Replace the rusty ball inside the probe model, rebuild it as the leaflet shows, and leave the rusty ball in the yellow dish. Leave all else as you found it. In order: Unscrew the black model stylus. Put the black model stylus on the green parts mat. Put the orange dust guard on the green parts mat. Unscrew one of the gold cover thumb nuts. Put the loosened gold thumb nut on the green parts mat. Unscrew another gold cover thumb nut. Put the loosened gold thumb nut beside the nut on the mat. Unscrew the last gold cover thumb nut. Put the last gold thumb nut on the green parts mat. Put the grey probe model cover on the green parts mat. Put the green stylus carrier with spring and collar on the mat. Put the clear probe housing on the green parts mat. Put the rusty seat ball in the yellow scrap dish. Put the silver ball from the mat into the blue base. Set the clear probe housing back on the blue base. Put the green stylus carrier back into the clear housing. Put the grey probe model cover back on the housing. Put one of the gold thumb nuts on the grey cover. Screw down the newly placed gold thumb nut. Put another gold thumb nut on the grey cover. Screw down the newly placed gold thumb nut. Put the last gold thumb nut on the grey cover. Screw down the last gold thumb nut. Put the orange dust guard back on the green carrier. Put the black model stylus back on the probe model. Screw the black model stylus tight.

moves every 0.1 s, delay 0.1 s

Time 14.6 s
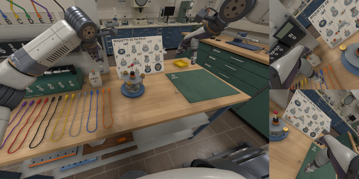C543 R563547360500600500474500597096t515488623i521606624m504606625r487607622l472604602e622510272 L454560363500600500526500404096t515512623i521394624m504394625r487393622l472396602e401545290 E485543

hold
R500497500 L500497500
R500490500e500491500 L500490500e500490500
R500481500e500482500 L500481500e500481500
R500475500e500475500 L500475500e500475500
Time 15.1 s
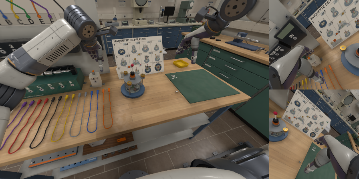C543 R563546360500600500474500597096t515488623i521606624m504606625r487607622l472604602e622511272 L454559363500600500526500404096t515512623i521394624m504394625r487393622l472396602e402546290 E485543

R500476499e500475500 L500476499e500476500
R500482500e501479500 L500482500e499481500
R500491500 L500491500
hold
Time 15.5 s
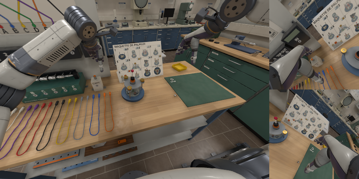C543 R563548360500600500474500597096t515488623i521606624m504606625r487607622l472604602e622510272 L454560363500600500526500404096t515512623i521394624m504394625r487393622l472396602e401546290 E485543

hold
hold
hold
hold
L494499491500501500500
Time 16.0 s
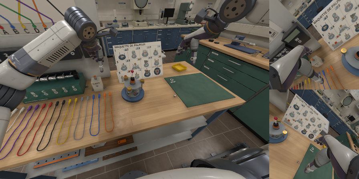C543 R563547360500600500474500597096t515488623i521606624m504606625r487607622l472604602e622510272 L454560363500600500526500404096t515512623i521394624m504394625r487393622l472396602e401545290 E485543

L487499481500502500500
L477498468500503500500
L471497459500504500500
L466496453500505500500
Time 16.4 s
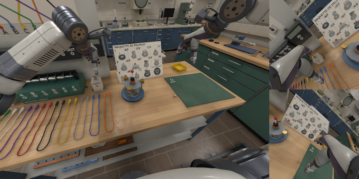C543 R563547360500600500474500597096t515488623i521606624m504606625r487607622l472604602e622510272 L448560355500600500524500403096t515512623i521394624m504394625r487393622l472396602e395547286 E485543

L465496449499505500500
L464496448499506500500e459506457
L463496447499506500500e461505453
L463496447499505500500e464504450
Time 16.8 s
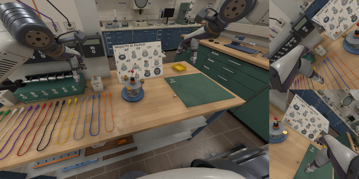C543 R563547360500600500474500597096t515488623i521606624m504606625r487607622l472604602e622510272 L435558336500600501517501401096t515512623i521394624m504394625r487393622l472396602e380550272 E485543

L464496448499505500500e468505448
L465496451499505500500e471504445
L468497454499505500500
L474497462500504500500
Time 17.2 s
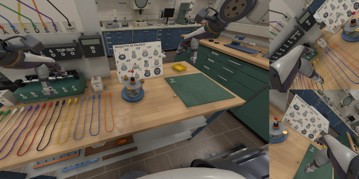C543 R563547360500600500474500597096t515488623i521606624m504606625r487607622l472604602e622510272 L421557316500600501510501401096t515512623i521394624m504394625r487393622l472396602e367552252 E485543

L481498472500503500500
L489499484
R500500501 L496499494499501500500
hold
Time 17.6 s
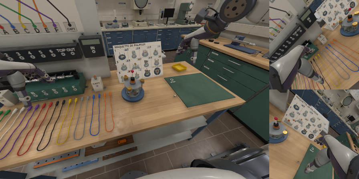C543 R563547360500600500474500597096t515488623i521606624m504606625r487607622l472604602e622510272 L414556306500600501507501400096t515512623i521394624m504394625r487393622l472396602e362553237 E485543

L500500501
hold
hold
R502500499
R506500499500501500500
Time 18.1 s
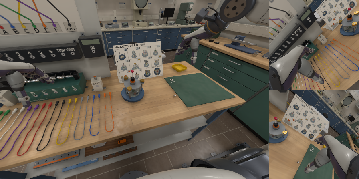C543 R563547360500600500474500597096t515488623i521606624m504606625r487607622l472604602e622510272 L414556306500600500507500400096t515512623i521394624m504394625r487393622l472396602e362552237 E485543

R511500499500503500500
R516499498501504501500e506505492
R520499496501505501500e508507489
R523500495500505501500e510510488
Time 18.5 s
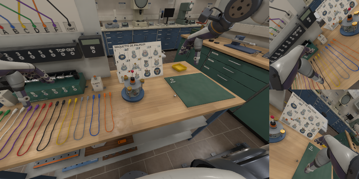C543 R568547359499600501478499597096t515488623i521606624m504606625r487607622l472604602e623512271 L414556306500600500507500400096t515512623i521394624m504394625r487393622l472396602e362552237 E485543

R525502494500506501500e511514488
R527503494500507502500e512516487
R528505493500507502500e512518486
R528506493500507503500e512520487
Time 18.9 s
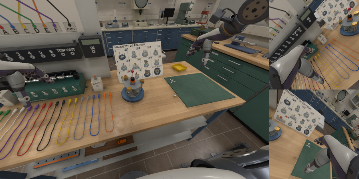C543 R579548357496600501487498599096t515488623i521606624m504606625r487607622l472604602e629519264 L414556306500600500507500400096t515512623i521394624m504394625r487393622l472396602e362552236 E485543

R527508493499507503500e512523489
R524511493499506503500e512526491
R521513493499506503500e510526493
R517514494498505503500e510529495
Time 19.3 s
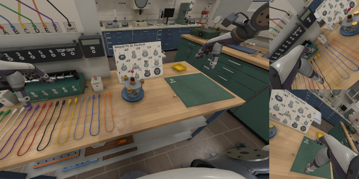C543 R588552354492600501496498600096t515488623i521606624m504606625r487607622l472604602e633529261 L414556306500600500507500400096t515512623i521394624m504394625r487393622l472396602e362553237 E485543

R512515495498504503500e508529500
R507516498498502503500e506529505
R502516499498501503500e504528508
R498514501498501502500e503529511
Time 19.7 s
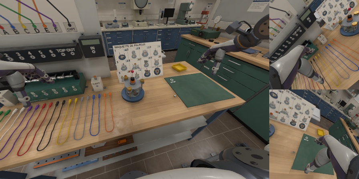C543 R591557353488599499499500600096t515488623i521606624m504606625r487607622l472604602e636537261 L414556306500600500507500400096t515512623i521394624m504394625r487393622l472396602e362552237 E485543

R494512502498500501500e501526515
R490510504e499522518
R487508505499498500500e498518519
R484505505499497499500e496516521
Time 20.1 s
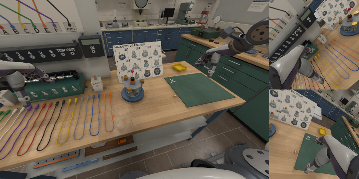C543 R588562354486599497499503600096t515488623i521606624m504606625r487607622l472604602e636548267 L414556306500600500507500400096t515512623i521394624m504394625r487393622l472396602e362552237 E485543

R483502505500497498500
R483500506500497497500
R483498506501497496500e493506521
R483496505501497496500
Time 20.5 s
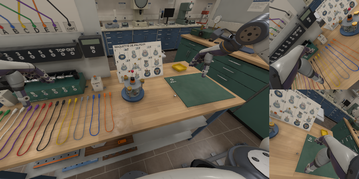C543 R583562356489599497495503600096t515488623i521606624m504606625r487607622l472604602e634552274 L414556306500600500507500400096t515512623i521394624m504394625r487393622l472396602e362552237 E485543

R484495504501498496500
R486494503501498496500
R488493504501498496500
R489493503501498496500
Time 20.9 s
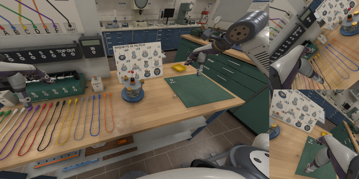C543 R577561357494600498492502600096t515488623i521606624m504606625r487607622l472604602e631556282 L414557306500600500507500400096t515512623i521394624m504394625r487393622l472396602e362553236 E485543

R491494502501499496500
R493495501502499497500
R495496501501500498500
hold
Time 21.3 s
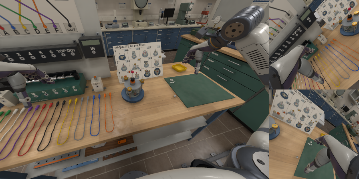C543 R574559358499600500491500600096t515488623i521606624m504606625r487607622l472604602e628558288 L414557306500600500507500400096t515512623i521394624m504394625r487393622l472396602e362553236 E485543

R499499501500500499500
hold
hold
hold
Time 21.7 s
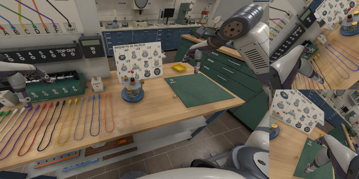C543 R574558358500600500491500600096t515488623i521606624m504606625r487607622l472604602e627558290 L414557306500600500507500400096t515512623i521394624m504394625r487393622l472396602e362553236 E485543

B500499502
B500494509
R500500500 B500486522
B500477537
B499469550
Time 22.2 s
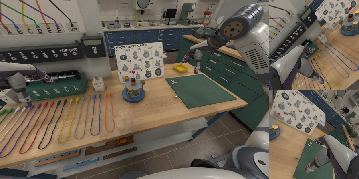C543 R574558358500600500491500600096t515488623i521606624m504606625r487607622l472604602e628558290 L414557306500600500507500400096t515512623i521394624m504394625r487393622l472396602e363553236 E485543

B497463560
B496458567
B494455573
B490453575
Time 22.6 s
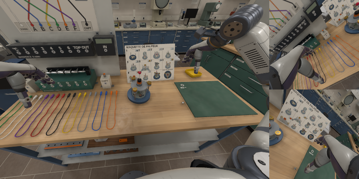C543 R573558358500600500491500600096t515488623i521606624m504606625r487607622l472604602e627558290 L414557306500600500507500400096t515512623i521394624m504394625r487393622l472396602e362553236 E485543

B488454575
B486457572
B485463565
L499500500 B486469555
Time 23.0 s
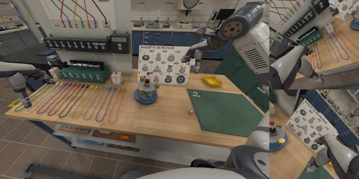C543 R573558358500600500491500600096t515488623i521606624m504606625r487607622l472604602e626558290 L414557306500600500507500400096t515512623i521394624m504394625r487393622l472396602e362553236 E485543

B488475545
B491483532
B495492516
hold
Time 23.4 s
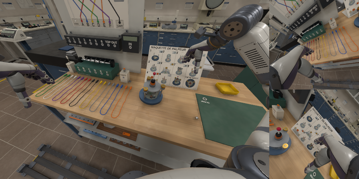C543 R573558358500600500491500600096t515488623i521606624m504606625r487607622l472604602e626558290 L414557306500600501507501400096t515512623i521394624m504394625r487393622l472396602e361553236 E485543

hold
hold
hold
hold
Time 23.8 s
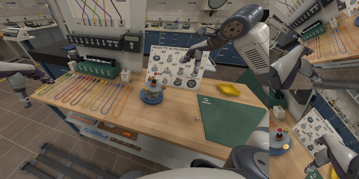C543 R574558358500600500491500600096t515488623i521606624m504606625r487607622l472604602e627558290 L414557306500600500507500400096t515512623i521394624m504394625r487393622l472396602e362553236 E485543

hold
hold
hold
E491499
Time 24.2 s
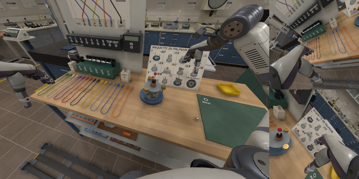C543 R573558358500600500491500600096t515488623i521606624m504606625r487607622l472604602e627558290 L414557306500600500507500400096t515512623i521394624m504394625r487393622l472396602e362553236 E485543

E468495
E437489
E411485
E404484
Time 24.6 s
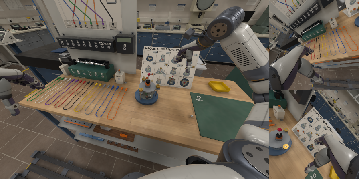C542 R553559368500600500476500597096t515488623i521606624m504606625r487607622l472604602e616559308 L403557292500600500522500402096t515512623i521394624m504394625r487393622l472396602e362553215 E476541

E419486
E450491
hold
hold
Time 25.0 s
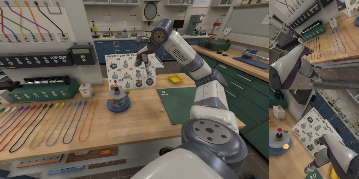C538 R506560376500600500447500585096t515488623i521606624m504606625r487607622l472604602e585560340 L388559257500600500551500414096t515512623i521394624m504394625r487393622l472396602e373555171 E458538

hold
hold
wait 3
Rr500497501
Ri501500500m501500500r500476499l501488505
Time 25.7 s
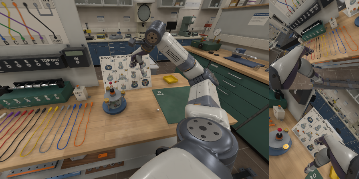C538 R503560376500600500445500584096t515488623i521606624m504606625r487606622l472604602e583560341 L387559256500600500553500415096t515512623i521394624m504394625r487393622l472396602e374555169 E457538

Ri502500500m502500500r501442481l504457504
Ri502500500r502441455l507438480
Rr502464451l505452456
Rr501490469l502480458
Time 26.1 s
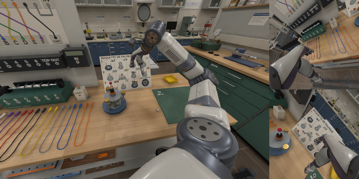C538 R503560376500600500445500584096t515488623i523605624m506606625r489543589l478547595e583560341 L387559256500600500553500415096t515512623i521394624m504394625r487393622l472396602e374555169 E457538

Rr501499490l500499477
Rr501500498l501500495
R498500499t500501500i500497501m500499500r500501495l501501497
R493500497t500507502i500495502m500496501l501500497
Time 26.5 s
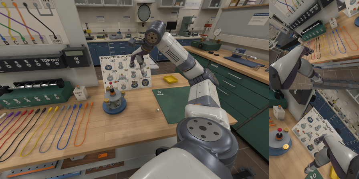C538 R503560376500600500445500584096t515488623i523605625m506606625r490539569l479538562e582560341 L387559256500600500553500415096t515512623i521394624m504394625r487393622l472396602e374555169 E457538

R488500496t500505501m500495500r500501497l500501498
R485500495t500508502i500497501m500498500
R483500494t500517503i500493502m500494501r500501498l500500498
R484500493t500502500i501499499m500496500r499500500l501500500
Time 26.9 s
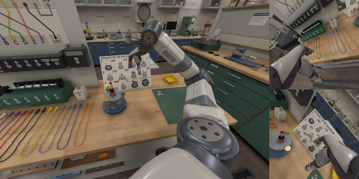C538 R499560375500600500445500584090t515496625i523600626m506602626r490540566l479539559e579561343 L387559256500600500553500415096t515512623i521394624m504394625r487393622l472396602e374555169 E457538

R483499494t500499499i501501499r500500501l500500501
R484500494i500503498m501497499r500500501
R483500494500499500500t500500499i500497498m501496499
R484500494t500502500m500495500
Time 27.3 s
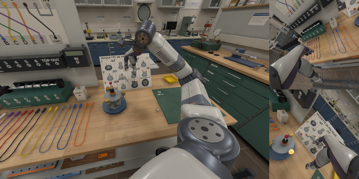C538 R493560372500600500445500584083t515498625i523595627m506596625r490540566l478539560e572562346 L387559256500600500553500415096t515512623i521394624m504394625r487393622l472396602e374555169 E457538

R483500493t500503500i500496498m500495500
R484500494t500504500m500495500
R484500494i500496500m500495500e486497505
R484500494t500503500i500495500m500495500e489493504
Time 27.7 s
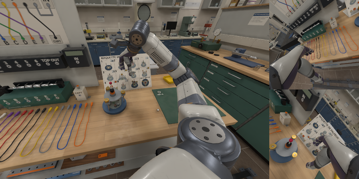C538 R486560370500600500445500583072t515503625i523590625m506589625r490541566l478539560e565563349 L387559256500600500553500415096t515512623i521394624m504394625r487393622l472396602e374555169 E457538

R483499494t500503500i500495500m500495500e490492504
R483499493t500503500i500496500m500496500
R483500494t500509500i500495500m500495500
R484500494t500503500i500495500m500496500e488496504
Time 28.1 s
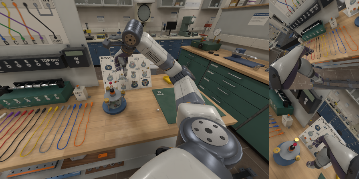C538 R479560367500600500444500583061t515508625i523584625m506583625r490541566l478539560e560560351 L387559256500600500553500415096t515512623i521394624m504394625r487393622l472396602e374555169 E457538

R484500494t500509500i500495500m500495500e490493503
R484499494t500503500i500495500m500496500e489493503
R483499493t500508500i500495500m500495500
R484500494500499500500t500503500i500495500m500495500
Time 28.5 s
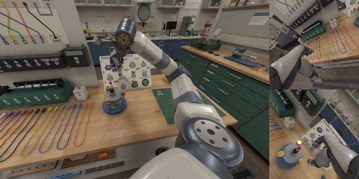C538 R474560365500600500445500583050t515514625i523578625m506578625r490541566l478539560e556558352 L387559256500600500553500415096t515512623i521394624m504394625r487393622l472396602e374555170 E457538

R484501494t500504500i500495500m500495500e488495503
R484504494t500504500i500496500m500496500
R485508494t500505500
R491513496t500505499i500497500m500498500
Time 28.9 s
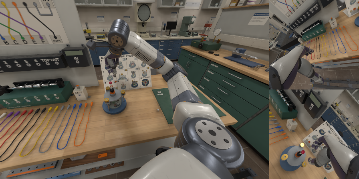C538 R467560363500600500444500583038t515519625i523572625m506572625r490541566l478539560e551556353 L387558256500600500553500415096t515512623i521394624m504394625r487393622l472396602e374555169 E457538

R496516499t500502500i500499500m500499500
R499513500
R500507500
hold
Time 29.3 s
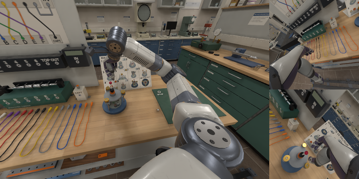C538 R466565362500600500444500583034t515522625i523571625m506571625r490541566l478539560e550559353 L387558256500600500553500415096t515512623i521394624m504394625r487393622l472396602e374555169 E457538

R500501500
hold
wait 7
R497504497
R494510495
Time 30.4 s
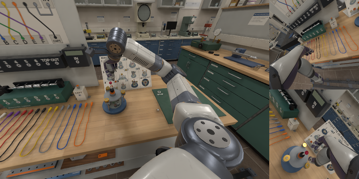C538 R466566362500600500444500583034t515522625i523571625m506571625r490541566l478539560e551559353 L387558256500600500553500415096t515512623i521394624m504394625r487393622l472396602e374555169 E457538

R494520495
R495527497
R498532498
R500533499
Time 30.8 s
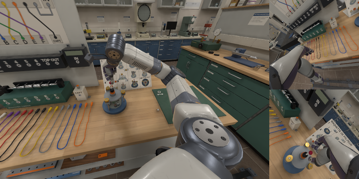C538 R464572360500600500444500583034t515522625i523571625m506571625r490541566l478539560e551562353 L387558256500600500553500415096t515512623i521394624m504394625r487393622l472396602e374555170 E457538

R501531500
R500526500
R499520500500500501500
R500513500
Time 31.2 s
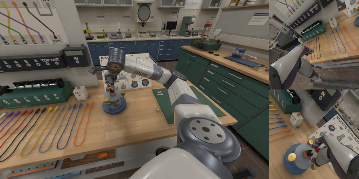C538 R463584360500600500444500583034t515522625i523571625m506571625r490541566l478539560e554567352 L387558256500600500553500415096t515512623i521394624m504394625r487393622l472396602e374555169 E457538

R500507500
hold
hold
R500500500t500507500i500494500m500494500
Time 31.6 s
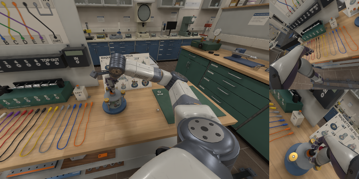C538 R463587360500600500444500583034t515522625i523571625m506571625r490541566l478539560e555568351 L387558256500600500553500415096t515512623i521394624m504394625r487393622l472396602e374555169 E457538

Rt500503499i500499500m500499500
Rt500509498i500496499m500497499r500500499l501500499
Rt500505500i500494500m500495500r500499500l501500500
Rt500503500i500496500m500496500
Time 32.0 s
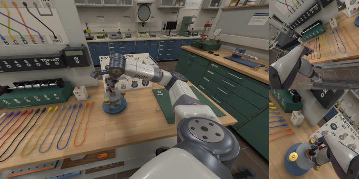C538 R463587360500600500444500583024t515529624i523567625m506568625r490540566l479539559e555568351 L387558256500600500553500415096t515512623i521394624m504394625r487393622l472396602e374555169 E457538

Rt500496500i500496500m500496500
Rt500501500i500498500m500499500
Rt501509498i500496499m500497499r500501498l500500499
Rt501516496i499493498m500494498r500500497l500500497
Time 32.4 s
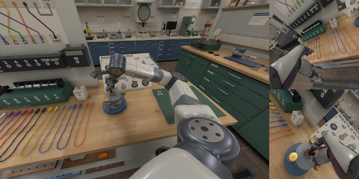C538 R463587360500600500444500583021t515528624i524564626m506564625r490540566l479539560e555568351 L387558256500600500553500415096t515512623i521394624m504394625r487393622l472396602e374555169 E457538

Rt501517495i499491497m500492497r500500497
Rr500500497l501500497
Rt502516495i499490497r500500497
Rr500500497l501501498
Ri498491497m499493497r500500497l500500498
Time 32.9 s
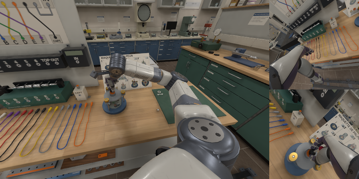C538 R463588360500600500444500583018t515530624i524563625m507563625r490540562l479539556e555568351 L387558256500600500553500415096t515512623i521394624m504394625r487393622l472396602e374555169 E457538

hold
Rr500501497l500500498
R500500500500489500500e509496498
R500500500500470500500
R501500500500455500500r500501499l500501499
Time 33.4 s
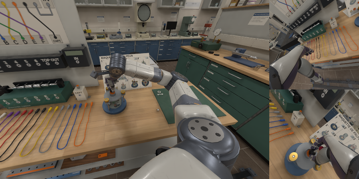C538 R463588360500600500440500580017t515530624i524563625m506563625r490540558l479540553e556568351 L387559256500600500553500415096t515512623i521394624m504394625r487393622l472396602e374555169 E457538

R501500500500448500500
R500500501499446500500t496516495i499490497m501495498r499501499l500501499
R500500501499446500500
R500500500499446501500t494515495r500501499l500501499
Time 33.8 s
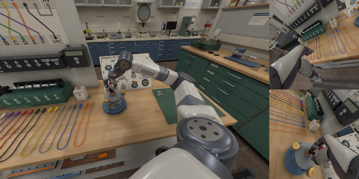C538 R463588360501600500404501530016t520531624i524564625m505561624r490541557l478541552e563568349 L387559256500600500553500415096t515512623i521394624m504394625r487393622l472396602e374555169 E457538

R500500500500446501500
R500500501500446501500
R499500501500446500500
R499500501500446500500t501515495r499501500
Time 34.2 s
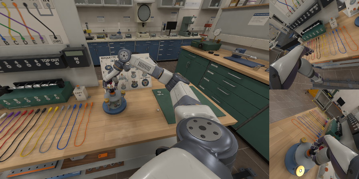C538 R464588361500600500413500451017t514531624i525563625m507563625r490542556l478542551e552571351 L387559256500600500553500415096t515512623i521394624m504394625r487393622l472396602e374555169 E457538

R499500500500446500500e452493506
R499500500500446499500e455479505
R499500500501446499500e460466504
R499499500501456499500t501508498i499495499m500496499e469466502
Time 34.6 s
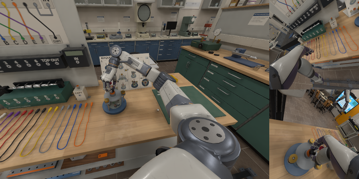C538 R463588360499600499457499410017t514531624i524563625m507563625r490543556l478542551e539568353 L387559256499600500553500415096t515512623i521394624m504394625r487393622l472396602e374555169 E457538

R500499500500475499500t499500500i500499500m500499500e484478500
Rt500498500i500502500m500502500
R501500501t499496500i500504500m500504500
R500500501501500500500t500494500i500508500m500507500r500499502l500499501
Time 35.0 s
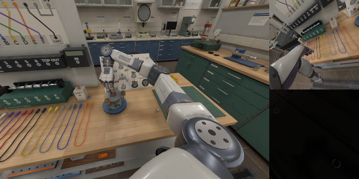C538 R463588360500600499496499400020t514529624i525564626m507564625r490543556l478542551e531560354 L387559256500600500553500415096t515512623i521394624m504394625r487393622l472396602e374555169 E457538

Rt500494500i499507500m500506500r500500504l501497503
Rt501496500i499504500r500499504l500499504
R500500500500504500500t501499500r501497504l501499503e504496501
R501500500500521500500r501498504l500501504e522491502
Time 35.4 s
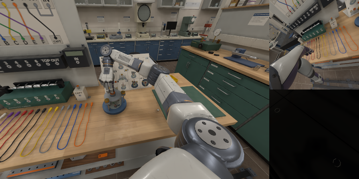C538 R463588361500600500496500400034t514522624i524572626m507571625r490542560l478540554e531559354 L387559256500600500553500415096t515512623i521394624m504394625r487393622l472396602e374555169 E457538

R501500500500540500500r500498503
R502500500500553500500r500500502
R502500500500556500500r500500502l500500501
R501500500500557501500
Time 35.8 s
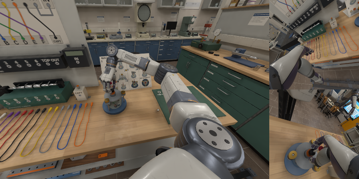C538 R463588361501600500447501415034t515523624i524572626m507571625r490540564l478541558e547558353 L387559256500600500553500415096t515512623i521394624m504394625r487393622l472396602e374555169 E457538

R500500499500557501500r500501502l501498502
R500500499500557501500
R501500499500557501500l501499501
R500500499500556501500
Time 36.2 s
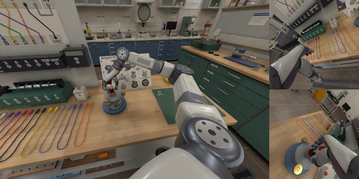C538 R464588361501600500403501474034t515523624i524572626m507571625r490540566l479539560e564558350 L387559256500600500553500415096t515512623i521394624m504394625r487393622l472396602e374555169 E457538

R500499499501554501500e515490494
R499500499501554501500
R499499499500554501500
R499500499500554500500
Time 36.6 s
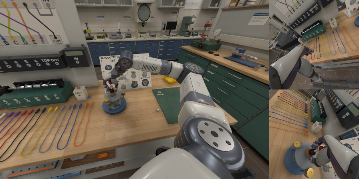C538 R464588360500600500410500545034t515523624i524572626m507571625r490541566l479539560e567554349 L387559256500600500553500415096t515512623i521394624m504394625r487393622l472396602e374555169 E457538

R499500500500556500500
R499500500500557500500e457487510
R499500500500557500500
R499499500500557499500e446483507
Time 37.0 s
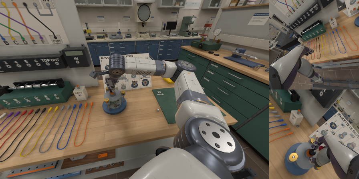C538 R463588360499600499455500589034t515523624i524572626m507571625r490541566l479539560e557552352 L387558256500600500553500415096t515512623i521394624m504394625r487393622l472396602e374555169 E457538

R499500499500556498500t500502500i500496500m500497500e446474503
R499500500500557498500t500506500i500493500m500494500e446460497
R500500500500556498500i500497499m500498499r500500499l500500499e453456492
R500499500500541499500t500506500i500494500m500495500r499500500l499500500e466464491
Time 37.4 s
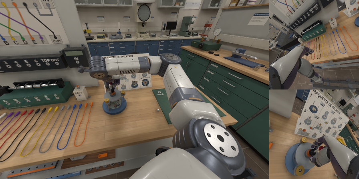C538 R463588360499600500527500596028t515525624i524568626m507568625r490541566l479539560e538543353 L387559256500600500553500415096t515512623i521394624m504394625r487393622l472396602e374555169 E457538

R500499500500521499500t500503500i500495500l500500501e483477493
Rt500503500l500500501
Ri500499499m500499499l501500500e498491497
R500500500500484500500t501510497i499497498m499497498r500500498l500500498e511488497
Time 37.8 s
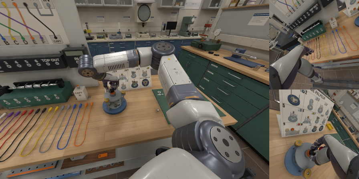C538 R463588360500600500560500580020t515529624i524563626m507565625r490540566l479539560e529533350 L387559256500600500553500415096t515512623i521394624m504394625r487393622l472396602e374555169 E457538

R500500500500464500500t502514496i499495498m499495498r500500497l501500497
R501500499500448500500m500494498e545499501
R502500500500444500500t501513496i499493499m500493498r500500497l501501497
R502500500500444500500i499493498r500500497
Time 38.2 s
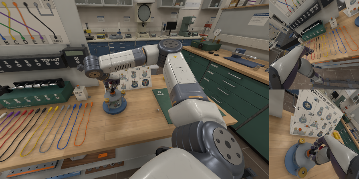C538 R463588360500600500526500597018t516532624i524563625m506565625r490540564l479539557e538530350 L387559256500600500553500415096t515512623i521394624m504394625r487393622l472396602e374555169 E457538

R501500500500444500500t500515496i499492498m500492498l501500498e555516496
R500500500499443500500m500492497r500501497l500500498
R501500500499443501500
R501500501499446501500t499515495r500501497l500500498
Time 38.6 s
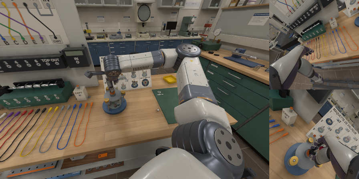C538 R463588360501600500445501584017t516531624i524562625m506564625r490541560l479540554e562538348 L387559256500600500553500415096t515512623i521394624m504394625r487393622l472396602e374555169 E457538

R501500501500448501500e526514494
R500500501500450501500r500501498l500501498
R500500501500452501500
R500500501499453501500
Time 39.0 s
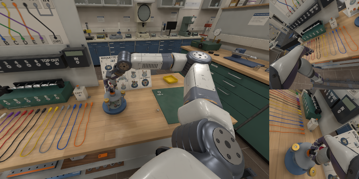C538 R464588360501600500407501537017t516531624i524562625m506565625r490541558l478540552e568542347 L387559256500600500553500415096t515512623i521394624m504394625r487393622l472396602e374555169 E457538

R500500501499450500500r500501499l500501499e486513507
R500500501499447500500
R499500501499445500500
R499500501499444500500
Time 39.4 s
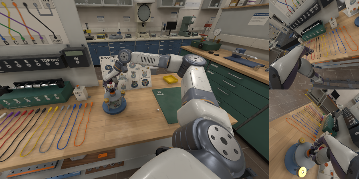C538 R464587360500600501404501473017t515531624i524562625m506565625r490543556l478541551e564546349 L387559256500600500553500415096t515512623i521394624m504394625r487393622l472396602e374555169 E457538

R499500500499443500500
R499500500499443500500e445500509
R499500500499443499500e443494505
R499500500499447499500t500511497i499495499m500494498
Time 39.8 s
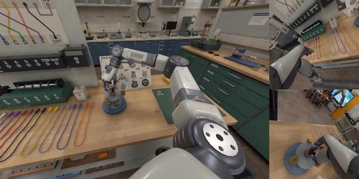C538 R463588361499600501456500410017t515531624i524562625m506565625r490543556l478542551e542547353 L387559256499600500553500415096t515512623i521394624m504394625r487393622l472396602e374555169 E457538

R499500499499463499500t500504499i500498499m500498499
R499500499500482499500t500499500i500501500m500501500
R500500500t500497500i500503500m500503500
R501500500500499499500t499495500i500505500m500505500
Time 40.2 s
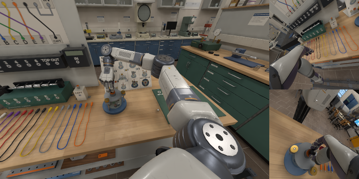C538 R463587361499600500496500400019t516530624i525563625m506565625r490543556l478542551e534547353 L387559256500600500553500415096t515512623i521394624m504394625r487393622l472396602e374555169 E457538

R500500500t499492500i499508500m500507500r500499502l501499504
Rt499494500m500504500r500498506l500499503
Rt500497500i499503500m500501500r500500505l501498506
R501500500500512500500r500499503l500500503e512496500
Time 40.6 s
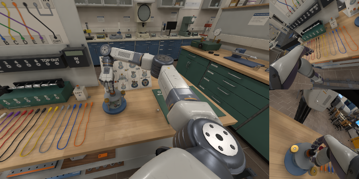C538 R463587361500600500497500400033t515523624i524571625m506572625r490541559l478541554e533547353 L387559256500600500553500415096t515512623i521394624m504394625r487393622l472396602e374555169 E457538

R501500500500531500500r500500502l500500503
R501500500500548500500r500500502l500500502
R502500500500555500500r500500502e554502496
R501500500500557500500r500500502
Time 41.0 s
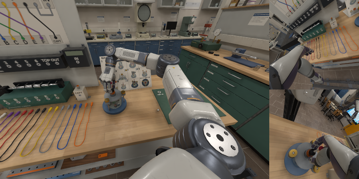C538 R463588361501600500464500407034t515522624i523571625m506571625r490541563l478540558e542547353 L387559256500600500553500415096t515512623i521394624m504394625r487393622l472396602e374555169 E457538

R501499499500557501500l501500501e551495490
R500499499500556501500r500500502
R500499499500554501500r500499501l500499501
R500500499500552501500r500499501
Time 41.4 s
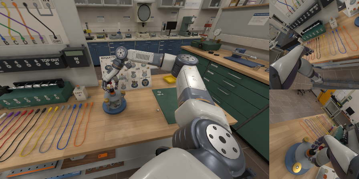C538 R464588361501600500410501456034t515522624i523571625m506571625r490541565l479540559e561545350 L387559256500600500553500415096t515512623i521394624m504394625r487393622l472396602e374555169 E457538

R500500499501550501500
R499500499501549501500e511489494
R499499499501549501500l501500500
R499499499500550501500
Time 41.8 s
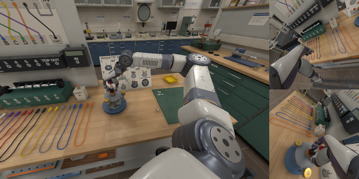C538 R464588360501600500402501522034t515522624i523571625m506571625r490540566l478539560e569543347 L387559256500600500553500415096t515512623i521394624m504394625r487393622l472396602e374555169 E457538

R499500499500551500500
R499500500500554500500
R499500501500556500500e458479507
R499500501500557499500
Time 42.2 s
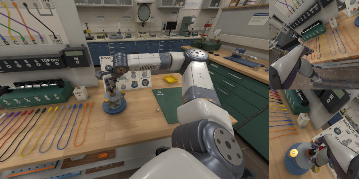C538 R463588360499600499445500584034t515522624i523571625m506571625r490540566l479539560e559536349 L387559256500600500553500415096t515512623i521394624m504394625r487393622l472396602e374555169 E457538

R499500500500556499500
R499500500500556499500t500502500i500498500m500498500e443484502
R499500500500557499500t500509500i500491500m500492500e444481497
R500500500500557498500t500505500i500498500m500498500r500500499l500500499e445474491
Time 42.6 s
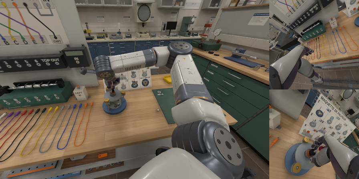C538 R463588360498600500507500600033t515523624i523571625m506571625r490540566l479539560e544531350 L387559256500600500553500415096t515512623i521394624m504394625r487393622l472396602e374555169 E457538

R500500499500542498500t500504500i500495500m500495500r499500500l500501500e460477489
R500499499500523499500t500499500i500495500m500495500r500500501l500501500
Ri500495500m500495500r500500501l500500501
Rt500502500i500499500m500499500
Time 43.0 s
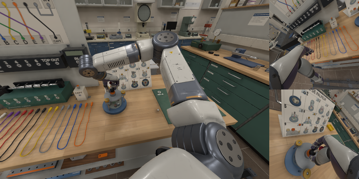C538 R463587360499600501560500580021t515527624i524563626m506564626r490540566l479540560e529523347 L387559256500600500553500415096t515512623i521394624m504394625r487393622l472396602e374555170 E457538

R500501500499486499500t501510498i500498499m500498499r500500498l500500498
R500501499499466499500t501517495i499495498m500495497r500500497
R500500499500450500500t501514496r500500497l501500497
R502500500500444501500t501514496i499493498m499493497r500500497l501501497
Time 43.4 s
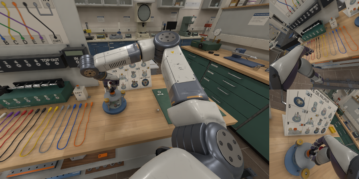C538 R463588360500600500545500590018t515530624i524563625m506564625r490540565l478539558e533524347 L387559256500600500553500415096t515512623i521394624m504394625r487393622l472396602e374555169 E457538

R502500500500443501500m499492497r500500497
R501500500500444500500t500515496i499491498m499491497r500500497l500500498e555518499
R500500500500443500500r500500497l500500498
R500500500500444500500m500492497l500500498
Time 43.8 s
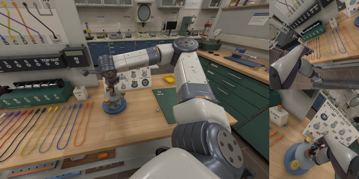C538 R463588360500600500463500593017t516530624i524562625m506563625r490540561l479540555e557531348 L387559256500600500553500415096t515512623i521394624m504394625r487393622l472396602e374555169 E457538

R501500501500446501500r500501497l500501498
R501500501499449501500e529516494
R501500501499451501500t501516495l500501498
R500500501499453501500r500501499
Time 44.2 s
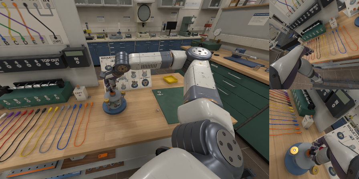C538 R463588360501600500416501554017t515530624i524562625m506563625r490541558l478541553e567537346 L387559256500600500553500415096t515512623i521394624m504394625r487393622l472396602e374555169 E457538

R500500501499453501500
R500500501499451501500
R500500501499449500500r499501499
R500500501499447500500
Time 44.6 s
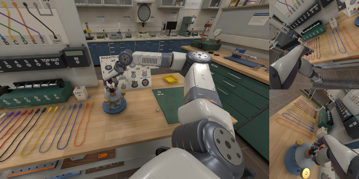C538 R464587360500600500401500486017t515530624i524562625m506563625r490541557l478541551e565542348 L387559256500600500553500415096t515512623i521394624m504394625r487393622l472396602e374555169 E457538

R499500501499445500500
R499500501499444500500e454503511
R499500500499443500500
R499500500499443500500
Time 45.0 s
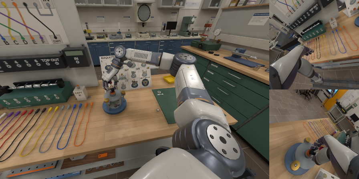C538 R464587361500600500428500431017t515530624i524562625m506563625r490542556l478542551e554544352 L387559256500600500553500415096t515512623i521394624m504394625r487393622l472396602e374555169 E457538

R499500500499444499500t501514495i499493497m500493497r500501499e443499503
R499500500499457499500t500506498i499497499m500497499
R499500500500477499500t500499500i500501500m500501500r500499500
R500500500500493499500t500498500i500503500m500503500r500499500
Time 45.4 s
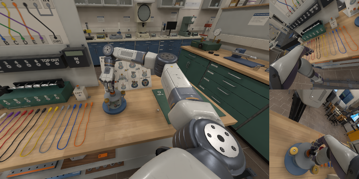C538 R463588361500600500490500401018t515530624i524562625m506563625r490543556l478542551e535544353 L387559256500600500553500415096t515512623i521394624m504394625r487393622l472396602e374555169 E457538

Rt500496500i500505500m500505500
Rt500493500i500509500m500508500r500500503l500499501
Rt500495500m500505500r500499504l501498505
R499500499500500500500i500504500r500499507l500499504
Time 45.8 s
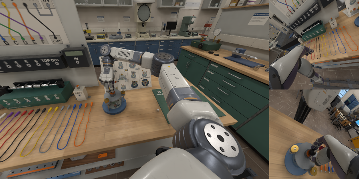C538 R463588361500600500496500400028t515525624i524568625m506569625r490542557l478541551e533544353 L387559256500600500553500415096t515512623i521394624m504394625r487393622l472396602e374555169 E457538

R500500499500506500500
R501500500500525500500i500499500r500500504l500500502
R501500501500543500500e542499499
R502499500500554500500r500500502
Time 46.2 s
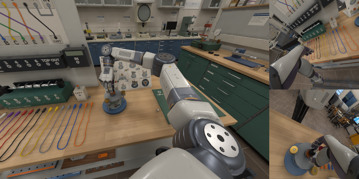C538 R463588361501600500477500403034t515522624i524571625m506571625r490540564l478540556e540545353 L387559256500600500553500415096t515512623i521394624m504394625r487393622l472396602e374555169 E457538

R501499499500556501500l500500502
R501499499500557501500e552498491
R500500500500557501500r500500501
R500499499500555501500l501500501
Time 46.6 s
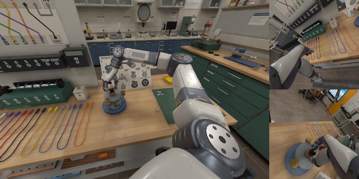C538 R464588361501600500417501444034t515522624i524571625m506571625r490540566l478540558e560544350 L387559256500600500553500415096t515512623i521394624m504394625r487393622l472396602e374555169 E457538

R500500499501552501500
R500499499501549501500e523490490
R500499499500547501500l500499501
R499499499500547501500
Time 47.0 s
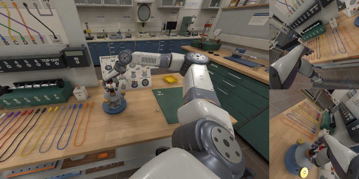C538 R464588361501600500400501501034t515522624i524571625m506571625r490540566l479540559e568542347 L387559256500600500553500415096t515512623i521394624m504394625r487393622l472396602e374555169 E457538

R499500499500548500500
R499500500500549500500e485484502
R499500500500551500500
R499500500501554500500
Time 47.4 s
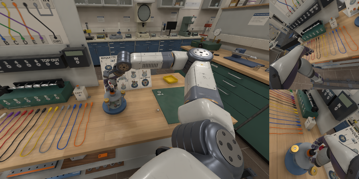C538 R464588360500600499420500559034t515522624i524571625m506571625r490540566l478539560e567537347 L387559256500600500553500415096t515512623i521394624m504394625r487393622l472396602e374555169 E457538

R499500500501556499500e454477506
R499500500500557499500
R499500500500557499500e443478501
R499500500500557499500t500507500i500492500m500492500
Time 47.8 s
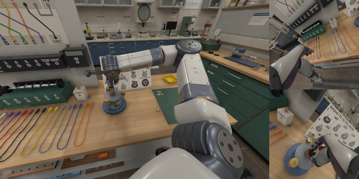C538 R463587360499600500479500598034t515522624i524571625m506571625r490540566l478539560e552529348 L387559256500600500553500415096t515512623i521394624m504394625r487393622l472396602e374555169 E457538

R499500500500557499500t500502500i500499500m500499500
R500500499500552499500i500498500m500499500e452490495
R500501499500533498500t500503500i500495500m500495500e469488493
R500500499499514498500i500495500m500495500
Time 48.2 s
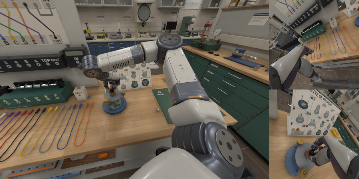C538 R463588360499600501555500583028t515525624i524568625m506568625r490540566l478539560e530523347 L387559256500600500553500415096t515512623i521394624m504394625r487393622l472396602e374555169 E457538

R501500499499504499500i500494500m500495500
R500499500499495500500t500501500i500499500m500499500
R500500500500476500500t500505499i499496499m500497499r500500499l501500499e519497501
R500500500500457500500t501512497i498494498m500495498r500500497l501500497
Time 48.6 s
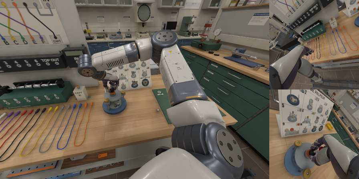C538 R463587360500600500556500583021t515528624i524563626m506564626r490540566l478539560e531522346 L387559256500600500553500415096t515512623i521394624m504394625r487393622l472396602e374555169 E457538

R501500499500446500500t501517495i498491497m500492497
R501500499500444500500r500500497l501500497
R501500500500443500500t501516495i499490497m500492497r500500497l501501497
R501500500499443500500r500500497
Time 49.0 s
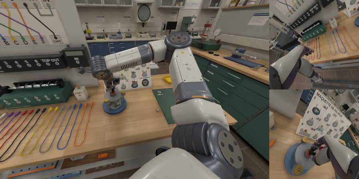C538 R463588360500600500500500600018t516530624i524563626m506562625r490540563l479539557e544525348 L387559256500600500553500415096t515512623i521394624m504394625r487393622l472396602e374555169 E457538

R501500500499443501500r500500497l500500498e552524495
R501499500499445501500r500500497l500500498
R501499500500448501500
R501500501500451501500
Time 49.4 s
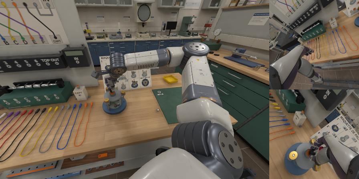C538 R463587360501600500432501573018t516530624i524562625m507562625r490540560l479539554e563533347 L387559256500600500553500415096t515512623i521394624m504394625r487393622l472396602e374555169 E457538

R500500501499452501500r500501498l500501499
R500500501499453501500
R500500501499452500500e492519507
R500500501499450500500r500501499l500501499e484523510
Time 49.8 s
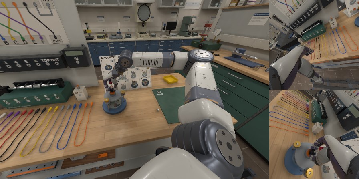C538 R464587360500600500401500510018t516530624i524562625m507562625r490541557l479541552e568542347 L387559256500600500553500415096t515512623i521394624m504394625r487393622l472396602e374555169 E457538

R500500501499446500500
R500500501499445500500
R499500500499443500500t500516495r499501499
R499500500499443500500e449501510
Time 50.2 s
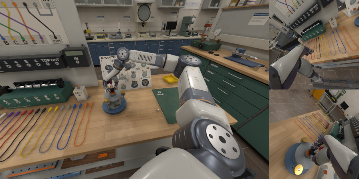C538 R464587361500600500412500452018t516530624i524562625m507562625r490542557l478541551e560547350 L387559256500600500553500415096t515512623i521394624m504394625r487393622l472396602e374555169 E457538

R499500500500443500500
R499499500500444500500e446492503
R499499500500450499500t500510497i499494498m500496498
R500499500500470499500t500502500i500499500m500499500
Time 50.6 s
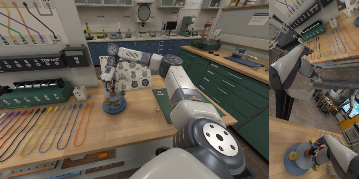C538 R463587360499600500470499405018t515530624i524562625m507562625r490542556l478541551e541547353 L387559256500600500553500415096t515512623i521394624m504394625r487393622l472396602e374555169 E457538

R500500500500487499500t500498500i500502500m500502500
Rt500497500i500504500m500504500
Rt500493500i500509500m500508500r500499501l500499501
Ri499508500m500507500r501497503l501498503
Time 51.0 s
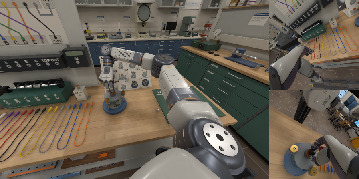C538 R463587361499600499497499400024t516527624i524566626m507566625r490542556l478541551e533546353 L387559256500600500553500415096t515512623i521394624m504394625r487393622l472396602e374555169 E457538

R500500500t500497500i499504500r500499506l501498505
R500500500501502499500r500499505l500500504
R501500500501517499500l500500503
R501500500500537500500r500500502e536500500
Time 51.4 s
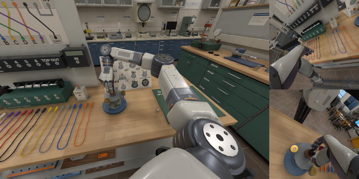C538 R463587361500600500494500400034t516522624i524572626m507571625r490540562l478540556e534546353 L387559256500600500553500415096t515512623i521394624m504394625r487393622l472396602e374555169 E457538

R501500500500551500500r500500502l500500502
R502499500500555501500r500500502
R501499500500557501500r500500502l500500502e553497492
R500499499500557501500r500500502
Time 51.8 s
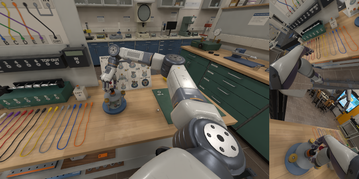C538 R463588361501600500443501418034t516522624i524572626m507571625r490540564l478540558e548546353 L387559256500600500553500415096t515512623i521394624m504394625r487393622l472396602e374555169 E457538

R500499499500555501500
R500499499500553501500l501500501
R500499499500552501500
R500500499501549501500e517490492
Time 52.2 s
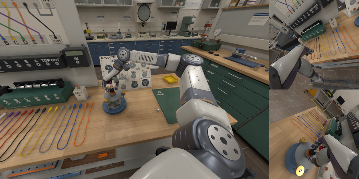C538 R464587361501600500402501478034t516522624i524572626m507571625r490540566l478539559e565545349 L387559256500600500553500415096t515512623i521394624m504394625r487393622l472396602e374555169 E457538

R499500499501548501500
R499500499500549501500
R499500499500550500500
R499500500500552500500
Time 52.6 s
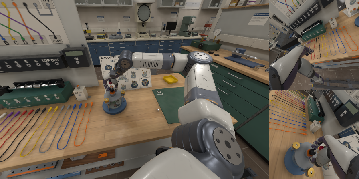C538 R464587360500600499413500549034t516522624i524572626m507571625r490540566l479539560e567540347 L387559256500600500553500415096t515512623i521394624m504394625r487393622l472396602e374555169 E457538

R499500500500555500500e465481507
R499499500501557500500
R499499500501557499500e447476505
R499500500500557499500
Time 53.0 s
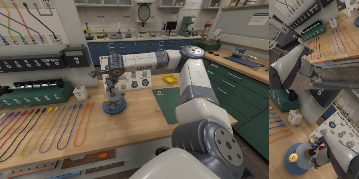C538 R463588360499600499458500591034t516522624i524572626m507571625r490540566l479539560e558535349 L387559256500600500553500415096t515512623i521394624m504394625r487393622l472396602e374555169 E457538

R499500501500557499500t499505500i500493500m500494500
R499501500500557499500t500501500i500498500m500499500e444484497
R499501499500553498500t500507499i500496499m500497499r500500499l500500499e449472489
R500499499500537499500t500504500i500494500m500495500r500501500l500499500
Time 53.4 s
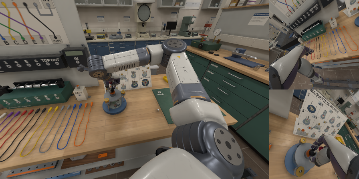C538 R463587360499600500531500595028t515525624i524567626m507568625r490540566l479539560e538529349 L387559256500600500553500415096t515512623i521394624m504394625r487393622l472396602e374555169 E457538

R500498499500518499500i500495500m500496500e483487493
R501500500499505499500t500502500i500495500m500496500
R501501501499498499500t500501500i500498500m500499500
R500501500499480500500t501507498i499496499m499496499r500500498l500501498
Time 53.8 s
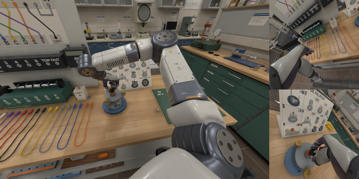C538 R463587360500600501560499580021t515528624i524563626m507565625r490541566l479539560e529523346 L387559256500600500553500415096t515512623i521394624m504394625r487393622l472396602e374555169 E457538

R500500499500460500500t501513497i499494498m499494498r500500497l501500497
R501500499500448500500t501514496i499493497m500494497r500500497l501500497
R502500500500444500500m500494497r500500497l501501497
R501500500499443500500t500514495m500493497r500500497l501500497
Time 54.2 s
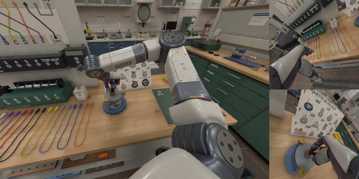C538 R463587360500600500523500597017t516530624i524562625m506564625r490541563l479539557e539524348 L387559256500600500553500415096t515512623i521394624m504394625r487393622l472396602e374555169 E457538

R501499500500443501500t500513496i499493498r500500497l500500498e556521498
R501499500500444501500r500500497l500500498
R501499500500445501500l500500498
R501499501500447501500t499513496r500501497l500501498
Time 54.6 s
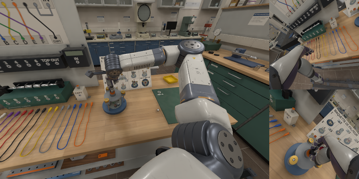C538 R463587360501600500450500586017t516531624i524562625m506564625r490540560l479539554e559532348 L387559256500600500553500415096t515512623i521394624m504394625r487393622l472396602e374555169 E457538

R500499501499449501500e525515495
R500500501499452501500
R500499501499453501500r499501499l500501499
R500499501500452501500e495520506
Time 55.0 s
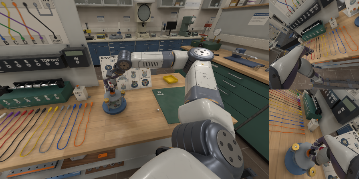C538 R464587360501600500404501529017t516531623i524562625m506564625r490541557l479540552e569539346 L387559256500600500553500415096t515512623i521394624m504394625r487393622l472396602e374555169 E457538

R500499502499450501500e485525510
R500500501499447500500r500501499l500501499
R500500501499445500500
R499500500499443500500
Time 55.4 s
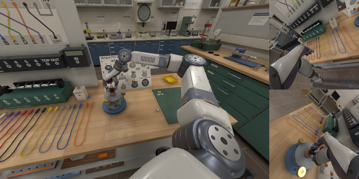C538 R464587361500600500404500472017t516531623i524561625m506564625r490542556l478541551e564546349 L387559256500600500553500415096t515512623i521394624m504394625r487393622l472396602e374555169 E457538

R499499500499444500500
R499499500499444500500e446499508
R499500500500443500500e443494505
R499499500500448499500t499509497i499495498m500495498
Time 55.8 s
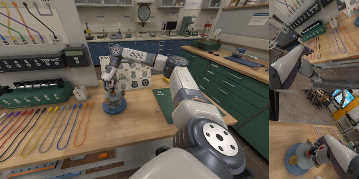C538 R464587361499600500457499410017t516531623i524561625m506564625r490543556l478542551e542547353 L387559256499600500553500415096t515512623i521394624m504394625r487393622l472396602e374555169 E457538

R499499499500466499500t500503500i500499500m500499500
R500499500500484499500t500499500i500501500m500501500
Rt500497500i500504500m500504500
Rt500495500i500507500m500505500
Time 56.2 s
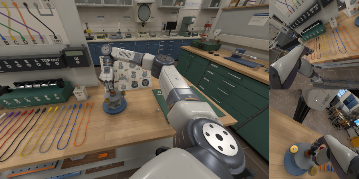C538 R463587361499600500496500400019t516529624i524562625m506565625r490543556l478542551e534547353 L387559256500600500553500415096t515512623i521394624m504394625r487393622l472396602e374555169 E457538

Rt499493500i500509500m500506500r500497503l500499501
Rt499495500i500506500m500503500r500498506l501498505
Rr500499505l500498504
R500500500500513500500r500500503l501499506e512497500
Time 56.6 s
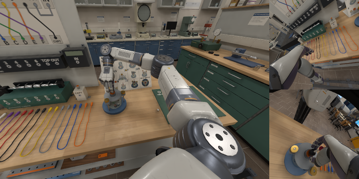C538 R463587361500600500496500400033t515523624i524571625m506571625r490540559l478541552e533547353 L387559256500600500553500415096t515512623i521394624m504394625r487393622l472396602e374555169 E457538

R500501500500533500500r500500502
R501500500500549500500r500500502l501499504
R502500500500556500500r500500502l500500502e554501496
R502499499500557500500r500500502l500500501
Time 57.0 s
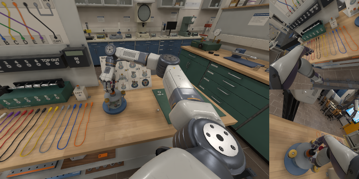C538 R463587361500600500462500408034t515522624i524572625m506571625r490540563l479539558e542547353 L387559256500600500553500415096t515512623i521394624m504394625r487393622l472396602e374555169 E457538

R501499499500557501500r500500502e553496489
R500500499500556501500r500500502
R500500499500555501500
R500500499500553501500
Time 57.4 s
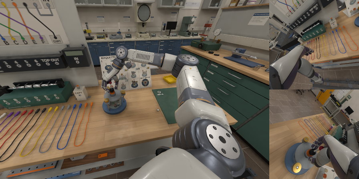C538 R464587361501600500406501467034t515522624i524572625m506571625r490540566l478539559e564545349 L387559256500600500553500415096t515512623i521394624m504394625r487393622l472396602e374555169 E457538

R499499499500551501500e518491492
R499499499501550501500
R499499499501549501500
R499500499500549500500
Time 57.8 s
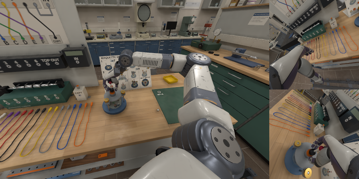C538 R464587360501600500403501526034t515522624i524572625m506571625r490540566l479539559e569543347 L387559256500600500553500415096t515512623i521394624m504394625r487393622l472396602e374555169 E457538

R499500500500551500500e478484505
R499500500500554500500
R499500500501556500500e457479507
R499500500501557499500
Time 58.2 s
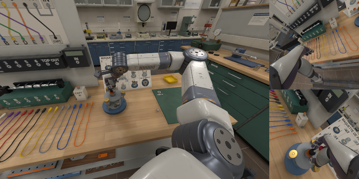C538 R463587360500600499440500580034t515522624i524572625m506571625r490540566l479539559e562538348 L387559256500600500553500415096t515512623i521394624m504394625r487393622l472396602e374555169 E457538

R499500500500557499500e444479503
R499500500500557499500t500503500i500496500m500496500
R499500500500556499500t500511500i500489500m500489500e445478495
R500500499500554498500e449474490
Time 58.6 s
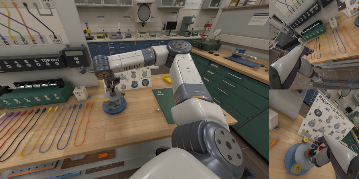C538 R463587360499600500520500598030t515524624i524569625m506569625r490540566l479539559e538529349 L387559256500600500553500415096t515512623i521394624m504394625r487393622l472396602e374555169 E457538

R500499499500539499500t500503500i499499500m500499500
R500499499500519499500t501508498i499499499m500497498r500500498l500500498e482489494
R500500500499506499500t502515496i499495498m500494497r500500497l501500497
R501500501499500499500t502514496i499493498m499492497r500500497
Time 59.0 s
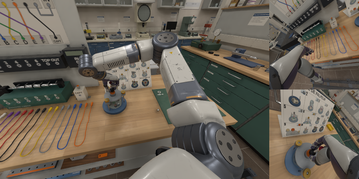C538 R463587360499600501559500580020t515529624i524565625m506565625r490540566l478539559e529524347 L387559256500600500553500415096t515512623i521394624m504394625r487393622l472396602e374555169 E457538

R501500500499483500500t502515496i499491498m499491497r500500497l501501498
R500500500500463500500m499491497r500500497l501500498
R501499499500449500500m500492497r500500497l500500498
R501499499500445500500t501515495r500500497l500500498
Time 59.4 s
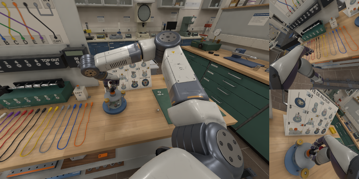C538 R463587360500600500542500591017t515531624i524564625m506563625r490540562l479540556e534524347 L387559256500600500553500415096t515512623i521394624m504394625r487393622l472396602e374555169 E457538

R501500500500445501500l500500498
R500500500500445501500r500501497l500501498
R501499500500445500500e551521496
R501499500500445500500
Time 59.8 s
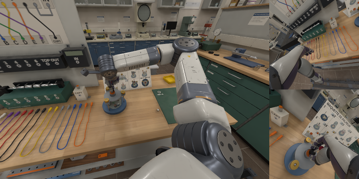C538 R463587360500600500463500593017t516531624i524564625m506563625r490541558l479540553e558532348 L387559256500600500553500415096t515512623i521394624m504394625r487393622l472396602e374555169 E457538

R501499500499447501500r499501499l500501499
R500499501499449501500
R500499501499451501500e516513497
R500499501499452501500t500515495r500502499
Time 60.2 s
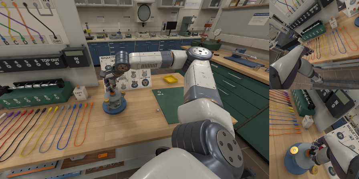C538 R464587360501600500416501554017t516531624i524564625m506563625r490542557l478542552e567538346 L387559256500600500553500415096t515512623i521394624m504394625r487393622l472396602e374555169 E457538

R500499501499451501500
R500499501499450501500e487516508
R500499501499448500500
R499500500499447500500
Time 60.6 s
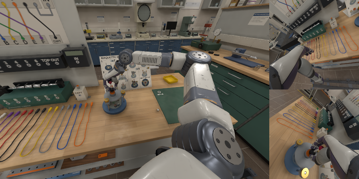C538 R464587361500600500400500492017t515531624i524564625m506563625r490543556l478542551e567542348 L387559256500600500553500415096t515512623i521394624m504394625r487393622l472396602e374555169 E457538

R499499500499453501500
R499498500499471501500
R500497500
hold
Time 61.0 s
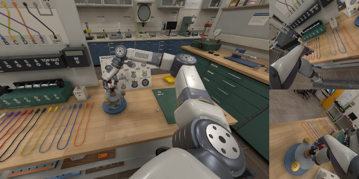C538 R464586360500600499422499437017t515531624i524563625m506563625r490543556l478542551e556546351 L387559256500600500553500415096t515512623i521394624m504394625r487393622l472396602e374555169 E457538

hold
hold
hold
R500494500
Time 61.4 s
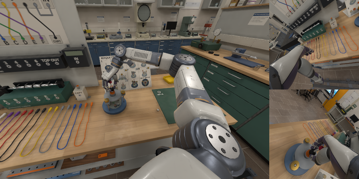C538 R464586361500600499423499437017t515531624i524563625m506563625r490543556l478542551e556545351 L387559256500600500553500415096t515512623i521394624m504394625r487393622l472396602e374555169 E457538

R501487500e500492499
R505480499
R513478499500501500500
R530488498500502500500
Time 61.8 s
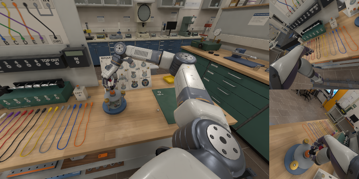C538 R465581360500600500422500437017t515531624i524563625m506563625r490543556l478542551e557543351 L387559256500600500553500415096t515512623i521394624m504394625r487393622l472396602e374555169 E457538

R546501498500504500500
R557510497500504500500
R559511497499505500500
R559512497499505499500
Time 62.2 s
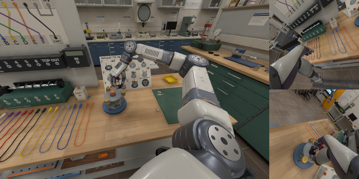C538 R479580360499600500420499440017t515531624i524563625m506563625r490543556l478542551e570546347 L387559256500600500553500415096t515512623i521394624m504394625r487393622l472396602e374555169 E457538

R558513497499505499500
R558514496500504500500
R558515497499504500500
R558515497499504500500
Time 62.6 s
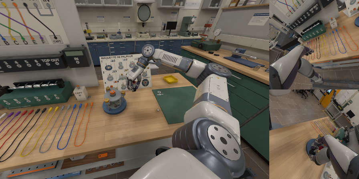C538 R505586358499600499416499446017t515531624i524563625m506563625r490543556l478542551e594554333 L387559256500600500553500415096t515512623i521394624m504394625r487393622l472396602e374555169 E457538

R558515497499504499500e535517463
R557516497500504499500e531518463
R557516497500505499500e529518462
R557516497499505500500e526516461
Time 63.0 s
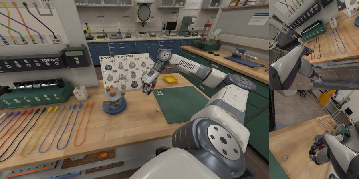C538 R524591358500600499413499450017t515531624i524563625m506563625r490543556l478542551e604559322 L387559256500600500553500415096t515512623i521394624m504394625r487393622l472396602e374555169 E457538

R558516496499504500500e522515462
R558516497499504500500
R557516497500504499500
R557515497500505499500
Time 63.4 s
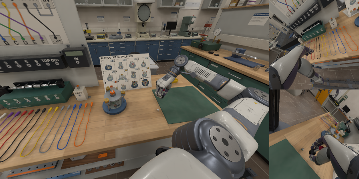C538 R547598356499600498410498456017t515531624i524563625m506563625r490543556l478542551e613565307 L387559256500600500553500415096t515512623i521394624m504394625r487393622l472396602e374555169 E457538

R557515497500504500500
R557516497499504500500e508509474
R558516497499504499500
R557516497499505499500e506500480
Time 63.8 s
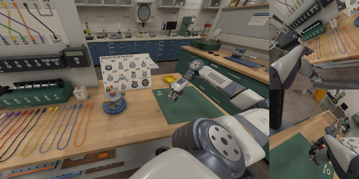C538 R569604355498600498408498461017t515531624i524563625m506563625r490543556l478542551e618568295 L387559256500600500553500415096t515512623i521394624m504394625r487393622l472396602e374555169 E457538

R556516497500505499500e506491483
R550519497500504500500e505491486
R539521498500503500500e502498492
R523523499
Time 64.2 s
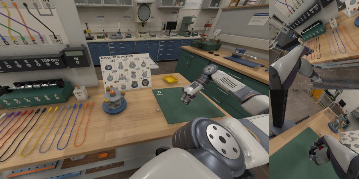C538 R592611354498600497405497467017t515531624i524563625m506563625r490543556l478542551e620567288 L387559256500600500553500415096t515512623i521394624m504394625r487393622l472396602e374555169 E457538

R509521500
R501517500
R499512500t500511497i499494498m500495498
Rt500504499i500498499m500498499
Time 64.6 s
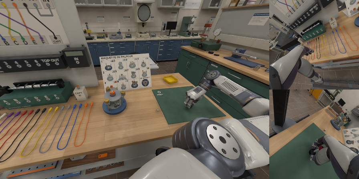C538 R596619354498600497405497468017t515531624i524563625m506563625r490543556l478542551e620569287 L387559256500600500553500415096t515512623i521394624m504394625r487393622l472396602e374555169 E457538

Rt500499500i500501500m500501500
R500500500t500497500i500503500m500503500
Rt500495500i500505500m500505500
Rt500493500i500507500m500507500r500498503l500499501
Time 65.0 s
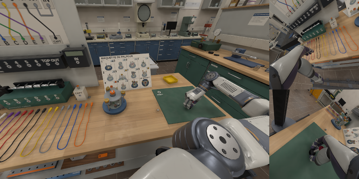C538 R596620354499600497405498468021t515528624i524565625m506565625r490543556l478542551e620569287 L387559256500600500553500415096t515512623i521394624m504394625r487393622l472396602e374555169 E457538

Rt500495500i500505500r500499503l501498505
Rr500498506l500499504
Rr500499504l500499503
Rl500500502
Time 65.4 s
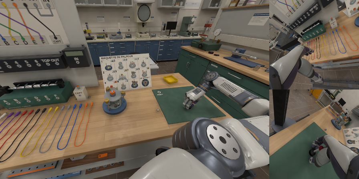C538 R596620354499600497405498468034t514522624i524572625m506572625r490541561l478540555e620569287 L387559256500600500553500415096t515512623i521394624m504394625r487393622l472396602e374555169 E457538

Ri499500500r500500502
Rr500500502l501500502
Rr500500502
Rr500500502l500500502
R500495500r500500502
R500487500
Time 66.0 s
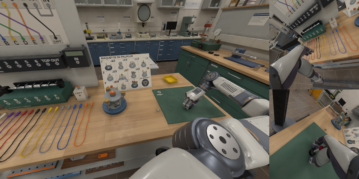C538 R596620354499600497405498468034t514522624i523572625m506572625r490541565l478540559e620569287 L387559256500600500553500415096t515512623i521394624m504394625r487393622l472396602e374555169 E457538

R500477500l501499501
R500469500e502485500
R500464500e502481501
R500462500e502475501
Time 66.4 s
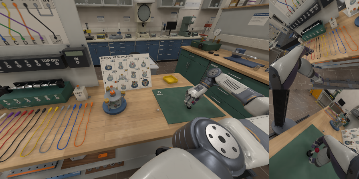C538 R596611354499600497405498468034t514522624i523572625m506572625r490541566l479539560e621564287 L387559256500600500553500415096t515512623i521394624m504394625r487393622l472396602e374555169 E457538

R495462500e501477501
R486462501500502500500e501482501
R472468502500504500500e500490502
R456478503500506500500e499497505
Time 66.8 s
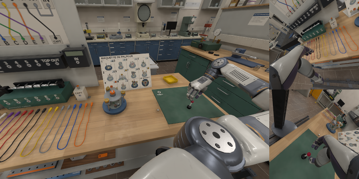C538 R593596354499600498405498470034t514522624i523572625m506572625r490541566l479539560e621557288 L387559256500600500553500415096t515512623i521394624m504394625r487393622l472396602e374555169 E457538

R444487503500507500500t501499500
R439491503500508500500
R438492503501508500500i500501500m500501500
R438492503501508500500
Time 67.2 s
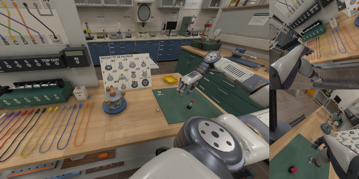C538 R572590355499600498402499479035t515521624i523572625m506572625r490541566l479539560e620556291 L387559256500600500553500415096t515512623i521394624m504394625r487393622l472396602e374555169 E457538

R437492503501508500500
R437492504500509501500
R438491504500509501500t500499500i500501500m500501500
R439492504500508501500
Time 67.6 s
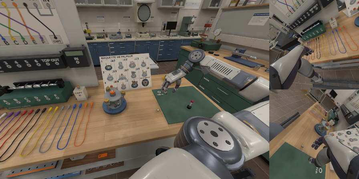C538 R551588356500600498401499488036t515521624i523573625m506573625r490541566l479539560e618555297 L387559256500600500553500415096t515512623i521394624m504394625r487393622l472396602e374555169 E457538

R439492503501508500500
R439492503501508500500
R438491503501508500500t500499500m500501500
R438492503501508500500
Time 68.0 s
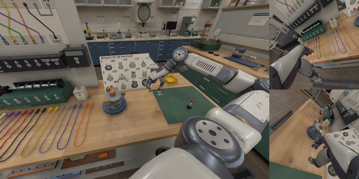C538 R527584357500600499400500499038t515520624i523573625m506573625r490541566l479539560e612553311 L387559256500600500553500415096t515512623i521394624m504394625r487393622l472396602e374555169 E457538

R438492504501508501500i500501500
R439492504501508501500
R438492503500508500500t500499500
R438492503500508500500
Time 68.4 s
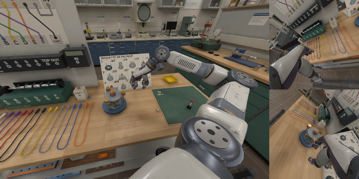C538 R503581359499600499400500509039t515520624i523574625m506574625r490541566l479539560e600554327 L387559256500600500553500415096t515512623i521394624m504394625r487393622l472396602e374555169 E457538

R438493503501509500500i500501500m500501500
R438493503501509500500
R441496502501508500500
R447499503501507500500
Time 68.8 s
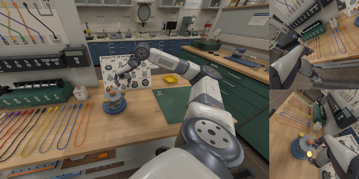C538 R480578360500600499402500520041t515519624i523575625m506575625r490541566l479539560e580556343 L387559256499600500553500415096t515512623i521394624m504394625r487393622l472396602e374555169 E457538

R462506502501505500500
R480513501e487495505 Le501500500
R495515500
R501510500
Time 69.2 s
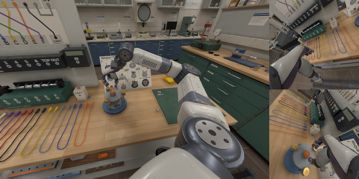C538 R464580360501600500404501527041t515519624i523575625m506575625r490541566l479539560e566557349 L387559256500600500553500415096t515512623i521394624m504394625r487393622l472396602e374555169 E457538

R501505500
R500502500
hold
hold
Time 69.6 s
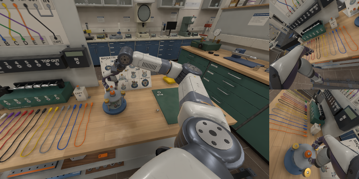C538 R463584360500600500404500527041t515519624i523575625m506575625r490541566l479539560e566557349 L387560256500600500553500415096t515512623i521394624m504394625r487393622l472396602e374556169 E457538

R500500500
hold
hold
R500506500
R500512500
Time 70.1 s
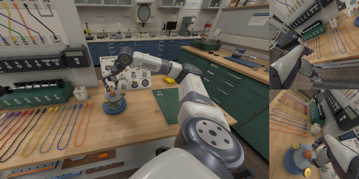C538 R463584360500600500404500527041t515519624i523575625m506575625r490541566l479539560e566557349 L387560256500600500553500415096t515512623i521394624m504394625r487393622l472396602e374556169 E457538

R500518500
R500518500
R500516500
R500512500
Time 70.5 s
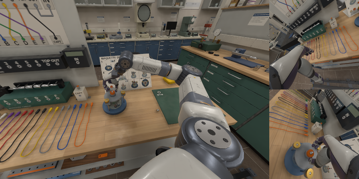C538 R463590360500600500404500527041t515519624i523575625m506575625r490541566l479539560e567559349 L387560256500600500553500415096t515512623i521394624m504394625r487393622l472396602e374555169 E457538

R500507500
hold
hold
Rt500505500i500495500m500494500
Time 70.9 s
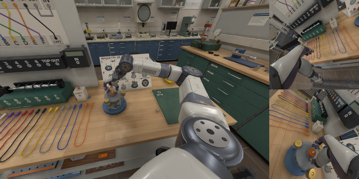C538 R463592360500600500404500527041t515519624i523575625m506575625r490541566l479539560e568559348 L387560256500600500553500415096t515512623i521394624m504394625r487393622l472396602e374556169 E457538

Rt500511500i500489500m500488500
Rt500505500i500494500m500495500
Rt500504500m500498499r500500499l500500499
Rt501508498i500498499m500497498r500500497l500500497
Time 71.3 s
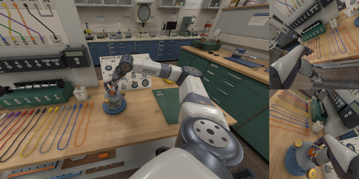C538 R463592360500600500404500527027t515525624i524568625m506568626r490541566l479539560e568559348 L387560256500600500553500415096t515512623i521394624m504394625r487393622l472396602e374556169 E457538

Rt501511498i500496499m500495498l501500497
Rr500500497
Ri499495499m500495499r500500497l501501497
Rt500510498m500494499
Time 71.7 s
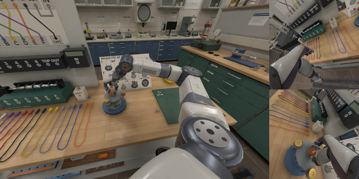C538 R464592360500600500404500527025t515527624i524567625m506567625r490541562l479539556e568559348 L387560256500600500553500415096t515512623i521394624m504394625r487393622l472396602e374556169 E457538

Rr500500497l500500498
Rr500500497l500500498
hold
R500497500
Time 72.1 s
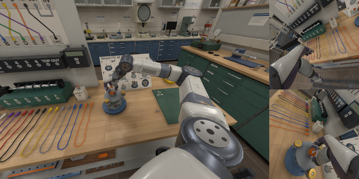C538 R464592360500600500404500527025t515527624i523567625m506567625r490540559l479539553e568559348 L387560256500600500553500415096t515512623i521394624m504394625r487393622l472396602e374556169 E457538

R500492500m500495498r500501498l500501498
R500486500
R500482500
R502476500r499501499l500501499
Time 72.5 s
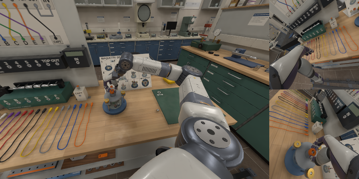C538 R464588360500600500404500527025t515527624i523567625m506567625r490541557l479541551e567558349 L387560256500600500553500415096t515512623i521394624m504394625r487393622l472396602e374556169 E457538

R507471500500499500500
R520476498499497500500
R538490497499495500500
R552504496500493500500
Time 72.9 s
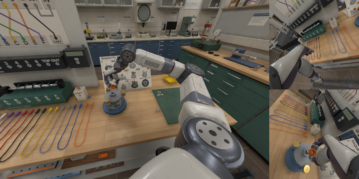C538 R468580360500600500403500525025t515527624i523567625m506567625r490542556l478541551e569556348 L387560256500600500553500415096t515512623i521394624m504394625r487393622l472396602e374555169 E457538

R559511496500491500500
R559514495500491500500
R558516495499491500500
R557517495500492500500e547496459
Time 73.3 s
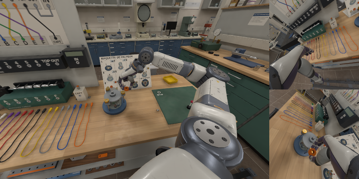C538 R490584358500600500401500514024t515527624i523567625m506567625r490542556l478541551e588556337 L387560256500600500553500415096t515512623i521394624m504394625r487393622l472396602e374555169 E457538

R557518495500492500500e541497459
R557519495499492499500
R556519495499491500500
R556520496500491500500
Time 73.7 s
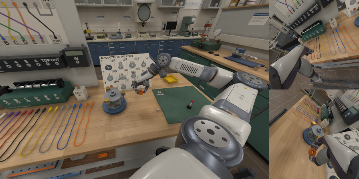C538 R515591356500600500400500502024t515527624i523567625m506567625r490542556l478541551e608553317 L387559256500600500553500415096t515512623i521394624m504394625r487393622l472396602e374555170 E457538

R557520496500492500500
R557520495500492499500e521499460
R557520495500492499500e515502466
R557520496500491500500
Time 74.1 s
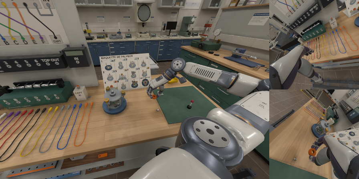C538 R537599355500600500400500491024t515527624i523567625m506567625r490542556l478541551e617552301 L387559256500600500553500415096t515512623i521394624m504394625r487393622l472396602e374555170 E457538

R556520496499491500500
R556520495499491499500
R556520495500492499500
R552521495500493499500
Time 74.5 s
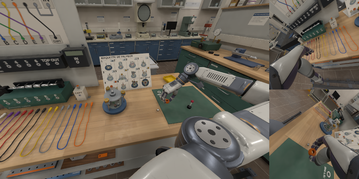C538 R559606353500600500402500479024t515527624i523567625m506567625r490542556l478541551e620553291 L387559256500600500553500415096t515512623i521394624m504394625r487393622l472396602e374555170 E457538

R545524496500493500500
R530524498
R515524499
R504519500500499499500
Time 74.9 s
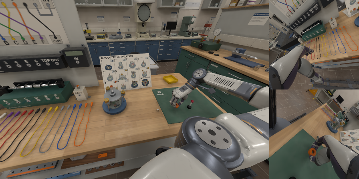C538 R572616352499600500404499474024t515527624i523567625m506567625r490542556l478541551e621554287 L387559256500600500553500415096t515512623i521394624m504394625r487393622l472396602e374555170 E457538

R499514500
R499509501t500505499i500498500m500498500
Rt500499500i500499500m500499500
Rt500498500i500502500m500502500
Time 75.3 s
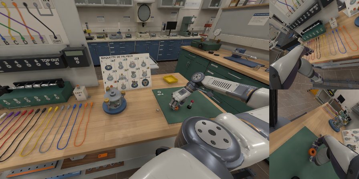C538 R572620352500600500404500473025t515527624i524568625m506567626r490542556l478541551e621554289 L387559256500600500553500415096t515512623i521394624m504394625r487393622l472396602e374555170 E457538

Rt500496500i500504500m500504500
Rt500492500i500509500m500508500r500499502l500499501
Ri500506500r501497503l501498505
Rt500496500i500503500r500499506l500499504
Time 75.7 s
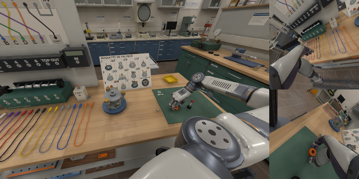C538 R572620352500600500404500473038t515521624i524574625m506573626r490541557l478541552e621554289 L387559256500600500553500415096t515512623i521394624m504394625r487393622l472396602e374555170 E457538

Rr500500504l500499503
Rr500500503l500500502
Rr500500502
Rr500500502l501500502
Rr500500502
Rr500500502l500500502
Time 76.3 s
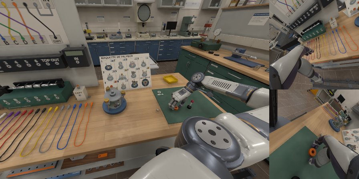C538 R572620352500600500404500473042t515518624i524575625m506576626r490540564l479539557e621554289 L387559256500600500553500415096t515512623i521394624m504394625r487393622l472396602e374555170 E457538

R500499500r500500502l500500502
R500492500
R499483500500501500500
R494472500500503500500
R485466501500506500500m500499500
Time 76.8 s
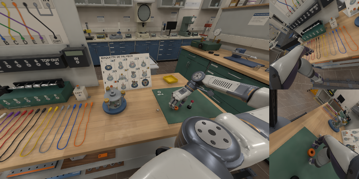C538 R572617352500600500404500473042t515518624i524575625m506576626r490540566l478539559e621554288 L387559256500600500553500415096t515512623i521394624m504394625r487393622l472396602e374555170 E457538

R470470503500512500500e500499500
R457477506500518500500t500501500i500499500
R450482507500521500500
R449483507500522500500t500501500m500499500
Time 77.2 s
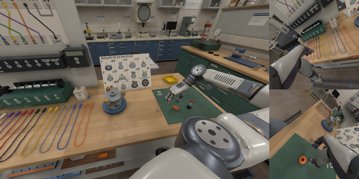C538 R562606353500600500401500488041t515519624i524575625m506575626r490540566l478539559e621553288 L387559256500600500553500415096t515512623i521394624m504394625r487393622l472396602e374555170 E457538

R448483507500522500500
R448483507500522501500t500501500
R448483507500522501500i500499500
R448483506501522501500t500501500m500499500
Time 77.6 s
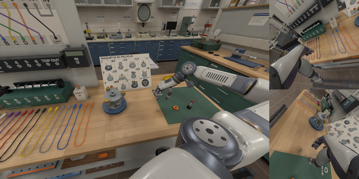C538 R542599356501600499401501516040t515519624i524574625m506574626r490540566l478539559e619549294 L387559256500600500553500415096t515512623i521394624m504394625r487393622l472396602e374555170 E457538

R448483506501522500500
R448483506500522501500t500501500e481502540
R448484507500522501500i500499500e478509545
R448484507500522501500t500501500m500499500
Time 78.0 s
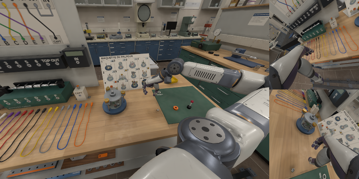C538 R520592358500600500412500547038t515520624i524574625m506573626r490540566l478539559e612548311 L387559256500600500553500415096t515512623i521394624m504394625r487393622l472396602e374555170 E457538

R448484507500523500500
R449485507500523500500t500501500
R448487507500523500500
R449488507500522500500t500501500m500499500
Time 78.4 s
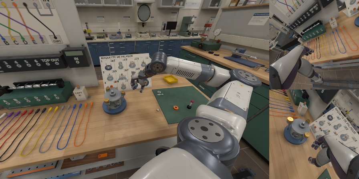C538 R500586361500600500429500571036t515521624i524573625m506572626r490540566l478539559e594556333 L387559256499600500553500415096t515512623i521394624m504394625r487393622l472396602e374555170 E457538

R451492506501521500500i500499500m500500499
R456496505501519500500m500500499e440511535
R471506503500512500500m500501500
R487513502500505500500m500500501
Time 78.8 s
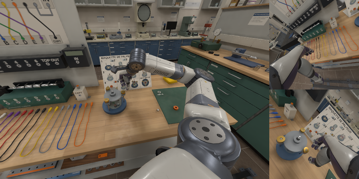C538 R483583363500600500448500586035t515522624i524572625m506572625r490540566l478539559e576561345 L387559256500600500553500415096t515512623i521394624m504394625r487393622l472396602e374555169 E457538

R499515500
R501509500
hold
hold
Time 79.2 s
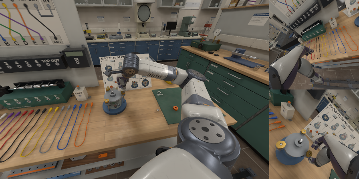C538 R480588363500600500452500588035t515522624i524572625m506572626r490540566l478539559e572563346 L387560256500600500553500415096t515512623i521394624m504394625r487393622l472396602e374556169 E457538

hold
hold
R501500500
hold
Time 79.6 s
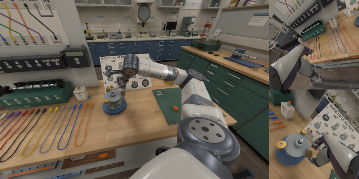C538 R480588363500600500452500588035t515522624i524572625m506572626r490540566l478539559e572563346 L387560256500600500553500415096t515512623i521394624m504394625r487393622l472396602e374556169 E457538

hold
R500505500
R500510500
R500515500
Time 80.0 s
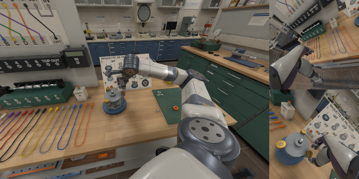C538 R480589363500600500452500588035t515522624i524572625m506572626r490540566l478539559e573563346 L387560256500600500553500415096t515512623i521394624m504394625r487393622l472396602e374556169 E457538

R500515500
R500514500
R500510500
R500506500
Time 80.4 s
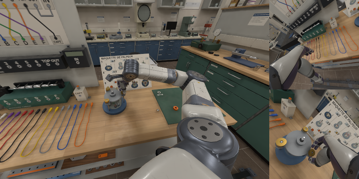C538 R480595363500600500452500588035t515522624i524572625m506572626r490540566l478539559e574565345 L387560256500600500553500415096t515512623i521394624m504394625r487393622l472396602e374556169 E457538

hold
hold
Rt500505500i500495500m500494500
hold
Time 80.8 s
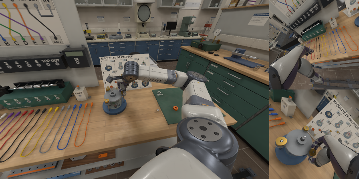C538 R480596363500600500452500588034t515522624i524572625m506571626r490540566l478539559e574565345 L387560256500600500553500415096t515512623i521394624m504394625r487393622l472396602e374556169 E457538

Rt500505500i500495500m500494500
Rt500504500i500495500m500495500
Rt500504500i500495500
Rt500504499i500499500m500497499
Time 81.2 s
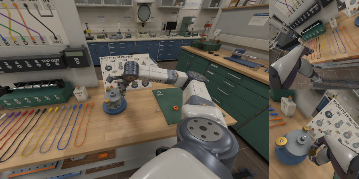C538 R480596363500600500452500588023t515527625i524565625m506565626r490540566l478539559e574565345 L387560256500600500553500415096t515512623i521394624m504394625r487393622l472396602e374556169 E457538

Rt501510497i499497499m500495497r500501498l501500498
Rt501517495i499494498m500492496r500500497
Ri499494498r500500497l501500497
Rt501517495i499492498m499490497r500500497
Rt501514496i499494498m499492497r500500497l500500498
Rt500512497i499495499m500493498r500500497l500500498
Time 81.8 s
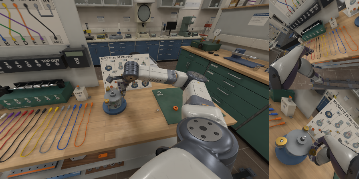C538 R480596363500600500452500588020t516529624i523564625m506564625r490540562l479539556e574565345 L387560256500600500553500415096t515512623i521394624m504394625r487393622l472396602e374556169 E457538

Rr500500497l500500498
Rl500501498
R500500500500489500500r500501497l500501498
R500500500500470500500
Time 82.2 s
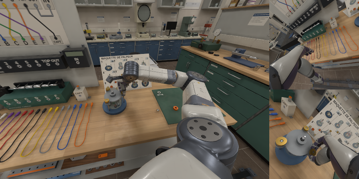C538 R480596363500600500452500587020t515528624i523564625m507564626r490540559l479540553e575565345 L387560256500600500553500415096t515512623i521394624m504394625r487393622l472396602e374556169 E457538

R501500500500454500500
R501500500500447500500t501513496m499493497r499501499l500501499
R501500500500446500500t501516496i499493498m499492497
R500500501500447501500t501517495i499492497m499491496r500501499l500501499
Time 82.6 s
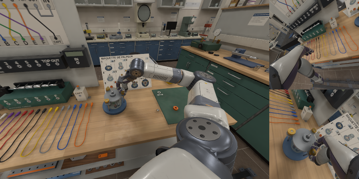C538 R480596363501600500415501553020t516529624i523564626m506564626r490541557l478541552e581563342 L387560256500600500553500415096t515512623i521394624m504394625r487393622l472396602e374556169 E457538

R500500501499447501500t500517495r500502499
R500500501499446501500
R500500501499444500500
R499500500500443500500e460509518
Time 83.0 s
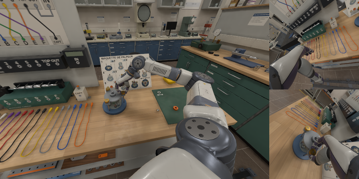C538 R480596364500600500401500486019t516529624i523564625m506563625r490543556l478542551e578565343 L387560256500600500553500415096t515512623i521394624m504394625r487393622l472396602e374556169 E457538

R499499500500443500500
R499499500500443500500
R499500500499444499500
R499500500500443499500e449493512
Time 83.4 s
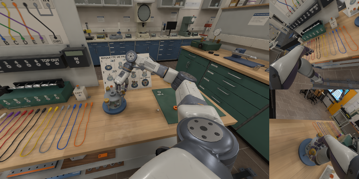C538 R480595364499600500437500422019t516529624i523564625m506563625r490543556l478542551e562568350 L387559256499600500553500415096t515512623i521394624m504394625r487393622l472396602e374555170 E457538

R499499500500451499500t499510497i500495498m500495498e461479509
R500499500500470499500t500502500i500499500m500499500
R500499500500488499500t500498500i500502500m500502500
Rt499496500i499503500m500504500e497494501
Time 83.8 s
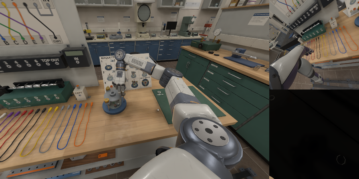C538 R480595364499600500494500400020t517529624i524565625m506563625r490543556l478542551e548563353 L387559256500600500553500415096t515512623i521394624m504394625r487393622l472396602e374555170 E457538

R500500500500499499500t499494500i500506500m500508500r500499501l500499501
Ri500506500r500500503l500500503
Rt499497500i500503500r500498506l501498505
R500500500500501499500m501501500r500499503l500499503
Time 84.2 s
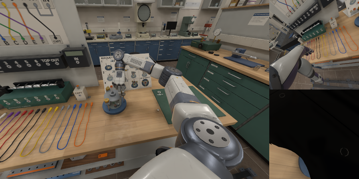C538 R480595364500600500496500400033t516523624i523571625m506571626r490543557l478541552e547562353 L387559256500600500553500415096t515512623i521394624m504394625r487393622l472396602e374555170 E457538

R501500500500517500500r500497504l501498503
R501500500500537500500r500498504l501499503
R502500500500551500500l501499503
R502500500500556500500
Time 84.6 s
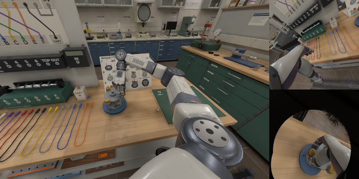C538 R480595364500600500475500403035t516522624i523572625m506572626r490540563l479539557e552562353 L387559256500600500553500415096t515512623i521394624m504394625r487393622l472396602e374555169 E457538

R501499500500557500500r500501501l500500501
R500500499500557501500r500501501e550492482
R500499499500557501500l500500501
R501499499501556501500r500500501
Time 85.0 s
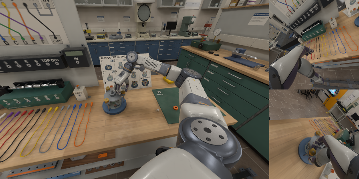C538 R480595364501600500416501445035t516522624i523572625m507572626r490540565l479539559e570562347 L387559256500600500553500415096t515512623i521394624m504394625r487393622l472396602e374555169 E457538

R501499499501556501500
R500500499500553501500
R499500499500552501500
R499500499500551501500
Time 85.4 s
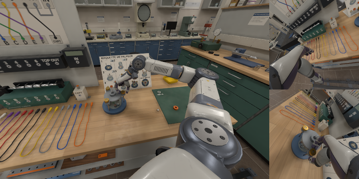C538 R480595364501600500403501523035t516522624i523572625m507572626r490540566l479539560e583559341 L387559256500600500553500415096t515512623i521394624m504394625r487393622l472396602e374555170 E457538

R499500499501552500500
R499500500501555500500e477498514
R498499500501556500500
R499499501500557500500
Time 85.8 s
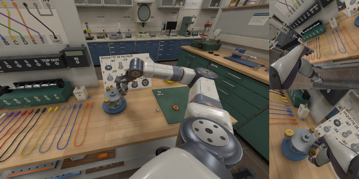C538 R480595363500600500440500580035t516522624i523572625m507572626r490540566l479539560e576558345 L387559256499600500553500415096t515512623i521394624m504394625r487393622l472396602e374555170 E457538

R499500500500557500500
R499500500500556499500e443501519
R499501499500554499500t499505500i500490500m500494500e446489516
R499500499499549498500e455468510 Le500499500
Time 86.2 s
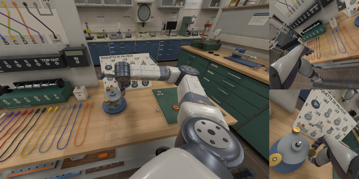C538 R480595363498600500501500600035t516522624i523572625m507572626r490540566l479539560e562559350 L387559256500600500553500415096t515512623i521394624m504394625r487393622l472396602e374555170 E457538

R500500500500543498500t500505500i500495500m500494500e462453504
R500499500500532498500t500504500m500495500e473457500 Le499498498
R501499500500518499500t500504500i500501500m500499499
Rt500502499i500497499m499497498e495489499
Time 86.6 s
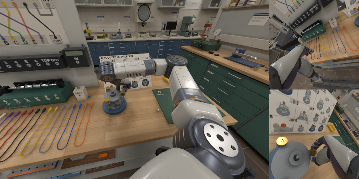C538 R480595363500600501556500583023t515528624i524565626m507567626r490540566l479539560e548545352 L388559256500600500553500415096t515512623i521394624m504394625r487393622l472396602e374555170 E457538

Rt501508497i499494498m499494497r500501498l500501498e500492499
R501499500500488500500t501514496i499491498m499490497r500500497l501500497e509488497
R501499499500468500500t501515496m500491497r500500497l501501497
R501499499500451500500t501515496i499492498r500500497l501501497e543499492
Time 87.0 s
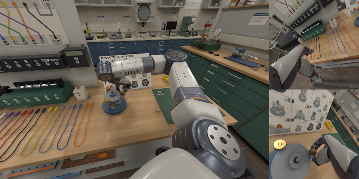C538 R480595363500600500557500582020t515529624i523563625m506565625r490540564l479539558e547541352 L387559256500600500553500415096t515512623i521394624m504394625r487393622l472396602e374554169 E457538

R501499499500445500500t500515495m500491497r500500497
R501499500500443500500i499491497r500500497l500500498
R501500500500443500500m500492497r500500497l500500498
R501499500500443501500
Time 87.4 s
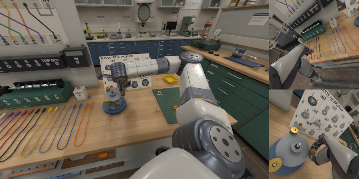C538 R480595363500600500493500600019t516530624i524562625m506565625r490540561l479540555e564543349 L387559256500600500553500415096t515512623i521394624m504394625r487393622l472396602e374555169 E457538

R501499500500443501500i498493498r500501497l500501498
R501499500500445501500
R501499500500447501500
R501499501499449501500t498515495i499492497r499501499l500501499e511504493
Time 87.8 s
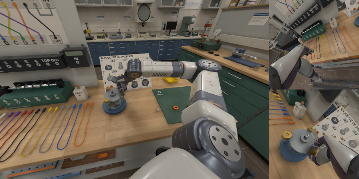C538 R480595363501600500427501568019t516530624i524563625m506565625r490541557l479541552e581550342 L387559256500600500553500415096t515512623i521394624m504394625r487393622l472396602e374555169 E457538

R501499501499450501500
R501499502500451501500
R500499502500449501500r500501499l500500499
R500499502499447500500e475496514
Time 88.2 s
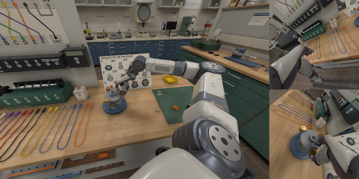C538 R480595363501600500400501501019t516530624i524562625m506565625r490542557l478542551e581551342 L387559256500600500553500415096t515512623i521394624m504394625r487393622l472396602e374555169 E457538

R500499502499445500500
R499499502499444500500
R499499501499444501500e454493518
R499499501499443500500
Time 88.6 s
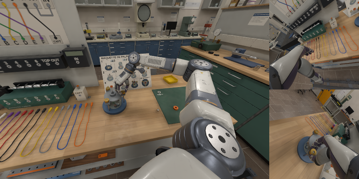C538 R480595364501600501419501442019t516530624i524563625m507565625r490542556l478542551e571550347 L387559256500600500553500415096t515512623i521394624m504394625r487393622l472396602e374555169 E457538

R499499501499443500500e447492514
R498499501499445499500t499512497i499493499m500493498
R498499501499462500500t499505499i499498499m500497499
R498499500500481500500t500499500i500501500m500501500
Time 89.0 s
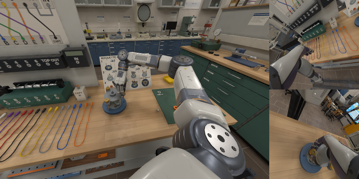C538 R480595364500600500487500401019t516530624i524563625m507565626r490543556l478542551e550547353 L387559256500600500553500415096t515512623i521394624m504394625r487393622l472396602e374555169 E457538

Rt499497500i500503500m500503500
Rt499495500i500504500m500505500
Rt499493500i500507500m500506500r500498503l500499501
R500500500t499495500m500504500r500498506l501498505
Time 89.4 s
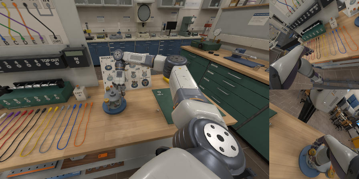C538 R480595364499600500496500400026t516527624i524566625m507568626r490543556l478542551e548547353 L387559256500600500553500415096t515512623i521394624m504394625r487393622l472396602e374555169 E457538

Rr500499505l501499504
Ri499501500r500500503l501498504
Rr500500502l500499504
Rr500500502l500499504
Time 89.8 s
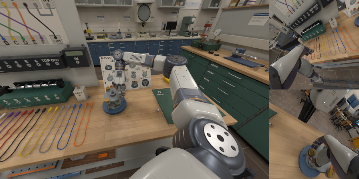C538 R480595364500600500496500400035t515522624i524572625m507572626r490541562l479539556e548547353 L387559256500600500553500415096t515512623i521394624m504394625r487393622l472396602e374555169 E457538

Rr500500502
R501500500r500500502
Rr500500502
Rr500500502
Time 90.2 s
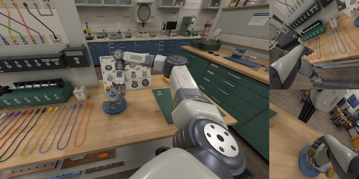C538 R480595364500600500496500400035t515522624i523572625m507572626r490541564l478539559e549547353 L387559256500600500553500415096t515512623i521394624m504394625r487393622l472396602e374555169 E457538

hold
R500500500500509500500
R500500500500528500500e523498496
R501500500500546500500
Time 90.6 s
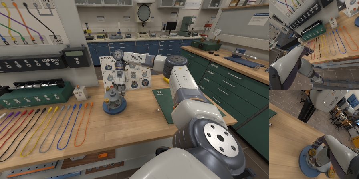C538 R480595364500600500493500400035t515522624i523572625m507572626r490541566l478539559e549547353 L387559256500600500553500415096t515512623i521394624m504394625r487393622l472396602e374555169 E457538

R501500500500555500500
R501500500500557500500
R501500499500557500500e549502482
R500499499500556501500
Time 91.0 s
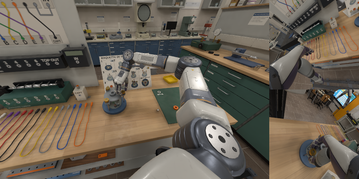C538 R480595364501600500427501432035t515522624i523572625m507572626r490541566l478539559e570548347 L387559256500600500553500415096t515512623i521394624m504394625r487393622l472396602e374554169 E457538

R500499499500555501500
R500500499500554501500
R500500499501551501500
R499499499501548501500
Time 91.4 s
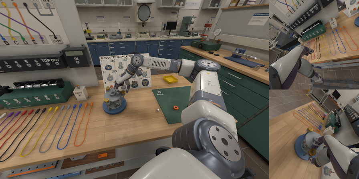C538 R481595364501600499401501489035t515522624i523572625m507572626r490541566l478539559e580549342 L387559256500600500553500415096t515512623i521394624m504394625r487393622l472396602e374555169 E457538

R499499499501548501500
R499500500500549500500e498493501
R499500500500550500500
R499499500500552500500
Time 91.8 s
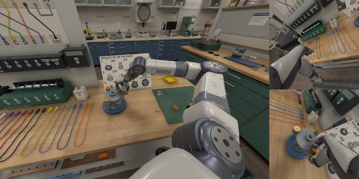C538 R481595363500600500414500550035t515522624i523572625m507572626r490541566l478539559e584549340 L387559256500600500553500415096t515512623i521394624m504394625r487393622l472396602e374555169 E457538

R499500500501554500500
R499500500501556500500e455481519
R499500500500556499500
R499500501500557499500
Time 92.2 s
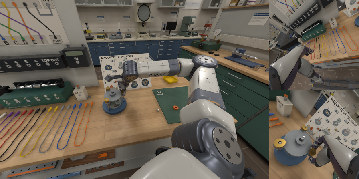C538 R480595363499600500466500594035t515522624i523572625m507572626r490541566l478539559e573544345 L387559256500600500553500415096t515512623i521394624m504394625r487393622l472396602e374554169 E457538

R499501500500557499500t500510500i500495500m500494499e441483513
R499500500500557499500e444483509
R500499500500546498500t500504500i500495500m500495500
R500500500499527498500t500498500i500495500m500496500
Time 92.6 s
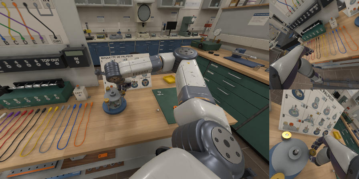C538 R480595363498600501540500592025t515528624i523568625m507568625r490541566l478539559e552537350 L387559256500600500553500415096t515512623i521394624m504394625r487393622l472396602e374555169 E457538

R500501500499510499500i500495500m500496500
R501501500499503499500t501506499i500499499m499498499r500500499
R500500499500490500500t501512498i500498499m499497499r500500497l501501498
R500500499500470500500t501514497i499497499m500497498e525499496
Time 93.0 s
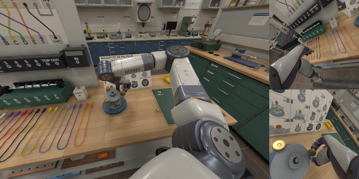C538 R480595363500600500561500580023t515526624i524564625m507564625r490541566l478539559e546537351 L387559256500600500553500415096t515512623i521394624m504394625r487393622l472396602e374555169 E457538

R501500500499452500500i499495499m500496498r500500497l501501497
R502500500499444500500i499494498m500495498r500500497
R501500500500443500500t501513496i499492498m500493498l500500498
R501500500500443500500t500515496m500492498r500500497l500500498e554519484
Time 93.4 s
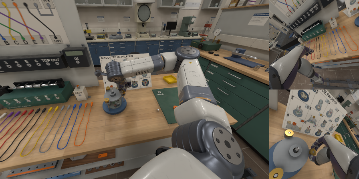C538 R480595363500600499513501599020t516529624i523565625m506565625r490541562l479540556e559538349 L387559256500600500553500415096t515512623i521394624m504394625r487393622l472396602e374555169 E457538

R501500500500444500500t500516496i499491498l500500498
R501500500500445501500t500516495m500493497r500501497l500501498
R501501500500447501500r500501497l500501498
R501501501500450501500
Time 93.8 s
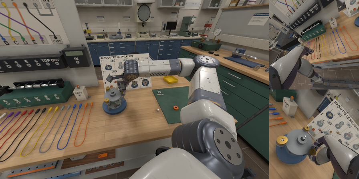C538 R480595363501600500435500576020t516530624i524564625m506564625r490541558l479541553e581547342 L387559256500600500553500415096t515512623i521394624m504394625r487393622l472396602e374555169 E457538

R500500501499452501500e514505492
R500500501499453501500t499515495r499501499l500501499
R500500501499453501500
R500501501499451500500
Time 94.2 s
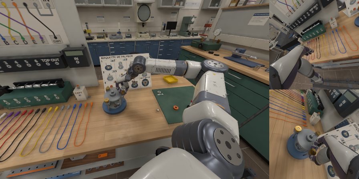C538 R480594363500600500403500522020t515530624i524564625m506564625r490542557l478542552e583548340 L387559256500600500553500415096t515512623i521394624m504394625r487393622l472396602e374554169 E457538

R500500501499449500500
R500500501499446500500
R500500501499444500500e462494518
R500500500500443500500
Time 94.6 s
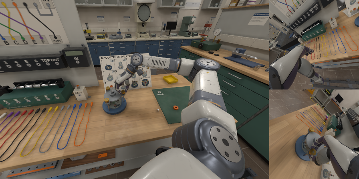C538 R480594364500600500410500456020t515530624i524564625m506564625r490542556l478542551e573547346 L387559256500600500553500415096t515512623i521394624m504394625r487393622l472396602e374554169 E457538

R499500500500443500500
R499500500500443500500e449495515
R499500500499443499500e446491512
R499500500499454499500t500508498i499496499m500496499
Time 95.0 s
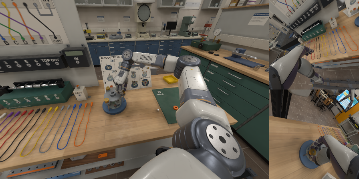C538 R480595364499600500455500411020t514529624i524564625m506564625r489542556l478542551e559546350 L387559256500600500553500415096t515512623i521394624m504394625r487393622l472396602e374555169 E457538

R499500500500473499500t501500500i500501500m500500501
Rt500498500i500502500m500503500
Rt499496500i500504500m500505500
R501500500500499499500t499494500i500506500m500507500r500499502l500499501
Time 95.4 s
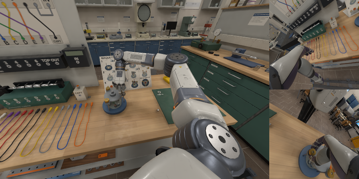C538 R480595364499600500496500400023t515528624i524566625m506565625r489542556l478542551e549545352 L387559256500600500553500415096t515512623i521394624m504394625r487393622l472396602e374555169 E457538

Rm500505500r500499504l501498505
Rt500497500l500499503
Rr500499506l501498503
Rl501498503
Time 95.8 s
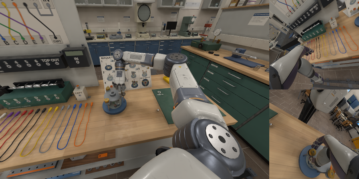C538 R480595364500600500497500400035t514522624i524571625m506572625r490541560l478540555e548545352 L387559256500600500553500415096t515512623i521394624m504394625r487393622l472396602e374555169 E457538

R500500500500512500500r500500505e510497498
R500500500500531500500r500500502
R501500500500548500500r500500502l500500501
R502500500500555500500e550504488
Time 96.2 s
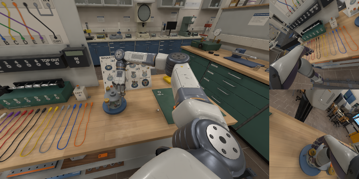C538 R480595364501600500480500402035t515522624i524572625m506572625r490540565l479538558e552544352 L387559256500600500553500415096t515512623i521394624m504394625r487393622l472396602e374555169 E457538

R501500500500556501500l500501501
R500500499501557501500
R500499499501556501500
R500499499500555501500e539503481
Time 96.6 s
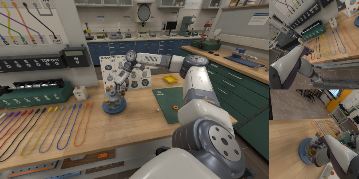C538 R480595364501600500420501441035t515522624i524572625m506572625r490540566l478539559e570546347 L387559256500600500553500415096t515512623i521394624m504394625r487393622l472396602e374555169 E457538

R500499499500553501500
R500499499500550501500
R499500499501548501500
R499500500501547500500
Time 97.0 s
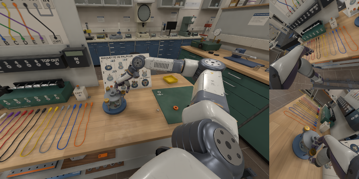C538 R480595364501600499400501507035t515522624i524572625m506572625r490540566l478539559e583548341 L387559256500600500553500415096t515512623i521394624m504394625r487393622l472396602e374555169 E457538

R499500500500547500500
R500500500500549500500
R499500500500553500500
R499500500501556500500
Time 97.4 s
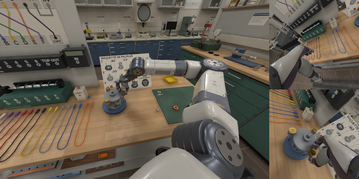C538 R481595363500600499423501564035t515522624i524572625m506572625r490540566l478539559e582547341 L387559256500600500553500415096t515512623i521394624m504394625r487393622l472396602e374555169 E457538

R498499500501557500500
R498500500501557499500e447476518
R499500500500556499500t500501500i500499500m500499500e442473514
R500500500500557499500t500505500i500495500m500490500
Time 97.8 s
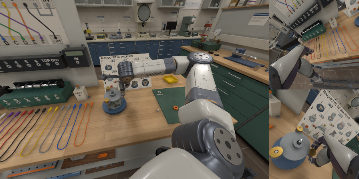C538 R480595363499600500496500600035t515522624i524572625m506572625r490540566l478539559e562537348 L387559256499600500553500415096t515512623i521394624m504394625r487393622l472396602e374555169 E457538

R500499500500556499500i500495500e445485508
R500500500500544498500t500504500i500495500m500495500e457487504
R500500500499524498500t500504500i500495500m500501500e476488500
R500500499499509499500
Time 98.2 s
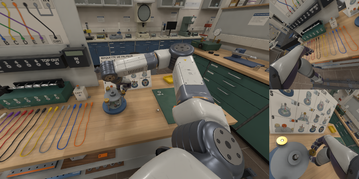C538 R480595364499600501554500584024t515526624i524567625m507565626r490540566l478539559e548533350 L387559256500600500553500415096t515512623i521394624m504394625r487393622l472396602e374554169 E457538

Rt501502500i500499500m500496499r500500499
R500500499500488500500t501506498i499497498m500494498r500500498l501500499
R500501500499468500500t501510497i499494498m499493498r500500497l501500497e528502497
R500500499499451500500r500500497
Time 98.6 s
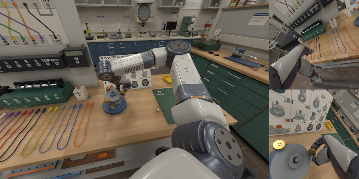C538 R480595363500600500552500585021t515528624i524565625m506564625r490540565l479539558e550532349 L387559256500600500553500415096t515512623i521394624m504394625r487393622l472396602e374555169 E457538

R501500499500445500500r500500497l501500497
R501500499500444500500r500500497
R501500500500444500500t500510497i499494498m501494498r500500497l500501498
R501500500500444501500t499512497i498493498r500500497l500500498
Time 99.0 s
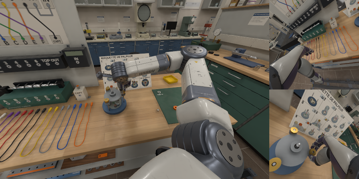C538 R480595363501600500484501599020t516529624i524564625m505564625r490540561l479539555e569539346 L387559256500600500553500415096t515512623i521394624m504394625r487393622l472396602e374555169 E457538

R501500499500444501500t499514496i498492497m500493497r500501497l500501498
R501500499500447501500r500501497l500501498
R501500500500449501500t499513496i499492498
R501500500499452501500m500492497r500501498l500501499
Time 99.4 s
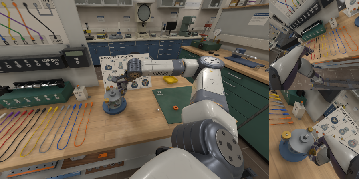C538 R480595363501600500428500569019t516530624i524564625m506564625r490541558l479540552e581546341 L387559256500600500553500415096t515512623i521394624m504394625r487393622l472396602e374555169 E457538

R501500500499453501500e503502498
R501500501499453500500
R501500501499452500500r500502499l500501499
R500500501499451500500
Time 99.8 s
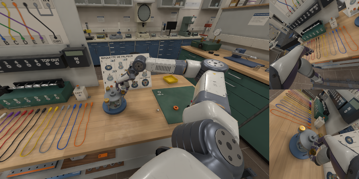C538 R480595364500600501400500505019t515530624i524564625m506564625r490542556l478541551e582547341 L387559256500600500553500415096t515512623i521394624m504394625r487393622l472396602e374555169 E457538

R500500501499448500500
R500500501499446500500
R500500501499444500500
R500500501499443499500e449493518
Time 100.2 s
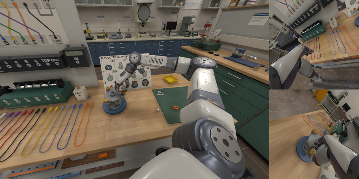C538 R480595364500600501415501448019t515530624i524564625m506564625r490543556l478542551e573547346 L387559256500600500553500415096t515512623i521394624m504394625r487393622l472396602e374555169 E457538

R500500500499443499500
R500500500499443499500
R500500500499454499500t499506499i499496499m500496499e458498508
R500500500499474499500t500501500i500501500m500500501
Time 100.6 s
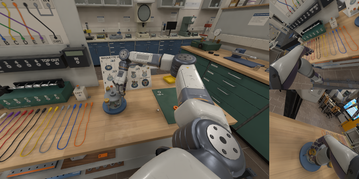C538 R480595364499600501473501404019t515530624i524564625m506564625r490543556l478542551e555545352 L387559256500600500553500415096t515512623i521394624m504394625r487393622l472396602e374555169 E457538

Rt500498500i500503500m500502500
R500500501500498499500t500497500i500504500m500504500
Rt500494500i500506500m500507500r500499502l500499501
R500500500m501507500r500497503l501497503
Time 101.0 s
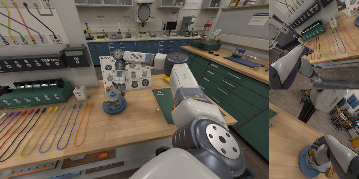C538 R480594364500600500496500400026t515527624i524568625m505567625r490543556l478542551e548544352 L387559256500600500553500415096t515512623i521394624m504394625r487393622l472396602e374555169 E457538

Rm501504500r500499505l500498504
R500500499500504500500r500499504l501499506
R500500500500521500500m500499500l501499505
R501500500500540500500r500500502e535502494
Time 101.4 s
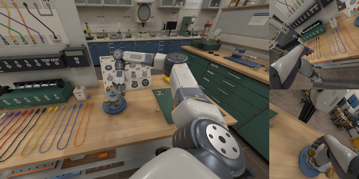C538 R480595364500600500495500400035t515522624i524572625m506573625r490541561l478540555e548544352 L387559256500600500553500415096t515512623i521394624m504394625r487393622l472396602e374555169 E457538

R502500500500552500500r500500502l500500502
R502499500500556501500e551502486
R501499499500557501500r500500502l500500501
R500499499500557501500r500500502
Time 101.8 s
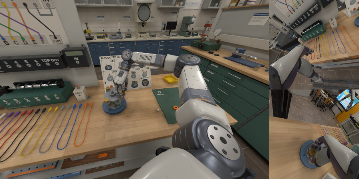C538 R480595364501600500432501427034t515522624i524572625m506572625r490541563l479539559e568546347 L387559256500600500553500415096t515512623i521394624m504394625r487393622l472396602e374555169 E457538

R500500499500555501500
R500500499500554501500r500500502
R499500499500552501500e527503485
R499499499500550501500
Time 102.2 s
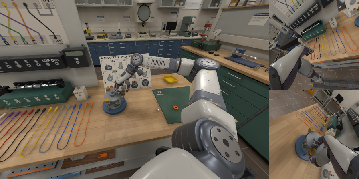C538 R481595364501600500402501482034t515522624i524572625m506572625r490541565l479539559e579548343 L387559256500600500553500415096t515512623i521394624m504394625r487393622l472396602e374555169 E457538

R499499499501548501500
R499500499501547500500
R499500500500547500500e491490504
R499499500500550500500
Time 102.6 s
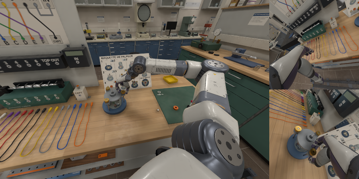C538 R480595363500600500414500551034t515522624i524572625m506572625r490541566l479539559e583547340 L387559256500600500553500415096t515512623i521394624m504394625r487393622l472396602e374555169 E457538

R499499500500552500500
R499500500501555500500
R499500501501556500500e451475517
R499500501500556499500
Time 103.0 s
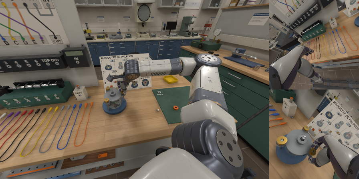C538 R480595363499600500467500594034t515522624i524572625m506572625r490541566l479539559e570540346 L387559256500600500553500415096t515512623i521394624m504394625r487393622l472396602e374555169 E457538

R499500501500557499500t500505500i500495500m500495500
R499500500500557499500t500509500
R499501499500554499500t499504500i500495500m500495500e446484506
R500500499499536498500t500498500i500495500m500495500
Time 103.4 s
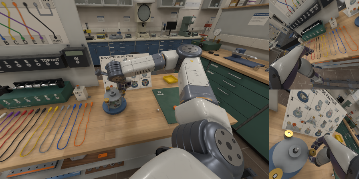C538 R480594364499600501540500592025t515527624i524567625m506567625r490541566l479539559e550533350 L387559256500600500553500415096t515512623i521394624m504394625r487393622l472396602e374554169 E457538

R500500500499518498500t500501500i499499500m500499500e482487499
Rt501508498i499497499m500497498r500500498l500500499
R501500499500498500500t501515496i499495498m500494497r500500497l501500497
R500500499500480500500t501516496i499494498m500493497
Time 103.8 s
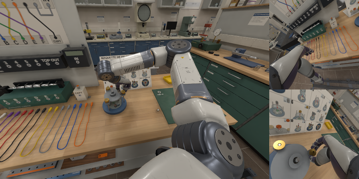C538 R480595363500600500561500580022t515528624i523565625m506565625r490541566l479539559e545531349 L387559256500600500553500415096t515512623i521394624m504394625r487393622l472396602e374555169 E457538

R501500500500460500500t501515496i499493498m499492497r499500497l501501497
R501499500499448500500r499500497
R502499500500444500500m500492497r500500497l500500498
R501500500500444500500t499514496r500500497l500500498
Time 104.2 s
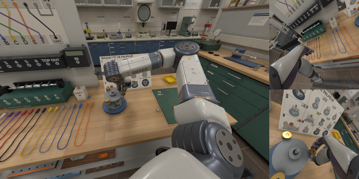C538 R480595363500600500522500598019t516530624i523564625m506564625r490541562l479540555e556533349 L387559256500600500553500415096t515512623i521394624m504394625r487393622l472396602e374555169 E457538

R501500500500443501500l500500498
R501500500500444501500r500501497l500501498e548524482
R501500500500446501500
R501500500500449501500
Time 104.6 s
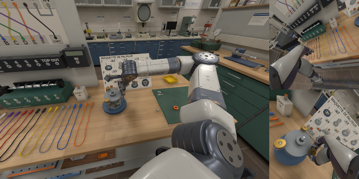C538 R480595363501600500443500582019t516530624i523564625m506564625r490541558l479540553e579544342 L387559256500600500553500415096t515512623i521394624m504394625r487393622l472396602e374555169 E457538

R501500501499450501500r500501498l500501499
R501500501499452501500
R501500501499453501500
R500500501500453501500
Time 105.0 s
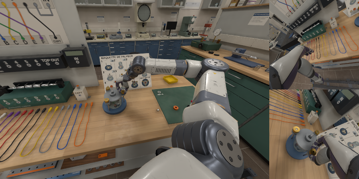C538 R480594363501600500407501537019t516530624i524564625m506565625r490542556l478541551e584547340 L387559256500600500553500415096t515512623i521394624m504394625r487393622l472396602e374555169 E457538

R500500501500451500500
R500500501499447500500
R500500501499446500500e465491517
R500500501498444500500t498514496r499501500
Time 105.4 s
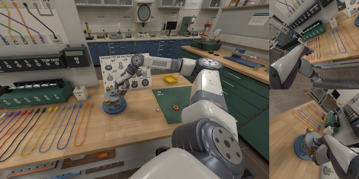C538 R480594364501600501407501464019t516530624i524564625m506565625r490542556l478541551e575546345 L387559256500600500553500415096t515512623i521394624m504394625r487393622l472396602e374555169 E457538

R500499501499443500500
R499500501499443500500
R499500500499443500500e447495514
R499500500499446499500t499510497i499494499m500494498
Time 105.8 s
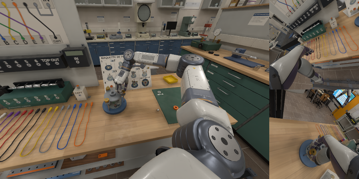C538 R480594364500600501455501411019t515530624i524564625m506565625r490543556l478541551e557544351 L387559256500600500553500415096t515512623i521394624m504394625r487393622l472396602e374554169 E457538

R499499500499463499500t500503499i500498499m500498499
R499500500499482499500t500499500i500501500m500501500
Rt500497500i500504500m500503500
Rt499496500i500505500m500505500
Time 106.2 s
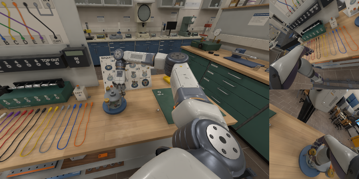C538 R480594364500600500495500400021t516529624i524565625m507566625r489543556l478541551e549544352 L387559256500600500553500415096t515512623i521394624m504394625r487393622l472396602e374555169 E457538

Rt499493500i500506500m500506500r500499502l500499502
Rt499495500i500504500m500504500r500498506l501498506
Rt500497500r500499505
Rl500500502
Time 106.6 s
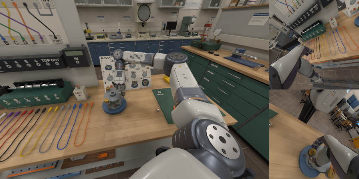C538 R480594364500600500496500400034t515522624i524572625m507572625r490541560l478540555e548544352 L387559256500600500553500415096t515512623i521394624m504394625r487393622l472396602e374555169 E457538

R500500500500503500500r500500502l500500502
R500500500500521500500r500500502
R501500500500540500500l501499503e537500493
R502499500500553500500r500500502
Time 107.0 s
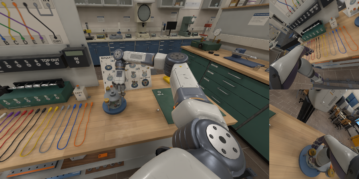C538 R480595364500600500480500402035t515522624i524572625m507572625r490541563l478539558e554544351 L387559256500600500553500415096t515512623i521394624m504394625r487393622l472396602e374555169 E457538

R502499499500556500500
R501499499500557501500
R500499500501557501500r500499501e548504481
R500499500501556501500
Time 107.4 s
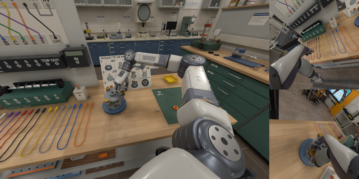C538 R480595364501600500426501433035t515522624i524572625m507572625r490541565l479539560e568546348 L387559256500600500553500415096t515512623i521394624m504394625r487393622l472396602e374555169 E457538

R500500499500555501500
R500500499500553501500
R499500499500550501500
R499499499501548501500
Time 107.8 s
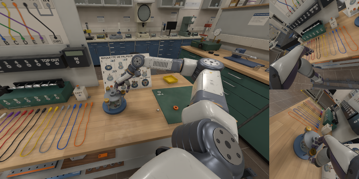C538 R481595364501600500400501499035t515522624i524572625m507572625r490540566l479539560e582547341 L387559256500600500553500415096t515512623i521394624m504394625r487393622l472396602e374555169 E457538

R499499499501547501500e502495498
R499499499500548500500
R499500500500551500500
R499500500500554500500
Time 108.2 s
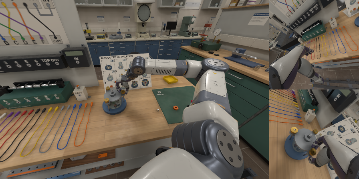C538 R480594363500600499424500565035t515522624i524572625m507572625r490540566l479539560e581545341 L387559256500600500553500415096t515512623i521394624m504394625r487393622l472396602e374555169 E457538

R499500501501556500500
R499500500501557499500
R499500500500556499500
R499500500500556499500t500506500i500494500m500493500e442479513
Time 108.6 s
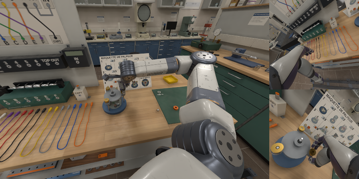C538 R480594363499600500487500599035t515522624i524572625m507572625r490540566l479539560e565538348 L387559256500600500553500415096t515512623i521394624m504394625r487393622l472396602e374555169 E457538

R499501500500557499500t500502500i500499500m500499500
R499500500500552499500t500507499i500497500m500497499r500500499l500501499e449483505
R499500499499535499500t500503500i500496500m500495500r501500500l500501500e466486501
R500500500i500496500m500496500r500500501
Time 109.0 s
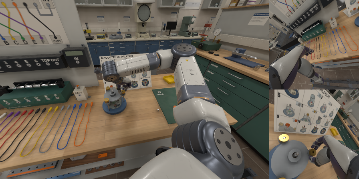C538 R480594363499600501548500588028t515526624i524569625m507569625r490540566l479539559e550534350 L387559256500600500553500415096t515512623i521394624m504394625r487393622l472396602e374554169 E457538

R501500500500505499500t500496501i500496501m500496501r500500501
R501500500500497499500t500501500i500499500m500499500
R501500500499477499500t501506499i499498499m500498499r500500498l500500498e518500498
R500501499499455500500t501510498i499497498m499497498r500500497
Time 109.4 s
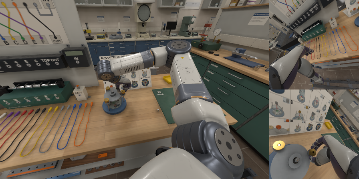C538 R480594364500600501560500580024t515526624i524565626m507565626r490540566l479540560e545531350 L387559256500600500553500415096t515512623i521394624m504394625r487393622l472396602e374554169 E457538

R501500499500443500500m499496498r500500497l501500497
R501500499500439501500t500509498i500495499r500500497
R501499500500439500500t499510497i500494498m500495498r500500497l501501498
R501499500500440501500t499511497i499493498m500494498r500500497l501500498
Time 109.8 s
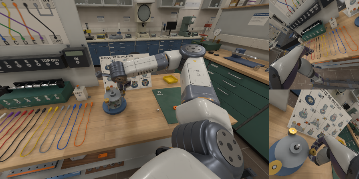C538 R480595363500600500497500600021t516529624i523565625m506565625r490540563l479540557e563536348 L387559256500600500553500415096t515512623i521394624m504394625r487393622l472396602e374555169 E457538

R501499500500443501500t499513496i499492498r500500497l500500498
R501499500500446501500l500500498
R501499501500449501500t499514496i499491498m500492498r500501497l500500498e523513488
R500499501500451501500t499513496l500501498
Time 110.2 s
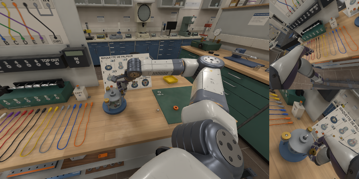C538 R480594363501600500429501570020t516530624i524565625m506565625r490540559l479540554e581545341 L387559256500600500553500415096t515512623i521394624m504394625r487393622l472396602e374555169 E457538

R500499501499453501500
R501499501499452501500
R501499501499452501500m500493497r500501499l500501499
R500499501499449500500
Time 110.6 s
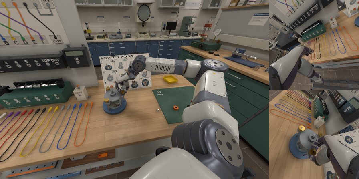C538 R480594363501600500401501514020t515530624i524565625m506564625r490541557l478541552e583548340 L387559256500600500553500415096t515512623i521394624m504394625r487393622l472396602e374555169 E457538

R500499501499444500500
R499498501499456500500r499501499
R499497500499477501500
R500497500499494500500
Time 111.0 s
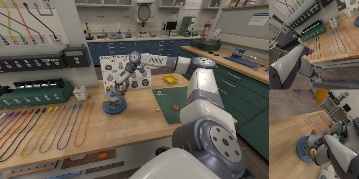C538 R480594364500600501414500450020t514530624i524565625m506564625r490542556l478542551e574547346 L387559256500600500553500415096t515512623i521394624m504394625r487393622l472396602e374555169 E457538

hold
hold
hold
hold
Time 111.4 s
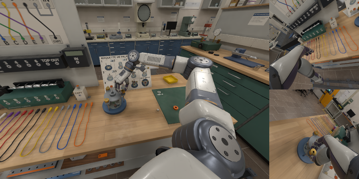C538 R480593364500600500417500445020t514530624i524564625m506564625r490542556l478542551e572547346 L387559256500600500553500415096t515512623i521394624m504394625r487393622l472396602e374555169 E457538

hold
R500499500
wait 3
R500494500
R500488500
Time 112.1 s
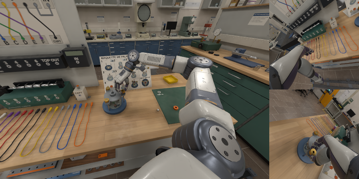C538 R480593364500600500416500445020t514530624i524564625m506564625r490542556l478542551e572546346 L387559256500600500553500415096t515512623i521394624m504394625r487393622l472396602e374555169 E457538

R501479500t502514496r500501500
R505476500500501500500
R522484502500505500500
R541497504500509500500
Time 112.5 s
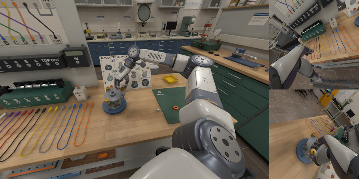C538 R482586364500600500416500446020t514530624i524564625m506564625r490543556l478542551e574545345 L387559256500600500553500415096t515512623i521394624m504394625r487393622l472396602e374555169 E457538

R554508505500512501500
R557515505500513501500
R557520505500513501500
R555523505500512500500
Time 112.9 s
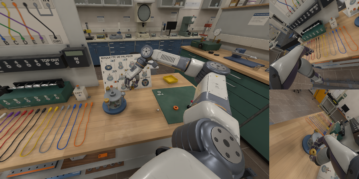C538 R501589366499600500408499460020t514530624i524564625m506564625r490543556l478542551e592553334 L387559256500600500553500415096t515512623i521394624m504394625r487393622l472396602e374555169 E457538

R555524505500512500500
R555524505500512500500
R556525505500512500500e530522461
R555525505500512500500e526521462
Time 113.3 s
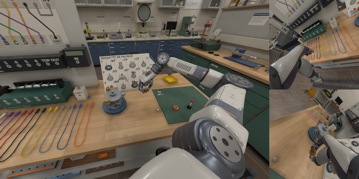C538 R523598368498600501403498476020t514530624i524564625m506564625r490543556l478542551e606561320 L387559256500600500553500415096t515512623i521394624m504394625r487393622l472396602e374555169 E457538

R553524505500512500500
R553525505500512500500
R547526504501511500500
R538528503501509500500
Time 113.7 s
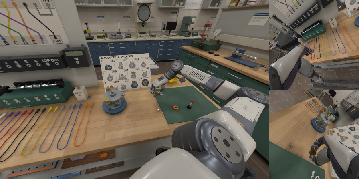C538 R544608370498600501400498491020t514530624i524564625m506564625r490543556l478542551e614567306 L387559256500600500553500415096t515512623i521394624m504394625r487393622l472396602e374555169 E457538

R522526502
R509523501
R501517500
R500512500t502511497i499493498m500494498
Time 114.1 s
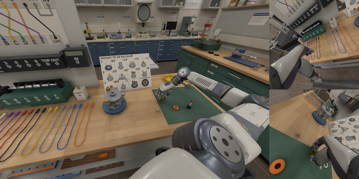C538 R551617371498600502400498497020t514530624i524564625m506564625r490543556l478542551e615568303 L387559256500600500553500415096t515512623i521394624m504394625r487393622l472396602e374555169 E457538

R500507500t501504499i500498499m500498499
Rt500499500i500501500m500501500
Rt499497500i500503500m500503500
Rt499495500i500505500m500505500
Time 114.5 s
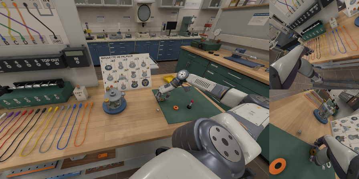C538 R552620371498600502400498497022t515528624i524565625m506565625r490543556l478542551e615568303 L387559256500600500553500415096t515512623i521394624m504394625r487393622l472396602e374555169 E457538

Rt500494500i500506500m500507500r500498503l501498502
Rm500505500r500497504l500499503
Rr500500505l501498506
Rr500500503
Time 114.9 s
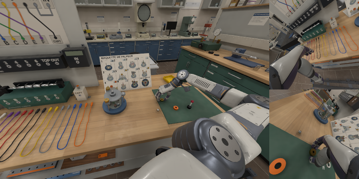C538 R552620371498600502400498497034t515523624i524571625m506572625r490541559l478540553e615568303 L387559256500600500553500415096t515512623i521394624m504394625r487393622l472396602e374555169 E457538

Rr500500502l500500503
Rr500500502l500500502
Rr500500502l500500502
Rr500500502
Rr500500502
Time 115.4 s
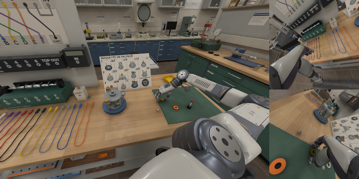C538 R552620371498600502400498497035t515522624i524572625m506572625r490541564l478539559e615568303 L387559256500600500553500415096t515512623i521394624m504394625r487393622l472396602e374555169 E457538

R500496500
R500488500r500499501
R498478499500501500500r500499501e500502499
R494468498500502500500e500501500
R483465495500506500500e500501500
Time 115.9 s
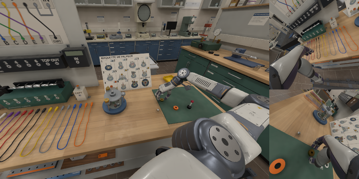C538 R551616371498600502400498498035t515522624i524572625m506572625r490540565l478539559e615568303 L387559256500600500553500415096t515512623i521394624m504394625r487393622l472396602e374555169 E457538

R466469491499511500500
R452473487499516500500
R445477485499518500500
R444478484500519500500
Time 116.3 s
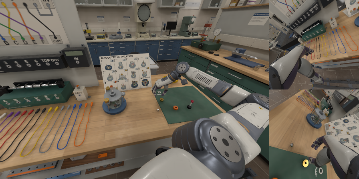C538 R538603367498600502401498514035t515522624i524572625m506572625r490540566l478539559e614566305 L387559256500600500553500415096t515512623i521394624m504394625r487393622l472396602e374555169 E457538

R444479484500519500500
R444478484500519500500e486490528
R445479485499519500500e478489536
R444478485499519501500
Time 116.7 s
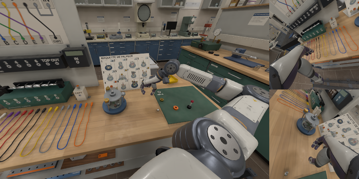C538 R519596362500600502406499535035t515522624i524572625m506572625r490540566l478539559e611562312 L387559256500600500553500415096t515512623i521394624m504394625r487393622l472396602e374555169 E457538

R444479485499519501500
R444480484500519500500
R444480484500520500500
R443482484500520500500
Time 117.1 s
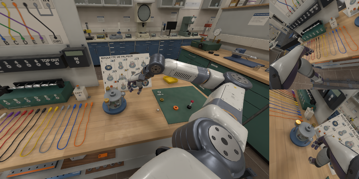C538 R495586355500600501420499559035t515522624i524572625m506572625r490540566l478539559e593553334 L387559256499600500553500415096t515512623i521394624m504394625r487393622l472396602e374555169 E457538

R442485484499520501500e433471542
R441486484499520501500e426468536
R441487484499520500500
R448495485500518500500
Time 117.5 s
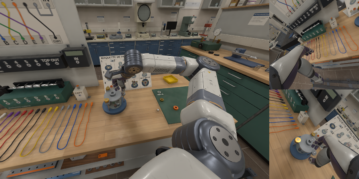C538 R472580348500600500438500579035t515522624i524572625m506572625r490540566l478539559e565542348 L387559256499600500553500415096t515512623i521394624m504394625r487393622l472396602e374554169 E457538

R458508488500514500500
R474518493500509500500
R488522497
R498518499
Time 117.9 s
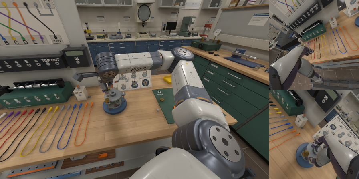C538 R458583344500600500452500588035t515522624i524572625m506572625r490540566l478539559e548540352 L387559256500600500553500415096t515512623i521394624m504394625r487393622l472396602e374554169 E457538

R501511500
R501505500
hold
hold
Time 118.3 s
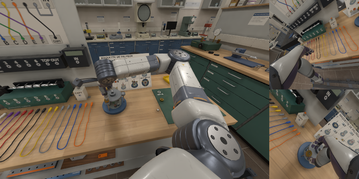C538 R458587344500600500452500588035t515522624i524572625m506572625r490540566l478539559e548541352 L387559256500600500553500415096t515512623i521394624m504394625r487393622l472396602e374555169 E457538

hold
R500505500
R499510499
R499515499
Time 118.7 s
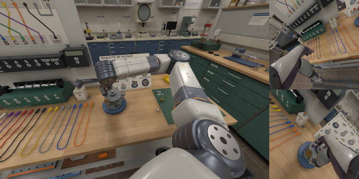C538 R458589344500600500452500588035t515522624i524572625m506572625r490540566l478539559e548542352 L387559256500600500553500415096t515512623i521394624m504394625r487393622l472396602e374555169 E457538

R500515500e501504501
R500513500e502502501
R500510500
R500506500
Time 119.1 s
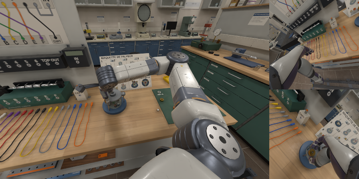C538 R458594344500600500452500588035t515522624i524572625m506572625r490540566l478539559e548543352 L387559256500600500553500415096t515512623i521394624m504394625r487393622l472396602e374555169 E457538

hold
hold
Rt500505500i500495500m500495500
Rt501500500i499500500m500499500
Rt501506499i499497499m500497499r500500499l501500499
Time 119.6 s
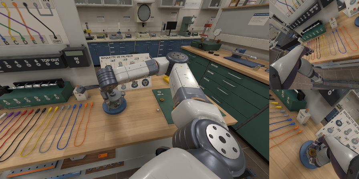C538 R458595344500600500452500588031t515524624i524570625m506570625r490540566l478539559e548544352 L387559256500600500553500415096t515512623i521394624m504394625r487393622l472396602e374555169 E457538

Rt500503500i500496500m500496500r500500501l501500500
Rt500502501i500497501r500500501
Rt500501501i500497501m500497501
Rt500503500i500495500m500496500
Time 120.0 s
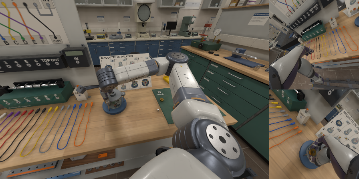C538 R458595344500600500452500588025t515526624i524567625m506566625r490540566l479539559e548544352 L387559256500600500553500415096t515512623i521394624m504394625r487393622l472396602e374555169 E457538

Rt500504500
Rt500503499i500498499m500499499
Rt500509497i499496498m500496498r500500498l500500499
Rt501515495i499493497m500493497r500500497l500500497
Rt501516495i499492497m500492497r500500497
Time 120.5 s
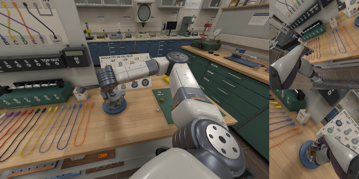C538 R458595344500600500452500588021t515528624i524564625m506565625r490540565l479539559e548544352 L387559256500600500553500415096t515512623i521394624m504394625r487393622l472396602e374555169 E457538

Rt501515496i499492498r500500497l501500497
Rr500500497
Rr500500497l500500498
Rr500500497l500500498
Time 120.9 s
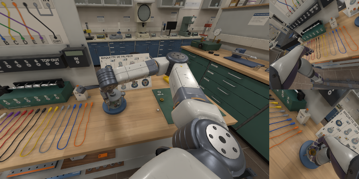C538 R458595344500600500452500588020t515529624i524564625m506564625r490540562l479540555e548544352 L387559256500600500553500415096t515512623i521394624m504394625r487393622l472396602e374555169 E457538

hold
Rr500501497l500501498
R500500500500489500500
R500500500500469500500
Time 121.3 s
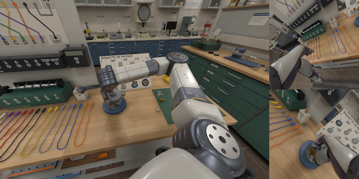C538 R458595344500600500449500586020t515529624i524564625m506564625r490540558l479540552e549544352 L387559256500600500553500415096t515512623i521394624m504394625r487393622l472396602e374555169 E457538

R500500500499454500500r500501499l500501499
R501500500499449501500e538509492
R500500500500449501500
R500500500500451501500t502515496r499501499l500501499
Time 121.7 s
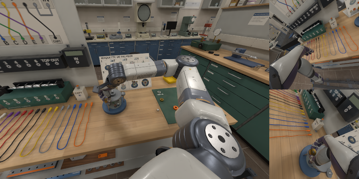C538 R458595344501600500412501547020t515529624i524564625m506564625r490541557l478541552e559547350 L387559256500600500553500415096t515512623i521394624m504394625r487393622l472396602e374555169 E457538

R500500500500453501500
R500500501499453500500
R500500501500452500500
R500500500500449500500e479514507
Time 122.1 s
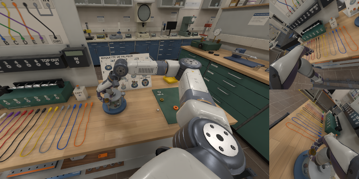C538 R458595345501600500403501477020t517529624i524564625m506564625r490542556l478542551e562551350 L387559256500600500553500415096t515512623i521394624m504394625r487393622l472396602e374555169 E457538

R500500500500447501500
R499500500499444500500
R499500500500444500500
R499500500500443500500e449502505 Le500500499
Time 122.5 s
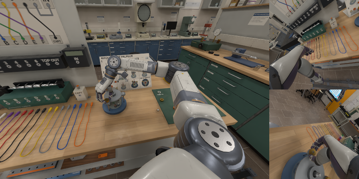C538 R458595345500600500441500419020t517529624i524564625m506563625r490542556l478542551e548556353 L387559256499600500553500415096t515512623i521394624m504394625r487393622l472396602e374555169 E457538

R499500500500444500500t499514496m500494498r500501500e449495502
R500499500500456500500t499507498i499496499m500497499
R500499500500476499500t500499500i500501500m500501500r500499500
Rt500498500i500502500m500503500r500499500
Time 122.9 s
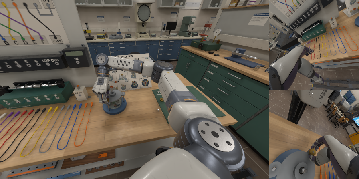C538 R458595344500600499495499400021t517528624i524565625m506564625r490542556l478542551e533555354 L387559256500600500553500415096t515512623i521394624m504394625r487393622l472396602e374555169 E457538

R500500500t500496500i500504500m500505500
R500500500501500500500t499494500i500506500m500507500r500499502l500498502
Rt499496500r500499503l500499503
Rr500499507l500499503
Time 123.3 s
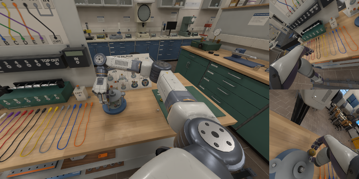C538 R457595344500600500496500400032t516523624i524570625m506570625r490541557l478541552e532555354 L387559256500600500553500415096t515512623i521394624m504394625r487393622l472396602e374555169 E457538

R500500500500505500500t499499500l501497504
R501500500500523500500r500500504l501498504e521499501
R501500500500542500500r500500502 Le500500500
R502500500500553500500r500500502l501500502e552497497
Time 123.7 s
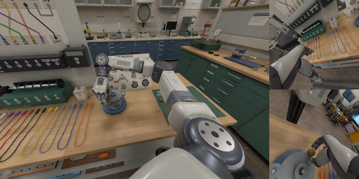C538 R458596344501600500479500402035t515522624i524572625m506572625r490540564l478539557e535555354 L387560256500600500553500415096t515512623i521394624m504394625r487393622l472396602e374555169 E457538

R502501500500557500500r500500502l501500502
R501499500500557501500
R500499499500556501500e543491491
R500500499500554501500
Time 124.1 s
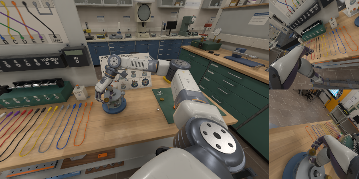C538 R458594345501600500413501450035t515522624i524572625m506572625r490540566l479539559e558552351 L387558256500600500553500415096t515512623i521394624m504394625r487393622l472396602e374554169 E457538

R500499499500551501500l500500501
R500500499501549501500
R499500499501547501500
R499500499500548500500
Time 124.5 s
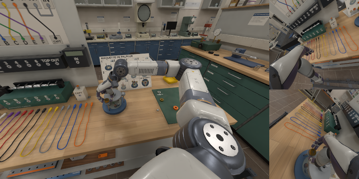C538 R458595344500600500400500505035t515522624i524572625m506572625r490540566l479539560e564550350 L387559256500600500553500415096t515512623i521394624m504394625r487393622l472396602e374555169 E457538

R499499499500551500500e483498505
R499500500500554500500
R499500500501556500500
R499500500501556500500e451488508
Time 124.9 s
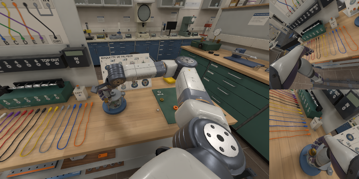C538 R458595344500600499425500567035t515522624i524572625m506572625r490540566l479539560e559548351 L387559256500600500553500415096t515512623i521394624m504394625r487393622l472396602e374555169 E457538

R499500500500557500500e444485505
R499500500500557499500e440483501
R499500499500557499500e441472495
R499500499500556498500t500509500i500495500m500491500e445458488
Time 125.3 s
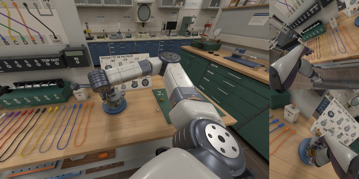C538 R457595344498600499500501600035t515522624i524572625m506572625r490540566l479539560e534541352 L387559256500600500553500415096t515512623i521394624m504394625r487393622l472396602e374555169 E457538

R500500500500556498500t500510500e449450481
R500499500500549498500t500504500i500495500m500496500e458461481
R500498500500531499500t500503500i500495500m500501500
R500499500500514499500t500503499i500498499m500496498
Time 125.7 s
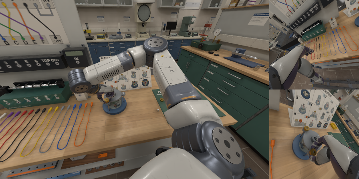C538 R457595344499600500555500583023t515528624i524566625m507567626r490540566l479539560e521528347 L387559256500600500553500415096t515512623i521394624m504394625r487393622l472396602e374555169 E457538

Rt501510498i499496499m500492498r500500497l500501498
R501500499500493500500t501512496i499495498m499492497l501500497
R501500499500474500500t501511497i499496499m499493498r500500497l501500497
R501500499500456500500t501511497i499495499m500493498r500500497l501500497e533496505
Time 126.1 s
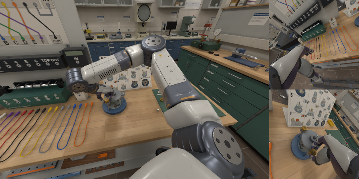C538 R457595344500600500550500586020t516531624i524565625m506566625r490540563l479539557e521527347 L387559256500600500553500415096t515512623i521394624m504394625r487393622l472396602e374555169 E457538

R501499500500445500500t499511497m500492498r500500497
R501499500500443500500t499512496i499494498r500500497l500500498
R501500500500443500500t499514496m500492497r500500497l500500498e556510505
R501500500500443500500t498516495i499494498m500491496l500501498
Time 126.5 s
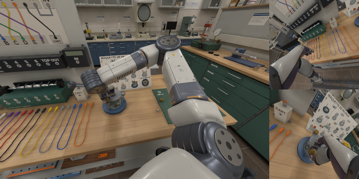C538 R457595344500600500479500598019t517530624i523564625m506565626r490540560l479539554e538528349 L387559256500600500553500415096t515512623i521394624m504394625r487393622l472396602e374555169 E457538

R501500500500444500500r500501498l500501498
R501500500499445501500m500492497r500501498e553519497
R501499501499447501500t498515495l500501499
R501499501499450501500
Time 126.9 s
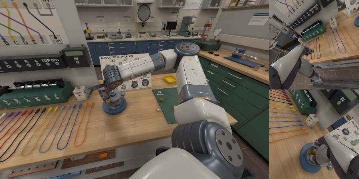C538 R458595344501600500425501566019t516531624i523564625m506565625r490541557l479540552e554533349 L387559256500600500553500415096t515512623i521394624m504394625r487393622l472396602e374555169 E457538

R500500501500452501500m500491497r500501499l500501499
R500500501499455501500
R500500502499457501500
R499499502499456500500i500494499r499502499e496518505
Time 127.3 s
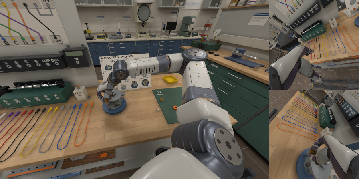C538 R458595344500600500400500509019t516531624i523564625m506565625r490542556l478541551e564539348 L387559256500600500553500415096t515512623i521394624m504394625r487393622l472396602e374555169 E457538

R499499501499455500500e487524508
R499500501499451500500
R499500501499447500500
R499500501499444500500
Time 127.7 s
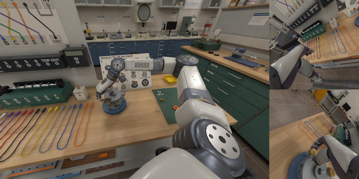C538 R458595344500600501414501449019t516531624i524564625m506565625r490543556l478541551e559546350 L387559256499600500553500415096t515512623i521394624m504394625r487393622l472396602e374555169 E457538

R498500501499443500500t497515495e450504508
R498500501499443500500
R498499500499446499500t497512496i499496498m500493497
R498500500499462499500t499505499i500498500m500497499
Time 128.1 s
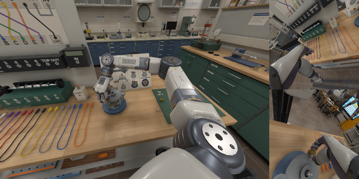C538 R458595345499600500471500404019t516531624i524564625m506565626r490543556l478541551e543549353 L387559256499600500553500415096t515512623i521394624m504394625r487393622l472396602e374555169 E457538

R498500500500481499500t500499500i500501500m500501500
Rt500497500i500503500m500503500
Rt499495500i500505500m500505500
Rt498493500i500507500m500506500r500499502l500499503
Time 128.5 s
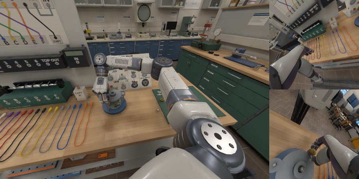C538 R458595345499600500496500400024t517528624i524566625m507568626r490543556l478541551e533550354 L387559256500600500553500415096t515512623i521394624m504394625r487393622l472396602e374555169 E457538

Rm500504500r500498506
Rt499497500i499502500m500501500r500499504l501497504
R501500499500509500500r501497504l501499505
R501500499500529500500r500498504l500500503e528496500
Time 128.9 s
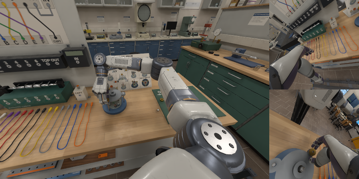C538 R457595345500600500496500400035t515522624i524572625m507572626r490541561l478539555e533550353 L387559256500600500553500415096t515512623i521394624m504394625r487393622l472396602e374555169 E457538

R501500500500547500500l500501503
R501499501500555500500r500500502l500500502
R501499500500557500500r500501502e549497494
R501499499500556501500
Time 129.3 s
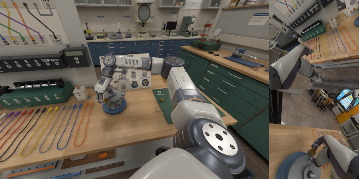C538 R458595345501600501441501419035t515522624i523572625m507572626r490539564l478539559e546549353 L387559256500600500553500415096t515512623i521394624m504394625r487393622l472396602e374555169 E457538

R500499499500555501500e541490490
R500499499500552502500
R500499499500549501500l501500500
R500500499500546501500
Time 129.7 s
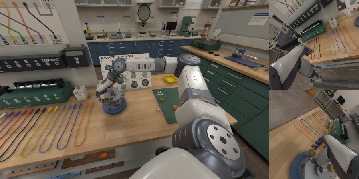C538 R458595344501600500401501486035t515522624i523572625m507572626r490540566l478539559e563545349 L387559256500600500553500415096t515512623i521394624m504394625r487393622l472396602e374555169 E457538

R500500499500545501500
R500500499500546500500
R499500500500549500500e482494504
R499500500500552500500
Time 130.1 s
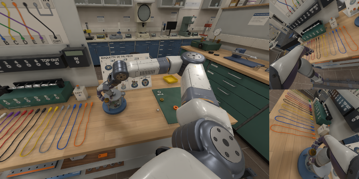C538 R458595344500600499411501545035t515522624i523572625m507572626r490540566l479539559e562542349 L387559256500600500553500415096t515512623i521394624m504394625r487393622l472396602e374555169 E457538

R499500500501554500500
R499499500501556500500
R498500500500557500500e442480503
R499500500500557499500
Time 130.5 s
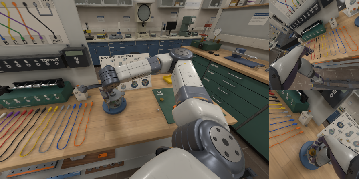C538 R458594344499600499463500593035t515522624i523572625m507572626r490540566l479539559e545537351 L387559256500600500553500415096t515512623i521394624m504394625r487393622l472396602e374555169 E457538

R499500500500557498500e441481496
R499501499500557498500t500509500i500495500m500494500e441473488
R499500500500556498500e447463481
R500499500501549499500t500504500i500495500m500494500
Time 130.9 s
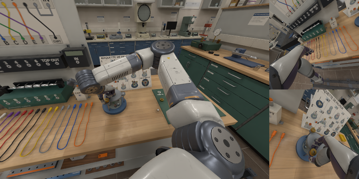C538 R457595344499600500528501596028t515526624i523569625m507569626r490540566l479539559e529531349 L387559256500600500553500415096t515512623i521394624m504394625r487393622l472396602e374555169 E457538

R500498500500531499500i500495500m500499499
R501500500t500501500i500499500m500498499
R501500500499503499500t501507498i500497499m500495498r500500499l500500499
R501500499500494500500t501514496i499495498m499492497r500500497l500500497
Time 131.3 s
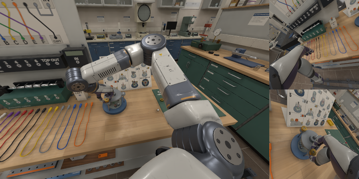C538 R457595344500600500560500580023t515528624i524565625m507566625r490540566l479539559e518526346 L387559256500600500553500415096t515512623i521394624m504394625r487393622l472396602e374555169 E457538

R500500499500474500500t501512497i499496499m499495498
R501500500500455500500t500511497i499496499m500494498r500500497l501500497e533497505
R501500500500446500500m500494498r500500497
R501500500500444500500t500512497i500494498m500493498l501501498
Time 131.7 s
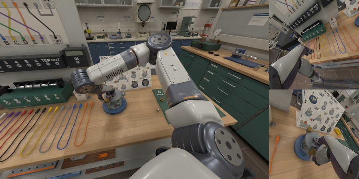C538 R457595344500600500516500599020t516530624i523565625m506565625r490540562l479540556e528525348 L387559256500600500553500415096t515512623i521394624m504394625r487393622l472396602e374555169 E457538

R501500500500444500500t500514496r500500497l500500498e555510505
R501500500500443500500t500515495i499493498m500492497l500500498
R501500500500444500500r500501497l500500498
R501500501499444501500l500501498e554519497
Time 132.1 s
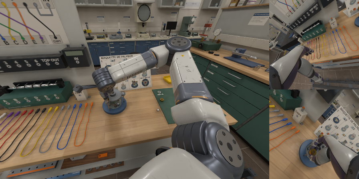C538 R458595344501600500453500588019t516530624i523564625m506565625r490540559l479540553e544528349 L387559256500600500553500415096t515512623i521394624m504394625r487393622l472396602e374555169 E457538

R501500501499447501500
R500500501499449501500
R500500501500453501500t499515496r500501499l500501499
R500500501499456501500
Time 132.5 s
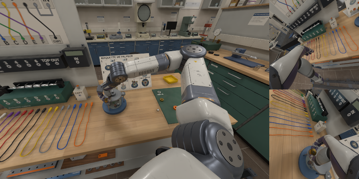C538 R458595344501600500405501530019t516530624i523564625m506565625r490541557l478541552e563537348 L387559256500600500553500415096t515512623i521394624m504394625r487393622l472396602e374555169 E457538

R500500501499457501500
R499500501499456500500r499501499e496523506
R499500501500455500500e487529509
R499500501500451500500
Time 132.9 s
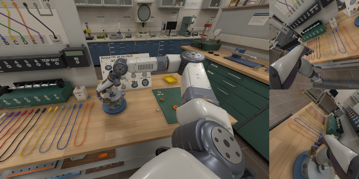C538 R458594344501600500402501480020t515530624i523564625m506565625r490542556l478542551e563541349 L387559256500600500553500415096t515512623i521394624m504394625r487393622l472396602e374555169 E457538

R499500501499447500500
R499500501499444500500
R498500501499443500500e450505508
R498500501499443500500
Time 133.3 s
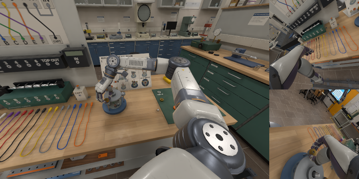C538 R458595344500600500438500422019t515530624i523564625m506565625r490542556l478542551e552549352 L387559256499600500553500415096t515512623i521394624m504394625r487393622l472396602e374555169 E457538

R498500500500444500500t499512496i500496499m500494498r500501500
R498500500500460499500t499505499i500498500m500498500
R498500500500481499500t500499500i500501500m500501500r500499500
R499500499500495499500t499497500i499503500m500503500r500499500
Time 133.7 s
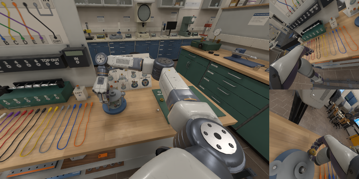C538 R458594345500600500494500400021t516529624i524565625m507565625r490543556l478542551e535550353 L387559256500600500553500415096t515512623i521394624m504394625r487393622l472396602e374555169 E457538

Rt499496500i499504500m500505500e497497500
Rt499494500i500506500m500505500r500498502l500499501
Rt499495500i501504500m500504500r500499506l501498505
Rt499497500r500499505l500499504
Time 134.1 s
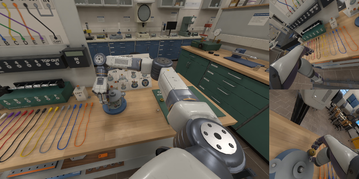C538 R457595344500600500496500400033t515522624i523571625m507571625r490540559l478540553e533550354 L387559256500600500553500415096t515512623i521394624m504394625r487393622l472396602e374555169 E457538

Rl500499503
R500500501500502500500r500500502l500500502
R500500500500519500500r500500502
R501500500500539500500r500500502l501500502e536499500
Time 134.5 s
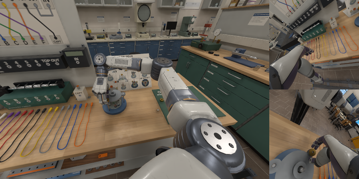C538 R457595344500600500494500400035t515521624i524571625m507572625r490540562l478540556e533550353 L387559256500600500553500415096t515512623i521394624m504394625r487393622l472396602e374555169 E457538

R502500500500552500500i500501500r500500502
R502500500500556500500r500500502l500500502
R501499500500556501500r500500502l500500502e550493492
R500500499500557501500
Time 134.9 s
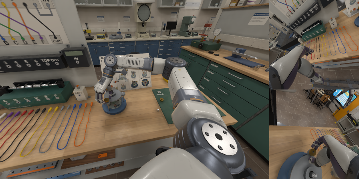C538 R458595344501600500434501425036t515521624i524572625m507572625r490540565l478540558e548549353 L387559256500600500553500415096t515512623i521394624m504394625r487393622l472396602e374555169 E457538

R500499499500555501500
R500499499500550501500
R500499500500547501500
R500499500501546501500e508486495
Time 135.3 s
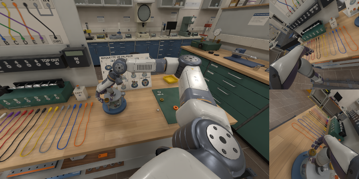C538 R458595344501600500400501493036t515521624i524572625m507572625r490540566l478540559e563545349 L387559256500600500553500415096t515512623i521394624m504394625r487393622l472396602e374555169 E457538

R499499499500546500500
R499499499500549500500e487495503
R499500499500552500500
R499500500501555500500
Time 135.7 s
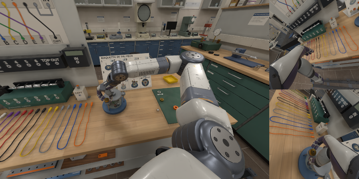C538 R458594344500600499411501546036t515521624i524572625m507572625r490540566l478540559e562542349 L387559256500600500553500415096t515512623i521394624m504394625r487393622l472396602e374555170 E457538

R499500500501556500500
R499500500501557500500e446483505
R499500500500557500500e441479500
R499500500500557499500
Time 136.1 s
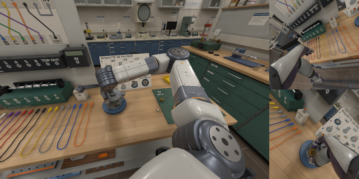C538 R458595344499600500465500594036t515521624i524572625m507572625r490540566l478540559e547539352 L387559256500600500553500415096t515512623i521394624m504394625r487393622l472396602e374555169 E457538

R499500499500557498500t500505500i500496500m500495500e442480493
R499501499500556498500t500510500i500490500e445467484
R500500500500554498500t500505500i500496500m500495500e452456477
R500498500500539499500t500504500i500495500m500495500e467466480
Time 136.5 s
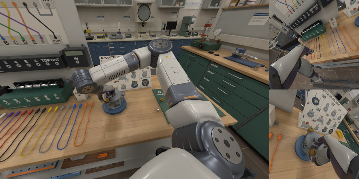C538 R457595344499600500545500589023t515528624i524565625m507567625r490540566l478540559e522525346 L387559256500600500553500415096t515512623i521394624m504394625r487393622l472396602e374555169 E457538

R500498500500520499500t500501500i499499500m500499500
Rt501508498i499495499m499496498r500500499l501500499
R501500499500499500500t502514496i499493498m499493497r500500497l501500497
R500500499500482500500t502516495i499492498m500493497
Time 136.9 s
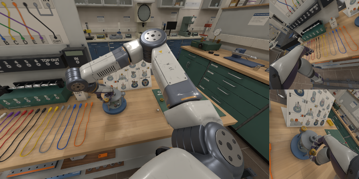C538 R457595344500600500560500580021t515529624i524565625m506566625r490540565l479540559e517522344 L387559256500600500553500415096t515512623i521394624m504394625r487393622l472396602e374555169 E457538

R501500499500462500500t502517495i499491498m500493498r500500497l501500497e527497505
R501500500499448500500r500500497
R501500500499445500500t501515495l500500498
R501500500500444500500i498491497r500500497l500500498
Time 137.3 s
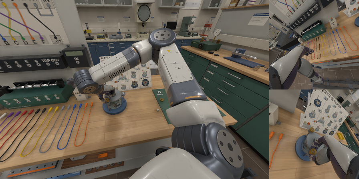C538 R457595344500600500506500600019t516530624i524564626m506565625r490540561l479540555e531522347 L387559256500600500553500415096t515512623i521394624m504394625r487393622l472396602e374555169 E457538

R500500500500443500500
R501500500500444501500t500516495r500501497l500501498
R501500500500444501500e557522500
R501500500500447501500
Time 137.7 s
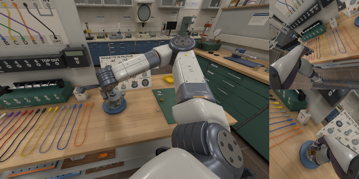C538 R458595344500600500443500582019t516530624i524564625m506565625r490540558l479540553e547528348 L387559256500600500553500415096t515512623i521394624m504394625r487393622l472396602e374555169 E457538

R500500501500450500500r500501499l500501498
R500500501499453500500
R500500501499456500500
R500500501499458501500t499515496r499501499
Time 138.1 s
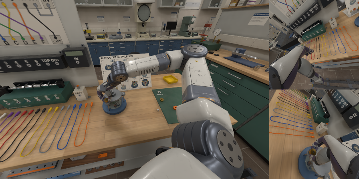C538 R458595344501600500405501531019t515530624i524564625m506565625r490541557l478541551e562535348 L387559256500600500553500415096t515512623i521394624m504394625r487393622l472396602e374555169 E457538

R499500501500457501500e500523505
R499500501500456500500e493531508
R500500501500453500500e483533510
R499500501499449500500
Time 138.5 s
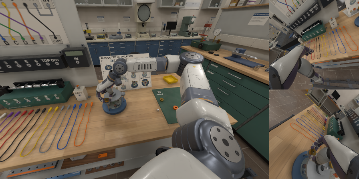C538 R458594344500600500403500475019t515530624i524564625m506564625r490542556l478542551e562542349 L387559256499600500553500415096t515512623i521394624m504394625r487393622l472396602e374554169 E457538

R499500501499445500500
R499500501500444500500
R499500500500443500500e449504507
R498500500500442499500
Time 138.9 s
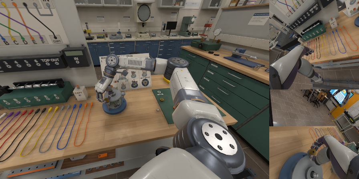C538 R458594345500600500443500418019t515530624i524564625m506564625r490542556l478542551e550550353 L387559256499600500553500415096t515512623i521394624m504394625r487393622l472396602e374555169 E457538

R498500500500450499500t499510497i499495499m500497499
R498500500500469499500t500502500i500499500m500499500
R499500500500487499500t500498500i500502500m500502500
Rt499496500i500503500m500504500
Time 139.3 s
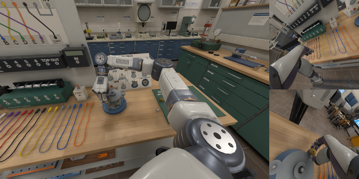C538 R458594345499600499495499400021t516529625i524565626m506565625r490542556l478542551e534551354 L387559256500600500553500415096t515512623i521394624m504394625r487393622l472396602e374555169 E457538

Rt499493500i500506500m500507500r500499501l500499501
Ri500506500r501497503
Ri499503500r500499506l500499504
R500500500500501500500r500500505
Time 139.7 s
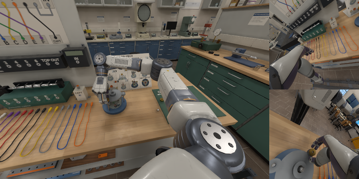C538 R457594345500600500496500400034t515522625i524572626m506571625r490540558l478541552e533551354 L387559256500600500553500415096t515512623i521394624m504394625r487393622l472396602e374555169 E457538

R501500500500517500500r500500504l501499506e517495500
R501500500501537500500r500500502
R502499500501551500500r500500502l501499504
R502499499500555500500r500500502
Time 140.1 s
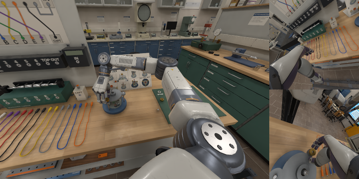C538 R458594345501600501459501409035t515521625i523571626m506572625r490540564l479539558e543549353 L387558256500600500553500415096t515512623i521394624m504394625r487393622l472396602e374554169 E457538

R501499499500557501500r500500502e548495493
R500500499500557501500
R500499499500554501500r500500501
R500500499500550501500e526491492
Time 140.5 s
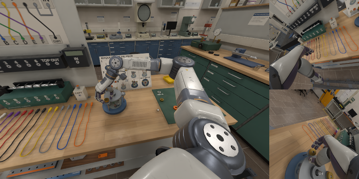C538 R458595345501600500412501453035t515521625i523571626m506572625r490540565l479539560e556548351 L387559256500600500553500415096t515512623i521394624m504394625r487393622l472396602e374555169 E457538

R500500499500548501500
R500500499500547501500
R500500499500547501500
R499499500500550501500
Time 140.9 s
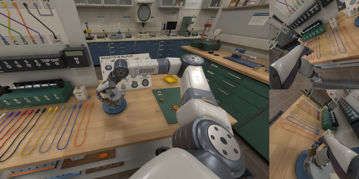C538 R458595344501600500401501515035t515521625i523571626m506572625r490540566l479539560e564545349 L387559256500600500553500415096t515512623i521394624m504394625r487393622l472396602e374555169 E457538

R499499500500552500500
R498499500500555500500
R498500500501556500500
R498500500501557500500
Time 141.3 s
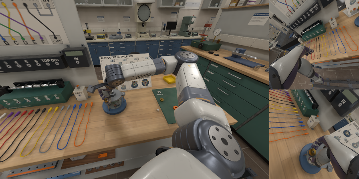C538 R458594344499600499433500574035t515521625i523571626m506572625r490540566l479539560e557542350 L387559256500600500553500415096t515512623i521394624m504394625r487393622l472396602e374555169 E457538

R499500500501557499500e441483502
R499500500500557499500e439482497
R499500499500556498500t500506500i500495500m500496500e442470490
R500501499499556498500m500495500e446460482
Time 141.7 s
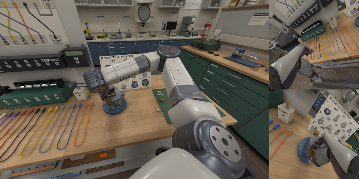C538 R457595344499600500511500599033t515523625i523570626m506571625r490540566l479539560e531534351 L387559256500600500553500415096t515512623i521394624m504394625r487393622l472396602e374555169 E457538

R500500500500555498500t500506500i500494500m500495500e452453476
R500499500500539499500t500505500i500495500m500495500e467467480
R500498500500519499500t500504500m500495500
R501499500500505500500t500505499i500497499m500497499r500500499l500500499
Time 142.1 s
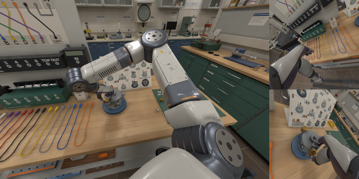C538 R457594344500600500560500580022t515529625i524565626m506567626r490540566l479539560e518521344 L387559256500600500553500415096t515512623i521394624m504394625r487393622l472396602e374555169 E457538

R501500500500499500500t501511496i499494498m500495497r500500497l500500498
R500500499500482500500t501515495i499493498m500493497l501500497
R500499499500462499500t501515495i499494498r500500497
R501499499500448500500i499493497r500500497l501501497
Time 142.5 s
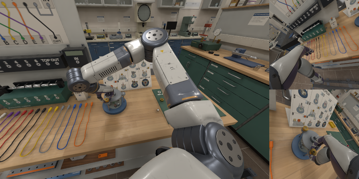C538 R458595344500600500541500591019t516531624i524564625m506566625r490540563l479539557e522521345 L387559256500600500553500415096t515512623i521394624m504394625r487393622l472396602e374555169 E457538

R502499500500444500500m500493497r500500497
R501499500500443501500i499493498r500500497l500500498
R501499500500443500500r500501497l500500498
R501499500500444501500e560519503
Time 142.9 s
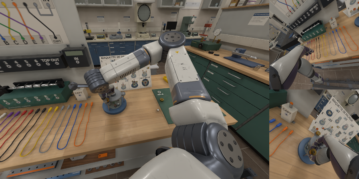C538 R458595344500600500477500597019t516530624i524564625m506565625r490540560l479540554e536524347 L387559256500600500553500415096t515512623i521394624m504394625r487393622l472396602e374555169 E457538

R501499501500444501500r500501498l500501498
R501499501500447501500
R500499501499450501500e537517496
R500499501499453501500t499514496r499501499l500501499
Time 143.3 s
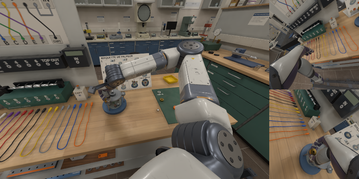C538 R458595344501600500419500558019t516531624i524564625m506565625r490541557l479540552e556531348 L387559256500600500553500415096t515512623i521394624m504394625r487393622l472396602e374555169 E457538

R500499501499456501500
R499499501500457501500
R499499501500457501500r500502499e499525506
R499499501500456500500e493532509
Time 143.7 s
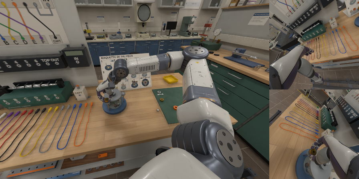C538 R458594344500600500400500495019t516530624i524563625m506565625r490542556l478541551e563539348 L387559256500600500553500415096t515512623i521394624m504394625r487393622l472396602e374555169 E457538

R499499501499454500500e485533510
R499499501499449500500
R499499501499446500500
R499499501499444500500
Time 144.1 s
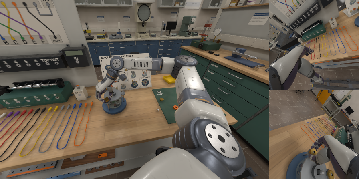C538 R458594344500600500418501443019t516530624i524564625m506565625r490543556l478541551e558547351 L387558256500600500553500415096t515512623i521394624m504394625r487393622l472396602e374554169 E457538

R498499500499443500500e450505507
R498499500499443500500
R498499500500450500500t499509498i499496499m500496499
R498499500500469499500t500502500i500499500m500499500
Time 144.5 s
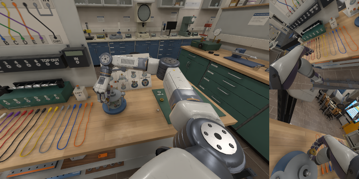C538 R458594345499600500478500403019t516530624i524564625m506565625r490543556l478541551e541550353 L387559256499600500553500415096t515512623i521394624m504394625r487393622l472396602e374555169 E457538

R499499499500487499500t500498500i500502500m500502500
Rt499497500i500503500m500504500
Rt498493500i500506500m500507500r500499501l500499501
R499500500t498493500i500506500m500504500r500500503l500499504
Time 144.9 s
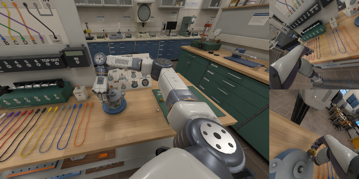C538 R458594344499600500496500400028t517526625i524568625m506570625r490543556l478541551e533551354 L387559256500600500553500415096t515512623i521394624m504394625r487393622l472396602e374555169 E457538

Rt498495500m500502500r500499504l500499503
R500500500500501499500t499499500r500497505l501499506
R501500500500517500500r500498505e517495500
R501500500500537500500r500499505l501499504
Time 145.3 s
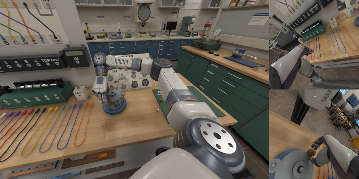C538 R458594344500600500490500401035t515522625i524572625m506571625r490540562l479539558e535550354 L387559256500600500553500415096t515512623i521394624m504394625r487393622l472396602e374555169 E457538

R502500500500551500500
R502500500500556500500r500500502
R501499500500557500500e549495493
R500499499500557501500
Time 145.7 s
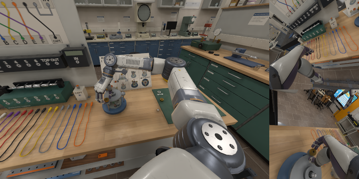C538 R458594345501600500435501424035t515522625i524572625m506571625r490540565l479539559e548550353 L387558256500600500553500415096t515512623i521394624m504394625r487393622l472396602e374555169 E457538

R500499499500554501500
R500500499500551501500e529488491
R500500499500549501500
R499500499500547501500
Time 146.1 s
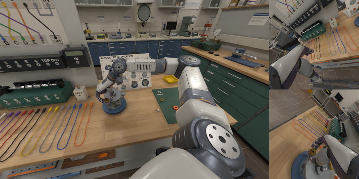C538 R458594344501600500401501484035t515522625i524572625m506571625r490540566l479539559e562547350 L387559256500600500553500415096t515512623i521394624m504394625r487393622l472396602e374555169 E457538

R499499499500547501500
R499499499501550500500e488499504
R500500500501552500500
R499500500500555500500
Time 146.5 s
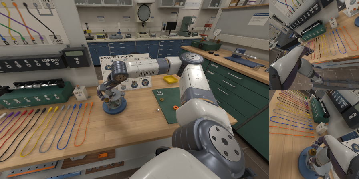C538 R458595344500600500415500553035t515522625i524572625m506571625r490540566l479539559e560544350 L387559256500600500553500415096t515512623i521394624m504394625r487393622l472396602e374555169 E457538

R499500500500556500500e454485507
R498500499501556500500
R499500500501556499500e442479501
R499500500500556499500e441481497
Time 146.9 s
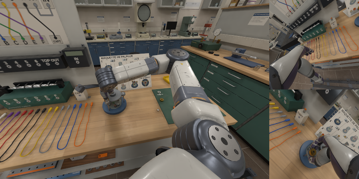C538 R458594344499600500465500594035t515522625i524572625m506571625r490540566l479539559e547540352 L387559256500600500553500415096t515512623i521394624m504394625r487393622l472396602e374555169 E457538

R499500500500557498500t500505500i500495500m500496500e443471491
R499500499500557498500t500506500e445462483
R500499500500555498500i500495500m500495500e454469483
R500498500500539499500t500505500i500495500m500495500
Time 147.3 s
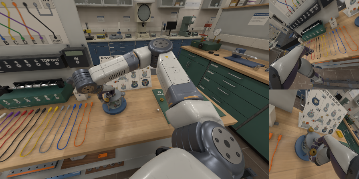C538 R457594344499600500537500593026t515527625i524568625m506568625r490540566l479539559e526530349 L387559256500600500553500415096t515512623i521394624m504394625r487393622l472396602e374555169 E457538

R500500500500520499500i500495500m500495500
R501501500t500503499i500498499m500499499
R501500499500499500500t501510497i499497499m500496498r500500498l500501498
R500500499500481500500t502515495i499495498m500495497r500500497l501500497
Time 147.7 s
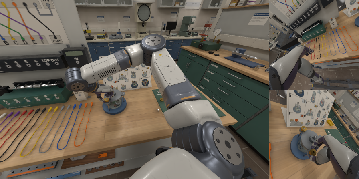C538 R457594344500600500560500580022t515528625i524565625m506566625r490540566l479539559e518526346 L387559256500600500553500415096t515512623i521394624m504394625r487393622l472396602e374555169 E457538

R500500500500460500500t501512496m500495498r500500497l501500497e529496504
R501500500499444500500t500510497r500500497l501500497
R501499501500440500500i499495499r500500497e553501506
R501499501500439500500t501511497r500500497l500500498
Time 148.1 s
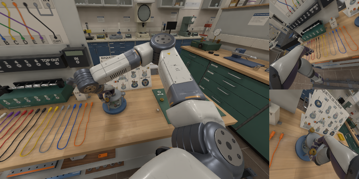C538 R457594344500600500502500600021t515530624i524565625m506565625r490540561l479539555e532526348 L387559256500600500553500415096t515512623i521394624m504394625r487393622l472396602e374555169 E457538

R500499500500439500500t501513496i499494498r500500497l500500498
R501500500500441501500t501515496i499493498m500495498l500500498e561520500
R500500501500443501500t501516495m500494498r500501498l500501498
R500499501500446501500
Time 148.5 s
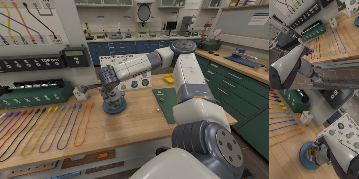C538 R458594344500600500437500578020t516530624i524565625m506565624r490540558l479539553e549531349 L387559256500600500553500415096t515512623i521394624m504394625r487393622l472396602e374555169 E457538

R500499501499451501500l500501499
R500499501499454501500r499501499l500501499
R499499501500456501500e510509499
R499499500500456500500
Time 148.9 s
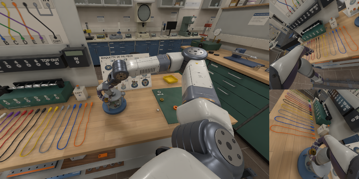C538 R458594344500600500401500517020t516530624i524565625m506565625r490541557l478541551e564538348 L387559256500600500553500415096t515512623i521394624m504394625r487393622l472396602e374555169 E457538

R499499500500455500500r500501499l500501499e494521506
R499500500500452500500e485534510
R499500501499452500500e478535511
R499499500499466500500
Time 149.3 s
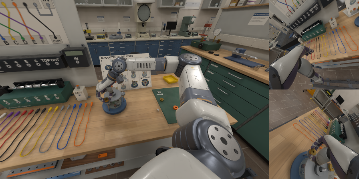C538 R458594344500600500409500458020t516530624i524565625m507565625r490542556l478542551e559548351 L387559256500600500553500415096t515512623i521394624m504394625r487393622l472396602e374555169 E457538

R499498499
R500498499500496500500
R500498499
hold
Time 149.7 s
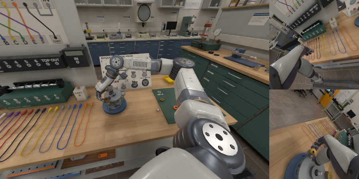C538 R458593345499600499416499445020t516530624i524565625m507565625r490542556l478542551e557550351 L387559256500600500553500415096t515512623i521394624m504394625r487393622l472396602e374555169 E457538

hold
R499494499
R500487499
R501479500
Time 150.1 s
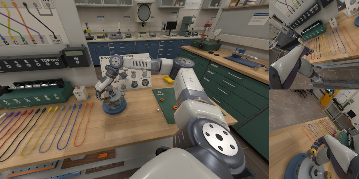C538 R458591344500600499417499445020t516530624i524565625m507565625r490542556l478542551e557549351 L387559256500600500553500415096t515512623i521394624m504394625r487393622l472396602e374555169 E457538

R506476501501501500500t500515496r500501500
R523483503500504500500
R542492505500507500500
R556502507499509500500
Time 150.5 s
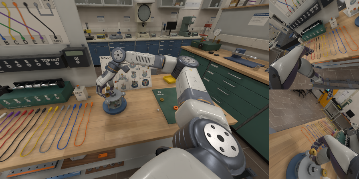C538 R466585345500600500414500449020t515530624i524565625m507565625r490543556l478542551e565548349 L388559256500600500553500415096t515512623i521394624m504394625r487393622l472396602e374555169 E457538

R560506507500510500500
R560509507500510500500
R560511507500510500500
R559514507499509500500
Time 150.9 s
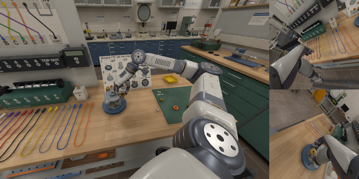C538 R486587348499600500409499459020t515530624i524565625m507565625r490543556l478542551e581552342 L387559256500600500553500415096t515512623i521394624m504394625r487393622l472396602e374555169 E457538

R559516507499509500500
R558519507499509500500
R558520507500510499500e539511455
R557521506500510499500e534512455
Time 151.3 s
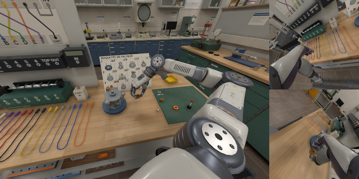C538 R508594351498600499404498471020t515530624i524565625m507565625r490543556l478542551e601556326 L387559256500600500553500415096t515512623i521394624m504394625r487393622l472396602e374555169 E457538

R556521506500509500500e529513455
R556521507500509500500
R557521507500509500500
R558522507500510500500
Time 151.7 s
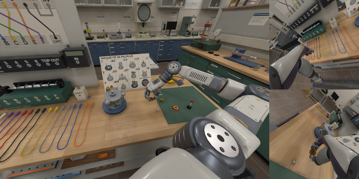C538 R530602354498600500401498484020t515530624i524565625m507565625r490543556l478542551e613561309 L387559256500600500553500415096t515512623i521394624m504394625r487393622l472396602e374555169 E457538

R556522507500509500500
R549523506500508500500
R540525504500506499500
R524525503500504499500
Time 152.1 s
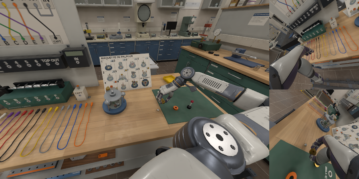C538 R551611356497600500400497495020t515530624i524565625m507565625r490543556l478542551e619563294 L387559256500600500553500415096t515512623i521394624m504394625r487393622l472396602e374555169 E457538

R510523501e501506495
R501518501t502515496m499494498e500506499
R499512500500500500500t502511497i499494499m499495499e500503500
R500506500t500504499i500498499m500498499
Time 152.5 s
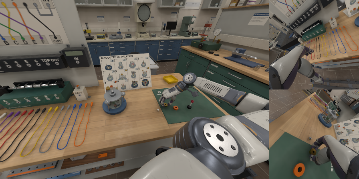C538 R555619357498600500400498497020t515530624i524565625m506565625r490543556l478542551e620564291 L387559256500600500553500415096t515512623i521394624m504394625r487393622l472396602e374555169 E457538

Rt500499500i500501500m501501500
R500500500t499497500i500503500m501503500
Rt500495500i500505500m500505500
Rt500493500i500505500m500506500r500498503l500498504
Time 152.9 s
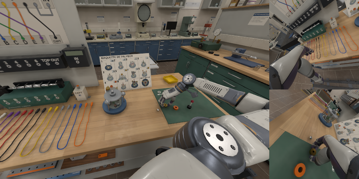C538 R555620357498600500400498497025t515528624i524568625m507568625r490543556l478542551e620564291 L387559256500600500553500415096t515512623i521394624m504394625r487393622l472396602e374555169 E457538

Ri500503500m500503500r500497504l500499503
Rt500497500r500499505l501498506
Rr500499503l501500503
Rl500500503
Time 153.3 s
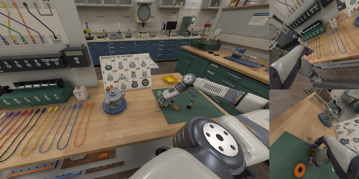C538 R555620357498600500400498497035t515522624i524572625m507572625r490541561l478540556e620564291 L387559256500600500553500415096t515512623i521394624m504394625r487393622l472396602e374555169 E457538

Rr500500502l500500502
Rr500500502
Rr500500502
Rr500500502l500500501
R500496500r500500502
R500489500r500500502
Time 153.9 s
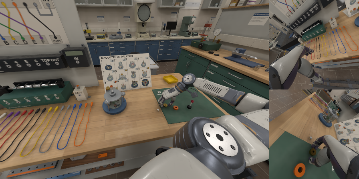C538 R555620357498600500400498497035t515522624i524572625m507572625r490540564l478540559e620564291 L387559256500600500553500415096t515512623i521394624m504394625r487393622l472396602e374555169 E457538

R499479500500501500500l501499501
R495470501500502500500
R484467503500505500500
R468470506500509500500
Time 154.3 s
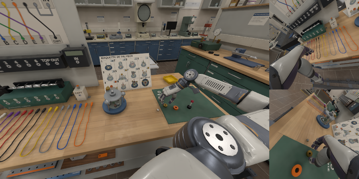C538 R554611357498600500400498499035t515522624i524572625m507572625r490540566l479539560e620563291 L387559256500600500553500415096t515512623i521394624m504394625r487393622l472396602e374555169 E457538

R455475508500514500500
R447478509500516500500e490494529
R444479509500517500500
R444480509500517500500
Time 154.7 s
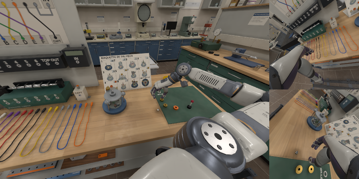C538 R537601360499600500401499517035t515522624i524572625m507572625r490540566l479539560e618560298 L387559256500600500553500415096t515512623i521394624m504394625r487393622l472396602e374554169 E457538

R444480509500517500500
R445480508500517500500
R444479508500518500500
R445480509500518500500
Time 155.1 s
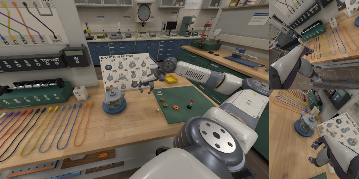C538 R515593363499600500408499538035t515522624i524572625m507572625r490540566l479539560e610557314 L387558256500600500553500415096t515512623i521394624m504394625r487393622l472396602e374554170 E457538

R444480509500518500500
R445481509500517500500
R444482509501517500500e450491543
R444484510501518500500e446488540
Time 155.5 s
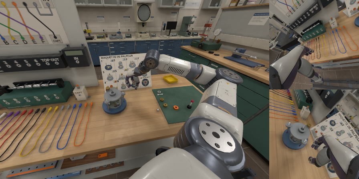C538 R491585367500600500421500561035t515522624i524572625m507572625r490540566l479539560e590554336 L387559256499600500553500415096t515512623i521394624m504394625r487393622l472396602e374555169 E457538

R442486509500518500500
R442488509500518500500
R442489509500518500500
R442489510501518500500
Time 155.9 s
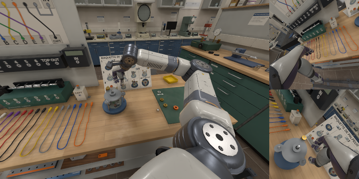C538 R472580370500600500435500576035t515522624i524572625m507572625r490540566l479539560e573551346 L387559256500600500553500415096t515512623i521394624m504394625r487393622l472396602e374555169 E457538

R449497508500516500500
R461511506500512500500
R476521504500508500500
R490523502
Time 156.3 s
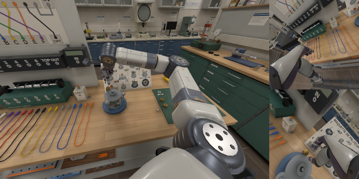C538 R453582373500600499452501588035t515522624i524572625m507572625r490540566l479539560e548549353 L387559256500600500553500415096t515512623i521394624m504394625r487393622l472396602e374555169 E457538

R498517501e501502500
R501511499e502502500
R500504500e502500500
R500502499
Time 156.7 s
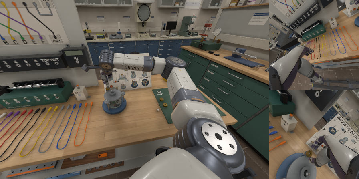C538 R452588373500600500453500588035t515522624i524572625m507572625r490540566l479539560e547550353 L387559256500600500553500415096t515512623i521394624m504394625r487393622l472396602e374555169 E457538

hold
hold
hold
R500505501
R500510501
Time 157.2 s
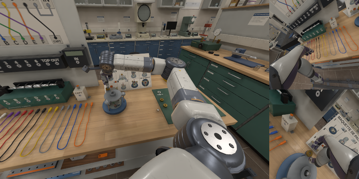C538 R452588373500600500453500588035t515522624i524572625m507572625r490540566l479539560e547550353 L387559256500600500553500415096t515512623i521394624m504394625r487393622l472396602e374555169 E457538

R501515501
R501515500
R500513500
R500510500
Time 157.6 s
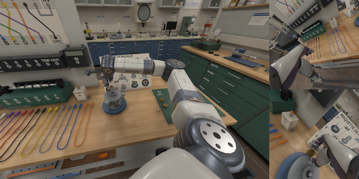C538 R452594373500600500453500588035t515522624i524572625m507572625r490540566l479539560e548553353 L387559256500600500553500415096t515512623i521394624m504394625r487393622l472396602e374555169 E457538

R500507500
hold
hold
Rt500505500i500495500m500495500
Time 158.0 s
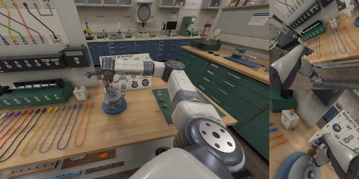C538 R452595373500600500453500588035t515522624i524572625m507572625r490540566l479539560e548553353 L387559256500600500553500415096t515512623i521394624m504394625r487393622l472396602e374555169 E457538

Rt500510500
Rt500504500i500495500m500495500
Rt500504500i500495500m500495500
Rt501500500i500499500m499500500
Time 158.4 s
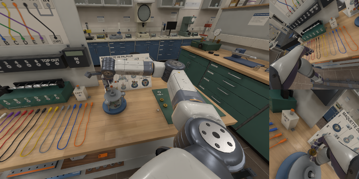C538 R452595373500600500453500588024t515527624i524566625m507566625r490540566l479539560e548553353 L387559256500600500553500415096t515512623i521394624m504394625r487393622l472396602e374555169 E457538

Rt501506499i499498499m499499499r500500499l500500499
Rt501512497i499496499m500496498r500500497l500500497
Rt502517495i499493498m500493497
Rr500500497l501500497
Rt502516495i499492498m500493498r500500497
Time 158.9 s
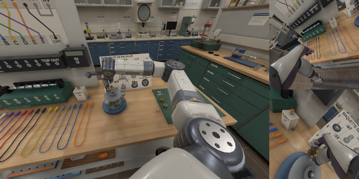C538 R452595373500600500453500588020t515529624i524565625m506565624r490540563l479539557e548553353 L387559256500600500553500415096t515512623i521394624m504394625r487393622l472396602e374555169 E457538

Rr500500497l501501498
Rr500500497l500501498
Rr500500497l500500498
Rl500500498
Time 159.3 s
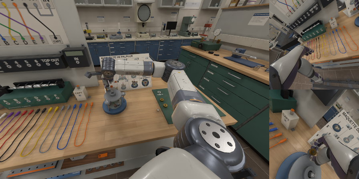C538 R452595373500600500453500588020t515529624i524564625m507564625r490540559l479540554e548553353 L387559256500600500553500415096t515512623i521394624m504394625r487393622l472396602e374555169 E457538

R499500500500489500500r500501498l500501498
R499500500500469500500
R500500500500454500500
R500500500500448500500t502517495r499501499l500501499e521503496 Le500501500
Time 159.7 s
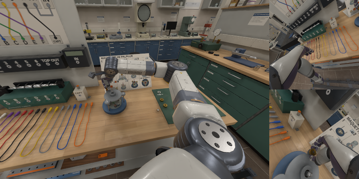C538 R452595373500600500433500574020t515529624i524564625m506564625r491541558l479541552e551554353 L387559256500600500553500415096t515512623i521394624m504394625r487393622l472396602e374555169 E457538

R500500500500448501500
R500500500500449501500
R500500500500448501500r500501499
R499500500500447500500
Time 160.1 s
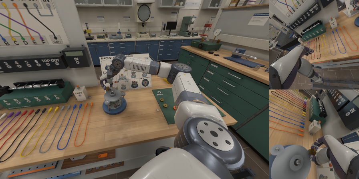C538 R453596373500600500401500515020t516530624i524565625m506564625r490541557l478542551e556556352 L387559256500600500553500415096t515512623i521394624m504394625r487393622l472396602e374555169 E457538

R499500500500445500500
R499500500500444500500
R499499500500444500500e449499503
R499500500500443500500t500516496r500501500
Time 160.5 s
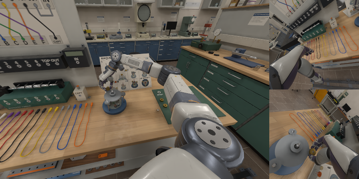C538 R452596374500600500416500446019t516530624i524565625m506564625r490542556l478542551e544560353 L387559256499600500553500415096t515512623i521394624m504394625r487393622l472396602e374555169 E457538

R499499500500443499500
R500500500500443499500
R500500500500448499500t499511497i499494498m500496498
R500499499500466499500t500503499i500498499m500499499
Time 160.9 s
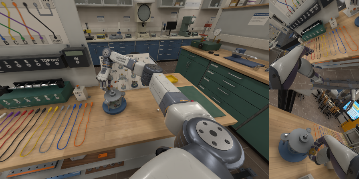C538 R452595374499600499483499402020t516530624i524565625m507564625r490543556l478542551e516557351 L387559256500600500553500415096t515512623i521394624m504394625r487393622l472396602e374555170 E457538

Rt500498500i500501500m500501500
R501499500501496499500t500497500i500504500m500504500
Rt499495500i500505500m500506500r500499500
Rt499494500i500506500m500507501r500500503l500500503
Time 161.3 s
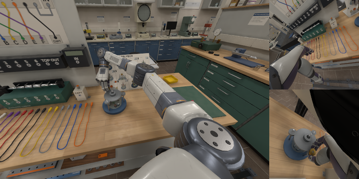C538 R452595373499600499497499400027t516526625i524569625m507568624r490543556l478542551e511556349 L387559256500600500553500415096t515512623i521394624m504394625r487393622l472396602e374555170 E457538

Rt499496500i500503500m500504501r500498506l500499503
Rr500499504l501498506
R500501500500513499500r500497504l500499503e515500505
R500501500500533500500r500498503l500500503
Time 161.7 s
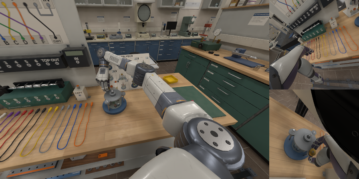C538 R452595374500600500496500400035t516522625i524572625m507571625r490541561l479540556e511556349 L387559256500600500553500415096t515512623i521394624m504394625r487393622l472396602e374555170 E457538

R502500501500549500500r500499503l500500502
R503500500500556500500e568507510
R502499500500557501500r500501501
R500500499500557501500r500501501l500499501
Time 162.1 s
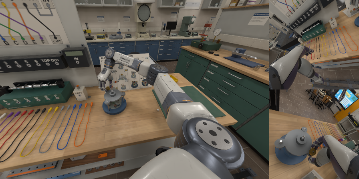C538 R452595374501600500438501422035t516522625i524572625m507572625r490539565l478540558e528558353 L387559256500600500553500415096t515512623i521394624m504394625r487393622l472396602e374555169 E457538

R499499499500557501500r500501501
R500500498500555501500e546492496
R501500499500553501500
R500499499500551502500
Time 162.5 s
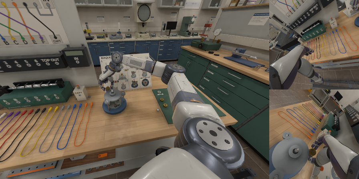C538 R452595374501600500401501484035t516522625i524572625m507572625r490540566l478539559e549557353 L387559256500600500553500415096t515512623i521394624m504394625r487393622l472396602e374555170 E457538

R499499499500550501500l501500500
R499500499500549501500
R499500499501549500500
R499500499501552500500
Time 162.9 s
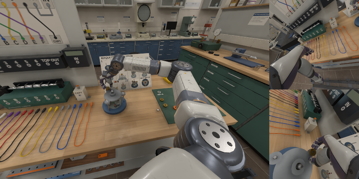C538 R453595373500600500416501555035t516522625i524572625m507572625r490540566l479539559e555553352 L387559256500600500553500415096t515512623i521394624m504394625r487393622l472396602e374555170 E457538

R499499500501554500500e472490504
R499500500500557500500 Le500499498
R499500501500557500500
R499499500500557500500
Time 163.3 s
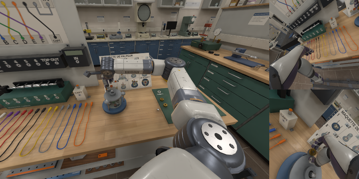C538 R452595373499600500474500596035t516522625i524572625m507572625r490540566l479539559e543550353 L387559256500600500553500415096t515512623i521394624m504394625r487393622l472396602e374555169 E457538

R500501500500557499500t499505500i500496500m500495500
R499501499500556498500i500495500e446489495
R499501499499555498500t500505500i500495500m500495500e448473490
R499499500500538499500t500505500i500495500m500495500e464471490
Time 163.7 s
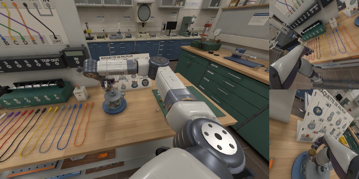C538 R452595373499600500538500593026t515526625i524568625m507567625r490540566l479539559e528549353 L387559256500600500553500415096t515512623i521394624m504394625r487393622l472396602e374555169 E457538

R500498500500519499500t500505500i500495500m500498500
R501499499500506499500t500504499i500499500m500497499e494491497
R501500499500500499500t501509497i499497499m499494497r500500497l500500498e498488497
R500500500500482500500t502515495i499494498m499491496e514482499
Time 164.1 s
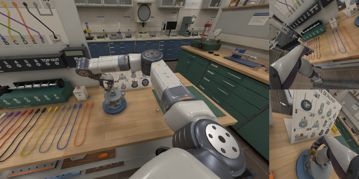C538 R452595373500600500560500580022t515529625i524565626m507567626r490540566l479539559e519541350 L387559256500600500553500415096t515512623i521394624m504394625r487393622l472396602e374555169 E457538

R500499500499462500500r500500497l501500497e532483502
R502499499499448500500t501516496i499493498m500490497r500500497
R502499500500444500500l501501498
R501499500500443500500t498515495r500500497l500500498
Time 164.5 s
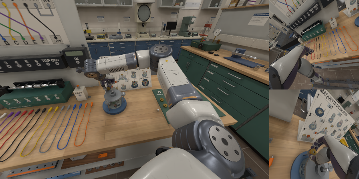C538 R452595373500600500505500600019t518531624i524563625m506565625r490540561l479539556e533536351 L387559256500600500553500415096t515512623i521394624m504394625r487393622l472396602e374555169 E457538

R501499500500443501500l500500498
R501499500500443501500r500500497l500500498
R501499501500444501500
R501499501500447501500t497515495r499501498l500501498e529512497
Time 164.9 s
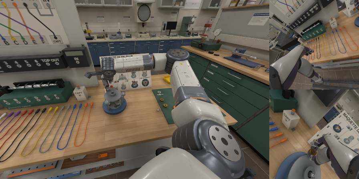C538 R452595373501600500443500582018t517531624i524563625m506565626r491540559l479540553e548540352 L387559256500600500553500415096t515512623i521394624m504394625r487393622l472396602e374555169 E457538

R501499501500450501500
R500499501499453501500
R500499502499454501500t497515495r500501499l500501499
R500499502499454501500e491508503
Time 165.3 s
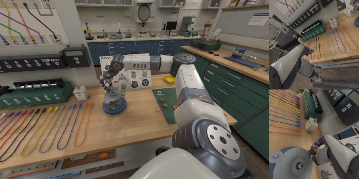C538 R452595373501600500403501523019t516530624i524563625m506565626r490541557l478541552e556546351 L387559256500600500553500415096t515512623i521394624m504394625r487393622l472396602e374555169 E457538

R500499502500453501500
R500499502500451500500t497515495r500502499
R499499502499447500500
R499499502499444500500e450508505
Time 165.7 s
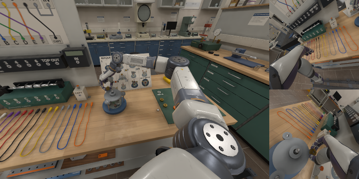C538 R453595373500600501405501468019t516530624i524563625m506565626r490543556l478541551e551548353 L387559256500600500553500415096t515512623i521394624m504394625r487393622l472396602e374555170 E457538

R499499502499443500500
R499499501499443500500
R498499501499443500500e430499493
R498499501499444500500t496513496i499494498m500492497
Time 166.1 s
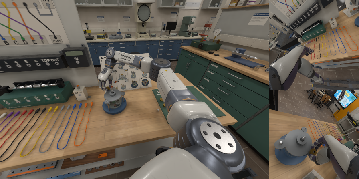C538 R453595374499600500460500408019t517531624i524563625m506565626r490543556l478541551e525551353 L387559256499600500553500415096t515512623i521394624m504394625r487393622l472396602e374555170 E457538

R498499500499459499500t498505499i500498500m500497499
R498499500500479499500t500499500i500501500m500501500
Rt500497500i500503500m500503500
Rt499495500i500504500m500504500
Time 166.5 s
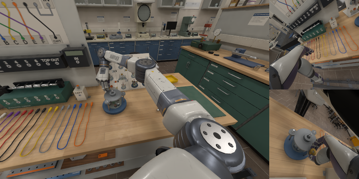C538 R452595374499600500496500400022t517529624i524565626m506567626r490543556l478541551e512550350 L387559256500600500553500415096t515512623i521394624m504394625r487393622l472396602e374555170 E457538

Rt499493500i499506500m500506499r500498504l500500502
Rm500504499r500499503l500499503
Rt499497500r500498507l501498506
R501500500499508500500r500500504
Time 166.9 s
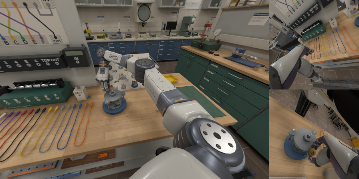C538 R452595374500600500496500400035t516522624i524572625m506572625r490541560l478540554e512550349 L387559256500600500553500415096t515512623i521394624m504394625r487393622l472396602e374555170 E457538

R501500500500527500500r500500504l500500503
R501501500500545500500r500500502l500500502e553501513
R502500500500554500500r500500502l500500502
R502500499499557501500
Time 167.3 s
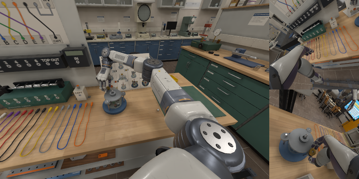C538 R452595374501600501450501413035t515522624i523572625m506572625r490541564l478539558e528551353 L387559256500600500553500415096t515512623i521394624m504394625r487393622l472396602e374555169 E457538

R501499499500557501500r500499501e564496501
R500499499500557501500r500499501
R500499499500556501500
R500499499500553501500e537483493
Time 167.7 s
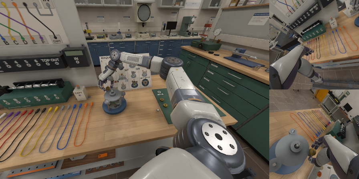C538 R452595374501600500405501470035t515522624i523572625m506572625r490540566l478539559e549549353 L387559256500600500553500415096t515512623i521394624m504394625r487393622l472396602e374555169 E457538

R500499499500551501500
R500499499501547501500
R499500499501546501500e507480495
R499500499500545501500
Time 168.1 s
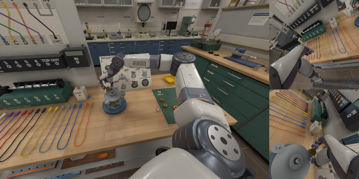C538 R453595373501600500406500533035t515522624i523572625m506572625r490540566l478539559e556541351 L387559256500600500553500415096t515512623i521394624m504394625r487393622l472396602e374555169 E457538

R499500499500546501500e491495501
R499500500500550500500
R499500501500554500500
R499500501500557500500
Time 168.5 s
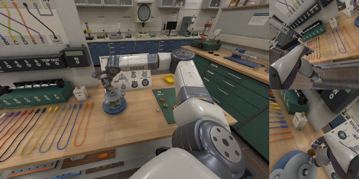C538 R452595373500600500437500578035t515522624i523572625m506572625r490540566l478539559e553540351 L387559256500600500553500415096t515512623i521394624m504394625r487393622l472396602e374555169 E457538

R499500500501557499500
R499500500500557499500e446490499
R499500499500557499500t500504500i500495500m500492500e444488495
R499500500500557499500m500490500
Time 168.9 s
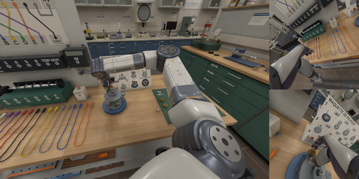C538 R452595373499600500507500600035t515522624i523572625m506572625r490540566l478539559e536537352 L387559256500600500553500415096t515512623i521394624m504394625r487393622l472396602e374555169 E457538

R499500499500551499500t500504500i500495500m500495500
R499500499499533499500t500504500i500495500m500496500
R500501499499515499500i500495500m500500499e486500497
Rt499504500
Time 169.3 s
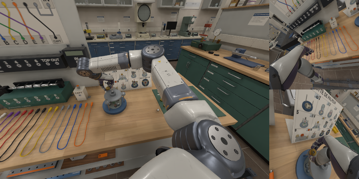C538 R452595373499600500559500581023t516527624i524565626m506565626r490540566l478539559e520536349 L387559256500600500553500415096t515512623i521394624m504394625r487393622l472396602e374555169 E457538

R501500499500495499500t500503499i500498499m500497499e501489497
R500500499500476499500t500508498i499496499m500494499r500500498l500500498e519487500
R501500499499457500500t500511497i499494498m500493498r500500497l501500497
R501500499499447500500
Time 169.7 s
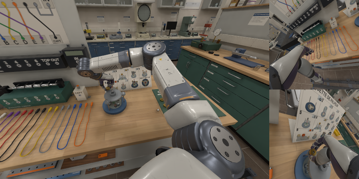C538 R452595373500600501544499590021t516529624i524564626m506565625r490540564l478539558e521532349 L387559256500600500553500415096t515512623i521394624m504394625r487393622l472396602e374555169 E457538

R502500500500444500500t500511497i499493498m500493498r500500497l501501498
R501500500500443500500t500513497i499493498m499492498r500500497l500500498
R501500500500444501500t500515496i499492498l500500498e552512501
R501500500499443501500t500516495m499492497r500500497l500500498
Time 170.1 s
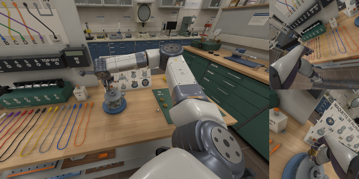C538 R452595373501600500472500596019t516529624i524563625m506564625r490540561l479540555e540534351 L387559256500600500553500415096t515512623i521394624m504394625r487393622l472396602e374555169 E457538

R502500500499444501500m500492497l500501498
R501500501500448501500r500501497l500501498
R501500501500452501500t499515495l500501498
R501500501500455501500e509511500
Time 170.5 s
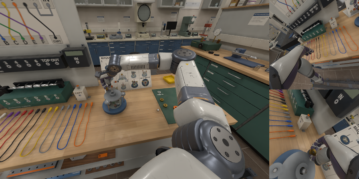C538 R452595373500600500416500554019t516529624i524563625m506564625r490541558l479541552e554540351 L387559256500600500553500415096t515512623i521394624m504394625r487393622l472396602e374555169 E457538

R501500502499456501500r499501499l500501499
R501500502499456500500e492509503
R500500502499454500500
R500500502500450500500r500502499
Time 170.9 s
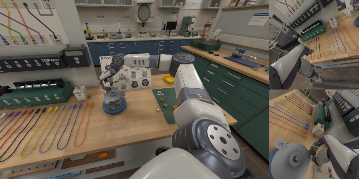C538 R452595373501600500400501491019t516529624i524563625m506564625r490542556l478542551e553545352 L387559256500600500553500415096t515512623i521394624m504394625r487393622l472396602e374555170 E457538

R500500502499447500500e462513506
R500500502499445500500
R499500502499443500500
R499500502499443500500e436504497
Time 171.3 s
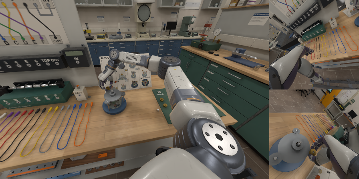C538 R453595373500600501424501435019t516529624i524563626m506564625r490543556l478542551e542549354 L387559256499600500553500415096t515512623i521394624m504394625r487393622l472396602e374555170 E457538

R499500502499443500500
R498500501499445499500t498512497i499493498m500493498
R498500501499461499500t499504499i499497499m500497499
R498500500500481499500t500499500i500501500m500501500
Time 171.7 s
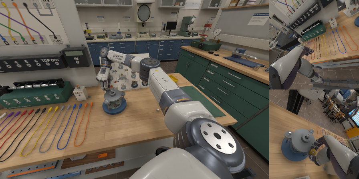C538 R452594374499600500487500401020t517529624i524563626m506564626r490543556l478542551e518550351 L387559256499600500553500415096t515512623i521394624m504394625r487393622l472396602e374555170 E457538

Rt500497500i500503500m500503500
Rt499495500i500504500m500505500
Rt498493500i500508500m500507500r500499502l500500502
R500500500t498496500i500506499r500498506l501498505
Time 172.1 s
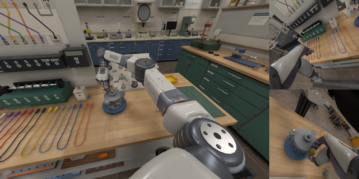C538 R452595374500600500496500400031t517524624i524569626m506570626r490543556l478542551e511550349 L387559256500600500553500415096t515512623i521394624m504394625r487393622l472396602e374555169 E457538

Rm500502499r500498504l500499503
R501500500500509500500i499500500r500498506l501498505e511496503
R500500500500529500500r500499505
R501500500500547500500i500499500
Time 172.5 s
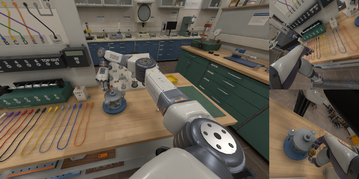C538 R452595374500600500489500401035t515522624i524572625m506572625r490540563l479540557e513550350 L387559256500600500553500415096t515512623i521394624m504394625r487393622l472396602e374555169 E457538

R502500500499555501500r500500502l500500502e568500510
R502500500500557501500
R501499499500557501500
R500499499500556501500e554492497
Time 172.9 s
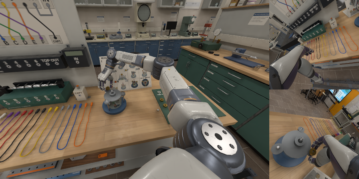C538 R452595374501600501427501432035t515522624i524572625m506572625r490540566l479539559e534549353 L387559256500600500553500415096t515512623i521394624m504394625r487393622l472396602e374555169 E457538

R500500499500556501500
R500499499500553501500e536480492
R500499499500549502500
R500499499501546501500
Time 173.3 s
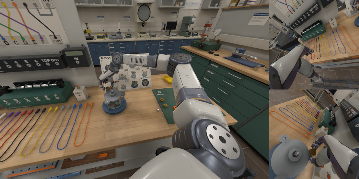C538 R452595373501600500400501497035t515522624i524572625m506572625r490540566l479539559e552545352 L387559256500600500553500415096t515512623i521394624m504394625r487393622l472396602e374555169 E457538

R499500499500543501500e505480495
R499500499500543500500e498484497
R499500500500544500500e491496501
R499500500500548500500
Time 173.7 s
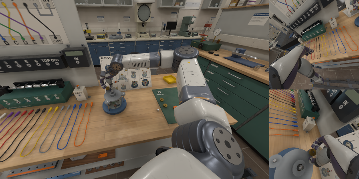C538 R453595373500600500419501558035t515522624i524572625m506572625r490540566l479539559e555537350 L387559256500600500553500415096t515512623i521394624m504394625r487393622l472396602e374555170 E457538

R499500501501552500500
R499500500501554500500
R499500500501556500500e452486500
R499500500500557500500
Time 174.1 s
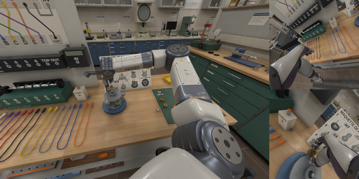C538 R452595373499600500475500597035t515522624i524572625m506572625r490540566l479539559e542534351 L387559256500600500553500415096t515512623i521394624m504394625r487393622l472396602e374555170 E457538

R499499500500557499500t500505500i500495500m500495500
R499500500499556499500t500501500i499500500m500500501e445497494
R499500499499554499500t500507499i499498500m500498500r500500499l500500499
R500501499499537499500t500503500i500496500m500496500r500500501l501500500
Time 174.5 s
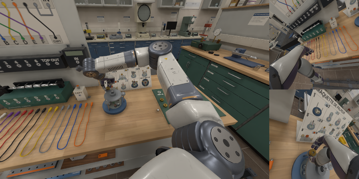C538 R452594374499600501539500592030t515524624i523570625m506570625r490540566l479539559e527532350 L387559256499600500553500415096t515512623i521394624m504394625r487393622l472396602e374555169 E457538

R500501499499518499500i501496500r500500501
Rt500502501i500496500m500496500l500500501
R501500499500498499500t500503500i500496500m500501500
R500500499500480499500t500501500i499500500m500499500
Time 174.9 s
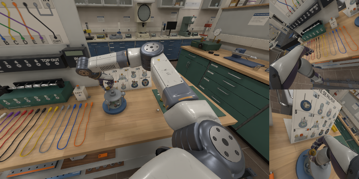C538 R452594373499600500560500580023t515527625i524565625m506566625r490540566l479539560e518533348 L387559256500600500553500415096t515512623i521394624m504394625r487393622l472396602e374555169 E457538

R500500500500460500500t500506498i500498499m500497499r500500498l500500498e534496505
R501500500499448500500m500496499r500500497
R502500499500444500500t500506498i500497499m500496498r500500497l501500497
R502500500500443500500t499507498m500495498r500500497e554508504
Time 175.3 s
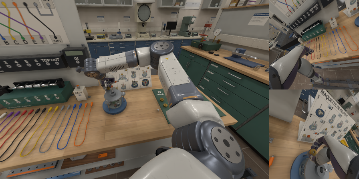C538 R452594373500600500513500599020t517530624i524564625m506566625r490540564l478539558e529532350 L387559256500600500553500415096t515512623i521394624m504394625r487393622l472396602e374555170 E457538

R502500500500443501500t498508498i499497499r500500497l501501498
R502500500500443501500t498510497i499496499m500494498r500500497l501500498e549511499
R502500501500444501500t498512497i499495499r500500497l500500498
R501499501500447501500t498513496m500493497r500500497l500500498
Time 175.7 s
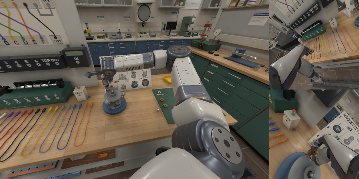C538 R452595373500600500442500582019t517530623i523564624m506565625r490540561l479540555e548536351 L387559256500600500553500415096t515512623i521394624m504394625r487393622l472396602e374555169 E457538

R501499502499451501500i499494498l500500498
R501500502499454501500t497513496i499493498m499491497r500501498l500501498
R500499502500455501500l500501498
R500499502500455501500
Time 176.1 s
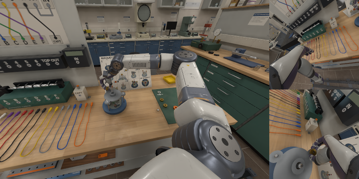C538 R452595373500600500405500530018t517531624i523563624m506565625r490541558l479540552e556542351 L387559256500600500553500415096t515512623i521394624m504394625r487393622l472396602e374555169 E457538

R500500503500453500500t497514496r499501499l500501499
R500500503499450500500
R500500503499447500500
R499500503499445501500t496514496r500501499e452509505
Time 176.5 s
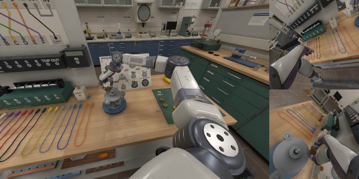C538 R453595373501600501405501468018t517531624i523563625m506565625r490542557l478541551e551548353 L387559256500600500553500415096t515512623i521394624m504394625r487393622l472396602e374555170 E457538

R499500502499443501500
R498499502499444500500
R498500502499443500500
R497500501499444499500t496511497i500494499m500493498e429498486
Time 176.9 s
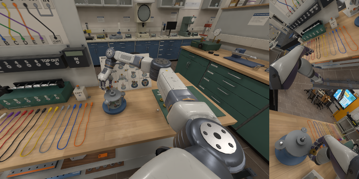C538 R453595374500600500461500408018t517531624i523564625m506565625r490542556l478542551e525551353 L387559256499600500553500415096t515512623i521394624m504394625r487393622l472396602e374555170 E457538

R497500500499460499500t498505499i500497500m500497499
R497499500500479499500t500499500i500501500m500501500
Rt500498500i499503500m500503500
R499500500t499496500i499505500m500505500
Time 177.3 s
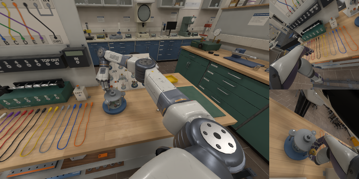C538 R452594374500600500496500400021t518529624i524565625m506566625r490542556l478542551e512550350 L387559256500600500553500415096t515512623i521394624m504394625r487393622l472396602e374555170 E457538

Rt498493500i500506500m500505500r500500503l500499501
Ri500506500r500499504l501498505
Ri500503500r500497504l500499504
R500500500500508500500r500499505l500499503
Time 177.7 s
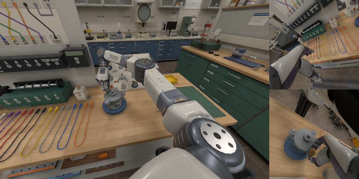C538 R452594374500600500497500400034t516523624i523572625m506572625r490541560l479540554e511550349 L387559256500600500553500415096t515512623i521394624m504394625r487393622l472396602e374555169 E457538

R500500500500527500500t499499500r500500504l500500502
R501500500500545500500r500501503e555500512
R502500500500554501500r500500502l501500502
R502499500500556501500r500500502
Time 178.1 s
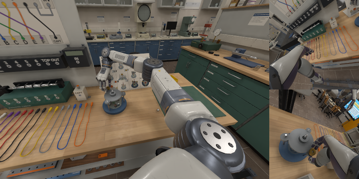C538 R452595374501600501451501413035t515522624i523572625m506572625r490541564l478540557e528550353 L387559256500600500553500415096t515512623i521394624m504394625r487393622l472396602e374555169 E457538

R501499499500557501500l500500502e564496501
R500499499500557501500
R500500499500556501500
R500500499500554501500l501499501e539482492
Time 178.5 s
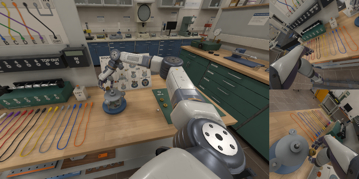C538 R452594374501600500405501470035t515522624i523572625m506572625r490541566l478540559e549548353 L387559256500600500553500415096t515512623i521394624m504394625r487393622l472396602e374555169 E457538

R500500499500549502500
R500499499500545501500
R500500499500544501500
R499500500500544500500
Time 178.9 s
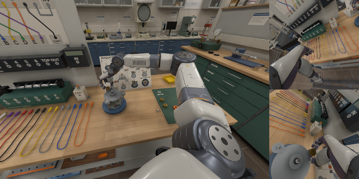C538 R452594373500600500403500525035t515522624i523572625m506572625r490541566l479539560e556542351 L387559256500600500553500415096t515512623i521394624m504394625r487393622l472396602e374555170 E457538

R499500499500546500500e491494501
R499499500501550500500
R499500500501554500500
R499500500501556500500
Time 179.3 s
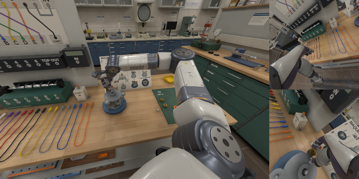C538 R452595373500600500436500577035t515522624i523572625m506572625r490541566l479539560e553539351 L387559256500600500553500415096t515512623i521394624m504394625r487393622l472396602e374555169 E457538

R499500500500557500500
R499500500500557499500e448490499
R499500500500557499500t500505500i500493500m500495500e445487495
R499500500500557499500i500490500
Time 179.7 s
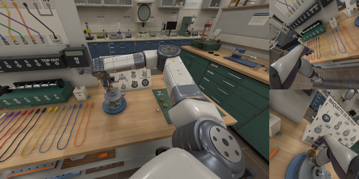C538 R452594373499600500514500599033t515523624i523570625m506571625r490541566l479539560e532535351 L387559256500600500553500415096t515512623i521394624m504394625r487393622l472396602e374555169 E457538

R500500500500553499500i500495500m500495500e451497492
R500501499499535499500t500504500i500496500m500495500
R500501499499516499500t500504500i501500500m500495500
R500500499499504499500t500503499i500498499m500499499
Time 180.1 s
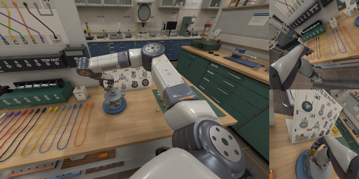C538 R452594373499600501559500580023t515527624i524564626m506565626r490541566l479539560e520534349 L387559256500600500553500415096t515512623i521394624m504394625r487393622l472396602e374555169 E457538

R501500499500496499500t501509498i499495499m500496498r500500498l500501498
R500500500500478499500t502515496i498491498m500493497r500500497l501500497
R501500500500458500500t501515496m500493497l501500497e536495505
R501500500499446500500t501516495i499489497m500492497r500500497l501500497
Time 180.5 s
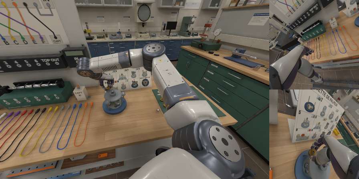C538 R452594373501600500546499589020t515529624i523564626m506564625r490541564l479539557e521534349 L387559256500600500553500415096t515512623i521394624m504394625r487393622l472396602e374555169 E457538

R501500500500443500500i499490497r500500497
R501500500500444500500r500500497l500500498
R501500500500444501500r500500497l500500498e552511501
R501500500499444501500
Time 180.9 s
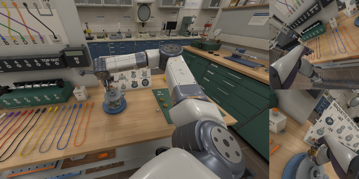C538 R452594373501600500465500594020t515529624i524563625m506564625r490540560l479539554e544536351 L387559256500600500553500415096t515512623i521394624m504394625r487393622l472396602e374555169 E457538

R501500500499444501500r500501497l500501498
R501500500500448501500
R501500501500452501500e519510498
R500500501500455500500r499501499l500501499
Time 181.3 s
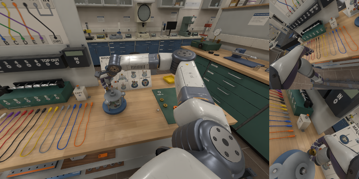C538 R452594373500600500417500555020t515529624i524563626m506564625r490541557l479540552e554540351 L387559256500600500553500415096t515512623i521394624m504394625r487393622l472396602e374555169 E457538

R500500501499455500500
R500500501499454500500
R500500501499452501500r500501499l500501499
R500500501499450501500
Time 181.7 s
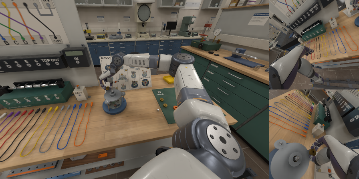C538 R452594373501600501400501498020t516529624i524563626m506564625r490542557l478541551e555545351 L387559256500600500553500415096t515512623i521394624m504394625r487393622l472396602e374555169 E457538

R500500501499448500500
R500500501499445500500
R499500501499444500500
R499500501499443500500e434502498
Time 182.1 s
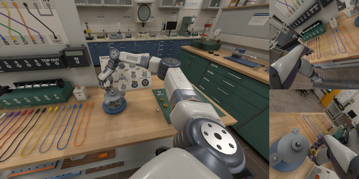C538 R452594374500600501424500435020t516529624i524564626m506564625r490543556l478542551e542550354 L387559256500600500553500415096t515512623i521394624m504394625r487393622l472396602e374555170 E457538

R499500501499443499500
R499500501500445499500t500512496i499491497m500495498
R499500500500462499500t500505499i499496499m500498499
R500500500500481499500t500499500i500501500m500501500
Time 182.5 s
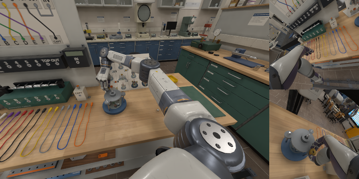C538 R452595374499600500487500401020t517529624i524564626m506564625r490543556l478542551e518551351 L387559256500600500553500415096t515512623i521394624m504394625r487393622l472396602e374555169 E457538

Rt499497500i500503500m500503500
Rt499495500i500504500m500505500
Rt499493500i499507499m500507500r500498503l500499501
Rt499496500r500498506l501498505
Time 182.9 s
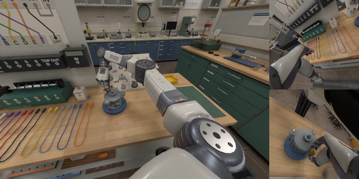C538 R452595374499600500496500400031t516524624i524570625m506569625r490542557l478542551e512551350 L387559256500600500553500415096t515512623i521394624m504394625r487393622l472396602e374555169 E457538

Ri500503500r500498506l500498504
R500500500500509500500r500500503l500500504
R500500500500529500500i500499500r500500502l500499504e533498509
R501500500500546500500r500500502l501499504
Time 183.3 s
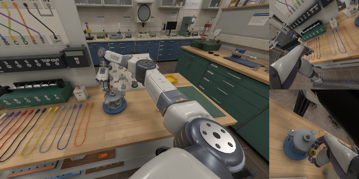C538 R452594374500600500482500402036t515522624i524573625m506572625r490540562l478540557e517551351 L387559256500600500553500415096t515512623i521394624m504394625r487393622l472396602e374555169 E457538

R502500500500555500500r500500502
R502499500500556501500r500500502e565498506
R501499500500558501500r500500502
R500498499500557501500
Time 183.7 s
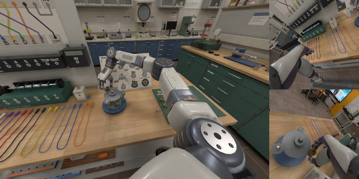C538 R452594374501600501421501439035t515522624i524572625m506572625r490540565l479539559e540550353 L387559256500600500553500415096t515512623i521394624m504394625r487393622l472396602e374555169 E457538

R500499498500556501500e548490494
R500499499500554502500e536481493
R500499499500549502500
R500499499500547501500
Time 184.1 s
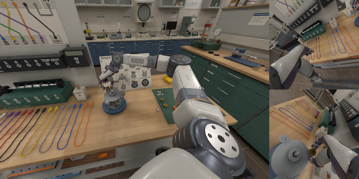C538 R452594374501600500400501497035t515522624i524572625m506572625r490540566l479539559e552546352 L387559256500600500553500415096t515512623i521394624m504394625r487393622l472396602e374555169 E457538

R499500499500545501500
R499500500501545501500
R499500500501547500500e488497502
R499500500500551500500
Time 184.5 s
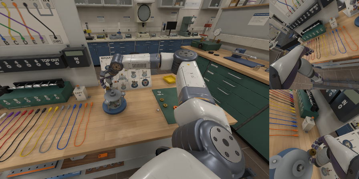C538 R453594373500600500420500561035t515522624i524572625m506572625r490540566l479539559e555540351 L387559256500600500553500415096t515512623i521394624m504394625r487393622l472396602e374555169 E457538

R499500500500555500500
R499500500500556500500
R499500500500557499500e450488501
R499500500500558499500e445485497
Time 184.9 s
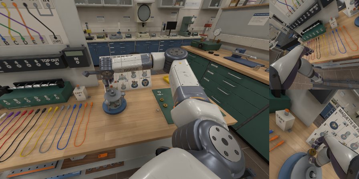C538 R452594373499600500471500596035t515522624i524572625m506572625r490540566l479539559e546539352 L387559256500600500553500415096t515512623i521394624m504394625r487393622l472396602e374555169 E457538

R499500500500558499500t500508500i500491500m500491500
R499499500500557499500t500503500i500499500m500499500e445494493
R500500499500549498500t500500501i500499500m500498500e453493491
R500500499500531498500t500503500i500496500m500495500
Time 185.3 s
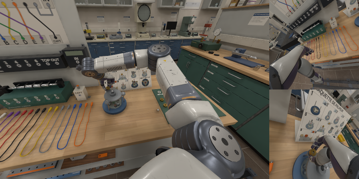C538 R452594373499600500544500590027t515526624i524568625m506569625r490540566l479539559e526535350 L387559256500600500553500415096t515512623i521394624m504394625r487393622l472396602e374555170 E457538

R500500499500513499500i500496500m500495500e486493495
R500500500499504500500t500505500i500495500m500495500
R501500500499493500500t500501500i500499500m500498499
R500500499499472500500t500508498i499497499m500495498r500500499l500500499
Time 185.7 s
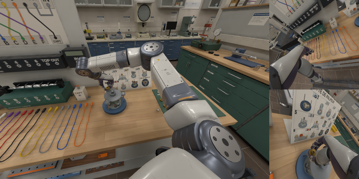C538 R452594373500600500560500580022t515528625i524564625m506566626r490540566l479539559e518533348 L387559256500600500553500415096t515512623i521394624m504394625r487393622l472396602e374555169 E457538

R500500499500452500500t501515496i499494498m500493497r500500497l501500497
R501500499500442500500t500514496m500492497
R502499500500439500500t500509497i500496499m500494498r500500497l501501497
R501499500500439500500t499511497i499495499m500493498r500500497e557510502
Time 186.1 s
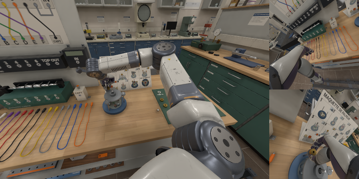C538 R452594373500600500503500600019t517530624i524564625m506565625r490540563l479539557e531533350 L387559256500600500553500415096t515512623i521394624m504394625r487393622l472396602e374555169 E457538

R501499500500441501500t499512496m500493497l500500498
R501499500500443501500t498514495i499494498m499492497r500500497l500500498
R501499501499446501500l500500498
R501499501500450501500t498514496r500501497l500501498e523511498
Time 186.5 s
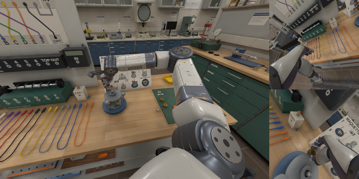C538 R452594373501600500432500574019t517530624i524563625m506565625r490540560l479540554e550538351 L387559256500600500553500415096t515512623i521394624m504394625r487393622l472396602e374555169 E457538

R501499501500454501500m500492497l500501498
R501499502500455501500
R500499502499456501500r500501499l500501499e496521504
R500499502499455501500e488529506
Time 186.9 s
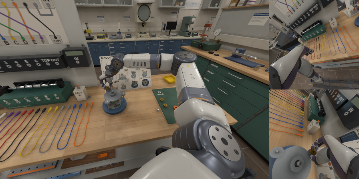C538 R453594373500600501402500520019t517530624i524563625m506565625r490541557l479541552e556542351 L387559256500600500553500415096t515512623i521394624m504394625r487393622l472396602e374555170 E457538

R500499502499452500500e477529507
R500499502499447500500t497514495r499501499
R499498502499455500500
R499497501499474501500
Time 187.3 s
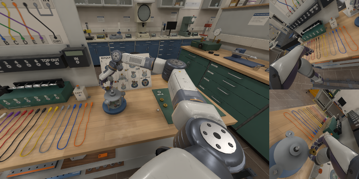C538 R453594373500600501410500457019t516531624i524564625m506565625r490542556l478541551e549552353 L387559256500600500553500415096t515512623i521394624m504394625r487393622l472396602e374555170 E457538

R499496501499491500500
hold
hold
hold
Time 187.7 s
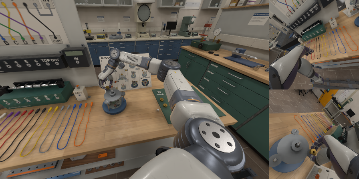C538 R452593373500600500417500445019t516531623i524563625m506565625r490542556l478541551e543553354 L387559256500600500553500415096t515512623i521394624m504394625r487393622l472396602e374555170 E457538

R499494501
R499487501
R499479500
R501473499
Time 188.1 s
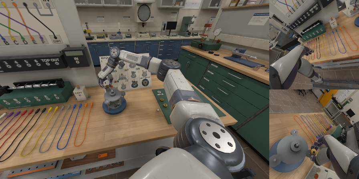C538 R452590374500600500417500445019t515530623i524563625m506565625r490542556l478541551e542552354 L387559256500600500553500415096t515512623i521394624m504394625r487393622l472396602e374555169 E457538

R507468497t499508498i499497499m500493497r500501499
R516467495500501500500
R532477490500502500500e535492495
R547491486500502501500t500509498i500498500m500494498e551498492
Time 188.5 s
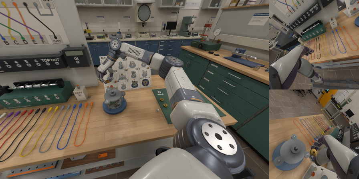C538 R456579372500600500416500445019t514529624i523563624m506565625r490543556l478542551e544549353 L387559256500600500553500415096t515512623i521394624m504394625r487393622l472396602e374555169 E457538

R556503483500502501500
R557509482500502501500t501511497i500497499m500493498
R556513482500503500500t501513496i499496498m500492497
R556516482t501514496i499495499m500491497
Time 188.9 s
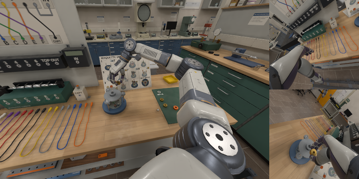C538 R477580366498600501415499448019t514530624i524563625m506565626r490543556l478542551e565550349 L387559256500600500553500415096t515512623i521394624m504394625r487393622l472396602e374555169 E457538

R555517482500502500500i499495499
R555519482500502500500t501515496i499494499m500490497
R554520483500503500500m500490496
R553521483
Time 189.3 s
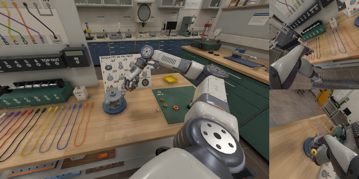C538 R498587359498600502413499451019t514530624i523563625m506565626r490543556l478542551e587554339 L387559256500600500553500415096t515512623i521394624m504394625r487393622l472396602e374555169 E457538

R553522483500502501500
R553522483500502501500
R553522483500502500500t501510497i500497499m500493497e537506453 Le499500500
R553522484500502500500t501511497e532506452
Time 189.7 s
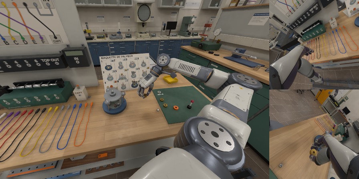C538 R519595353497600503411498454019t514530624i523562625m506565626r490543556l478542551e604556322 L387559256500600500553500415096t515512623i521394624m504394625r487393622l472396602e374555169 E457538

R553522484500502500500t501510497e529505450
R553522483500502500500e525503449
R554523483500503500500e521503449
R552522483t500511497e517504451
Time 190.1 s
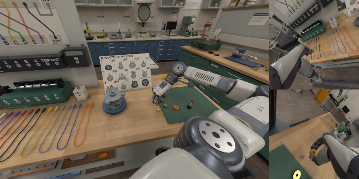C538 R542605346497600503410498457019t515530624i524563625m507565625r490543556l478542551e618558298 L387559256500600500553500415096t515512623i521394624m504394625r487393622l472396602e374555169 E457538

R545524486500502500500
R535526489t501511497
R520525494500501500500t501513496i499495498m499492497
R508522498t501511497i499496499
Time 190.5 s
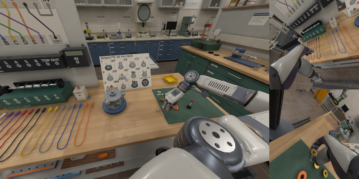C538 R556613342496600503409498458019t515530624i524563625m507565625r490543556l478542551e621559287 L387559256500600500553500415096t515512623i521394624m504394625r487393622l472396602e374555169 E457538

R501517500t501513497
R500512500t500508498i499498499m500495498
R500506500t500502499i500499499m500498499
Rt500499500i500501500m500501500
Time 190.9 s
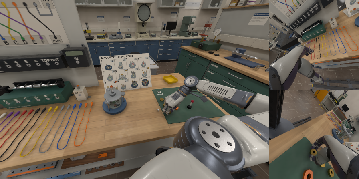C538 R557620341496600503409498459019t515530624i523563625m506565625r490543556l478542551e621559286 L387559256500600500553500415096t515512623i521394624m504394625r487393622l472396602e374555169 E457538

Rt500497500i500503500m500503500
Rt500495500i500505500m500505500
Rt500493500i500507500m500506500r500498504l500499502
Rt500495501m500504500r500499504l501498505
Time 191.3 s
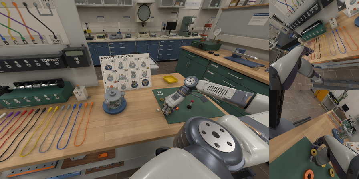C538 R557620341496600504409498459028t515525624i524567625m506570625r490543556l478541551e621559286 L387559256500600500553500415096t515512623i521394624m504394625r487393622l472396602e374555169 E457538

Rm500501500r500498507l500499504
hold
Rr500500503l500500502
Rr500500502
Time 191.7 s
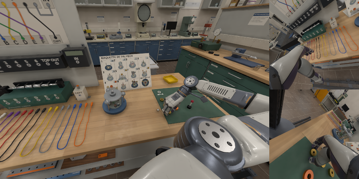C538 R557620341496600504409498459035t515522625i524571625m506572625r490541564l478540557e621559286 L387559256500600500553500415096t515512623i521394624m504394625r487393622l472396602e374555169 E457538

Rr500500502
Rt500500499r500500502l500500502
hold
R500497500r500500501
R500489500l501500501
R498479500
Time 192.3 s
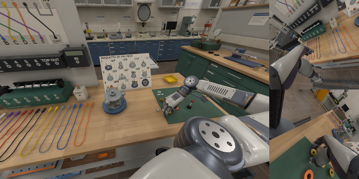C538 R557619341496600504409498459035t515522624i524571625m506572625r490540566l478540559e621559286 L387559256500600500553500415096t515512623i521394624m504394625r487393622l472396602e374555169 E457538

R496470501500501500500l501499501
R485467503500505500500t500499501i500501501m500501500
R469469507500510500500e496499515
R455474509499514499500t500499500i500502500m500502500e495499523
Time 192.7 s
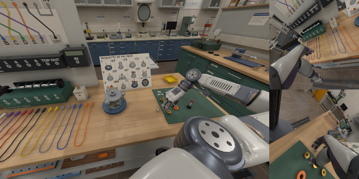C538 R553608342496600504407498463036t515521624i524572626m506572625r490540566l479539560e621558286 L387559256500600500553500415096t515512623i521394624m504394625r487393622l472396602e374555170 E457538

R448477511499516499500
R445479511499517500500t500499500i500502500
R445479512500517500500
R445479512500517500500t500498500i500501500m500501500
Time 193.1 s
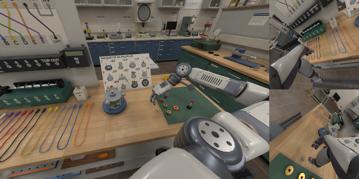C538 R531598347499600503401499486039t515520625i524574626m506574625r490540566l479539560e617556300 L387559256500600500553500415096t515512623i521394624m504394625r487393622l472396602e374555169 E457538

R445478512500517500500i500501500
R445479511499517500500t500498500i500502500m500502500
R444479511499517501500
R445479511499517501500t500498500m500502500
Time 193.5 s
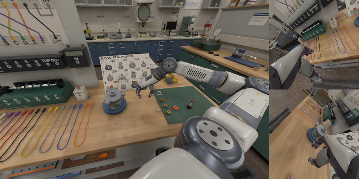C538 R510590351500600502400500508043t515518624i524576626m506576625r490540566l479539560e608555318 L387559256500600500553500415096t515512623i521394624m504394625r487393622l472396602e374555169 E457538

R445479512500517501500i500501500
R445480512500517500500t500498500i500502500m500502500
R445482512499517500500
R444484511499518500500t500498500m500502500
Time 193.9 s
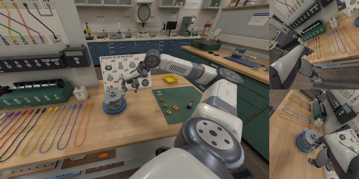C538 R491583355500600501404500527046t515516624i524577626m506578626r490540566l479539560e595555332 L387559256499600500553500415096t515512623i521394624m504394625r487393622l472396602e374555169 E457538

R443486512500518500500i500501500e443495536
R447491511500517500500i500501500e446491529
R453496510500515500500i500501500e452492522
R466504507500511501500e465498514
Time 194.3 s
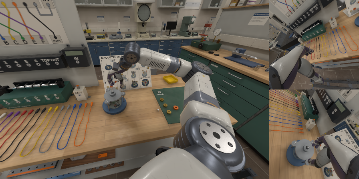C538 R470578359500600500412500548049t515515624i524579625m506579626r490540566l479539560e574553346 L387559256500600500553500415096t515512623i521394624m504394625r487393622l472396602e374555169 E457538

R483512503
R496514501
R501510500500500500500
R501505500
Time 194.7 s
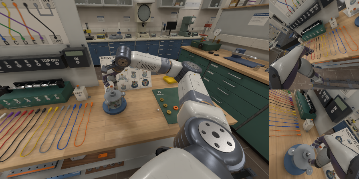C538 R463582360500600500416500554049t515515624i524579625m506579626r490540566l479539560e565554349 L387559256500600500553500415096t515512623i521394624m504394625r487393622l472396602e374555169 E457538

hold
hold
hold
hold
R500505500
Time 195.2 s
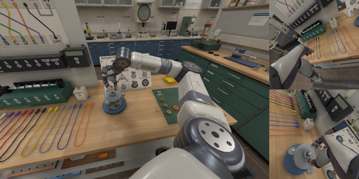C538 R463583360500600500416500554049t515515624i524579625m506579626r490540566l479539560e565554349 L387559256500600500553500415096t515512623i521394624m504394625r487393622l472396602e374555169 E457538

R500511500
R500519500
R500522500
R500522500
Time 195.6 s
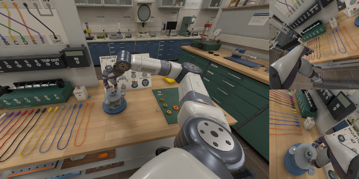C538 R463589360500600500416500554049t515515624i524579625m506579626r490540566l479539560e566556349 L387559256500600500553500415096t515512623i521394624m504394625r487393622l472396602e374555169 E457538

R500518500
R500515500
R500511500
hold
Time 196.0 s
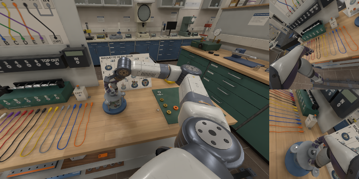C538 R463595360500600500416500554049t515515624i524579625m506579626r490540566l479539560e567558349 L387559256500600500553500415096t515512623i521394624m504394625r487393622l472396602e374555169 E457538

R500502500
hold
Rt500511500i500488500m500488500
Rt501505500i500498500m500498500
Rt500503500i500496500m500496500
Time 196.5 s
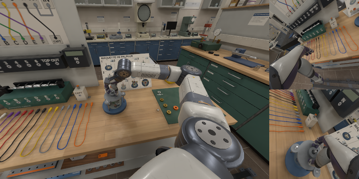C538 R463596360500600500416500554038t515520625i524573626m506573626r490540566l479539560e567558349 L387559256500600500553500415096t515512623i521394624m504394625r487393622l472396602e374555169 E457538

Rt500504500i500495500m500495500
Rt500504500i500494500m500494500
Rt500505500i500498500m500495500
Rt500505499i499497499m500497499
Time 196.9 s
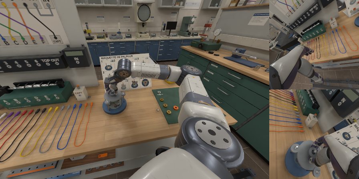C538 R463596360500600500416500554032t515523624i524570625m506570625r490540564l479539559e567558349 L387559256500600500553500415096t515512623i521394624m504394625r487393622l472396602e374555169 E457538

Rt501512497i499493498m500494497r500500497l500500498
Rt502518495i499490497m500491496l501500497
Ri499491498r500500497
Rt501518496i499491498m500491497r500500497l501501497
Rr500500497
Rr500500497l500500498
Rr500500497l500500498
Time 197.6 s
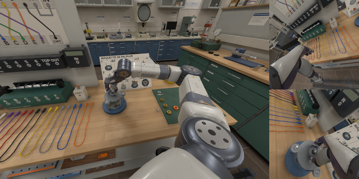C538 R463596360500600500416500554031t515523624i524569625m506570625r490540561l479540555e567558349 L387559256500600500553500415096t515512623i521394624m504394625r487393622l472396602e374555169 E457538

hold
R500499500r500501497l500501498
R500494500
R500488500
R500482500r499501499l500501499
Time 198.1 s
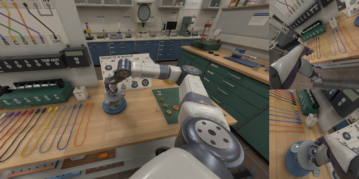C538 R464595360500600500416500554031t515523624i524569625m506570625r490541557l479540552e567558349 L387559256500600500553500415096t515512623i521394624m504394625r487393622l472396602e374555169 E457538

R500480499
R500476499
R501471500r500502499
R506466501
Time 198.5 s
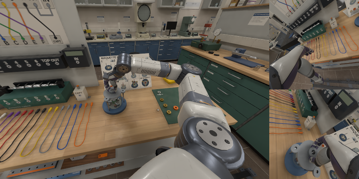C538 R463588360500600500416500554031t515523624i524569625m506570625r490542557l478541551e566556349 L387559256500600500553500415096t515512623i521394624m504394625r487393622l472396602e374555169 E457538

R514464502e507488497
R531473506e524491490
R547486509e541498482
R557499511e551505475
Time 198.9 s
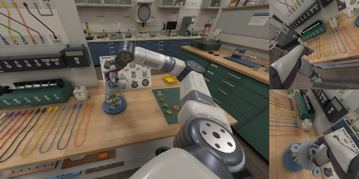C538 R471576362500600500416500554031t515523624i524569625m506570625r490543556l478541551e574553346 L388559256500600500553500415096t515512623i521394624m504394625r487393622l472396602e374555169 E457538

R560504511e551505470
R560509511
R559513511
R558516511
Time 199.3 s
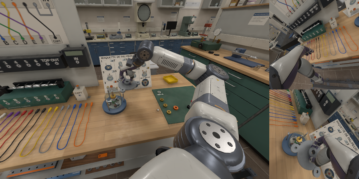C538 R491577366500600500416500554031t515523624i524569625m506570625r490543556l478541551e589554337 L387559256500600500553500415096t515512623i521394624m504394625r487393622l472396602e374555169 E457538

R557518511
R557519511
R557519511e531502460
R558519511e526502461
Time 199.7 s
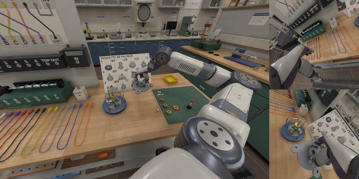C538 R513584370500600500416500554031t515523624i524569625m506570625r490543556l478541551e605555321 L387559256500600500553500415096t515512623i521394624m504394625r487393622l472396602e374555169 E457538

R557519510e522504464
R557519510
R557519511
R557518511
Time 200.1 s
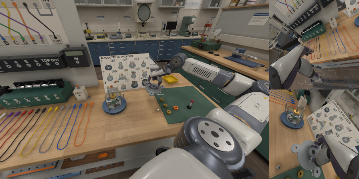C538 R535592374500600500416500554031t515523624i524569625m506570625r490543556l478541551e614556306 L387559256500600500553500415096t515512623i521394624m504394625r487393622l472396602e374555169 E457538

R558517511
R558516511e506506482
R558515511e505508485
R558514511e503509490
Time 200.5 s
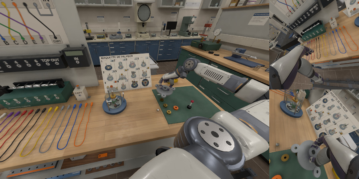C538 R558599379500600500416500554031t515523624i524569625m506570625r490543556l478541551e618557297 L387559256500600500553500415096t515512623i521394624m504394625r487393622l472396602e374555169 E457538

R556515510
R546521509
R532528506
R517529503
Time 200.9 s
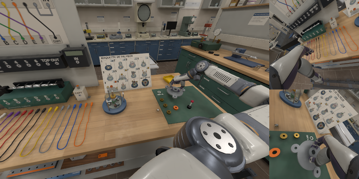C538 R579606383499600500416499554031t515523624i524569625m506570625r490543556l478541551e619560294 L387559256500600500553500415096t515512623i521394624m504394625r487393622l472396602e374555169 E457538

R506524501
R500517500
R499512499t502514497i499493499m500493498
Rt500505499i500498499m500498499
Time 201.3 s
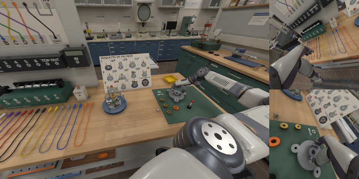C538 R583617384500600500416500554031t515523624i524569625m506570625r490543556l478541551e619561294 L387559256500600500553500415096t515512623i521394624m504394625r487393622l472396602e374555169 E457538

R500502500t500499500i500501500m500501500
Rt500497500i500503500m500503500
R500500500t500495500i500505500m500505500
Rt500491500i499510500m500509500r500498503l500499502
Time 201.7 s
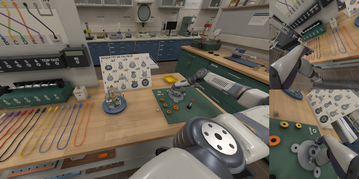C538 R583618384500600500416500554038t515520625i525572625m506573626r490543556l478541551e619562294 L387559256500600500553500415096t515512623i521394624m504394625r487393622l472396602e374555169 E457538

Rt500493500i499507500m500507500l501498505
Rt500497500m500503500r500498506l500499504
hold
Rl500500502
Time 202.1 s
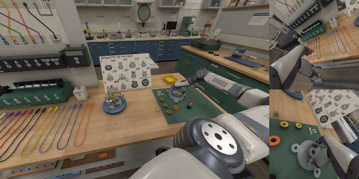C538 R583618384500600500416500554050t515514625i524579625m506579626r490541561l478540556e619562294 L387559256500600500553500415096t515512623i521394624m504394625r487393622l472396602e374555169 E457538

Rr500500502
Rr500500502
Rr500500502l501500502
Rr500500502
Rr500500502
Rl500499501
R500496500
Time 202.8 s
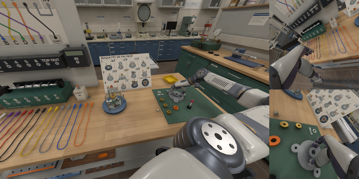C538 R583618384500600500416500554050t515514625i524579625m506579626r490540566l479540559e619562294 L387559256500600500553500415096t515512623i521394624m504394625r487393622l472396602e374555169 E457538

R500489500
R498479500
R495470499
R483467497t500501500i500499500m500499500
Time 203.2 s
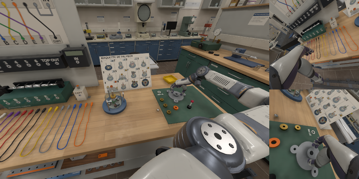C538 R583612384500600500416500554050t515514625i524579625m506579626r490540566l478539560e619561294 L387559256500600500553500415096t515512623i521394624m504394625r487393622l472396602e374555169 E457538

R466472493
R452478490t500503500i500498500m500498500
R445483489t501509499i500496500m500496499r500500498l501501499e498497506
R443484489t500503500i500499500m500498500r500499500l501500500
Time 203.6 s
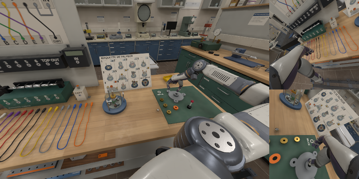C538 R567601381500600500416500554044t515518624i524577625m506577625r490540566l479539559e619558295 L387559256500600500553500415096t515512623i521394624m504394625r487393622l472396602e374555169 E457538

R442485489t500507499i500496499m500495499r500500499l500500499
R443485489t499498500i500499500m500499500r500500501l500500501
R443485489
R442484489t500498500i500500501
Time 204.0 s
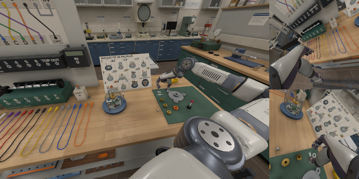C538 R545596376500600500416500554040t515520624i524575625m506574625r490540566l479539560e616556302 L387559256500600500553500415096t515512623i521394624m504394625r487393622l472396602e374555169 E457538

R443485489i500499500
R442485489t500503500m500499500
R443485489t501508499i500496499m500496499r500500498l500500498
R443485489t500501500i500498500m500499500r500500499l500500499
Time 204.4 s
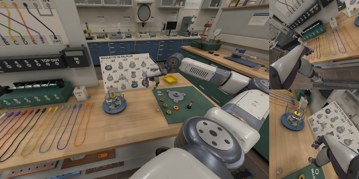C538 R525591372500600500416500554038t515521624i524574625m506574625r490540566l479539560e612555311 L387559256500600500553500415096t515512623i521394624m504394625r487393622l472396602e374555169 E457538

R443485489t500506499i500495499m500497499r500500499l500500499
R442485489t500499500i500500501m500500501r500500501l500500501
R443486489t500506500i500498500m500497500r500500499l501500500
R443486489t500499500i500501500m500500501r500500501l501500501
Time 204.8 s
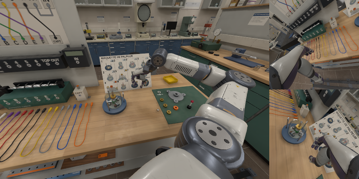C538 R503585368500600500416500554031t515525623i524571625m506571625r490540565l478539559e601555326 L387559256500600500553500415096t515512623i521394624m504394625r487393622l472396602e374555169 E457538

R443486489t500505499i500496499m500497499r500500499l500500499
R442486488t500499500i500499500m500499500r500500501l500500501e449496535
R442486488t500505499i500496499m500497499r500500499l500500499e446493532
R445489489t500498501i500501500m500500501r500500501l500500501e448493527
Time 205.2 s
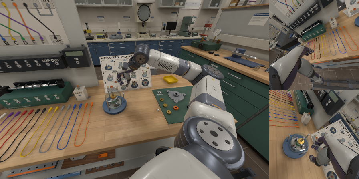C538 R481580363500600500416500554026t515528623i524568625m506569625r490540565l479539559e583555341 L387559256499600500553500415096t515512623i521394624m504394625r487393622l472396602e374555169 E457538

R452494491t500504500i500498500m500498500r500500499l500500499e455494520
R465502493t500499501i500501501m500499500r500500501l500500501e467498513
R483510496t500496501m500500501e486501505
R496514499m500501501
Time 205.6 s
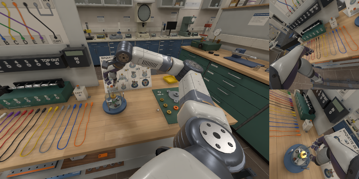C538 R464578360500600500416500554023t515530624i524568625m506567625r490540565l478539559e566552349 L387559256500600500553500415096t515512623i521394624m504394625r487393622l472396602e374555169 E457538

R501510500
R501505500t500499500
hold
hold
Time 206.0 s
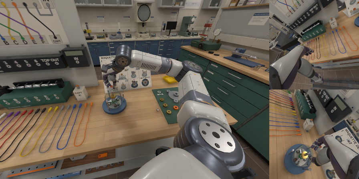C538 R464581360500600500416500554028t515525624i524568625m506568626r490540566l478539560e565553349 L387559256500600500553500415096t515512623i521394624m504394625r487393622l472396602e374555169 E457538

hold
R500501501
hold
hold
R499507499
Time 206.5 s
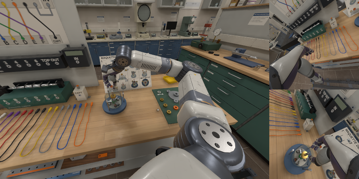C538 R464581360500600500416500554028t515525624i524568625m506568626r490540566l478539560e565553349 L387559256500600500553500415096t515512623i521394624m504394625r487393622l472396602e374555169 E457538

R499515499
R500524499
R501526500
R501522500
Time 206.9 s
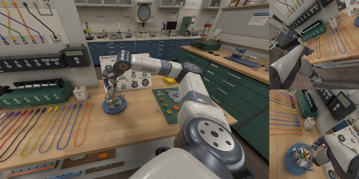C538 R464589360500600500416500554028t515525624i524568625m506568626r490540566l478539560e566556349 L387559256500600500553500415096t515512623i521394624m504394625r487393622l472396602e374555169 E457538

R500515500
R500508500
R500503500
R500501500
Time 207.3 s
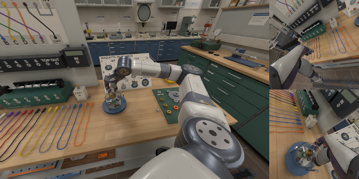C538 R464593360500600500416500554028t515525624i524568625m506568626r490540566l478539560e567557349 L387559256500600500553500415096t515512623i521394624m504394625r487393622l472396602e374555169 E457538

Rt500505500i500495500m500494499
hold
Ri500495500m500494500
Rt500504500i500495500m500496500
Rt500504500i500495500m500495500
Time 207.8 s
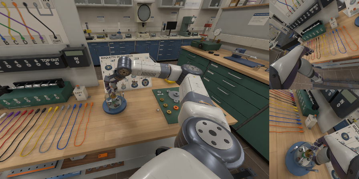C538 R464593360500600500416500554017t515530624i524563625m506562625r490540566l478539560e567557349 L387559256500600500553500415096t515512623i521394624m504394625r487393622l472396602e374555169 E457538

Rt500504500i500495500m500495500
Rt500504500i500494500m500495500
Rt499504500i500494500m500500499
Rt499504500i500494500m500501500
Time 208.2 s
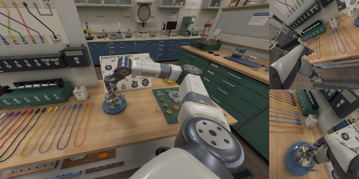C538 R464593360500600500416500554007t516535624i524556626m506557626r490540566l478539560e567557349 L387559256500600500553500415096t515512623i521394624m504394625r487393622l472396602e374555169 E457538

Rt500502499i499498499m500498499
Rt501505498i499497498m500494498r500500499l501500499
Rt501509496i498496497m500492497r500500497l501500497
Rt501509497i499496498
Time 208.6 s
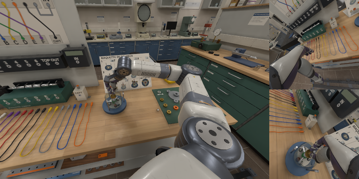C538 R464593360500600500416500554004t515536624i524554625m507557625r490540565l479539559e567557349 L387559256500600500553500415096t515512623i521394624m504394625r487393622l472396602e374555169 E457538

Rm499494498r500500497l501500497
Rr500500497l501500497
Rr500500497
Rr500500497l500500498
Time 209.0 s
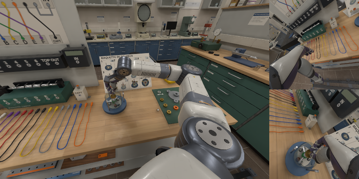C538 R464593360500600500416500554003t515537624i524554625m506556625r490540561l479539555e567557349 L387559256500600500553500415096t515512623i521394624m504394625r487393622l472396602e374555169 E457538

Rm500495498r500500497l500500498
R500496500
R500491500r500501498l500501498
R500482500
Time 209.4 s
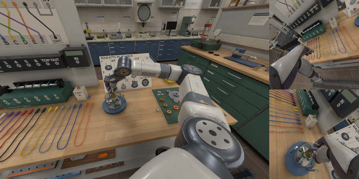C538 R464593360500600500416500554003t515537624i524554625m506556625r491540558l479539553e567557349 L387559256500600500553500415096t515512623i521394624m504394625r487393622l472396602e374555169 E457538

R500474500t501510497i499496499m500494497
R500466500t501511497i499495499m500493497r499501499l500501499
R500463500t501513496i499494498m500492496
R500461500r499501499l500501499
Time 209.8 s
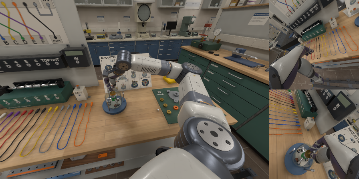C538 R464585360500600500416500554003t515537624i524554625m506556625r490541557l479540552e566555349 L387559256500600500553500415096t515512623i521394624m504394625r487393622l472396602e374555169 E457538

R500461499r500502499e491485502
R507463500e497486500
R519466501e509489496
R535474502e527495490
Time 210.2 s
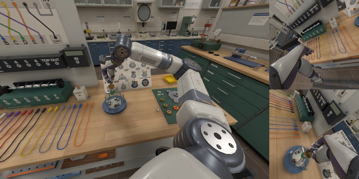C538 R464570360500600500416500554002t515537624i524553625m507556625r490543556l478541551e563550350 L387559256500600500553500415096t515512623i521394624m504394625r487393622l472396602e374555169 E457538

R549486502500499500500
R559495503
R562500503500499500500
R561500503500499500500
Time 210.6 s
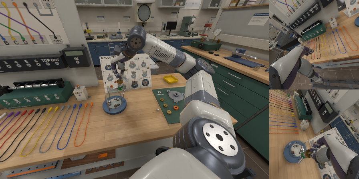C538 R481564361500600500416500554002t515537624i524553625m507556625r490543556l478541551e577550344 L387559256500600500553500415096t515512623i521394624m504394625r487393622l472396602e374555169 E457538

R560502503
R560503503500499500500
R560504503500498500500
R560504503
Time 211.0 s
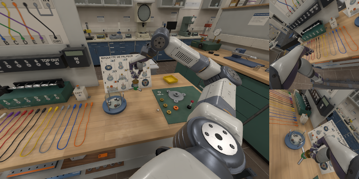C538 R505565362499600500415499553002t515537624i524553625m507556625r490543556l478541551e597554330 L387559256500600500553500415096t515512623i521394624m504394625r487393622l472396602e374555169 E457538

R560504503e534510457
R560505503500499500500e528512458
R560505503e523513460
R560504503500499500500
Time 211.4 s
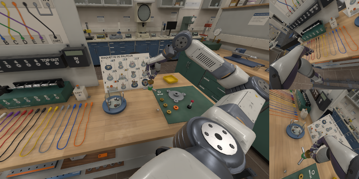C538 R528566364499600501414499551002t515537624i524553625m507556625r490543556l478541551e610556314 L387558256500600500553500415096t515512623i521394624m504394625r487393622l472396602e374555170 E457538

R561504503500499500500
R560505503
R560505503500499499500
R560505503t502513495i498496498m499492496e507509477
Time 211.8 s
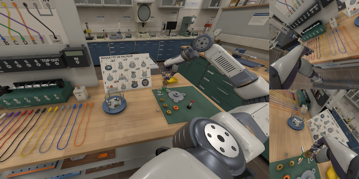C538 R554569365498600501413498550002t515537624i524553625m507556625r490543556l478541551e618562296 L387559256500600500553500415096t515512623i521394624m504394625r487393622l472396602e374555169 E457538

R560505503500498500500e505510481
R559504503
R560504503
R560504503500499499500
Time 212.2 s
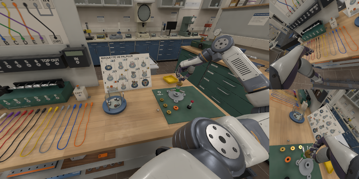C538 R574572367498600501413498548002t516538624i524554625m506556625r490543556l478541551e620565291 L387559256500600500553500415096t515512623i521394624m504394625r487393622l472396602e374555169 E457538

R559505503
R558509503500499500500
R556516503500499500500
R552525503
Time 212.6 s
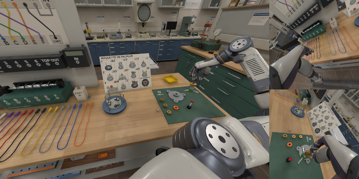C538 R597574368498600501412497547002t516538624i524554625m506556625r490543556l478541551e620565288 L387559256500600500553500415096t515512623i521394624m504394625r487393622l472396602e374555169 E457538

R548533503500499499500
R540538502
R531539501t501511496i499494498
R520535501
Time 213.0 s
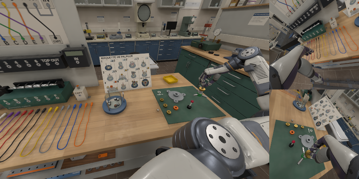C538 R616586369498600501411497546002t516538624i524554625m506556625r490543556l478541551e620566288 L387559256500600500553500415096t515512623i521394624m504394625r487393622l472396602e374555169 E457538

R510528500
R502520500e499511499
R500514500e499509499
R499508500t500506498i499498499m500496498
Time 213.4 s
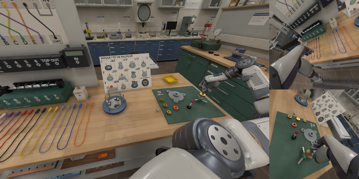C538 R621598369498600501411498546002t516537624i524554625m506556625r490543556l478541551e620569287 L387559256500600500553500415096t515512623i521394624m504394625r487393622l472396602e374555169 E457538

R500503499t500501500i500501500m500499500
Rt500498500i500502500m500502500
Rt500496500i500504500m500504500
Rt500490500i500513500m500511500r500499502l500499501
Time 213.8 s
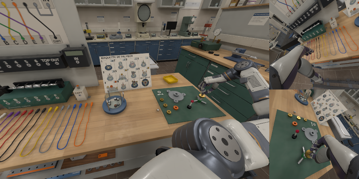C538 R622600370498600501411498546006t516535624i524556625m506558626r490543556l478541551e620570287 L387559256500600500553500415096t515512623i521394624m504394625r487393622l472396602e374555169 E457538

Rt500489500i500513500m500513499r500497503l500498505
Rt499493500i500509500m500508500r500498506l500499504
R500500500t499498500m500502500r500499504
Rl501499504
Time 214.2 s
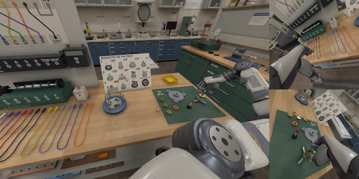C538 R621600369498600501411498546029t516525624i524568625m506570625r490540559l478540554e620570287 L387559256500600500553500415096t515512623i521394624m504394625r487393622l472396602e374555169 E457538

Rm500499500r500500502l501499504
Rl501499504
Rr500500502
Rr500500502l500500501
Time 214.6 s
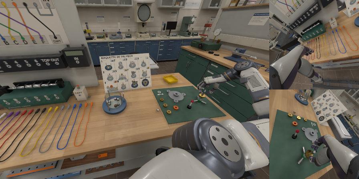C538 R621600369498600501411498546028t515525624i524569625m506569625r490540564l479539559e620570287 L387559256500600500553500415096t515512623i521394624m504394625r487393622l472396602e374555169 E457538

Rr500500502
Rr500500502
R500499500
R500492500
R500484500
R499473500
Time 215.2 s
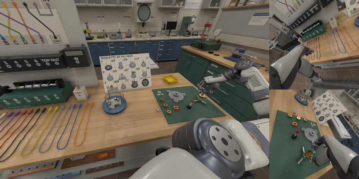C538 R621598369498600501411498546028t515525624i524569625m506569625r490540566l479539560e620570287 L387559256500600500553500415096t515512623i521394624m504394625r487393622l472396602e374555169 E457538

R496467500t500499500i500501500m500501500
R484466499500502500500
R469472499500505500500t500498500i500502500m500502500
R454483498500508500500t500498500
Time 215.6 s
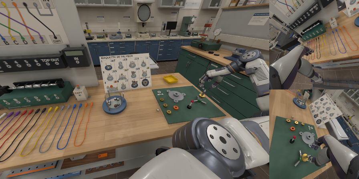C538 R618587369498600501412498548030t515525624i524569625m506569625r490540566l479539560e620566288 L387559256500600500553500415096t515512623i521394624m504394625r487393622l472396602e374555169 E457538

R444493497500509500500t500497500i500503500m500503500
R440499496500510500500m500502500
R438500497500510501500t500497500i500503500m500503500
R438500497500510501500
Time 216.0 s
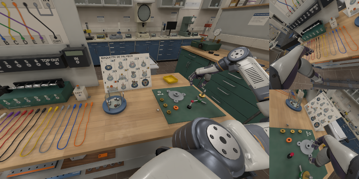C538 R597583368499600501419499558036t515522624i524572625m506572625r490540566l479539560e621568283 L387559256500600500553500415096t515512623i521394624m504394625r487393622l472396602e374555169 E457538

R437500497500510501500t500497500i500502500m500503500e500500500
R438500497500510500500e499499506
R438499497500510500500t500497500i500503500m500502500
R438499497500510500500
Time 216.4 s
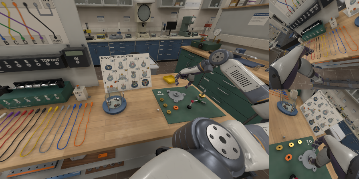C538 R573583367500600501427499568041t515519624i524575625m507575625r490540566l479539560e621568282 L387559256500600500553500415096t515512623i521394624m504394625r487393622l472396602e374555169 E457538

R438500497500510501500t501497500i500503500m500503500
R438499497500510501500m500502500
R438499497500510501500t500497500i500503500m500503500e490488537
R438499497500510500500e486488544
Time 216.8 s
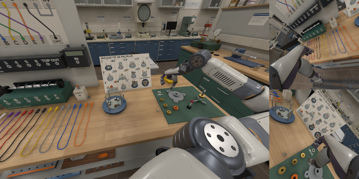C538 R546583365500600501438499579048t515516624i524579625m507578625r490540566l479539560e619562294 L387559256500600500553500415096t515512623i521394624m504394625r487393622l472396602e374555169 E457538

R438499497500511500500t500497500i500503500m500503500e480489551
R439499497500511500500
R438500497500510501500t500497500i500502500m500503500
R438499497500510501500
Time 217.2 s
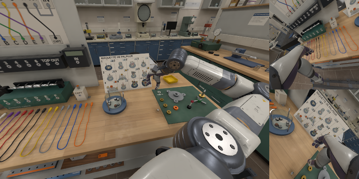C538 R525583364500600501448499586053t515513624i524581625m507581625r490540566l479539560e613558309 L387559256500600500553500415096t515512623i521394624m504394625r487393622l472396602e374555169 E457538

R438499497499510500500t500497500i500503500m500503500
R438499497500510500500
R438500497500510500500t500497500i500503500m500503500
R439499497500511500500
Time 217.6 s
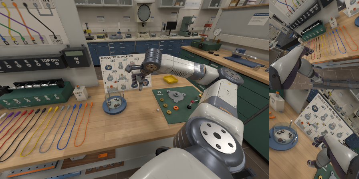C538 R498583363500600501461499592060t515510624i524584625m507585625r490540566l479539560e589554336 L387559256499600500553500415096t515512623i521394624m504394625r487393622l472396602e374555169 E457538

R439499497500511500500t500497500i499503500m500503500e430492541
R438499496500510500500e428492534
R439500497500509500500t500497500i500502500m500502500e430493526
R444502497500509500500e435496519
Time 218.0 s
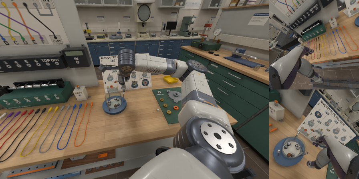C538 R478582362500600500473500596065t515507624i523587625m507587625r490540566l479539560e569552348 L387559256499600500553500415096t515512623i521394624m504394625r487393622l472396602e374555169 E457538

R455506497500508500500i500501500e447497511
R473512498
R488516499
R499514500
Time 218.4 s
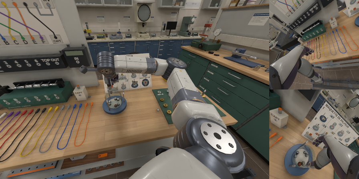C538 R462585361500600500481500598068t515505624i524588625m507588625r490540566l479539560e548551353 L387559256500600500553500415096t515512623i521394624m504394625r487393622l472396602e374555169 E457538

R501508500
hold
hold
R500500500
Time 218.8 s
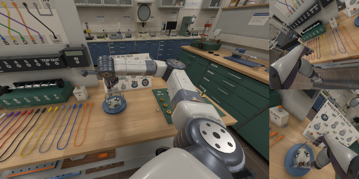C538 R462588361500600500481500598068t515505624i523588625m507588625r490540566l479539560e548552353 L387559256500600500553500415096t515512623i521394624m504394625r487393622l472396602e374555169 E457538

hold
hold
Rt500499500i500503500m500501500
Rt500489500i500514497m499508499r500499505l500500501
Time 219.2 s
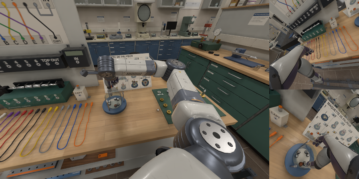C538 R462588361500600500481500598068t515505624i523589625m507588625r490540566l479539560e548552353 L387559256500600500553500415096t515512623i521394624m504394625r487393622l472396602e374555169 E457538

Rt500475495i499528490m499522494r498509529l500500515
Rt500466487i498530487m498531489r495543547l497521540
Rt500471484i498526486m498529487r494580534l492563538
Rt500483487i499515490r497573510l490583507
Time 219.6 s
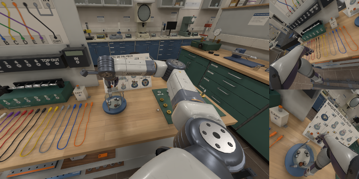C538 R462588361500600500481500598096t515475617i522619614m505615617r486564609l477548592e548552353 L387559256500600500553500415096t515512623i521394624m504394625r487393622l472396602e374555169 E457538

Rt500493493m499511493r502542493l491561483
Rt500498497r503517492l500523485
Rr502510494l501507493
R500501500t500502501i499499501m500499501r501503500l502501499
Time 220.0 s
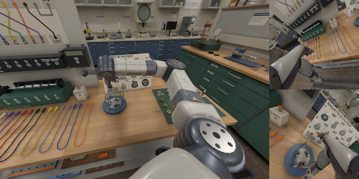C538 R462588361500600500481500598096t515464607i522629607m504630609r487626607l469622587e548552353 L387559256500600500553500415096t515512623i521394624m504394625r487393622l472396602e374555169 E457538

R500504500t500509506i499495503m500496502
R500506500t500504504i500495504m500495504r500495504l502496504
R500506500t500503503i500497503m500496504r500495504l501497503
R500506501t500503503i500493507m500496504r500494504
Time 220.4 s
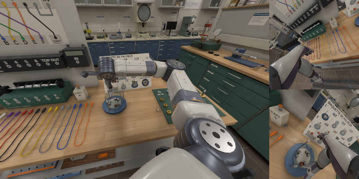C538 R462590361500600500481500598096t515469611i521625610m504626612r488626609l471621588e548553353 L387559256500600500553500415096t515512623i521394624m504394625r487393622l472396602e374555169 E457538

R500507500t500502502i500497503m500495504r500495504l501498502
R500514500t500502502i500495504m500495504r500496503
R500524500i500498501m500498501l501497503
R500531500t500504502i500495503m500499500l500497503
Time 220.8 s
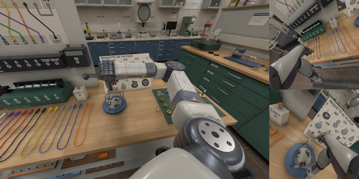C538 R462595361500600500481500598096t515472614i521620615m504620617r488620614l472618591e548555353 L387559256500600500553500415096t515512623i521394624m504394625r487393622l472396602e374555169 E457538

R500529500t500501500i500498501m500498501l500498502
R500523500t500504502i500498501m500498501
R500516500t501516506i500492503m500494502e502502500
R500510500t500503501i500500501m500501500e502502500
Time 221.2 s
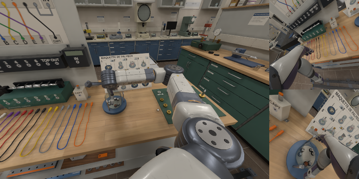C538 R462605361500600500481500598096t515479617i521615618m504617617r488619614l472616593e549559353 L387559256500600500553500415096t515512623i521394624m504394625r487393622l472396602e374555169 E457538

R500504500t500509504i500496502m500498501r500495504l500495504
R500503501500501500500t501494498i500505498m500502500r500499500l500500501
R500501501t500493497
Rt500494498i500492506m500490507r500489506l500491507
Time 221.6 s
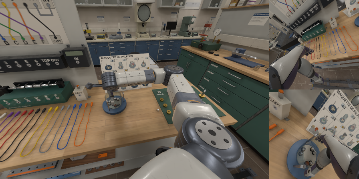C538 R462606361500600500482500598096t515477617i521617617m504618618r488617615l471615595e549560353 L387559256500600500553500415096t515512623i521394624m504394625r487393622l472396602e374555169 E457538

Rt500499499r500490507
Rt500500499i500485507m500488506r500489505l501490507
Rt500502501i500493503m500501500r500494501
Rt500513506i499489504m500500499
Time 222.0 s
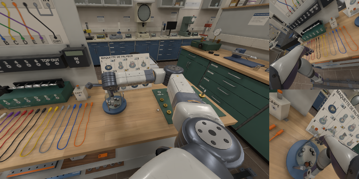C538 R462606361500600500482500598096t516475615i521611622m504606625r488606621l472604603e549560353 L387559256500600500553500415096t515512623i521394624m504394625r487393622l472396602e374555169 E457538

Rt500526508i499483505m500496499
Rt501534507i499476506m500491500
Ri499473507m500493501
Rt500524504i499470507m500490501r500495501
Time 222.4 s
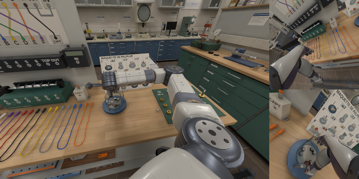C538 R462605361500600500482500598096t516486621i522613621m504607623r488604621l472603603e549560354 L387559256500600500553500415096t515512623i521394624m504394625r487393622l472396602e374555170 E457538

Ri499474507
Ri498474507r500496501
hold
Rt499524504i499472507r500498501
R500501501
R500496501t499523503i499471507r501496501
R499489501r501494501
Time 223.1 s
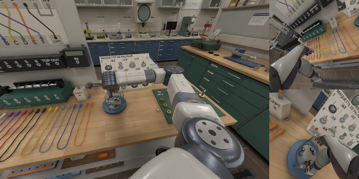C538 R462605361500600499482501598096t516485621i522612621m504607624r487603622l472603603e549559353 L387559256500600500553500415096t515512623i521394624m504394625r487393622l472396602e374555170 E457538

R499477501
R499467500t497522503i498474507m501489502
R500462499e498482500
R500462499t495521503
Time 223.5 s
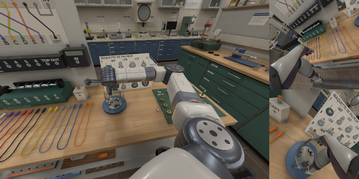C538 R462596361500600500482500598096t517486621i521613621m504607624r488603622l472603603e548555353 L387559256500600500553500415096t515512623i521394624m504394625r487393622l472396602e374555169 E457538

R500462500i499471508
R500462501
R503461501t495520503i499469508
R510462502500499500500i498471508
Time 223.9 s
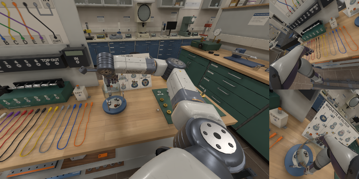C538 R462581361500600500482500598096t516484621i522614621m504608624r488603622l472603603e547549353 L387559256500600500553500415096t515512623i521394624m504394625r487393622l472396602e374555169 E457538

R526470507500497500500
R543482512500496500500t495521503i498470508e545497491
R555492515500495500500e559504486
R560497516500494500500t495520503e564507480
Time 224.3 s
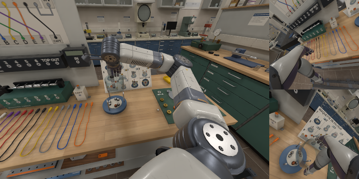C538 R474572364500600500478500598096t516483621i522614621m504608624r488603622l472603603e562548350 L387559256500600500553500415096t515512623i521394624m504394625r487393622l472396602e374555169 E457538

R560501516500494500500e563510475
R560504516500495500500
R559507515499495500500
R559510515499495500500
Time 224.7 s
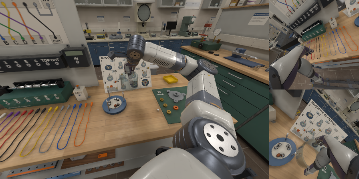C538 R493572369500600500472500596096t515483621i522614621m504608624r488603622l472603603e580551343 L387559256500600500553500415096t515512623i521394624m504394625r487393622l472396602e374555169 E457538

R559512516500494500500
R559512516500494500500
R558512515500495500500
R559512516500495500500
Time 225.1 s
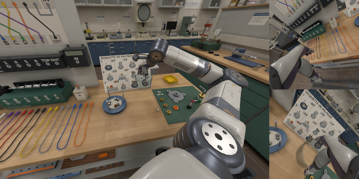C538 R519577376500600499463501593096t515483621i522614621m504608624r488603622l472603603e604555323 L387559256500600500553500415096t515512623i521394624m504394625r487393622l472396602e374555169 E457538

R558512516500495500500e528508459
R558512516500495500500t496520503i498469508m500487502r502494501e523509462
R558512516501495500500e518509467
R558512515501495500500
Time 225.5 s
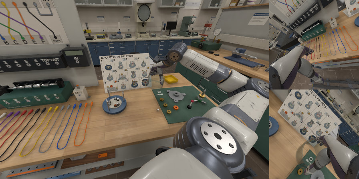C538 R539581382500600499458501591096t515483621i522614621m504608624r488603622l472603603e612557311 L387558256500600500553500415096t515512623i521394624m504394625r487393622l472396602e374555169 E457538

R559512515500494499500
R559512516500494499500
R559512516500494500500t497520503i498468508e505506487
R558512515500495500500e503508491
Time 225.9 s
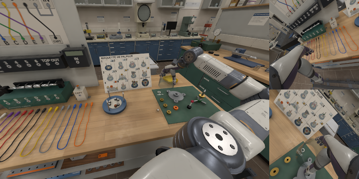C538 R564587389500600500450500587096t515483621i522613621m504608624r488603622l472603603e617560300 L387559256500600500553500415096t515512623i521394624m504394625r487393622l472396602e374555169 E457538

R558512515500495500500
R558512515500495499500
R559512516500495499500
R559511516500494499500
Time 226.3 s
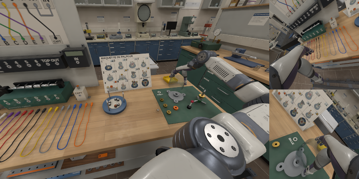C538 R584591394500600499445501584096t516483621i522613621m504608624r488603622l472603603e617562299 L387559256500600500553500415096t515512623i521394624m504394625r487393622l472396602e374555169 E457538

R558511516501494500500
R557512515501494500500
R549517513501496499500
R538523510500497499500
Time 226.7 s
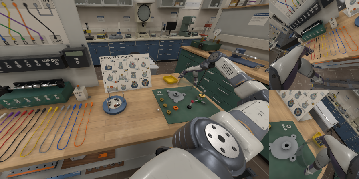C538 R609596401499600500438500578096t516483621i522613621m504608624r488603622l472603603e614562306 L387559256500600500553500415096t515512623i521394624m504394625r487393622l472396602e374555169 E457538

R521525506
R509523503500499499500
R502518500
R500512499t499517503i498475507m501491501r501496501
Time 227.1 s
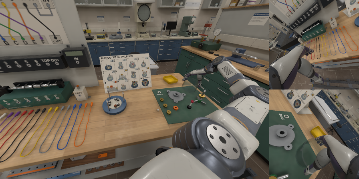C538 R617605403500600499436501577096t516483621i522613621m504608624r488603622l472603603e612562309 L387559256500600500553500415096t515512623i521394624m504394625r487393622l472396602e374555169 E457538

R500507499500500500500t499505501i499492503m500497500r500499500
Rt499499499i500501499m500501499r500501500l500501500
Rt499496497i500503498m500503498r500503500l500503498
Rt499495497i500505497m500505497r500505499l500504497
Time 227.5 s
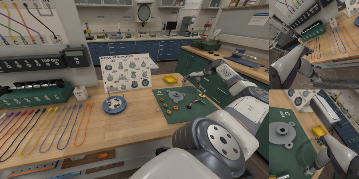C538 R617608403500600499436501577096t517483621i521614620m504609624r488604622l472603603e613563309 L387559256500600500553500415096t515512623i521394624m504394625r487393622l472396602e374555169 E457538

Rt499492495i500507495m500510494r500514493l500510493
Rt497495497i500503497m500507496l500510493
Rt497498498i500500499
Rt500501500i500498501
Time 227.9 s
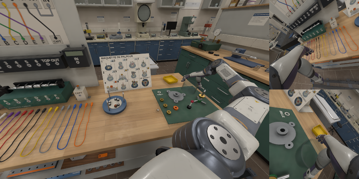C538 R617608403500600499436501577096t515475616i521620616m504618618r488616616l473609599e613563309 L387559256500600500553500415096t515512623i521394624m504394625r487393622l472396602e374555169 E457538

Rl499504496
hold
Ri500499500
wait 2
R500494500
R500487500
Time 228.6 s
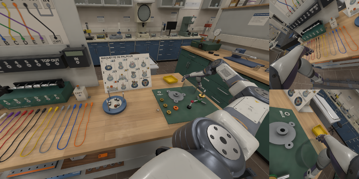C538 R617608403500600499436501577096t515476616i521618617m504618618r488619615l473612596e613563309 L387559256500600500553500415096t515512623i521394624m504394625r487393622l472396602e374555169 E457538

R499480500
R500477500
R500477500
R500482500e498501504
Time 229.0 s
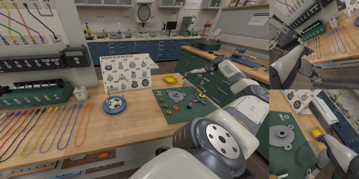C538 R617601403500600500436501577096t515476616i521618617m504618618r488619615l473612596e613562310 L387559256500600500553500415096t515512623i521394624m504394625r487393622l472396602e374555169 E457538

R499490500e499501502
R500496501e499501502
hold
hold
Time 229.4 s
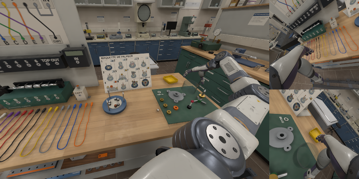C538 R617596403500600499436501577096t515476616i521618617m504618618r488619615l473612596e612561311 L387559256500600500553500415096t515512623i521394624m504394625r487393622l472396602e374555169 E457538

hold
Ri499500501m500499500
Rt500502502i498497503m499483503r499492502l499503498
Rt502506504i496492505m500447492r499459502l500481509
Rt503509506i495489506m501434469r501428477l504444505
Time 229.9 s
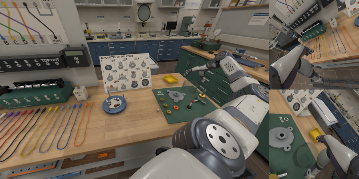C538 R617596403500600499436501577096t515477617i520616619m504606620r487613616l472613596e612561311 L387559256500600500553500415096t515512623i521394624m504394625r487393622l472396602e374555169 E457538

Rt500510505i496491504m502450456r502438456l507429477
Rm501479471r502467457l505452455
Rm501495489r501492474l502483463
Rm501499494l500500485
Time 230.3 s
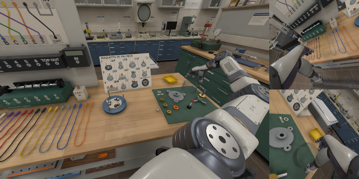C538 R617596403500600499436501577073t516487623i515606623m506544579r489541574l478539569e612561311 L387559256500600500553500415096t515512623i521394624m504394625r487393622l472396602e374555169 E457538

Rr501500495l501500496
Ri500499500
R498495499l500500498
R496489499t500502501i500498501
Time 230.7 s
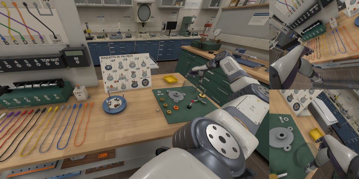C538 R617596403500600499436501577071t515488623i515605624m506544574r490540566l479539561e612561310 L387559256500600500553500415096t515512623i521394624m504394625r487393622l472396602e374555169 E457538

R484487495500499500500l500500499
R468490489500498500500t500502501i500496502
R453494484500496500500t500504501i500493502
R445496481500496500500t500502501i500498501
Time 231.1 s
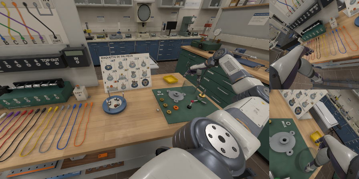C538 R606592400501600500434501575066t515491624i515600625m506544574r491540566l479539560e615561305 L387559256500600500553500415096t515512623i521394624m504394625r487393622l472396602e374555169 E457538

R440496480500496501500t500504501i500497501
R439496480500496501500t500516503i500486503m500500498r500500498l500501498
R439495480500496501500t500504500i500498500m499500500r499500500l501500500e503503492
R440495480500496500500i500500499m500500501e501502497
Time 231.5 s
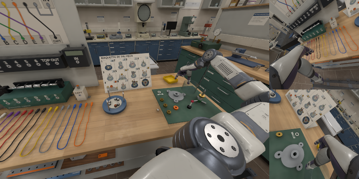C538 R583590392501600500430501572050t515502626i515591628m506544573r490540565l479539559e617562300 L387559256500600500553500415096t515512623i521394624m504394625r487393622l472396602e374555170 E457538

R440495480500496501500t500496498i500505498m500500501r500500501l500500501e499501502
R440496480499495501500t500503499i500498499e498499505
R440496480500495501500t500503499
R440496480500495500500t500504500i500495500
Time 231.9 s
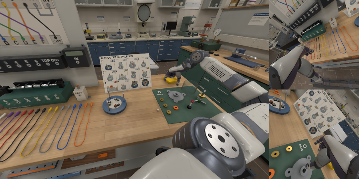C538 R563589385501600500427501568053t515500624i515593626m506544574r490540566l479539560e617563300 L387559256500600500553500415096t515512623i521394624m504394625r487393622l472396602e374555169 E457538

R440495480500496500500t500505500i500496500
R440495481500496501500t500506500i500496500
R440496480500496501500t500505500i500496500e488496524
R440496480500496501500t500505500i500494500
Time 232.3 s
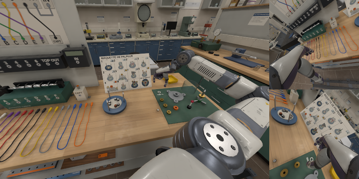C538 R537587376501600500423500563044t516507624i515587626m506544574r490540566l479539560e614560308 L387559256500600500553500415096t515512623i521394624m504394625r487393622l472396602e374555169 E457538

R440496480500496500500t500505500i500496500
R440495481500496500500i500494500
R440495480500495500500t500504500
R440495480500495501500t500506500i500496500
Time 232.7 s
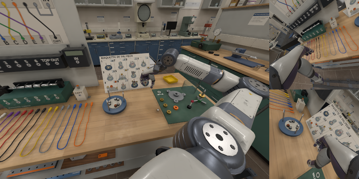C538 R517585370501600500420501560036t516511624i515581626m506544574r490540566l479539560e608558317 L387559256500600500553500415096t515512623i521394624m504394625r487393622l472396602e374555170 E457538

R440496480500496501500t500504500i500495500
R440497480499496501500t500505500i500495500
R440498480500496500500i500494500
R440498481500496500500t500506500i500494500e454489535
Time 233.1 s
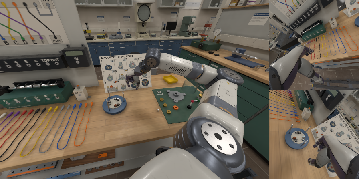C538 R494584362500600500416500555028t515517624i515576626m506544574r490540566l479539560e595555332 L387559256499600500553500415096t515512623i521394624m504394625r487393622l472396602e374555169 E457538

R441501481500496500500t500504500i500494500
R443504481500496501500t500504500i500495500
R456517484500497501500t500504500
R473531491
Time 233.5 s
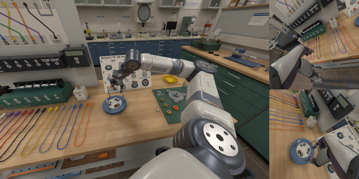C538 R470586353500600500413500550018t516523624i516568626m506544574r490540566l479539560e573551346 L387559256500600500553500415096t515512623i521394624m504394625r487393622l472396602e374555169 E457538

R488541497500499500500t500501500i500497499
R497543499t500506499i501491498m500500499r500500499l500500499
R500538499t499500500i500498500m500500501r500501500l501500500
R501530500t500506499i500495499m500500499r500500499l500500499
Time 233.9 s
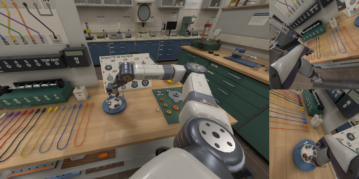C538 R466600352501600500413501549012t516527624i516563625m506544574r490540566l478539559e570555347 L387559256500600500553500415096t515512623i521394624m504394625r487393622l472396602e374555169 E457538

R500520500t500500501i499505501m500500501r500500501l500500501
R500511500
R500504500
hold
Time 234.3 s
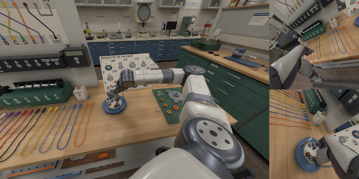C538 R466607352500600500413500549013t515527625i515567626m506544575r490540567l478539560e571557347 L387559256500600500553500415096t515512623i521394624m504394625r487393622l472396602e374555169 E457538

Rr500500499
R500500500
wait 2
R500506500
R500511500
R500516500
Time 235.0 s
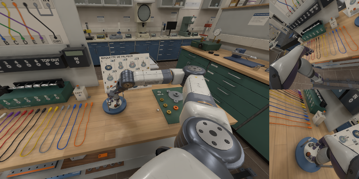C538 R467608353500600500413500549014t515527625i515567626m506544575r490540566l478539560e571558347 L387559256500600500553500415096t515512623i521394624m504394625r487393622l472396602e374555169 E457538

R500516500e501502500
R500515499e501502500
R500511500e501502500
R500507500e501502500
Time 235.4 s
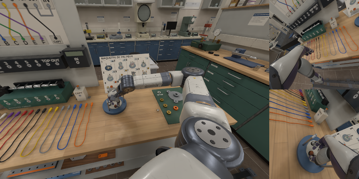C538 R467615352500600500413500549014t515527625i515567626m506544575r490540566l478539560e571560347 L387560256500600500553500415096t515512623i521394624m504394625r487393622l472396602e374555169 E457538

hold
hold
Rt500507500i500494500
hold
Rt499507500i500494500
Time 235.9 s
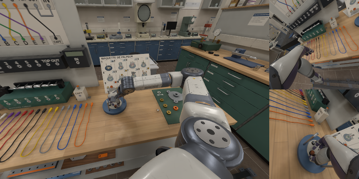C538 R467616352500600500413500549012t515528625i515566626m506544575r490540566l478539560e571560347 L387560256500600500553500415096t515512623i521394624m504394625r487393622l472396602e374555169 E457538

Rt500504499i500497499m500500499l500500499
Rt500508497i501494498m500500498r500500499l500500498
Rt501512496i502490497m500500497r500500497l501500497
Rt501512496i502490497m500500497
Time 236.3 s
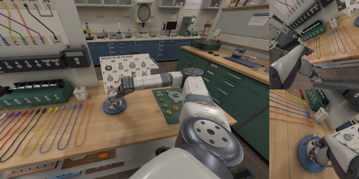C538 R467616352500600500413500549006t515532625i515561625m506544574r490540565l478539559e571560347 L387560256500600500553500415096t515512623i521394624m504394625r487393622l472396602e374555169 E457538

Rt501513496i501489496m500500497r500500497l501501497
Rm500500497r500500497
Rt501512497m500500497r500500497l500500498
Ri502489497m500500497r500500497l500500498
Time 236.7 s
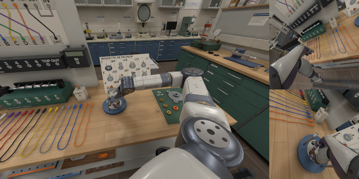C538 R467616352500600500413500549005t515533624i515561625m506544570r490540562l479540556e571560347 L387560256500600500553500415096t515512623i521394624m504394625r487393622l472396602e374555169 E457538

hold
R500496500m500500497r500501497l500501498
R500488500
R500477500m500500497l500501498
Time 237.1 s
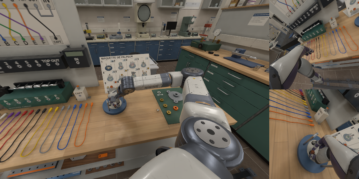C538 R467616352500600500413500549005t515533625i516561625m507544567r491540559l479540553e571560347 L387560256500600500553500415096t515512623i521394624m504394625r487393622l472396602e374555169 E457538

R500469500m500500497r499501499
R500464500
R500462500
R500462500m500501499r500502499
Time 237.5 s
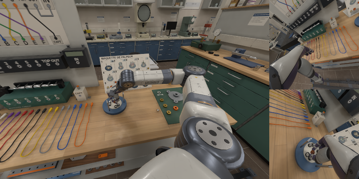C538 R467603353500600500413500549005t515533625i516561626m507544563r490541557l478541551e571556347 L387560256500600500553500415096t515512623i521394624m504394625r487393622l472396602e374555169 E457538

R500464500500500500500e498487500
R505465504500502500500
R515467511500505500500
R527474520500509500500
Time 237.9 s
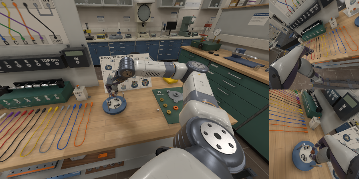C538 R467590353500600500413500550005t515533625i516561626m507545562r490543556l478541551e571552347 L387559256500600500553500415096t515512623i521394624m504394625r487393622l472396602e374555169 E457538

R539487529500512501500
R547498534500514501500
R549503536500515500500
R549505536501515500500
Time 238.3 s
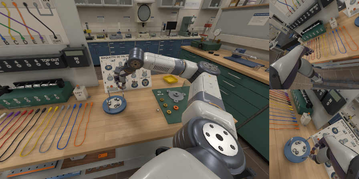C538 R483584364499600500423499564005t515533625i516561626m507545562r490543556l478541551e585553340 L387559256500600500553500415096t515512623i521394624m504394625r487393622l472396602e374555169 E457538

R548506536501516500500
R548507536501516500500
R548507536501516500500
R549508536501515500500t502512496
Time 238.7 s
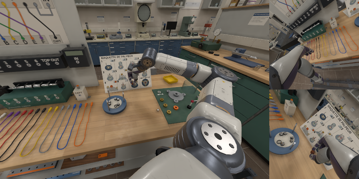C538 R499586377499600501436498577005t515533625i516561626m507545562r490543556l478541551e593555334 L387559256500600500553500415096t515512623i521394624m504394625r487393622l472396602e374555169 E457538

R548509535501515500500
R548509535500515500500
R548509536500516500500
R549509536501515500500
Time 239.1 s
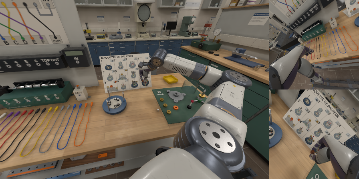C538 R517589391499600502453498588005t516533624i516561626m507545562r490543556l478541551e600556327 L387559256500600500553500415096t515512623i521394624m504394625r487393622l472396602e374555169 E457538

R549509536501515500500e507504491 Le499500500
R548509536501515500500
R548508536501516500500
R548509535501516499500
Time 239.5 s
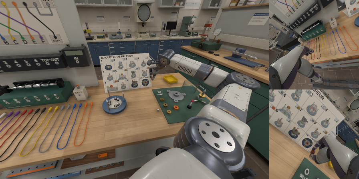C538 R536592405498600502471497596005t516533624i516561626m507545562r490543556l478541551e603556323 L387558256500600500553500415096t515512623i521394624m504394625r487393622l472396602e374554169 E457538

R548509535501516499500
R548509536501515500500
R548509536501515500500
R547508535501515500500
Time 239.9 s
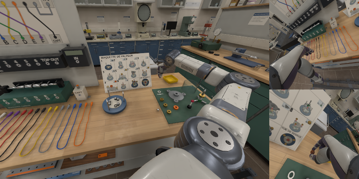C538 R555595419499600503492497600005t516533624i516561626m507545562r490543556l478541551e603556324 L387558256500600500553500415096t515512623i521394624m504394625r487393622l472396602e374554169 E457538

R547508535501515499500
R547509535502515499500
R548509536501516499500
R545510534501515499500e479499520
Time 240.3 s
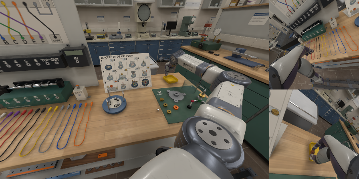C538 R573598432500600504512496599005t516533624i516561626m507545562r490543556l478541551e599556328 L387558256500600500553500415096t515512623i521394624m504394625r487393622l472396602e374554169 E457538

R539512530501513500500e477498521
R527515521501509499500e482498516
R514518511501505499500 Le500501502
R504516504e496502503
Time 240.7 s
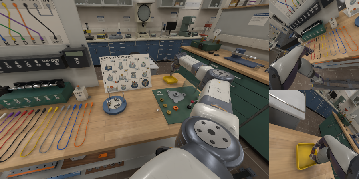C538 R589605444501600504529496596005t516533624i516561626m507545562r490543556l478541551e591557335 L387560256500600500553500415096t515512623i521394624m504394625r487393622l472396602e374555169 E457538

R500511501t502511497 Le499504502
hold
R499502499
hold
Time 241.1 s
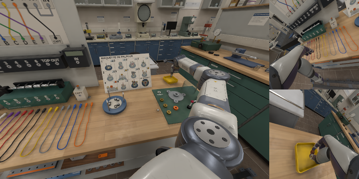C538 R590609445502600505530495595005t516533624i516561626m507545562r490543556l478541551e590558336 L387559256500600500553500415096t515512623i521394624m504394625r487393622l472396602e374555169 E457538

R500500500
hold
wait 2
R501507501501500500500
R502515502502500500500
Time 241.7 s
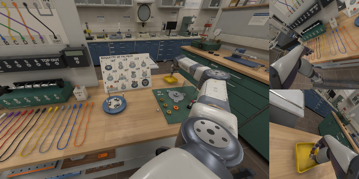C538 R590608445502600505530495595005t516533624i516561626m507545562r490543556l478541551e590558336 L387559256500600500553500415096t515512623i521394624m504394625r487393622l472396602e374555169 E457538

R502523502
R501524502
R500521501
R500515500t500508498i501491497
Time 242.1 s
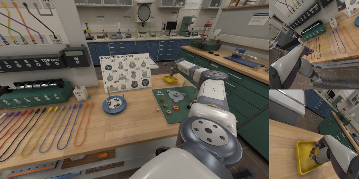C538 R590616445502600507530493595005t516533624i516561626m507545562r490543556l478541551e589559337 L387559256500600500553500415096t515512623i521394624m504394625r487393622l472396602e374555169 E457538

R500508500t500503499i500497499
Rt500499500i500501500
Rt500497500i500503500
Rt500495500i500505500
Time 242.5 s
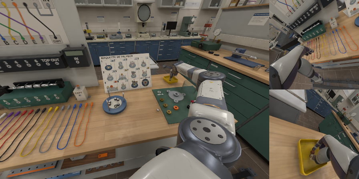C538 R590620446502600507530493595007t516531625i516562626m507545562r490543556l478541551e588560337 L387559256500600500553500415096t515512623i521394624m504394625r487393622l472396602e374555169 E457538

Rt500495500i500506500m500499505r500498503l500499502
Rt499497500i499503500m500499504r500497504l500498505
Rm500500506r500499505l500499504
Rm500501505r500499503
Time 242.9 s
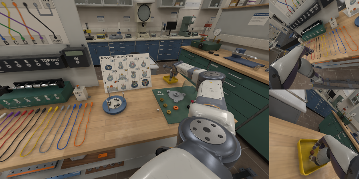C538 R590620446502600507530493595014t516527625i515568626m507544566r490541559l478540554e588560337 L387559256500600500553500415096t515512623i521394624m504394625r487393622l472396602e374555169 E457538

Rr500500502l501500502
Rr500500502
Rm499500502r500500502l500500502
Rr500500502l500500502
Rm500500502r500500502
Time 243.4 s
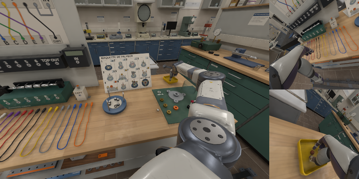C538 R590620446502600507530493595015t515526625i515568626m506545571r490541563l478540558e588560337 L387559256500600500553500415096t515512623i521394624m504394625r487393622l472396602e374555169 E457538

R500496500r500500502
R500488500m500499501r500500502l501500501
R499478499m500499501
R499469497500499500500l500499501
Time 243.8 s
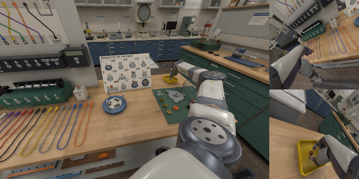C538 R590616445502600507530493595014t515526625i515567626m506544573r490540566l479540559e589559337 L387559256500600500553500415096t515512623i521394624m504394625r487393622l472396602e374555169 E457538

R494468488500494500500m500500501
R488475475499487500500
R482486464499482500500
R479494459499480500500
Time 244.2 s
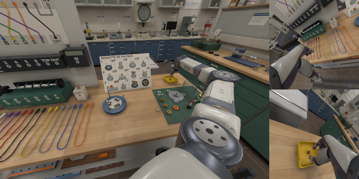C538 R587606439501600507520493598014t515526625i515567626m506544574r490540566l478539560e595557332 L387559256500600500553500415096t515512623i521394624m504394625r487393622l472396602e374555169 E457538

R478499457499479500500
R477501457499478501500e526497469
R477501457498478501500
R477501458498478501500
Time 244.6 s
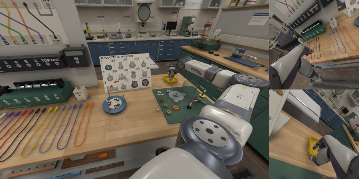C538 R579605423500600506492494599014t515526625i515567626m506544574r490540566l478539560e607554319 L387559256500600500553500415096t515512623i521394624m504394625r487393622l472396602e374555169 E457538

R478501457498478500500
R478501457498478500500
R477501457498478500500
R477501458499479501500e511504478
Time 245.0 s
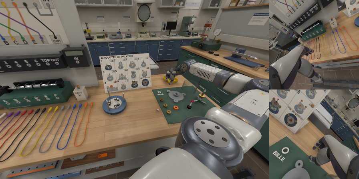C538 R570605407499600504464496593014t515526625i515567626m506544574r490540566l478539560e613553309 L387559256500600500553500415096t515512623i521394624m504394625r487393622l472396602e374555169 E457538

R477501458499479501500
R478501458499479501500
R478501457498478500500
R477501457498478500500
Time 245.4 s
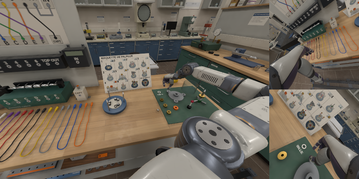C538 R561606389498600503437496578014t515526625i515567626m506544574r490540566l478539560e618555298 L387559256500600500553500415096t515512623i521394624m504394625r487393622l472396602e374555169 E457538

R477501457498478500500
R477501457499478500500
R477500457499478500500e504506488
R477500458499479499500e503507490
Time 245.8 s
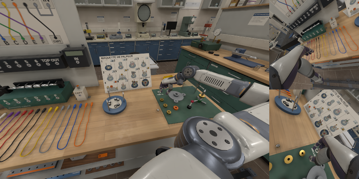C538 R552606372498600502417498556014t515526625i515567626m506544574r490540566l478539560e620555292 L387559256500600500553500415096t515512623i521394624m504394625r487393622l472396602e374555169 E457538

R477501458498479499500
R478501458499479499500
R478502460499479500500
R479505462499480500500
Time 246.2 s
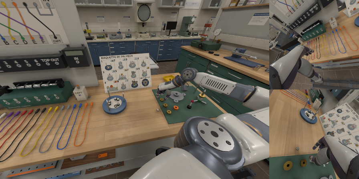C538 R545606358500600501406499535014t515526625i515567626m506544574r490540566l478539560e621556289 L387559256500600500553500415096t515512623i521394624m504394625r487393622l472396602e374555169 E457538

R484510470499485500500
R492515483499492500500
R498515495
R500511500
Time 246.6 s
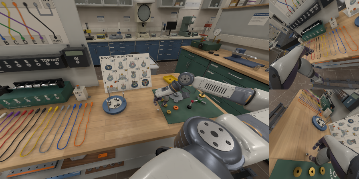C538 R540610348500600500402500518014t515526625i515567626m506544574r490540566l478539560e621556289 L387559256500600500553500415096t515512623i521394624m504394625r487393622l472396602e374555170 E457538

R500506501
hold
hold
hold
R500506500
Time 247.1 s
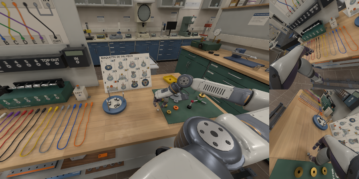C538 R539612348500600500402500518014t515526625i515567626m506544574r490540566l478539560e621556289 L387559256500600500553500415096t515512623i521394624m504394625r487393622l472396602e374555170 E457538

R500512499e500504501 Le499500500
R500518499500499500500
R500519500
R500517500
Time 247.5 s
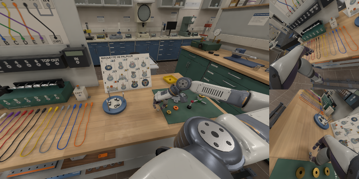C538 R539618348500600500401500517014t515526625i515567626m506544574r490540566l478539560e621558289 L387559256500600500553500415096t515512623i521394624m504394625r487393622l472396602e374555170 E457538

R500512500
R500507500
hold
hold
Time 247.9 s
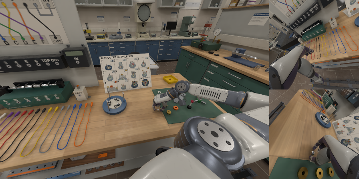C538 R539621348500600500401500517014t515526625i515567626m506544574r490540566l478539560e620558290 L387559256500600500553500415096t515512623i521394624m504394625r487393622l472396602e374555170 E457538

Rt500506500i501494500
hold
Rt500506500i501494500
Rt500501500i500498500
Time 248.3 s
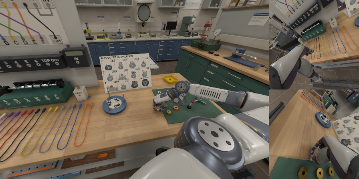C538 R539622348500600500401500517007t515531625i516563626m506544574r490540566l478539560e620558290 L387559256500600500553500415096t515512623i521394624m504394625r487393622l472396602e374555169 E457538

Rt500505498i500494498m500500499r500500499l501500499
Rt501509497i501490497m500500497r500500497l501500497
Rt501512496i502489496
Rm500500497r500500497l501500497
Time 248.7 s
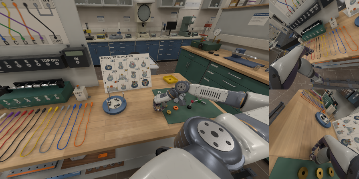C538 R539622348500600500401500517005t515532624i516561625m506544572r490540564l479539558e620558290 L387559256500600500553500415096t515512623i521394624m504394625r487393622l472396602e374555169 E457538

Ri502489497m500500497r500500497l501500497
Rm500500497r500500497
Rm500500497r500500497l500500498
Ri501489496m500500497r500500497l500500498
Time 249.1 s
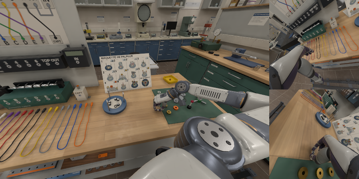C538 R539622348500600500401500517005t515533624i516561626m507544568r490540560l479539555e620558290 L387559256500600500553500415096t515512623i521394624m504394625r487393622l472396602e374555169 E457538

R500495500
R500488500m500500497r500501498l500501498
R495477500500501500500
R487468501500502500500
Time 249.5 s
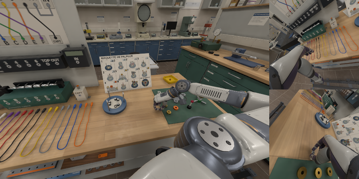C538 R539619348500600500402500517005t515533624i516560625m507544565r491541558l479539552e620557290 L387559256500600500553500415096t515512623i521394624m504394625r487393622l472396602e374555169 E457538

R473466502500503500500m500501498r499501499l500501499
R458470503500505499500e490498533
R446475504500507500500e484499545
R441476504500508500500r500501499l500501499e478500552
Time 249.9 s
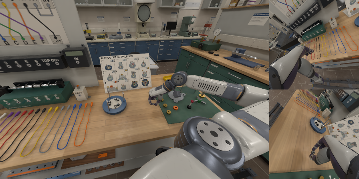C538 R525605349500600500403500524005t515533624i516561625m507545563r490542557l478541551e617556301 L387559256500600500553500415096t515512623i521394624m504394625r487393622l472396602e374555170 E457538

R441477504500508500500
R441477504500508500500
R440479504500508501500
R439483504500508501500
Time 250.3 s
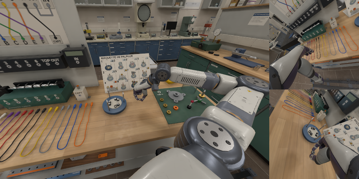C538 R505598350501600500405501532005t515533624i516560625m507545563r490542556l478542551e608556317 L387559256499600500553500415096t515512623i521394624m504394625r487393622l472396602e374555170 E457538

R438488504500509500500
R437492504500509500500
R439500504500508500500
R443509504501508501500
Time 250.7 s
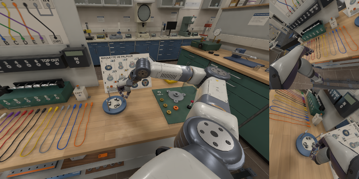C538 R478593352500600499410501544005t515533624i516560625m507545563r490542556l478542551e583556341 L387559256500600500553500415096t515512623i521394624m504394625r487393622l472396602e374555170 E457538

R457521503501506501500
R476532501
R493536500500501500500e493507503
R500532500
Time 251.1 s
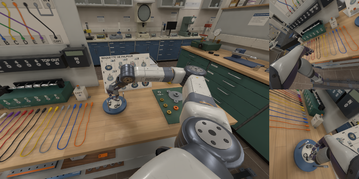C538 R467602352500600500413500549005t515533624i516560625m507545563r490542556l478542551e572558347 L388559256500600500553500415096t515512623i521394624m504394625r487393622l472396602e374555170 E457538

R501521500
R500512500
R500506500
hold
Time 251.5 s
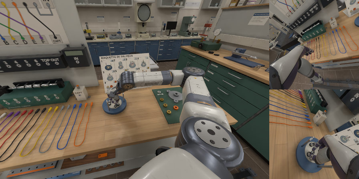C538 R466609352500600500413500549005t515533624i516560625m507545563r490542556l478542551e571559347 L387559256500600500553500415096t515512623i521394624m504394625r487393622l472396602e374555170 E457538

hold
hold
R501506499
R501512498
R501515498
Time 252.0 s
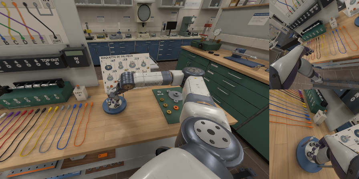C538 R467611352500600500413500549005t515533624i516560625m507545563r490542556l478542551e571560347 L387559256500600500553500415096t515512623i521394624m504394625r487393622l472396602e374555170 E457538

R500512499t500508498i501492498r500501500
R500507500t500503499i500497499r500501500
Rt500499500i500501500r500499500
Rt500497500i500503500r500499500
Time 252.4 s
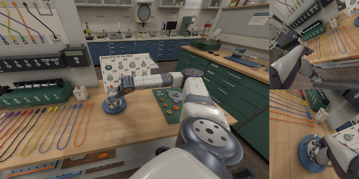C538 R467615352500600500413500549006t515532624i515561625m507545563r490543556l478542550e571561347 L387559256500600500553500415096t515512623i521394624m504394625r487393622l472396602e374555170 E457538

Rt501496500i500504500
hold
Rt500497500i500503500m500498503r500499504l501498502
Rm500499503r500499503l500498505
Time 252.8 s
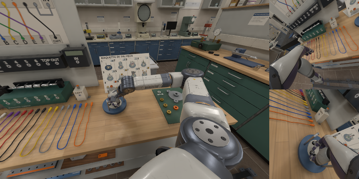C538 R467615352500600500413500549012t516528624i515565625m507545563r490542556l478542550e571561347 L387559256500600500553500415096t515512623i521394624m504394625r487393622l472396602e374555170 E457538

Rm500498508r500499507l500499504
Rm500499507l500499506
Rm500498504
Rm500500502r500500502
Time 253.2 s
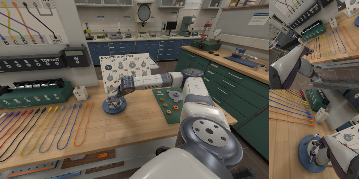C538 R467615352500600500413500549013t515527624i515567625m507543571r490540563l478539557e571561347 L387559256500600500553500415096t515512623i521394624m504394625r487393622l472396602e374555170 E457538

Rm499500502r500500502l501500502
hold
R500496500m500501502
R500487500
R500477500m500501501
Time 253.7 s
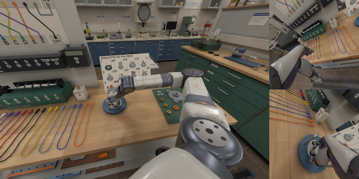C538 R467615352500600500413500549013t515527624i516567625m506542573r490541566l479539560e571561347 L387559256500600500553500415096t515512623i521394624m504394625r487393622l472396602e374555170 E457538

R500468500
R500464500
R500462500
R500463500
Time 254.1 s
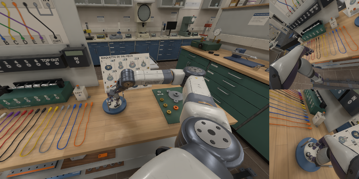C538 R467604352500600500413500549013t515527624i516567625m506543574r490541566l479539560e571558347 L387559256500600500553500415096t515512623i521394624m504394625r487393622l472396602e374555170 E457538

R500463500e496487501
R507464503500501500500t500499500i500501500e504487498
R520467507500502500500
R536477512500503500500t500497500i500502500
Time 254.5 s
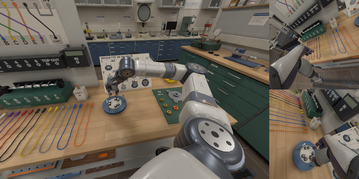C538 R468588352500600500413500549014t515526624i516568625m506543574r490541566l479539560e573553346 L387559256500600500553500415096t515512623i521394624m504394625r487393622l472396602e374555170 E457538

R549487516500503500500i499502500
R556497519500504500500t500497500i499503500
R559501520500504500500
R558502519500504499500t500497500i500503500
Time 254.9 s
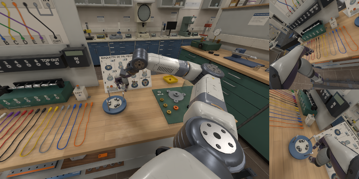C538 R484583358500600500415499553018t515524624i515570625m506543574r490541566l479539560e586554339 L387559256500600500553500415096t515512623i521394624m504394625r487393622l472396602e374555170 E457538

R558503519500504499500
R557503520500504500500t500497500i500503500
R558503520500504500500
R559503520500504500500t500497500i500503500e528505464
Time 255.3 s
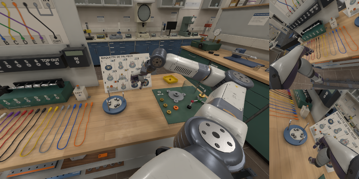C538 R506584365500600500418499557022t515521624i515573625m506543574r490541566l479539560e602555325 L387559256500600500553500415096t515512623i521394624m504394625r487393622l472396602e374555170 E457538

R558504519500504500500e523506466
R557504520500504500500t500497500i500503500e518507468
R557503520500504499500e515504472
R558503520500504499500t500497500i500502500e512504476
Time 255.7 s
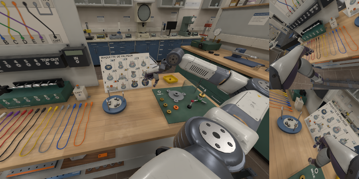C538 R529585373499600500421499561027t515518624i515576626m506543574r490541566l479539560e612557311 L387558256500600500553500415096t515512623i521394624m504394625r487393622l472396602e374555170 E457538

R558504519500504500500e510504478
R559504520500504500500t500497500i500503500e509504480
R558504520500504500500e506503485
R558504520500504499500t500497500i500503500e504502490
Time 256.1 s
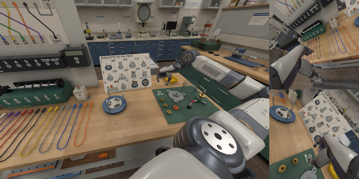C538 R551587381499600500424499566031t515515624i515579625m506543574r490541566l479539560e616559302 L387559256500600500553500415096t515512623i521394624m504394625r487393622l472396602e374555170 E457538

R558503520500505499500e502503494
R558503519500505499500t500497500i500503500
R558503519500504500500
R558504519500504500500t501497500i500503500
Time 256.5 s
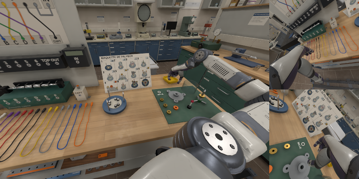C538 R576589390500600500429500570036t514512624i515582625m506543574r490541566l479539560e618560299 L387559256500600500553500415096t515512623i521394624m504394625r487393622l472396602e374555169 E457538

R557504520500504500500
R558504520500504499500t500497500i500503500
R557504520500504499500i500502500
R554505519500504499500t500497500i500502500
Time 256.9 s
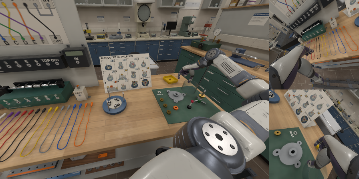C538 R599590397499600500433500574041t515508624i515586626m506543574r490541566l479539560e616559303 L387559256500600500553500415096t515512623i521394624m504394625r487393622l472396602e374555169 E457538

R548507517501504499500
R535511512
R518516506
R505515502
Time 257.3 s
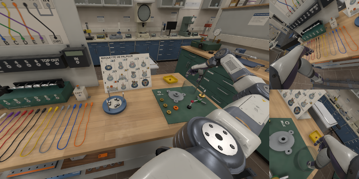C538 R615594403500600500436500577044t515506624i515587626m506543574r490541566l479539560e613559309 L387559256500600500553500415096t515512623i521394624m504394625r487393622l472396602e374555169 E457538

R501511501
hold
R500502500
hold
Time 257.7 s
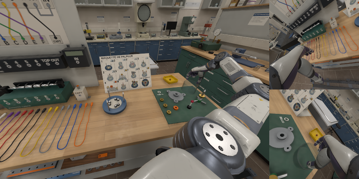C538 R616597403500600500436500577044t515506624i515587626m506543574r490541566l479539560e613559309 L387559256500600500553500415096t515512623i521394624m504394625r487393622l472396602e374555170 E457538

hold
hold
Rt500499500i500503499m500500501
Rt500489500i501514497m499505512r500499505l500500501
Rt497473495i503528491m498525533r498509529l500500516
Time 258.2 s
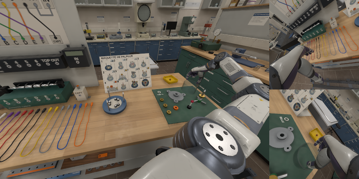C538 R616598403500600501436500577044t515506624i515587625m506543574r490541566l479539560e613559309 L387559256500600500553500415096t515512623i521394624m504394625r487393622l472396602e374555170 E457538

Rt498466487i505535484m498564537r496543547l496520540
Rt499471483i505525487m499577519r495575536l492562538
Ri503515490m500555500r498573510l489583506
Rt502493493m500524494r502544493l493562483
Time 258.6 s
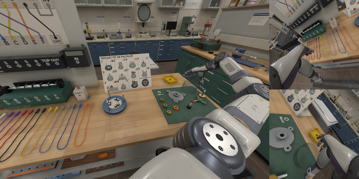C538 R616598403500600501436500577096t513468610i520625610m504614614r486597616l473580607e613559309 L387559256500600500553500415096t515512623i521394624m504394625r487393622l472396602e374555170 E457538

Rm500510496r502517493l500523484
Rr501510494l501506493
R500501500t500501501i500499501m500501500r500503500l501502498
R500503500t500509506i500495504m500497502
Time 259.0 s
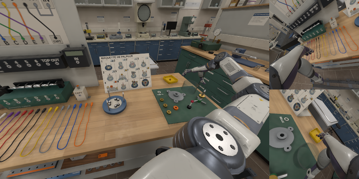C538 R616598403500600501436500577096t515464607i521629607m504630609r487628606l470621588e613559309 L387559256500600500553500415096t515512623i521394624m504394625r487393622l472396602e374555170 E457538

R500505500t500504504i500496504m500495504r500496504l501497503
R500506500t500503504i500497504m500496504r500495504l501497503
R500508500499500500500t500504504i500496504m500496504r500494504l501496504
R500510500t500502502i500495504m500496504r500494504l501497503
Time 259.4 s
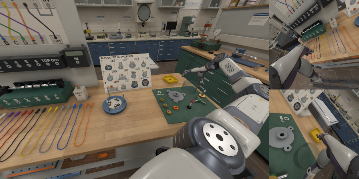C538 R616599403500600500436500577096t515470612i521625611m504625613r488624610l471619590e613560309 L387559256500600500553500415096t515512623i521394624m504394625r487393622l472396602e374555170 E457538

R500515501t500502501i500493505m500495504r500496503l501497503
R500520501t500501500m500496503
R500521500t500502501
R500517500t500503502
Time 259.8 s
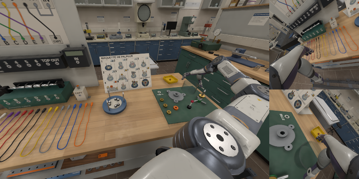C538 R616605403500600500436500577096t515473614i521618617m504620617r488619614l472616594e613560309 L387559256500600500553500415096t515512623i521394624m504394625r487393622l472396602e374555170 E457538

R500511499t500503502i500497501m500498501
Rt500501501i501500500m500499500
R500501500
Ri500502499m500501500
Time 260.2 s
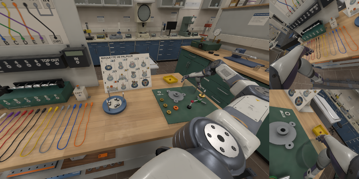C538 R616609403500600500436500577096t515476616i521616618m504618618r488619614l472615594e613561309 L387559256500600500553500415096t515512623i521394624m504394625r487393622l472396602e374555170 E457538

Rt500508505i500489507m500489507r500488507l500489508
Rt500512507
Rt500508505i500486507m500488506r500488506l500490507
Rt501501499i499490504m500497501r500490502l500493504
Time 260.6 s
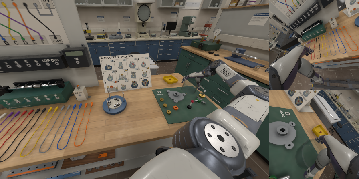C538 R616609403500600500436500577096t514478618i522614621m504610624r488610620l472607600e613561309 L387559256500600500553500415096t515512623i521394624m504394625r487393622l472396602e374555170 E457538

Rt502511503i499487505m500498500
Rt502513504i499489504
hold
Rt500508503i500487505m500499501
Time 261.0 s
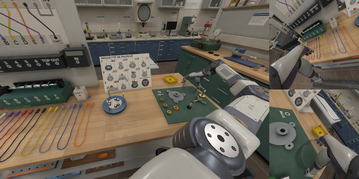C538 R616609403500600500436500577096t515481619i521613621m504606625r488601621l472600604e613561309 L387559256500600500553500415096t515512623i521394624m504394625r487393622l472396602e374555170 E457538

Rt499509503i500485506m500498501r500498500
hold
Rt500512503i499485505
hold
R500495500t500514503i499482506m500497500
R500486500
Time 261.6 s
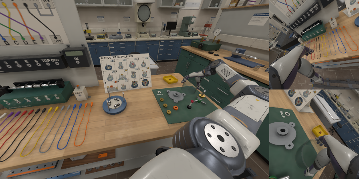C538 R616609403500600500436500577096t516482620i522613621m504605625r487601621l472600604e613561309 L387559256500600500553500415096t515512623i521394624m504394625r487393622l472396602e374555170 E457538

R497474499500501500500t498515503i499480506m500496500r500497501
R491467497e502498496
R475469493500503500500t497516504i499479507m500495501
R459476489500504500500t497517504i499478507r501496501
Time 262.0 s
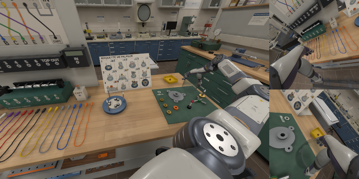C538 R614599402500600500437500577096t516483620i522613621m504605625r487601622l472600604e613560308 L387559256500600500553500415096t515512623i521394624m504394625r487393622l472396602e374555170 E457538

R447483486500505500500t498518504i499478507
R443486484500505500500t499520504m500494500
R442488484500505501500t499521504
R442488485500505501500t499522504i498477506
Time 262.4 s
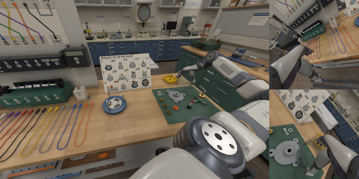C538 R591592396501600500443500582096t515483620i522612622m504605625r488601622l472600604e618559299 L387559256500600500553500415096t515512623i521394624m504394625r487393622l472396602e374555170 E457538

R442488485500505501500e501498497
R443488485500506500500t498523504i499477506m500492501
R443487485500506500500t498524504i499477506m500491501r501495501
R442487485500505501500
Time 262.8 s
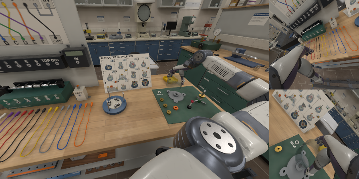C538 R572588391501600500448500586096t515484620i521610622m504606625r488601622l472600604e618558298 L387559256500600500553500415096t515512623i521394624m504394625r487393622l472396602e374555169 E457538

R443487485500505501500t498526504i499477506m500490501r501494501
R442488485500505501500
R442488485499505500500t498528504i499475506m500489501e488499527
R443488485499505500500
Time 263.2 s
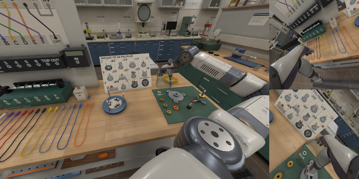C538 R550584385500600500454500589096t515484620i521610622m504605625r488601622l472600604e616555303 L387559256500600500553500415096t515512623i521394624m504394625r487393622l472396602e374555170 E457538

R443487485500506500500t498530504i499474506r500493501
R442487484500506500500
R443488484500505500500
R443488485500505501500
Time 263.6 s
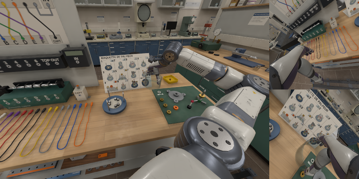C538 R528578379500600500461500592096t515484620i521609622m504605625r487601622l472600604e608555316 L387559256500600500553500415096t515512623i521394624m504394625r487393622l472396602e374555170 E457538

R443488485500505501500
R443488485500505500500
R442489485500505500500
R441490485500506500500e443495540
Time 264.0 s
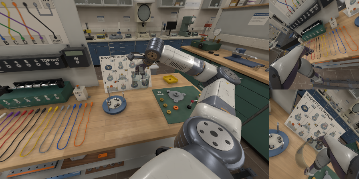C538 R506574373500600500467500595096t515484620i521609622m504605625r487601622l472600604e594554333 L387559256499600500553500415096t515512623i521394624m504394625r487393622l472396602e374555170 E457538

R441492484500506500500e439493536
R442494484500505500500e437491530
R442497484500505500500e436493525
R443500485500505500500i499475506m500488501r501493501e437495520
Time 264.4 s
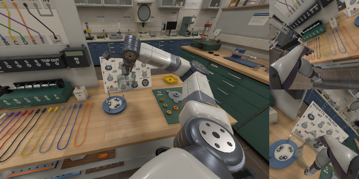C538 R481571366500600500476500597096t515484620i521609622m504605625r487601622l472600604e565552349 L387559256500600500553500415096t515512623i521394624m504394625r487393622l472396602e374555170 E457538

R446506486500505500500e440496514
R454515487500504500500e453494508
R471524492e473496503
R487530496500501500500e491502501
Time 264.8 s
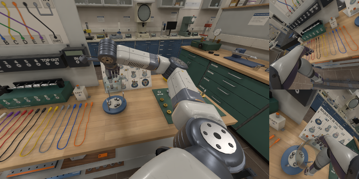C538 R463576361500600500481500598096t516485621i522611622m504606625r488602622l472600604e547550353 L388559256500600500553500415096t515512623i521394624m504394625r487393622l472396602e374555170 E457538

R499534499t496528504i499475507m500486502
R501535500
R501534500i499470508
R500534500i498472508
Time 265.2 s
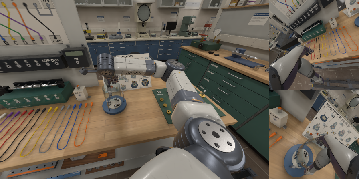C538 R462588361500600500481500598096t515484621i522614621m504607625r488602622l472600604e547553353 L387559256500600500553500415096t515512623i521394624m504394625r487393622l472396602e374555169 E457538

R500530499
R500524500
R500515500t496529503m501486501
R500507500
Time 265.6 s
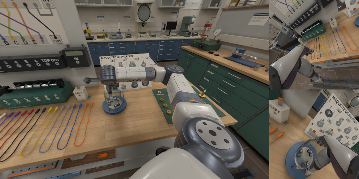C538 R462599361500600500481500598096t515483621i521614621m504607625r487602622l472600604e548559353 L387559256500600500553500415096t515512623i521394624m504394625r487393622l472396602e374555169 E457538

R500502500
hold
hold
Rt495527503i499470508r502491502
hold
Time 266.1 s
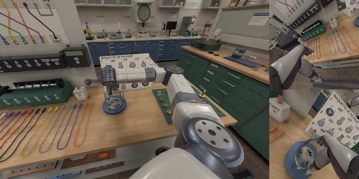C538 R462600361500600500481500598096t515483621i521614621m504608625r487603621l472600604e549560353 L387559256500600500553500415096t515512623i521394624m504394625r487393622l472396602e374555170 E457538

hold
R501504498498501500500
R501509496497501499500t495526503m500484502
R501512496
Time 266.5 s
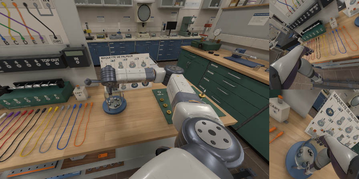C538 R462601361500600499482501598096t515484621i522613621m505608625r488604622l472600604e549560353 L387559256500600500553500415096t515512623i521394624m504394625r487393622l472396602e374555170 E457538

R500511498t496519504i498478507m500488502r501493502l500499501
Rt499506502i499493503m500496501r500498501l500500501
R500502500t500499500i500501500m500501500r500501500l500501499
R500500500t501499500i500502499m500504498r500503499l500503498
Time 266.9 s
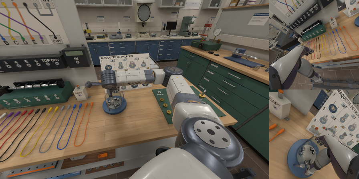C538 R462605360501600497482503598096t514482621i522614621m505608625r488604622l472600605e548561353 L387559256500600500553500415096t515512623i521394624m504394625r487393622l472396602e374555169 E457538

Rt501498499i500504497m500506496r500506498l500504498
Rt501492495i499507493m500513491r500514492l499516490
Rt502491493i499508492m500507495r500510494l500513491
Rt497497497i499502498r500508495l500508495
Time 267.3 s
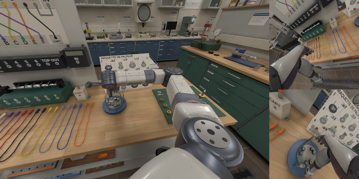C538 R462605360501600497482503598096t515477618i522619617m505616620r488611619l472604602e548561353 L387559256500600500553500415096t515512623i521394624m504394625r487393622l472396602e374555170 E457538

Rt499502499i500497502l500504497
Rt500504501i500495504l499504496
Rt501502501
Rl500502498
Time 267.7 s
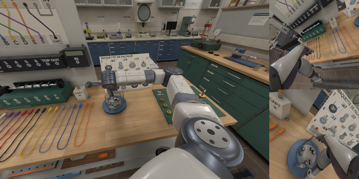C538 R462605360501600497482503598096t515475615i521619616m505619618r488619614l472613596e548561353 L387559256500600500553500415096t515512623i521394624m504394625r487393622l472396602e374555170 E457538

hold
hold
R500494500
R500488500e501492501
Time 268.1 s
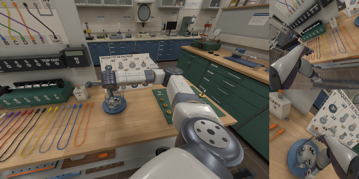C538 R462605360501600497482503598096t515476616i521618617m505619618r488619614l473613596e548561353 L387559256500600500553500415096t515512623i521394624m504394625r487393622l472396602e374555170 E457538

R500479500 Le500500500
R500475500
R500470500
R500473499
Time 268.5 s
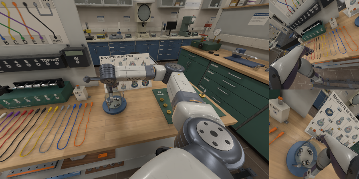C538 R462596360501600497482503598096t515476616i521618617m505619618r488619614l473613596e548557353 L387559256500600500553500415096t515512623i521394624m504394625r487393622l472396602e374555170 E457538

R500476500
R500482500
hold
R500496500
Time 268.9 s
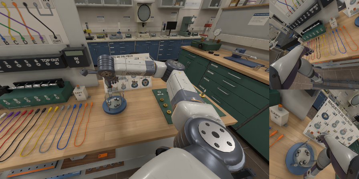C538 R462587360501600497482503598096t515476616i521618617m505619618r488619614l473613596e547553353 L387559256500600500553500415096t515512623i521394624m504394625r487393622l472396602e374555170 E457538

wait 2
Ri500499500
Rt500503502i501496503m500498501r500491503
Rt500507505i502493506m501494504r500457502l500480510
Rt502510506i502489507m501490506r501428478l504445506
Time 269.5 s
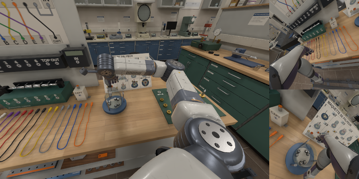C538 R462587360501600497482503598096t515476616i521617618m505618618r488617615l473613596e547553353 L387559256500600500553500415096t515512623i521394624m504394625r487393622l472396602e374555170 E457538

Rt501509505m502490506r502439456l507429478
Rt500506502r502468457l505452454
Rt499503501l502482463
Rm500499500r501499490l500499483
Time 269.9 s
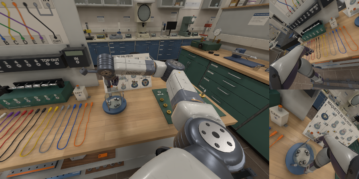C538 R462587360501600497482503598096t516487623i523606624m506608625r489542577l478539578e547553353 L387559256500600500553500415096t515512623i521394624m504394625r487393622l472396602e374555170 E457538

Rr500500494l501500495
Rl501501497
R501495500
R502488500500499500500t500502501i501498501m500498500
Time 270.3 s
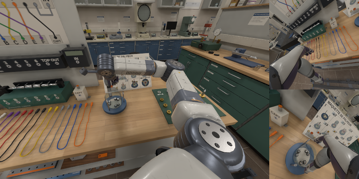C538 R462587360501600497482503598096t515488623i523606624m507606625r490540567l479539560e547553353 L387559256500600500553500415096t515512623i521394624m504394625r487393622l472396602e374555170 E457538

R514486501500497500500
R530490502500495500500t500504501i500496501m500497500
R547495503500493500500t500505501i500496501m500496500r500500499
R557498503500491500500t500502501i500501500m500499500
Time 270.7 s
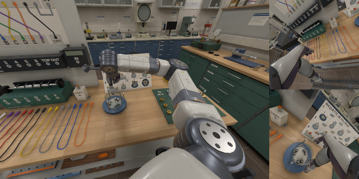C538 R470583361501600498478503597096t515491624i524600626m506604625r490540566l479539560e559553351 L387559256500600500553500415096t515512623i521394624m504394625r487393622l472396602e374555170 E457538

R560499503500490501500t500504500i500501499m500496500
R561500503500490500500t500504500i500501499m500495500
R561500503500490500500i500500499m500495500
R561500503500490500500i500500498m500495500
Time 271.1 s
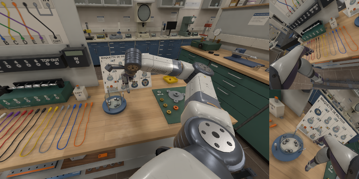C538 R493583362501600498465502594087t515495624i523596627m506598625r490540566l479539560e585554339 L387559256500600500553500415096t515512623i521394624m504394625r487393622l472396602e374555169 E457538

R562499503500490500500i500497498m500495500
R561499503500490500500t500497499i500502499m500499500
R561499503500490500500t500509501i500501501m500493500r500500499l500500499e548504442
R561499504500490500500t500505499i500497499m500495500r500500501l500499500e540507441
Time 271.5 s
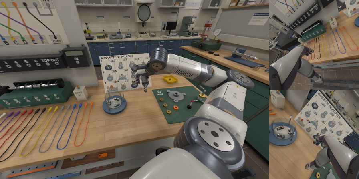C538 R513583363501600498454502589083t515497625i523595626m506594625r490540566l479539560e603555324 L387559256500600500553500415096t515512623i521394624m504394625r487393622l472396602e374555169 E457538

R561500504500490501500t499509499i500491499m500495500r500500501l500500501e533509441
R562500504500490500500t499506499m500495500l500500501e526508445
R561500503500490500500t500504500i501496500e519511452
R562499503500490500500t500503500i500498500m500498500
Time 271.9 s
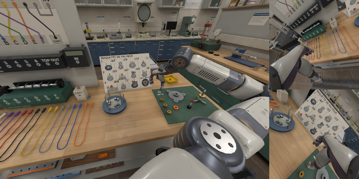C538 R537583365501600499443502582067t515506624i523589625m506588625r490540566l479539560e617558302 L387559256500600500553500415096t515512623i521394624m504394625r487393622l472396602e374555169 E457538

R561500503500490500500t501513499i500493500m500495499r500500498l500500498
R561499504500490500500t500504500i500495500m500495500r500500499l501500500
R561500504500490500500t500504500i500495500m500495500
R562500504500490500500t500503500m500499500e502511484
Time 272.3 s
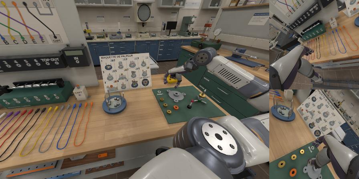C538 R563582366500600499431501573052t515515624i524582625m506581625r490540565l479539559e622562284 L387558256500600500553500415096t515512623i521394624m504394625r487393622l472396602e374555170 E457538

R562500503500489500500t501514498i500494499m500495499r500501498l500500498
R561500503500489500500t500503500i500495500m500495500r500500501l499500500
R561500504501490499500t499501500i500495500r500500501
R561499504501490499500t499500501i500496500m500497501l500500501
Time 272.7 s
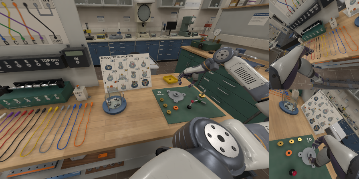C538 R587582368500600499422500563040t516522624i524577625m506576625r490540565l478539559e622565282 L387559256500600500553500415096t515512623i521394624m504394625r487393622l472396602e374555169 E457538

R561499503500490499500i500495500m500496500
R561500503500490500500t500503500i500496500m500496500
R557502504500491500500t500503500i500496500m500495500
R549505503500492500500t500504499i500499500m500498500
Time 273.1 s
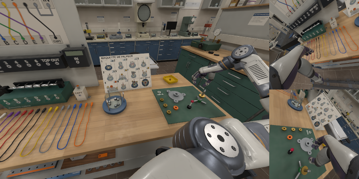C538 R611582369499600500415499552033t515523624i524571625m506572625r490540566l478539560e621563286 L387559256500600500553500415096t515512623i521394624m504394625r487393622l472396602e374555169 E457538

R533511502500494499500t500499500
R515515501t500507499i500497500m500497499r500500499
R503514501t500499500i500499500m500499500r499500500
R500509501t500506499i500497499m500497499r500500499
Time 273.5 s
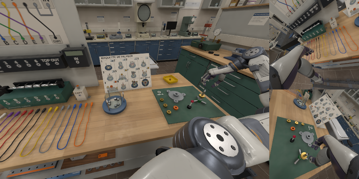C538 R622586370499600500411499546029t515526624i524570625m506569625r490540566l478539560e620562290 L387559256500600500553500415096t515512623i521394624m504394625r487393622l472396602e374555169 E457538

R500504500t500498501i500500501m500500501r500500501
R500502500t500498501i500500501
hold
hold
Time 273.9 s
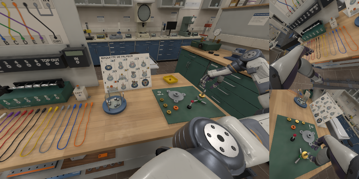C538 R622588370500600500411500546027t515526624i524568626m506568625r490540566l478539560e620563289 L387559256500600500553500415096t515512623i521394624m504394625r487393622l472396602e374555169 E457538

R500507500
R501515499
R501523499
R501526500
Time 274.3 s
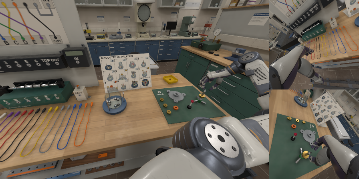C538 R622593370500600500411500546028t515526624i524568626m506568625r490540566l478539560e621565288 L387559256500600500553500415096t515512623i521394624m504394625r487393622l472396602e374555169 E457538

R500523500
R500516500
R500508500
R500503500
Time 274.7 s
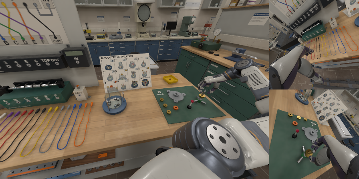C538 R622600370500600500411500546028t515526624i524568626m506568625r490540566l478539560e620567287 L387559256500600500553500415096t515512623i521394624m504394625r487393622l472396602e374555169 E457538

hold
Rt500505500i500493500m500495500
hold
Rt500505500i500493500m500494500
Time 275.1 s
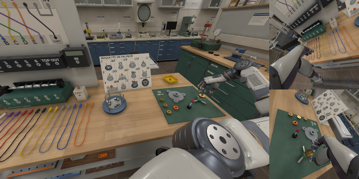C538 R622600370500600500411500546022t515528625i524565626m506566626r490540566l478539560e620567287 L387559256500600500553500415096t515512623i521394624m504394625r487393622l472396602e374555169 E457538

Rt500505500i500493500m500494500
Rt500505500i500493500m500494500
Rt500505500i500492499m500494500
Rt500505500i500498499m500494500
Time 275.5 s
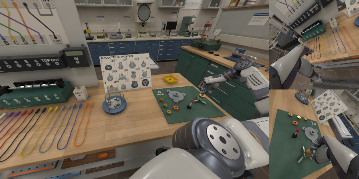C538 R622600370500600500411500546008t515534625i524556626m506558626r490540566l478539560e620567287 L387559256500600500553500415096t515512623i521394624m504394625r487393622l472396602e374555169 E457538

Rt500503500m500497500
Rt500506498i499496499m500498498r500500499
Rt501509496i498492498m500496497r500500497l501500497
Rt501509497m500495497
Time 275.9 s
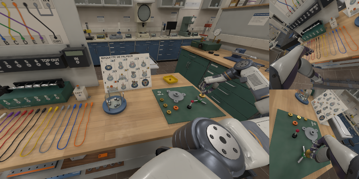C538 R622600370500600500411500546004t515536625i524555626m506557626r490540566l478539559e620567287 L387559256500600500553500415096t515512623i521394624m504394625r487393622l472396602e374555169 E457538

Rt501510497i499493498m499494498r500500497
Rr500500497l501501497
Rt501511497r500500497
Rm500494497r500500497l500500498
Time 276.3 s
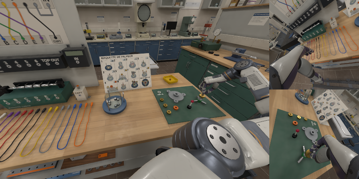C538 R622600370500600500411500546002t515537624i524552626m506556626r490540561l479540555e620567287 L387559256500600500553500415096t515512623i521394624m504394625r487393622l472396602e374555169 E457538

Rt501510497r500500497l500500498
R500496500
R500488500r500501498l500501498
R496476500
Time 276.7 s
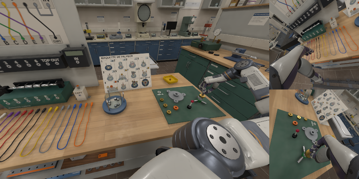C538 R622600370500600500411500546002t515537624i524552626m506556626r490540559l479540553e620567287 L387559256500600500553500415096t515512623i521394624m504394625r487393622l472396602e374555169 E457538

R489465499t501512496i498494498m500493497r500501498
R478457498t501513495i498493497m500492496r500501499l500501499
R467454498t502514495e500493502
R457457498r499501499l500501499
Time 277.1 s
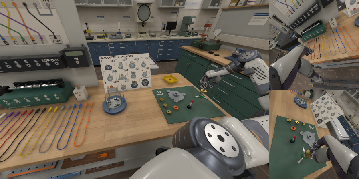C538 R617586369500600500411500546002t515537624i524552626m506556626r490541557l478541551e621564287 L387559256500600500553500415096t515512623i521394624m504394625r487393622l472396602e374555169 E457538

R451465498500501500500r499501499
R445474497r500501499
R441482496
R439489496
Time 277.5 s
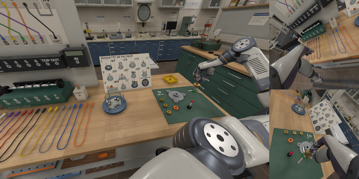C538 R598574368500600500412500547002t515537624i525552625m507556626r490542556l478542551e621562288 L387559256500600500553500415096t515512623i521394624m504394625r487393622l472396602e374555169 E457538

R439492496500501501500
R439494496
R439494496500501501500
R438493497e495498519
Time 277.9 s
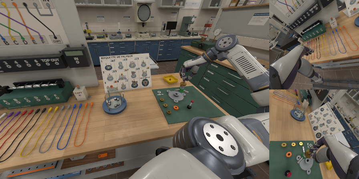C538 R574571367500600500412500548002t515537624i525552625m507556626r490542556l478542551e620561290 L387559256500600500553500415096t515512623i521394624m504394625r487393622l472396602e374555169 E457538

R438493497500501501500
R437493497
R439494496
R439494496
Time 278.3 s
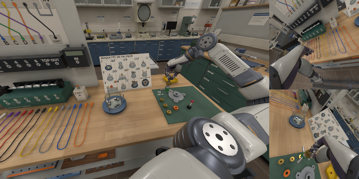C538 R547569365500600500413500549002t515537624i525552625m507556626r490542556l478542551e617558301 L387559256500600500553500415096t515512623i521394624m504394625r487393622l472396602e374555169 E457538

R439493496501501501500
R439493496
R438493496
R438494496500501501500
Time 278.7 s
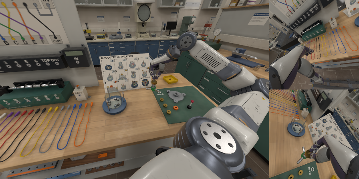C538 R524566363499600500413499549002t515537624i525552625m507556626r490542556l478542551e609555316 L387559256499600500553500415096t515512623i521394624m504394625r487393622l472396602e374555169 E457538

R438493497
R439494497
R438494496
R438496496
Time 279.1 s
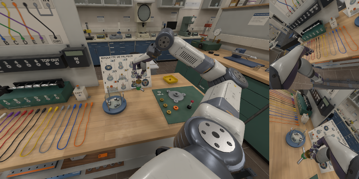C538 R503565362499600500413499550002t515537624i525552625m507556626r490542556l478542551e598554329 L387559256499600500553500415096t515512623i521394624m504394625r487393622l472396602e374555169 E457538

R438497496501501501500e450494535
R438498496
R439498496
R446505496500501500500m499491495r499501500
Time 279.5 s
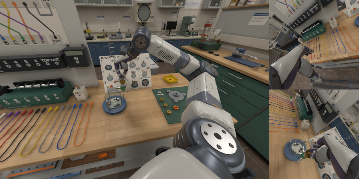C538 R479564361498600501414498551002t515537624i525552625m507556626r490542556l478542551e578552343 L387559256500600500553500415096t515512623i521394624m504394625r487393622l472396602e374555170 E457538

R458517497
R474525498
R489524499
R498518500
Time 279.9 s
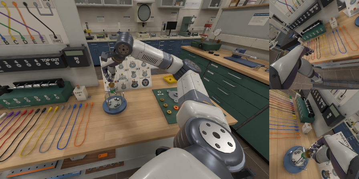C538 R464570360499600500414499552001t515537624i525552625m506555625r490543556l478542551e564552350 L387559256500600500553500415096t515512623i521394624m504394625r487393622l472396602e374555170 E457538

R501510500
R501504500
hold
hold
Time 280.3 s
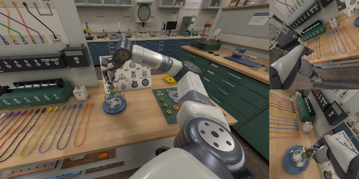C538 R464574360498600501414498552001t515537624i525552625m506555625r490543556l478542551e564554350 L387559256500600500553500415096t515512623i521394624m504394625r487393622l472396602e374555170 E457538

hold
R500506500501497501500
R499515500502494501500
R499526499501494501500
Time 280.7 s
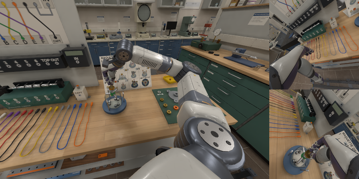C538 R464576360498600501413497550001t515537624i525552625m506555625r490543556l478542551e565554350 L387559256500600500553500415096t515512623i521394624m504394625r487393622l472396602e374555170 E457538

R500531499e509507497
R500532500
R500529500
R500521499
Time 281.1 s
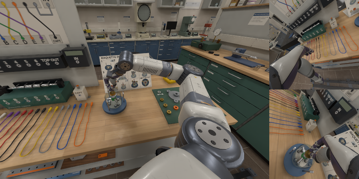C538 R464589360497600502411497546001t515537624i525552625m506555625r490543556l478542551e568558348 L387559256500600500553500415096t515512623i521394624m504394625r487393622l472396602e374555169 E457538

R500515500t501510497i498495498m500494497
R500507500t500503499i499498499m500498499
Rt500499500i500501500m500501500
Rt500497500i500503500m500503500
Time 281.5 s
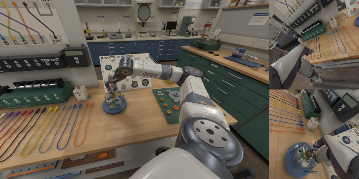C538 R463593360497600502411496546004t515536624i525553626m506556626r490543556l478542551e569560348 L387559256500600500553500415096t515512623i521394624m504394625r487393622l472396602e374555170 E457538

Rt500495500i500505500m500505500
Rt500487500i501517500m500513500r500498503l500498504
Rt500491500i500514500r501497504l500499503
Rt500495500i499509500m500506500r500500505l501498506
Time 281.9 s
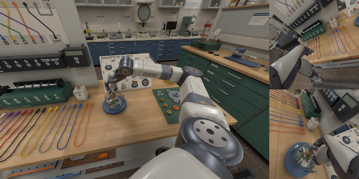C538 R464593360497600502411497546027t515526624i525567626m506568626r490541559l478540553e569560348 L387559256500600500553500415096t515512623i521394624m504394625r487393622l472396602e374555170 E457538

Rr500500503l501500503
Ri499500500l500500503
Rr500500502l500500502
Rr500500502
Rr500500502
Rr500500502l501500501
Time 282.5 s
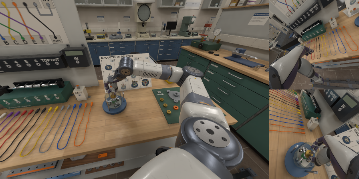C538 R464593360497600502411497546029t515525624i524569626m506569626r490541564l478540558e569560348 L387559256500600500553500415096t515512623i521394624m504394625r487393622l472396602e374555170 E457538

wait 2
R500492500r500499501l500499501
R500483500
R501472500
R504467501t500499500
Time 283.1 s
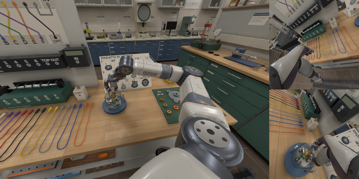C538 R464590360497600502411497546029t515525624i524569625m506569626r490540566l479539560e568559348 L387559256500600500553500415096t515512623i521394624m504394625r487393622l472396602e374555170 E457538

R517470504
R533478506t500498500i500501500m500501500
R549492509500501499500t500499500
R557502511t500498500i500502500m500502500
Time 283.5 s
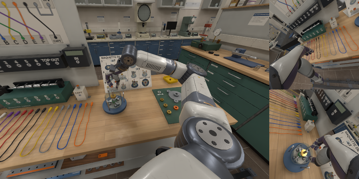C538 R470579361497600502411497546030t515524624i524569625m506569626r490540566l478539560e573556347 L387559256500600500553500415096t515512623i521394624m504394625r487393622l472396602e374555170 E457538

R560509512499502499500
R560511512t500498500i500502500m500502500
R559512511i500502500
R559514511500501500500t500498500i500502500m500502500
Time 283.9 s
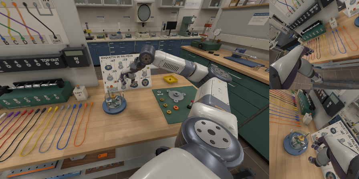C538 R492581366498600502412497548034t515522624i524571626m506571626r490540566l478539560e591555335 L387559256500600500553500415096t515512623i521394624m504394625r487393622l472396602e374555169 E457538

R559514511500502500500
R559514512t500498500i500502500m500502500e534497458
R559514512499502499500
R558514512t500498500i500502500m500502500
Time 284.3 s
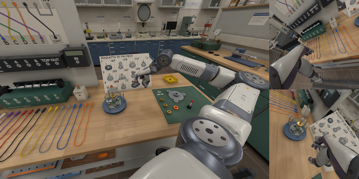C538 R517587371498600502413497550038t515520624i524574626m506574626r490540566l478539560e610553315 L387559256500600500553500415096t515512623i521394624m504394625r487393622l472396602e374555170 E457538

R559515512
R559515512500501499500t500498500i500502500m500502500
R559514511500502499500t500498500
R559514511t500498500i500502500m500502500e511503474
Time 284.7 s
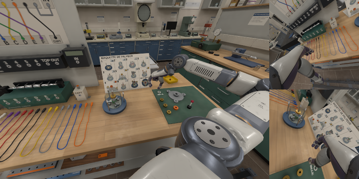C538 R537593375499600501414498551042t515519624i524575626m506575626r490540566l478539560e615552305 L387559256500600500553500415096t515512623i521394624m504394625r487393622l472396602e374555169 E457538

R559514512499502500500t500498500e508507480
R559515512t500498500i500502500m500502500
R559515512500502499500
R558515511t500498500i500502500m500502500
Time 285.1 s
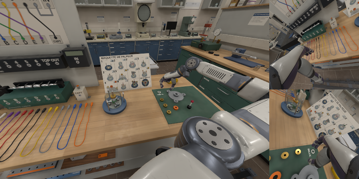C538 R560598379499600500415499553046t515516624i524577626m506577626r490540566l478539560e619554296 L387559256500600500553500415096t515512623i521394624m504394625r487393622l472396602e374555169 E457538

R552516510500501499500
R544517508
R527519506
R512519503500501499500
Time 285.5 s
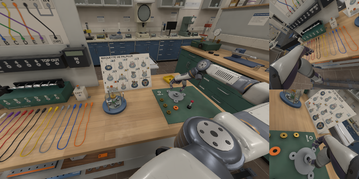C538 R580604383499600500416499554050t514515624i524579626m506579626r490540566l478539560e619556294 L387559256500600500553500415096t515512623i521394624m504394625r487393622l472396602e374555169 E457538

R502514501
R499507500
R499502500500500500500
R500501500
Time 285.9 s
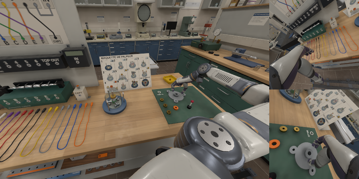C538 R583610384500600500416500555050t514515624i524579626m506579626r490540566l478539560e619557294 L387559256500600500553500415096t515512623i521394624m504394625r487393622l472396602e374555169 E457538

hold
hold
hold
R500505500
R500510500
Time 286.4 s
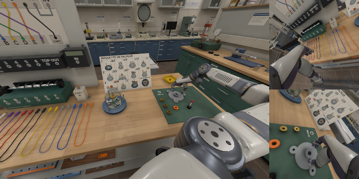C538 R583610384500600500416500555050t514515624i524579626m506579626r490540566l478539560e619557294 L387559256500600500553500415096t515512623i521394624m504394625r487393622l472396602e374555169 E457538

R500515500
R500516500
R500514500
R500510500
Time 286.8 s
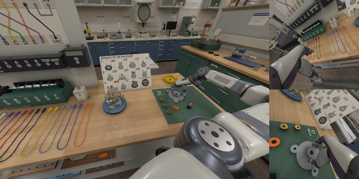C538 R583615384500600500416500555050t514515624i524579626m506579626r490540566l478539560e619558294 L387559256500600500553500415096t515512623i521394624m504394625r487393622l472396602e374555169 E457538

R500506500
hold
hold
Rt501507500i500494500m500493500
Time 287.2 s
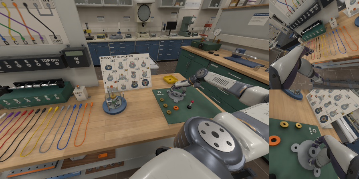C538 R583618384500600500416500555050t514515624i524579626m506579626r490540566l478539560e619558294 L387559256500600500553500415096t515512623i521394624m504394625r487393622l472396602e374555169 E457538

Rt501502500i500499500m500498499
Rt501508499i500496499m500496499r500500499l500501499
Rt500504500i500494500m500495500r500500501
Ri500495500m500496500r500500501l501500500
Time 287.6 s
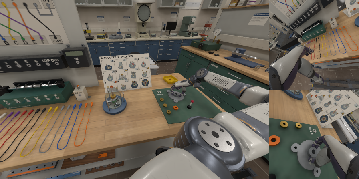C538 R583618384500600500416500555037t515522624i524574625m506574625r490540565l478539559e619558294 L387559256500600500553500415096t515512623i521394624m504394625r487393622l472396602e374555169 E457538

Rt500503500i500496500m500495500
Rt500503500i500501500m500499500
Rt500501500i500499500
Rt500507499i499495499m500496499r500500498l500500499
Rt501513497i499491498m500493498r500500497l500500497
Rt501516496i499491498m500491497r500500497
Rr500500497l501500497
Rt501516496i499491498m499491497r500500497
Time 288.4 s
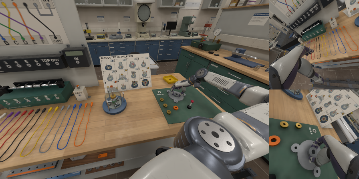C538 R583618384500600500416500555031t515524624i524571625m507571625r490540563l479539557e619558294 L387559256500600500553500415096t515512623i521394624m504394625r487393622l472396602e374555169 E457538

Rr500500497l501501498
Rr500500497l500500498
hold
R501496500r500501497l500500498
R501488500
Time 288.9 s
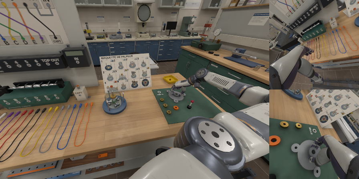C538 R583618384500600500416500555031t515524624i524570625m506571625r490540559l479539554e619558294 L387559256500600500553500415096t515512623i521394624m504394625r487393622l472396602e374555169 E457538

R498478500
R493467499r500501498l500501499
R481465496
R464470492
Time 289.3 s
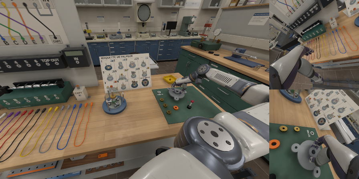C538 R582609384500600500416500555031t515524624i524570625m506570625r490541557l479540552e619557294 L387559256500600500553500415096t515512623i521394624m504394625r487393622l472396602e374555169 E457538

R450478490r499502499l500501499
R443482489e498495506
R443483489e496498512
R443483489
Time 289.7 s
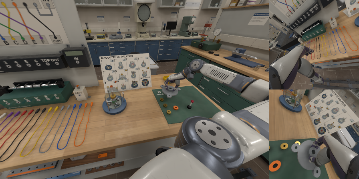C538 R564601380500600500416500555031t515524624i524570625m506570625r490543556l478541551e619553295 L387559256500600500553500415096t515512623i521394624m504394625r487393622l472396602e374555169 E457538

R443481489
R443481488
R443480489
R443480489
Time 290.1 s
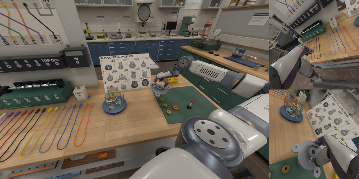C538 R539593375500600500416500555031t515524624i524570625m506570625r490543556l478541551e615552304 L387559256500600500553500415096t515512623i521394624m504394625r487393622l472396602e374555169 E457538

R444479489
R443479489
R443479489
R443479489
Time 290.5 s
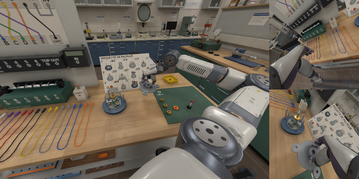C538 R517586371500600500416500555031t515524624i524570625m506570625r490543556l478541551e607553318 L387559256500600500553500415096t515512623i521394624m504394625r487393622l472396602e374555169 E457538

R443479489
R443479488
R443481488
R442483488
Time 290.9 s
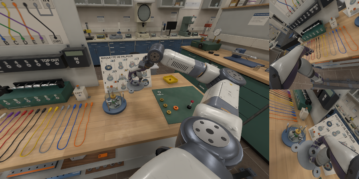C538 R495578366500600500416500555031t515524624i524570625m506570625r490543556l478541551e592555334 L387559256500600500553500415096t515512623i521394624m504394625r487393622l472396602e374555169 E457538

R441487489
R441492489
R444497489
R451502490
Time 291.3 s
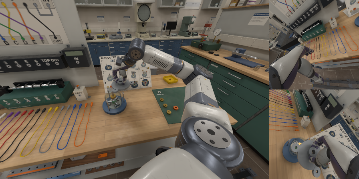C538 R476575363500600500416500555031t515524624i524570625m506570625r490543556l478541551e576557345 L387559256500600500553500415096t515512623i521394624m504394625r487393622l472396602e374555169 E457538

R465508492
R482513496e489496504 Le501500500
R495514498
R501509500
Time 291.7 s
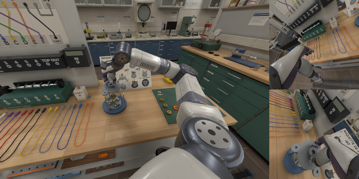C538 R464580360500600500416500555031t515524624i524570625m506570625r490543556l478541551e563557350 L387559256500600500553500415096t515512623i521394624m504394625r487393622l472396602e374555169 E457538

R501504500
R500501500
hold
Rt500516496m501491497
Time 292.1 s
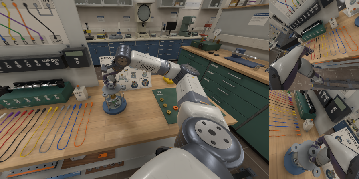C538 R464581360500600500416500555031t515524624i524570625m506570625r490543556l478541551e564557350 L387559256500600500553500415096t515512623i521394624m504394625r487393622l472396602e374555169 E457538

hold
hold
R500504500500498501500
R500510500499497501500
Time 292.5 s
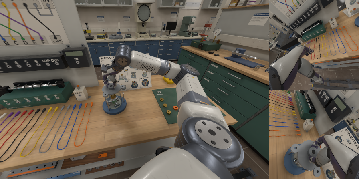C538 R464581360500600500416500554031t515524624i524570625m507570625r490543556l478541551e564557350 L387559256500600500553500415096t515512623i521394624m504394625r487393622l472396602e374555169 E457538

R500516500
R500518500
R500515500
R500511499
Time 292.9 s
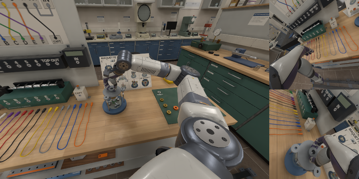C538 R463587360499600499415500552031t515524624i524570625m507570625r490543556l478541551e565559349 L387559256500600500553500415096t515512623i521394624m504394625r487393622l472396602e374555169 E457538

R500507499
R500507499
R500508500
R501509500
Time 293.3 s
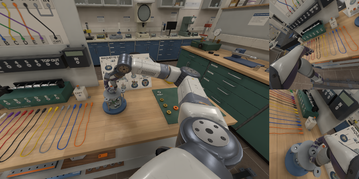C538 R463591360499600499415500552031t515524624i524570625m507570625r490543556l478541551e566561349 L387559256500600500553500415096t515512623i521394624m504394625r487393622l472396602e374555169 E457538

R501506500
hold
hold
hold
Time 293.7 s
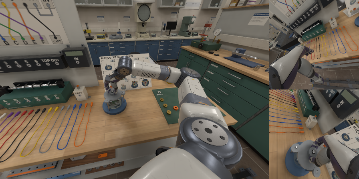C538 R464593360499600499415500552031t515524624i524570625m507570625r490543556l478541551e567562349 L387559256500600500553500415096t515512623i521394624m504394625r487393622l472396602e374555169 E457538

R500501500
R499504500500501500500
R499506499
R500506499
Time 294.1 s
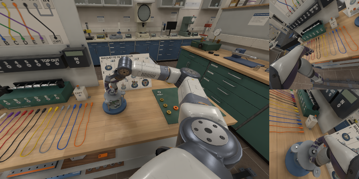C538 R463594360499600499415500553031t515524624i524570625m507570625r490543556l478541551e567562349 L387559256500600500553500415096t515512623i521394624m504394625r487393622l472396602e374555169 E457538

R500504500t502516496
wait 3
R500500500t501513497i499494499m500494498
Rt500504499i499498499m500498499
Rt500499500i500501500m500501500
Rt500497500i500503500m500503500
Rt500495500i500505500m500505500
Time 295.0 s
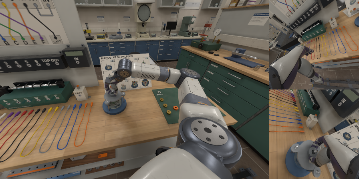C538 R463596360499600499415500553033t515523624i524571625m507571625r490543556l478541551e567562349 L387559256500600500553500415096t515512623i521394624m504394625r487393622l472396602e374555169 E457538

Rt500491500i500509500m500508500r500498504l500500503
Rt500493500i500506500m500506500r500499504l500499503
Rt500496500r500498507l501498506
Rl501499503
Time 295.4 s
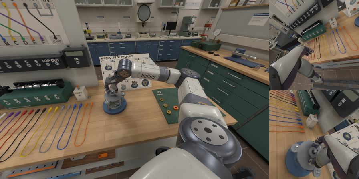C538 R463596360499600499415500553050t515514624i524579625m507579625r490542559l478541554e567562349 L387559256500600500553500415096t515512623i521394624m504394625r487393622l472396602e374555169 E457538

Rr500500503l500500503
Rr500500502l500500502
Rr500500502
hold
Rr500500502l501500501
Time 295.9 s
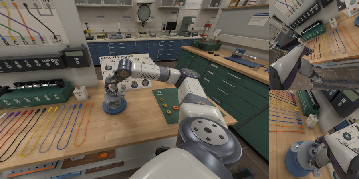C538 R463596360499600499415500553051t515514624i524579625m507580625r490540566l479540559e567562349 L387559256500600500553500415096t515512623i521394624m504394625r487393622l472396602e374555169 E457538

Rr500500501
hold
R500496500
R500488500
R500477500
R500468500
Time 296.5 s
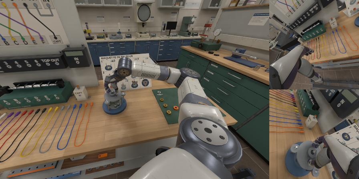C538 R463593360499600499415500553051t515514624i524579625m507580625r490540566l479540559e566562349 L387559256500600500553500415096t515512623i521394624m504394625r487393622l472396602e374555169 E457538

R506466498500498500500t500501500m500499500
R517466496500495500500
R533477493500490500500t500503500i499499500
R548491490500486500500t500509499i499496500m499496499r500500498l500500499
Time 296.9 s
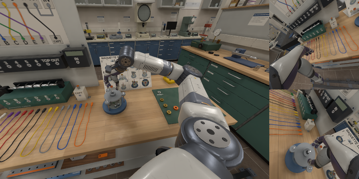C538 R469580359499600499412499548049t515515624i524579625m507579625r490540566l479540559e571558348 L387559256500600500553500415096t515512623i521394624m504394625r487393622l472396602e374555169 E457538

R558505489500483500500t500503500i500499500m500499500r500499500l500499500
R561513488500482499500t500507499i500496500m500496499r500500499l500500499
R560516488500481499500t500498501i500499501m500500501r500500501l500500501
R558519488499482500500
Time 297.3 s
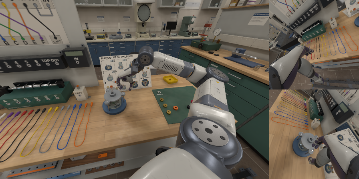C538 R492583355500600500403500526039t515521624i524575625m506575625r490540565l479539559e593556334 L387559256500600500553500415096t515512623i521394624m504394625r487393622l472396602e374555169 E457538

R558520488499482500500m500500501e547490451
R558521488500482500500m500499500e539493451
R558521488500482500500t500501500i500499500m500498500
R557521489500482500500
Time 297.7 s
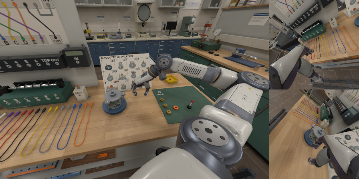C538 R511589351499600500400499506043t515518625i524576626m506576625r490540566l478539559e607553319 L387559256500600500553500415096t515512623i521394624m504394625r487393622l472396602e374555169 E457538

R558521489500482499500t500504499i500496499m500498499
R558521489500482499500t500502500i500498500m500499500
R558521489500482500500t500503500i500497500m500498500
R558521489500482500500t500507499i500496499m500496499r500500498l501500499
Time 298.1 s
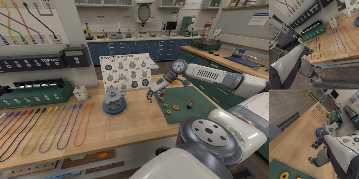C538 R536599346500600500402500479037t515521625i524573626m506573625r490540566l478539559e618550298 L387559256500600500553500415096t515512623i521394624m504394625r487393622l472396602e374555170 E457538

R554522489500483500500t500502500i500498500m500499500r501500500l501500500e509504472
R548522490500485499500t500499500i500501500r500500501
R535522493500489499500r500500501l500500501
R519522497500494499500t500498500
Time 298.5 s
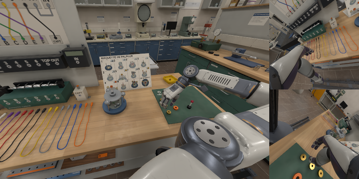C538 R554606342499600500408499462033t515523624i524571625m506572625r490540566l479539559e620551290 L387559256500600500553500415096t515512623i521394624m504394625r487393622l472396602e374555169 E457538

R505518500
R500511500
R499505500
hold
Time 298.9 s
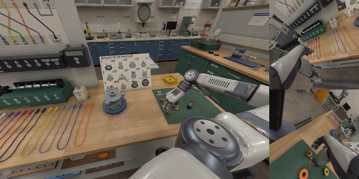C538 R557612342499600500409500459035t515522624i524572625m506572625r490540566l479539560e621551288 L387559256500600500553500415096t515512623i521394624m504394625r487393622l472396602e374555169 E457538

R500501500
hold
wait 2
R500505500
R500510500
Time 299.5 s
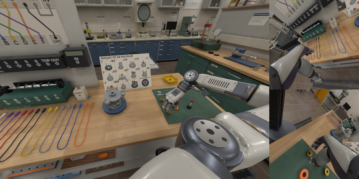C538 R557613342500600500409500459035t515522624i524572625m506572625r490540566l479539560e621551289 L387559256500600500553500415096t515512623i521394624m504394625r487393622l472396602e374555169 E457538

R500514500
R500514500
R500513500
R500510500
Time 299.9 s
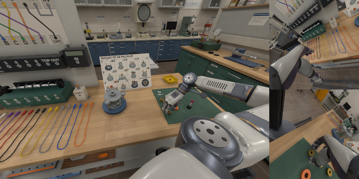C538 R556617342500600500409500459035t515522624i524572625m506572625r490540566l479539560e620552289 L387559256500600500553500415096t515512623i521394624m504394625r487393622l472396602e374555169 E457538

R500506500
hold
hold
Rt500505500i500495500m500495500
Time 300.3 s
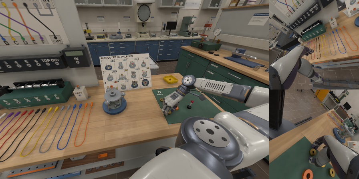C538 R556620342500600500409500459035t515522624i524572625m506572625r490540566l479539560e620552290 L387559256500600500553500415096t515512623i521394624m504394625r487393622l472396602e374555169 E457538

hold
Ri500495500m500495500
Rt500504500i500495500m500495500
Rt500504500i500495500m500495500
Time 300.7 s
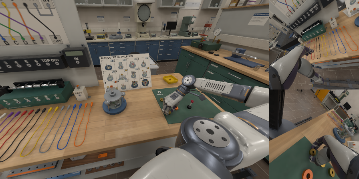C538 R556620342500600500409500459025t515527624i524566626m506567625r490540566l479539560e620552290 L387559256500600500553500415096t515512623i521394624m504394625r487393622l472396602e374555169 E457538

Rt500504500
Rt500504499i500498499m500498499
Rt501510497i499496498m500496498r500500497l500500498
Rt501516495i499493498m500493497
Rt501516495i499492498m499492497r500500497l501500497
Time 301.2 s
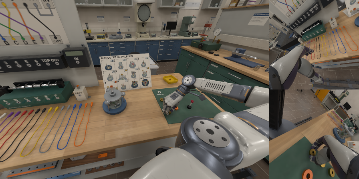C538 R556620342500600500409500459021t515528624i524564625m506565625r490540566l479539559e620552290 L387559256500600500553500415096t515512623i521394624m504394625r487393622l472396602e374555169 E457538

R500500500t501516495i499491497m499491496r500500497
Rr500500497l501501497
Rr500500497
Ri499492498r500500497l500500498
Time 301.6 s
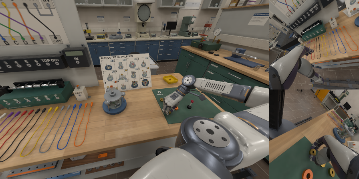C538 R557620342500600500409500459019t515529624i524563625m506564625r490540561l479540556e620552290 L387559256500600500553500415096t515512623i521394624m504394625r487393622l472396602e374555169 E457538

Rm500492497l500500498
Rr500501497l500500498
R500496500
R500489500i498492498l500501498
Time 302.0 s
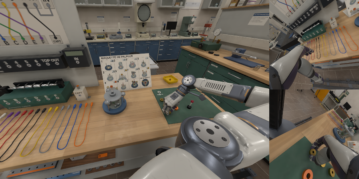C538 R557620342500600500409500459019t515529624i524563625m506564625r490541558l479540553e620552290 L387559256500600500553500415096t515512623i521394624m504394625r487393622l472396602e374555169 E457538

R495479501500499500500
R487471504500497499500r499501499
R473469508500493499500
R459473513499489500500
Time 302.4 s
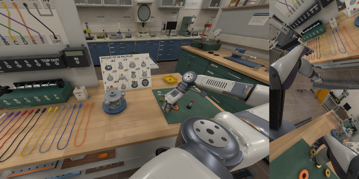C538 R555613343500600500409500458019t515529624i524563625m506564625r490541557l478541551e620551291 L387559256500600500553500415096t515512623i521394624m504394625r487393622l472396602e374555170 E457538

R449477516499487500500r500502499l500501500
R445478518500487500500
R445478517500487500500
R446478516500487501500
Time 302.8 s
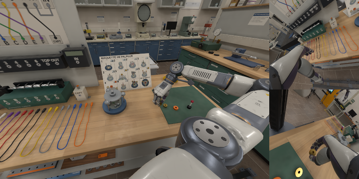C538 R537603348500600500417500444019t515529624i524563626m506564625r490543556l478542551e613553309 L387559256500600500553500415096t515512623i521394624m504394625r487393622l472396602e374555169 E457538

R446478516500486501500
R445478517500486500500
R445478517500486500500
R445478517500487500500
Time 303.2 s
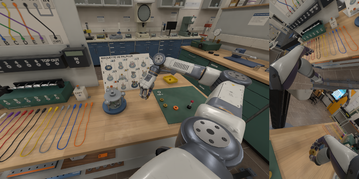C538 R516595354500600500429500430019t515529624i524563626m506564625r490543556l478542551e597556330 L387559256499600500553500415096t515512623i521394624m504394625r487393622l472396602e374555170 E457538

R446478517501487500500
R446478516501487500500
R445478516501486500500
R445478517500486500500
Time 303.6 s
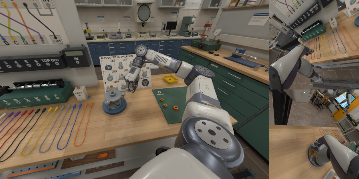C538 R495586361500600500442500418019t515529624i524563626m506564625r490543556l478542551e574557346 L387559256499600500553500415096t515512623i521394624m504394625r487393622l472396602e374555170 E457538

R444481517500486500500
R443485517500487500500e427481512
R443490517501486500500e426479505
R443494518501486501500e420481499
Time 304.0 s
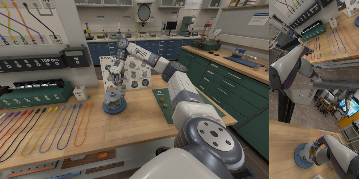C538 R473579367500600499459499409019t515529624i524563626m506564625r490543556l478542551e547554353 L387559256499600500553500415096t515512623i521394624m504394625r487393622l472396602e374555169 E457538

R450506515501487501500e427492494
R464521511501491500500e447502493
R481530507501495500500e475510495
R493528504e491512499
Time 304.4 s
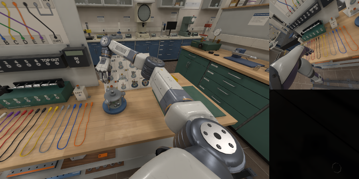C538 R455580372500600499474499403019t515529624i524563626m506564625r490543556l478542551e520549352 L388559256500600500553500415096t515512623i521394624m504394625r487393622l472396602e374555170 E457538

R499520501e501508501
R501511500
R500505500t500516495
R500502500
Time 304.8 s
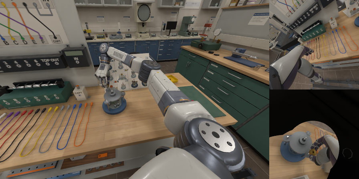C538 R452589373500600500476500403019t515529624i524563626m506564625r490543556l478542551e518553351 L387559256500600500553500415096t515512623i521394624m504394625r487393622l472396602e374555169 E457538

hold
hold
R500503500499500498500
R500506501498500497500
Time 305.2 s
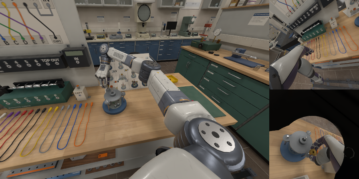C538 R452589373500600500476500403019t515530624i524563625m506564625r490543556l478542551e518553351 L387559256500600500553500415096t515512623i521394624m504394625r487393622l472396602e374555169 E457538

R499507501498500497500
R499506500
R500505500
R501504500
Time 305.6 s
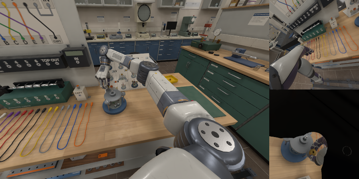C538 R452591373503600498476498403019t515530624i524563625m506564625r490543556l478542551e516554351 L387559256500600500553500415096t515512623i521394624m504394625r487393622l472396602e374555169 E457538

hold
R500501500
hold
hold
hold
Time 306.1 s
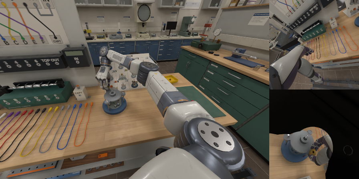C538 R452593373503600498476499403019t515530624i524563625m506564625r490543556l478542551e516555351 L387559256500600500553500415096t515512623i521394624m504394625r487393622l472396602e374555170 E457538

R500503500
R500506500500504500500
R500506500500521500500
R501503500500541500500
R501501500500554500500e566505508
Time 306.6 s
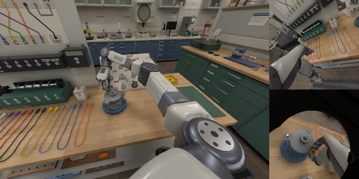C538 R453594374503600498460499408019t515529624i524563625m506564625r490543556l478542551e525557353 L387559256500600500553500415096t515512623i521394624m504394625r487393622l472396602e374555170 E457538

R501501500500558501500
R500501500500559501500
R500501500500558501500
R500501500500554501500e542492494
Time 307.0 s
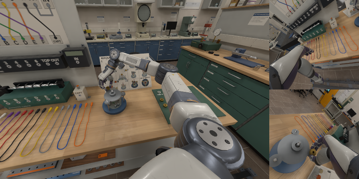C538 R452594373501600497408499461019t514530624i524563625m506565625r490543556l478542551e548557353 L387559256500600500553500415096t515512623i521394624m504394625r487393622l472396602e374555170 E457538

R500501500500551501500
R500501500500549501500t503516496i498491497
R500501500500548501500
R500501500500549500500
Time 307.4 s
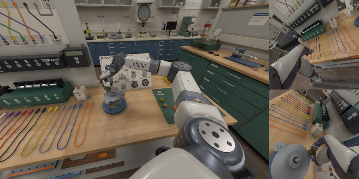C538 R452594373498600497404499527019t514530624i523563625m506565625r490543556l478542551e557553352 L387559256500600500553500415096t515512623i521394624m504394625r487393622l472396602e374555170 E457538

R500501500500552500500e488499503
R500501500500555500500
R500501500500557500500
R500502500500557500500e457495505
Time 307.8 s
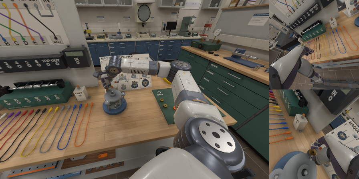C538 R452595373496600499443498582019t515530624i523563625m506565625r490543556l478542551e550554353 L387560256500600500553500415096t515512623i521394624m504394625r487393622l472396602e374556169 E457538

R499501500500559500500e449489503
R499501500500558499500
R499501500500558499500e444487497
R500502500500554499500t501511497i499494498m500494498e448479493
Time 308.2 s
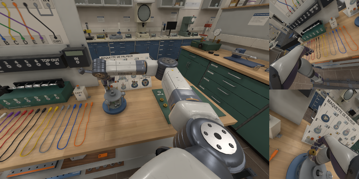C538 R452594373496600502506499600019t515530624i523563625m506564625r490543556l478542551e536550354 L387559256500600500553500415096t515512623i521394624m504394625r487393622l472396602e374555170 E457538

R500501500500536499500t501503499i500498499m500498499e466477493
R500501500500517499500t500499500i500502500m500501500
Rt500497500i500504500m500503500
Rt501495500i500506500m500505500e498497499
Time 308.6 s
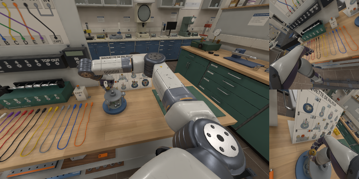C538 R452595374498600504554498584021t514528624i524564625m506566625r490543556l478542551e523544352 L387559256500600500553500415096t515512623i521394624m504394625r487393622l472396602e374555170 E457538

Rt501493500i500508500m500507500r500499502l500500503
Rt500495500i500505500m500504500r500498506l501498505
Rt500498500r500498504l501497506
Rr500498506
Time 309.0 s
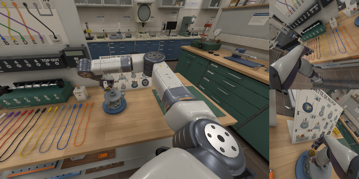C538 R452595373498600504554498584036t515521624i523572625m506572625r490542560l478541555e522543351 L387559256500600500553500415096t515512623i521394624m504394625r487393622l472396602e374555170 E457538

R500500500500495500500r500499505l500500502e504496500
R500500500499476500500l500500502e521487501
R501500500499455500500r500500502
R502499500499443499500r500500501
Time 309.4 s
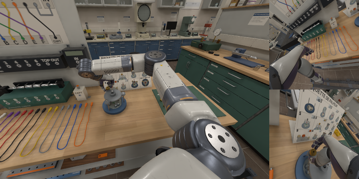C538 R452595373498600503538499593035t515522624i523572625m506572625r490540565l478539559e529540352 L388559256500600500553500415096t515512623i521394624m504394625r487393622l472396602e374555169 E457538

R502500500500440500500
R501499500500439500500
R501500500500439500500
R501500500500443500500e539511496
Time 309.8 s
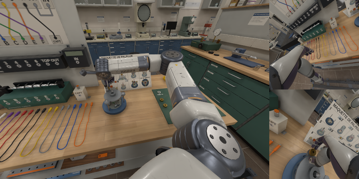C538 R452595373498600500471499596035t515522624i523572625m506572625r490540566l478539559e544543352 L387559256500600500553500415096t515512623i521394624m504394625r487393622l472396602e374555169 E457538

R500500500500447501500
R500499501500450501500
R500499501500451501500
R500499502500453500500
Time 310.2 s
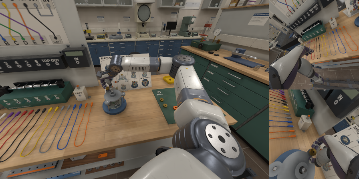C538 R452595373499600499415500552035t515522624i523572625m506572625r490540566l478539559e556547351 L387559256500600500553500415096t515512623i521394624m504394625r487393622l472396602e374555169 E457538

R499500501500453500500
R499500501500452500500
R499500500500449501500
R499500500500445500500
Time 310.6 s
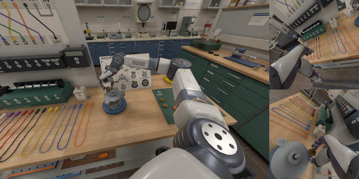C538 R453595373500600499400500492035t515522624i523572625m506572625r490540566l478539559e553551352 L387559256500600500553500415096t515512623i521394624m504394625r487393622l472396602e374555169 E457538

R499500500500442500500
R499500500500440500500t500501500i500499500m500499500
R499500500500439500500t500505500i500490500m500490500
R499500500501439500500i500493500m500493500
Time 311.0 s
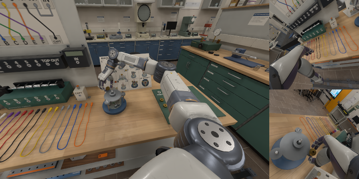C538 R452595374500600500433500426035t515522624i523572625m506572625r490540566l478539559e535555354 L387559256499600500553500415096t515512623i521394624m504394625r487393622l472396602e374555169 E457538

R500500500501453499500t500504500i500495500m500495500
R500499500500474499500t500504500i500499500m501500500
R501500500500491499500t500504500
R501500501501498499500t499500500
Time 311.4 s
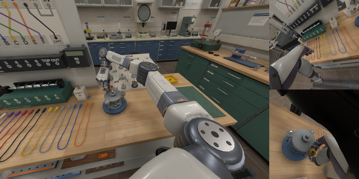C538 R452595373499600499489499401023t515527624i524565626m506565625r490540566l478539559e515554351 L388559256500600500553500415096t515512623i521394624m504394625r487393622l472396602e374555170 E457538

R501500500501513499500t500506499i500495499m499496499r500500499e516496504
R501500500501535499500t502512497i499492498m499493498r500500497l501500497
R502500501500552500500t502517495i499491497m499492497
R502500500500560501500r500500497
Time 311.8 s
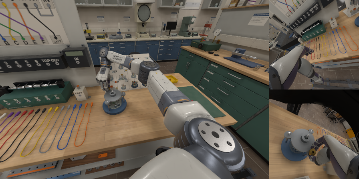C538 R452595374501600501473501404020t514528624i524564626m506563625r490540565l479539558e520554352 L387559256500600500553500415096t515512623i521394624m504394625r487393622l472396602e374555169 E457538

R502500500500562501500t503517495i498490497m500492497r500500497l501501498e568500502 Le499500500
R501500499500562501500l501501498
R501500499500558501500r500500497l500500498
R501500499500555501500l500500498
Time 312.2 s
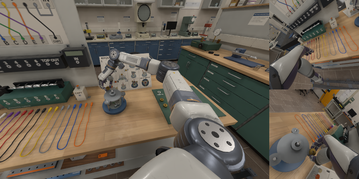C538 R452594374501600501412501452019t514530624i524564625m506563625r490540561l479540555e544554354 L387559256500600500553500415096t515512623i521394624m504394625r487393622l472396602e374555169 E457538

R501500499500550501500r500501497l500500498e529487494
R501500499500550501500
R500500498500549501500l500501498
R500500498500551500500t504516495r499501499
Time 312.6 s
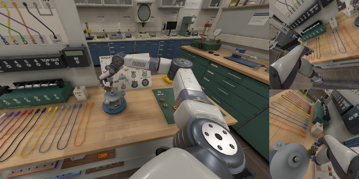C538 R453594373501600500404501527019t513530624i524564625m506563625r490541558l479540552e557549351 L387559256500600500553500415096t515512623i521394624m504394625r487393622l472396602e374555169 E457538

R500500499500553500500
R499500499501555500500
R499500498501558500500r500501499l500501500
R499500499501561500500
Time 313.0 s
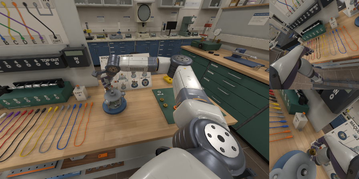C538 R453594373500600499436501577019t514530624i524564625m506563625r490542557l478541551e552546352 L387559256500600500553500415096t515512623i521394624m504394625r487393622l472396602e374555169 E457538

R499500499501561500500
R498500499501562499500e443494499
R498500499500562499500e440487494
R498500499500552499500t502509498i499494499m500496499e450481491
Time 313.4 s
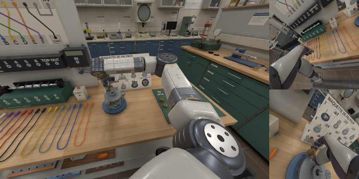C538 R452595373499600499520501598019t514529624i524564625m506563625r490542556l478542551e528543352 L387559256499600500553500415096t515512623i521394624m504394625r487393622l472396602e374555169 E457538

R498499500501531499500t500501500i500499500m500499500e470483492
R499499500501512499500t500498500i500502500m500502500
Rt501496500i500504500m500503500
R499500500500501500500t501493500i500507500m500507500r500499502l500499501
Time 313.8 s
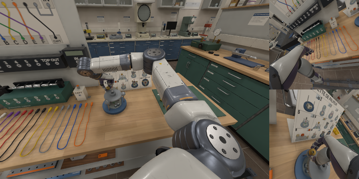C538 R452594373500600500554500584022t513528624i524565626m506564625r490542556l478542551e521539350 L387559256500600500553500415096t515512623i521394624m504394625r487393622l472396602e374555169 E457538

Rt501494500m500508500l501498503
Rt501497500m500505500r500499506l501497504
R500500500500497500500r500499504l501499505
R501500500500480500500e517495502
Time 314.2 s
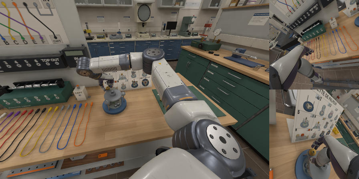C538 R452594373500600500555500583035t515522624i524572626m506572625r490541559l479540554e521539350 L387559256500600500553500415096t515512623i521394624m504394625r487393622l472396602e374555169 E457538

R501500500500459500500r500500502l500500503
R502500500500444500500r500500502
R502500500500440501500r500500502l500500502e557506504
R501500500499439501500r500500502
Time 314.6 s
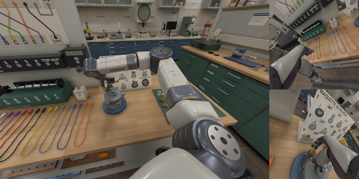C538 R452594373501600500514500599035t515522624i524572626m506572625r490541563l478539558e532538352 L387559256500600500553500415096t515512623i521394624m504394625r487393622l472396602e374555169 E457538

R500500500499440501500r500500502e552509498
R500499500500443501500
R501499500500446501500
R501499501500449501500
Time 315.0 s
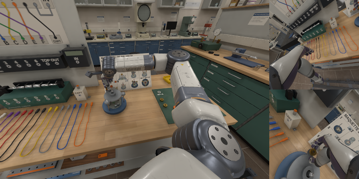C538 R452595373501600499440501580035t515522624i524572626m506572625r490540566l478539559e551542352 L387559256500600500553500415096t515512623i521394624m504394625r487393622l472396602e374555169 E457538

R500500502500452501500
R500500502500453501500
R499500501499453501500
R499499501499452501500e485525505
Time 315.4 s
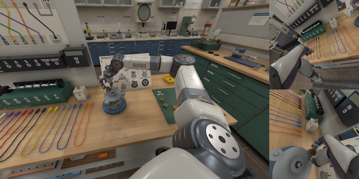C538 R453594373501600500402501519035t515522624i524572626m506572625r490540566l478539559e555548352 L387559256500600500553500415096t515512623i521394624m504394625r487393622l472396602e374555169 E457538

R499499501499449501500
R500501501500445500500
R500501501500441500500
R499500500500440500500
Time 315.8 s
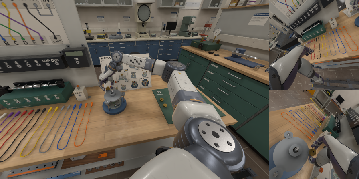C538 R452595374500600500408500461035t515522624i524572626m506572625r490540566l478539559e547555353 L387559256499600500553500415096t515512623i521394624m504394625r487393622l472396602e374555169 E457538

R499500500500439500500t500505500i500493500m500495500e433495496
R499500500500439500500
R499499500500449499500i500493499m500495500
R500499499500470498500t500504500i500498499m500495500
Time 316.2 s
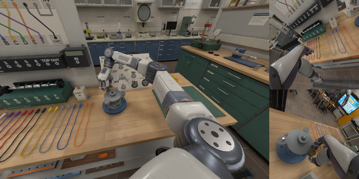C538 R452595374499600500464499407027t515525624i524567626m506569625r490540566l478539559e523555352 L387559256499600500553500415096t515512623i521394624m504394625r487393622l472396602e374555169 E457538

R501499500501488498500m500495500
R502499501501496499500t500501500i499498500m500499500
R501500501501509500500t500505498i499496499m500498498r500500499l501500499e509497504
R500500501501531499500t501508498i499495499m500497498r500500497l501500497
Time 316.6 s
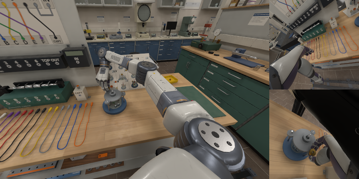C538 R452594373500600499490499400023t515527624i524565625m506565626r490540566l478539559e514553350 L387559256500600500553500415096t515512623i521394624m504394625r487393622l472396602e374555169 E457538

R501500501501550499500t501510498i499495499m500495498
R502500500500559500500t501510497i499494498r500500497l501500497e569504509
R501500500500561501500t501511497i499493498m499494498r500500497
R501500500500562501500t502512496i499492498m499493497l500500498
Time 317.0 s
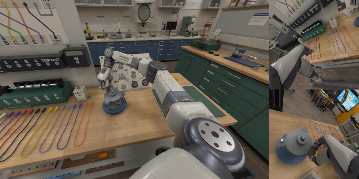C538 R452595373501600500442501419021t515529624i524564625m507565625r490540563l479539556e531554354 L387559256500600500553500415096t515512623i521394624m504394625r487393622l472396602e374555169 E457538

R501500500500560501500t502513496m499492497r500500497l500500498e556493495
R501499500500556501500l500500498
R500499499501551501500r500501497l500501498
R500500499501549501500
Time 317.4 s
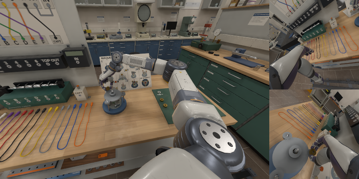C538 R453595373501600499401501483020t514530623i524564625m506565625r490540559l479540554e551552353 L387559256500600500553500415096t515512623i521394624m504394625r487393622l472396602e374555169 E457538

R500500499501548501500e512486496
R500500499500548501500t503513497r499501499l500501499
R500499499500552500500
R500499499500554500500
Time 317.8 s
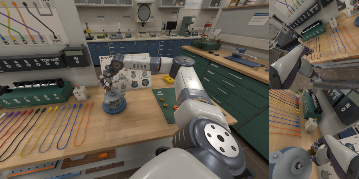C538 R452594373500600499415500552019t514530624i524564625m505565625r490541557l478541552e555546351 L387558256500600500553500415096t515512623i521394624m504394625r487393622l472396602e374555170 E457538

R500500499501558500500i498491497r500501499l500501499
R499500499501560499500
R499500500501561499500
R499499500501561499500
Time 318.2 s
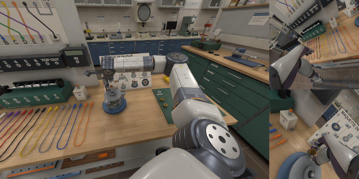C538 R452594373499600499465501594019t515530624i524564625m505564625r490542556l478542551e545544353 L387558256500600500553500415096t515512623i521394624m504394625r487393622l472396602e374555170 E457538

R499500500501561499500e442492496
R499500499501557499500t502509497i499494498m500496498e447484492
R499499499501538499500t500503500i500498500m500499500e463480491
R500499499501517499500t500499500i500501500m500501500
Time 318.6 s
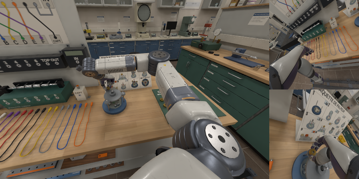C538 R452595373499600499542501591020t515529624i523564625m505564625r490542556l478542551e525541351 L387559256500600500553500415096t515512623i521394624m504394625r487393622l472396602e374555169 E457538

R500499500t500496500i500503500m500503500
R500500500500501500500t501494500i500505500m500505500
Rt501494500i500506500m500506500r500498503l500500503
Rm501504500r500498506l501498505
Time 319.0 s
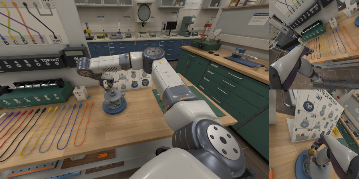C538 R452594373500600500555500584029t515525624i524569625m505569625r490542556l478542551e521538350 L387559256500600500553500415096t515512623i521394624m504394625r487393622l472396602e374555169 E457538

Rl501497506
R500500500500486500500l500499503
R501500500500464500500r500500502l500500502e531495504
R501499500500447500500r500500502l500500502
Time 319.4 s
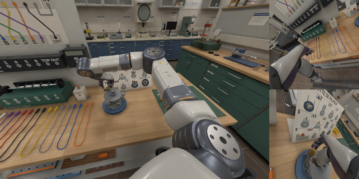C538 R452595373500600500551500586035t515522624i524572625m506572625r490540562l478540557e522538350 L387559256500600500553500415096t515512623i521394624m504394625r487393622l472396602e374555169 E457538

R502499500500440500500r500500502
R501500500500439501500r500500502e557508502
R501500500500439501500r500500502
R501500500500441501500l501499501
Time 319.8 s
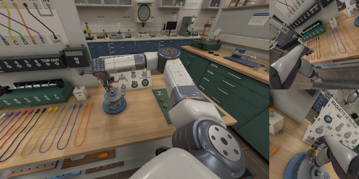C538 R452595373500600500470501595035t515522624i524572625m506572625r490540565l478540559e545540352 L387559256500600500553500415096t515512623i521394624m504394625r487393622l472396602e374555169 E457538

R501500500500446501500
R500500501500449501500e525510497
R500500502500451501500
R500500502499453501500
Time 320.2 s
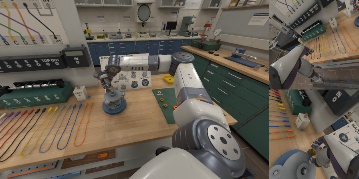C538 R452595373501600500419501559035t515522624i524572625m506572625r490540566l479539560e555544351 L387559256500600500553500415096t515512623i521394624m504394625r487393622l472396602e374555169 E457538

R500500501499453501500
R500500501499452501500e487524505
R500500501500450501500
R500501501500446500500
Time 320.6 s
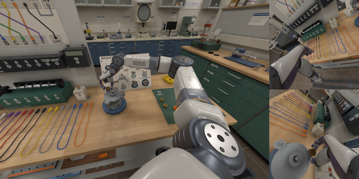C538 R453594373500600500400500492035t515522624i524572625m506572625r490540566l479539560e552552353 L387559256500600500553500415096t515512623i521394624m504394625r487393622l472396602e374555169 E457538

R499500501500442500500
R498500500500440500500
R498500500500439500500t500506500i500495500m500493500e434500498
R499500500500439500500t500510500m500490500
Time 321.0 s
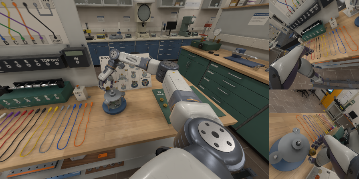C538 R452595374500600500426500433035t515522624i524572625m506572625r490540566l479539560e538555354 L387559256499600500553500415096t515512623i521394624m504394625r487393622l472396602e374555169 E457538

R500499500500444499500t500504500i500495500m500495500
R500499499500463499500t500503500i500495500m499500500
R500499500500483498500t499500500i499500500m500499500
R501500501501495499500t500507498i499498499m500496499r500500499l500500499
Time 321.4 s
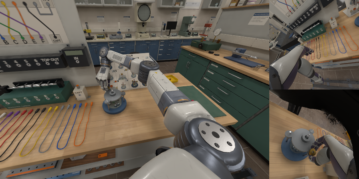C538 R452594373499600499486499401024t515527624i524566625m506565625r490540566l479539560e516553351 L387558256500600500553500415096t515512623i521394624m504394625r487393622l472396602e374555170 E457538

R501500500501503499500t501514496i499495498m500493497r500500497l500500497e503496501
R501500500501524499500t502517495i499493498m500492497l501500497e531498507
R501500500501545499500t501510497i500496499m500495498r500500497
R502500500500557500500t501511497r500500497l501501497
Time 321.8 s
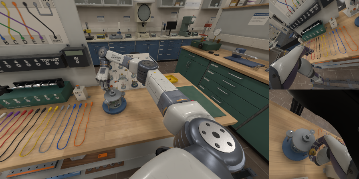C538 R452594373500600500480500402020t515529624i523565625m506563625r490540563l479539557e517553351 L387559256500600500553500415096t515512623i521394624m504394625r487393622l472396602e374555169 E457538

R502500500500560501500t501512497i499495499m500494498e569503505
R501500500500561501500t502514496i499494498r500500497l500500498
R501500499500561501500t503515496m499492497r500501497l500500498e559491496
R501500499500556501500l500500498
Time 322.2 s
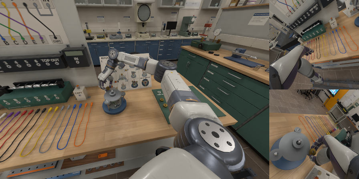C538 R452595374501600500412501452020t514530624i523565625m507564625r490540560l479539554e547553353 L387559256500600500553500415096t515512623i521394624m504394625r487393622l472396602e374555169 E457538

R500500499500552501500r500501498l500501498
R500500499500549501500
R500500499501548501500
R500500499501548500500t503514496r499501499l500501499
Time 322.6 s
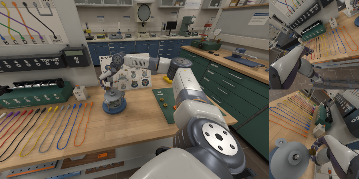C538 R453594373500600499401501510019t514530624i523565625m505564625r490541557l479540552e555549352 L387558256500600500553500415096t515512623i521394624m504394625r487393622l472396602e374555169 E457538

R499500499501550500500
R499500499500552500500
R499500499501555500500i499493498r500501499
R499500499501558499500
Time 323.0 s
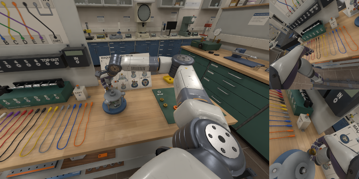C538 R453594373500600499427500569019t515530624i523565625m505564625r490542557l478541551e554546352 L387558256500600500553500415096t515512623i521394624m504394625r487393622l472396602e374555169 E457538

R498500500501561499500e448488503
R498500500501561499500
R499499500501561499500
R499500500501560499500t502513496i499494499m500494498r500501500e443494494
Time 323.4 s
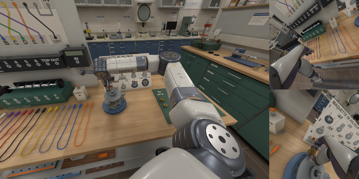C538 R452595373499600499496501600019t515530624i523565624m505563624r490542556l478541551e537543353 L387559256500600500553500415096t515512623i521394624m504394625r487393622l472396602e374555170 E457538

R499499500501545499500t501506498i500497499m500497499e457487492
R499499500501525499500t500499500i500501500m500501500r500499500
Rt500497500i500503500m500502500r500499500e490490496
R500499501500502500500t500496500i500504500m500504500
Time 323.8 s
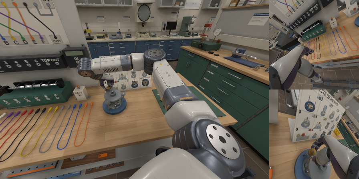C538 R452595373500600500553500585021t514529624i524566625m505564625r490543556l478541551e522540351 L387559256500600500553500415096t515512623i521394624m504394625r487393622l472396602e374555169 E457538

Rt501494500i500506500m500506500r500499502l500499502
Ri500503500r500499506l501498505
Rm501503500r500499506l500499504
R500500500500493500500i500500501r500499503
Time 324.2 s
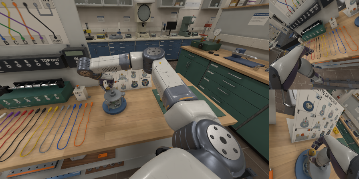C538 R452595373500600500555500584033t515523624i524571625m506571625r490541560l479540554e521538350 L387559256500600500553500415096t515512623i521394624m504394625r487393622l472396602e374555169 E457538

R500500500500473500500r500500502l500500502
R501500500500454500500r500500502
R502500500500443500500r500500502e553501505
R502500499500439500500r500500502l500500502
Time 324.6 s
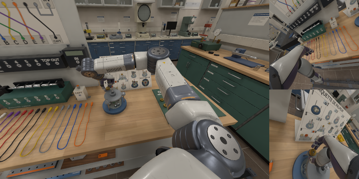C538 R452595373500600500528500596034t515522624i524571626m506571625r490541563l478540557e528538351 L387559256500600500553500415096t515512623i521394624m504394625r487393622l472396602e374555169 E457538

R501500499500438501500r500500502
R500500500500440501500e550513498
R500500501500444501500l501500501
R500500501500448501500
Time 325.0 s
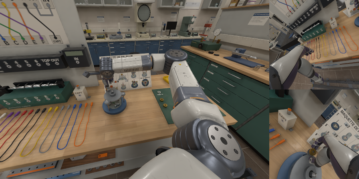C538 R452595373501600500442501582034t515522624i524571626m507571625r490540566l478540559e551542352 L387559256500600500553500415096t515512623i521394624m504394625r487393622l472396602e374555169 E457538

R500500501499450501500
R500500501499452501500e510509499
R500500501499453501500
R500499501500453501500e491519504
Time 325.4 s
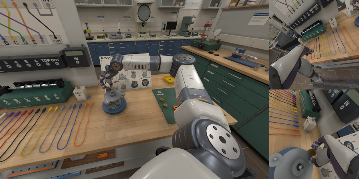C538 R452595373501600500407501537034t515522624i524571626m507571625r490540566l479539559e556545351 L387559256500600500553500415096t515512623i521394624m504394625r487393622l472396602e374555169 E457538

R500500501500452501500e482528506
R500501501500448500500
R500501501499443500500
R499500500499440500500
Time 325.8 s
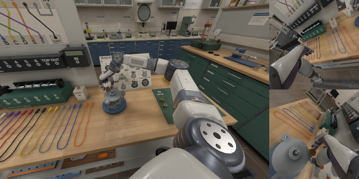C538 R453594373501600500406501465034t515522624i524571626m507571625r490540566l479539559e545554353 L387558256499600500553500415096t515512623i521394624m504394625r487393622l472396602e374555169 E457538

R498500500499440500500t500501501i500497500m500498501e438500500 Le501500500
R499500500500440500500t500509501i500494500m500496501
R499499500500440500500t500506500m500495500e430489489
R500500499500455499500t500506500i500494500m500494500
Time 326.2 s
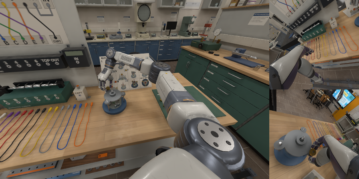C538 R452595374499600500460499408026t515526625i524567626m507568626r490540566l479539559e521555352 L387559256500600500553500415096t515512623i521394624m504394625r487393622l472396602e374555169 E457538

R499499500501476499500t500502499i500498499m500498499
R500499501501492499500t500509498i499496499m500497499r500500499l500500499
R501499501501498499500t500516495i499494497m500495497r500500497l500500497
R501500500501515499500t500517495i499492498m499493497
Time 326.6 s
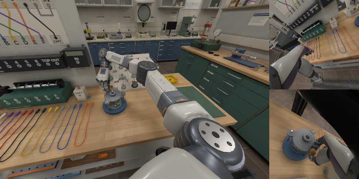C538 R452595374499600499490499401022t516528624i524565625m506565625r490540566l479539559e514553350 L387559256500600500553500415096t515512623i521394624m504394625r487393622l472396602e374555170 E457538

R500500500501537499500i499491498m499492497r500500497l501500498
R501499500500554500500r500500497l501501498e564505511
R501499500500560500500l501501498
R501500500500561500500t501516495r500500497l500500498e566498502
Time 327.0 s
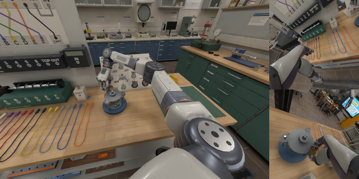C538 R452595374501600500453501412019t515530624i524564625m506565625r490540562l479540556e527555353 L387559256500600500553500415096t515512623i521394624m504394625r487393622l472396602e374555169 E457538

R500500500500561501500l500500498
R500499500501557501500r500501497l500500498
R500499500501553501500e537487494
R500500500500550501500t502516495l500501498
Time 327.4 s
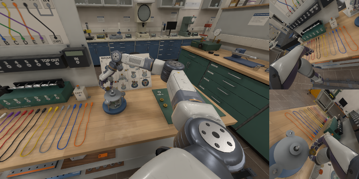C538 R452595373501600500402501480019t514530624i524564625m506565625r490541558l479540553e552552353 L387559256500600500553500415096t515512623i521394624m504394625r487393622l472396602e374555170 E457538

R500500500500548501500r499501498
R500500500500547500500
R500500500500548500500
R500500500500550500500
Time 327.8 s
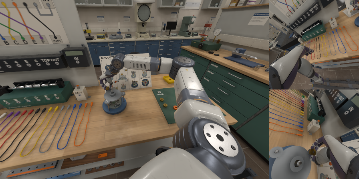C538 R453595373500600500409500542019t515530624i524564625m506565625r490542556l478541551e556547351 L387559256500600500553500415096t515512623i521394624m504394625r487393622l472396602e374555170 E457538

R500499500500554500500
R499500500500557500500
R499500500500560500500
R499499500501561499500e446492502
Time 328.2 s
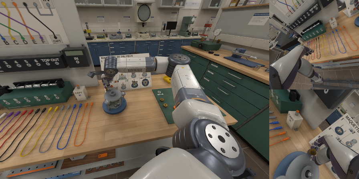C538 R452595373499600499460500591019t515530624i524564625m506565625r490542556l478541551e545545353 L387559256500600500553500415096t515512623i521394624m504394625r487393622l472396602e374555170 E457538

R499499500500561499500
R499500500500562499500e442492495
R500500500500553499500t502510498i499495499m500496499r500501500e451487492
R500499500500532499500t501502500i500499500m500499500r500501500e470486493
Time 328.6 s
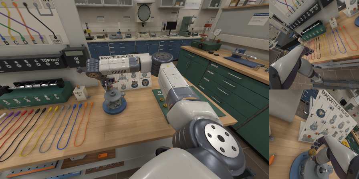C538 R452595373499600500529500596019t514530624i524564625m506565625r490542556l478541551e529543352 L387559256500600500553500415096t515512623i521394624m504394625r487393622l472396602e374555170 E457538

R500499500499513499500t500498500i500502500m500502500r500499500
Rt500497500i500504500m500504500r500499500
Rt501494500i500508500m500506500r500499501l500499501
R500500499500500500500t501494500r500499502l501498503
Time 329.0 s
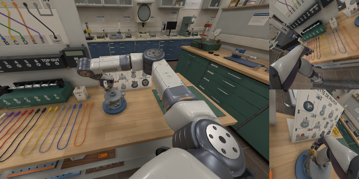C538 R452595373500600500555500584024t514527624i524566626m506567625r490541556l478541551e521540350 L387559256500600500553500415096t515512623i521394624m504394625r487393622l472396602e374555170 E457538

Ri500504500r500499506l500498505
Rr500499504
R500500500500499500500m501500500r500500503l500500502
R500500501500482500500i500499500r500500502l501500502e516496502
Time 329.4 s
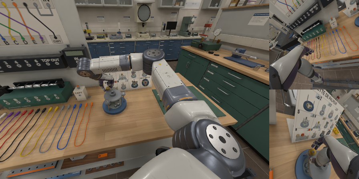C538 R452595373500600500555500584036t515522624i524572626m506572625r490540561l478539555e521540351 L387559256500600500553500415096t515512623i521394624m504394625r487393622l472396602e374555170 E457538

R500500501500461500500r500500502
R502500500500446500500r500500502e550498505
R502500499500442500500r500500502l500500502
R501500499499440500500r500500502e555506501
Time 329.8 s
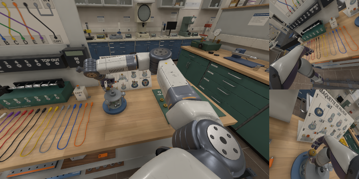C538 R452595373500600500507500600035t515521624i524571626m507572625r490540564l479539557e536539352 L387559256500600500553500415096t515512623i521394624m504394625r487393622l472396602e374555170 E457538

R500500500499440500500r500500502
R501500500500442501500l500500501
R501500501500445501500e537510496
R501500501500449501500
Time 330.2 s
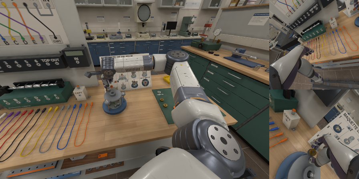C538 R452595373501600500442501582035t515521624i524571626m507572625r490540566l478539559e550542352 L387559256500600500553500415096t515512623i521394624m504394625r487393622l472396602e374555170 E457538

R500499502500452501500
R500500501499453501500
R500500501499453501500
R499500501499453501500e486522505
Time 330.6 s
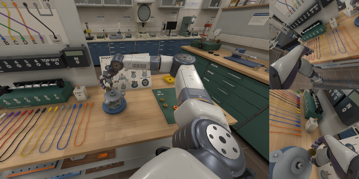C538 R453595373501600500403501522035t515521624i524571626m507572625r490540566l478539560e556547352 L387559256500600500553500415096t515512623i521394624m504394625r487393622l472396602e374555170 E457538

R499500501499450501500e476526506
R500501501499446500500
R500501501500443500500
R499500500500441500500
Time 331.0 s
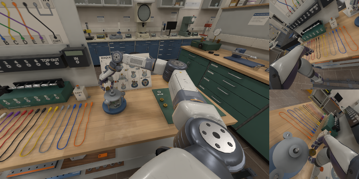C538 R453594374501600500406501465035t515521624i524571626m507572625r490540566l478539560e548554353 L387558256499600500553500415096t515512623i521394624m504394625r487393622l472396602e374555170 E457538

R499500499500440500500t500505500i500494500m500495500
R499500500500439500500e429495493
R499500500500449500500t500505500i500493500m500495500
R499499500500470499500t500504500i500495500m500495500
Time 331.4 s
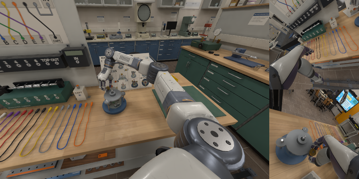C538 R452595374499600500459500409028t515525624i524567626m507568625r490540566l478539560e525555353 L387558256499600500553500415096t515512623i521394624m504394625r487393622l472396602e374555170 E457538

Rt500504500m500495500
R501499501501497499500t500503499i499497499m500499499
R502500501501508499500t501509497i499494498m499498498r500500498l501501498
R501500501501529499500t502515496i498491497m499495497r500500497
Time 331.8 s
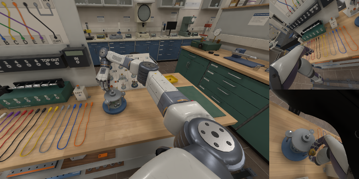C538 R452595373499600499484499401022t515527625i524564626m507564625r490540566l478539560e516554351 L387559256500600500553500415096t515512623i521394624m504394625r487393622l472396602e374555170 E457538

R501500500500548499500t502516496i499490497m500493498r500500497l501500497e557505509
R502499500500557500500i498489497m500493498r500500497l501500498
R502500500500558501500t502515496r500500497l500500498e564499503
R501500499500558501500t503515496r500500497l500500498
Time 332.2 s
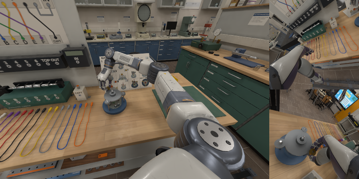C538 R452595374501600500438501421019t514529624i524564626m506564625r490540563l479539557e532556354 L387559256500600500553500415096t515512623i521394624m504394625r487393622l472396602e374555169 E457538

R501500499500557501500r500500497l500500498
R501500499500554501500
R501500499500552501500t504515496r500501497l500501498e531486494
R501500499500550501500
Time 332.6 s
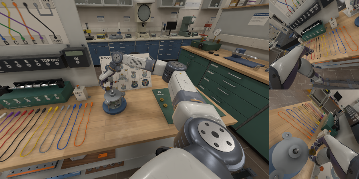C538 R452595374501600500401501484019t513529624i524563626m506563625r490540559l479540554e552554353 L387559256500600500553500415096t515512623i521394624m504394625r487393622l472396602e374555169 E457538

R500500499501549500500
R500500498501549500500t504514496m500494498r500501499l500501498e499494500
R500500498501550500500
R500500499500542501500t502508498i499494498m500497499l500500499
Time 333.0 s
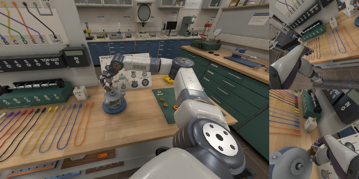C538 R453595373501600500412501547019t514529624i524564626m506563625r490541557l478541552e556549352 L387559256500600500553500415096t515512623i521394624m504394625r487393622l472396602e374555170 E457538

R500500499500527500500t500501500i500499500m500499500r500499500l500499501
Rt500498500i500502500m500502500
Rt501496500i500504500m500504500
Rt501493500i499509500m500507500r500500502l501500502
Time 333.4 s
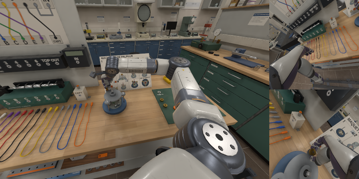C538 R453595373500600499437500578022t513528624i524565626m506565625r490541557l478540552e552549352 L387559256500600500553500415096t515512623i521394624m504394625r487393622l472396602e374555170 E457538

Rt501494500i500508499m500507500r500499502l501498503
Rt501497500i500504499m500504500r500500505l501499505
R499499500m500501500r500500504
R499492500i500499500r500500503l500500502
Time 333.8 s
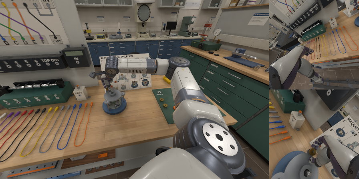C538 R453595373500600499437501578036t515521624i524573625m506572625r491540561l479539556e552549352 L387559256500600500553500415096t515512623i521394624m504394625r487393622l472396602e374555170 E457538

R500484500r500500502l500500502
R500474500r500500502
R501468500l500500502
R510467498500497500500r500500502
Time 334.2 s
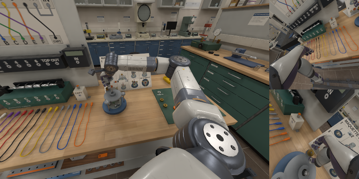C538 R453590373500600499437500578036t515521624i524572625m506572625r491540564l479539558e552547352 L387559256500600500553500415096t515512623i521394624m504394625r487393622l472396602e374555169 E457538

R523471496500494500500
R539484494500489500500
R552497492500486500500
R558507491500484500500
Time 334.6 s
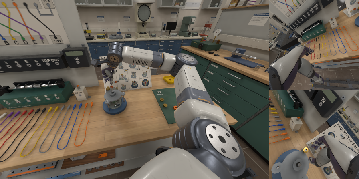C538 R460579372500600500431500573036t515521624i524572625m506572625r491540566l479539559e560545351 L387559256500600500553500415096t515512623i521394624m504394625r487393622l472396602e374555170 E457538

R559511490500483500500
R558513490500483500500
R558513490499483500500
R558515490499483500500
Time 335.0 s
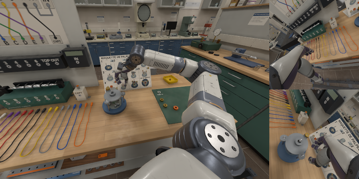C538 R482583368500600501417500556036t515521624i524572625m506572625r491540566l479539559e583552341 L387559256500600500553500415096t515512623i521394624m504394625r487393622l472396602e374555169 E457538

R558516491499483500500
R558518491500484500500
R557519491500484500500e535513456
R557520491500484499500
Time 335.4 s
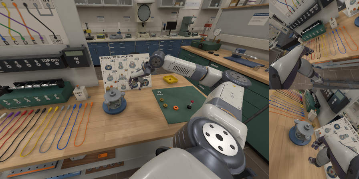C538 R505589365500600500407500536036t515521624i524572625m506572625r491540566l479539559e602556325 L387559256500600500553500415096t515512623i521394624m504394625r487393622l472396602e374555169 E457538

R556519491499483500500
R556520491499483500500
R556520491500483500500
R556520491500484499500e515512466
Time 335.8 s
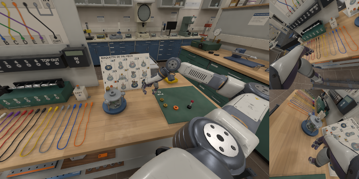C538 R529597361499600500401499513036t515521624i524572625m506572625r491540566l479539559e615561305 L387559256500600500553500415096t515512623i521394624m504394625r487393622l472396602e374555170 E457538

R556520491500484499500
R550521492500485500500
R542522493500487500500
R526522495500492499500
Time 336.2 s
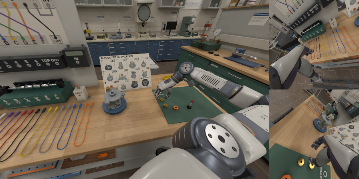C538 R548604358499600500400499495036t515521624i524572625m506572625r491540566l479539559e618564297 L387559256500600500553500415096t515512623i521394624m504394625r487393622l472396602e374555170 E457538

R511519498
R502514500
R500508501
hold
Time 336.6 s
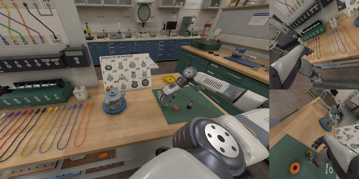C538 R555611357500600500401500488036t515521624i524572625m506572625r491540566l479539559e619565293 L387559256500600500553500415096t515512623i521394624m504394625r487393622l472396602e374555170 E457538

R500501500
hold
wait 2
R500505500
R500510500
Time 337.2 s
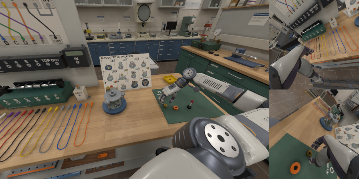C538 R555612357500600500401500488036t515521624i524572625m506572625r491540566l479539559e619565294 L387559256500600500553500415096t515512623i521394624m504394625r487393622l472396602e374555170 E457538

R500514500
R500515500
R500513500
R500511500
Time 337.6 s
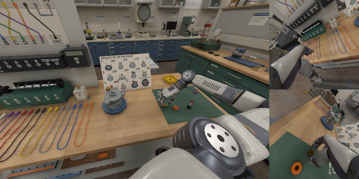C538 R554618357500600500401500488036t515521624i524572625m506572625r491540566l479539559e619565294 L387559256500600500553500415096t515512623i521394624m504394625r487393622l472396602e374555170 E457538

R500506500
hold
hold
Rt500506500i500494500m500494500
Rt500502500i500499500m500499500
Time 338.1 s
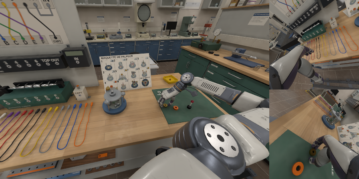C538 R555620357500600500401500488035t515522624i524572625m506572625r491540566l479539559e619565294 L387559256500600500553500415096t515512623i521394624m504394625r487393622l472396602e374555170 E457538

Rt501507499i500497499m500497499r499500499l500500499
Rt500504500i500495500m500495500r499500500l501500500
Ri500496500m500496500
Rt500502501i500497501m500496501r500500501l500500501
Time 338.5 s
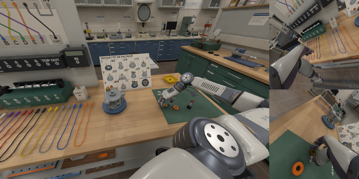C538 R555620357500600500401500488025t515528624i524567625m506568625r490540565l479539559e619565294 L387559256500600500553500415096t515512623i521394624m504394625r487393622l472396602e374555170 E457538

Rt500502500i500499500m500499500
Rt501507498i499497499m500497499r500501498l500500498
Rt501511496i499495498m500495497r500500497
Rr500500497l501501497
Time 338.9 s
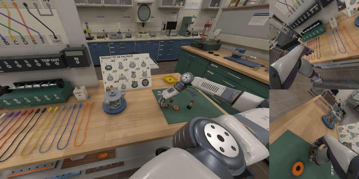C538 R555620357500600500401500488021t515529624i524566625m506565625r490540565l478539559e619565294 L387559256500600500553500415096t515512623i521394624m504394625r487393622l472396602e374555170 E457538

Rt501512497i499493498m500494498r500500497l501501497
Rr500500497
Rr500500497l500500498
Rm499494498r500501497l500500498
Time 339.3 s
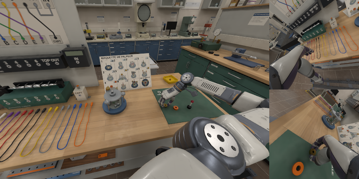C538 R555620357500600500401500488020t515530624i523565625m507564625r490540561l479540555e619565294 L387559256500600500553500415096t515512623i521394624m504394625r487393622l472396602e374555170 E457538

Rt501513497l500501498
Ri499492499r500501497l500501498
R500496500t501514496i499492498m500493498l500501498
R500489500r500501498l500501498e500503499
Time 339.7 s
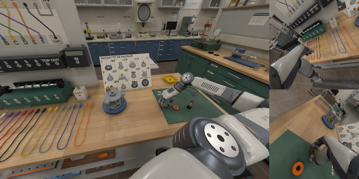C538 R555619357500600500401500488020t515530624i523565626m506564625r490541557l478541552e619565294 L387559256500600500553500415096t515512623i521394624m504394625r487393622l472396602e374555170 E457538

R496481499499498500500
R488473499499496500500r500501499
R475470498500491500500
R460473496500486500500
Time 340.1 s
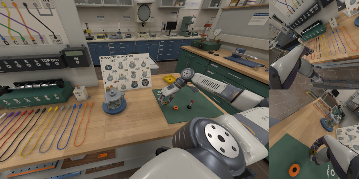C538 R552612356500600500401500484020t515530624i523565625m506564625r490542556l478542551e618565295 L387559256500600500553500415096t515512623i521394624m504394625r487393622l472396602e374555170 E457538

R450477494500482500500
R446480494500481500500
R446480494500481500500t500515495i499492498m500493497r499501500
R445480493500481500500
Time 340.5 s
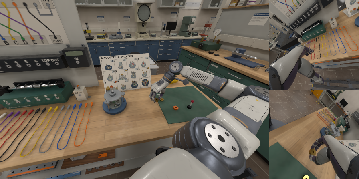C538 R533603354500600500408500462020t515530624i523565625m506564625r490542556l478542551e613562308 L387559256500600500553500415096t515512623i521394624m504394625r487393622l472396602e374555170 E457538

R445479493500481500500
R445479493500481501500
R445480494499480501500
R445480494500480501500
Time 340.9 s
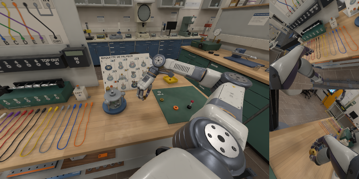C538 R512595351500600500420500440019t514530624i524565625m506564625r489543556l478542551e601557326 L387559256500600500553500415096t515512623i521394624m504394625r487393622l472396602e374555170 E457538

R444482494500480500500e447482540
R445484493500481500500e443481536
R443485493500480500500e440481532
R444488493500480500500e438485527
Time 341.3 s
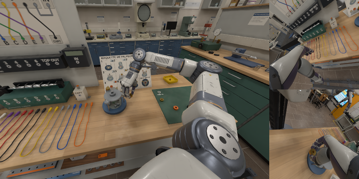C538 R491588349500600500439500421019t514530624i524565625m506564625r489543556l478542551e581550342 L387559256499600500553500415096t515512623i521394624m504394625r487393622l472396602e374555170 E457538

R443490493500480501500e433486523
R443492493500480501500
R447495494500481500500t502515496
R453500494500483500500
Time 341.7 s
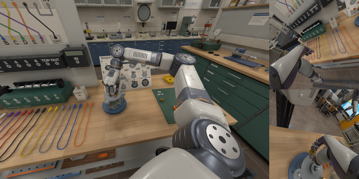C538 R469584346500600500462500407019t514530624i524565625m506564625r489543556l478542551e556545351 L387559256499600500553500415096t515512623i521394624m504394625r487393622l472396602e374555170 E457538

R467506496500488500500
R483513498
R496513500
R501510501
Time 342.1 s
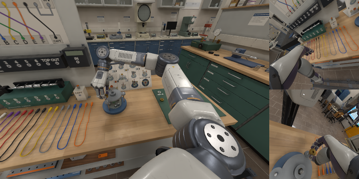C538 R458587345501600500476500403019t515530624i524565625m506564625r489543556l478542551e538545353 L387559256500600500553500415096t515512623i521394624m504394625r487393622l472396602e374555170 E457538

R501504500
R500502500
hold
hold
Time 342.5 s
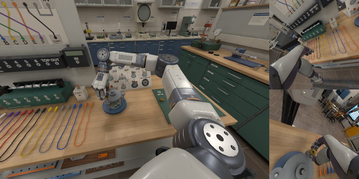C538 R458589345500600500476500403019t515530624i524565625m506564625r489543556l478542551e538546353 L387559256500600500553500415096t515512623i521394624m504394625r487393622l472396602e374555170 E457538

hold
R500503500e499498500
R500506500499500500500e500499500
R500507500
R500505500
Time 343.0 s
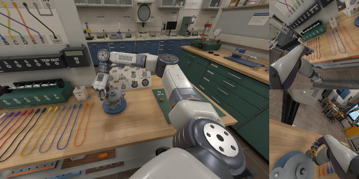C538 R458590345500600499476500403019t515530624i524565625m506564625r489543556l478542551e538546353 L387559256500600500553500415096t515512623i521394624m504394625r487393622l472396602e374555170 E457538

R500505500
R500504500
hold
R500501500
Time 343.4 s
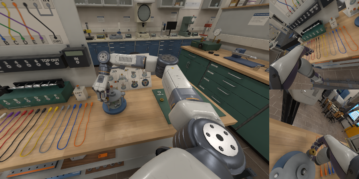C538 R458592345500600499476499403019t515530624i524565625m506564625r489543556l478542551e538547353 L387559256500600500553500415096t515512623i521394624m504394625r487393622l472396602e374555170 E457538

hold
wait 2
R500503500
R500505500500503500500
R501505500500521500500
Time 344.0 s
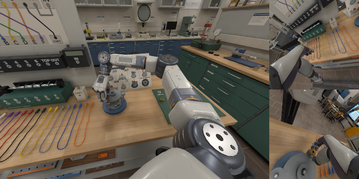C538 R458593345500600499476499403019t515530624i524565625m506564625r489543556l478542551e538547353 L387559256500600500553500415096t515512623i521394624m504394625r487393622l472396602e374555170 E457538

R501502500500541500500e539498497
R501501500500554500500
R501501499500557500500
R501501499500555501500e541492490
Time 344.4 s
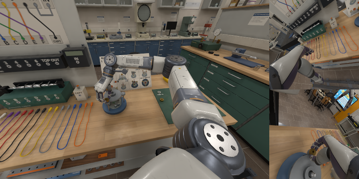C538 R458594345500600499437500423019t515530624i524565625m506564625r489543556l478542551e550547353 L387559256500600500553500415096t515512623i521394624m504394625r487393622l472396602e374555170 E457538

R501501500500551501500e533484489
R500501500500548501500t503515495i499491497
R500501499500545500500
R500501499500544500500
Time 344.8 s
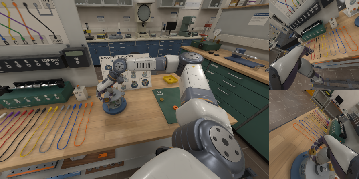C538 R458594345499600499401499488019t514530624i524564625m506564625r489543556l478542551e564541349 L387559256500600500553500415096t515512623i521394624m504394625r487393622l472396602e374555170 E457538

R500501499500544500500
R500501499500544500500e490495502
R500500499501546500500
R500501499501551500500
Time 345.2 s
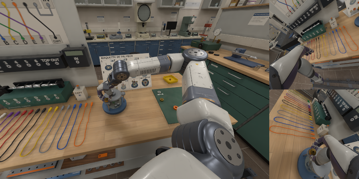C538 R458594344499600499411499545019t514530624i524564625m506564625r489543556l478542551e562538349 L387559256500600500553500415096t515512623i521394624m504394625r487393622l472396602e374555170 E457538

R499501499500556499500
R499501500500558499500t504515496e443481505
R499500500500558499500
R499500500501558499500
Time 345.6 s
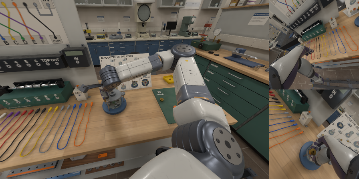C538 R458594344498600500454499589019t514530624i524564625m506564625r489543556l478542551e548534350 L387559256499600500553500415096t515512623i521394624m504394625r487393622l472396602e374555170 E457538

R499501500501558499500e439488494
R499501499500559498500e441475486
R499500500500551498500t502510498i499495499m500496499e452468481
R499500500500532498500t500502500i500499500m500499500
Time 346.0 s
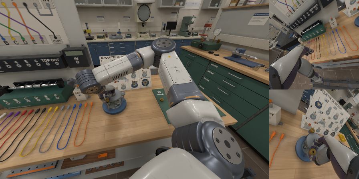C538 R458594344498600501528499596019t515529624i524564625m506563625r489543556l478542551e526528348 L387559256499600500553500415096t515512623i521394624m504394625r487393622l472396602e374555170 E457538

R499500500500514499500t500498500i500502500m500502500
Rt501496500i500504500m500504500
Rt501494500i500506500m500506500r500499501l500499501
Rt501494500m500506500r500500503l500500503
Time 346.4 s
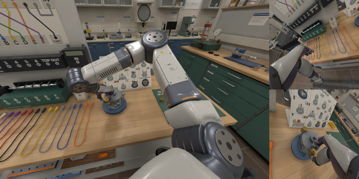C538 R457594344499600502554499584024t514527624i524566625m506566625r489543556l478542551e519523345 L387559256500600500553500415096t515512623i521394624m504394625r487393622l472396602e374555170 E457538

Rt500497500r500498506l500499504
R500500500500498500500i499501500r500499503l501497504
R501500500500482500500r501497504l501498504e513496501
R501500500500461500500r501498503l501499504
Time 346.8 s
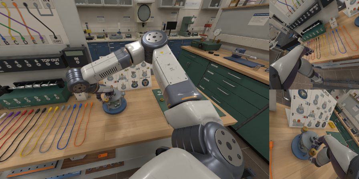C538 R457594344500600501552499585035t515522624i524571625m506572625r490541561l478539556e520523345 L387559256500600500553500415096t515512623i521394624m504394625r487393622l472396602e374555170 E457538

R502500500500446500500r500499503e546499506
R502500500499440500500r500500502
R501499500500440500500e561511506
R501500500500440500500r500501501
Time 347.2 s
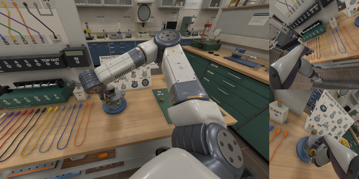C538 R458594344500600500485500599035t515522624i523571625m506572625r490539565l479539559e540524348 L387559256500600500553500415096t515512623i521394624m504394625r487393622l472396602e374555170 E457538

R500500500500441500500r500501501
R501500501499443500500e553522498
R501499501499447501500
R500499501500452502500
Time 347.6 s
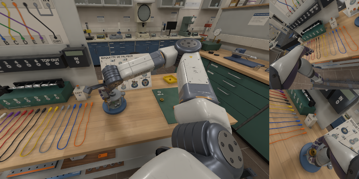C538 R458594344501600500421501561035t515522624i523571625m506572625r490540566l479539559e559532347 L387559256500600500553500415096t515512623i521394624m504394625r487393622l472396602e374555170 E457538

R500500501500455501500
R499500502500458501500
R499499502499458501500e500523505
R499500501499458500500e495529508
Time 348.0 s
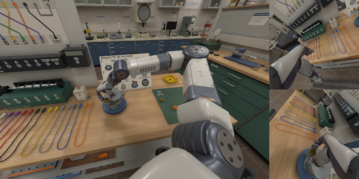C538 R458594344500600500400500506035t515522624i523571625m506572625r490540566l479539559e564538348 L387559256500600500553500415096t515512623i521394624m504394625r487393622l472396602e374555170 E457538

R500500501499454500500e484537511
R500500501500449500500
R500500501500444500500
R499500500500442500500t500502500i500498500m500498500
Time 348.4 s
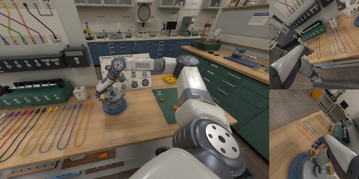C538 R458594345500600500411500454035t515522624i523571625m506572625r490540566l479539559e559548351 L387559256499600500553500415096t515512623i521394624m504394625r487393622l472396602e374555169 E457538

R499500499500440500500t500505500i500495500m500490500
R499500500500440500500m500495500e446502504
R499500500500455500500t500504500i500495500m500495500
R499500500500476499500t500504500i500495500m501500500
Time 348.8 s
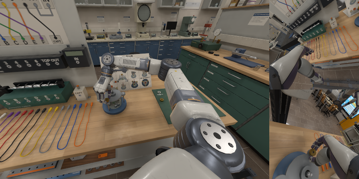C538 R458594344499600500469500405026t515526624i523567625m506566625r490540566l479539559e541551354 L387559256500600500553500415096t515512623i521394624m504394625r487393622l472396602e374555170 E457538

R501500500501492499500t500504500
Rt500503499i500499499m500498499
R501500501501515500500t501510497i499496498m499495498r500500498l500500498
R500501500500537500500t502515495i499493498m499492497r500500497l501500497e536497499
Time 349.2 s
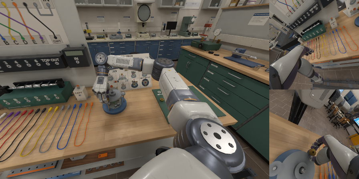C538 R458594344500600500490500401022t515528624i524565625m507566625r490540566l479539559e536551354 L387559256500600500553500415096t515512623i521394624m504394625r487393622l472396602e374555170 E457538

R500500500500554500500t502516495i499493498m499492497
R501500500500560500500i499492498m500491497r500500497l501501497
R500500500500559500500r500500497
R500500500500556501500t501514496l500500498e542489490
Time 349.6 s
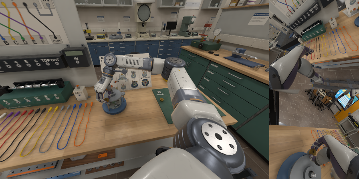C538 R458594345501600500436501423019t515530624i524564625m506565625r490540562l479539556e550550353 L387559256500600500553500415096t515512623i521394624m504394625r487393622l472396602e374555170 E457538

R500500500500552501500r500500497l500500498
R501500500501549501500
R500500500501548500500e513486494
R500500500500547500500r499501498l500501498
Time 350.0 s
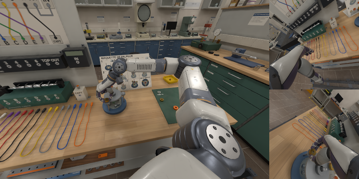C538 R458594345501600500401501483019t515530624i524564625m507565625r491540559l479540553e563546350 L387559256500600500553500415096t515512623i521394624m504394625r487393622l472396602e374555170 E457538

R500500500500547500500e495483499
R500500500500547500500
R500500500500550500500r500501499l500501499
R500500500500554500500e461482505
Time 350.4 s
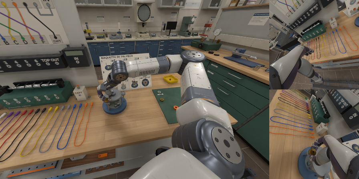C538 R458594344500600500410501544019t515530624i524564625m507565625r490541557l478541551e562540349 L387559256500600500553500415096t515512623i521394624m504394625r487393622l472396602e374555170 E457538

R500500500501557500500
R500500500501560500500r500502499
R499500500500561500500e438485500
R500500500500561499500e437485495
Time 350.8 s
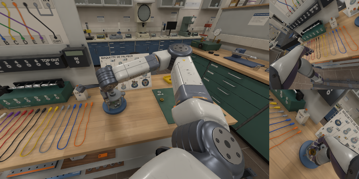C538 R458594344499600500473500596019t515530624i524564625m507565625r490543556l478542551e539533351 L387559256500600500553500415096t515512623i521394624m504394625r487393622l472396602e374555170 E457538

R500500500500561499500e440474487
R500500500500557499500t501511497i499495499m499494498e448470482
R500499500500539499500t500504499i500498499m500498499
R500500500500519500500t500499500i500501500m500501500
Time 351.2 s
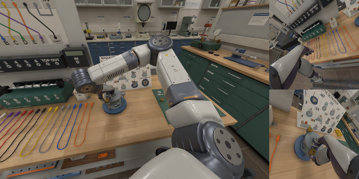C538 R458595344500600500548500588020t515529624i524564625m507565625r490543556l478542551e520524345 L387559256500600500553500415096t515512623i521394624m504394625r487393622l472396602e374555170 E457538

Rt500497500i500503500m500503500
Rt500495500i500505500m500504500
Rt500494500i500507500m500506500r500498504l500499504
Ri500505500m500504500l500499503
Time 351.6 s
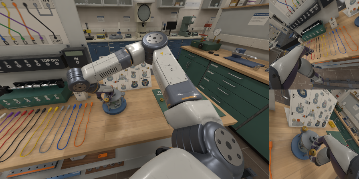C538 R458595344500600500555500583026t515526624i524567625m507568625r490543556l478542551e519524345 L387559256500600500553500415096t515512623i521394624m504394625r487393622l472396602e374555169 E457538

R500500500r500498507l501498505
R500500500500488500500r500500504l500500503e508495499
R501500500500466500500r500500504l500500503
R501499500500449500500l500500503
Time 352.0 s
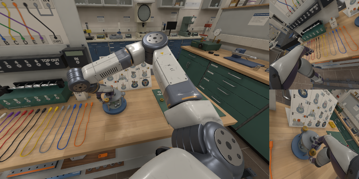C538 R458594344500600500547500588035t515522624i524572625m507572625r490541563l478540556e523523345 L387559256500600500553500415096t515512623i521394624m504394625r487393622l472396602e374555170 E457538

R502499500500441500500r500500502l500500502e553504508
R501500500500439500500
R501500500500439500500r500499501l501500501e562515504
R500500500500441501500r500499501
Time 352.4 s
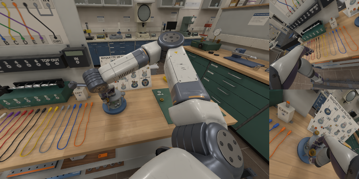C538 R458594344501600500482500598035t515522624i524572625m507572625r490541565l478540558e538525348 L387559256500600500553500415096t515512623i521394624m504394625r487393622l472396602e374555170 E457538

R500500500500442501500e555521498
R501500500500446501500l500499501
R501499501499451501500
R500499501499455501500
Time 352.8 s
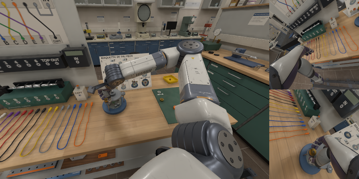C538 R458594344501600500419501558035t515522624i524572625m507572625r490540566l479540559e558532348 L387559256500600500553500415096t515512623i521394624m504394625r487393622l472396602e374555170 E457538

R499499501499456501500
R499500501499457501500
R499500501499457501500e498524506
R500500501500454501500e487534510
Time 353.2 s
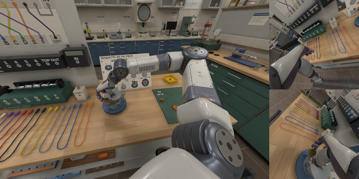C538 R458594344501600500400501503035t515522624i524572625m507572625r490540566l479539560e563538348 L387559256500600500553500415096t515512623i521394624m504394625r487393622l472396602e374555170 E457538

R500501501500449500500
R500501502500445500500
R499500501499442500500
R499500500499440500500t500510500i500491500m500495500e448505508
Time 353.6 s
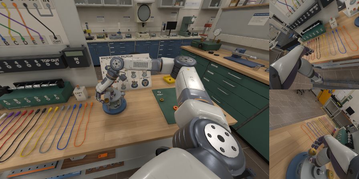C538 R458595345501600501419501442035t515522624i524572625m507572625r490540566l479539560e556548351 L387559256500600500553500415096t515512623i521394624m504394625r487393622l472396602e374555169 E457538

R499500499500439500500
R499500500500450500500t500504500i500496500m500495500
R499500500500471500500t500498500i500499500m500495500
Rt500502500i499498500m500499500
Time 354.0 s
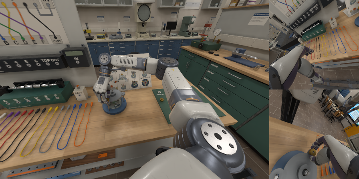C538 R458594344499600500481500402023t515528624i524565625m507567625r490540566l479539560e538550354 L387559256500600500553500415096t515512623i521394624m504394625r487393622l472396602e374555170 E457538

R501500500501497499500t501509498i499495499m499497499r500500498l500500498
R501500501501511499500t501516496i499492498m499495497r500500497l501500497e508496500
R500500501501533499500t502517495i499491497m499494497r500500497
R501500500500552500500i499490497m500494498r500500497l501501497e550495497
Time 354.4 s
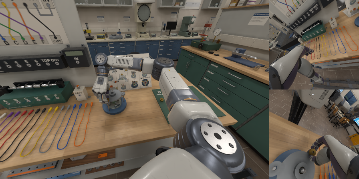C538 R458595345500600500487500401020t515529624i524565625m506564625r490540564l479539558e535550354 L387559256500600500553500415096t515512623i521394624m504394625r487393622l472396602e374555170 E457538

R502499500500559501500t502510497i499492498m500497499r500500497
R501500499500558501500t502511497i498492498m500496499r500500497l500500498
R500500499500556500500t504513497i498491498r500500497l500500498e543490490
R500500499500554500500t504515496i498490497m500494498l500500498
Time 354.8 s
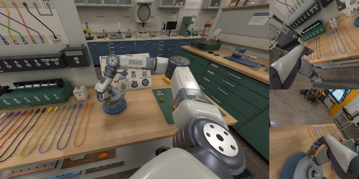C538 R458594345501600500425500434019t513530624i524564625m506564624r490540561l479540555e553548352 L387559256500600500553500415096t515512623i521394624m504394625r487393622l472396602e374555170 E457538

R501500499501550501500r500501498l500501498
R501500499501547501500t504516495r500501498l500501498e517486493
R500500499501545500500
R500500499500545500500
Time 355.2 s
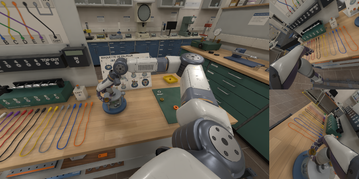C538 R458594344500600500400500495019t514530624i524564625m506564624r491541558l479540553e564543349 L387558256500600500553500415096t515512623i521394624m504394625r487393622l472396602e374555170 E457538

R500500499500545500500r499501499l500501499e488483500
R500500499501548500500
R499500499501552499500
R499500499501555499500i498489497r500502499
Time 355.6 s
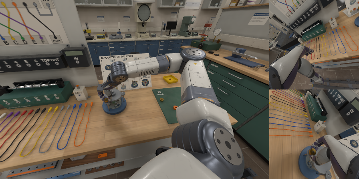C538 R458594344500600499415500553019t514530624i524564625m506564625r490541556l478541551e560537348 L387559256500600500553500415096t515512623i521394624m504394625r487393622l472396602e374555170 E457538

R499500500501558499500e443480503
R499500500501561499500
R499499500501562499500e435483496
R499500500501561499500e438488493
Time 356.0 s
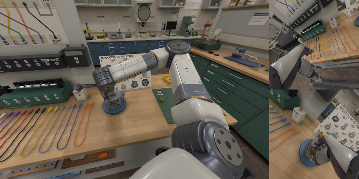C538 R458594344499600499474501597019t514530624i524564626m506564624r490543556l478542551e541531350 L387559256499600500553500415096t515512623i521394624m504394625r487393622l472396602e374555170 E457538

R499500500501561498500t505515496e442477485
R499500500501547498500t502507498i499495498m500497499e456476484
R499499500501527498500t499500500i500501500m500501500
R500499501500509499500t500498500i500503500m500503500
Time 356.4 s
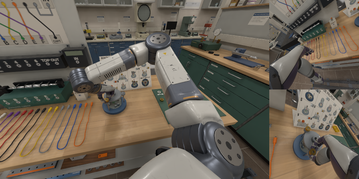C538 R458595344499600500552500586020t514529624i524564625m506564625r490543556l478542551e520523345 L387559256500600500553500415096t515512623i521394624m504394625r487393622l472396602e374555170 E457538

Rt501496500i500504500m500504500
Rt502493500i500507500m500507500r500498502l500499502
R500500500t502493500i500505500m500505500r500499504l501497503
Rt501496500r500497504l501498505
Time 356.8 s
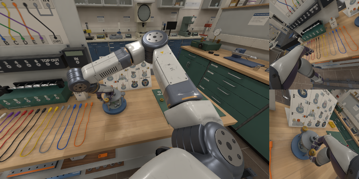C538 R458595344500600500555500584029t514525624i524569626m506569625r490543556l478541551e519523345 L387559256500600500553500415096t515512623i521394624m504394625r487393622l472396602e374555169 E457538

R500500500500495500500m500500501r500499506l500499503
R500500500500476500500r500500504l500500502e517497502
R500500500500455500500t500501500i499500500r500500504l500500502
R501500499500443500500e548501507
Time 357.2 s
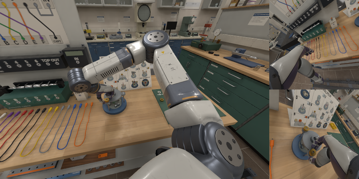C538 R458595344500600500546500589036t515521624i524572626m506572625r490540563l478539556e522523345 L387559256500600500553500415096t515512623i521394624m504394625r487393622l472396602e374555169 E457538

R502500499500440500500r500500502l501500502
R501500500500439500500e563513506
R501500500500439500500r500500501l500500502
R501499500500442501500e557521499
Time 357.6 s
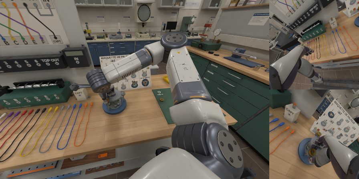C538 R458595344501600500461500592035t515522624i523572626m506571626r490541565l479539558e547527348 L387559256500600500553500415096t515512623i521394624m504394625r487393622l472396602e374555170 E457538

R501499500499444501500l500500501
R500500501499448501500
R500500502499453501500
R499500502500456501500e515512499
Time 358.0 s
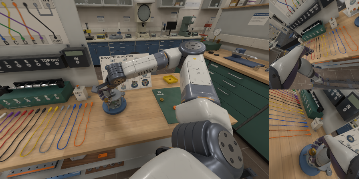C538 R458595344501600500413501550035t515522624i523572626m506571626r490540566l479539560e560533348 L387559256500600500553500415096t515512623i521394624m504394625r487393622l472396602e374555170 E457538

R499500501499457501500
R499500501499458501500e500521505
R500500501499455501500e493534509
R500500501500451500500e484538511
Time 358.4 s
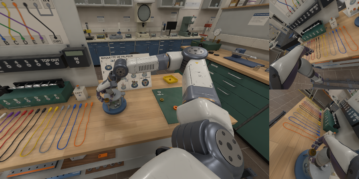C538 R458594344501600500401501487035t515522624i523572626m506571626r490540566l479539560e562542349 L387559256500600500553500415096t515512623i521394624m504394625r487393622l472396602e374555170 E457538

R500500501500447500500
R499500500500442500500
R499500500499440500500t500506501i500495500m500494500
R499500500499439500500t500509501
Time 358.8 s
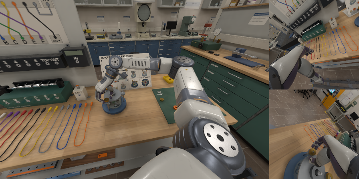C538 R458594345500600501433500426034t515522624i523572626m506571626r490540566l479539560e549550353 L387558256500600500553500415096t515512623i521394624m504394625r487393622l472396602e374555170 E457538

R499500500500444500500t500504500i500495500m500494500
R499500500500463500500t500505500i500494500m500495500e464500501
R500500500501483499500t500504499i500498500m500498499
R501500500501496499500t500511497i500497499m500497498r500500498l500500498
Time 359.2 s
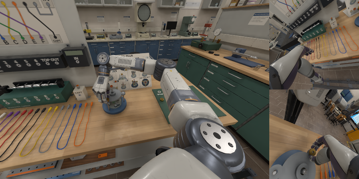C538 R458594344499600499489499401022t515528625i524566626m506565626r490540566l479539560e535551354 L388559256500600500553500415096t515512623i521394624m504394625r487393622l472396602e374555170 E457538

R501501500501504499500t500513496i499496498m500496497r500500497l501500497
R501500500500523499500m500495498
R501500500500545500500t501513496i499495499m500494498r500500497l501501497e541499499
R501500499500558500500t501511497i499496499r500500497
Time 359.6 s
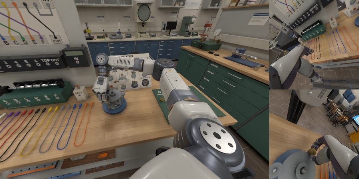C538 R458595345501600500473500404020t515530624i523565625m506565625r490540563l479539557e542551353 L387559256500600500553500415096t515512623i521394624m504394625r487393622l472396602e374555169 E457538

R501500499500560501500t501512497i499495499r500500497l500500498e551494493
R501500499500558501500t502513496i499494498m500493497r500500497l500500498
R500500499500555501500t503516495i499493498m500491497l500500498e537487490
R500500499500551500500r500501497l500501498
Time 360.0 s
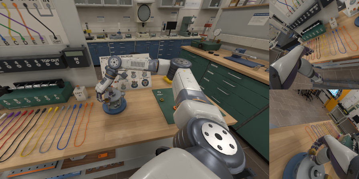C538 R458595345501600500418500443020t514530624i523565625m506565625r490540560l479540554e556550352 L387559256500600500553500415096t515512623i521394624m504394625r487393622l472396602e374555169 E457538

R500499499500549500500m500492497l500501498
R500500499501547500500e510486495
R500500499501547500500r499501499l500501499
R500500499501547500500e491483500
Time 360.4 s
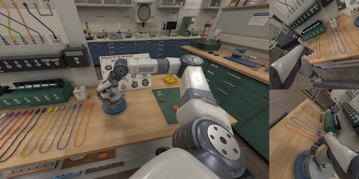C538 R458595344501600499400501505019t514531624i524565625m506565625r491541557l479541552e564545349 L387559256500600500553500415096t515512623i521394624m504394625r487393622l472396602e374555169 E457538

R499500500501549500500
R499500500501551500500r500502499
R499500500501555500500e456483506
R499500500501559499500
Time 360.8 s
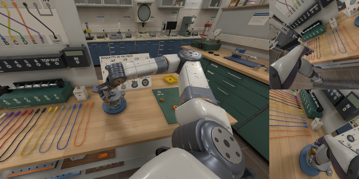C538 R458595344500600499429501570019t514531624i524565625m506565625r490543556l478542551e554538350 L387559256500600500553500415096t515512623i521394624m504394625r487393622l472396602e374555170 E457538

R499499500501561499500e437481502
R499499500501561499500
R499500500501561499500e437481492
R499500500500560498500e441468483
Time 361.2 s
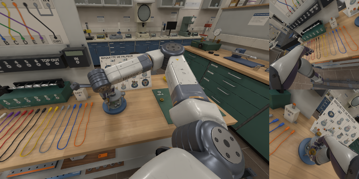C538 R458595344499600499500501600019t515531624i524565625m506565625r490543556l478542551e532532350 L387559256500600500553500415096t515512623i521394624m504394625r487393622l472396602e374555170 E457538

R499499500501552498500t502509498i499496499m500495499e452463479
R500499501501532499500t500501500i500499500m500499500
R500499501t500498500i500502500m500502500
Rt500496500i500504500m500504500
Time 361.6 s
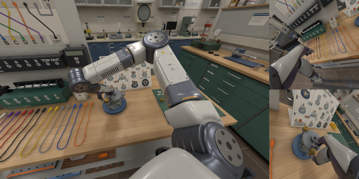C538 R458595344499600500554500584021t514529624i524566625m506566626r490543556l478542551e520523345 L387559256500600500553500415096t515512623i521394624m504394625r487393622l472396602e374555170 E457538

Rt501493500i500507500m500506500r500499502l500499501
Rt501493500i500505500r500498504l500499503
Rt501496500i500502500m500502500r500497505l500499503
R500500500500498499500r500499506l501499506
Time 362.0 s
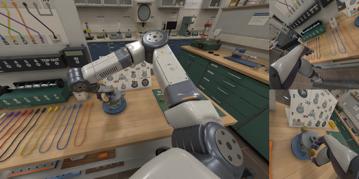C538 R458595344500600500555500584035t515522624i524572625m506572625r490542559l478541553e519523345 L387559256500600500553500415096t515512623i521394624m504394625r487393622l472396602e374555170 E457538

R501500500500480500500r500500504l501499504e513496501
R501500500500459500500r500501503l500500503
R501500500500444500500r500500502l500500502
R501500500500440500500e555506507
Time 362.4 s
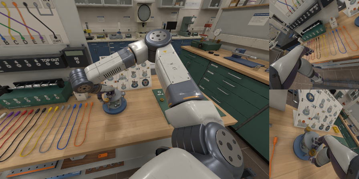C538 R458595344500600500524500597035t515522624i524572625m506572625r490541564l478540558e529523346 L387559256500600500553500415096t515512623i521394624m504394625r487393622l472396602e374555170 E457538

R501500500500439500500r500499501
R501500500500440501500r500499501
R501500500500441501500e560522501
R501500500499443501500
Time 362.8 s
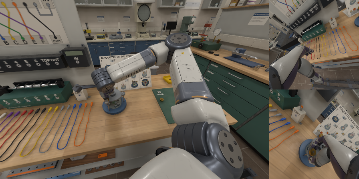C538 R458595344501600500456500590035t515522624i524572625m506572625r490540565l478540559e546526348 L387559256500600500553500415096t515512623i521394624m504394625r487393622l472396602e374555170 E457538

R501499500500448501500
R500499501500453501500
R499499501500456501500
R499500502499457501500
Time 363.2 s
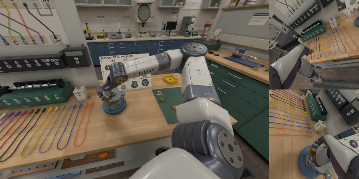C538 R458595344501600501405501532035t515522624i524572625m506572625r490540566l478540559e563535347 L387559256500600500553500415096t515512623i521394624m504394625r487393622l472396602e374555169 E457538

R499500501499458501500e500524505
R499500501499457500500e494530508
R500500501499453500500e486535510
R500501501500449500500
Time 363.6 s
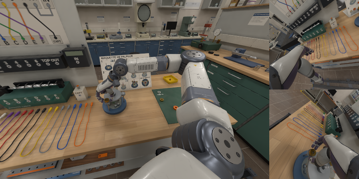C538 R458595344501600500403501477035t515522624i524572625m506572625r490540566l478540559e561545350 L387559256500600500553500415096t515512623i521394624m504394625r487393622l472396602e374555170 E457538

R500500501500444500500
R499500500500441500500t500503500i500497500m500496500
R499500500499440500500t500505500i500496500m500495500
R499500500499441500500i500496500m500495500e446502504
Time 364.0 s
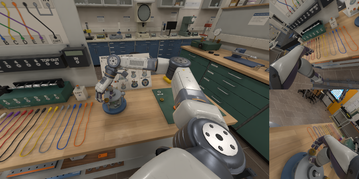C538 R458594345500600501437501423034t515522624i524571625m506571625r490540566l478540559e550550353 L387559256499600500553500415096t515512623i521394624m504394625r487393622l472396602e374555170 E457538

R499500500500457500500t500504500i500496500m500495500
R499500500501478499500t500504500i500496500m500495500
R501500500501493499500t500504500i500496500
R501500500501499499500t500501500i499500500m500499500
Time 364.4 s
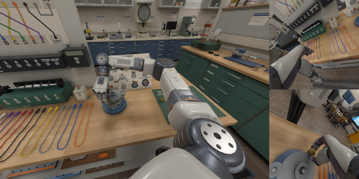C538 R458595344500600500490500400022t515527625i524565625m506564626r490540566l478540559e535551354 L387559256500600500553500415096t515512623i521394624m504394625r487393622l472396602e374555170 E457538

R501501501500517500500t500507498i499498499m500497498r500501499l501500499
R501501501500540500500t501513496i499495498m500494497r500500497l501500497
R502500500500556500500t502516495i500493498m500493497e551498497
R502500500500560500500m500492497r500500497
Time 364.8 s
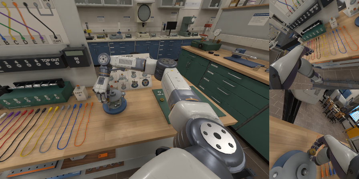C538 R458595345500600500460500408020t514529624i523565625m506563625r490540564l479540557e546551353 L387559256500600500553500415096t515512623i521394624m504394625r487393622l472396602e374555170 E457538

R501500499500558500500i499493498r500500497l500500498
R501500499500556500500r500500497l500500498e541488490
R501499499500552501500r500500497l500501498
R501499499500549501500
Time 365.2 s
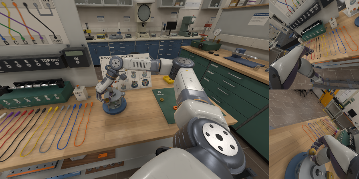C538 R458595345501600500412501453019t514530624i524565625m506564625r490540561l479540555e558549351 L387559256500600500553500415096t515512623i521394624m504394625r487393622l472396602e374555170 E457538

R500500498500547501500t503514496r500501497l500501498e513486494
R500500498501546500500
R500499498501547500500
R500500498500548500500r499501499l500501498e485485502
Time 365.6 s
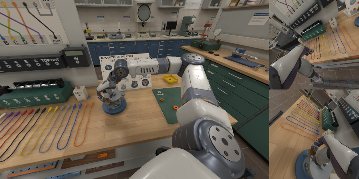C538 R458595344500600500401500514019t515530624i524565625m506563625r490541558l479541553e564543349 L387559256500600500553500415096t515512623i521394624m504394625r487393622l472396602e374555170 E457538

R499500498500550500500
R499499499501554500500
R499499499501558500500r500502499e449481505
R499500499501560500500
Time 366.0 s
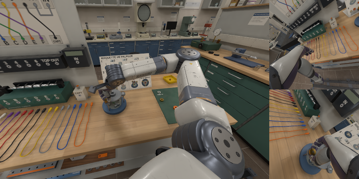C538 R458595344500600499430501572019t515530624i524565625m506563625r490541557l478542551e555538350 L387559256500600500553500415096t515512623i521394624m504394625r487393622l472396602e374555169 E457538

R498499499501561499500e436484500
R498499499501561499500e437485496
R498500500501561499500e439473487
R498499500501558499500t502511497i499495499m499494498e447468482
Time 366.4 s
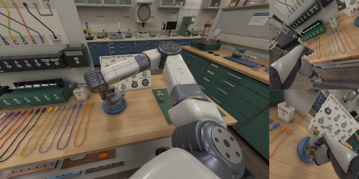C538 R458595344500600499502501600019t515529624i524565625m506563625r490543556l478542551e533532350 L387559256499600500553500415096t515512623i521394624m504394625r487393622l472396602e374555170 E457538

R499499500501540499500t501504499i500498499m500498499
R499499501501519499500t500499500i500501500m500501500e485490493
R500500501500505500500t500497500i500503500m501503500
Rt501495500i500505500m500505500
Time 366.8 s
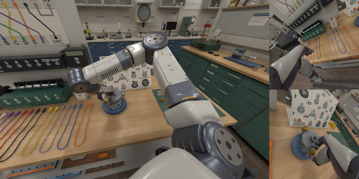C538 R458595344500600500554500584022t514528624i524566625m506565625r490543556l478542551e520524345 L387559256500600500553500415096t515512623i521394624m504394625r487393622l472396602e374555170 E457538

Rt501494500i500505500m500507500r500498503l500498504
Rr500497504l500499503
Rt500498500r500499505l501498506
R500500500500489500500r500499503l501499503
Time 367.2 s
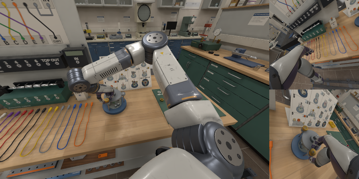C538 R458595344500600500555500584034t515522624i524571625m506571625r490541559l478540553e519524345 L387559256500600500553500415096t515512623i521394624m504394625r487393622l472396602e374555170 E457538

R500500500500468500500l500500503
R501499500500450500500r500500502l500500502e540498506
R502499500500442500500r500500502l501499502
R501499500500441500500i500501500r500500502l500500502e558508506
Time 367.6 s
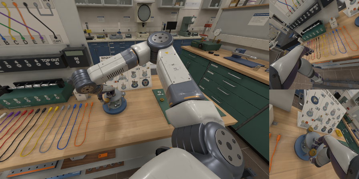C538 R458595344500600500522500598035t515522624i524571625m506572625r490540562l478540557e527524347 L387559256500600500553500415096t515512623i521394624m504394625r487393622l472396602e374555170 E457538

R501501500500440500500r500500502l500500502
R500500500500441501500r500500502l500500501e561519501
R501500500499442501500r500500502
R501499500499445501500
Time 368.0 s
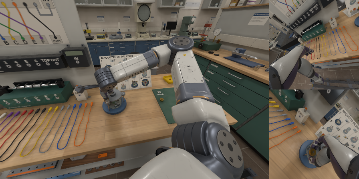C538 R458595344501600500447501585035t515522624i524572625m506572625r490540565l478539560e549528348 L387559256500600500553500415096t515512623i521394624m504394625r487393622l472396602e374555170 E457538

R501500501500450501500e534517496
R500500501500453501500
R499500501499456501500
R499500501499457501500e506519503
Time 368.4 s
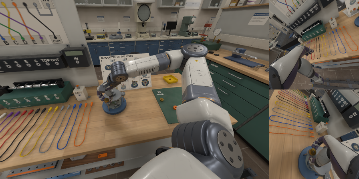C538 R458595344501600501403501525035t515522624i524572625m506572625r490540566l478539560e563536347 L387559256500600500553500415096t515512623i521394624m504394625r487393622l472396602e374555170 E457538

R499500502499457501500e498528507
R500500501499454500500e489536510
R500500501499450500500e478534511
R500501501500446500500
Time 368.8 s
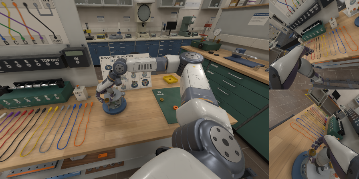C538 R458595344501600500406501466035t515522624i524572625m506572625r490540566l478539560e559548351 L387559256500600500553500415096t515512623i521394624m504394625r487393622l472396602e374555170 E457538

R499500501500442501500t500501500i500499500m500498500
R499500500500440500500t500510500i500490500m500495500
R499500500499441500500m500495500e447501505
R499500500500456500500t500503500i500496500m500495500
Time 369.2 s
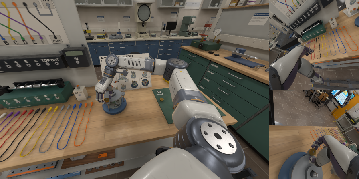C538 R458595345500600500447500415030t515524624i524569625m506570625r490540566l478539560e547552353 L387559256500600500553500415096t515512623i521394624m504394625r487393622l472396602e374555170 E457538

R499500500500476500500t500498500i500501500m500495500
R500500500501492499500t500503499i499497499m500499499
Rt501511497i499494498m500497498r500500497l501500498
R501500501501514499500t501512497i499494499m500497498
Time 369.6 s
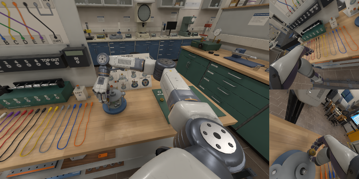C538 R458595345500600500484500401022t515528624i524565625m506565625r490540566l478539560e536551354 L387559256500600500553500415096t515512623i521394624m504394625r487393622l472396602e374555170 E457538

R501500500500535499500t501509498m500496499r500500497l501500497
R501500500500552500500t501510498i499494499m500495499r500500497e547498497
R501500500500557501500t502511497i499493498m500495498r500500497l501500497
R501500500501556501500t502513497i499492498m500494498r500500497
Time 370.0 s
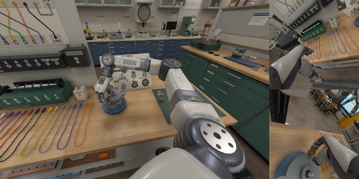C538 R458595345501600500441500419020t514530624i524565625m506565625r490540562l479539556e551551353 L387559256500600500553500415096t515512623i521394624m504394625r487393622l472396602e374555169 E457538

R501500500500555500500t503514496m499493497r500500497l500500498e541490490
R500500500500552500500t503514496i498491497l500500498
R500500500500549501500r500501497l500501498
R500500499501548501500l500501498
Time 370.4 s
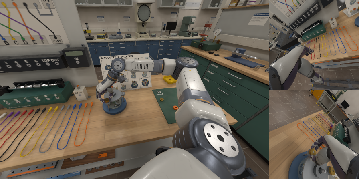C538 R458595345501600500405501469019t514530624i524564625m506565624r490540559l479539554e561548350 L387559256500600500553500415096t515512623i521394624m504394625r487393622l472396602e374555170 E457538

R500500499501547501500
R500500500500546500500
R500500500500548500500r499501499l500501499e484499505
R500500500500551500500
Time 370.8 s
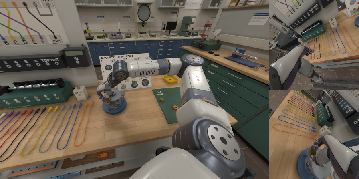C538 R458595344500600500407500538019t514530624i524565625m505564624r490541557l479540552e562545350 L387559256500600500553500415096t515512623i521394624m504394625r487393622l472396602e374555170 E457538

R500500500500545500500t501508498i499495499m500497499r500501500
R500499500500528500500t500501500i500499500m500499500r501499501l500499501
Rt500498500i500502500m500502500
R500500500t501496500i500504500m500504500
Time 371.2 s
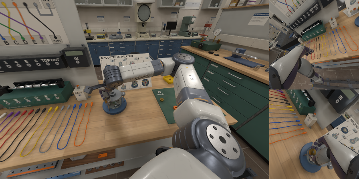C538 R458595344500600500435500576021t513529624i524565625m505565625r490541557l478541551e554544352 L387559256500600500553500415096t515512623i521394624m504394625r487393622l472396602e374555170 E457538

R500500500500501500500t501494500i500506500m500506500r500500502l501500501
Rt501494500r499499502l500500503
Rm501503500r499501504l500499503
Rr500500504l500499505
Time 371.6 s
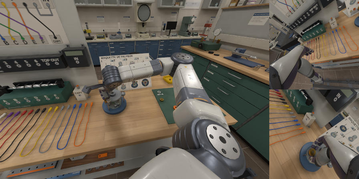C538 R458595344500600500437500578032t514523624i524571625m505571625r491540559l479540553e553544352 L387559256500600500553500415096t515512623i521394624m504394625r487393622l472396602e374555170 E457538

R500493500r500500503
R500484500m500500501r500500502l501500503
R500472500r500500502
R502466500500499500500r500500502l500500501e502484496
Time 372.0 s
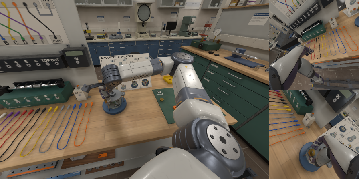C538 R458591344500600500437500578035t515522624i524572625m506572625r490540563l479539558e553542351 L387559256500600500553500415096t515512623i521394624m504394625r487393622l472396602e374555170 E457538

R513466503500496500500r500500502l500500501
R527472508500492500500r500500502
R543486512500487500500
R554499516500483500500
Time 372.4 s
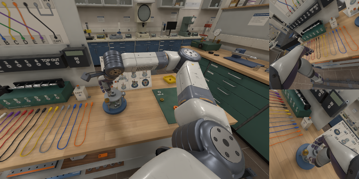C538 R464579346500600500432500573035t515522624i524572625m506572626r490540566l479539559e565541348 L387559256500600500553500415096t515512623i521394624m504394625r487393622l472396602e374555170 E457538

R560510517500481500500
R560514517500481500500
R559517516500482500500
R558519516500482500500
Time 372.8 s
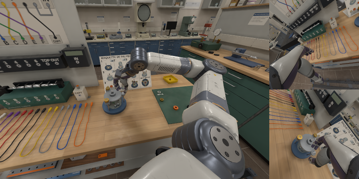C538 R484582352500600500418500557035t515522624i524572625m506572626r490540566l479539559e586550339 L387559256500600500553500415096t515512623i521394624m504394625r487393622l472396602e374555169 E457538

R558521516500482500500
R557521516500482499500e535520459
R558521516500482499500e529519462
R558521516500481500500e522518466
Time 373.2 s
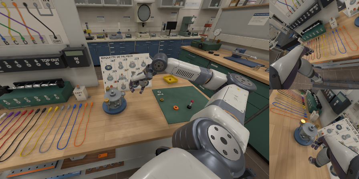C538 R506590358500600500407500537035t515522624i524572625m506572626r490540566l479539559e604559322 L387559256500600500553500415096t515512623i521394624m504394625r487393622l472396602e374555170 E457538

R558521516500481500500
R557521517500481500500
R557521516500482499500
R556521516500482499500
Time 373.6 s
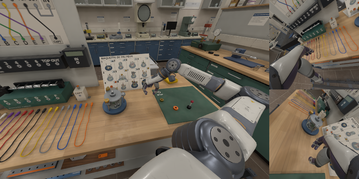C538 R528598364499600500401499513035t515522624i524572625m506572626r490540566l479539559e612565310 L387559256500600500553500415096t515512623i521394624m504394625r487393622l472396602e374555169 E457538

R552522515500484499500
R544522513500486500500e501506497
R529522508500491500500e500503500
R513520504e500502500
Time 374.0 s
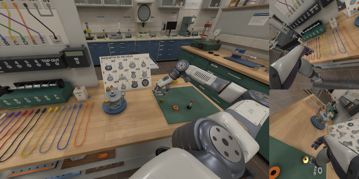C538 R548606370499600500400499492035t515522624i524572625m506572626r490540566l479539559e613566307 L387559256500600500553500415096t515512623i521394624m504394625r487393622l472396602e374555169 E457538

R503515501
R499508500501499499500
hold
R500501500
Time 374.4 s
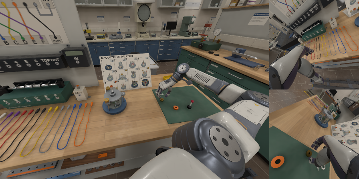C538 R552612371500600500401500488035t515522624i524572625m506572626r490540566l479539559e614566307 L387559256500600500553500415096t515512623i521394624m504394625r487393622l472396602e374555170 E457538

R500501500
hold
hold
hold
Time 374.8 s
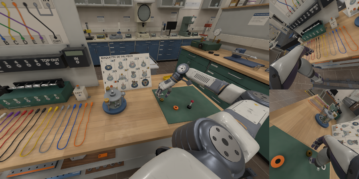C538 R552612371500600500401500487035t515522624i524572625m506572626r490540566l479539559e614566307 L387559256500600500553500415096t515512623i521394624m504394625r487393622l472396602e374555170 E457538

R500505500
R500510500
R501514500
R501514500
R500513500
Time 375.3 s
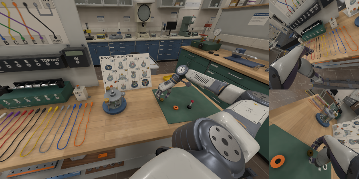C538 R552616371500600500401500487035t515522624i524572625m506572626r490540566l479539559e614566307 L387559256500600500553500415096t515512623i521394624m504394625r487393622l472396602e374555170 E457538

R500510500
R500506500
hold
hold
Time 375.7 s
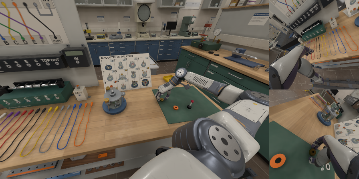C538 R552619371500600500401500487035t515522624i524572625m506572626r490540566l479539559e614566307 L387559256500600500553500415096t515512623i521394624m504394625r487393622l472396602e374555170 E457538

R500500500t500505501i500495500m500494500
Rt500510501
Rt500504500i500495500m500494500
Rt500505500i500495500m500495500
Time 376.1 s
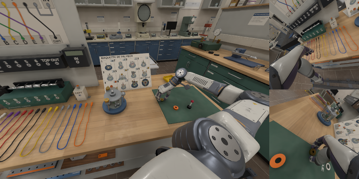C538 R552619371500600500401500487023t515528625i524567625m506566626r490540566l479539559e614566307 L387559256500600500553500415096t515512623i521394624m504394625r487393622l472396602e374555170 E457538

Rt501503499i499498500m500498499
Rt501509498i499497499m500497498r500500498l500500498
Rt501512496i499496498m500495497r500500497l501500497
Rt501512496i499495498
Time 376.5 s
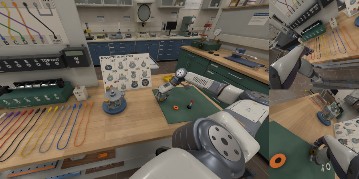C538 R552620371500600500401500487021t515529624i524566625m506565625r490540565l479539558e614566307 L387559256500600500553500415096t515512623i521394624m504394625r487393622l472396602e374555170 E457538

Rt501512497i499494498m500494498r500500497l501501497
Ri499493499r500500497
Rl500500498
Rt501513497m500493498r500500497l500500498
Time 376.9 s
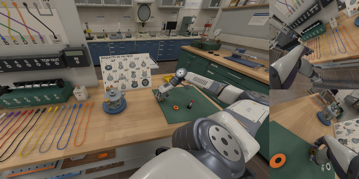C538 R552620371500600500401500487020t515530624i523566626m506564625r491540561l479540555e614566307 L387559256500600500553500415096t515512623i521394624m504394625r487393622l472396602e374555170 E457538

R500496500t501513496i499493498l500500498
R500489500t501514496r500501497l500501498
R495479500500498500500l500501498
R487471499500494500500m499493497
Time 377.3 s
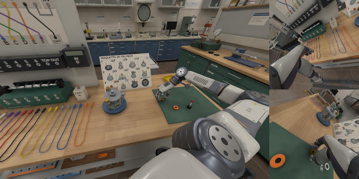C538 R551616371500600500401500487020t515530624i523565625m507564625r491541558l479541552e613566307 L387559256500600500553500415096t515512623i521394624m504394625r487393622l472396602e374555170 E457538

R475469498500489500500t501515496i499493498r499501499l500501499
R465473497499484500500
R458478496499480500500t501515495r499501499
R456481496500478500500i499492497r500501499
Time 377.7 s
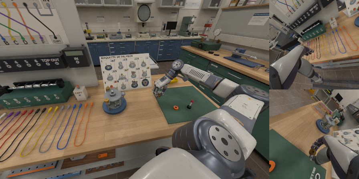C538 R539605370500600500405500468019t515530624i523565625m506564625r490542557l478542551e608562316 L387559256500600500553500415096t515512623i521394624m504394625r487393622l472396602e374555170 E457538

R456481496500479500500
R456480496500479500500i499492498r500501499
R456480496500479500500
R456480496500479500500
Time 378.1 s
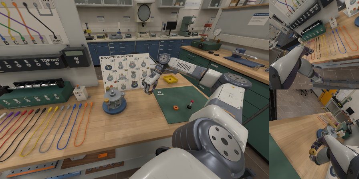C538 R522598368500600500418500442019t515530624i524565625m506564625r490543556l478542551e598556330 L387559256500600500553500415096t515512623i521394624m504394625r487393622l472396602e374555170 E457538

R456480496500479500500
R456480496500479500500e460479529
R455481496500479500500
R456482496500479500500
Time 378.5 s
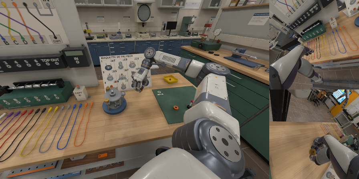C538 R508591367500600500435500424019t515530624i524565625m506564625r490543556l478542551e586551338 L387559256499600500553500415096t515512623i521394624m504394625r487393622l472396602e374555170 E457538

R456484495500479500500
R456487496500479501500
R457491496500480501500
R459495496500480500500e449489514
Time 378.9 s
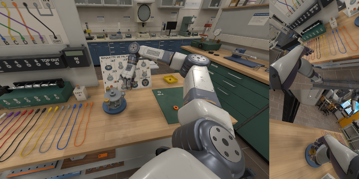C538 R488585365500600500462500407019t515530624i524565625m506564625r490543556l478542551e563544349 L387559256499600500553500415096t515512623i521394624m504394625r487393622l472396602e374555170 E457538

R469502497500485500500e461493509
R482511498500491500500e477498505
R495514500
R501510501
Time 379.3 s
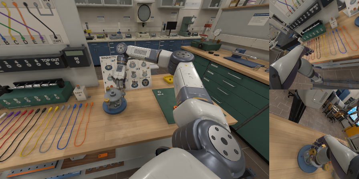C538 R480587364500600500476500403019t515530624i524565625m506564625r490543556l478542551e554542351 L388559256500600500553500415096t515512623i521394624m504394625r487393622l472396602e374555170 E457538

R501505500
hold
hold
R500500500
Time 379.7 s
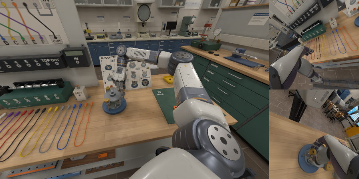C538 R480589364500600500476500403019t515530624i524565625m506564625r490543556l478542551e553543351 L387559256500600500553500415096t515512623i521394624m504394625r487393622l472396602e374555170 E457538

hold
hold
Rt500516495
R500501500
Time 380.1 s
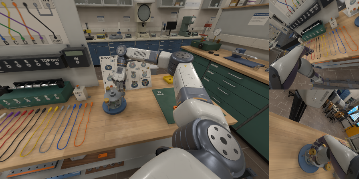C538 R480589364500600500476500403019t514531624i524565625m506564625r490543556l478542551e553543351 L387559256500600500553500415096t515512623i521394624m504394625r487393622l472396602e374555170 E457538

R500503500498500498500
R499506501497500497500
R499507501
R499507500499500499500
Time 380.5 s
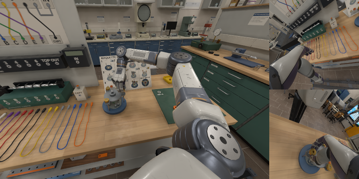C538 R480591364502600498475498403019t513531624i524565625m506565625r490543556l478542551e552543352 L387559256500600500553500415096t515512623i521394624m504394625r487393622l472396602e374555170 E457538

R500505500t503515495i499491497m500492497
R501504500
hold
R500501500
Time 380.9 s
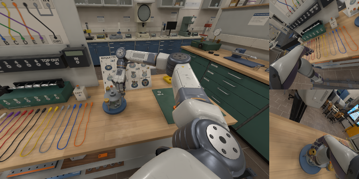C538 R480593364502600497475498403019t514530624i524565625m506564625r490543556l478542551e551544352 L387559256500600500553500415096t515512623i521394624m504394625r487393622l472396602e374555170 E457538

hold
hold
R500503500
R500506500500503500500
R501506500500521500500
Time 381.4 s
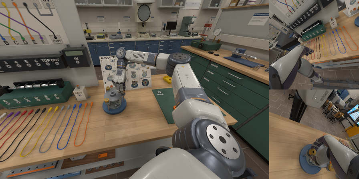C538 R480593364502600497475498403019t514530624i524565625m506564625r490543556l478542551e551544352 L387559256500600500553500415096t515512623i521394624m504394625r487393622l472396602e374555170 E457538

R501503500500542500500e540501491
R502500500500555500500
R502501500500558500500
R501501500500559500500
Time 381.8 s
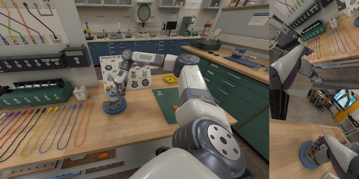C538 R480594364501600496430499429019t513531624i524565625m506564625r490543556l478542551e568546348 L387559256500600500553500415096t515512623i521394624m504394625r487393622l472396602e374555170 E457538

R501501499500558501500
R501501499500554501500t504515496m500493498e536504481
R501501499500549501500
R500501499500548500500
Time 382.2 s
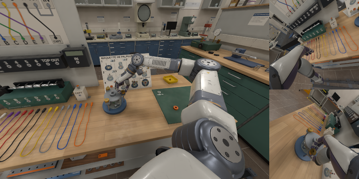C538 R480594364499600496401498487019t513531624i524565625m506564625r490543556l478542551e580548342 L387559256500600500553500415096t515512623i521394624m504394625r487393622l472396602e374555170 E457538

R500501499500547500500
R500501499501547500500
R500501499501549500500
R499501499501550500500
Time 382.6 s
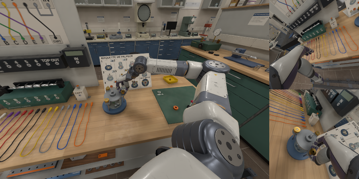C538 R480594364497600498416498554019t514531624i524565625m506564625r490543556l478542551e584548340 L387559256500600500553500415096t515512623i521394624m504394625r487393622l472396602e374555170 E457538

R499501499500552500500
R499501499500555500500
R498501499500558499500
R498501499501559499500e438473519
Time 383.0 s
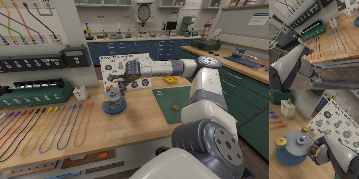C538 R480594363495600500470498596019t514531624i524565625m506564625r490543556l478542551e571543346 L387559256499600500553500415096t515512623i521394624m504394625r487393622l472396602e374555170 E457538

R498501500500558499500
R498500500500557499500t505514496i498492498e439478510
R498500500500544498500t502507498i499497499m500497499
R499501500501523498500t500499500i500501500m500501500
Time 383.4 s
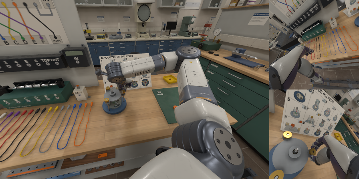C538 R480594363496600502536499593019t514530624i524565625m506564625r490543556l478542551e554536350 L387559256499600500553500415096t515512623i521394624m504394625r487393622l472396602e374555170 E457538

R499501500500508499500t500498500i501502500m500503500
Rt500496500i500504500m500504500
R500500500t501493500i500507500m500507500r500498502l500499502
Rt501494500i500505500r500498506l500499503
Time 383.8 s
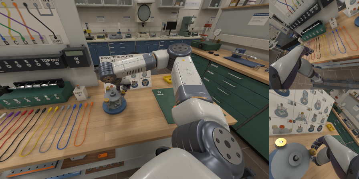C538 R480595363498600503555498584026t513527624i524569625m506568625r490543556l478542551e548535351 L387559256500600500553500415096t515512623i521394624m504394625r487393622l472396602e374555170 E457538

Rt502496500i500502500m500503500r500500505l501497504
R500500500500493500500r500500503l501499505e505496498
R501500500500473500500r500500502
R501500500500454500500r500500502l500500503
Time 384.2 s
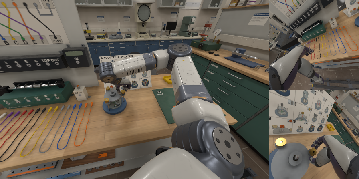C538 R480595363498600503549498587035t515522624i524572625m506572625r490541561l479539556e551534350 L387559256500600500553500415096t515512623i521394624m504394625r487393622l472396602e374555170 E457538

R502499500500443500500r500500502
R502499500500440500500r500500502l500500502e561519484
R501500500500439500500r500500502
R500500500500440500500
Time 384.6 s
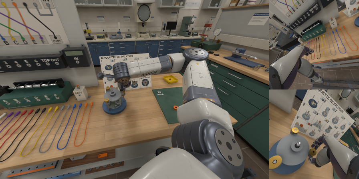C538 R480594363497600501488499599035t515522624i524572625m506572625r490541564l478539559e567539347 L387559256500600500553500415096t515512623i521394624m504394625r487393622l472396602e374555170 E457538

R500499501500444500500r500499501
R500499502500447500500r500499501
R500500502500450501500
R500500501500452501500
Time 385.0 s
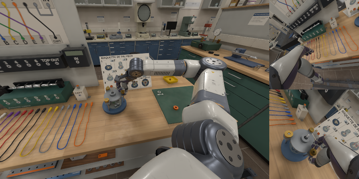C538 R480594363499600499418500558035t515522624i524572625m506572625r490540566l478539560e584548340 L387559256500600500553500415096t515512623i521394624m504394625r487393622l472396602e374555170 E457538

R500499501500453501500e498499501
R500499501500452500500
R499499501500452501500
R499500501500448500500
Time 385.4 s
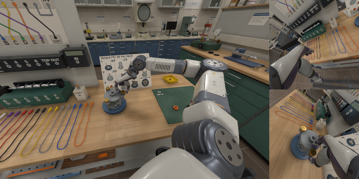C538 R480594363500600499400500507035t515522624i524572625m506572625r490540566l478539560e583547341 L387559256500600500553500415096t515512623i521394624m504394625r487393622l472396602e374555170 E457538

R499500501500444500500
R499500501500441500500
R499500500500439500500t500501501i500499501m500497500
R499500500500439500500t500509501i500490501m500495500
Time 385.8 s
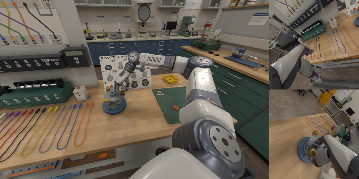C538 R480594364501600499420500439035t515522624i524572625m506572625r490540566l478539560e570546347 L387559256499600500553500415096t515512623i521394624m504394625r487393622l472396602e374555170 E457538

R499500500500440500500i500495500m500495500e446496513
R500500500500455500500t500506500i499493500m500495500
R500500500500475500500t500500499m500495500
R501500500501492499500t500506498i499496499m500498499
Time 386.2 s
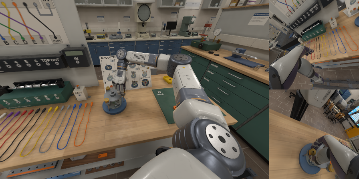C538 R480594364499600499487499401023t516528625i524565626m506566626r490540566l478539560e550545352 L387559256500600500553500415096t515512623i521394624m504394625r487393622l472396602e374555170 E457538

Rt500513496i499494498m500497498r500500498l500500498
R501500501501515499500t501519494i499491497m500495497r500500497l501500497
R500500500500537500500t501518495m500494497r500500497
R501500500500554500500r500500497l501501497e549504489
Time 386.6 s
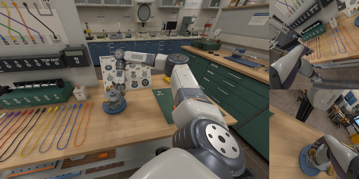C538 R480594364500600500479500402020t516530624i524564626m506565625r490540563l479539557e555546352 L387559256500600500553500415096t515512623i521394624m504394625r487393622l472396602e374555170 E457538

R501500499500560500500r500500497
R500500499500561500500m499493498r500500497l500500498
R500500499501561500500r500500497l500500498e550503479
R500500500501558501500t503515496l500500498
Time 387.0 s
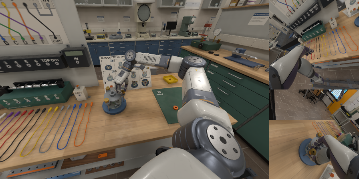C538 R480594364501600500422501438019t514530624i524564626m506566624r490540560l479540555e569547347 L387559256500600500553500415096t515512623i521394624m504394625r487393622l472396602e374555170 E457538

R500500500501553501500r500501497l500501498
R500500500500550501500t503516495l500501498
R499500500500549501500
R499500500500548501500r499501499l500501499
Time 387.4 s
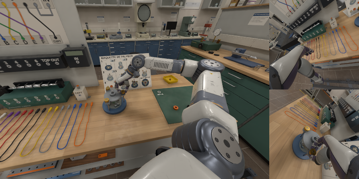C538 R480594364501600500400501505019t515530624i524564626m506565625r490541557l478541552e582549341 L387559256500600500553500415096t515512623i521394624m504394625r487393622l472396602e374555170 E457538

R499500500500549500500e498492501
R499500500500551500500
R499500500500553500500i498491497r500502499
R499500500500556500500
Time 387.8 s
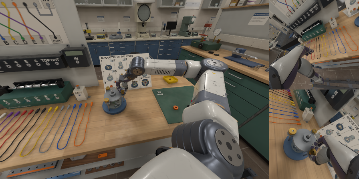C538 R480594363500600500429500571019t515530624i524564626m506565625r490542556l478542551e580545342 L387559256500600500553500415096t515512623i521394624m504394625r487393622l472396602e374555170 E457538

R499500500500559499500
R499500500500561499500e442475519
R499500501500561499500
R500500501500561498500
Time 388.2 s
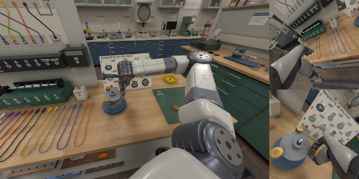C538 R480594363499600499489500599019t515530624i523564625m506565625r490543556l478542551e567540347 L387559256499600500553500415096t515512623i521394624m504394625r487393622l472396602e374555170 E457538

R500500500500553498500t502510498i499495499m500496499e447485507
R500500500500533498500t500502500i500499500m500499500
R500499500500514499500t500498500i500502500m500502500
Rt501497500i500504500m500504500
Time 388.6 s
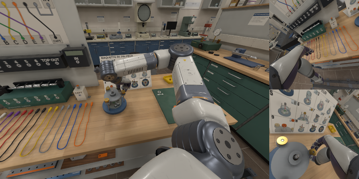C538 R480594363499600501552500585021t514529625i523564626m506566625r490543556l478542551e549534350 L387559256500600500553500415096t515512623i521394624m504394625r487393622l472396602e374555170 E457538

Rt501493500i500508500m500507500r500499501l500499501
Rm500505500r500499502l500500503
Ri500503500m500502500r500498506l500499504
R500500500500499499500r500499504l501497504
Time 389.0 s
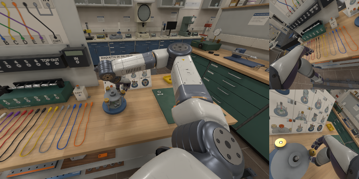C538 R480594363500600500555500584035t515522625i524572626m506572625r490542557l478541553e547534350 L387559256500600500553500415096t515512623i521394624m504394625r487393622l472396602e374555170 E457538

R501500500500482500500r500499506l501498504
R501500500499461500500m501500500r500499505l501499504e536504495
R502500500499445500500l501500502
R502500499500440500500r500500502l500500502
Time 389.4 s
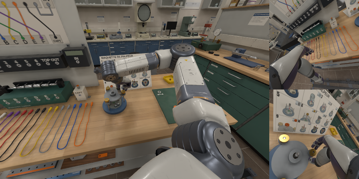C538 R480594363500600500526500596035t515522625i523572626m506572625r490540565l479539558e558535349 L387559256500600500553500415096t515512623i521394624m504394625r487393622l472396602e374555170 E457538

R501500499500439501500l500500501e560523484
R500500500500439501500
R500500501500443501500
R501500501500446501500
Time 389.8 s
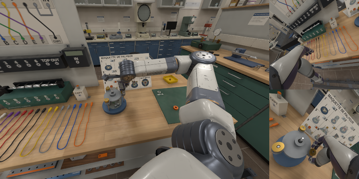C538 R480595363501600499457501590035t515522625i523572626m507572625r490540566l478539560e574542345 L387559256500600500553500415096t515512623i521394624m504394625r487393622l472396602e374555170 E457538

R501499501500449501500
R500499501500452502500
R500500501500453501500e503501498
R500500501499453501500
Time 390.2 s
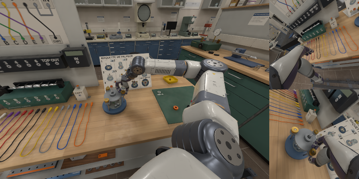C538 R480594363501600500407501536035t515522625i523572626m507572625r490540566l478539560e584548340 L387559256500600500553500415096t515512623i521394624m504394625r487393622l472396602e374555170 E457538

R500499501499452501500
R499500501499450501500
R499500501500446501500
R499500501500441500500
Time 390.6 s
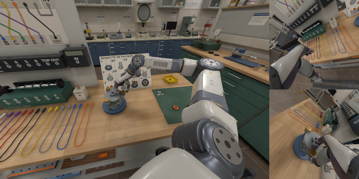C538 R480594364500600500402500481035t515521625i523572626m507572625r490540566l478539560e579547343 L387559256500600500553500415096t515512623i521394624m504394625r487393622l472396602e374555170 E457538

R499500500500439500500
R499500500500439500500t500506500i500494500m500495500
R499500500500440500500
R499500500500448499500t500506500i500494500m500495500e451497511
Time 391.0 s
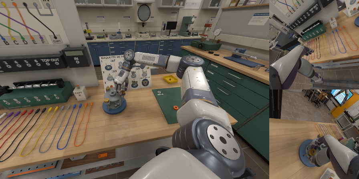C538 R480594364500600500444500417033t515523625i523570626m507571625r490540566l478539560e563547350 L387559256500600500553500415096t515512623i521394624m504394625r487393622l472396602e374555170 E457538

R499500500500468499500t500505500i500495500m500495500
R500500500500486499500t500502499i500498499m500498500
Rt501506498i500496498m500499499l500500499
R501500500500507499500t501512496i499493498m499497498r500500497l501500497
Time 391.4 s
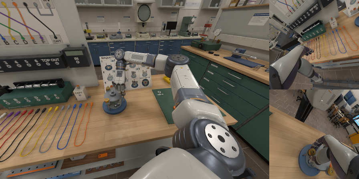C538 R480594364499600500490500401022t515528625i524565626m507565625r490540566l478539560e550546352 L387559256500600500553500415096t515512623i521394624m504394625r487393622l472396602e374555170 E457538

R501500500500528499500t502517495i499491497m499494497
R501500500500548500500r500500497l501501497e543501491
R502499500501559500500i498491498r500500497l501501497
R502499499501561500500i498491498m500495499
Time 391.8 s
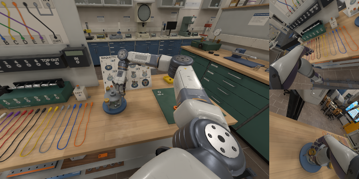C538 R480595364501600500460500408019t514530624i524564625m506563624r490540563l479539556e557547351 L387559256500600500553500415096t515512623i521394624m504394625r487393622l472396602e374555169 E457538

R501500499500561500500r500500497l500500498
R500500499500559501500t504515496i499490497r500500497l500500498e546503479
R500500499501555501500
R500500499501551501500r500501498l500501498
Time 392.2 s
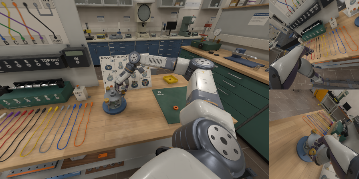C538 R480595364501600500406501465019t513530624i524564625m506563624r490540559l479540553e576548344 L387559256500600500553500415096t515512623i521394624m504394625r487393622l472396602e374555169 E457538

R500500499500549501500
R500500499500549501500
R500500498501549500500t505515495r499501499l500501499
R499500498501549500500
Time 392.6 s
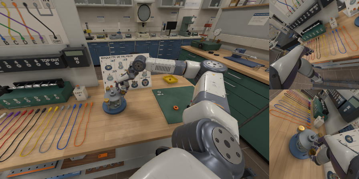C538 R480595364500600499405500530019t513530624i524564625m506563624r490541557l479541552e584549340 L387559256500600500553500415096t515512623i521394624m504394625r487393622l472396602e374555170 E457538

R499500499501550499500e481486510
R499500499500554500500r500501499
R499499499501558499500
R498500499501560499500e446477520
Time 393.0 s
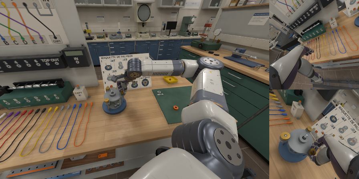C538 R480595363500600499444501583019t514530624i524564625m506563624r490542556l478542551e578545343 L387559256499600500553500415096t515512623i521394624m504394625r487393622l472396602e374555170 E457538

R498500500501561499500
R498499500501561499500e438480514
R498500500500559499500t504512497i498492498m500496499e441478508
R498499500501541499500t501505499i499497499m500499499
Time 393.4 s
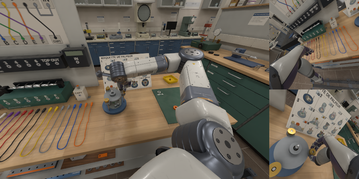C538 R480595363499600499521501598019t514530624i524564625m506563624r490542556l478542551e557538350 L387559256499600500553500415096t515512623i521394624m504394625r487393622l472396602e374555170 E457538

R499499500501521499500t500499500i500501500m500501500
Rt500497500i501503500m500503500
Rt501495500i500505500m500504500
Rt502493500i500507500m500507500r500498503l500499501
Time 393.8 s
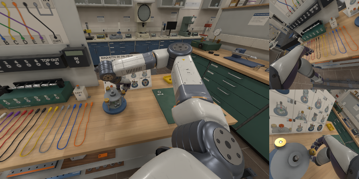C538 R480594363499600500555500583023t513528624i524566625m506565625r490542556l478542551e547534350 L387559256500600500553500415096t515512623i521394624m504394625r487393622l472396602e374555170 E457538

Rt501495500i499505500m500505500r500498506l501498505
Ri500502500m500503501r500498506l500499504
R500500501500490500500r500500503l500499503e507497498
R500500501499469500500t501500500r500500502l501498503
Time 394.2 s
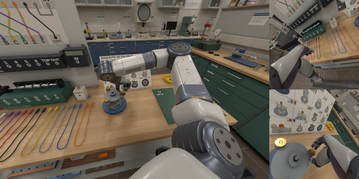C538 R480594363500600500555500583035t514522624i524572625m506572625r490540561l478540555e547534350 L387559256500600500553500415096t515512623i521394624m504394625r487393622l472396602e374555170 E457538

R501500500499450500500r500500502
R502500499500441500500r500500502l501499502e557517490
R502500499500439501500r500500502l500500501
R501500500500440501500r500500502
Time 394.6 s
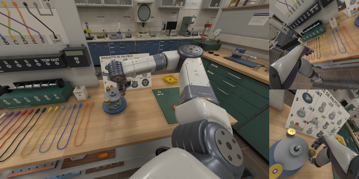C538 R480595363500600499504501600035t515522624i524572625m506572626r490540564l479538558e561536348 L387559256500600500553500415096t515512623i521394624m504394625r487393622l472396602e374555170 E457538

R500500500500441501500l500501501
R500499500501445501500e537519483
R501499501500448501500l500501501
R501499501500451501500
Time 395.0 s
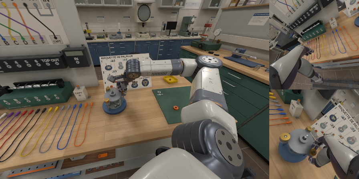C538 R480595363501600500427501568035t515522624i524572625m506572626r490540566l479539559e582546341 L387559256500600500553500415096t515512623i521394624m504394625r487393622l472396602e374555170 E457538

R500499501500452502500
R500500501500453502500
R500500502499453501500
R500500501499451500500
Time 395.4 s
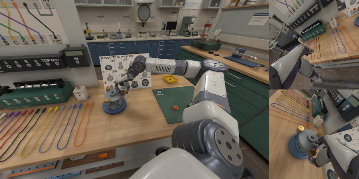C538 R480595363500600500402500519035t515522624i524572625m506572626r490540566l479539559e584548340 L387559256500600500553500415096t515512623i521394624m504394625r487393622l472396602e374555170 E457538

R499500501499447500500
R499500501500443500500
R499500501500440501500
R499500500500439500500t500503501i499495500m500495500e450494518
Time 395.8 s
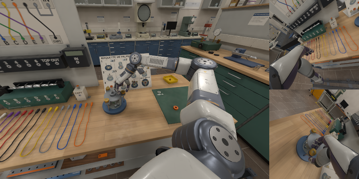C538 R480595364501600500412501453035t515522624i524572625m506572626r490540566l479539559e574547345 L387559256499600500553500415096t515512623i521394624m504394625r487393622l472396602e374555170 E457538

R499500500499439500500t500510501
R499499500500442499500t500506500i500495500m500494500
R499500500500459499500t500506500i500495500m500494500
R500500500500480499500t500502499i500499499m500499499e480496503
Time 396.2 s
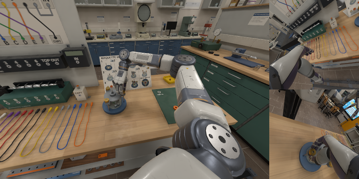C538 R480594364499600500480500402023t515528625i524567626m506566626r490540566l479539559e551546352 L387559256500600500553500415096t515512623i521394624m504394625r487393622l472396602e374555170 E457538

R501500500500493499500t500509498i499497499m500498499r500500498l500500499
R501500500500500499500t500516495i499494498m500495497r500500497l501500497
R501500500501519499500t501517495i499493498m500493497r500500497
R501500500501541500500t501517495i499492498m500492497r500500497l501501497
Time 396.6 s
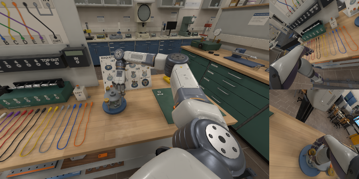C538 R480594364500600500490500401021t515530624i523566625m506565625r490540564l479539558e549545352 L387559256500600500553500415096t515512623i521394624m504394625r487393622l472396602e374555170 E457538

R501500499501557500500r500500497e552503488
R501500499500560501500r500500497l500500498
R501500499500561501500r500500497l500500498
R500500500500560501500
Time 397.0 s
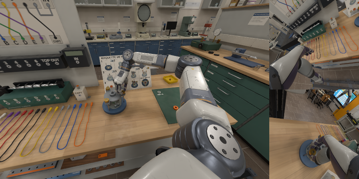C538 R480595364501600500426501433019t514530624i524565625m506565625r490540560l479540555e570547347 L387559256500600500553500415096t515512623i521394624m504394625r487393622l472396602e374555169 E457538

R500500499500556501500t504516495r500501497l500501498e538503481
R500500499500552501500
R500500499500550500500
R499500499500548500500r499501499l500501499
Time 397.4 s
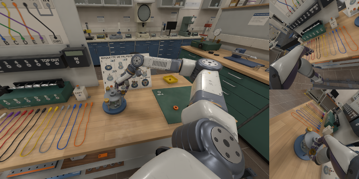C538 R480595364500600500400500500019t514530624i524565625m506565625r490541557l479541552e583548341 L387559256500600500553500415096t515512623i521394624m504394625r487393622l472396602e374555170 E457538

R499500499501547500500
R499500499501548500500
R499500499501549500500r500502499l500500499e487489507
R499500499500552500500
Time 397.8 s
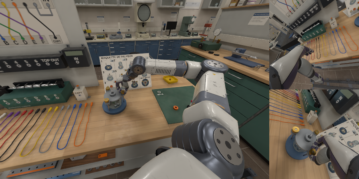C538 R480595363500600499415500553019t514530624i524565625m506565625r490541557l478542552e583548340 L387559256500600500553500415096t515512623i521394624m504394625r487393622l472396602e374555170 E457538

R499500500500556499500
R499500500500559499500e450476519
R499500500501560499500
R499500500501561498500
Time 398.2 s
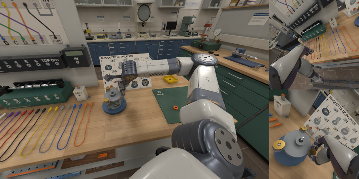C538 R480595363499600499471501596019t514530624i524565625m506565625r490543556l478542551e572542346 L387559256499600500553500415096t515512623i521394624m504394625r487393622l472396602e374555170 E457538

R499500501500562498500e437483513
R499500501500552498500t502509498i499496499m500496499e447484507
R499500500500531498500t500501500i500499500m500499500
R500500500500512499500t500498500i500502500m500502500
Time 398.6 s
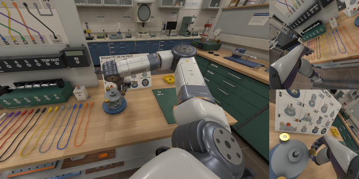C538 R480595363499600500546501589020t514530624i524565625m506565625r490543556l478542551e550535350 L387559256500600500553500415096t515512623i521394624m504394625r487393622l472396602e374555170 E457538

R500500500t501496500i500504500m500504500
Rt501493500i500507500m500506500r500499502l500499501
Rt501494500r500498504l500499504
Ri500502500r500497505l500499503
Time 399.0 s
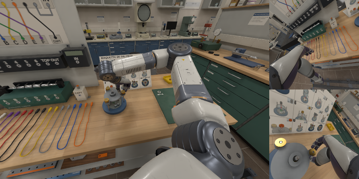C538 R480595363499600500555500583029t514525624i524569625m506569625r490543556l478541551e547534350 L387559256500600500553500415096t515512623i521394624m504394625r487393622l472396602e374555170 E457538

R500500500500498499500r500499506l501499505
R501500500500480500500
R501500500500458500500r500500504l500500503e538506495
R502500500500444500500l500500502
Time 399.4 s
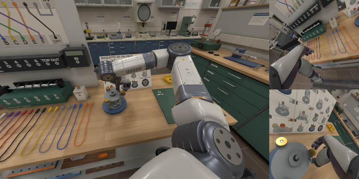C538 R480595363500600500548500587035t515522624i524572625m506572625r490541563l478540557e549534350 L387559256500600500553500415096t515512623i521394624m504394625r487393622l472396602e374555170 E457538

R502500500500441500500r500500502
R501500500500440501500r500500501e559521483
R500500500500439501500l501500501
R500499500500442501500
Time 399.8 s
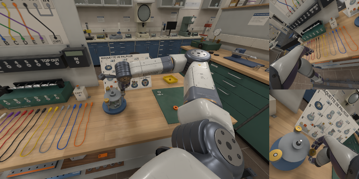C538 R480595363501600499475501597035t515522624i524571625m506572625r490540566l478540558e569540346 L387559256500600500553500415096t515512623i521394624m504394625r487393622l472396602e374555170 E457538

R501499500500446501500
R501500501500449501500l500499501
R500500501500452501500
R500500501500453501500
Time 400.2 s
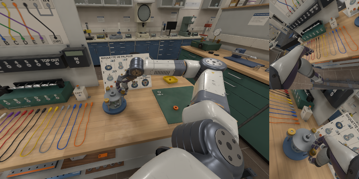C538 R480595363501600500416501555035t515522624i524571625m506572625r490540566l479539559e583547341 L387559256500600500553500415096t515512623i521394624m504394625r487393622l472396602e374555170 E457538

R500499501499453501500e495498503
R500500501499452501500
R500499502500449501500
R499500501500445501500
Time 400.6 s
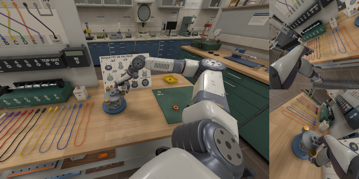C538 R480595363501600500400501495035t515522624i524571625m506572625r490540566l479539560e581547342 L387559256500600500553500415096t515512623i521394624m504394625r487393622l472396602e374555170 E457538

R499500501500442500500
R499500500499440500500
R499500500499440500500t500505500i500496500m500495500
R499500500500439500500
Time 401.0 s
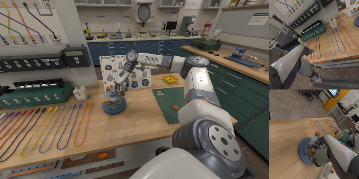C538 R480595364500600500437500422035t515522624i524571625m506572625r490540566l479539560e562546350 L387559256500600500553500415096t515512623i521394624m504394625r487393622l472396602e374555170 E457538

R499500500500448500500t500505500i500496500m500495500e453496510
R500500500500469499500t500504500i500496500m500495500
Rt500504500i500496500m500495500
R501500500501497499500t500502500i500498500m500499500
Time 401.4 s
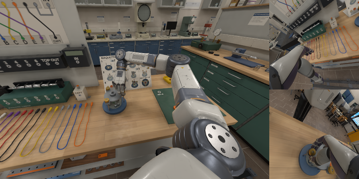C538 R480595364499600499488499401024t515527624i524566625m506566625r490540566l479539560e551545352 L387559256500600500553500415096t515512623i521394624m504394625r487393622l472396602e374555170 E457538

R501501500501509499500t501505499m500499499r500500499l500500499
R501501500500530499500t502511497i499496499m500496498r500500497l501500497
R501501500500550500500t502515495i499494498m500494497
R502500500500559500500t502515495i499493498m500493497r500500497l501501497e553503486
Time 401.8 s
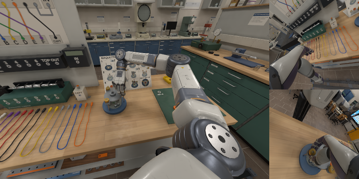C538 R480595364501600500475500403021t515529624i524565625m506564625r490540565l479539559e553546352 L387559256500600500553500415096t515512623i521394624m504394625r487393622l472396602e374555170 E457538

R502500499500561500500r500500497l501501497
R501500499500561500500
R501500499501560501500t503514496r500500497l500500498
R500500498501555501500l500500498
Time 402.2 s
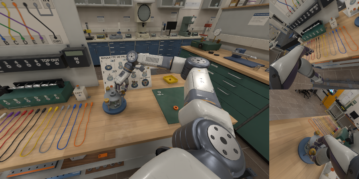C538 R480595364501600500414501449019t514530624i524565625m506564625r490540561l479540555e572548346 L387559256500600500553500415096t515512623i521394624m504394625r487393622l472396602e374555170 E457538

R500499498501551501500r500501497l500500498e526500485
R500499499500549501500
R500500499500549501500t504514496r500501498l500501498
R499500498501549501500
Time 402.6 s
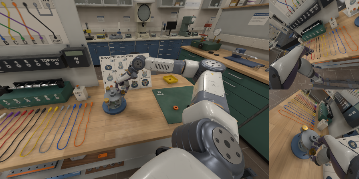C538 R480595364501600499403501524019t514530624i524565625m506564624r490541558l479540553e584548340 L387559256500600500553500415096t515512623i521394624m504394625r487393622l472396602e374555170 E457538

R499500498501550500500
R499499499501551500500r499501499l500501499
R498500499500555500500e467483516
R498500499501559500500
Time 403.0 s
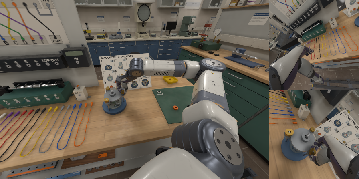C538 R480595363500600499431501573019t515530624i524565625m506564624r490541557l478541551e581547342 L387559256500600500553500415096t515512623i521394624m504394625r487393622l472396602e374555170 E457538

R498499499501561500500e445474519
R498499500501561499500
R498499500501561499500
R498499500501557499500t502511497i499494498m500496498r500501500e443484509
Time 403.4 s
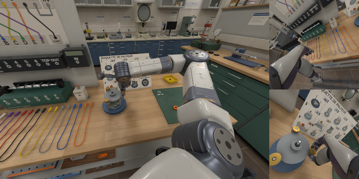C538 R480595363499600499503501600019t515530624i524565625m506563624r490542556l478542551e563539348 L387559256499600500553500415096t515512623i521394624m504394625r487393622l472396602e374555170 E457538

R498499501501540499500t501504499i500498499m500499499
R498499501500519499500t500499500i500501500m500501500r500499500
Rt501497500i500504500m500503500r500499500
Rt501495500i500505500m500505500
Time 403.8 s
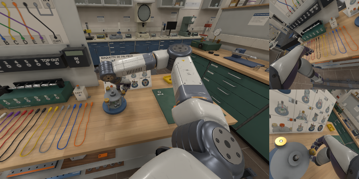C538 R480595363500600500555500584022t513528624i524565625m506565625r490542556l478542551e548535351 L387559256500600500553500415096t515512623i521394624m504394625r487393622l472396602e374555170 E457538

Rt501494500i500505500m500506500r500500503l500499503
R500500500r500499504
Rr500499507l501498506
R501500500500488500500l501499503
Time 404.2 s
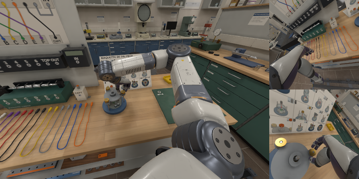C538 R480595363500600500555500583034t515522624i524571625m506571625r490541559l478540553e547535351 L387559256500600500553500415096t515512623i521394624m504394625r487393622l472396602e374555170 E457538

R501500500500467500500r500500504e530502496
R501500500500450500500m500500501r500500502l500500502
R501500499500442501500r500500502
R501500499500440501500e559520485
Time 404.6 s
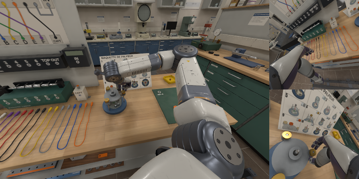C538 R480595363500600500523500597035t515522624i524571625m506572625r490540564l479540557e556536349 L387559256500600500553500415096t515512623i521394624m504394625r487393622l472396602e374555170 E457538

R501500500500439501500r500500501l500500502
R500499501500442501500
R501500500500445501500
R500500501500447501500
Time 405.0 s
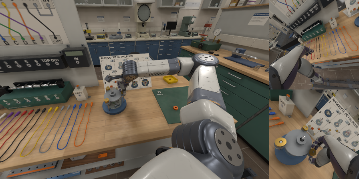C538 R480595363501600499440501580035t515522624i524571625m506572626r490540566l478539559e580546342 L387559256500600500553500415096t515512623i521394624m504394625r487393622l472396602e374555169 E457538

R500500501500450501500l501500500
R500499501500452501500e507504496
R500499501499453501500
R500499501499452501500
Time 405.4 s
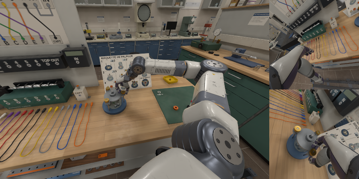C538 R480595363501600500406501533035t515522624i524571625m506572626r490540566l479539559e583548340 L387559256500600500553500415096t515512623i521394624m504394625r487393622l472396602e374555170 E457538

R500500501499451501500
R499500501500447501500
R499500501500443501500
R499500500500440501500
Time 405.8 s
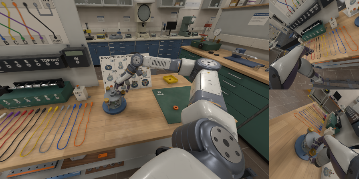C538 R480595364501600500408501460035t515522624i524571625m506572626r490540566l479539559e573548346 L387559256499600500553500415096t515512623i521394624m504394625r487393622l472396602e374555170 E457538

R499500500499440500500t500507501i500493501m500494500
R499500500500441499500t500510501i500491501e446494516
R499500500500447499500t500504500i500495500m500494499
R499500500500466499500t500502499i499497499
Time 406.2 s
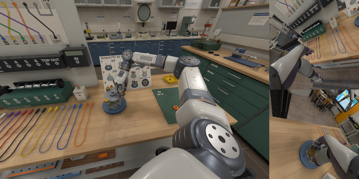C538 R480595364500600500455500411025t515527625i524566626m506567626r490540566l479539559e559547351 L387559256499600500553500415096t515512623i521394624m504394625r487393622l472396602e374555170 E457538

R500500500500485499500t501507498i499494498m500497499r500500499l500500499
R501500501500496499500t501514496i499492498m500495498r500500497l500500497
R501500501500505500500t501511497m500496498
R501500500500525500500t501509498m500497499r500500497l501500497
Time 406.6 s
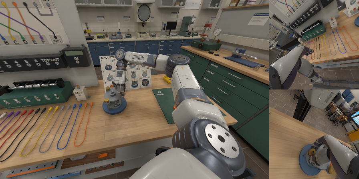C538 R480595364500600499484500401020t515529624i524565626m506564625r490540564l479539557e551546352 L387559256500600500553500415096t515512623i521394624m504394625r487393622l472396602e374555170 E457538

R501500500501545500500t501510498m500496499r500500497e541501491
R501500500501555500500l501501498
R501500500500558500500t502512497i498492498r500500497l500500498
R501500500500558500500t503513496i498491497m500494497l500500498
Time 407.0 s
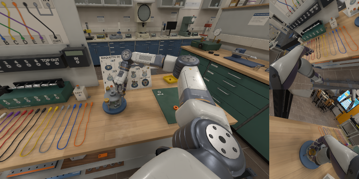C538 R480595364501600500441501419020t514529624i525564626m506564625r490540561l479540555e563547350 L387559256500600500553500415096t515512623i521394624m504394625r487393622l472396602e374555170 E457538

R501500500500558500500t503515495i498490497r500501497l500500498e544503480
R501500499501554501500l500501498
R500500499501552501500t503515496m500494498
R500500499501550501500r500501499l500501499
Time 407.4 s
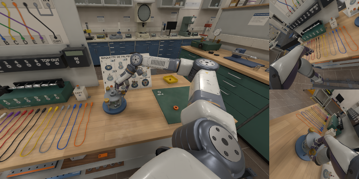C538 R480595364501600500401501490019t513530624i524564625m506564624r490541558l479540552e582549342 L387559256500600500553500415096t515512623i521394624m504394625r487393622l472396602e374555170 E457538

R500500499500549500500
R500500499500549500500
R500500499501550500500t505514495m500493497r499501499l500501499e492491504
R500500500501545500500t503509497i499494498m500495498r500501499
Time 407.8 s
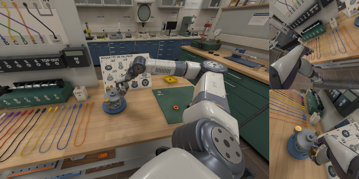C538 R480595363500600499411501545019t513530624i524564625m506564624r490542557l478541551e584549340 L387559256500600500553500415096t515512623i521394624m504394625r487393622l472396602e374555169 E457538

R500500500501529500500t501502500i500498500m500499500r501500500l500499500
R500500500501513500500t500499500i500502500m500502500r500499501l500499501
Rt500497500i500504500m500504500
R500500500t501494500i499508500m500507500r500500501
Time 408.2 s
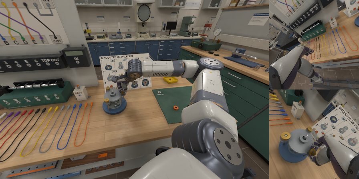C538 R480595363499600500437499578022t512528624i525566626m506566625r490541557l478541551e580546342 L387559256500600500553500415096t515512623i521394624m504394625r487393622l472396602e374555170 E457538

Rt502493500r500498503l500500501
Rt502496501i499503500r500499506l501498505
Rl500499504
R500494500t501500500r500500503l500499502
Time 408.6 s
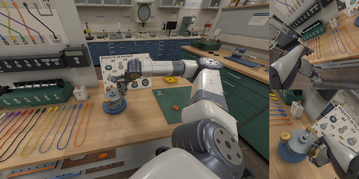C538 R480595363499600500437499578035t514522624i524572626m506572625r490540560l478540553e580546342 L387559256500600500553500415096t515512623i521394624m504394625r487393622l472396602e374555170 E457538

R500486500r500500502l500500502
R505476499500498500500r500500502
R512469498500496500500t500499500r500500502
R527474496500490500500r500500502l501500502
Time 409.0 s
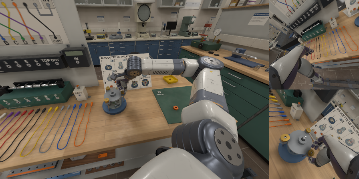C538 R481590363500600500437500577035t515522624i524572626m506572625r490540564l478539557e580546342 L387559256500600500553500415096t515512623i521394624m504394625r487393622l472396602e374555170 E457538

R544487494500484500500i500501499m500501500
R556501493499480500500
R560509493499478500500t500499500i500501500l500500501
R560514492500478500500e541541453
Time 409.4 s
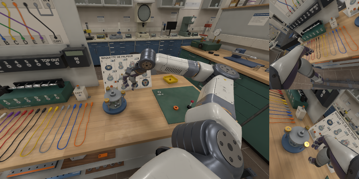C538 R495584362500600500424500565036t515521624i524572625m506573625r490540566l479539559e594553333 L387559256500600500553500415096t515512623i521394624m504394625r487393622l472396602e374555170 E457538

R559517492500478499500t500499500i500501500m500501500e534541453
R558518492500478499500i500501500
R558519493500478500500t500499500
R559519493500478500500
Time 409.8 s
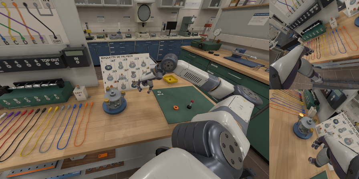C538 R521591358500600500407500537038t515520624i524574625m506574625r490540566l479539560e611572310 L387559256500600500553500415096t515512623i521394624m504394625r487393622l472396602e374555170 E457538

R560518493500478500500t500499500i500501500m500501500e512525462
R559518492500478499500e507522469
R558518493500478499500t500499500e505519473
R559519493499478499500e504512478
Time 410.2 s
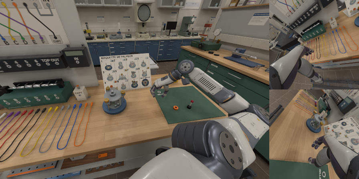C538 R541597356499600500401499513040t515520624i524575625m506574625r490540566l479539560e614579299 L387559256500600500553500415096t515512623i521394624m504394625r487393622l472396602e374555170 E457538

R560518493499478499500t500499500m500501500e503507482
R555519493500479499500
R547520494500482499500e506491488
R532521496500487498500e506488492
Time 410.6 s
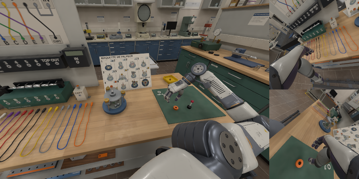C538 R565605352498600500402499481041t515519624i524575625m506575625r490540566l479539560e616583289 L387559256500600500553500415096t515512623i521394624m504394625r487393622l472396602e374555170 E457538

R517520499
R504515500500498499500
R500510501
hold
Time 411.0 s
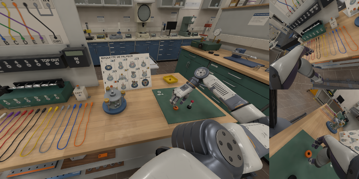C538 R572612352500600500404500473041t515519624i524575625m506576625r490540566l479539560e617581287 L387559256500600500553500415096t515512623i521394624m504394625r487393622l472396602e374555170 E457538

R500502500
hold
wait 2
R500504500
R501509500
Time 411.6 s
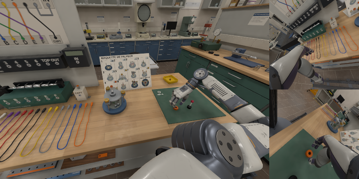C538 R572613352500600500404500473041t515519624i524575625m506576625r490540566l479539560e617581287 L387559256500600500553500415096t515512623i521394624m504394625r487393622l472396602e374555170 E457538

R501513500
R500513500
R500512500
R500510500
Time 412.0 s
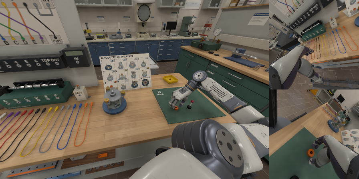C538 R572618352500600500404500473041t515519624i524575625m506576625r490540566l479539560e617581286 L387559256500600500553500415096t515512623i521394624m504394625r487393622l472396602e374555170 E457538

R500506500
hold
hold
Rt500506500i500495500m500495500
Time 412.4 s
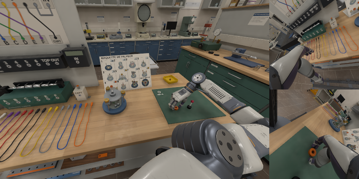C538 R572620352500600500404500473041t515519624i524575625m506576625r490540566l479539560e617581286 L387559256500600500553500415096t515512623i521394624m504394625r487393622l472396602e374555170 E457538

Rt500512500i500489500m500489500
Rm500489500
Rt501504500i500499500m500499500r500500499
Rt501507498i499498499m500499499r500500497l500500498
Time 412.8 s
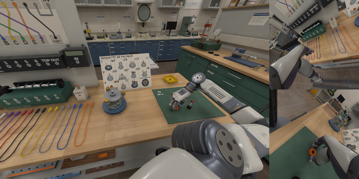C538 R572620352500600500404500473026t514526625i524567626m506567626r490540566l479539560e618581286 L387559256500600500553500415096t515512623i521394624m504394625r487393622l472396602e374555170 E457538

Rt501511497i499496499m500497498l501500497
Rt501509497r500500497
Rt501509497i499493498m500494498r500500497l501501497
Rt501509498r500500497
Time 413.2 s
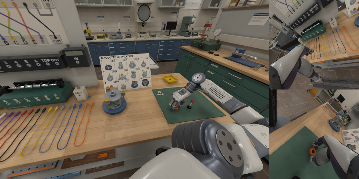C538 R572620352500600500404500473025t515528624i524568626m506568625r490540563l479539557e617581286 L387559256500600500553500415096t515512623i521394624m504394625r487393622l472396602e374555170 E457538

Rr500500497l500500498
Rt501510498r500500497l500500498
hold
R500496500i500495499r499501498l500501498
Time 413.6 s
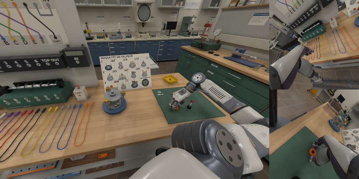C538 R572620352500600500404500473025t515527624i523567625m507567625r491540559l479540553e617581286 L387559256500600500553500415096t515512623i521394624m504394625r487393622l472396602e374555170 E457538

R500488500
R494478501500501500500e499499506
R483471501500502500500r500501499l500501498
R468470503500503500500
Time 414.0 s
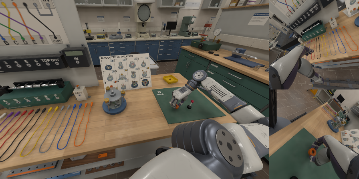C538 R569613352500600500403500474025t515527624i524567625m507567625r490541557l478541552e617581288 L387559256500600500553500415096t515512623i521394624m504394625r487393622l472396602e374555170 E457538

R454473504500504500500
R444477505500505500500r500501499
R440479505500505500500e492489532
R440479505500506500500e490488534
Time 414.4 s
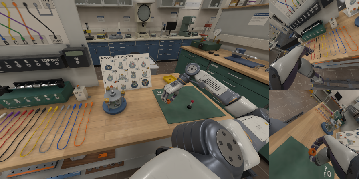C538 R553604353500600500402500479025t515527624i524567625m507567625r490542556l478542551e616578294 L387559256500600500553500415096t515512623i521394624m504394625r487393622l472396602e374555170 E457538

R440479505500506501500e488485536
R440479505500506501500e486480538
R441479505500505501500
R441479505500506501500
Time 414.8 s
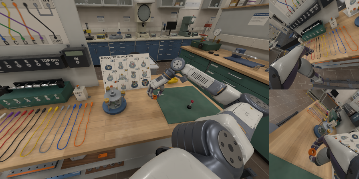C538 R529596355501600500401501486025t515527624i524567625m507567625r490542556l478542550e612571308 L387559256500600500553500415096t515512623i521394624m504394625r487393622l472396602e374555170 E457538

R441479505500506500500
R441480505500506500500
R440480505501505501500
R440481505501506501500
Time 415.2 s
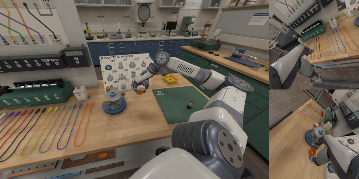C538 R507588357501600499400501494025t515527624i524567625m507567625r490542556l478542550e602560324 L387559256500600500553500415096t515512623i521394624m504394625r487393622l472396602e374555170 E457538

R440482506500506501500
R440483506500506501500
R439485506500506501500e453468528
R441488505501505500500
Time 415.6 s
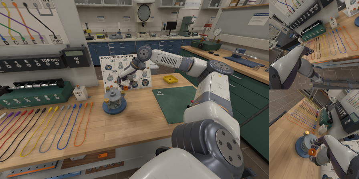C538 R483581359500600499400500501025t515527624i524567625m507567625r490542556l478542550e587549338 L387559256499600500553500415096t515512623i521394624m504394625r487393622l472396602e374555170 E457538

R446492505501505500500
R460500503501504500500
R480510502
R494514501
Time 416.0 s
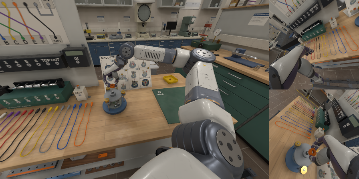C538 R465579360501600500400501507025t515527624i524567625m507567625r490542556l478542550e570539346 L387559256500600500553500415096t515512623i521394624m504394625r487393622l472396602e374555170 E457538

R501511501500500501500
R501505500
R501502500
R500501500
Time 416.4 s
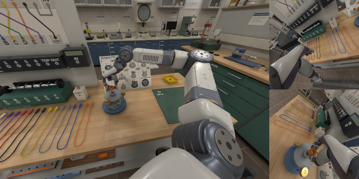C538 R464583360500600500400500507025t515527624i524567625m507567625r490542556l478542550e568540346 L387559256500600500553500415096t515512623i521394624m504394625r487393622l472396602e374555170 E457538

hold
hold
hold
R499505500
R498510500499500500500
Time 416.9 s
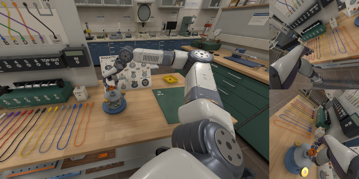C538 R464583360500600500400500507025t515527624i524567625m507567625r490542556l478542550e569540346 L387559256500600500553500415096t515512623i521394624m504394625r487393622l472396602e374555170 E457538

R499513500
R500512500
R500511500
R500511500
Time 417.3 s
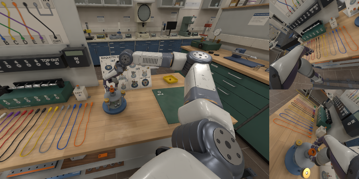C538 R464588360500600499400500507025t515527624i524567625m507567625r490542556l478542550e569541347 L387559256500600500553500415096t515512623i521394624m504394625r487393622l472396602e374555170 E457538

R500510500
R500509500t500508498i499496499m500497499r500501500e500500500
R500506500t500503500i500499500m500499500e499498500
Rt500499500i500501500m500501500r500499500
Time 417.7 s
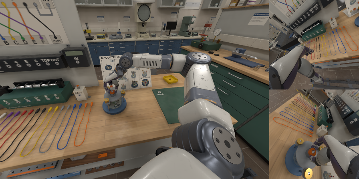C538 R464591360500600499400500508025t515527624i524567625m507567625r490542556l478542550e569542347 L387559256500600500553500415096t515512623i521394624m504394625r487393622l472396602e374555170 E457538

Rt500497500i500503500m500503500r500499500
Rt500495500i500505500m500505500
Rt500492500i500507500m500507500r500500503l500498503
Rt500494500m500505500r500499503l500499503
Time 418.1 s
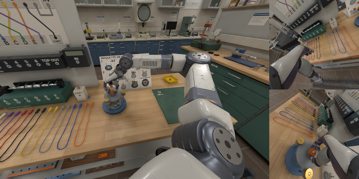C538 R464592360500600499400500507036t515522624i524572625m507573625r490542557l478541551e569542347 L387559256500600500553500415096t515512623i521394624m504394625r487393622l472396602e374555170 E457538

Rr500499507l501498506
Rl501499503
Rl500500502
Rr500500502l500500502
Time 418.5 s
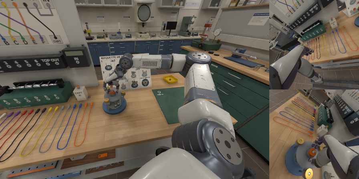C538 R464592360500600499400500507042t514518624i524575625m507575625r490541564l478540557e568542347 L387559256500600500553500415096t515512623i521394624m504394625r487393622l472396602e374555170 E457538

Rr500500502
hold
Rr500500501l500500502
R500496500
R500489500
R501479500
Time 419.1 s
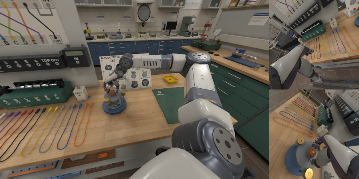C538 R464591360500600499400500507042t514518624i524575625m507575625r490540566l478539559e569541347 L387559256500600500553500415096t515512623i521394624m504394625r487393622l472396602e374555170 E457538

R502470500
R512469499500499500500
R528475498500496500500
R545487497500494500500t501503500i499499500m500499500
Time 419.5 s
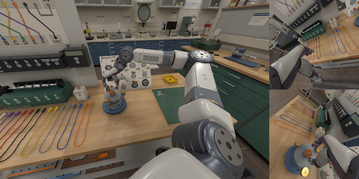C538 R465582360500600499400500507042t514518624i524575625m507575625r490540566l478539559e570540346 L387559256500600500553500415096t515512623i521394624m504394625r487393622l472396602e374555170 E457538

R555496497500493500500t501508499i499497500m499497500r500500499l501500498
R559503497499493500500t500502500i500499500m500499500r499500500l501500500
R560505497499492500500t500498500r500500501
R560506497500492499500r500500501
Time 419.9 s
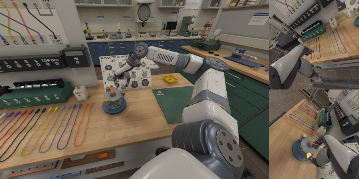C538 R487579359499600499400499498036t515522624i524574625m506574625r490540565l479539559e589550336 L387559256500600500553500415096t515512623i521394624m504394625r487393622l472396602e374555169 E457538

R559506497500492499500
R559507497500492499500t500500501
R559507497500492500500i500499500e527528469
R560507497500492499500t500503500m500499500
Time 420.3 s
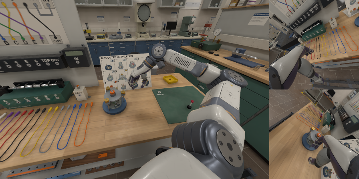C538 R510581358500600500401500487040t515519625i524574625m507574625r490540566l479539559e602559325 L387559256500600500553500415096t515512623i521394624m504394625r487393622l472396602e374555170 E457538

R560507497499492499500t500501499
R559508497499492499500
R559508497499492500500t500499500
R560508498500492500500t500502500i500499500e512521474
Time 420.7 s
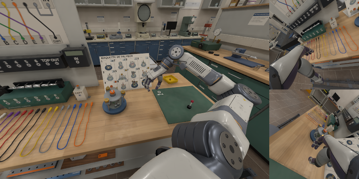C538 R530584357500600500402500478037t515521624i524573625m507573625r490540566l479539559e608567316 L387559256500600500553500415096t515512623i521394624m504394625r487393622l472396602e374555170 E457538

R560507498500492499500t500507500i499497500m500498500r500500498l500500499
R560508498500492499500t500502500i500499500m500499500r499500500l500499500e511509475
R559508497500492499500t500498500r500500501e513494475
R559508497500492499500r500500501l500500501e515483473
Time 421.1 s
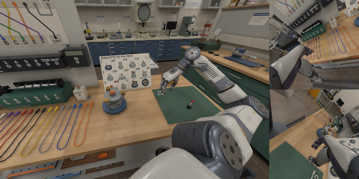C538 R553586356499600500405499468031t515525624i523571625m507572625r490540565l479539559e613574306 L387559256500600500553500415096t515512623i521394624m504394625r487393622l472396602e374555170 E457538

R560507497500492499500t500498500e514477475
R560507497499492499500m500499500e512474477
R560507497499492499500e509472482
R555509498500493499500e507470486
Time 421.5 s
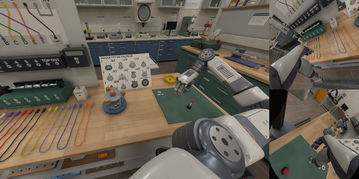C538 R576589355499600500409499458035t515522624i524572625m507572625r490540566l479539560e618566296 L387559256500600500553500415096t515512623i521394624m504394625r487393622l472396602e374555170 E457538

R548511498500494499500e505471489
R534514499500496499500e502475492
R517516500e501481495
R506516500e500484498
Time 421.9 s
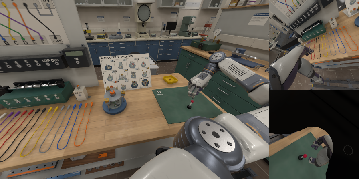C538 R595595354500600500413499451035t515522624i524572625m507571625r490540566l479539560e620555291 L387559256500600500553500415096t515512623i521394624m504394625r487393622l472396602e374555170 E457538

R501511500e500489498 Le500501499
R500505500e500494498
Re500497500
hold
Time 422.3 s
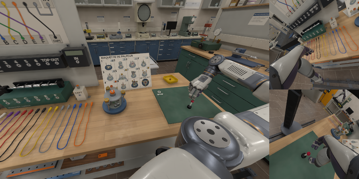C538 R596598354500600499413500451035t515522624i524572625m507571625r490540566l479539560e620551290 L387559256500600500553500415096t515512623i521394624m504394625r487393622l472396602e374555169 E457538

hold
hold
hold
R500506500
R500513500
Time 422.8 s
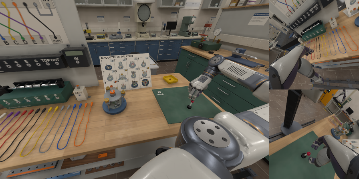C538 R596598354500600500413500451035t515522624i524572625m507571625r490540566l479539560e620551290 L387559256500600500553500415096t515512623i521394624m504394625r487393622l472396602e374555170 E457538

R500522500501499500500
R500528500
R500532500
R500532500
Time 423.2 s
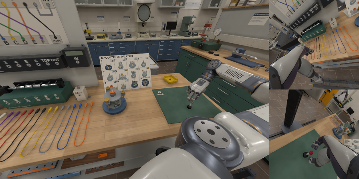C538 R596605354500600500413500450035t515522624i524572625m507571625r490540566l479539560e620552290 L387559256500600500553500415096t515512623i521394624m504394625r487393622l472396602e374555170 E457538

R500529500
R500524500
R500518500
R500512500
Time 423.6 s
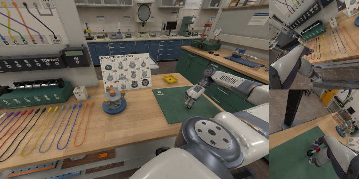C538 R596617354500600500413500450035t515522624i524572625m507571625r490540566l479539560e620554292 L387559256500600500553500415096t515512623i521394624m504394625r487393622l472396602e374555169 E457538

R500506500
R500502500
hold
Rt500505500i500495500m500495500
Rt500511500i500489500m500489500
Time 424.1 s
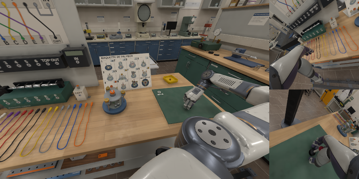C538 R596620354500600500413500450035t515522624i524572625m507571625r490540566l479539560e620554292 L387559256500600500553500415096t515512623i521394624m504394625r487393622l472396602e374555170 E457538

Rt500502500i500499500m499500500
Rt501507498i499497499m499498499r500500499l500500499
Rt501512496i499495498m500496498r500500497l501500497
Rt501517495i499491498m500491497
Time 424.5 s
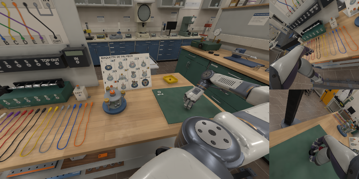C538 R596620354500600500413500450023t515528624i524567625m506567625r490540566l479539560e620554292 L387559256500600500553500415096t515512623i521394624m504394625r487393622l472396602e374555170 E457538

Rm500493498r500500497l501501497
Rt501513497i499492498r500500497l501500497
Rt501510498i499493499m500495499r500500497l500500498
Rt501508498i499495499m500496499r500500497l500500498
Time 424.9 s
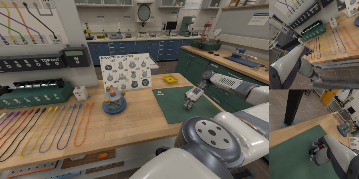C538 R596620354500600500413500450018t515532623i524565625m506564624r490540562l479540556e620554292 L387559256500600500553500415096t515512623i521394624m504394625r487393622l472396602e374555170 E457538

Rr500500497l500500498
Rl500501498
R500496500r500501498l500501498
R500489500
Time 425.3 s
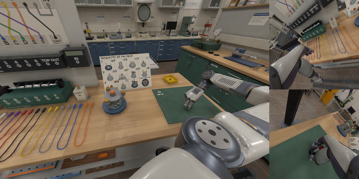C538 R596620354500600500413500450018t515531624i524565625m506564625r490540558l479540553e620554292 L387559256500600500553500415096t515512623i521394624m504394625r487393622l472396602e374555170 E457538

R494479500500499500500
R483472501500497500500t502509498r499501499l500501499
R468471502500495500500
R453476503499492500500
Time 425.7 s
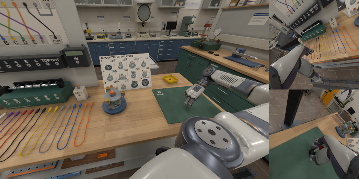C538 R593613354500600501414500449018t515531624i524565625m506564625r490541557l478541552e620553292 L387559256500600500553500415096t515512623i521394624m504394625r487393622l472396602e374555170 E457538

R443481503499490500500r500501499
R439484504500489500500
R439484504500490501500
R439483503500490501500t500510497i499494498r500501499
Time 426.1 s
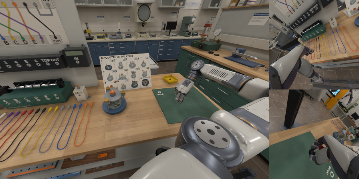C538 R574605355501600500421501439018t516531624i524565625m506564625r490542556l478542551e618552298 L387559256500600500553500415096t515512623i521394624m504394625r487393622l472396602e374555170 E457538

R439483503500490501500
R439483503500489500500
R439483504500489500500t501510497
R440484504500489500500
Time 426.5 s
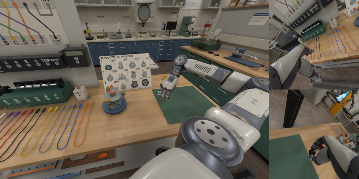C538 R550598357500600500430500428018t515531624i524565625m506564625r490543556l478542551e611553312 L387559256500600500553500415096t515512623i521394624m504394625r487393622l472396602e374555170 E457538

R440483504500490501500
R440483503500490501500
R440483503500490501500
R439484503500489500500
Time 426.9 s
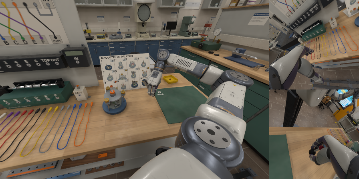C538 R524591358500600500443500418018t515531624i524565625m506564625r490543556l478542551e594556333 L387559256499600500553500415096t515512623i521394624m504394625r487393622l472396602e374555170 E457538

R439484504500489500500
R439484504500490500500
R440485503500490500500
R439485503500489501500
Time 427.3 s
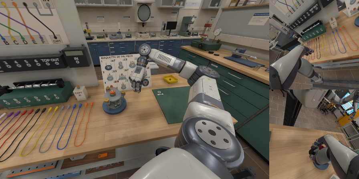C538 R500585359500600500455500411018t515531624i524565625m506564625r490543556l478542551e573557346 L387559256500600500553500415096t515512623i521394624m504394625r487393622l472396602e374555170 E457538

R439486503500489501500t501509498i499495499
R438486504501490500500e436484515
R442489503501490500500e439483510
R447492502501491500500e441486506
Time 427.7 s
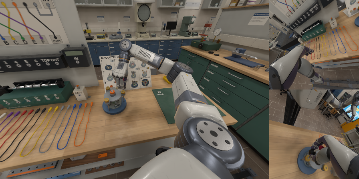C538 R477579360500600500468500405018t515531624i524565625m506564625r490543556l478542551e547552353 L387558256499600500553500415096t515512623i521394624m504394625r487393622l472396602e374555170 E457538

R461501501500493500500t502510497i499494498e457495502
R480512501t502509497
R494515501t501510497
R501511501t501509498
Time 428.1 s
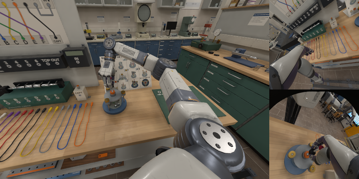C538 R464581361501600500476500403018t516531624i524565625m506564625r490543556l478542551e537552354 L387559256500600500553500415096t515512623i521394624m504394625r487393622l472396602e374555170 E457538

R501504500501500501500
R500502500
hold
hold
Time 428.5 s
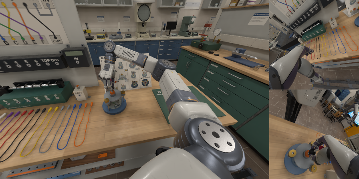C538 R463583361500600501476501403018t516531624i523565625m506563625r490543556l478542551e537553354 L387559256500600500553500415096t515512623i521394624m504394625r487393622l472396602e374555169 E457538

hold
R500504500498500500500
R499506500497500500500
R499508500497500500500
R500506500
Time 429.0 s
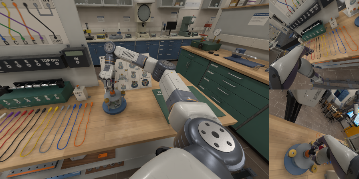C538 R463585361500600498476498403018t516531624i523565625m506563625r490543556l478542551e536554354 L387559256500600500553500415096t515512623i521394624m504394625r487393622l472396602e374555169 E457538

R500505500
R500504500
hold
hold
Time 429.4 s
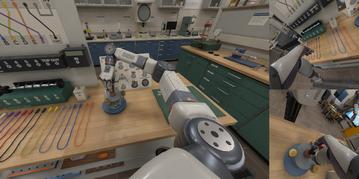C538 R463586361500600497476497403018t516531624i523565625m506563625r490543556l478542551e536555354 L387559256500600500553500415096t515512623i521394624m504394625r487393622l472396602e374555169 E457538

Rt500509497i500495499
hold
hold
R500501500
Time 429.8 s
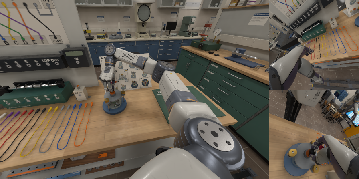C538 R463587361500600497476497403018t516531624i524565625m506564625r490543556l478542551e536555354 L387559256500600500553500415096t515512623i521394624m504394625r487393622l472396602e374555169 E457538

R500503500500503500500
R501503500500521500500
R501501500500541500500e544502497
R502501500500555500500t501510497i498494498
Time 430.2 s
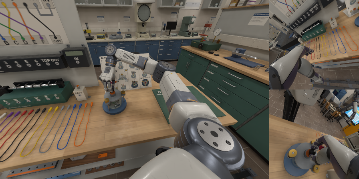C538 R463587361500600498467498406018t515531624i524565625m506563625r490543556l478542551e539556354 L387559256500600500553500415096t515512623i521394624m504394625r487393622l472396602e374555169 E457538

R502501500500558501500t501512496i498493498m500495498
R501501499500559501500t502514496m500494498e553495488
R501501499500558501500i499492498
R501501499500555501500
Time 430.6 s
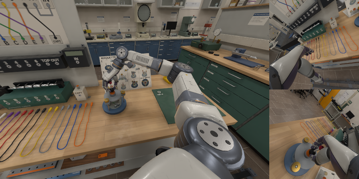C538 R464587361498600499408498461017t515532623i524565625m506563624r490543556l478542551e563554350 L387559256500600500553500415096t515512623i521394624m504394625r487393622l472396602e374555169 E457538

R501501499500553501500
R500501499500550500500
R500501499500550500500
R499501499501551500500
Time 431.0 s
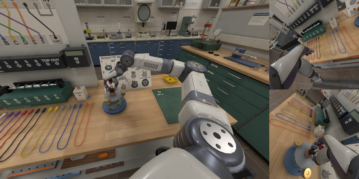C538 R464587361498600500402498521017t515532623i524565625m506563625r490543556l478542551e569553348 L387559256500600500553500415096t515512623i521394624m504394625r487393622l472396602e374555170 E457538

R499501499501555500500e477491508
R499501499501557500500
R499501499500558500500e454488512
R499501499500558499500
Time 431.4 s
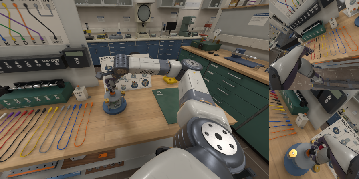C538 R464588360498600501440498580017t515532623i524565625m506563625r490543556l478542551e562551350 L387559256500600500553500415096t515512623i521394624m504394625r487393622l472396602e374555169 E457538

R499501500500559499500e439485507
R498501499500558498500e441473502
R498501499500558498500e443460495
R499500500500549498500t502507498i499496499m500497499e454459491
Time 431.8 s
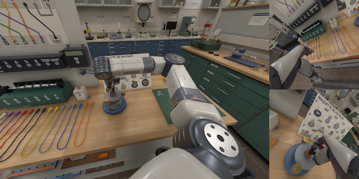C538 R463587360498600502512498599017t515532623i524565625m506563625r490543556l478542551e542544353 L387559256500600500553500415096t515512623i521394624m504394625r487393622l472396602e374555170 E457538

R500500500501529498500t500501500i500499500m500499500e473473492
R500500500500512499500t500498500i500502500m500502500
Rt500496500i500504500m500504500
Rt500494500i500506500m500506500r500499502l500499501
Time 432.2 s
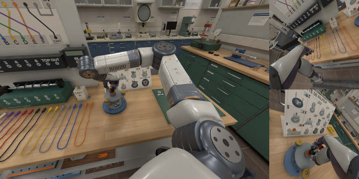C538 R463587360501600503554497584021t515530624i524566625m506565625r490543556l478542551e530533350 L387559256500600500553500415096t515512623i521394624m504394625r487393622l472396602e374555170 E457538

Rt500493500m500506500r500498504l500499504
R500500500i499502500r500497504l500499503
R500500500500498500500r500499505l501499505e502495499
R501500501500480500500t500499501l500500503e516490498
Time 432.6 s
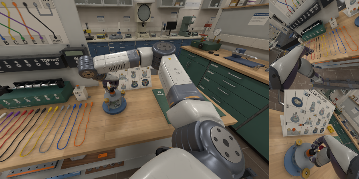C538 R463587360501600502554497584033t515523624i524571625m506571625r490540560l478540554e530533350 L387559256500600500553500415096t515512623i521394624m504394625r487393622l472396602e374555170 E457538

R501500500500459500500r500500503l500500503
R502500500499444500500r500500502
R502500500499440500500r500500502l501500502e560511499
R501499501499439500500r500500502
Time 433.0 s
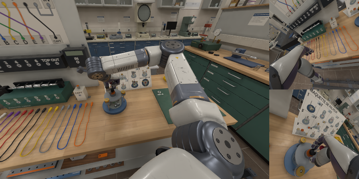C538 R463588360500600502504498600034t515522625i523571625m506572625r490540564l478540558e547533350 L387559256500600500553500415096t515512623i521394624m504394625r487393622l472396602e374555170 E457538

R501500500500440500500r500500502
R500499500500442501500l500499501
R501500500500445501500e540517491
R501499501499447501500
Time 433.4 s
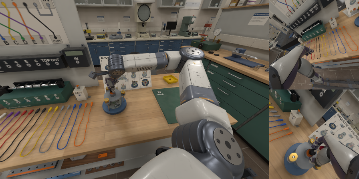C538 R464588360500600501439499579034t515522625i523571625m506572625r490540566l479540559e562539348 L387559256500600500553500415096t515512623i521394624m504394625r487393622l472396602e374555170 E457538

R500499502499449501500
R500500502499451501500
R499500502499452501500
R499500501499452501500e488516507
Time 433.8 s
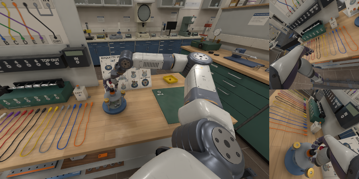C538 R464587360500600501401499516034t515522625i523571625m506572625r490540566l478539560e569544347 L387559256500600500553500415096t515512623i521394624m504394625r487393622l472396602e374555170 E457538

R499499501500448500500
R500500501500444500500
R499500501500441500500
R499500500500440500500t500502500i500499500
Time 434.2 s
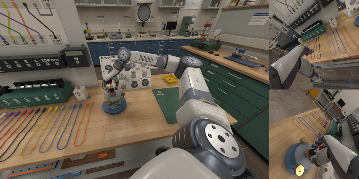C538 R464587361500600500410500457034t515522625i523571625m506572625r490540566l478539560e561548350 L387559256499600500553500415096t515512623i521394624m504394625r487393622l472396602e374555170 E457538

R499500500500440499500t500506500i500489500m500489501e441499509
R499500500500440499500
R499500500500453499500t500506500i500495500m500495500
R500500500500474499500t500502500
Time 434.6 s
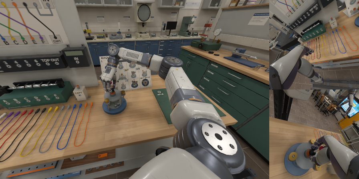C538 R463587360499600499476499403021t515527625i524563626m506563626r490540566l478539560e537549354 L387559256500600500553500415096t515512623i521394624m504394625r487393622l472396602e374555170 E457538

R501500501501490499500t501507498i500496499m500496498r500500499l501500499
Rt501512496i499492497m500492497r500500497l501500497
R501500500500513499500t501517495i499490497m499490497e511496500
R500500500500535499500m499491497r500500497l501500497
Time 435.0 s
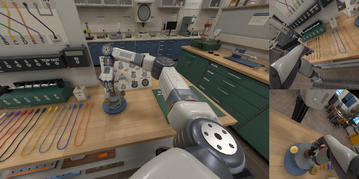C538 R463587361500600500490500400018t515529624i524562625m507562625r490540564l479539558e535549353 L387559256500600500553500415096t515512623i521394624m504394625r487393622l472396602e374555170 E457538

R501500500500553500500r500500497l501500497
R502500500501560500500
R502500500500562501500r500500497l500500498e558496490
R500500500500562501500
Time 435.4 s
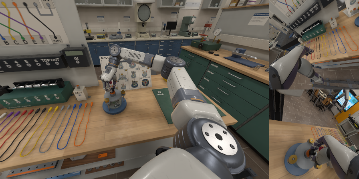C538 R463587361501600500431501428017t514529624i524561625m506562625r490540561l479539555e555548352 L387559256500600500553500415096t515512623i521394624m504394625r487393622l472396602e374555170 E457538

R500500499500559501500r500501497l500500498
R500500499500556501500
R500500499500552501500
R500500499501550501500r499501499l500501499
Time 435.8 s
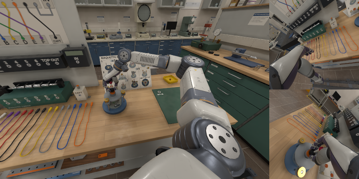C538 R464587361501600500401501487017t514529624i524561625m506562625r491541558l479539553e566547349 L387559256500600500553500415096t515512623i521394624m504394625r487393622l472396602e374555170 E457538

R500500499501549500500
R500500499500551500500e493486501
R499500499500553500500t503516495r500501499l500501499
R499500499501556500500
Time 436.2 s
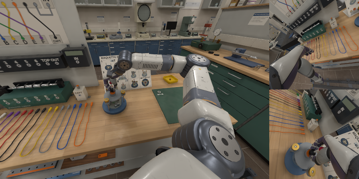C538 R464587360500600500414501551017t514529624i524561625m506562625r490541557l479540552e568544348 L387559256500600500553500415096t515512623i521394624m504394625r487393622l472396602e374555170 E457538

R499500500501559500500
R499500500501561500500e447481508
R499500500501561499500
R499500499501561499500e439480501
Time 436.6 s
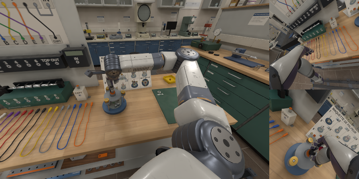C538 R463587360499600499482500598017t515529624i524561625m506562625r490542556l478541551e548536351 L387559256500600500553500415096t515512623i521394624m504394625r487393622l472396602e374555170 E457538

R499500499500561499500e441471494
R499499500501550499500t501508498i499496499m500495498e453467489
R499499500501529499500t500499500i500499500m500499500e472475490
R500500500501511500500t500498500i500502500m500502500
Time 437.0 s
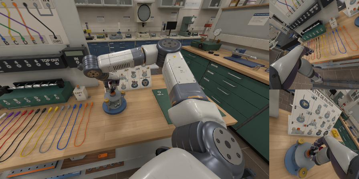C538 R463588360500600500547500588017t515529624i524561625m506562625r490542556l478541551e533528349 L387559256500600500553500415096t515512623i521394624m504394625r487393622l472396602e374555169 E457538

Rt500497500i500504500m500504500
Rt501493500i500510500m500509500r500499502l500499501
Rt500495500m500509500r500497503l501497503
Ri499505500m500505500r500499506l501499505
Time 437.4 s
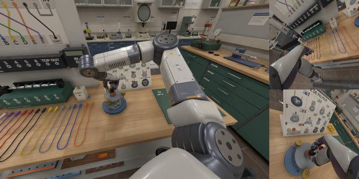C538 R463588360500600500555500584027t515525624i524566625m506567625r490542557l478541551e530525348 L387559256500600500553500415096t515512623i521394624m504394625r487393622l472396602e374555169 E457538

R499499500500496499500m500501500r500500504l501500504
R500499500500478500500m500499500r500499503l500499503e517497500
R501500500499457500500r500500502l500500502
R502500500499443500500r500500502l500500502
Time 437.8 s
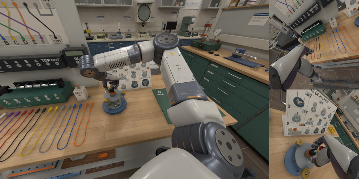C538 R463587360500600500540500592035t515522624i523571625m506572625r490540563l479538557e537525348 L388559256500600500553500415096t515512623i521394624m504394625r487393622l472396602e374555169 E457538

R502500500500440500500t500501500r500500502e558514501
R501500500500439501500r500500502l500500502
R500500500500439501500r500500502
R501500500500441501500e550522493
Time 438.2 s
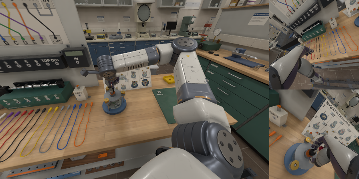C538 R463588360501600500473500596034t515522624i523571625m506572625r490540565l478539559e552530348 L387559256500600500553500415096t515512623i521394624m504394625r487393622l472396602e374555169 E457538

R501500501500445501500
R501500501500449501500
R500500501500451501500
R500500501499453501500
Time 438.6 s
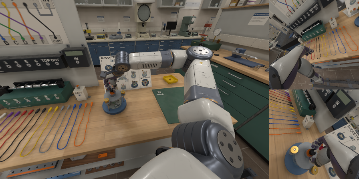C538 R464588360501600500411501545034t515522624i523571625m506572625r490540566l478539560e568539346 L387559256500600500553500415096t515512623i521394624m504394625r487393622l472396602e374555170 E457538

R499499501499453501500
R499499501499454501500e489521508
R499500501500450501500e478527512
R500501501499446500500
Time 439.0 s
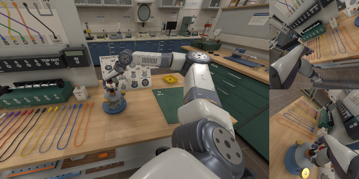C538 R463587360500600500400500493034t515522624i523571625m506572625r490540566l478539560e567543348 L387559256500600500553500415096t515512623i521394624m504394625r487393622l472396602e374555170 E457538

R500501501499441500500
R499500501499439500500
R499500500500439500500t500511500i500489500m500489500e445500508
R499500500500439500500t500504499i500498499m500498499
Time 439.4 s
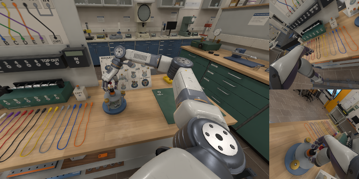C538 R464588361500600500440500420033t515523624i523571625m506571625r490540566l478539560e547550353 L387559256499600500553500415096t515512623i521394624m504394625r487393622l472396602e374555169 E457538

R499499500500451500500t500503500i500496500m500496500
R499499500500472499500t500501500i500499500m500499500
Rt501508499i500494500m500494499r500501499l501500499
R501500500501497499500t501514496i499492498m500492497r500500497l501500497
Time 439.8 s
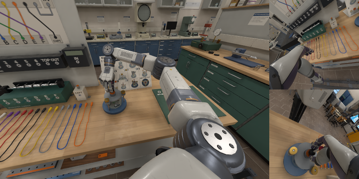C538 R463587360499600499489499401023t515528624i524566625m506566625r490540566l478539560e535549353 L387559256500600500553500415096t515512623i521394624m504394625r487393622l472396602e374555170 E457538

R501500500501511499500t501516495i499491497m500493497
R501500500501533500500r500500497l501500497e532497500
R501500500500552500500t502513497i499492498r500500497l501501497
R502500500500559500500t503514496i499492498m500494498r500500497
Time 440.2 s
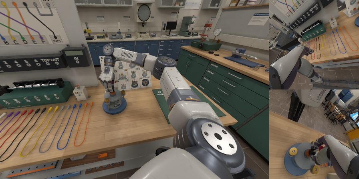C538 R463587361500600500474500403017t514531624i524564625m506562624r490540563l479539556e539549353 L387559256500600500553500415096t515512623i521394624m504394625r487393622l472396602e374555170 E457538

R502500500500561500500t503515495i498491497r500500497l500500498e556499491
R501500500500561501500r500500497l500500498
R500500499500560501500l500500498
R500500498500556501500
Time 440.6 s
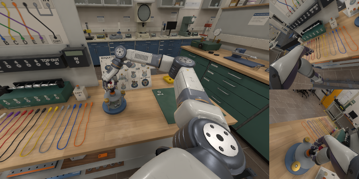C538 R464588361501600500409501459017t514531624i524564625m506562624r491540559l479540553e563548350 L387559256500600500553500415096t515512623i521394624m504394625r487393622l472396602e374555169 E457538

R500500499501552501500i499491498r499501499l500501499e522491491
R500500499501551501500
R500500499501549501500
R499500499500551500500t504515496r500501499l500501499
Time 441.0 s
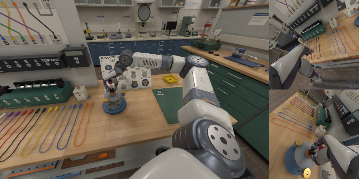C538 R464587360500600500402500519017t514531624i524564625m506562624r490541557l479541552e569546347 L387559256500600500553500415096t515512623i521394624m504394625r487393622l472396602e374555169 E457538

R499500499500553500500e481486505
R499500499501556500500
R499500500501559500500r500502499
R498500500501560499500e447482509
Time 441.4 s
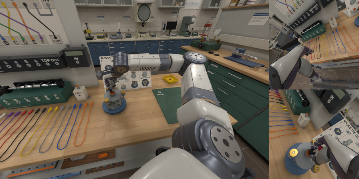C538 R464588360500600499436500577017t515531624i524564625m506562624r490541557l478541551e563542349 L387559256500600500553500415096t515512623i521394624m504394625r487393622l472396602e374555169 E457538

R498500500501561499500
R498500500501561499500e440481502
R499501499500561499500e441471494
R499500500500552499500t502509498i499495499m500497499e451464488
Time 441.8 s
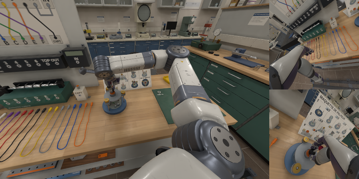C538 R463588360499600500510500599017t515531624i524564626m506562624r490543556l478541551e543536351 L387559256500600500553500415096t515512623i521394624m504394625r487393622l472396602e374555170 E457538

R499499500501531499500t500501500i500499500m500499500
R500500500501512499500t500498500i500502500m500502500e487485494
R501500501500503499500t500496500i500504500m500504500
Rt501493500i500507500m500507500r500499502l500499501
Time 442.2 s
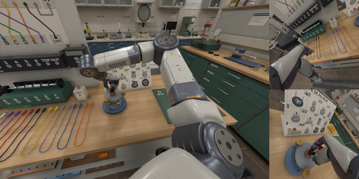C538 R463588360500600500555500584021t514529624i524565626m506564625r490543556l478541551e530525348 L387559256500600500553500415096t515512623i521394624m504394625r487393622l472396602e374555170 E457538

R499500500t501493500m500507500r500498504l500499503
Rt500496500r500499503l500499503
R500500500500497500500r500499506l501499505
R501500500500480500500m500501501l500500504
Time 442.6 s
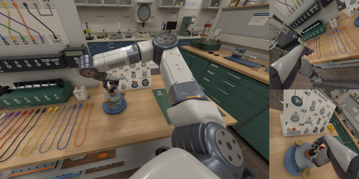C538 R463588360500600500555500584034t515522624i524572626m506571625r490541559l478540553e530525348 L387559256500600500553500415096t515512623i521394624m504394625r487393622l472396602e374555169 E457538

R501500500500459500500r500500504l500500503
R501500500500445501500r500500502l500500502e551507502
R501499500500440501500r500500502
R501500500500439501500
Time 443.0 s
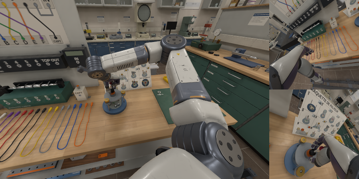C538 R463588360500600500514500599035t515522624i524572626m506572626r490541564l478540558e541527349 L387559256500600500553500415096t515512623i521394624m504394625r487393622l472396602e374555169 E457538

R501500500500440500500l501500501e557523496
R501500500500441500500
R501499500500444501500l500499501
R500500501499449501500r500499500e527517495
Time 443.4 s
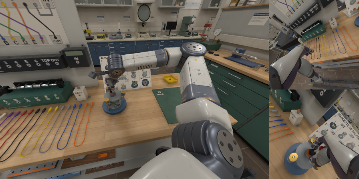C538 R463588360501600500439501579035t515522624i524572626m506572626r490541566l479540559e562534347 L387559256500600500553500415096t515512623i521394624m504394625r487393622l472396602e374555169 E457538

R500500502499451501500
R499500502499452501500
R499500501499454501500
R500500501499454501500e491520507
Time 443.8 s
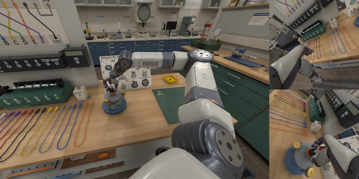C538 R464588360501600500401501517035t515522624i524572626m506572626r490540566l478539560e568541347 L387559256500600500553500415096t515512623i521394624m504394625r487393622l472396602e374555169 E457538

R500500501500451501500e480526511
R500501501500446501500
R499500501499441500500
R499500500499440500500
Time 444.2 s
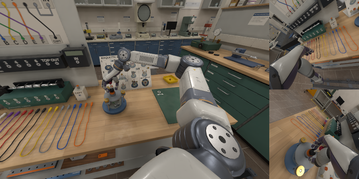C538 R464588361500600500408500461035t515522624i524572626m506572626r490540566l478539560e562548350 L387559256499600500553500415096t515512623i521394624m504394625r487393622l472396602e374555170 E457538

R499500500500439500500t500511500i499493500m500489500
R499500500500439500500e442497505
R499500500500449499500t500505500i500493499m500494499
R499499500500470499500i500498499m500498499
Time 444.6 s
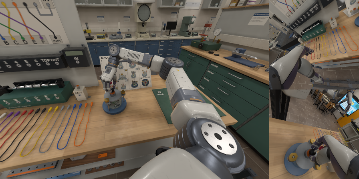C538 R463588360499600499473499404020t515529625i523566626m506564626r490540566l478539560e537549353 L387559256499600500553500415096t515512623i521394624m504394625r487393622l472396602e374555170 E457538

R500500500501488499500t500506498i500496499m500496498l501500499
R501499501501497499500t501514496i499494499m500494498r500500497l501500497
R501500500501509499500t501512497
R500500500500530499500t500512497m500494498r500500497l501500497
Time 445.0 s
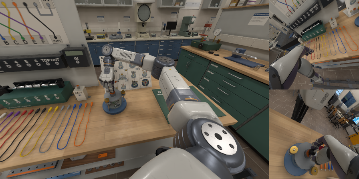C538 R463588361500600499490499400018t516530624i524564626m506563625r490540564l479539558e535549353 L387559256500600500553500415096t515512623i521394624m504394625r487393622l472396602e374555170 E457538

R501500500500550500500i499494498r500500497l501501497e549500498
R502499500500560500500t501513496m499493498
R502499500501561501500t502515495i499493498m499492497r500500497l500500498
R501500499501560501500t502517495i499492498r500500497l500500498
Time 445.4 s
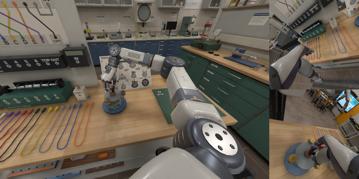C538 R463587361501600500441500420018t514530624i524564625m506563625r490540561l479540555e549549353 L387559256500600500553500415096t515512623i521394624m504394625r487393622l472396602e374555170 E457538

R500500499500559501500e546494487
R500500499500556501500t502516495m500492497r500501498l500501498
R500500499500553501500
R500500499500550500500
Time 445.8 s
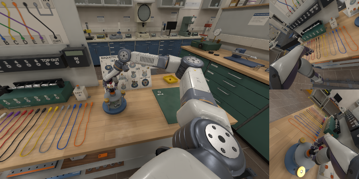C538 R464588361500600500400500493017t514531624i524563625m506562625r491540558l479540552e568547348 L387559256500600500553500415096t515512623i521394624m504394625r487393622l472396602e374555170 E457538

R500500499500549500500r499501499l500501499
R499500499501550500500
R499500499501552500500e482485504
R499500499501556500500t503516495r500502499l500501500
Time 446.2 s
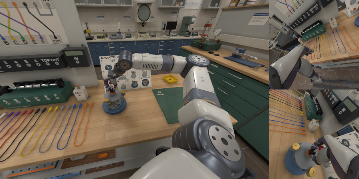C538 R464588360500600499417500555017t514531624i524563625m506562625r490541557l478541551e566543348 L387559256500600500553500415096t515512623i521394624m504394625r487393622l472396602e374555170 E457538

R499500500501558499500
R499500500501561499500e447481509
R499500500501562499500
R499499500501562499500e440482503
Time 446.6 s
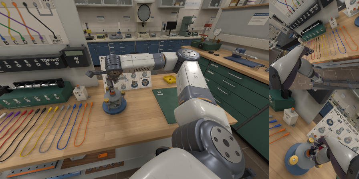C538 R463588360499600499479500598017t515531624i524563625m506562625r490543556l478542551e549537351 L387559256500600500553500415096t515512623i521394624m504394625r487393622l472396602e374555170 E457538

R499500500500560499500e441473495
R499499500500553499500t501510497i499495498m500495498e449465489
R499499500501533499500t500502500i500499500m500499500e468471489
R500499500501514499500t500498500i500502500m500502500
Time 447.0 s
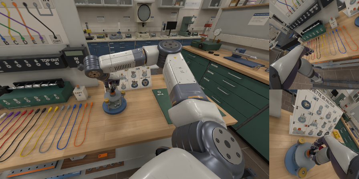C538 R463588360499600500544501590017t515531624i524563625m506562625r490543556l478542551e534529349 L387559256500600500553500415096t515512623i521394624m504394625r487393622l472396602e374555170 E457538

Rt500496500i500504500m500504500
Rt501493500i500508500m500508500r500499501l500499501
Ri499506500m500508500r500499502l500500503
Rt500496500m500504500r500498506l500499504
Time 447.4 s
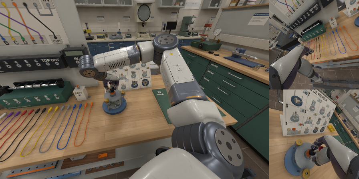C538 R463588360500600500555500584027t515526624i525568625m506567626r490543556l478542551e530526348 L387559256500600500553500415096t515512623i521394624m504394625r487393622l472396602e374555169 E457538

R499500500500498500500r500499504l501498506
R500500500500482500500r500498504e514498500
R501500500500461500500r500498503l500500502
R502500500500446500500r500499503l500500502
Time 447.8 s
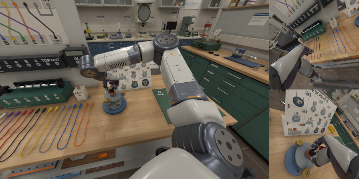C538 R463588360500600500548500587034t515522624i524572625m506572626r490540562l478540557e532526348 L387559256500600500553500415096t515512623i521394624m504394625r487393622l472396602e374555169 E457538

R502500500500440500500e557512501
R501500500500439500500
R500500500500439500500r500501501l501499501
R500500500500441501500r500501501e551524494
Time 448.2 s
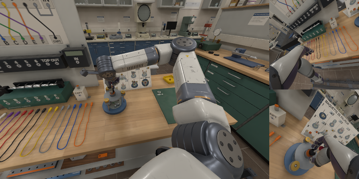C538 R463588360501600500476500597034t515522624i524572625m506572626r490539565l478540559e551529348 L387559256500600500553500415096t515512623i521394624m504394625r487393622l472396602e374555169 E457538

R501500500499444501500r500501501
R501499501499448501500
R500500501500451501500
R500500502500453501500
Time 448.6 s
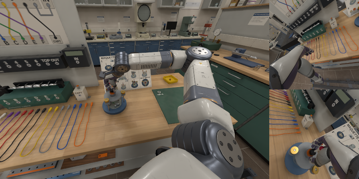C538 R464588360501600500412501548034t515522624i524572625m506572626r490540566l479539560e568539346 L387559256500600500553500415096t515512623i521394624m504394625r487393622l472396602e374555169 E457538

R500500501499454501500
R500499501499453501500e490518507
R499500501499451501500e479523511
R500501501500446500500
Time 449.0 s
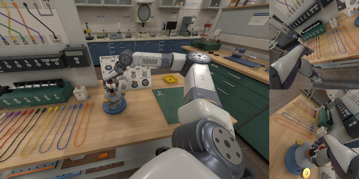C538 R464588360500600500400500496034t515522624i524572625m506572626r490540566l479539560e567543348 L387559256500600500553500415096t515512623i521394624m504394625r487393622l472396602e374555170 E457538

R499501501500442500500
R499500501500440500500
R499500500499440500500t500509500i500490500m500490500
R499500500499439500500t500503499i500498499m500498499
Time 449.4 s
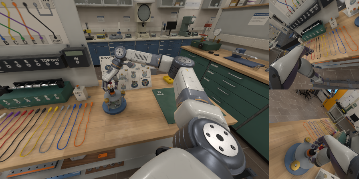C538 R464588361500600500436500423034t515523624i524571626m506571626r490540566l479539560e548549353 L387559256500600500553500415096t515512623i521394624m504394625r487393622l472396602e374555170 E457538

R499500500500447500500t500502500i500497500m500497500e447498503
R499500500500467499500t500503500i500495500m500494500
R500499500501486499500t500503500i500496500m500495500
R501500500501496499500t500504500i500494500m500495500
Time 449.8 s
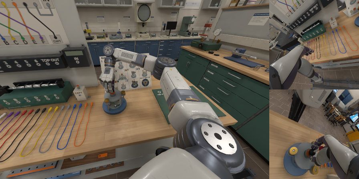C538 R463588360499600499487499401024t515527624i524566626m506565626r490540566l479539560e536549353 L387559256500600500553500415096t515512623i521394624m504394625r487393622l472396602e374555169 E457538

R501500501501507499500t500504499i500498499m500498499
R501500501501528499500t501511497i499495498m500495497r500500498l500500498
R501500500500548500500t502517495i499493497m500493496r500500497e548499498
R502500500500559500500i499492498r500500497l501500497
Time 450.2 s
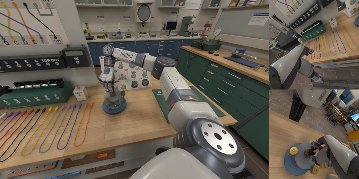C538 R463588361500600500478500402019t515529624i524563625m506562625r490540565l479539559e538549354 L387559256500600500553500415096t515512623i521394624m504394625r487393622l472396602e374555169 E457538

R502499499500561501500t502516495m499492497r500500497
R501500499500562501500i498491498r500500497l501501497
R500500499500560501500r500500497e547495487
R500500499500556501500r500500497l500500498
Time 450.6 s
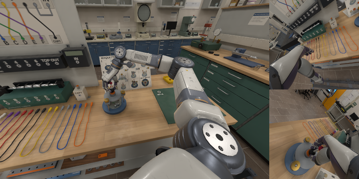C538 R464588361501600500410500456017t515530624i524563625m506561625r490540561l479539555e562548350 L387559256500600500553500415096t515512623i521394624m504394625r487393622l472396602e374555169 E457538

R500500499500553501500r500501497l500500498
R500500499501551501500
R500500499501549500500i499491497r499501498l500501498
R500500499501550500500e495487500
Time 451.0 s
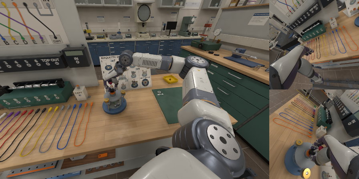C538 R464588360500600500403500523017t515530624i523563626m506561625r491541558l479540553e569546347 L387559256500600500553500415096t515512623i521394624m504394625r487393622l472396602e374555170 E457538

R499500499500552500500
R499500499501555500500m500493497r500501499l500501499
R499500499501558500500
R499499500501560500500e449480508
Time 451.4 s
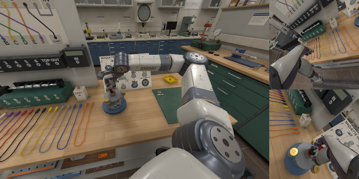C538 R464588360500600499440500580017t515530624i524563625m506561625r490542556l478541552e560541350 L387559256500600500553500415096t515512623i521394624m504394625r487393622l472396602e374555170 E457538

R498499500501561500500
R498499500501562499500
R498500499500562499500e439476497
R499500499500554499500t501510497i499494498m500496498r500501500e449466490
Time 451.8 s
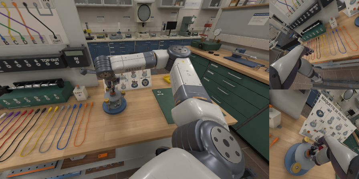C538 R463588360499600500506500600017t515530624i524563625m506561625r490542556l478541551e544536351 L387559256500600500553500415096t515512623i521394624m504394625r487393622l472396602e374555170 E457538

R500499500501535499500t500502500i500499500m500499500r500501500e467469489
R500499500501515499500t500498500i500502500m500501500r500499500
Rt500497500i500504500m500503500r500499500
Rt501494500i500507500m500508500r500499501l500500501
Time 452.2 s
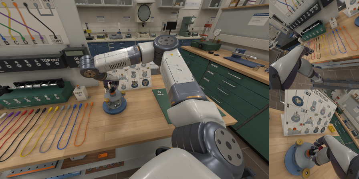C538 R463588360500600500555500584021t514528624i524564625m506563625r490542556l478541551e530526348 L387559256500600500553500415096t515512623i521394624m504394625r487393622l472396602e374555170 E457538

Rt501494500i500507500m500509500r500499504
Rt500496500i500504500m500506500l501498505
Rt500499500r500499507l500499503
R500500500500485500500l501498504e511496499
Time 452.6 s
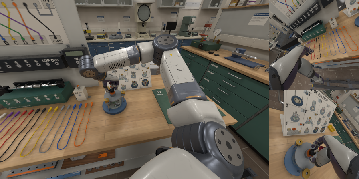C538 R463588360500600500555500584034t515522624i524571625m506572625r490541559l478541553e530526348 L387559256500600500553500415096t515512623i521394624m504394625r487393622l472396602e374555169 E457538

R501500500500463500500r500500504l501499503
R501500500500446500500
R502500500500440500500r500500501l500500502e557512501
R501500500500439500500
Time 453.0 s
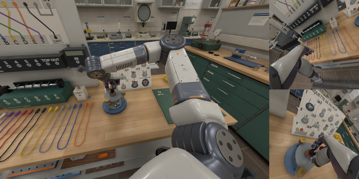C538 R463588360500600500518500598034t515522624i524571625m506572625r490540565l479539558e540526349 L387559256500600500553500415096t515512623i521394624m504394625r487393622l472396602e374555170 E457538

R501500500500439501500
R500500500500441501500l500500501e552523494
R501500501500444501500
R501499501500448501500
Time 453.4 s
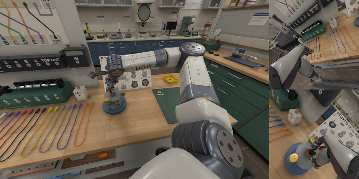C538 R463588360501600500442500582034t515522624i524571625m506572625r490540566l479539559e561534348 L387559256500600500553500415096t515512623i521394624m504394625r487393622l472396602e374555169 E457538

R500499501499450501500
R500499501499452501500
R499500502499453501500
R500500502500454501500e490518507
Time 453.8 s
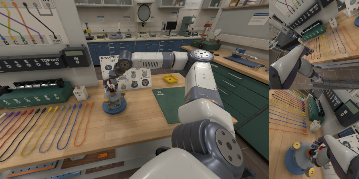C538 R464588360501600500404501527034t515522624i524571625m506572625r490540566l479539560e569540346 L387559256500600500553500415096t515512623i521394624m504394625r487393622l472396602e374555170 E457538

R499500501500452501500e483524510
R500500501499447500500
R500501501499443500500
R499500500500440500500
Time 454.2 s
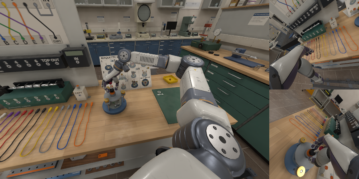C538 R464588361500600500407500465034t515522624i524571625m506572625r490540566l479539560e563547350 L387559256499600500553500415096t515512623i521394624m504394625r487393622l472396602e374555170 E457538

R499500500500439500500t500508500i500492500m501492500
R499500500500439500500t500502500i500499500m501499500e440500507
R499500500500445499500i500498500m500499500
R499500500500465499500t500503500i500494500m500495500
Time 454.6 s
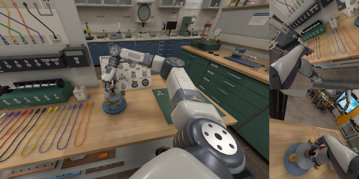C538 R464588361499600500460499408025t515527624i524567626m507567625r490540566l479539560e543550353 L387559256499600500553500415096t515512623i521394624m504394625r487393622l472396602e374555170 E457538

Rt500504500i500495500m500495500
R501500501501496499500i500494500m500495500
R502500501501505499500t500501500i499498500m500499500
R501500500501526499500t501505499i499495499m500497499r500500499l500500499e525499500
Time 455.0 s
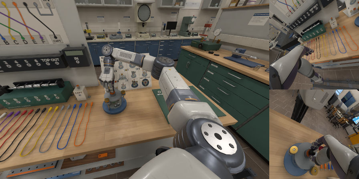C538 R463588361500600500491500400021t515528624i524563626m506564625r490540566l479539560e534549354 L387558256500600500553500415096t515512623i521394624m504394625r487393622l472396602e374555170 E457538

R501500500500547500500t501510497i499494498m500496498r500500497l501500497
R501500500500558500500t502513496i499493497m499494497e557499495
R502500500500561501500t502514496i499493498r500500497l501501497
R501499500500561501500t502515496i498492498m500494498r500500497l501500497
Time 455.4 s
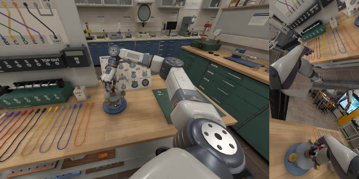C538 R464588361501600500444500417018t515530624i524562625m506563625r490540563l479539557e548549353 L387559256500600500553500415096t515512623i521394624m504394625r487393622l472396602e374555169 E457538

R500499499500561501500i498492497l500500498e548495487
R500500499500558501500t502515496i498490497m500493498r500500497l500500498
R500500499501554501500l500500498
R500499499501551501500
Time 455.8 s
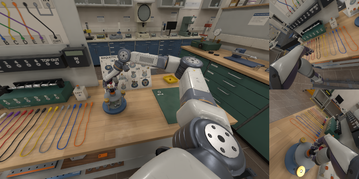C538 R464588361500600500401500490017t514530624i524562625m506563625r491540559l479539554e568547348 L387559256500600500553500415096t515512623i521394624m504394625r487393622l472396602e374555170 E457538

R499500499501549500500r499501498l500501498
R499500499500550500500e496487500
R499500500500552500500t507516495m500492497
R500499500501550500500t506511497i499494498m500494498
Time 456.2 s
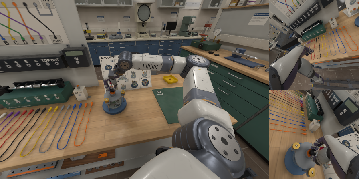C538 R464588360500600500415500553017t510530624i524561625m506563625r490541557l479540552e567543348 L387559256500600500553500415096t515512623i521394624m504394625r487393622l472396602e374555170 E457538

R499499500501534500500t503503500i500498500m500499500
R499500500501516500500t501498500i500501500m500502500
R500500500t502496500i499503500m500504500
Rt502494500i500506499m500506500r500500501l500499501
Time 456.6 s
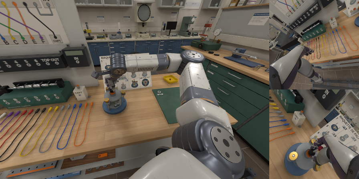C538 R463588360500600500441499581018t509530624i525562626m506563625r490541557l479540552e562541349 L387558256500600500553500415096t515512623i521394624m504394625r487393622l472396602e374555170 E457538

Rt504493500i499510499m500507500r500498503l501498502
Rt504496501i500507500r500499506l500499505
Ri500502500m500502500r500500504
R500495500t502499500i500501500m500502500r500500503
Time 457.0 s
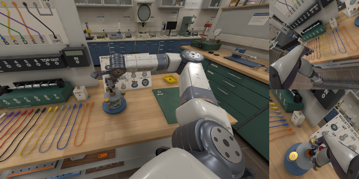C538 R463588360500600501442499581034t513522624i524572625m506570625r490539560l479539554e561541349 L387558256500600500553500415096t515512623i521394624m504394625r487393622l472396602e374555170 E457538

R500487500r500500502l501500502
R500477500t501498500i500502500m500503500r500500502
R500470500l500500502
R500465500t500497500i500503500m500503500r500501502
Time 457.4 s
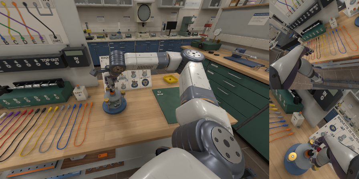C538 R463583360500600501442500581036t515521624i524573625m506573625r490539564l479539558e561540349 L387558256500600500553500415096t515512623i521394624m504394625r487393622l472396602e374555170 E457538

R500464500t500498500i500502500m500501500e498484497
R503464501t500497500i500503500m500503500
R508463503i500501500m500501500
R521472507499499500500t500498500i500502500m500502500
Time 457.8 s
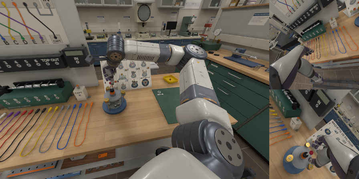C538 R464570360500600501442499581042t515519624i524575625m506575625r490540566l478539559e561535348 L387559256500600500553500415096t515512623i521394624m504394625r487393622l472396602e374555170 E457538

R538483513499498500500
R551494518500497500500t500499500
R556498519500496500500t500499500m500501500
R556500519500496500500
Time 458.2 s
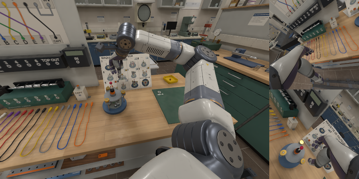C538 R476562365500600500440500580045t515517624i524577625m506577625r490540566l478539559e572537345 L387559256500600500553500415096t515512623i521394624m504394625r487393622l472396602e374555170 E457538

R555500519500496500500t500499500i500501500
R555500519500497499500
R556500520500497499500t500499500m500501500
R556500520500497500500
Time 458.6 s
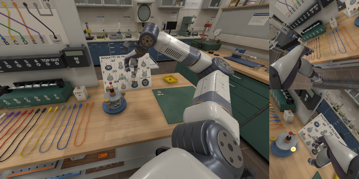C538 R498562372500600500436499577047t515516624i524578625m507578625r490540566l478539559e588547337 L387559256500600500553500415096t515512623i521394624m504394625r487393622l472396602e374555169 E457538

R555501519500496500500t500499500i500501500
R556500519500496500500
R556500519500496500500
R554500519500497500500e514516483
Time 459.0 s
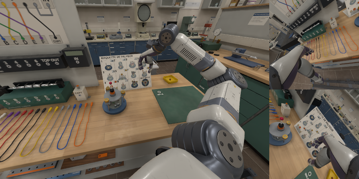C538 R522562381499600500432499573049t515515624i524579625m507579625r490540566l478539559e601557326 L387559256500600500553500415096t515512623i521394624m504394625r487393622l472396602e374555169 E457538

R552500518500497499500e510514487
R544500515e507511491
R534500512500498499500e504508494
R522501508e503504496
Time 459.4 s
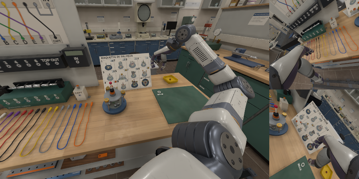C538 R539562387499600500429499571049t515515624i524579625m507579625r490540566l478539559e604561323 L387559256500600500553500415096t515512623i521394624m504394625r487393622l472396602e374555170 E457538

R510500504500499500500
R502500501
hold
hold
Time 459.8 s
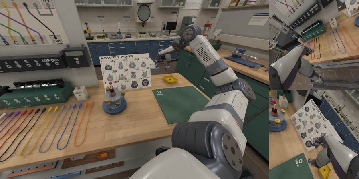C538 R545562389500600500428500570049t515515624i524579625m507579625r490540566l478539559e604562322 L387559256500600500553500415096t515512623i521394624m504394625r487393622l472396602e374555169 E457538

hold
hold
hold
hold
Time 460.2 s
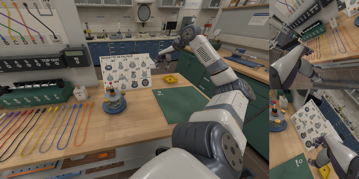C538 R544562389500600500428500570049t515515624i524579625m507579625r490540566l478539559e604562322 L387559256500600500553500415096t515512623i521394624m504394625r487393622l472396602e374555169 E457538

hold
hold
hold
hold
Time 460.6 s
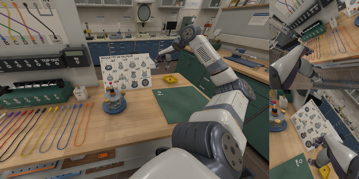C538 R544562389500600500428500570049t515515624i524579625m507579625r490540566l478539559e604562322 L387559256500600500553500415096t515512623i521394624m504394625r487393622l472396602e374555169 E457538

done
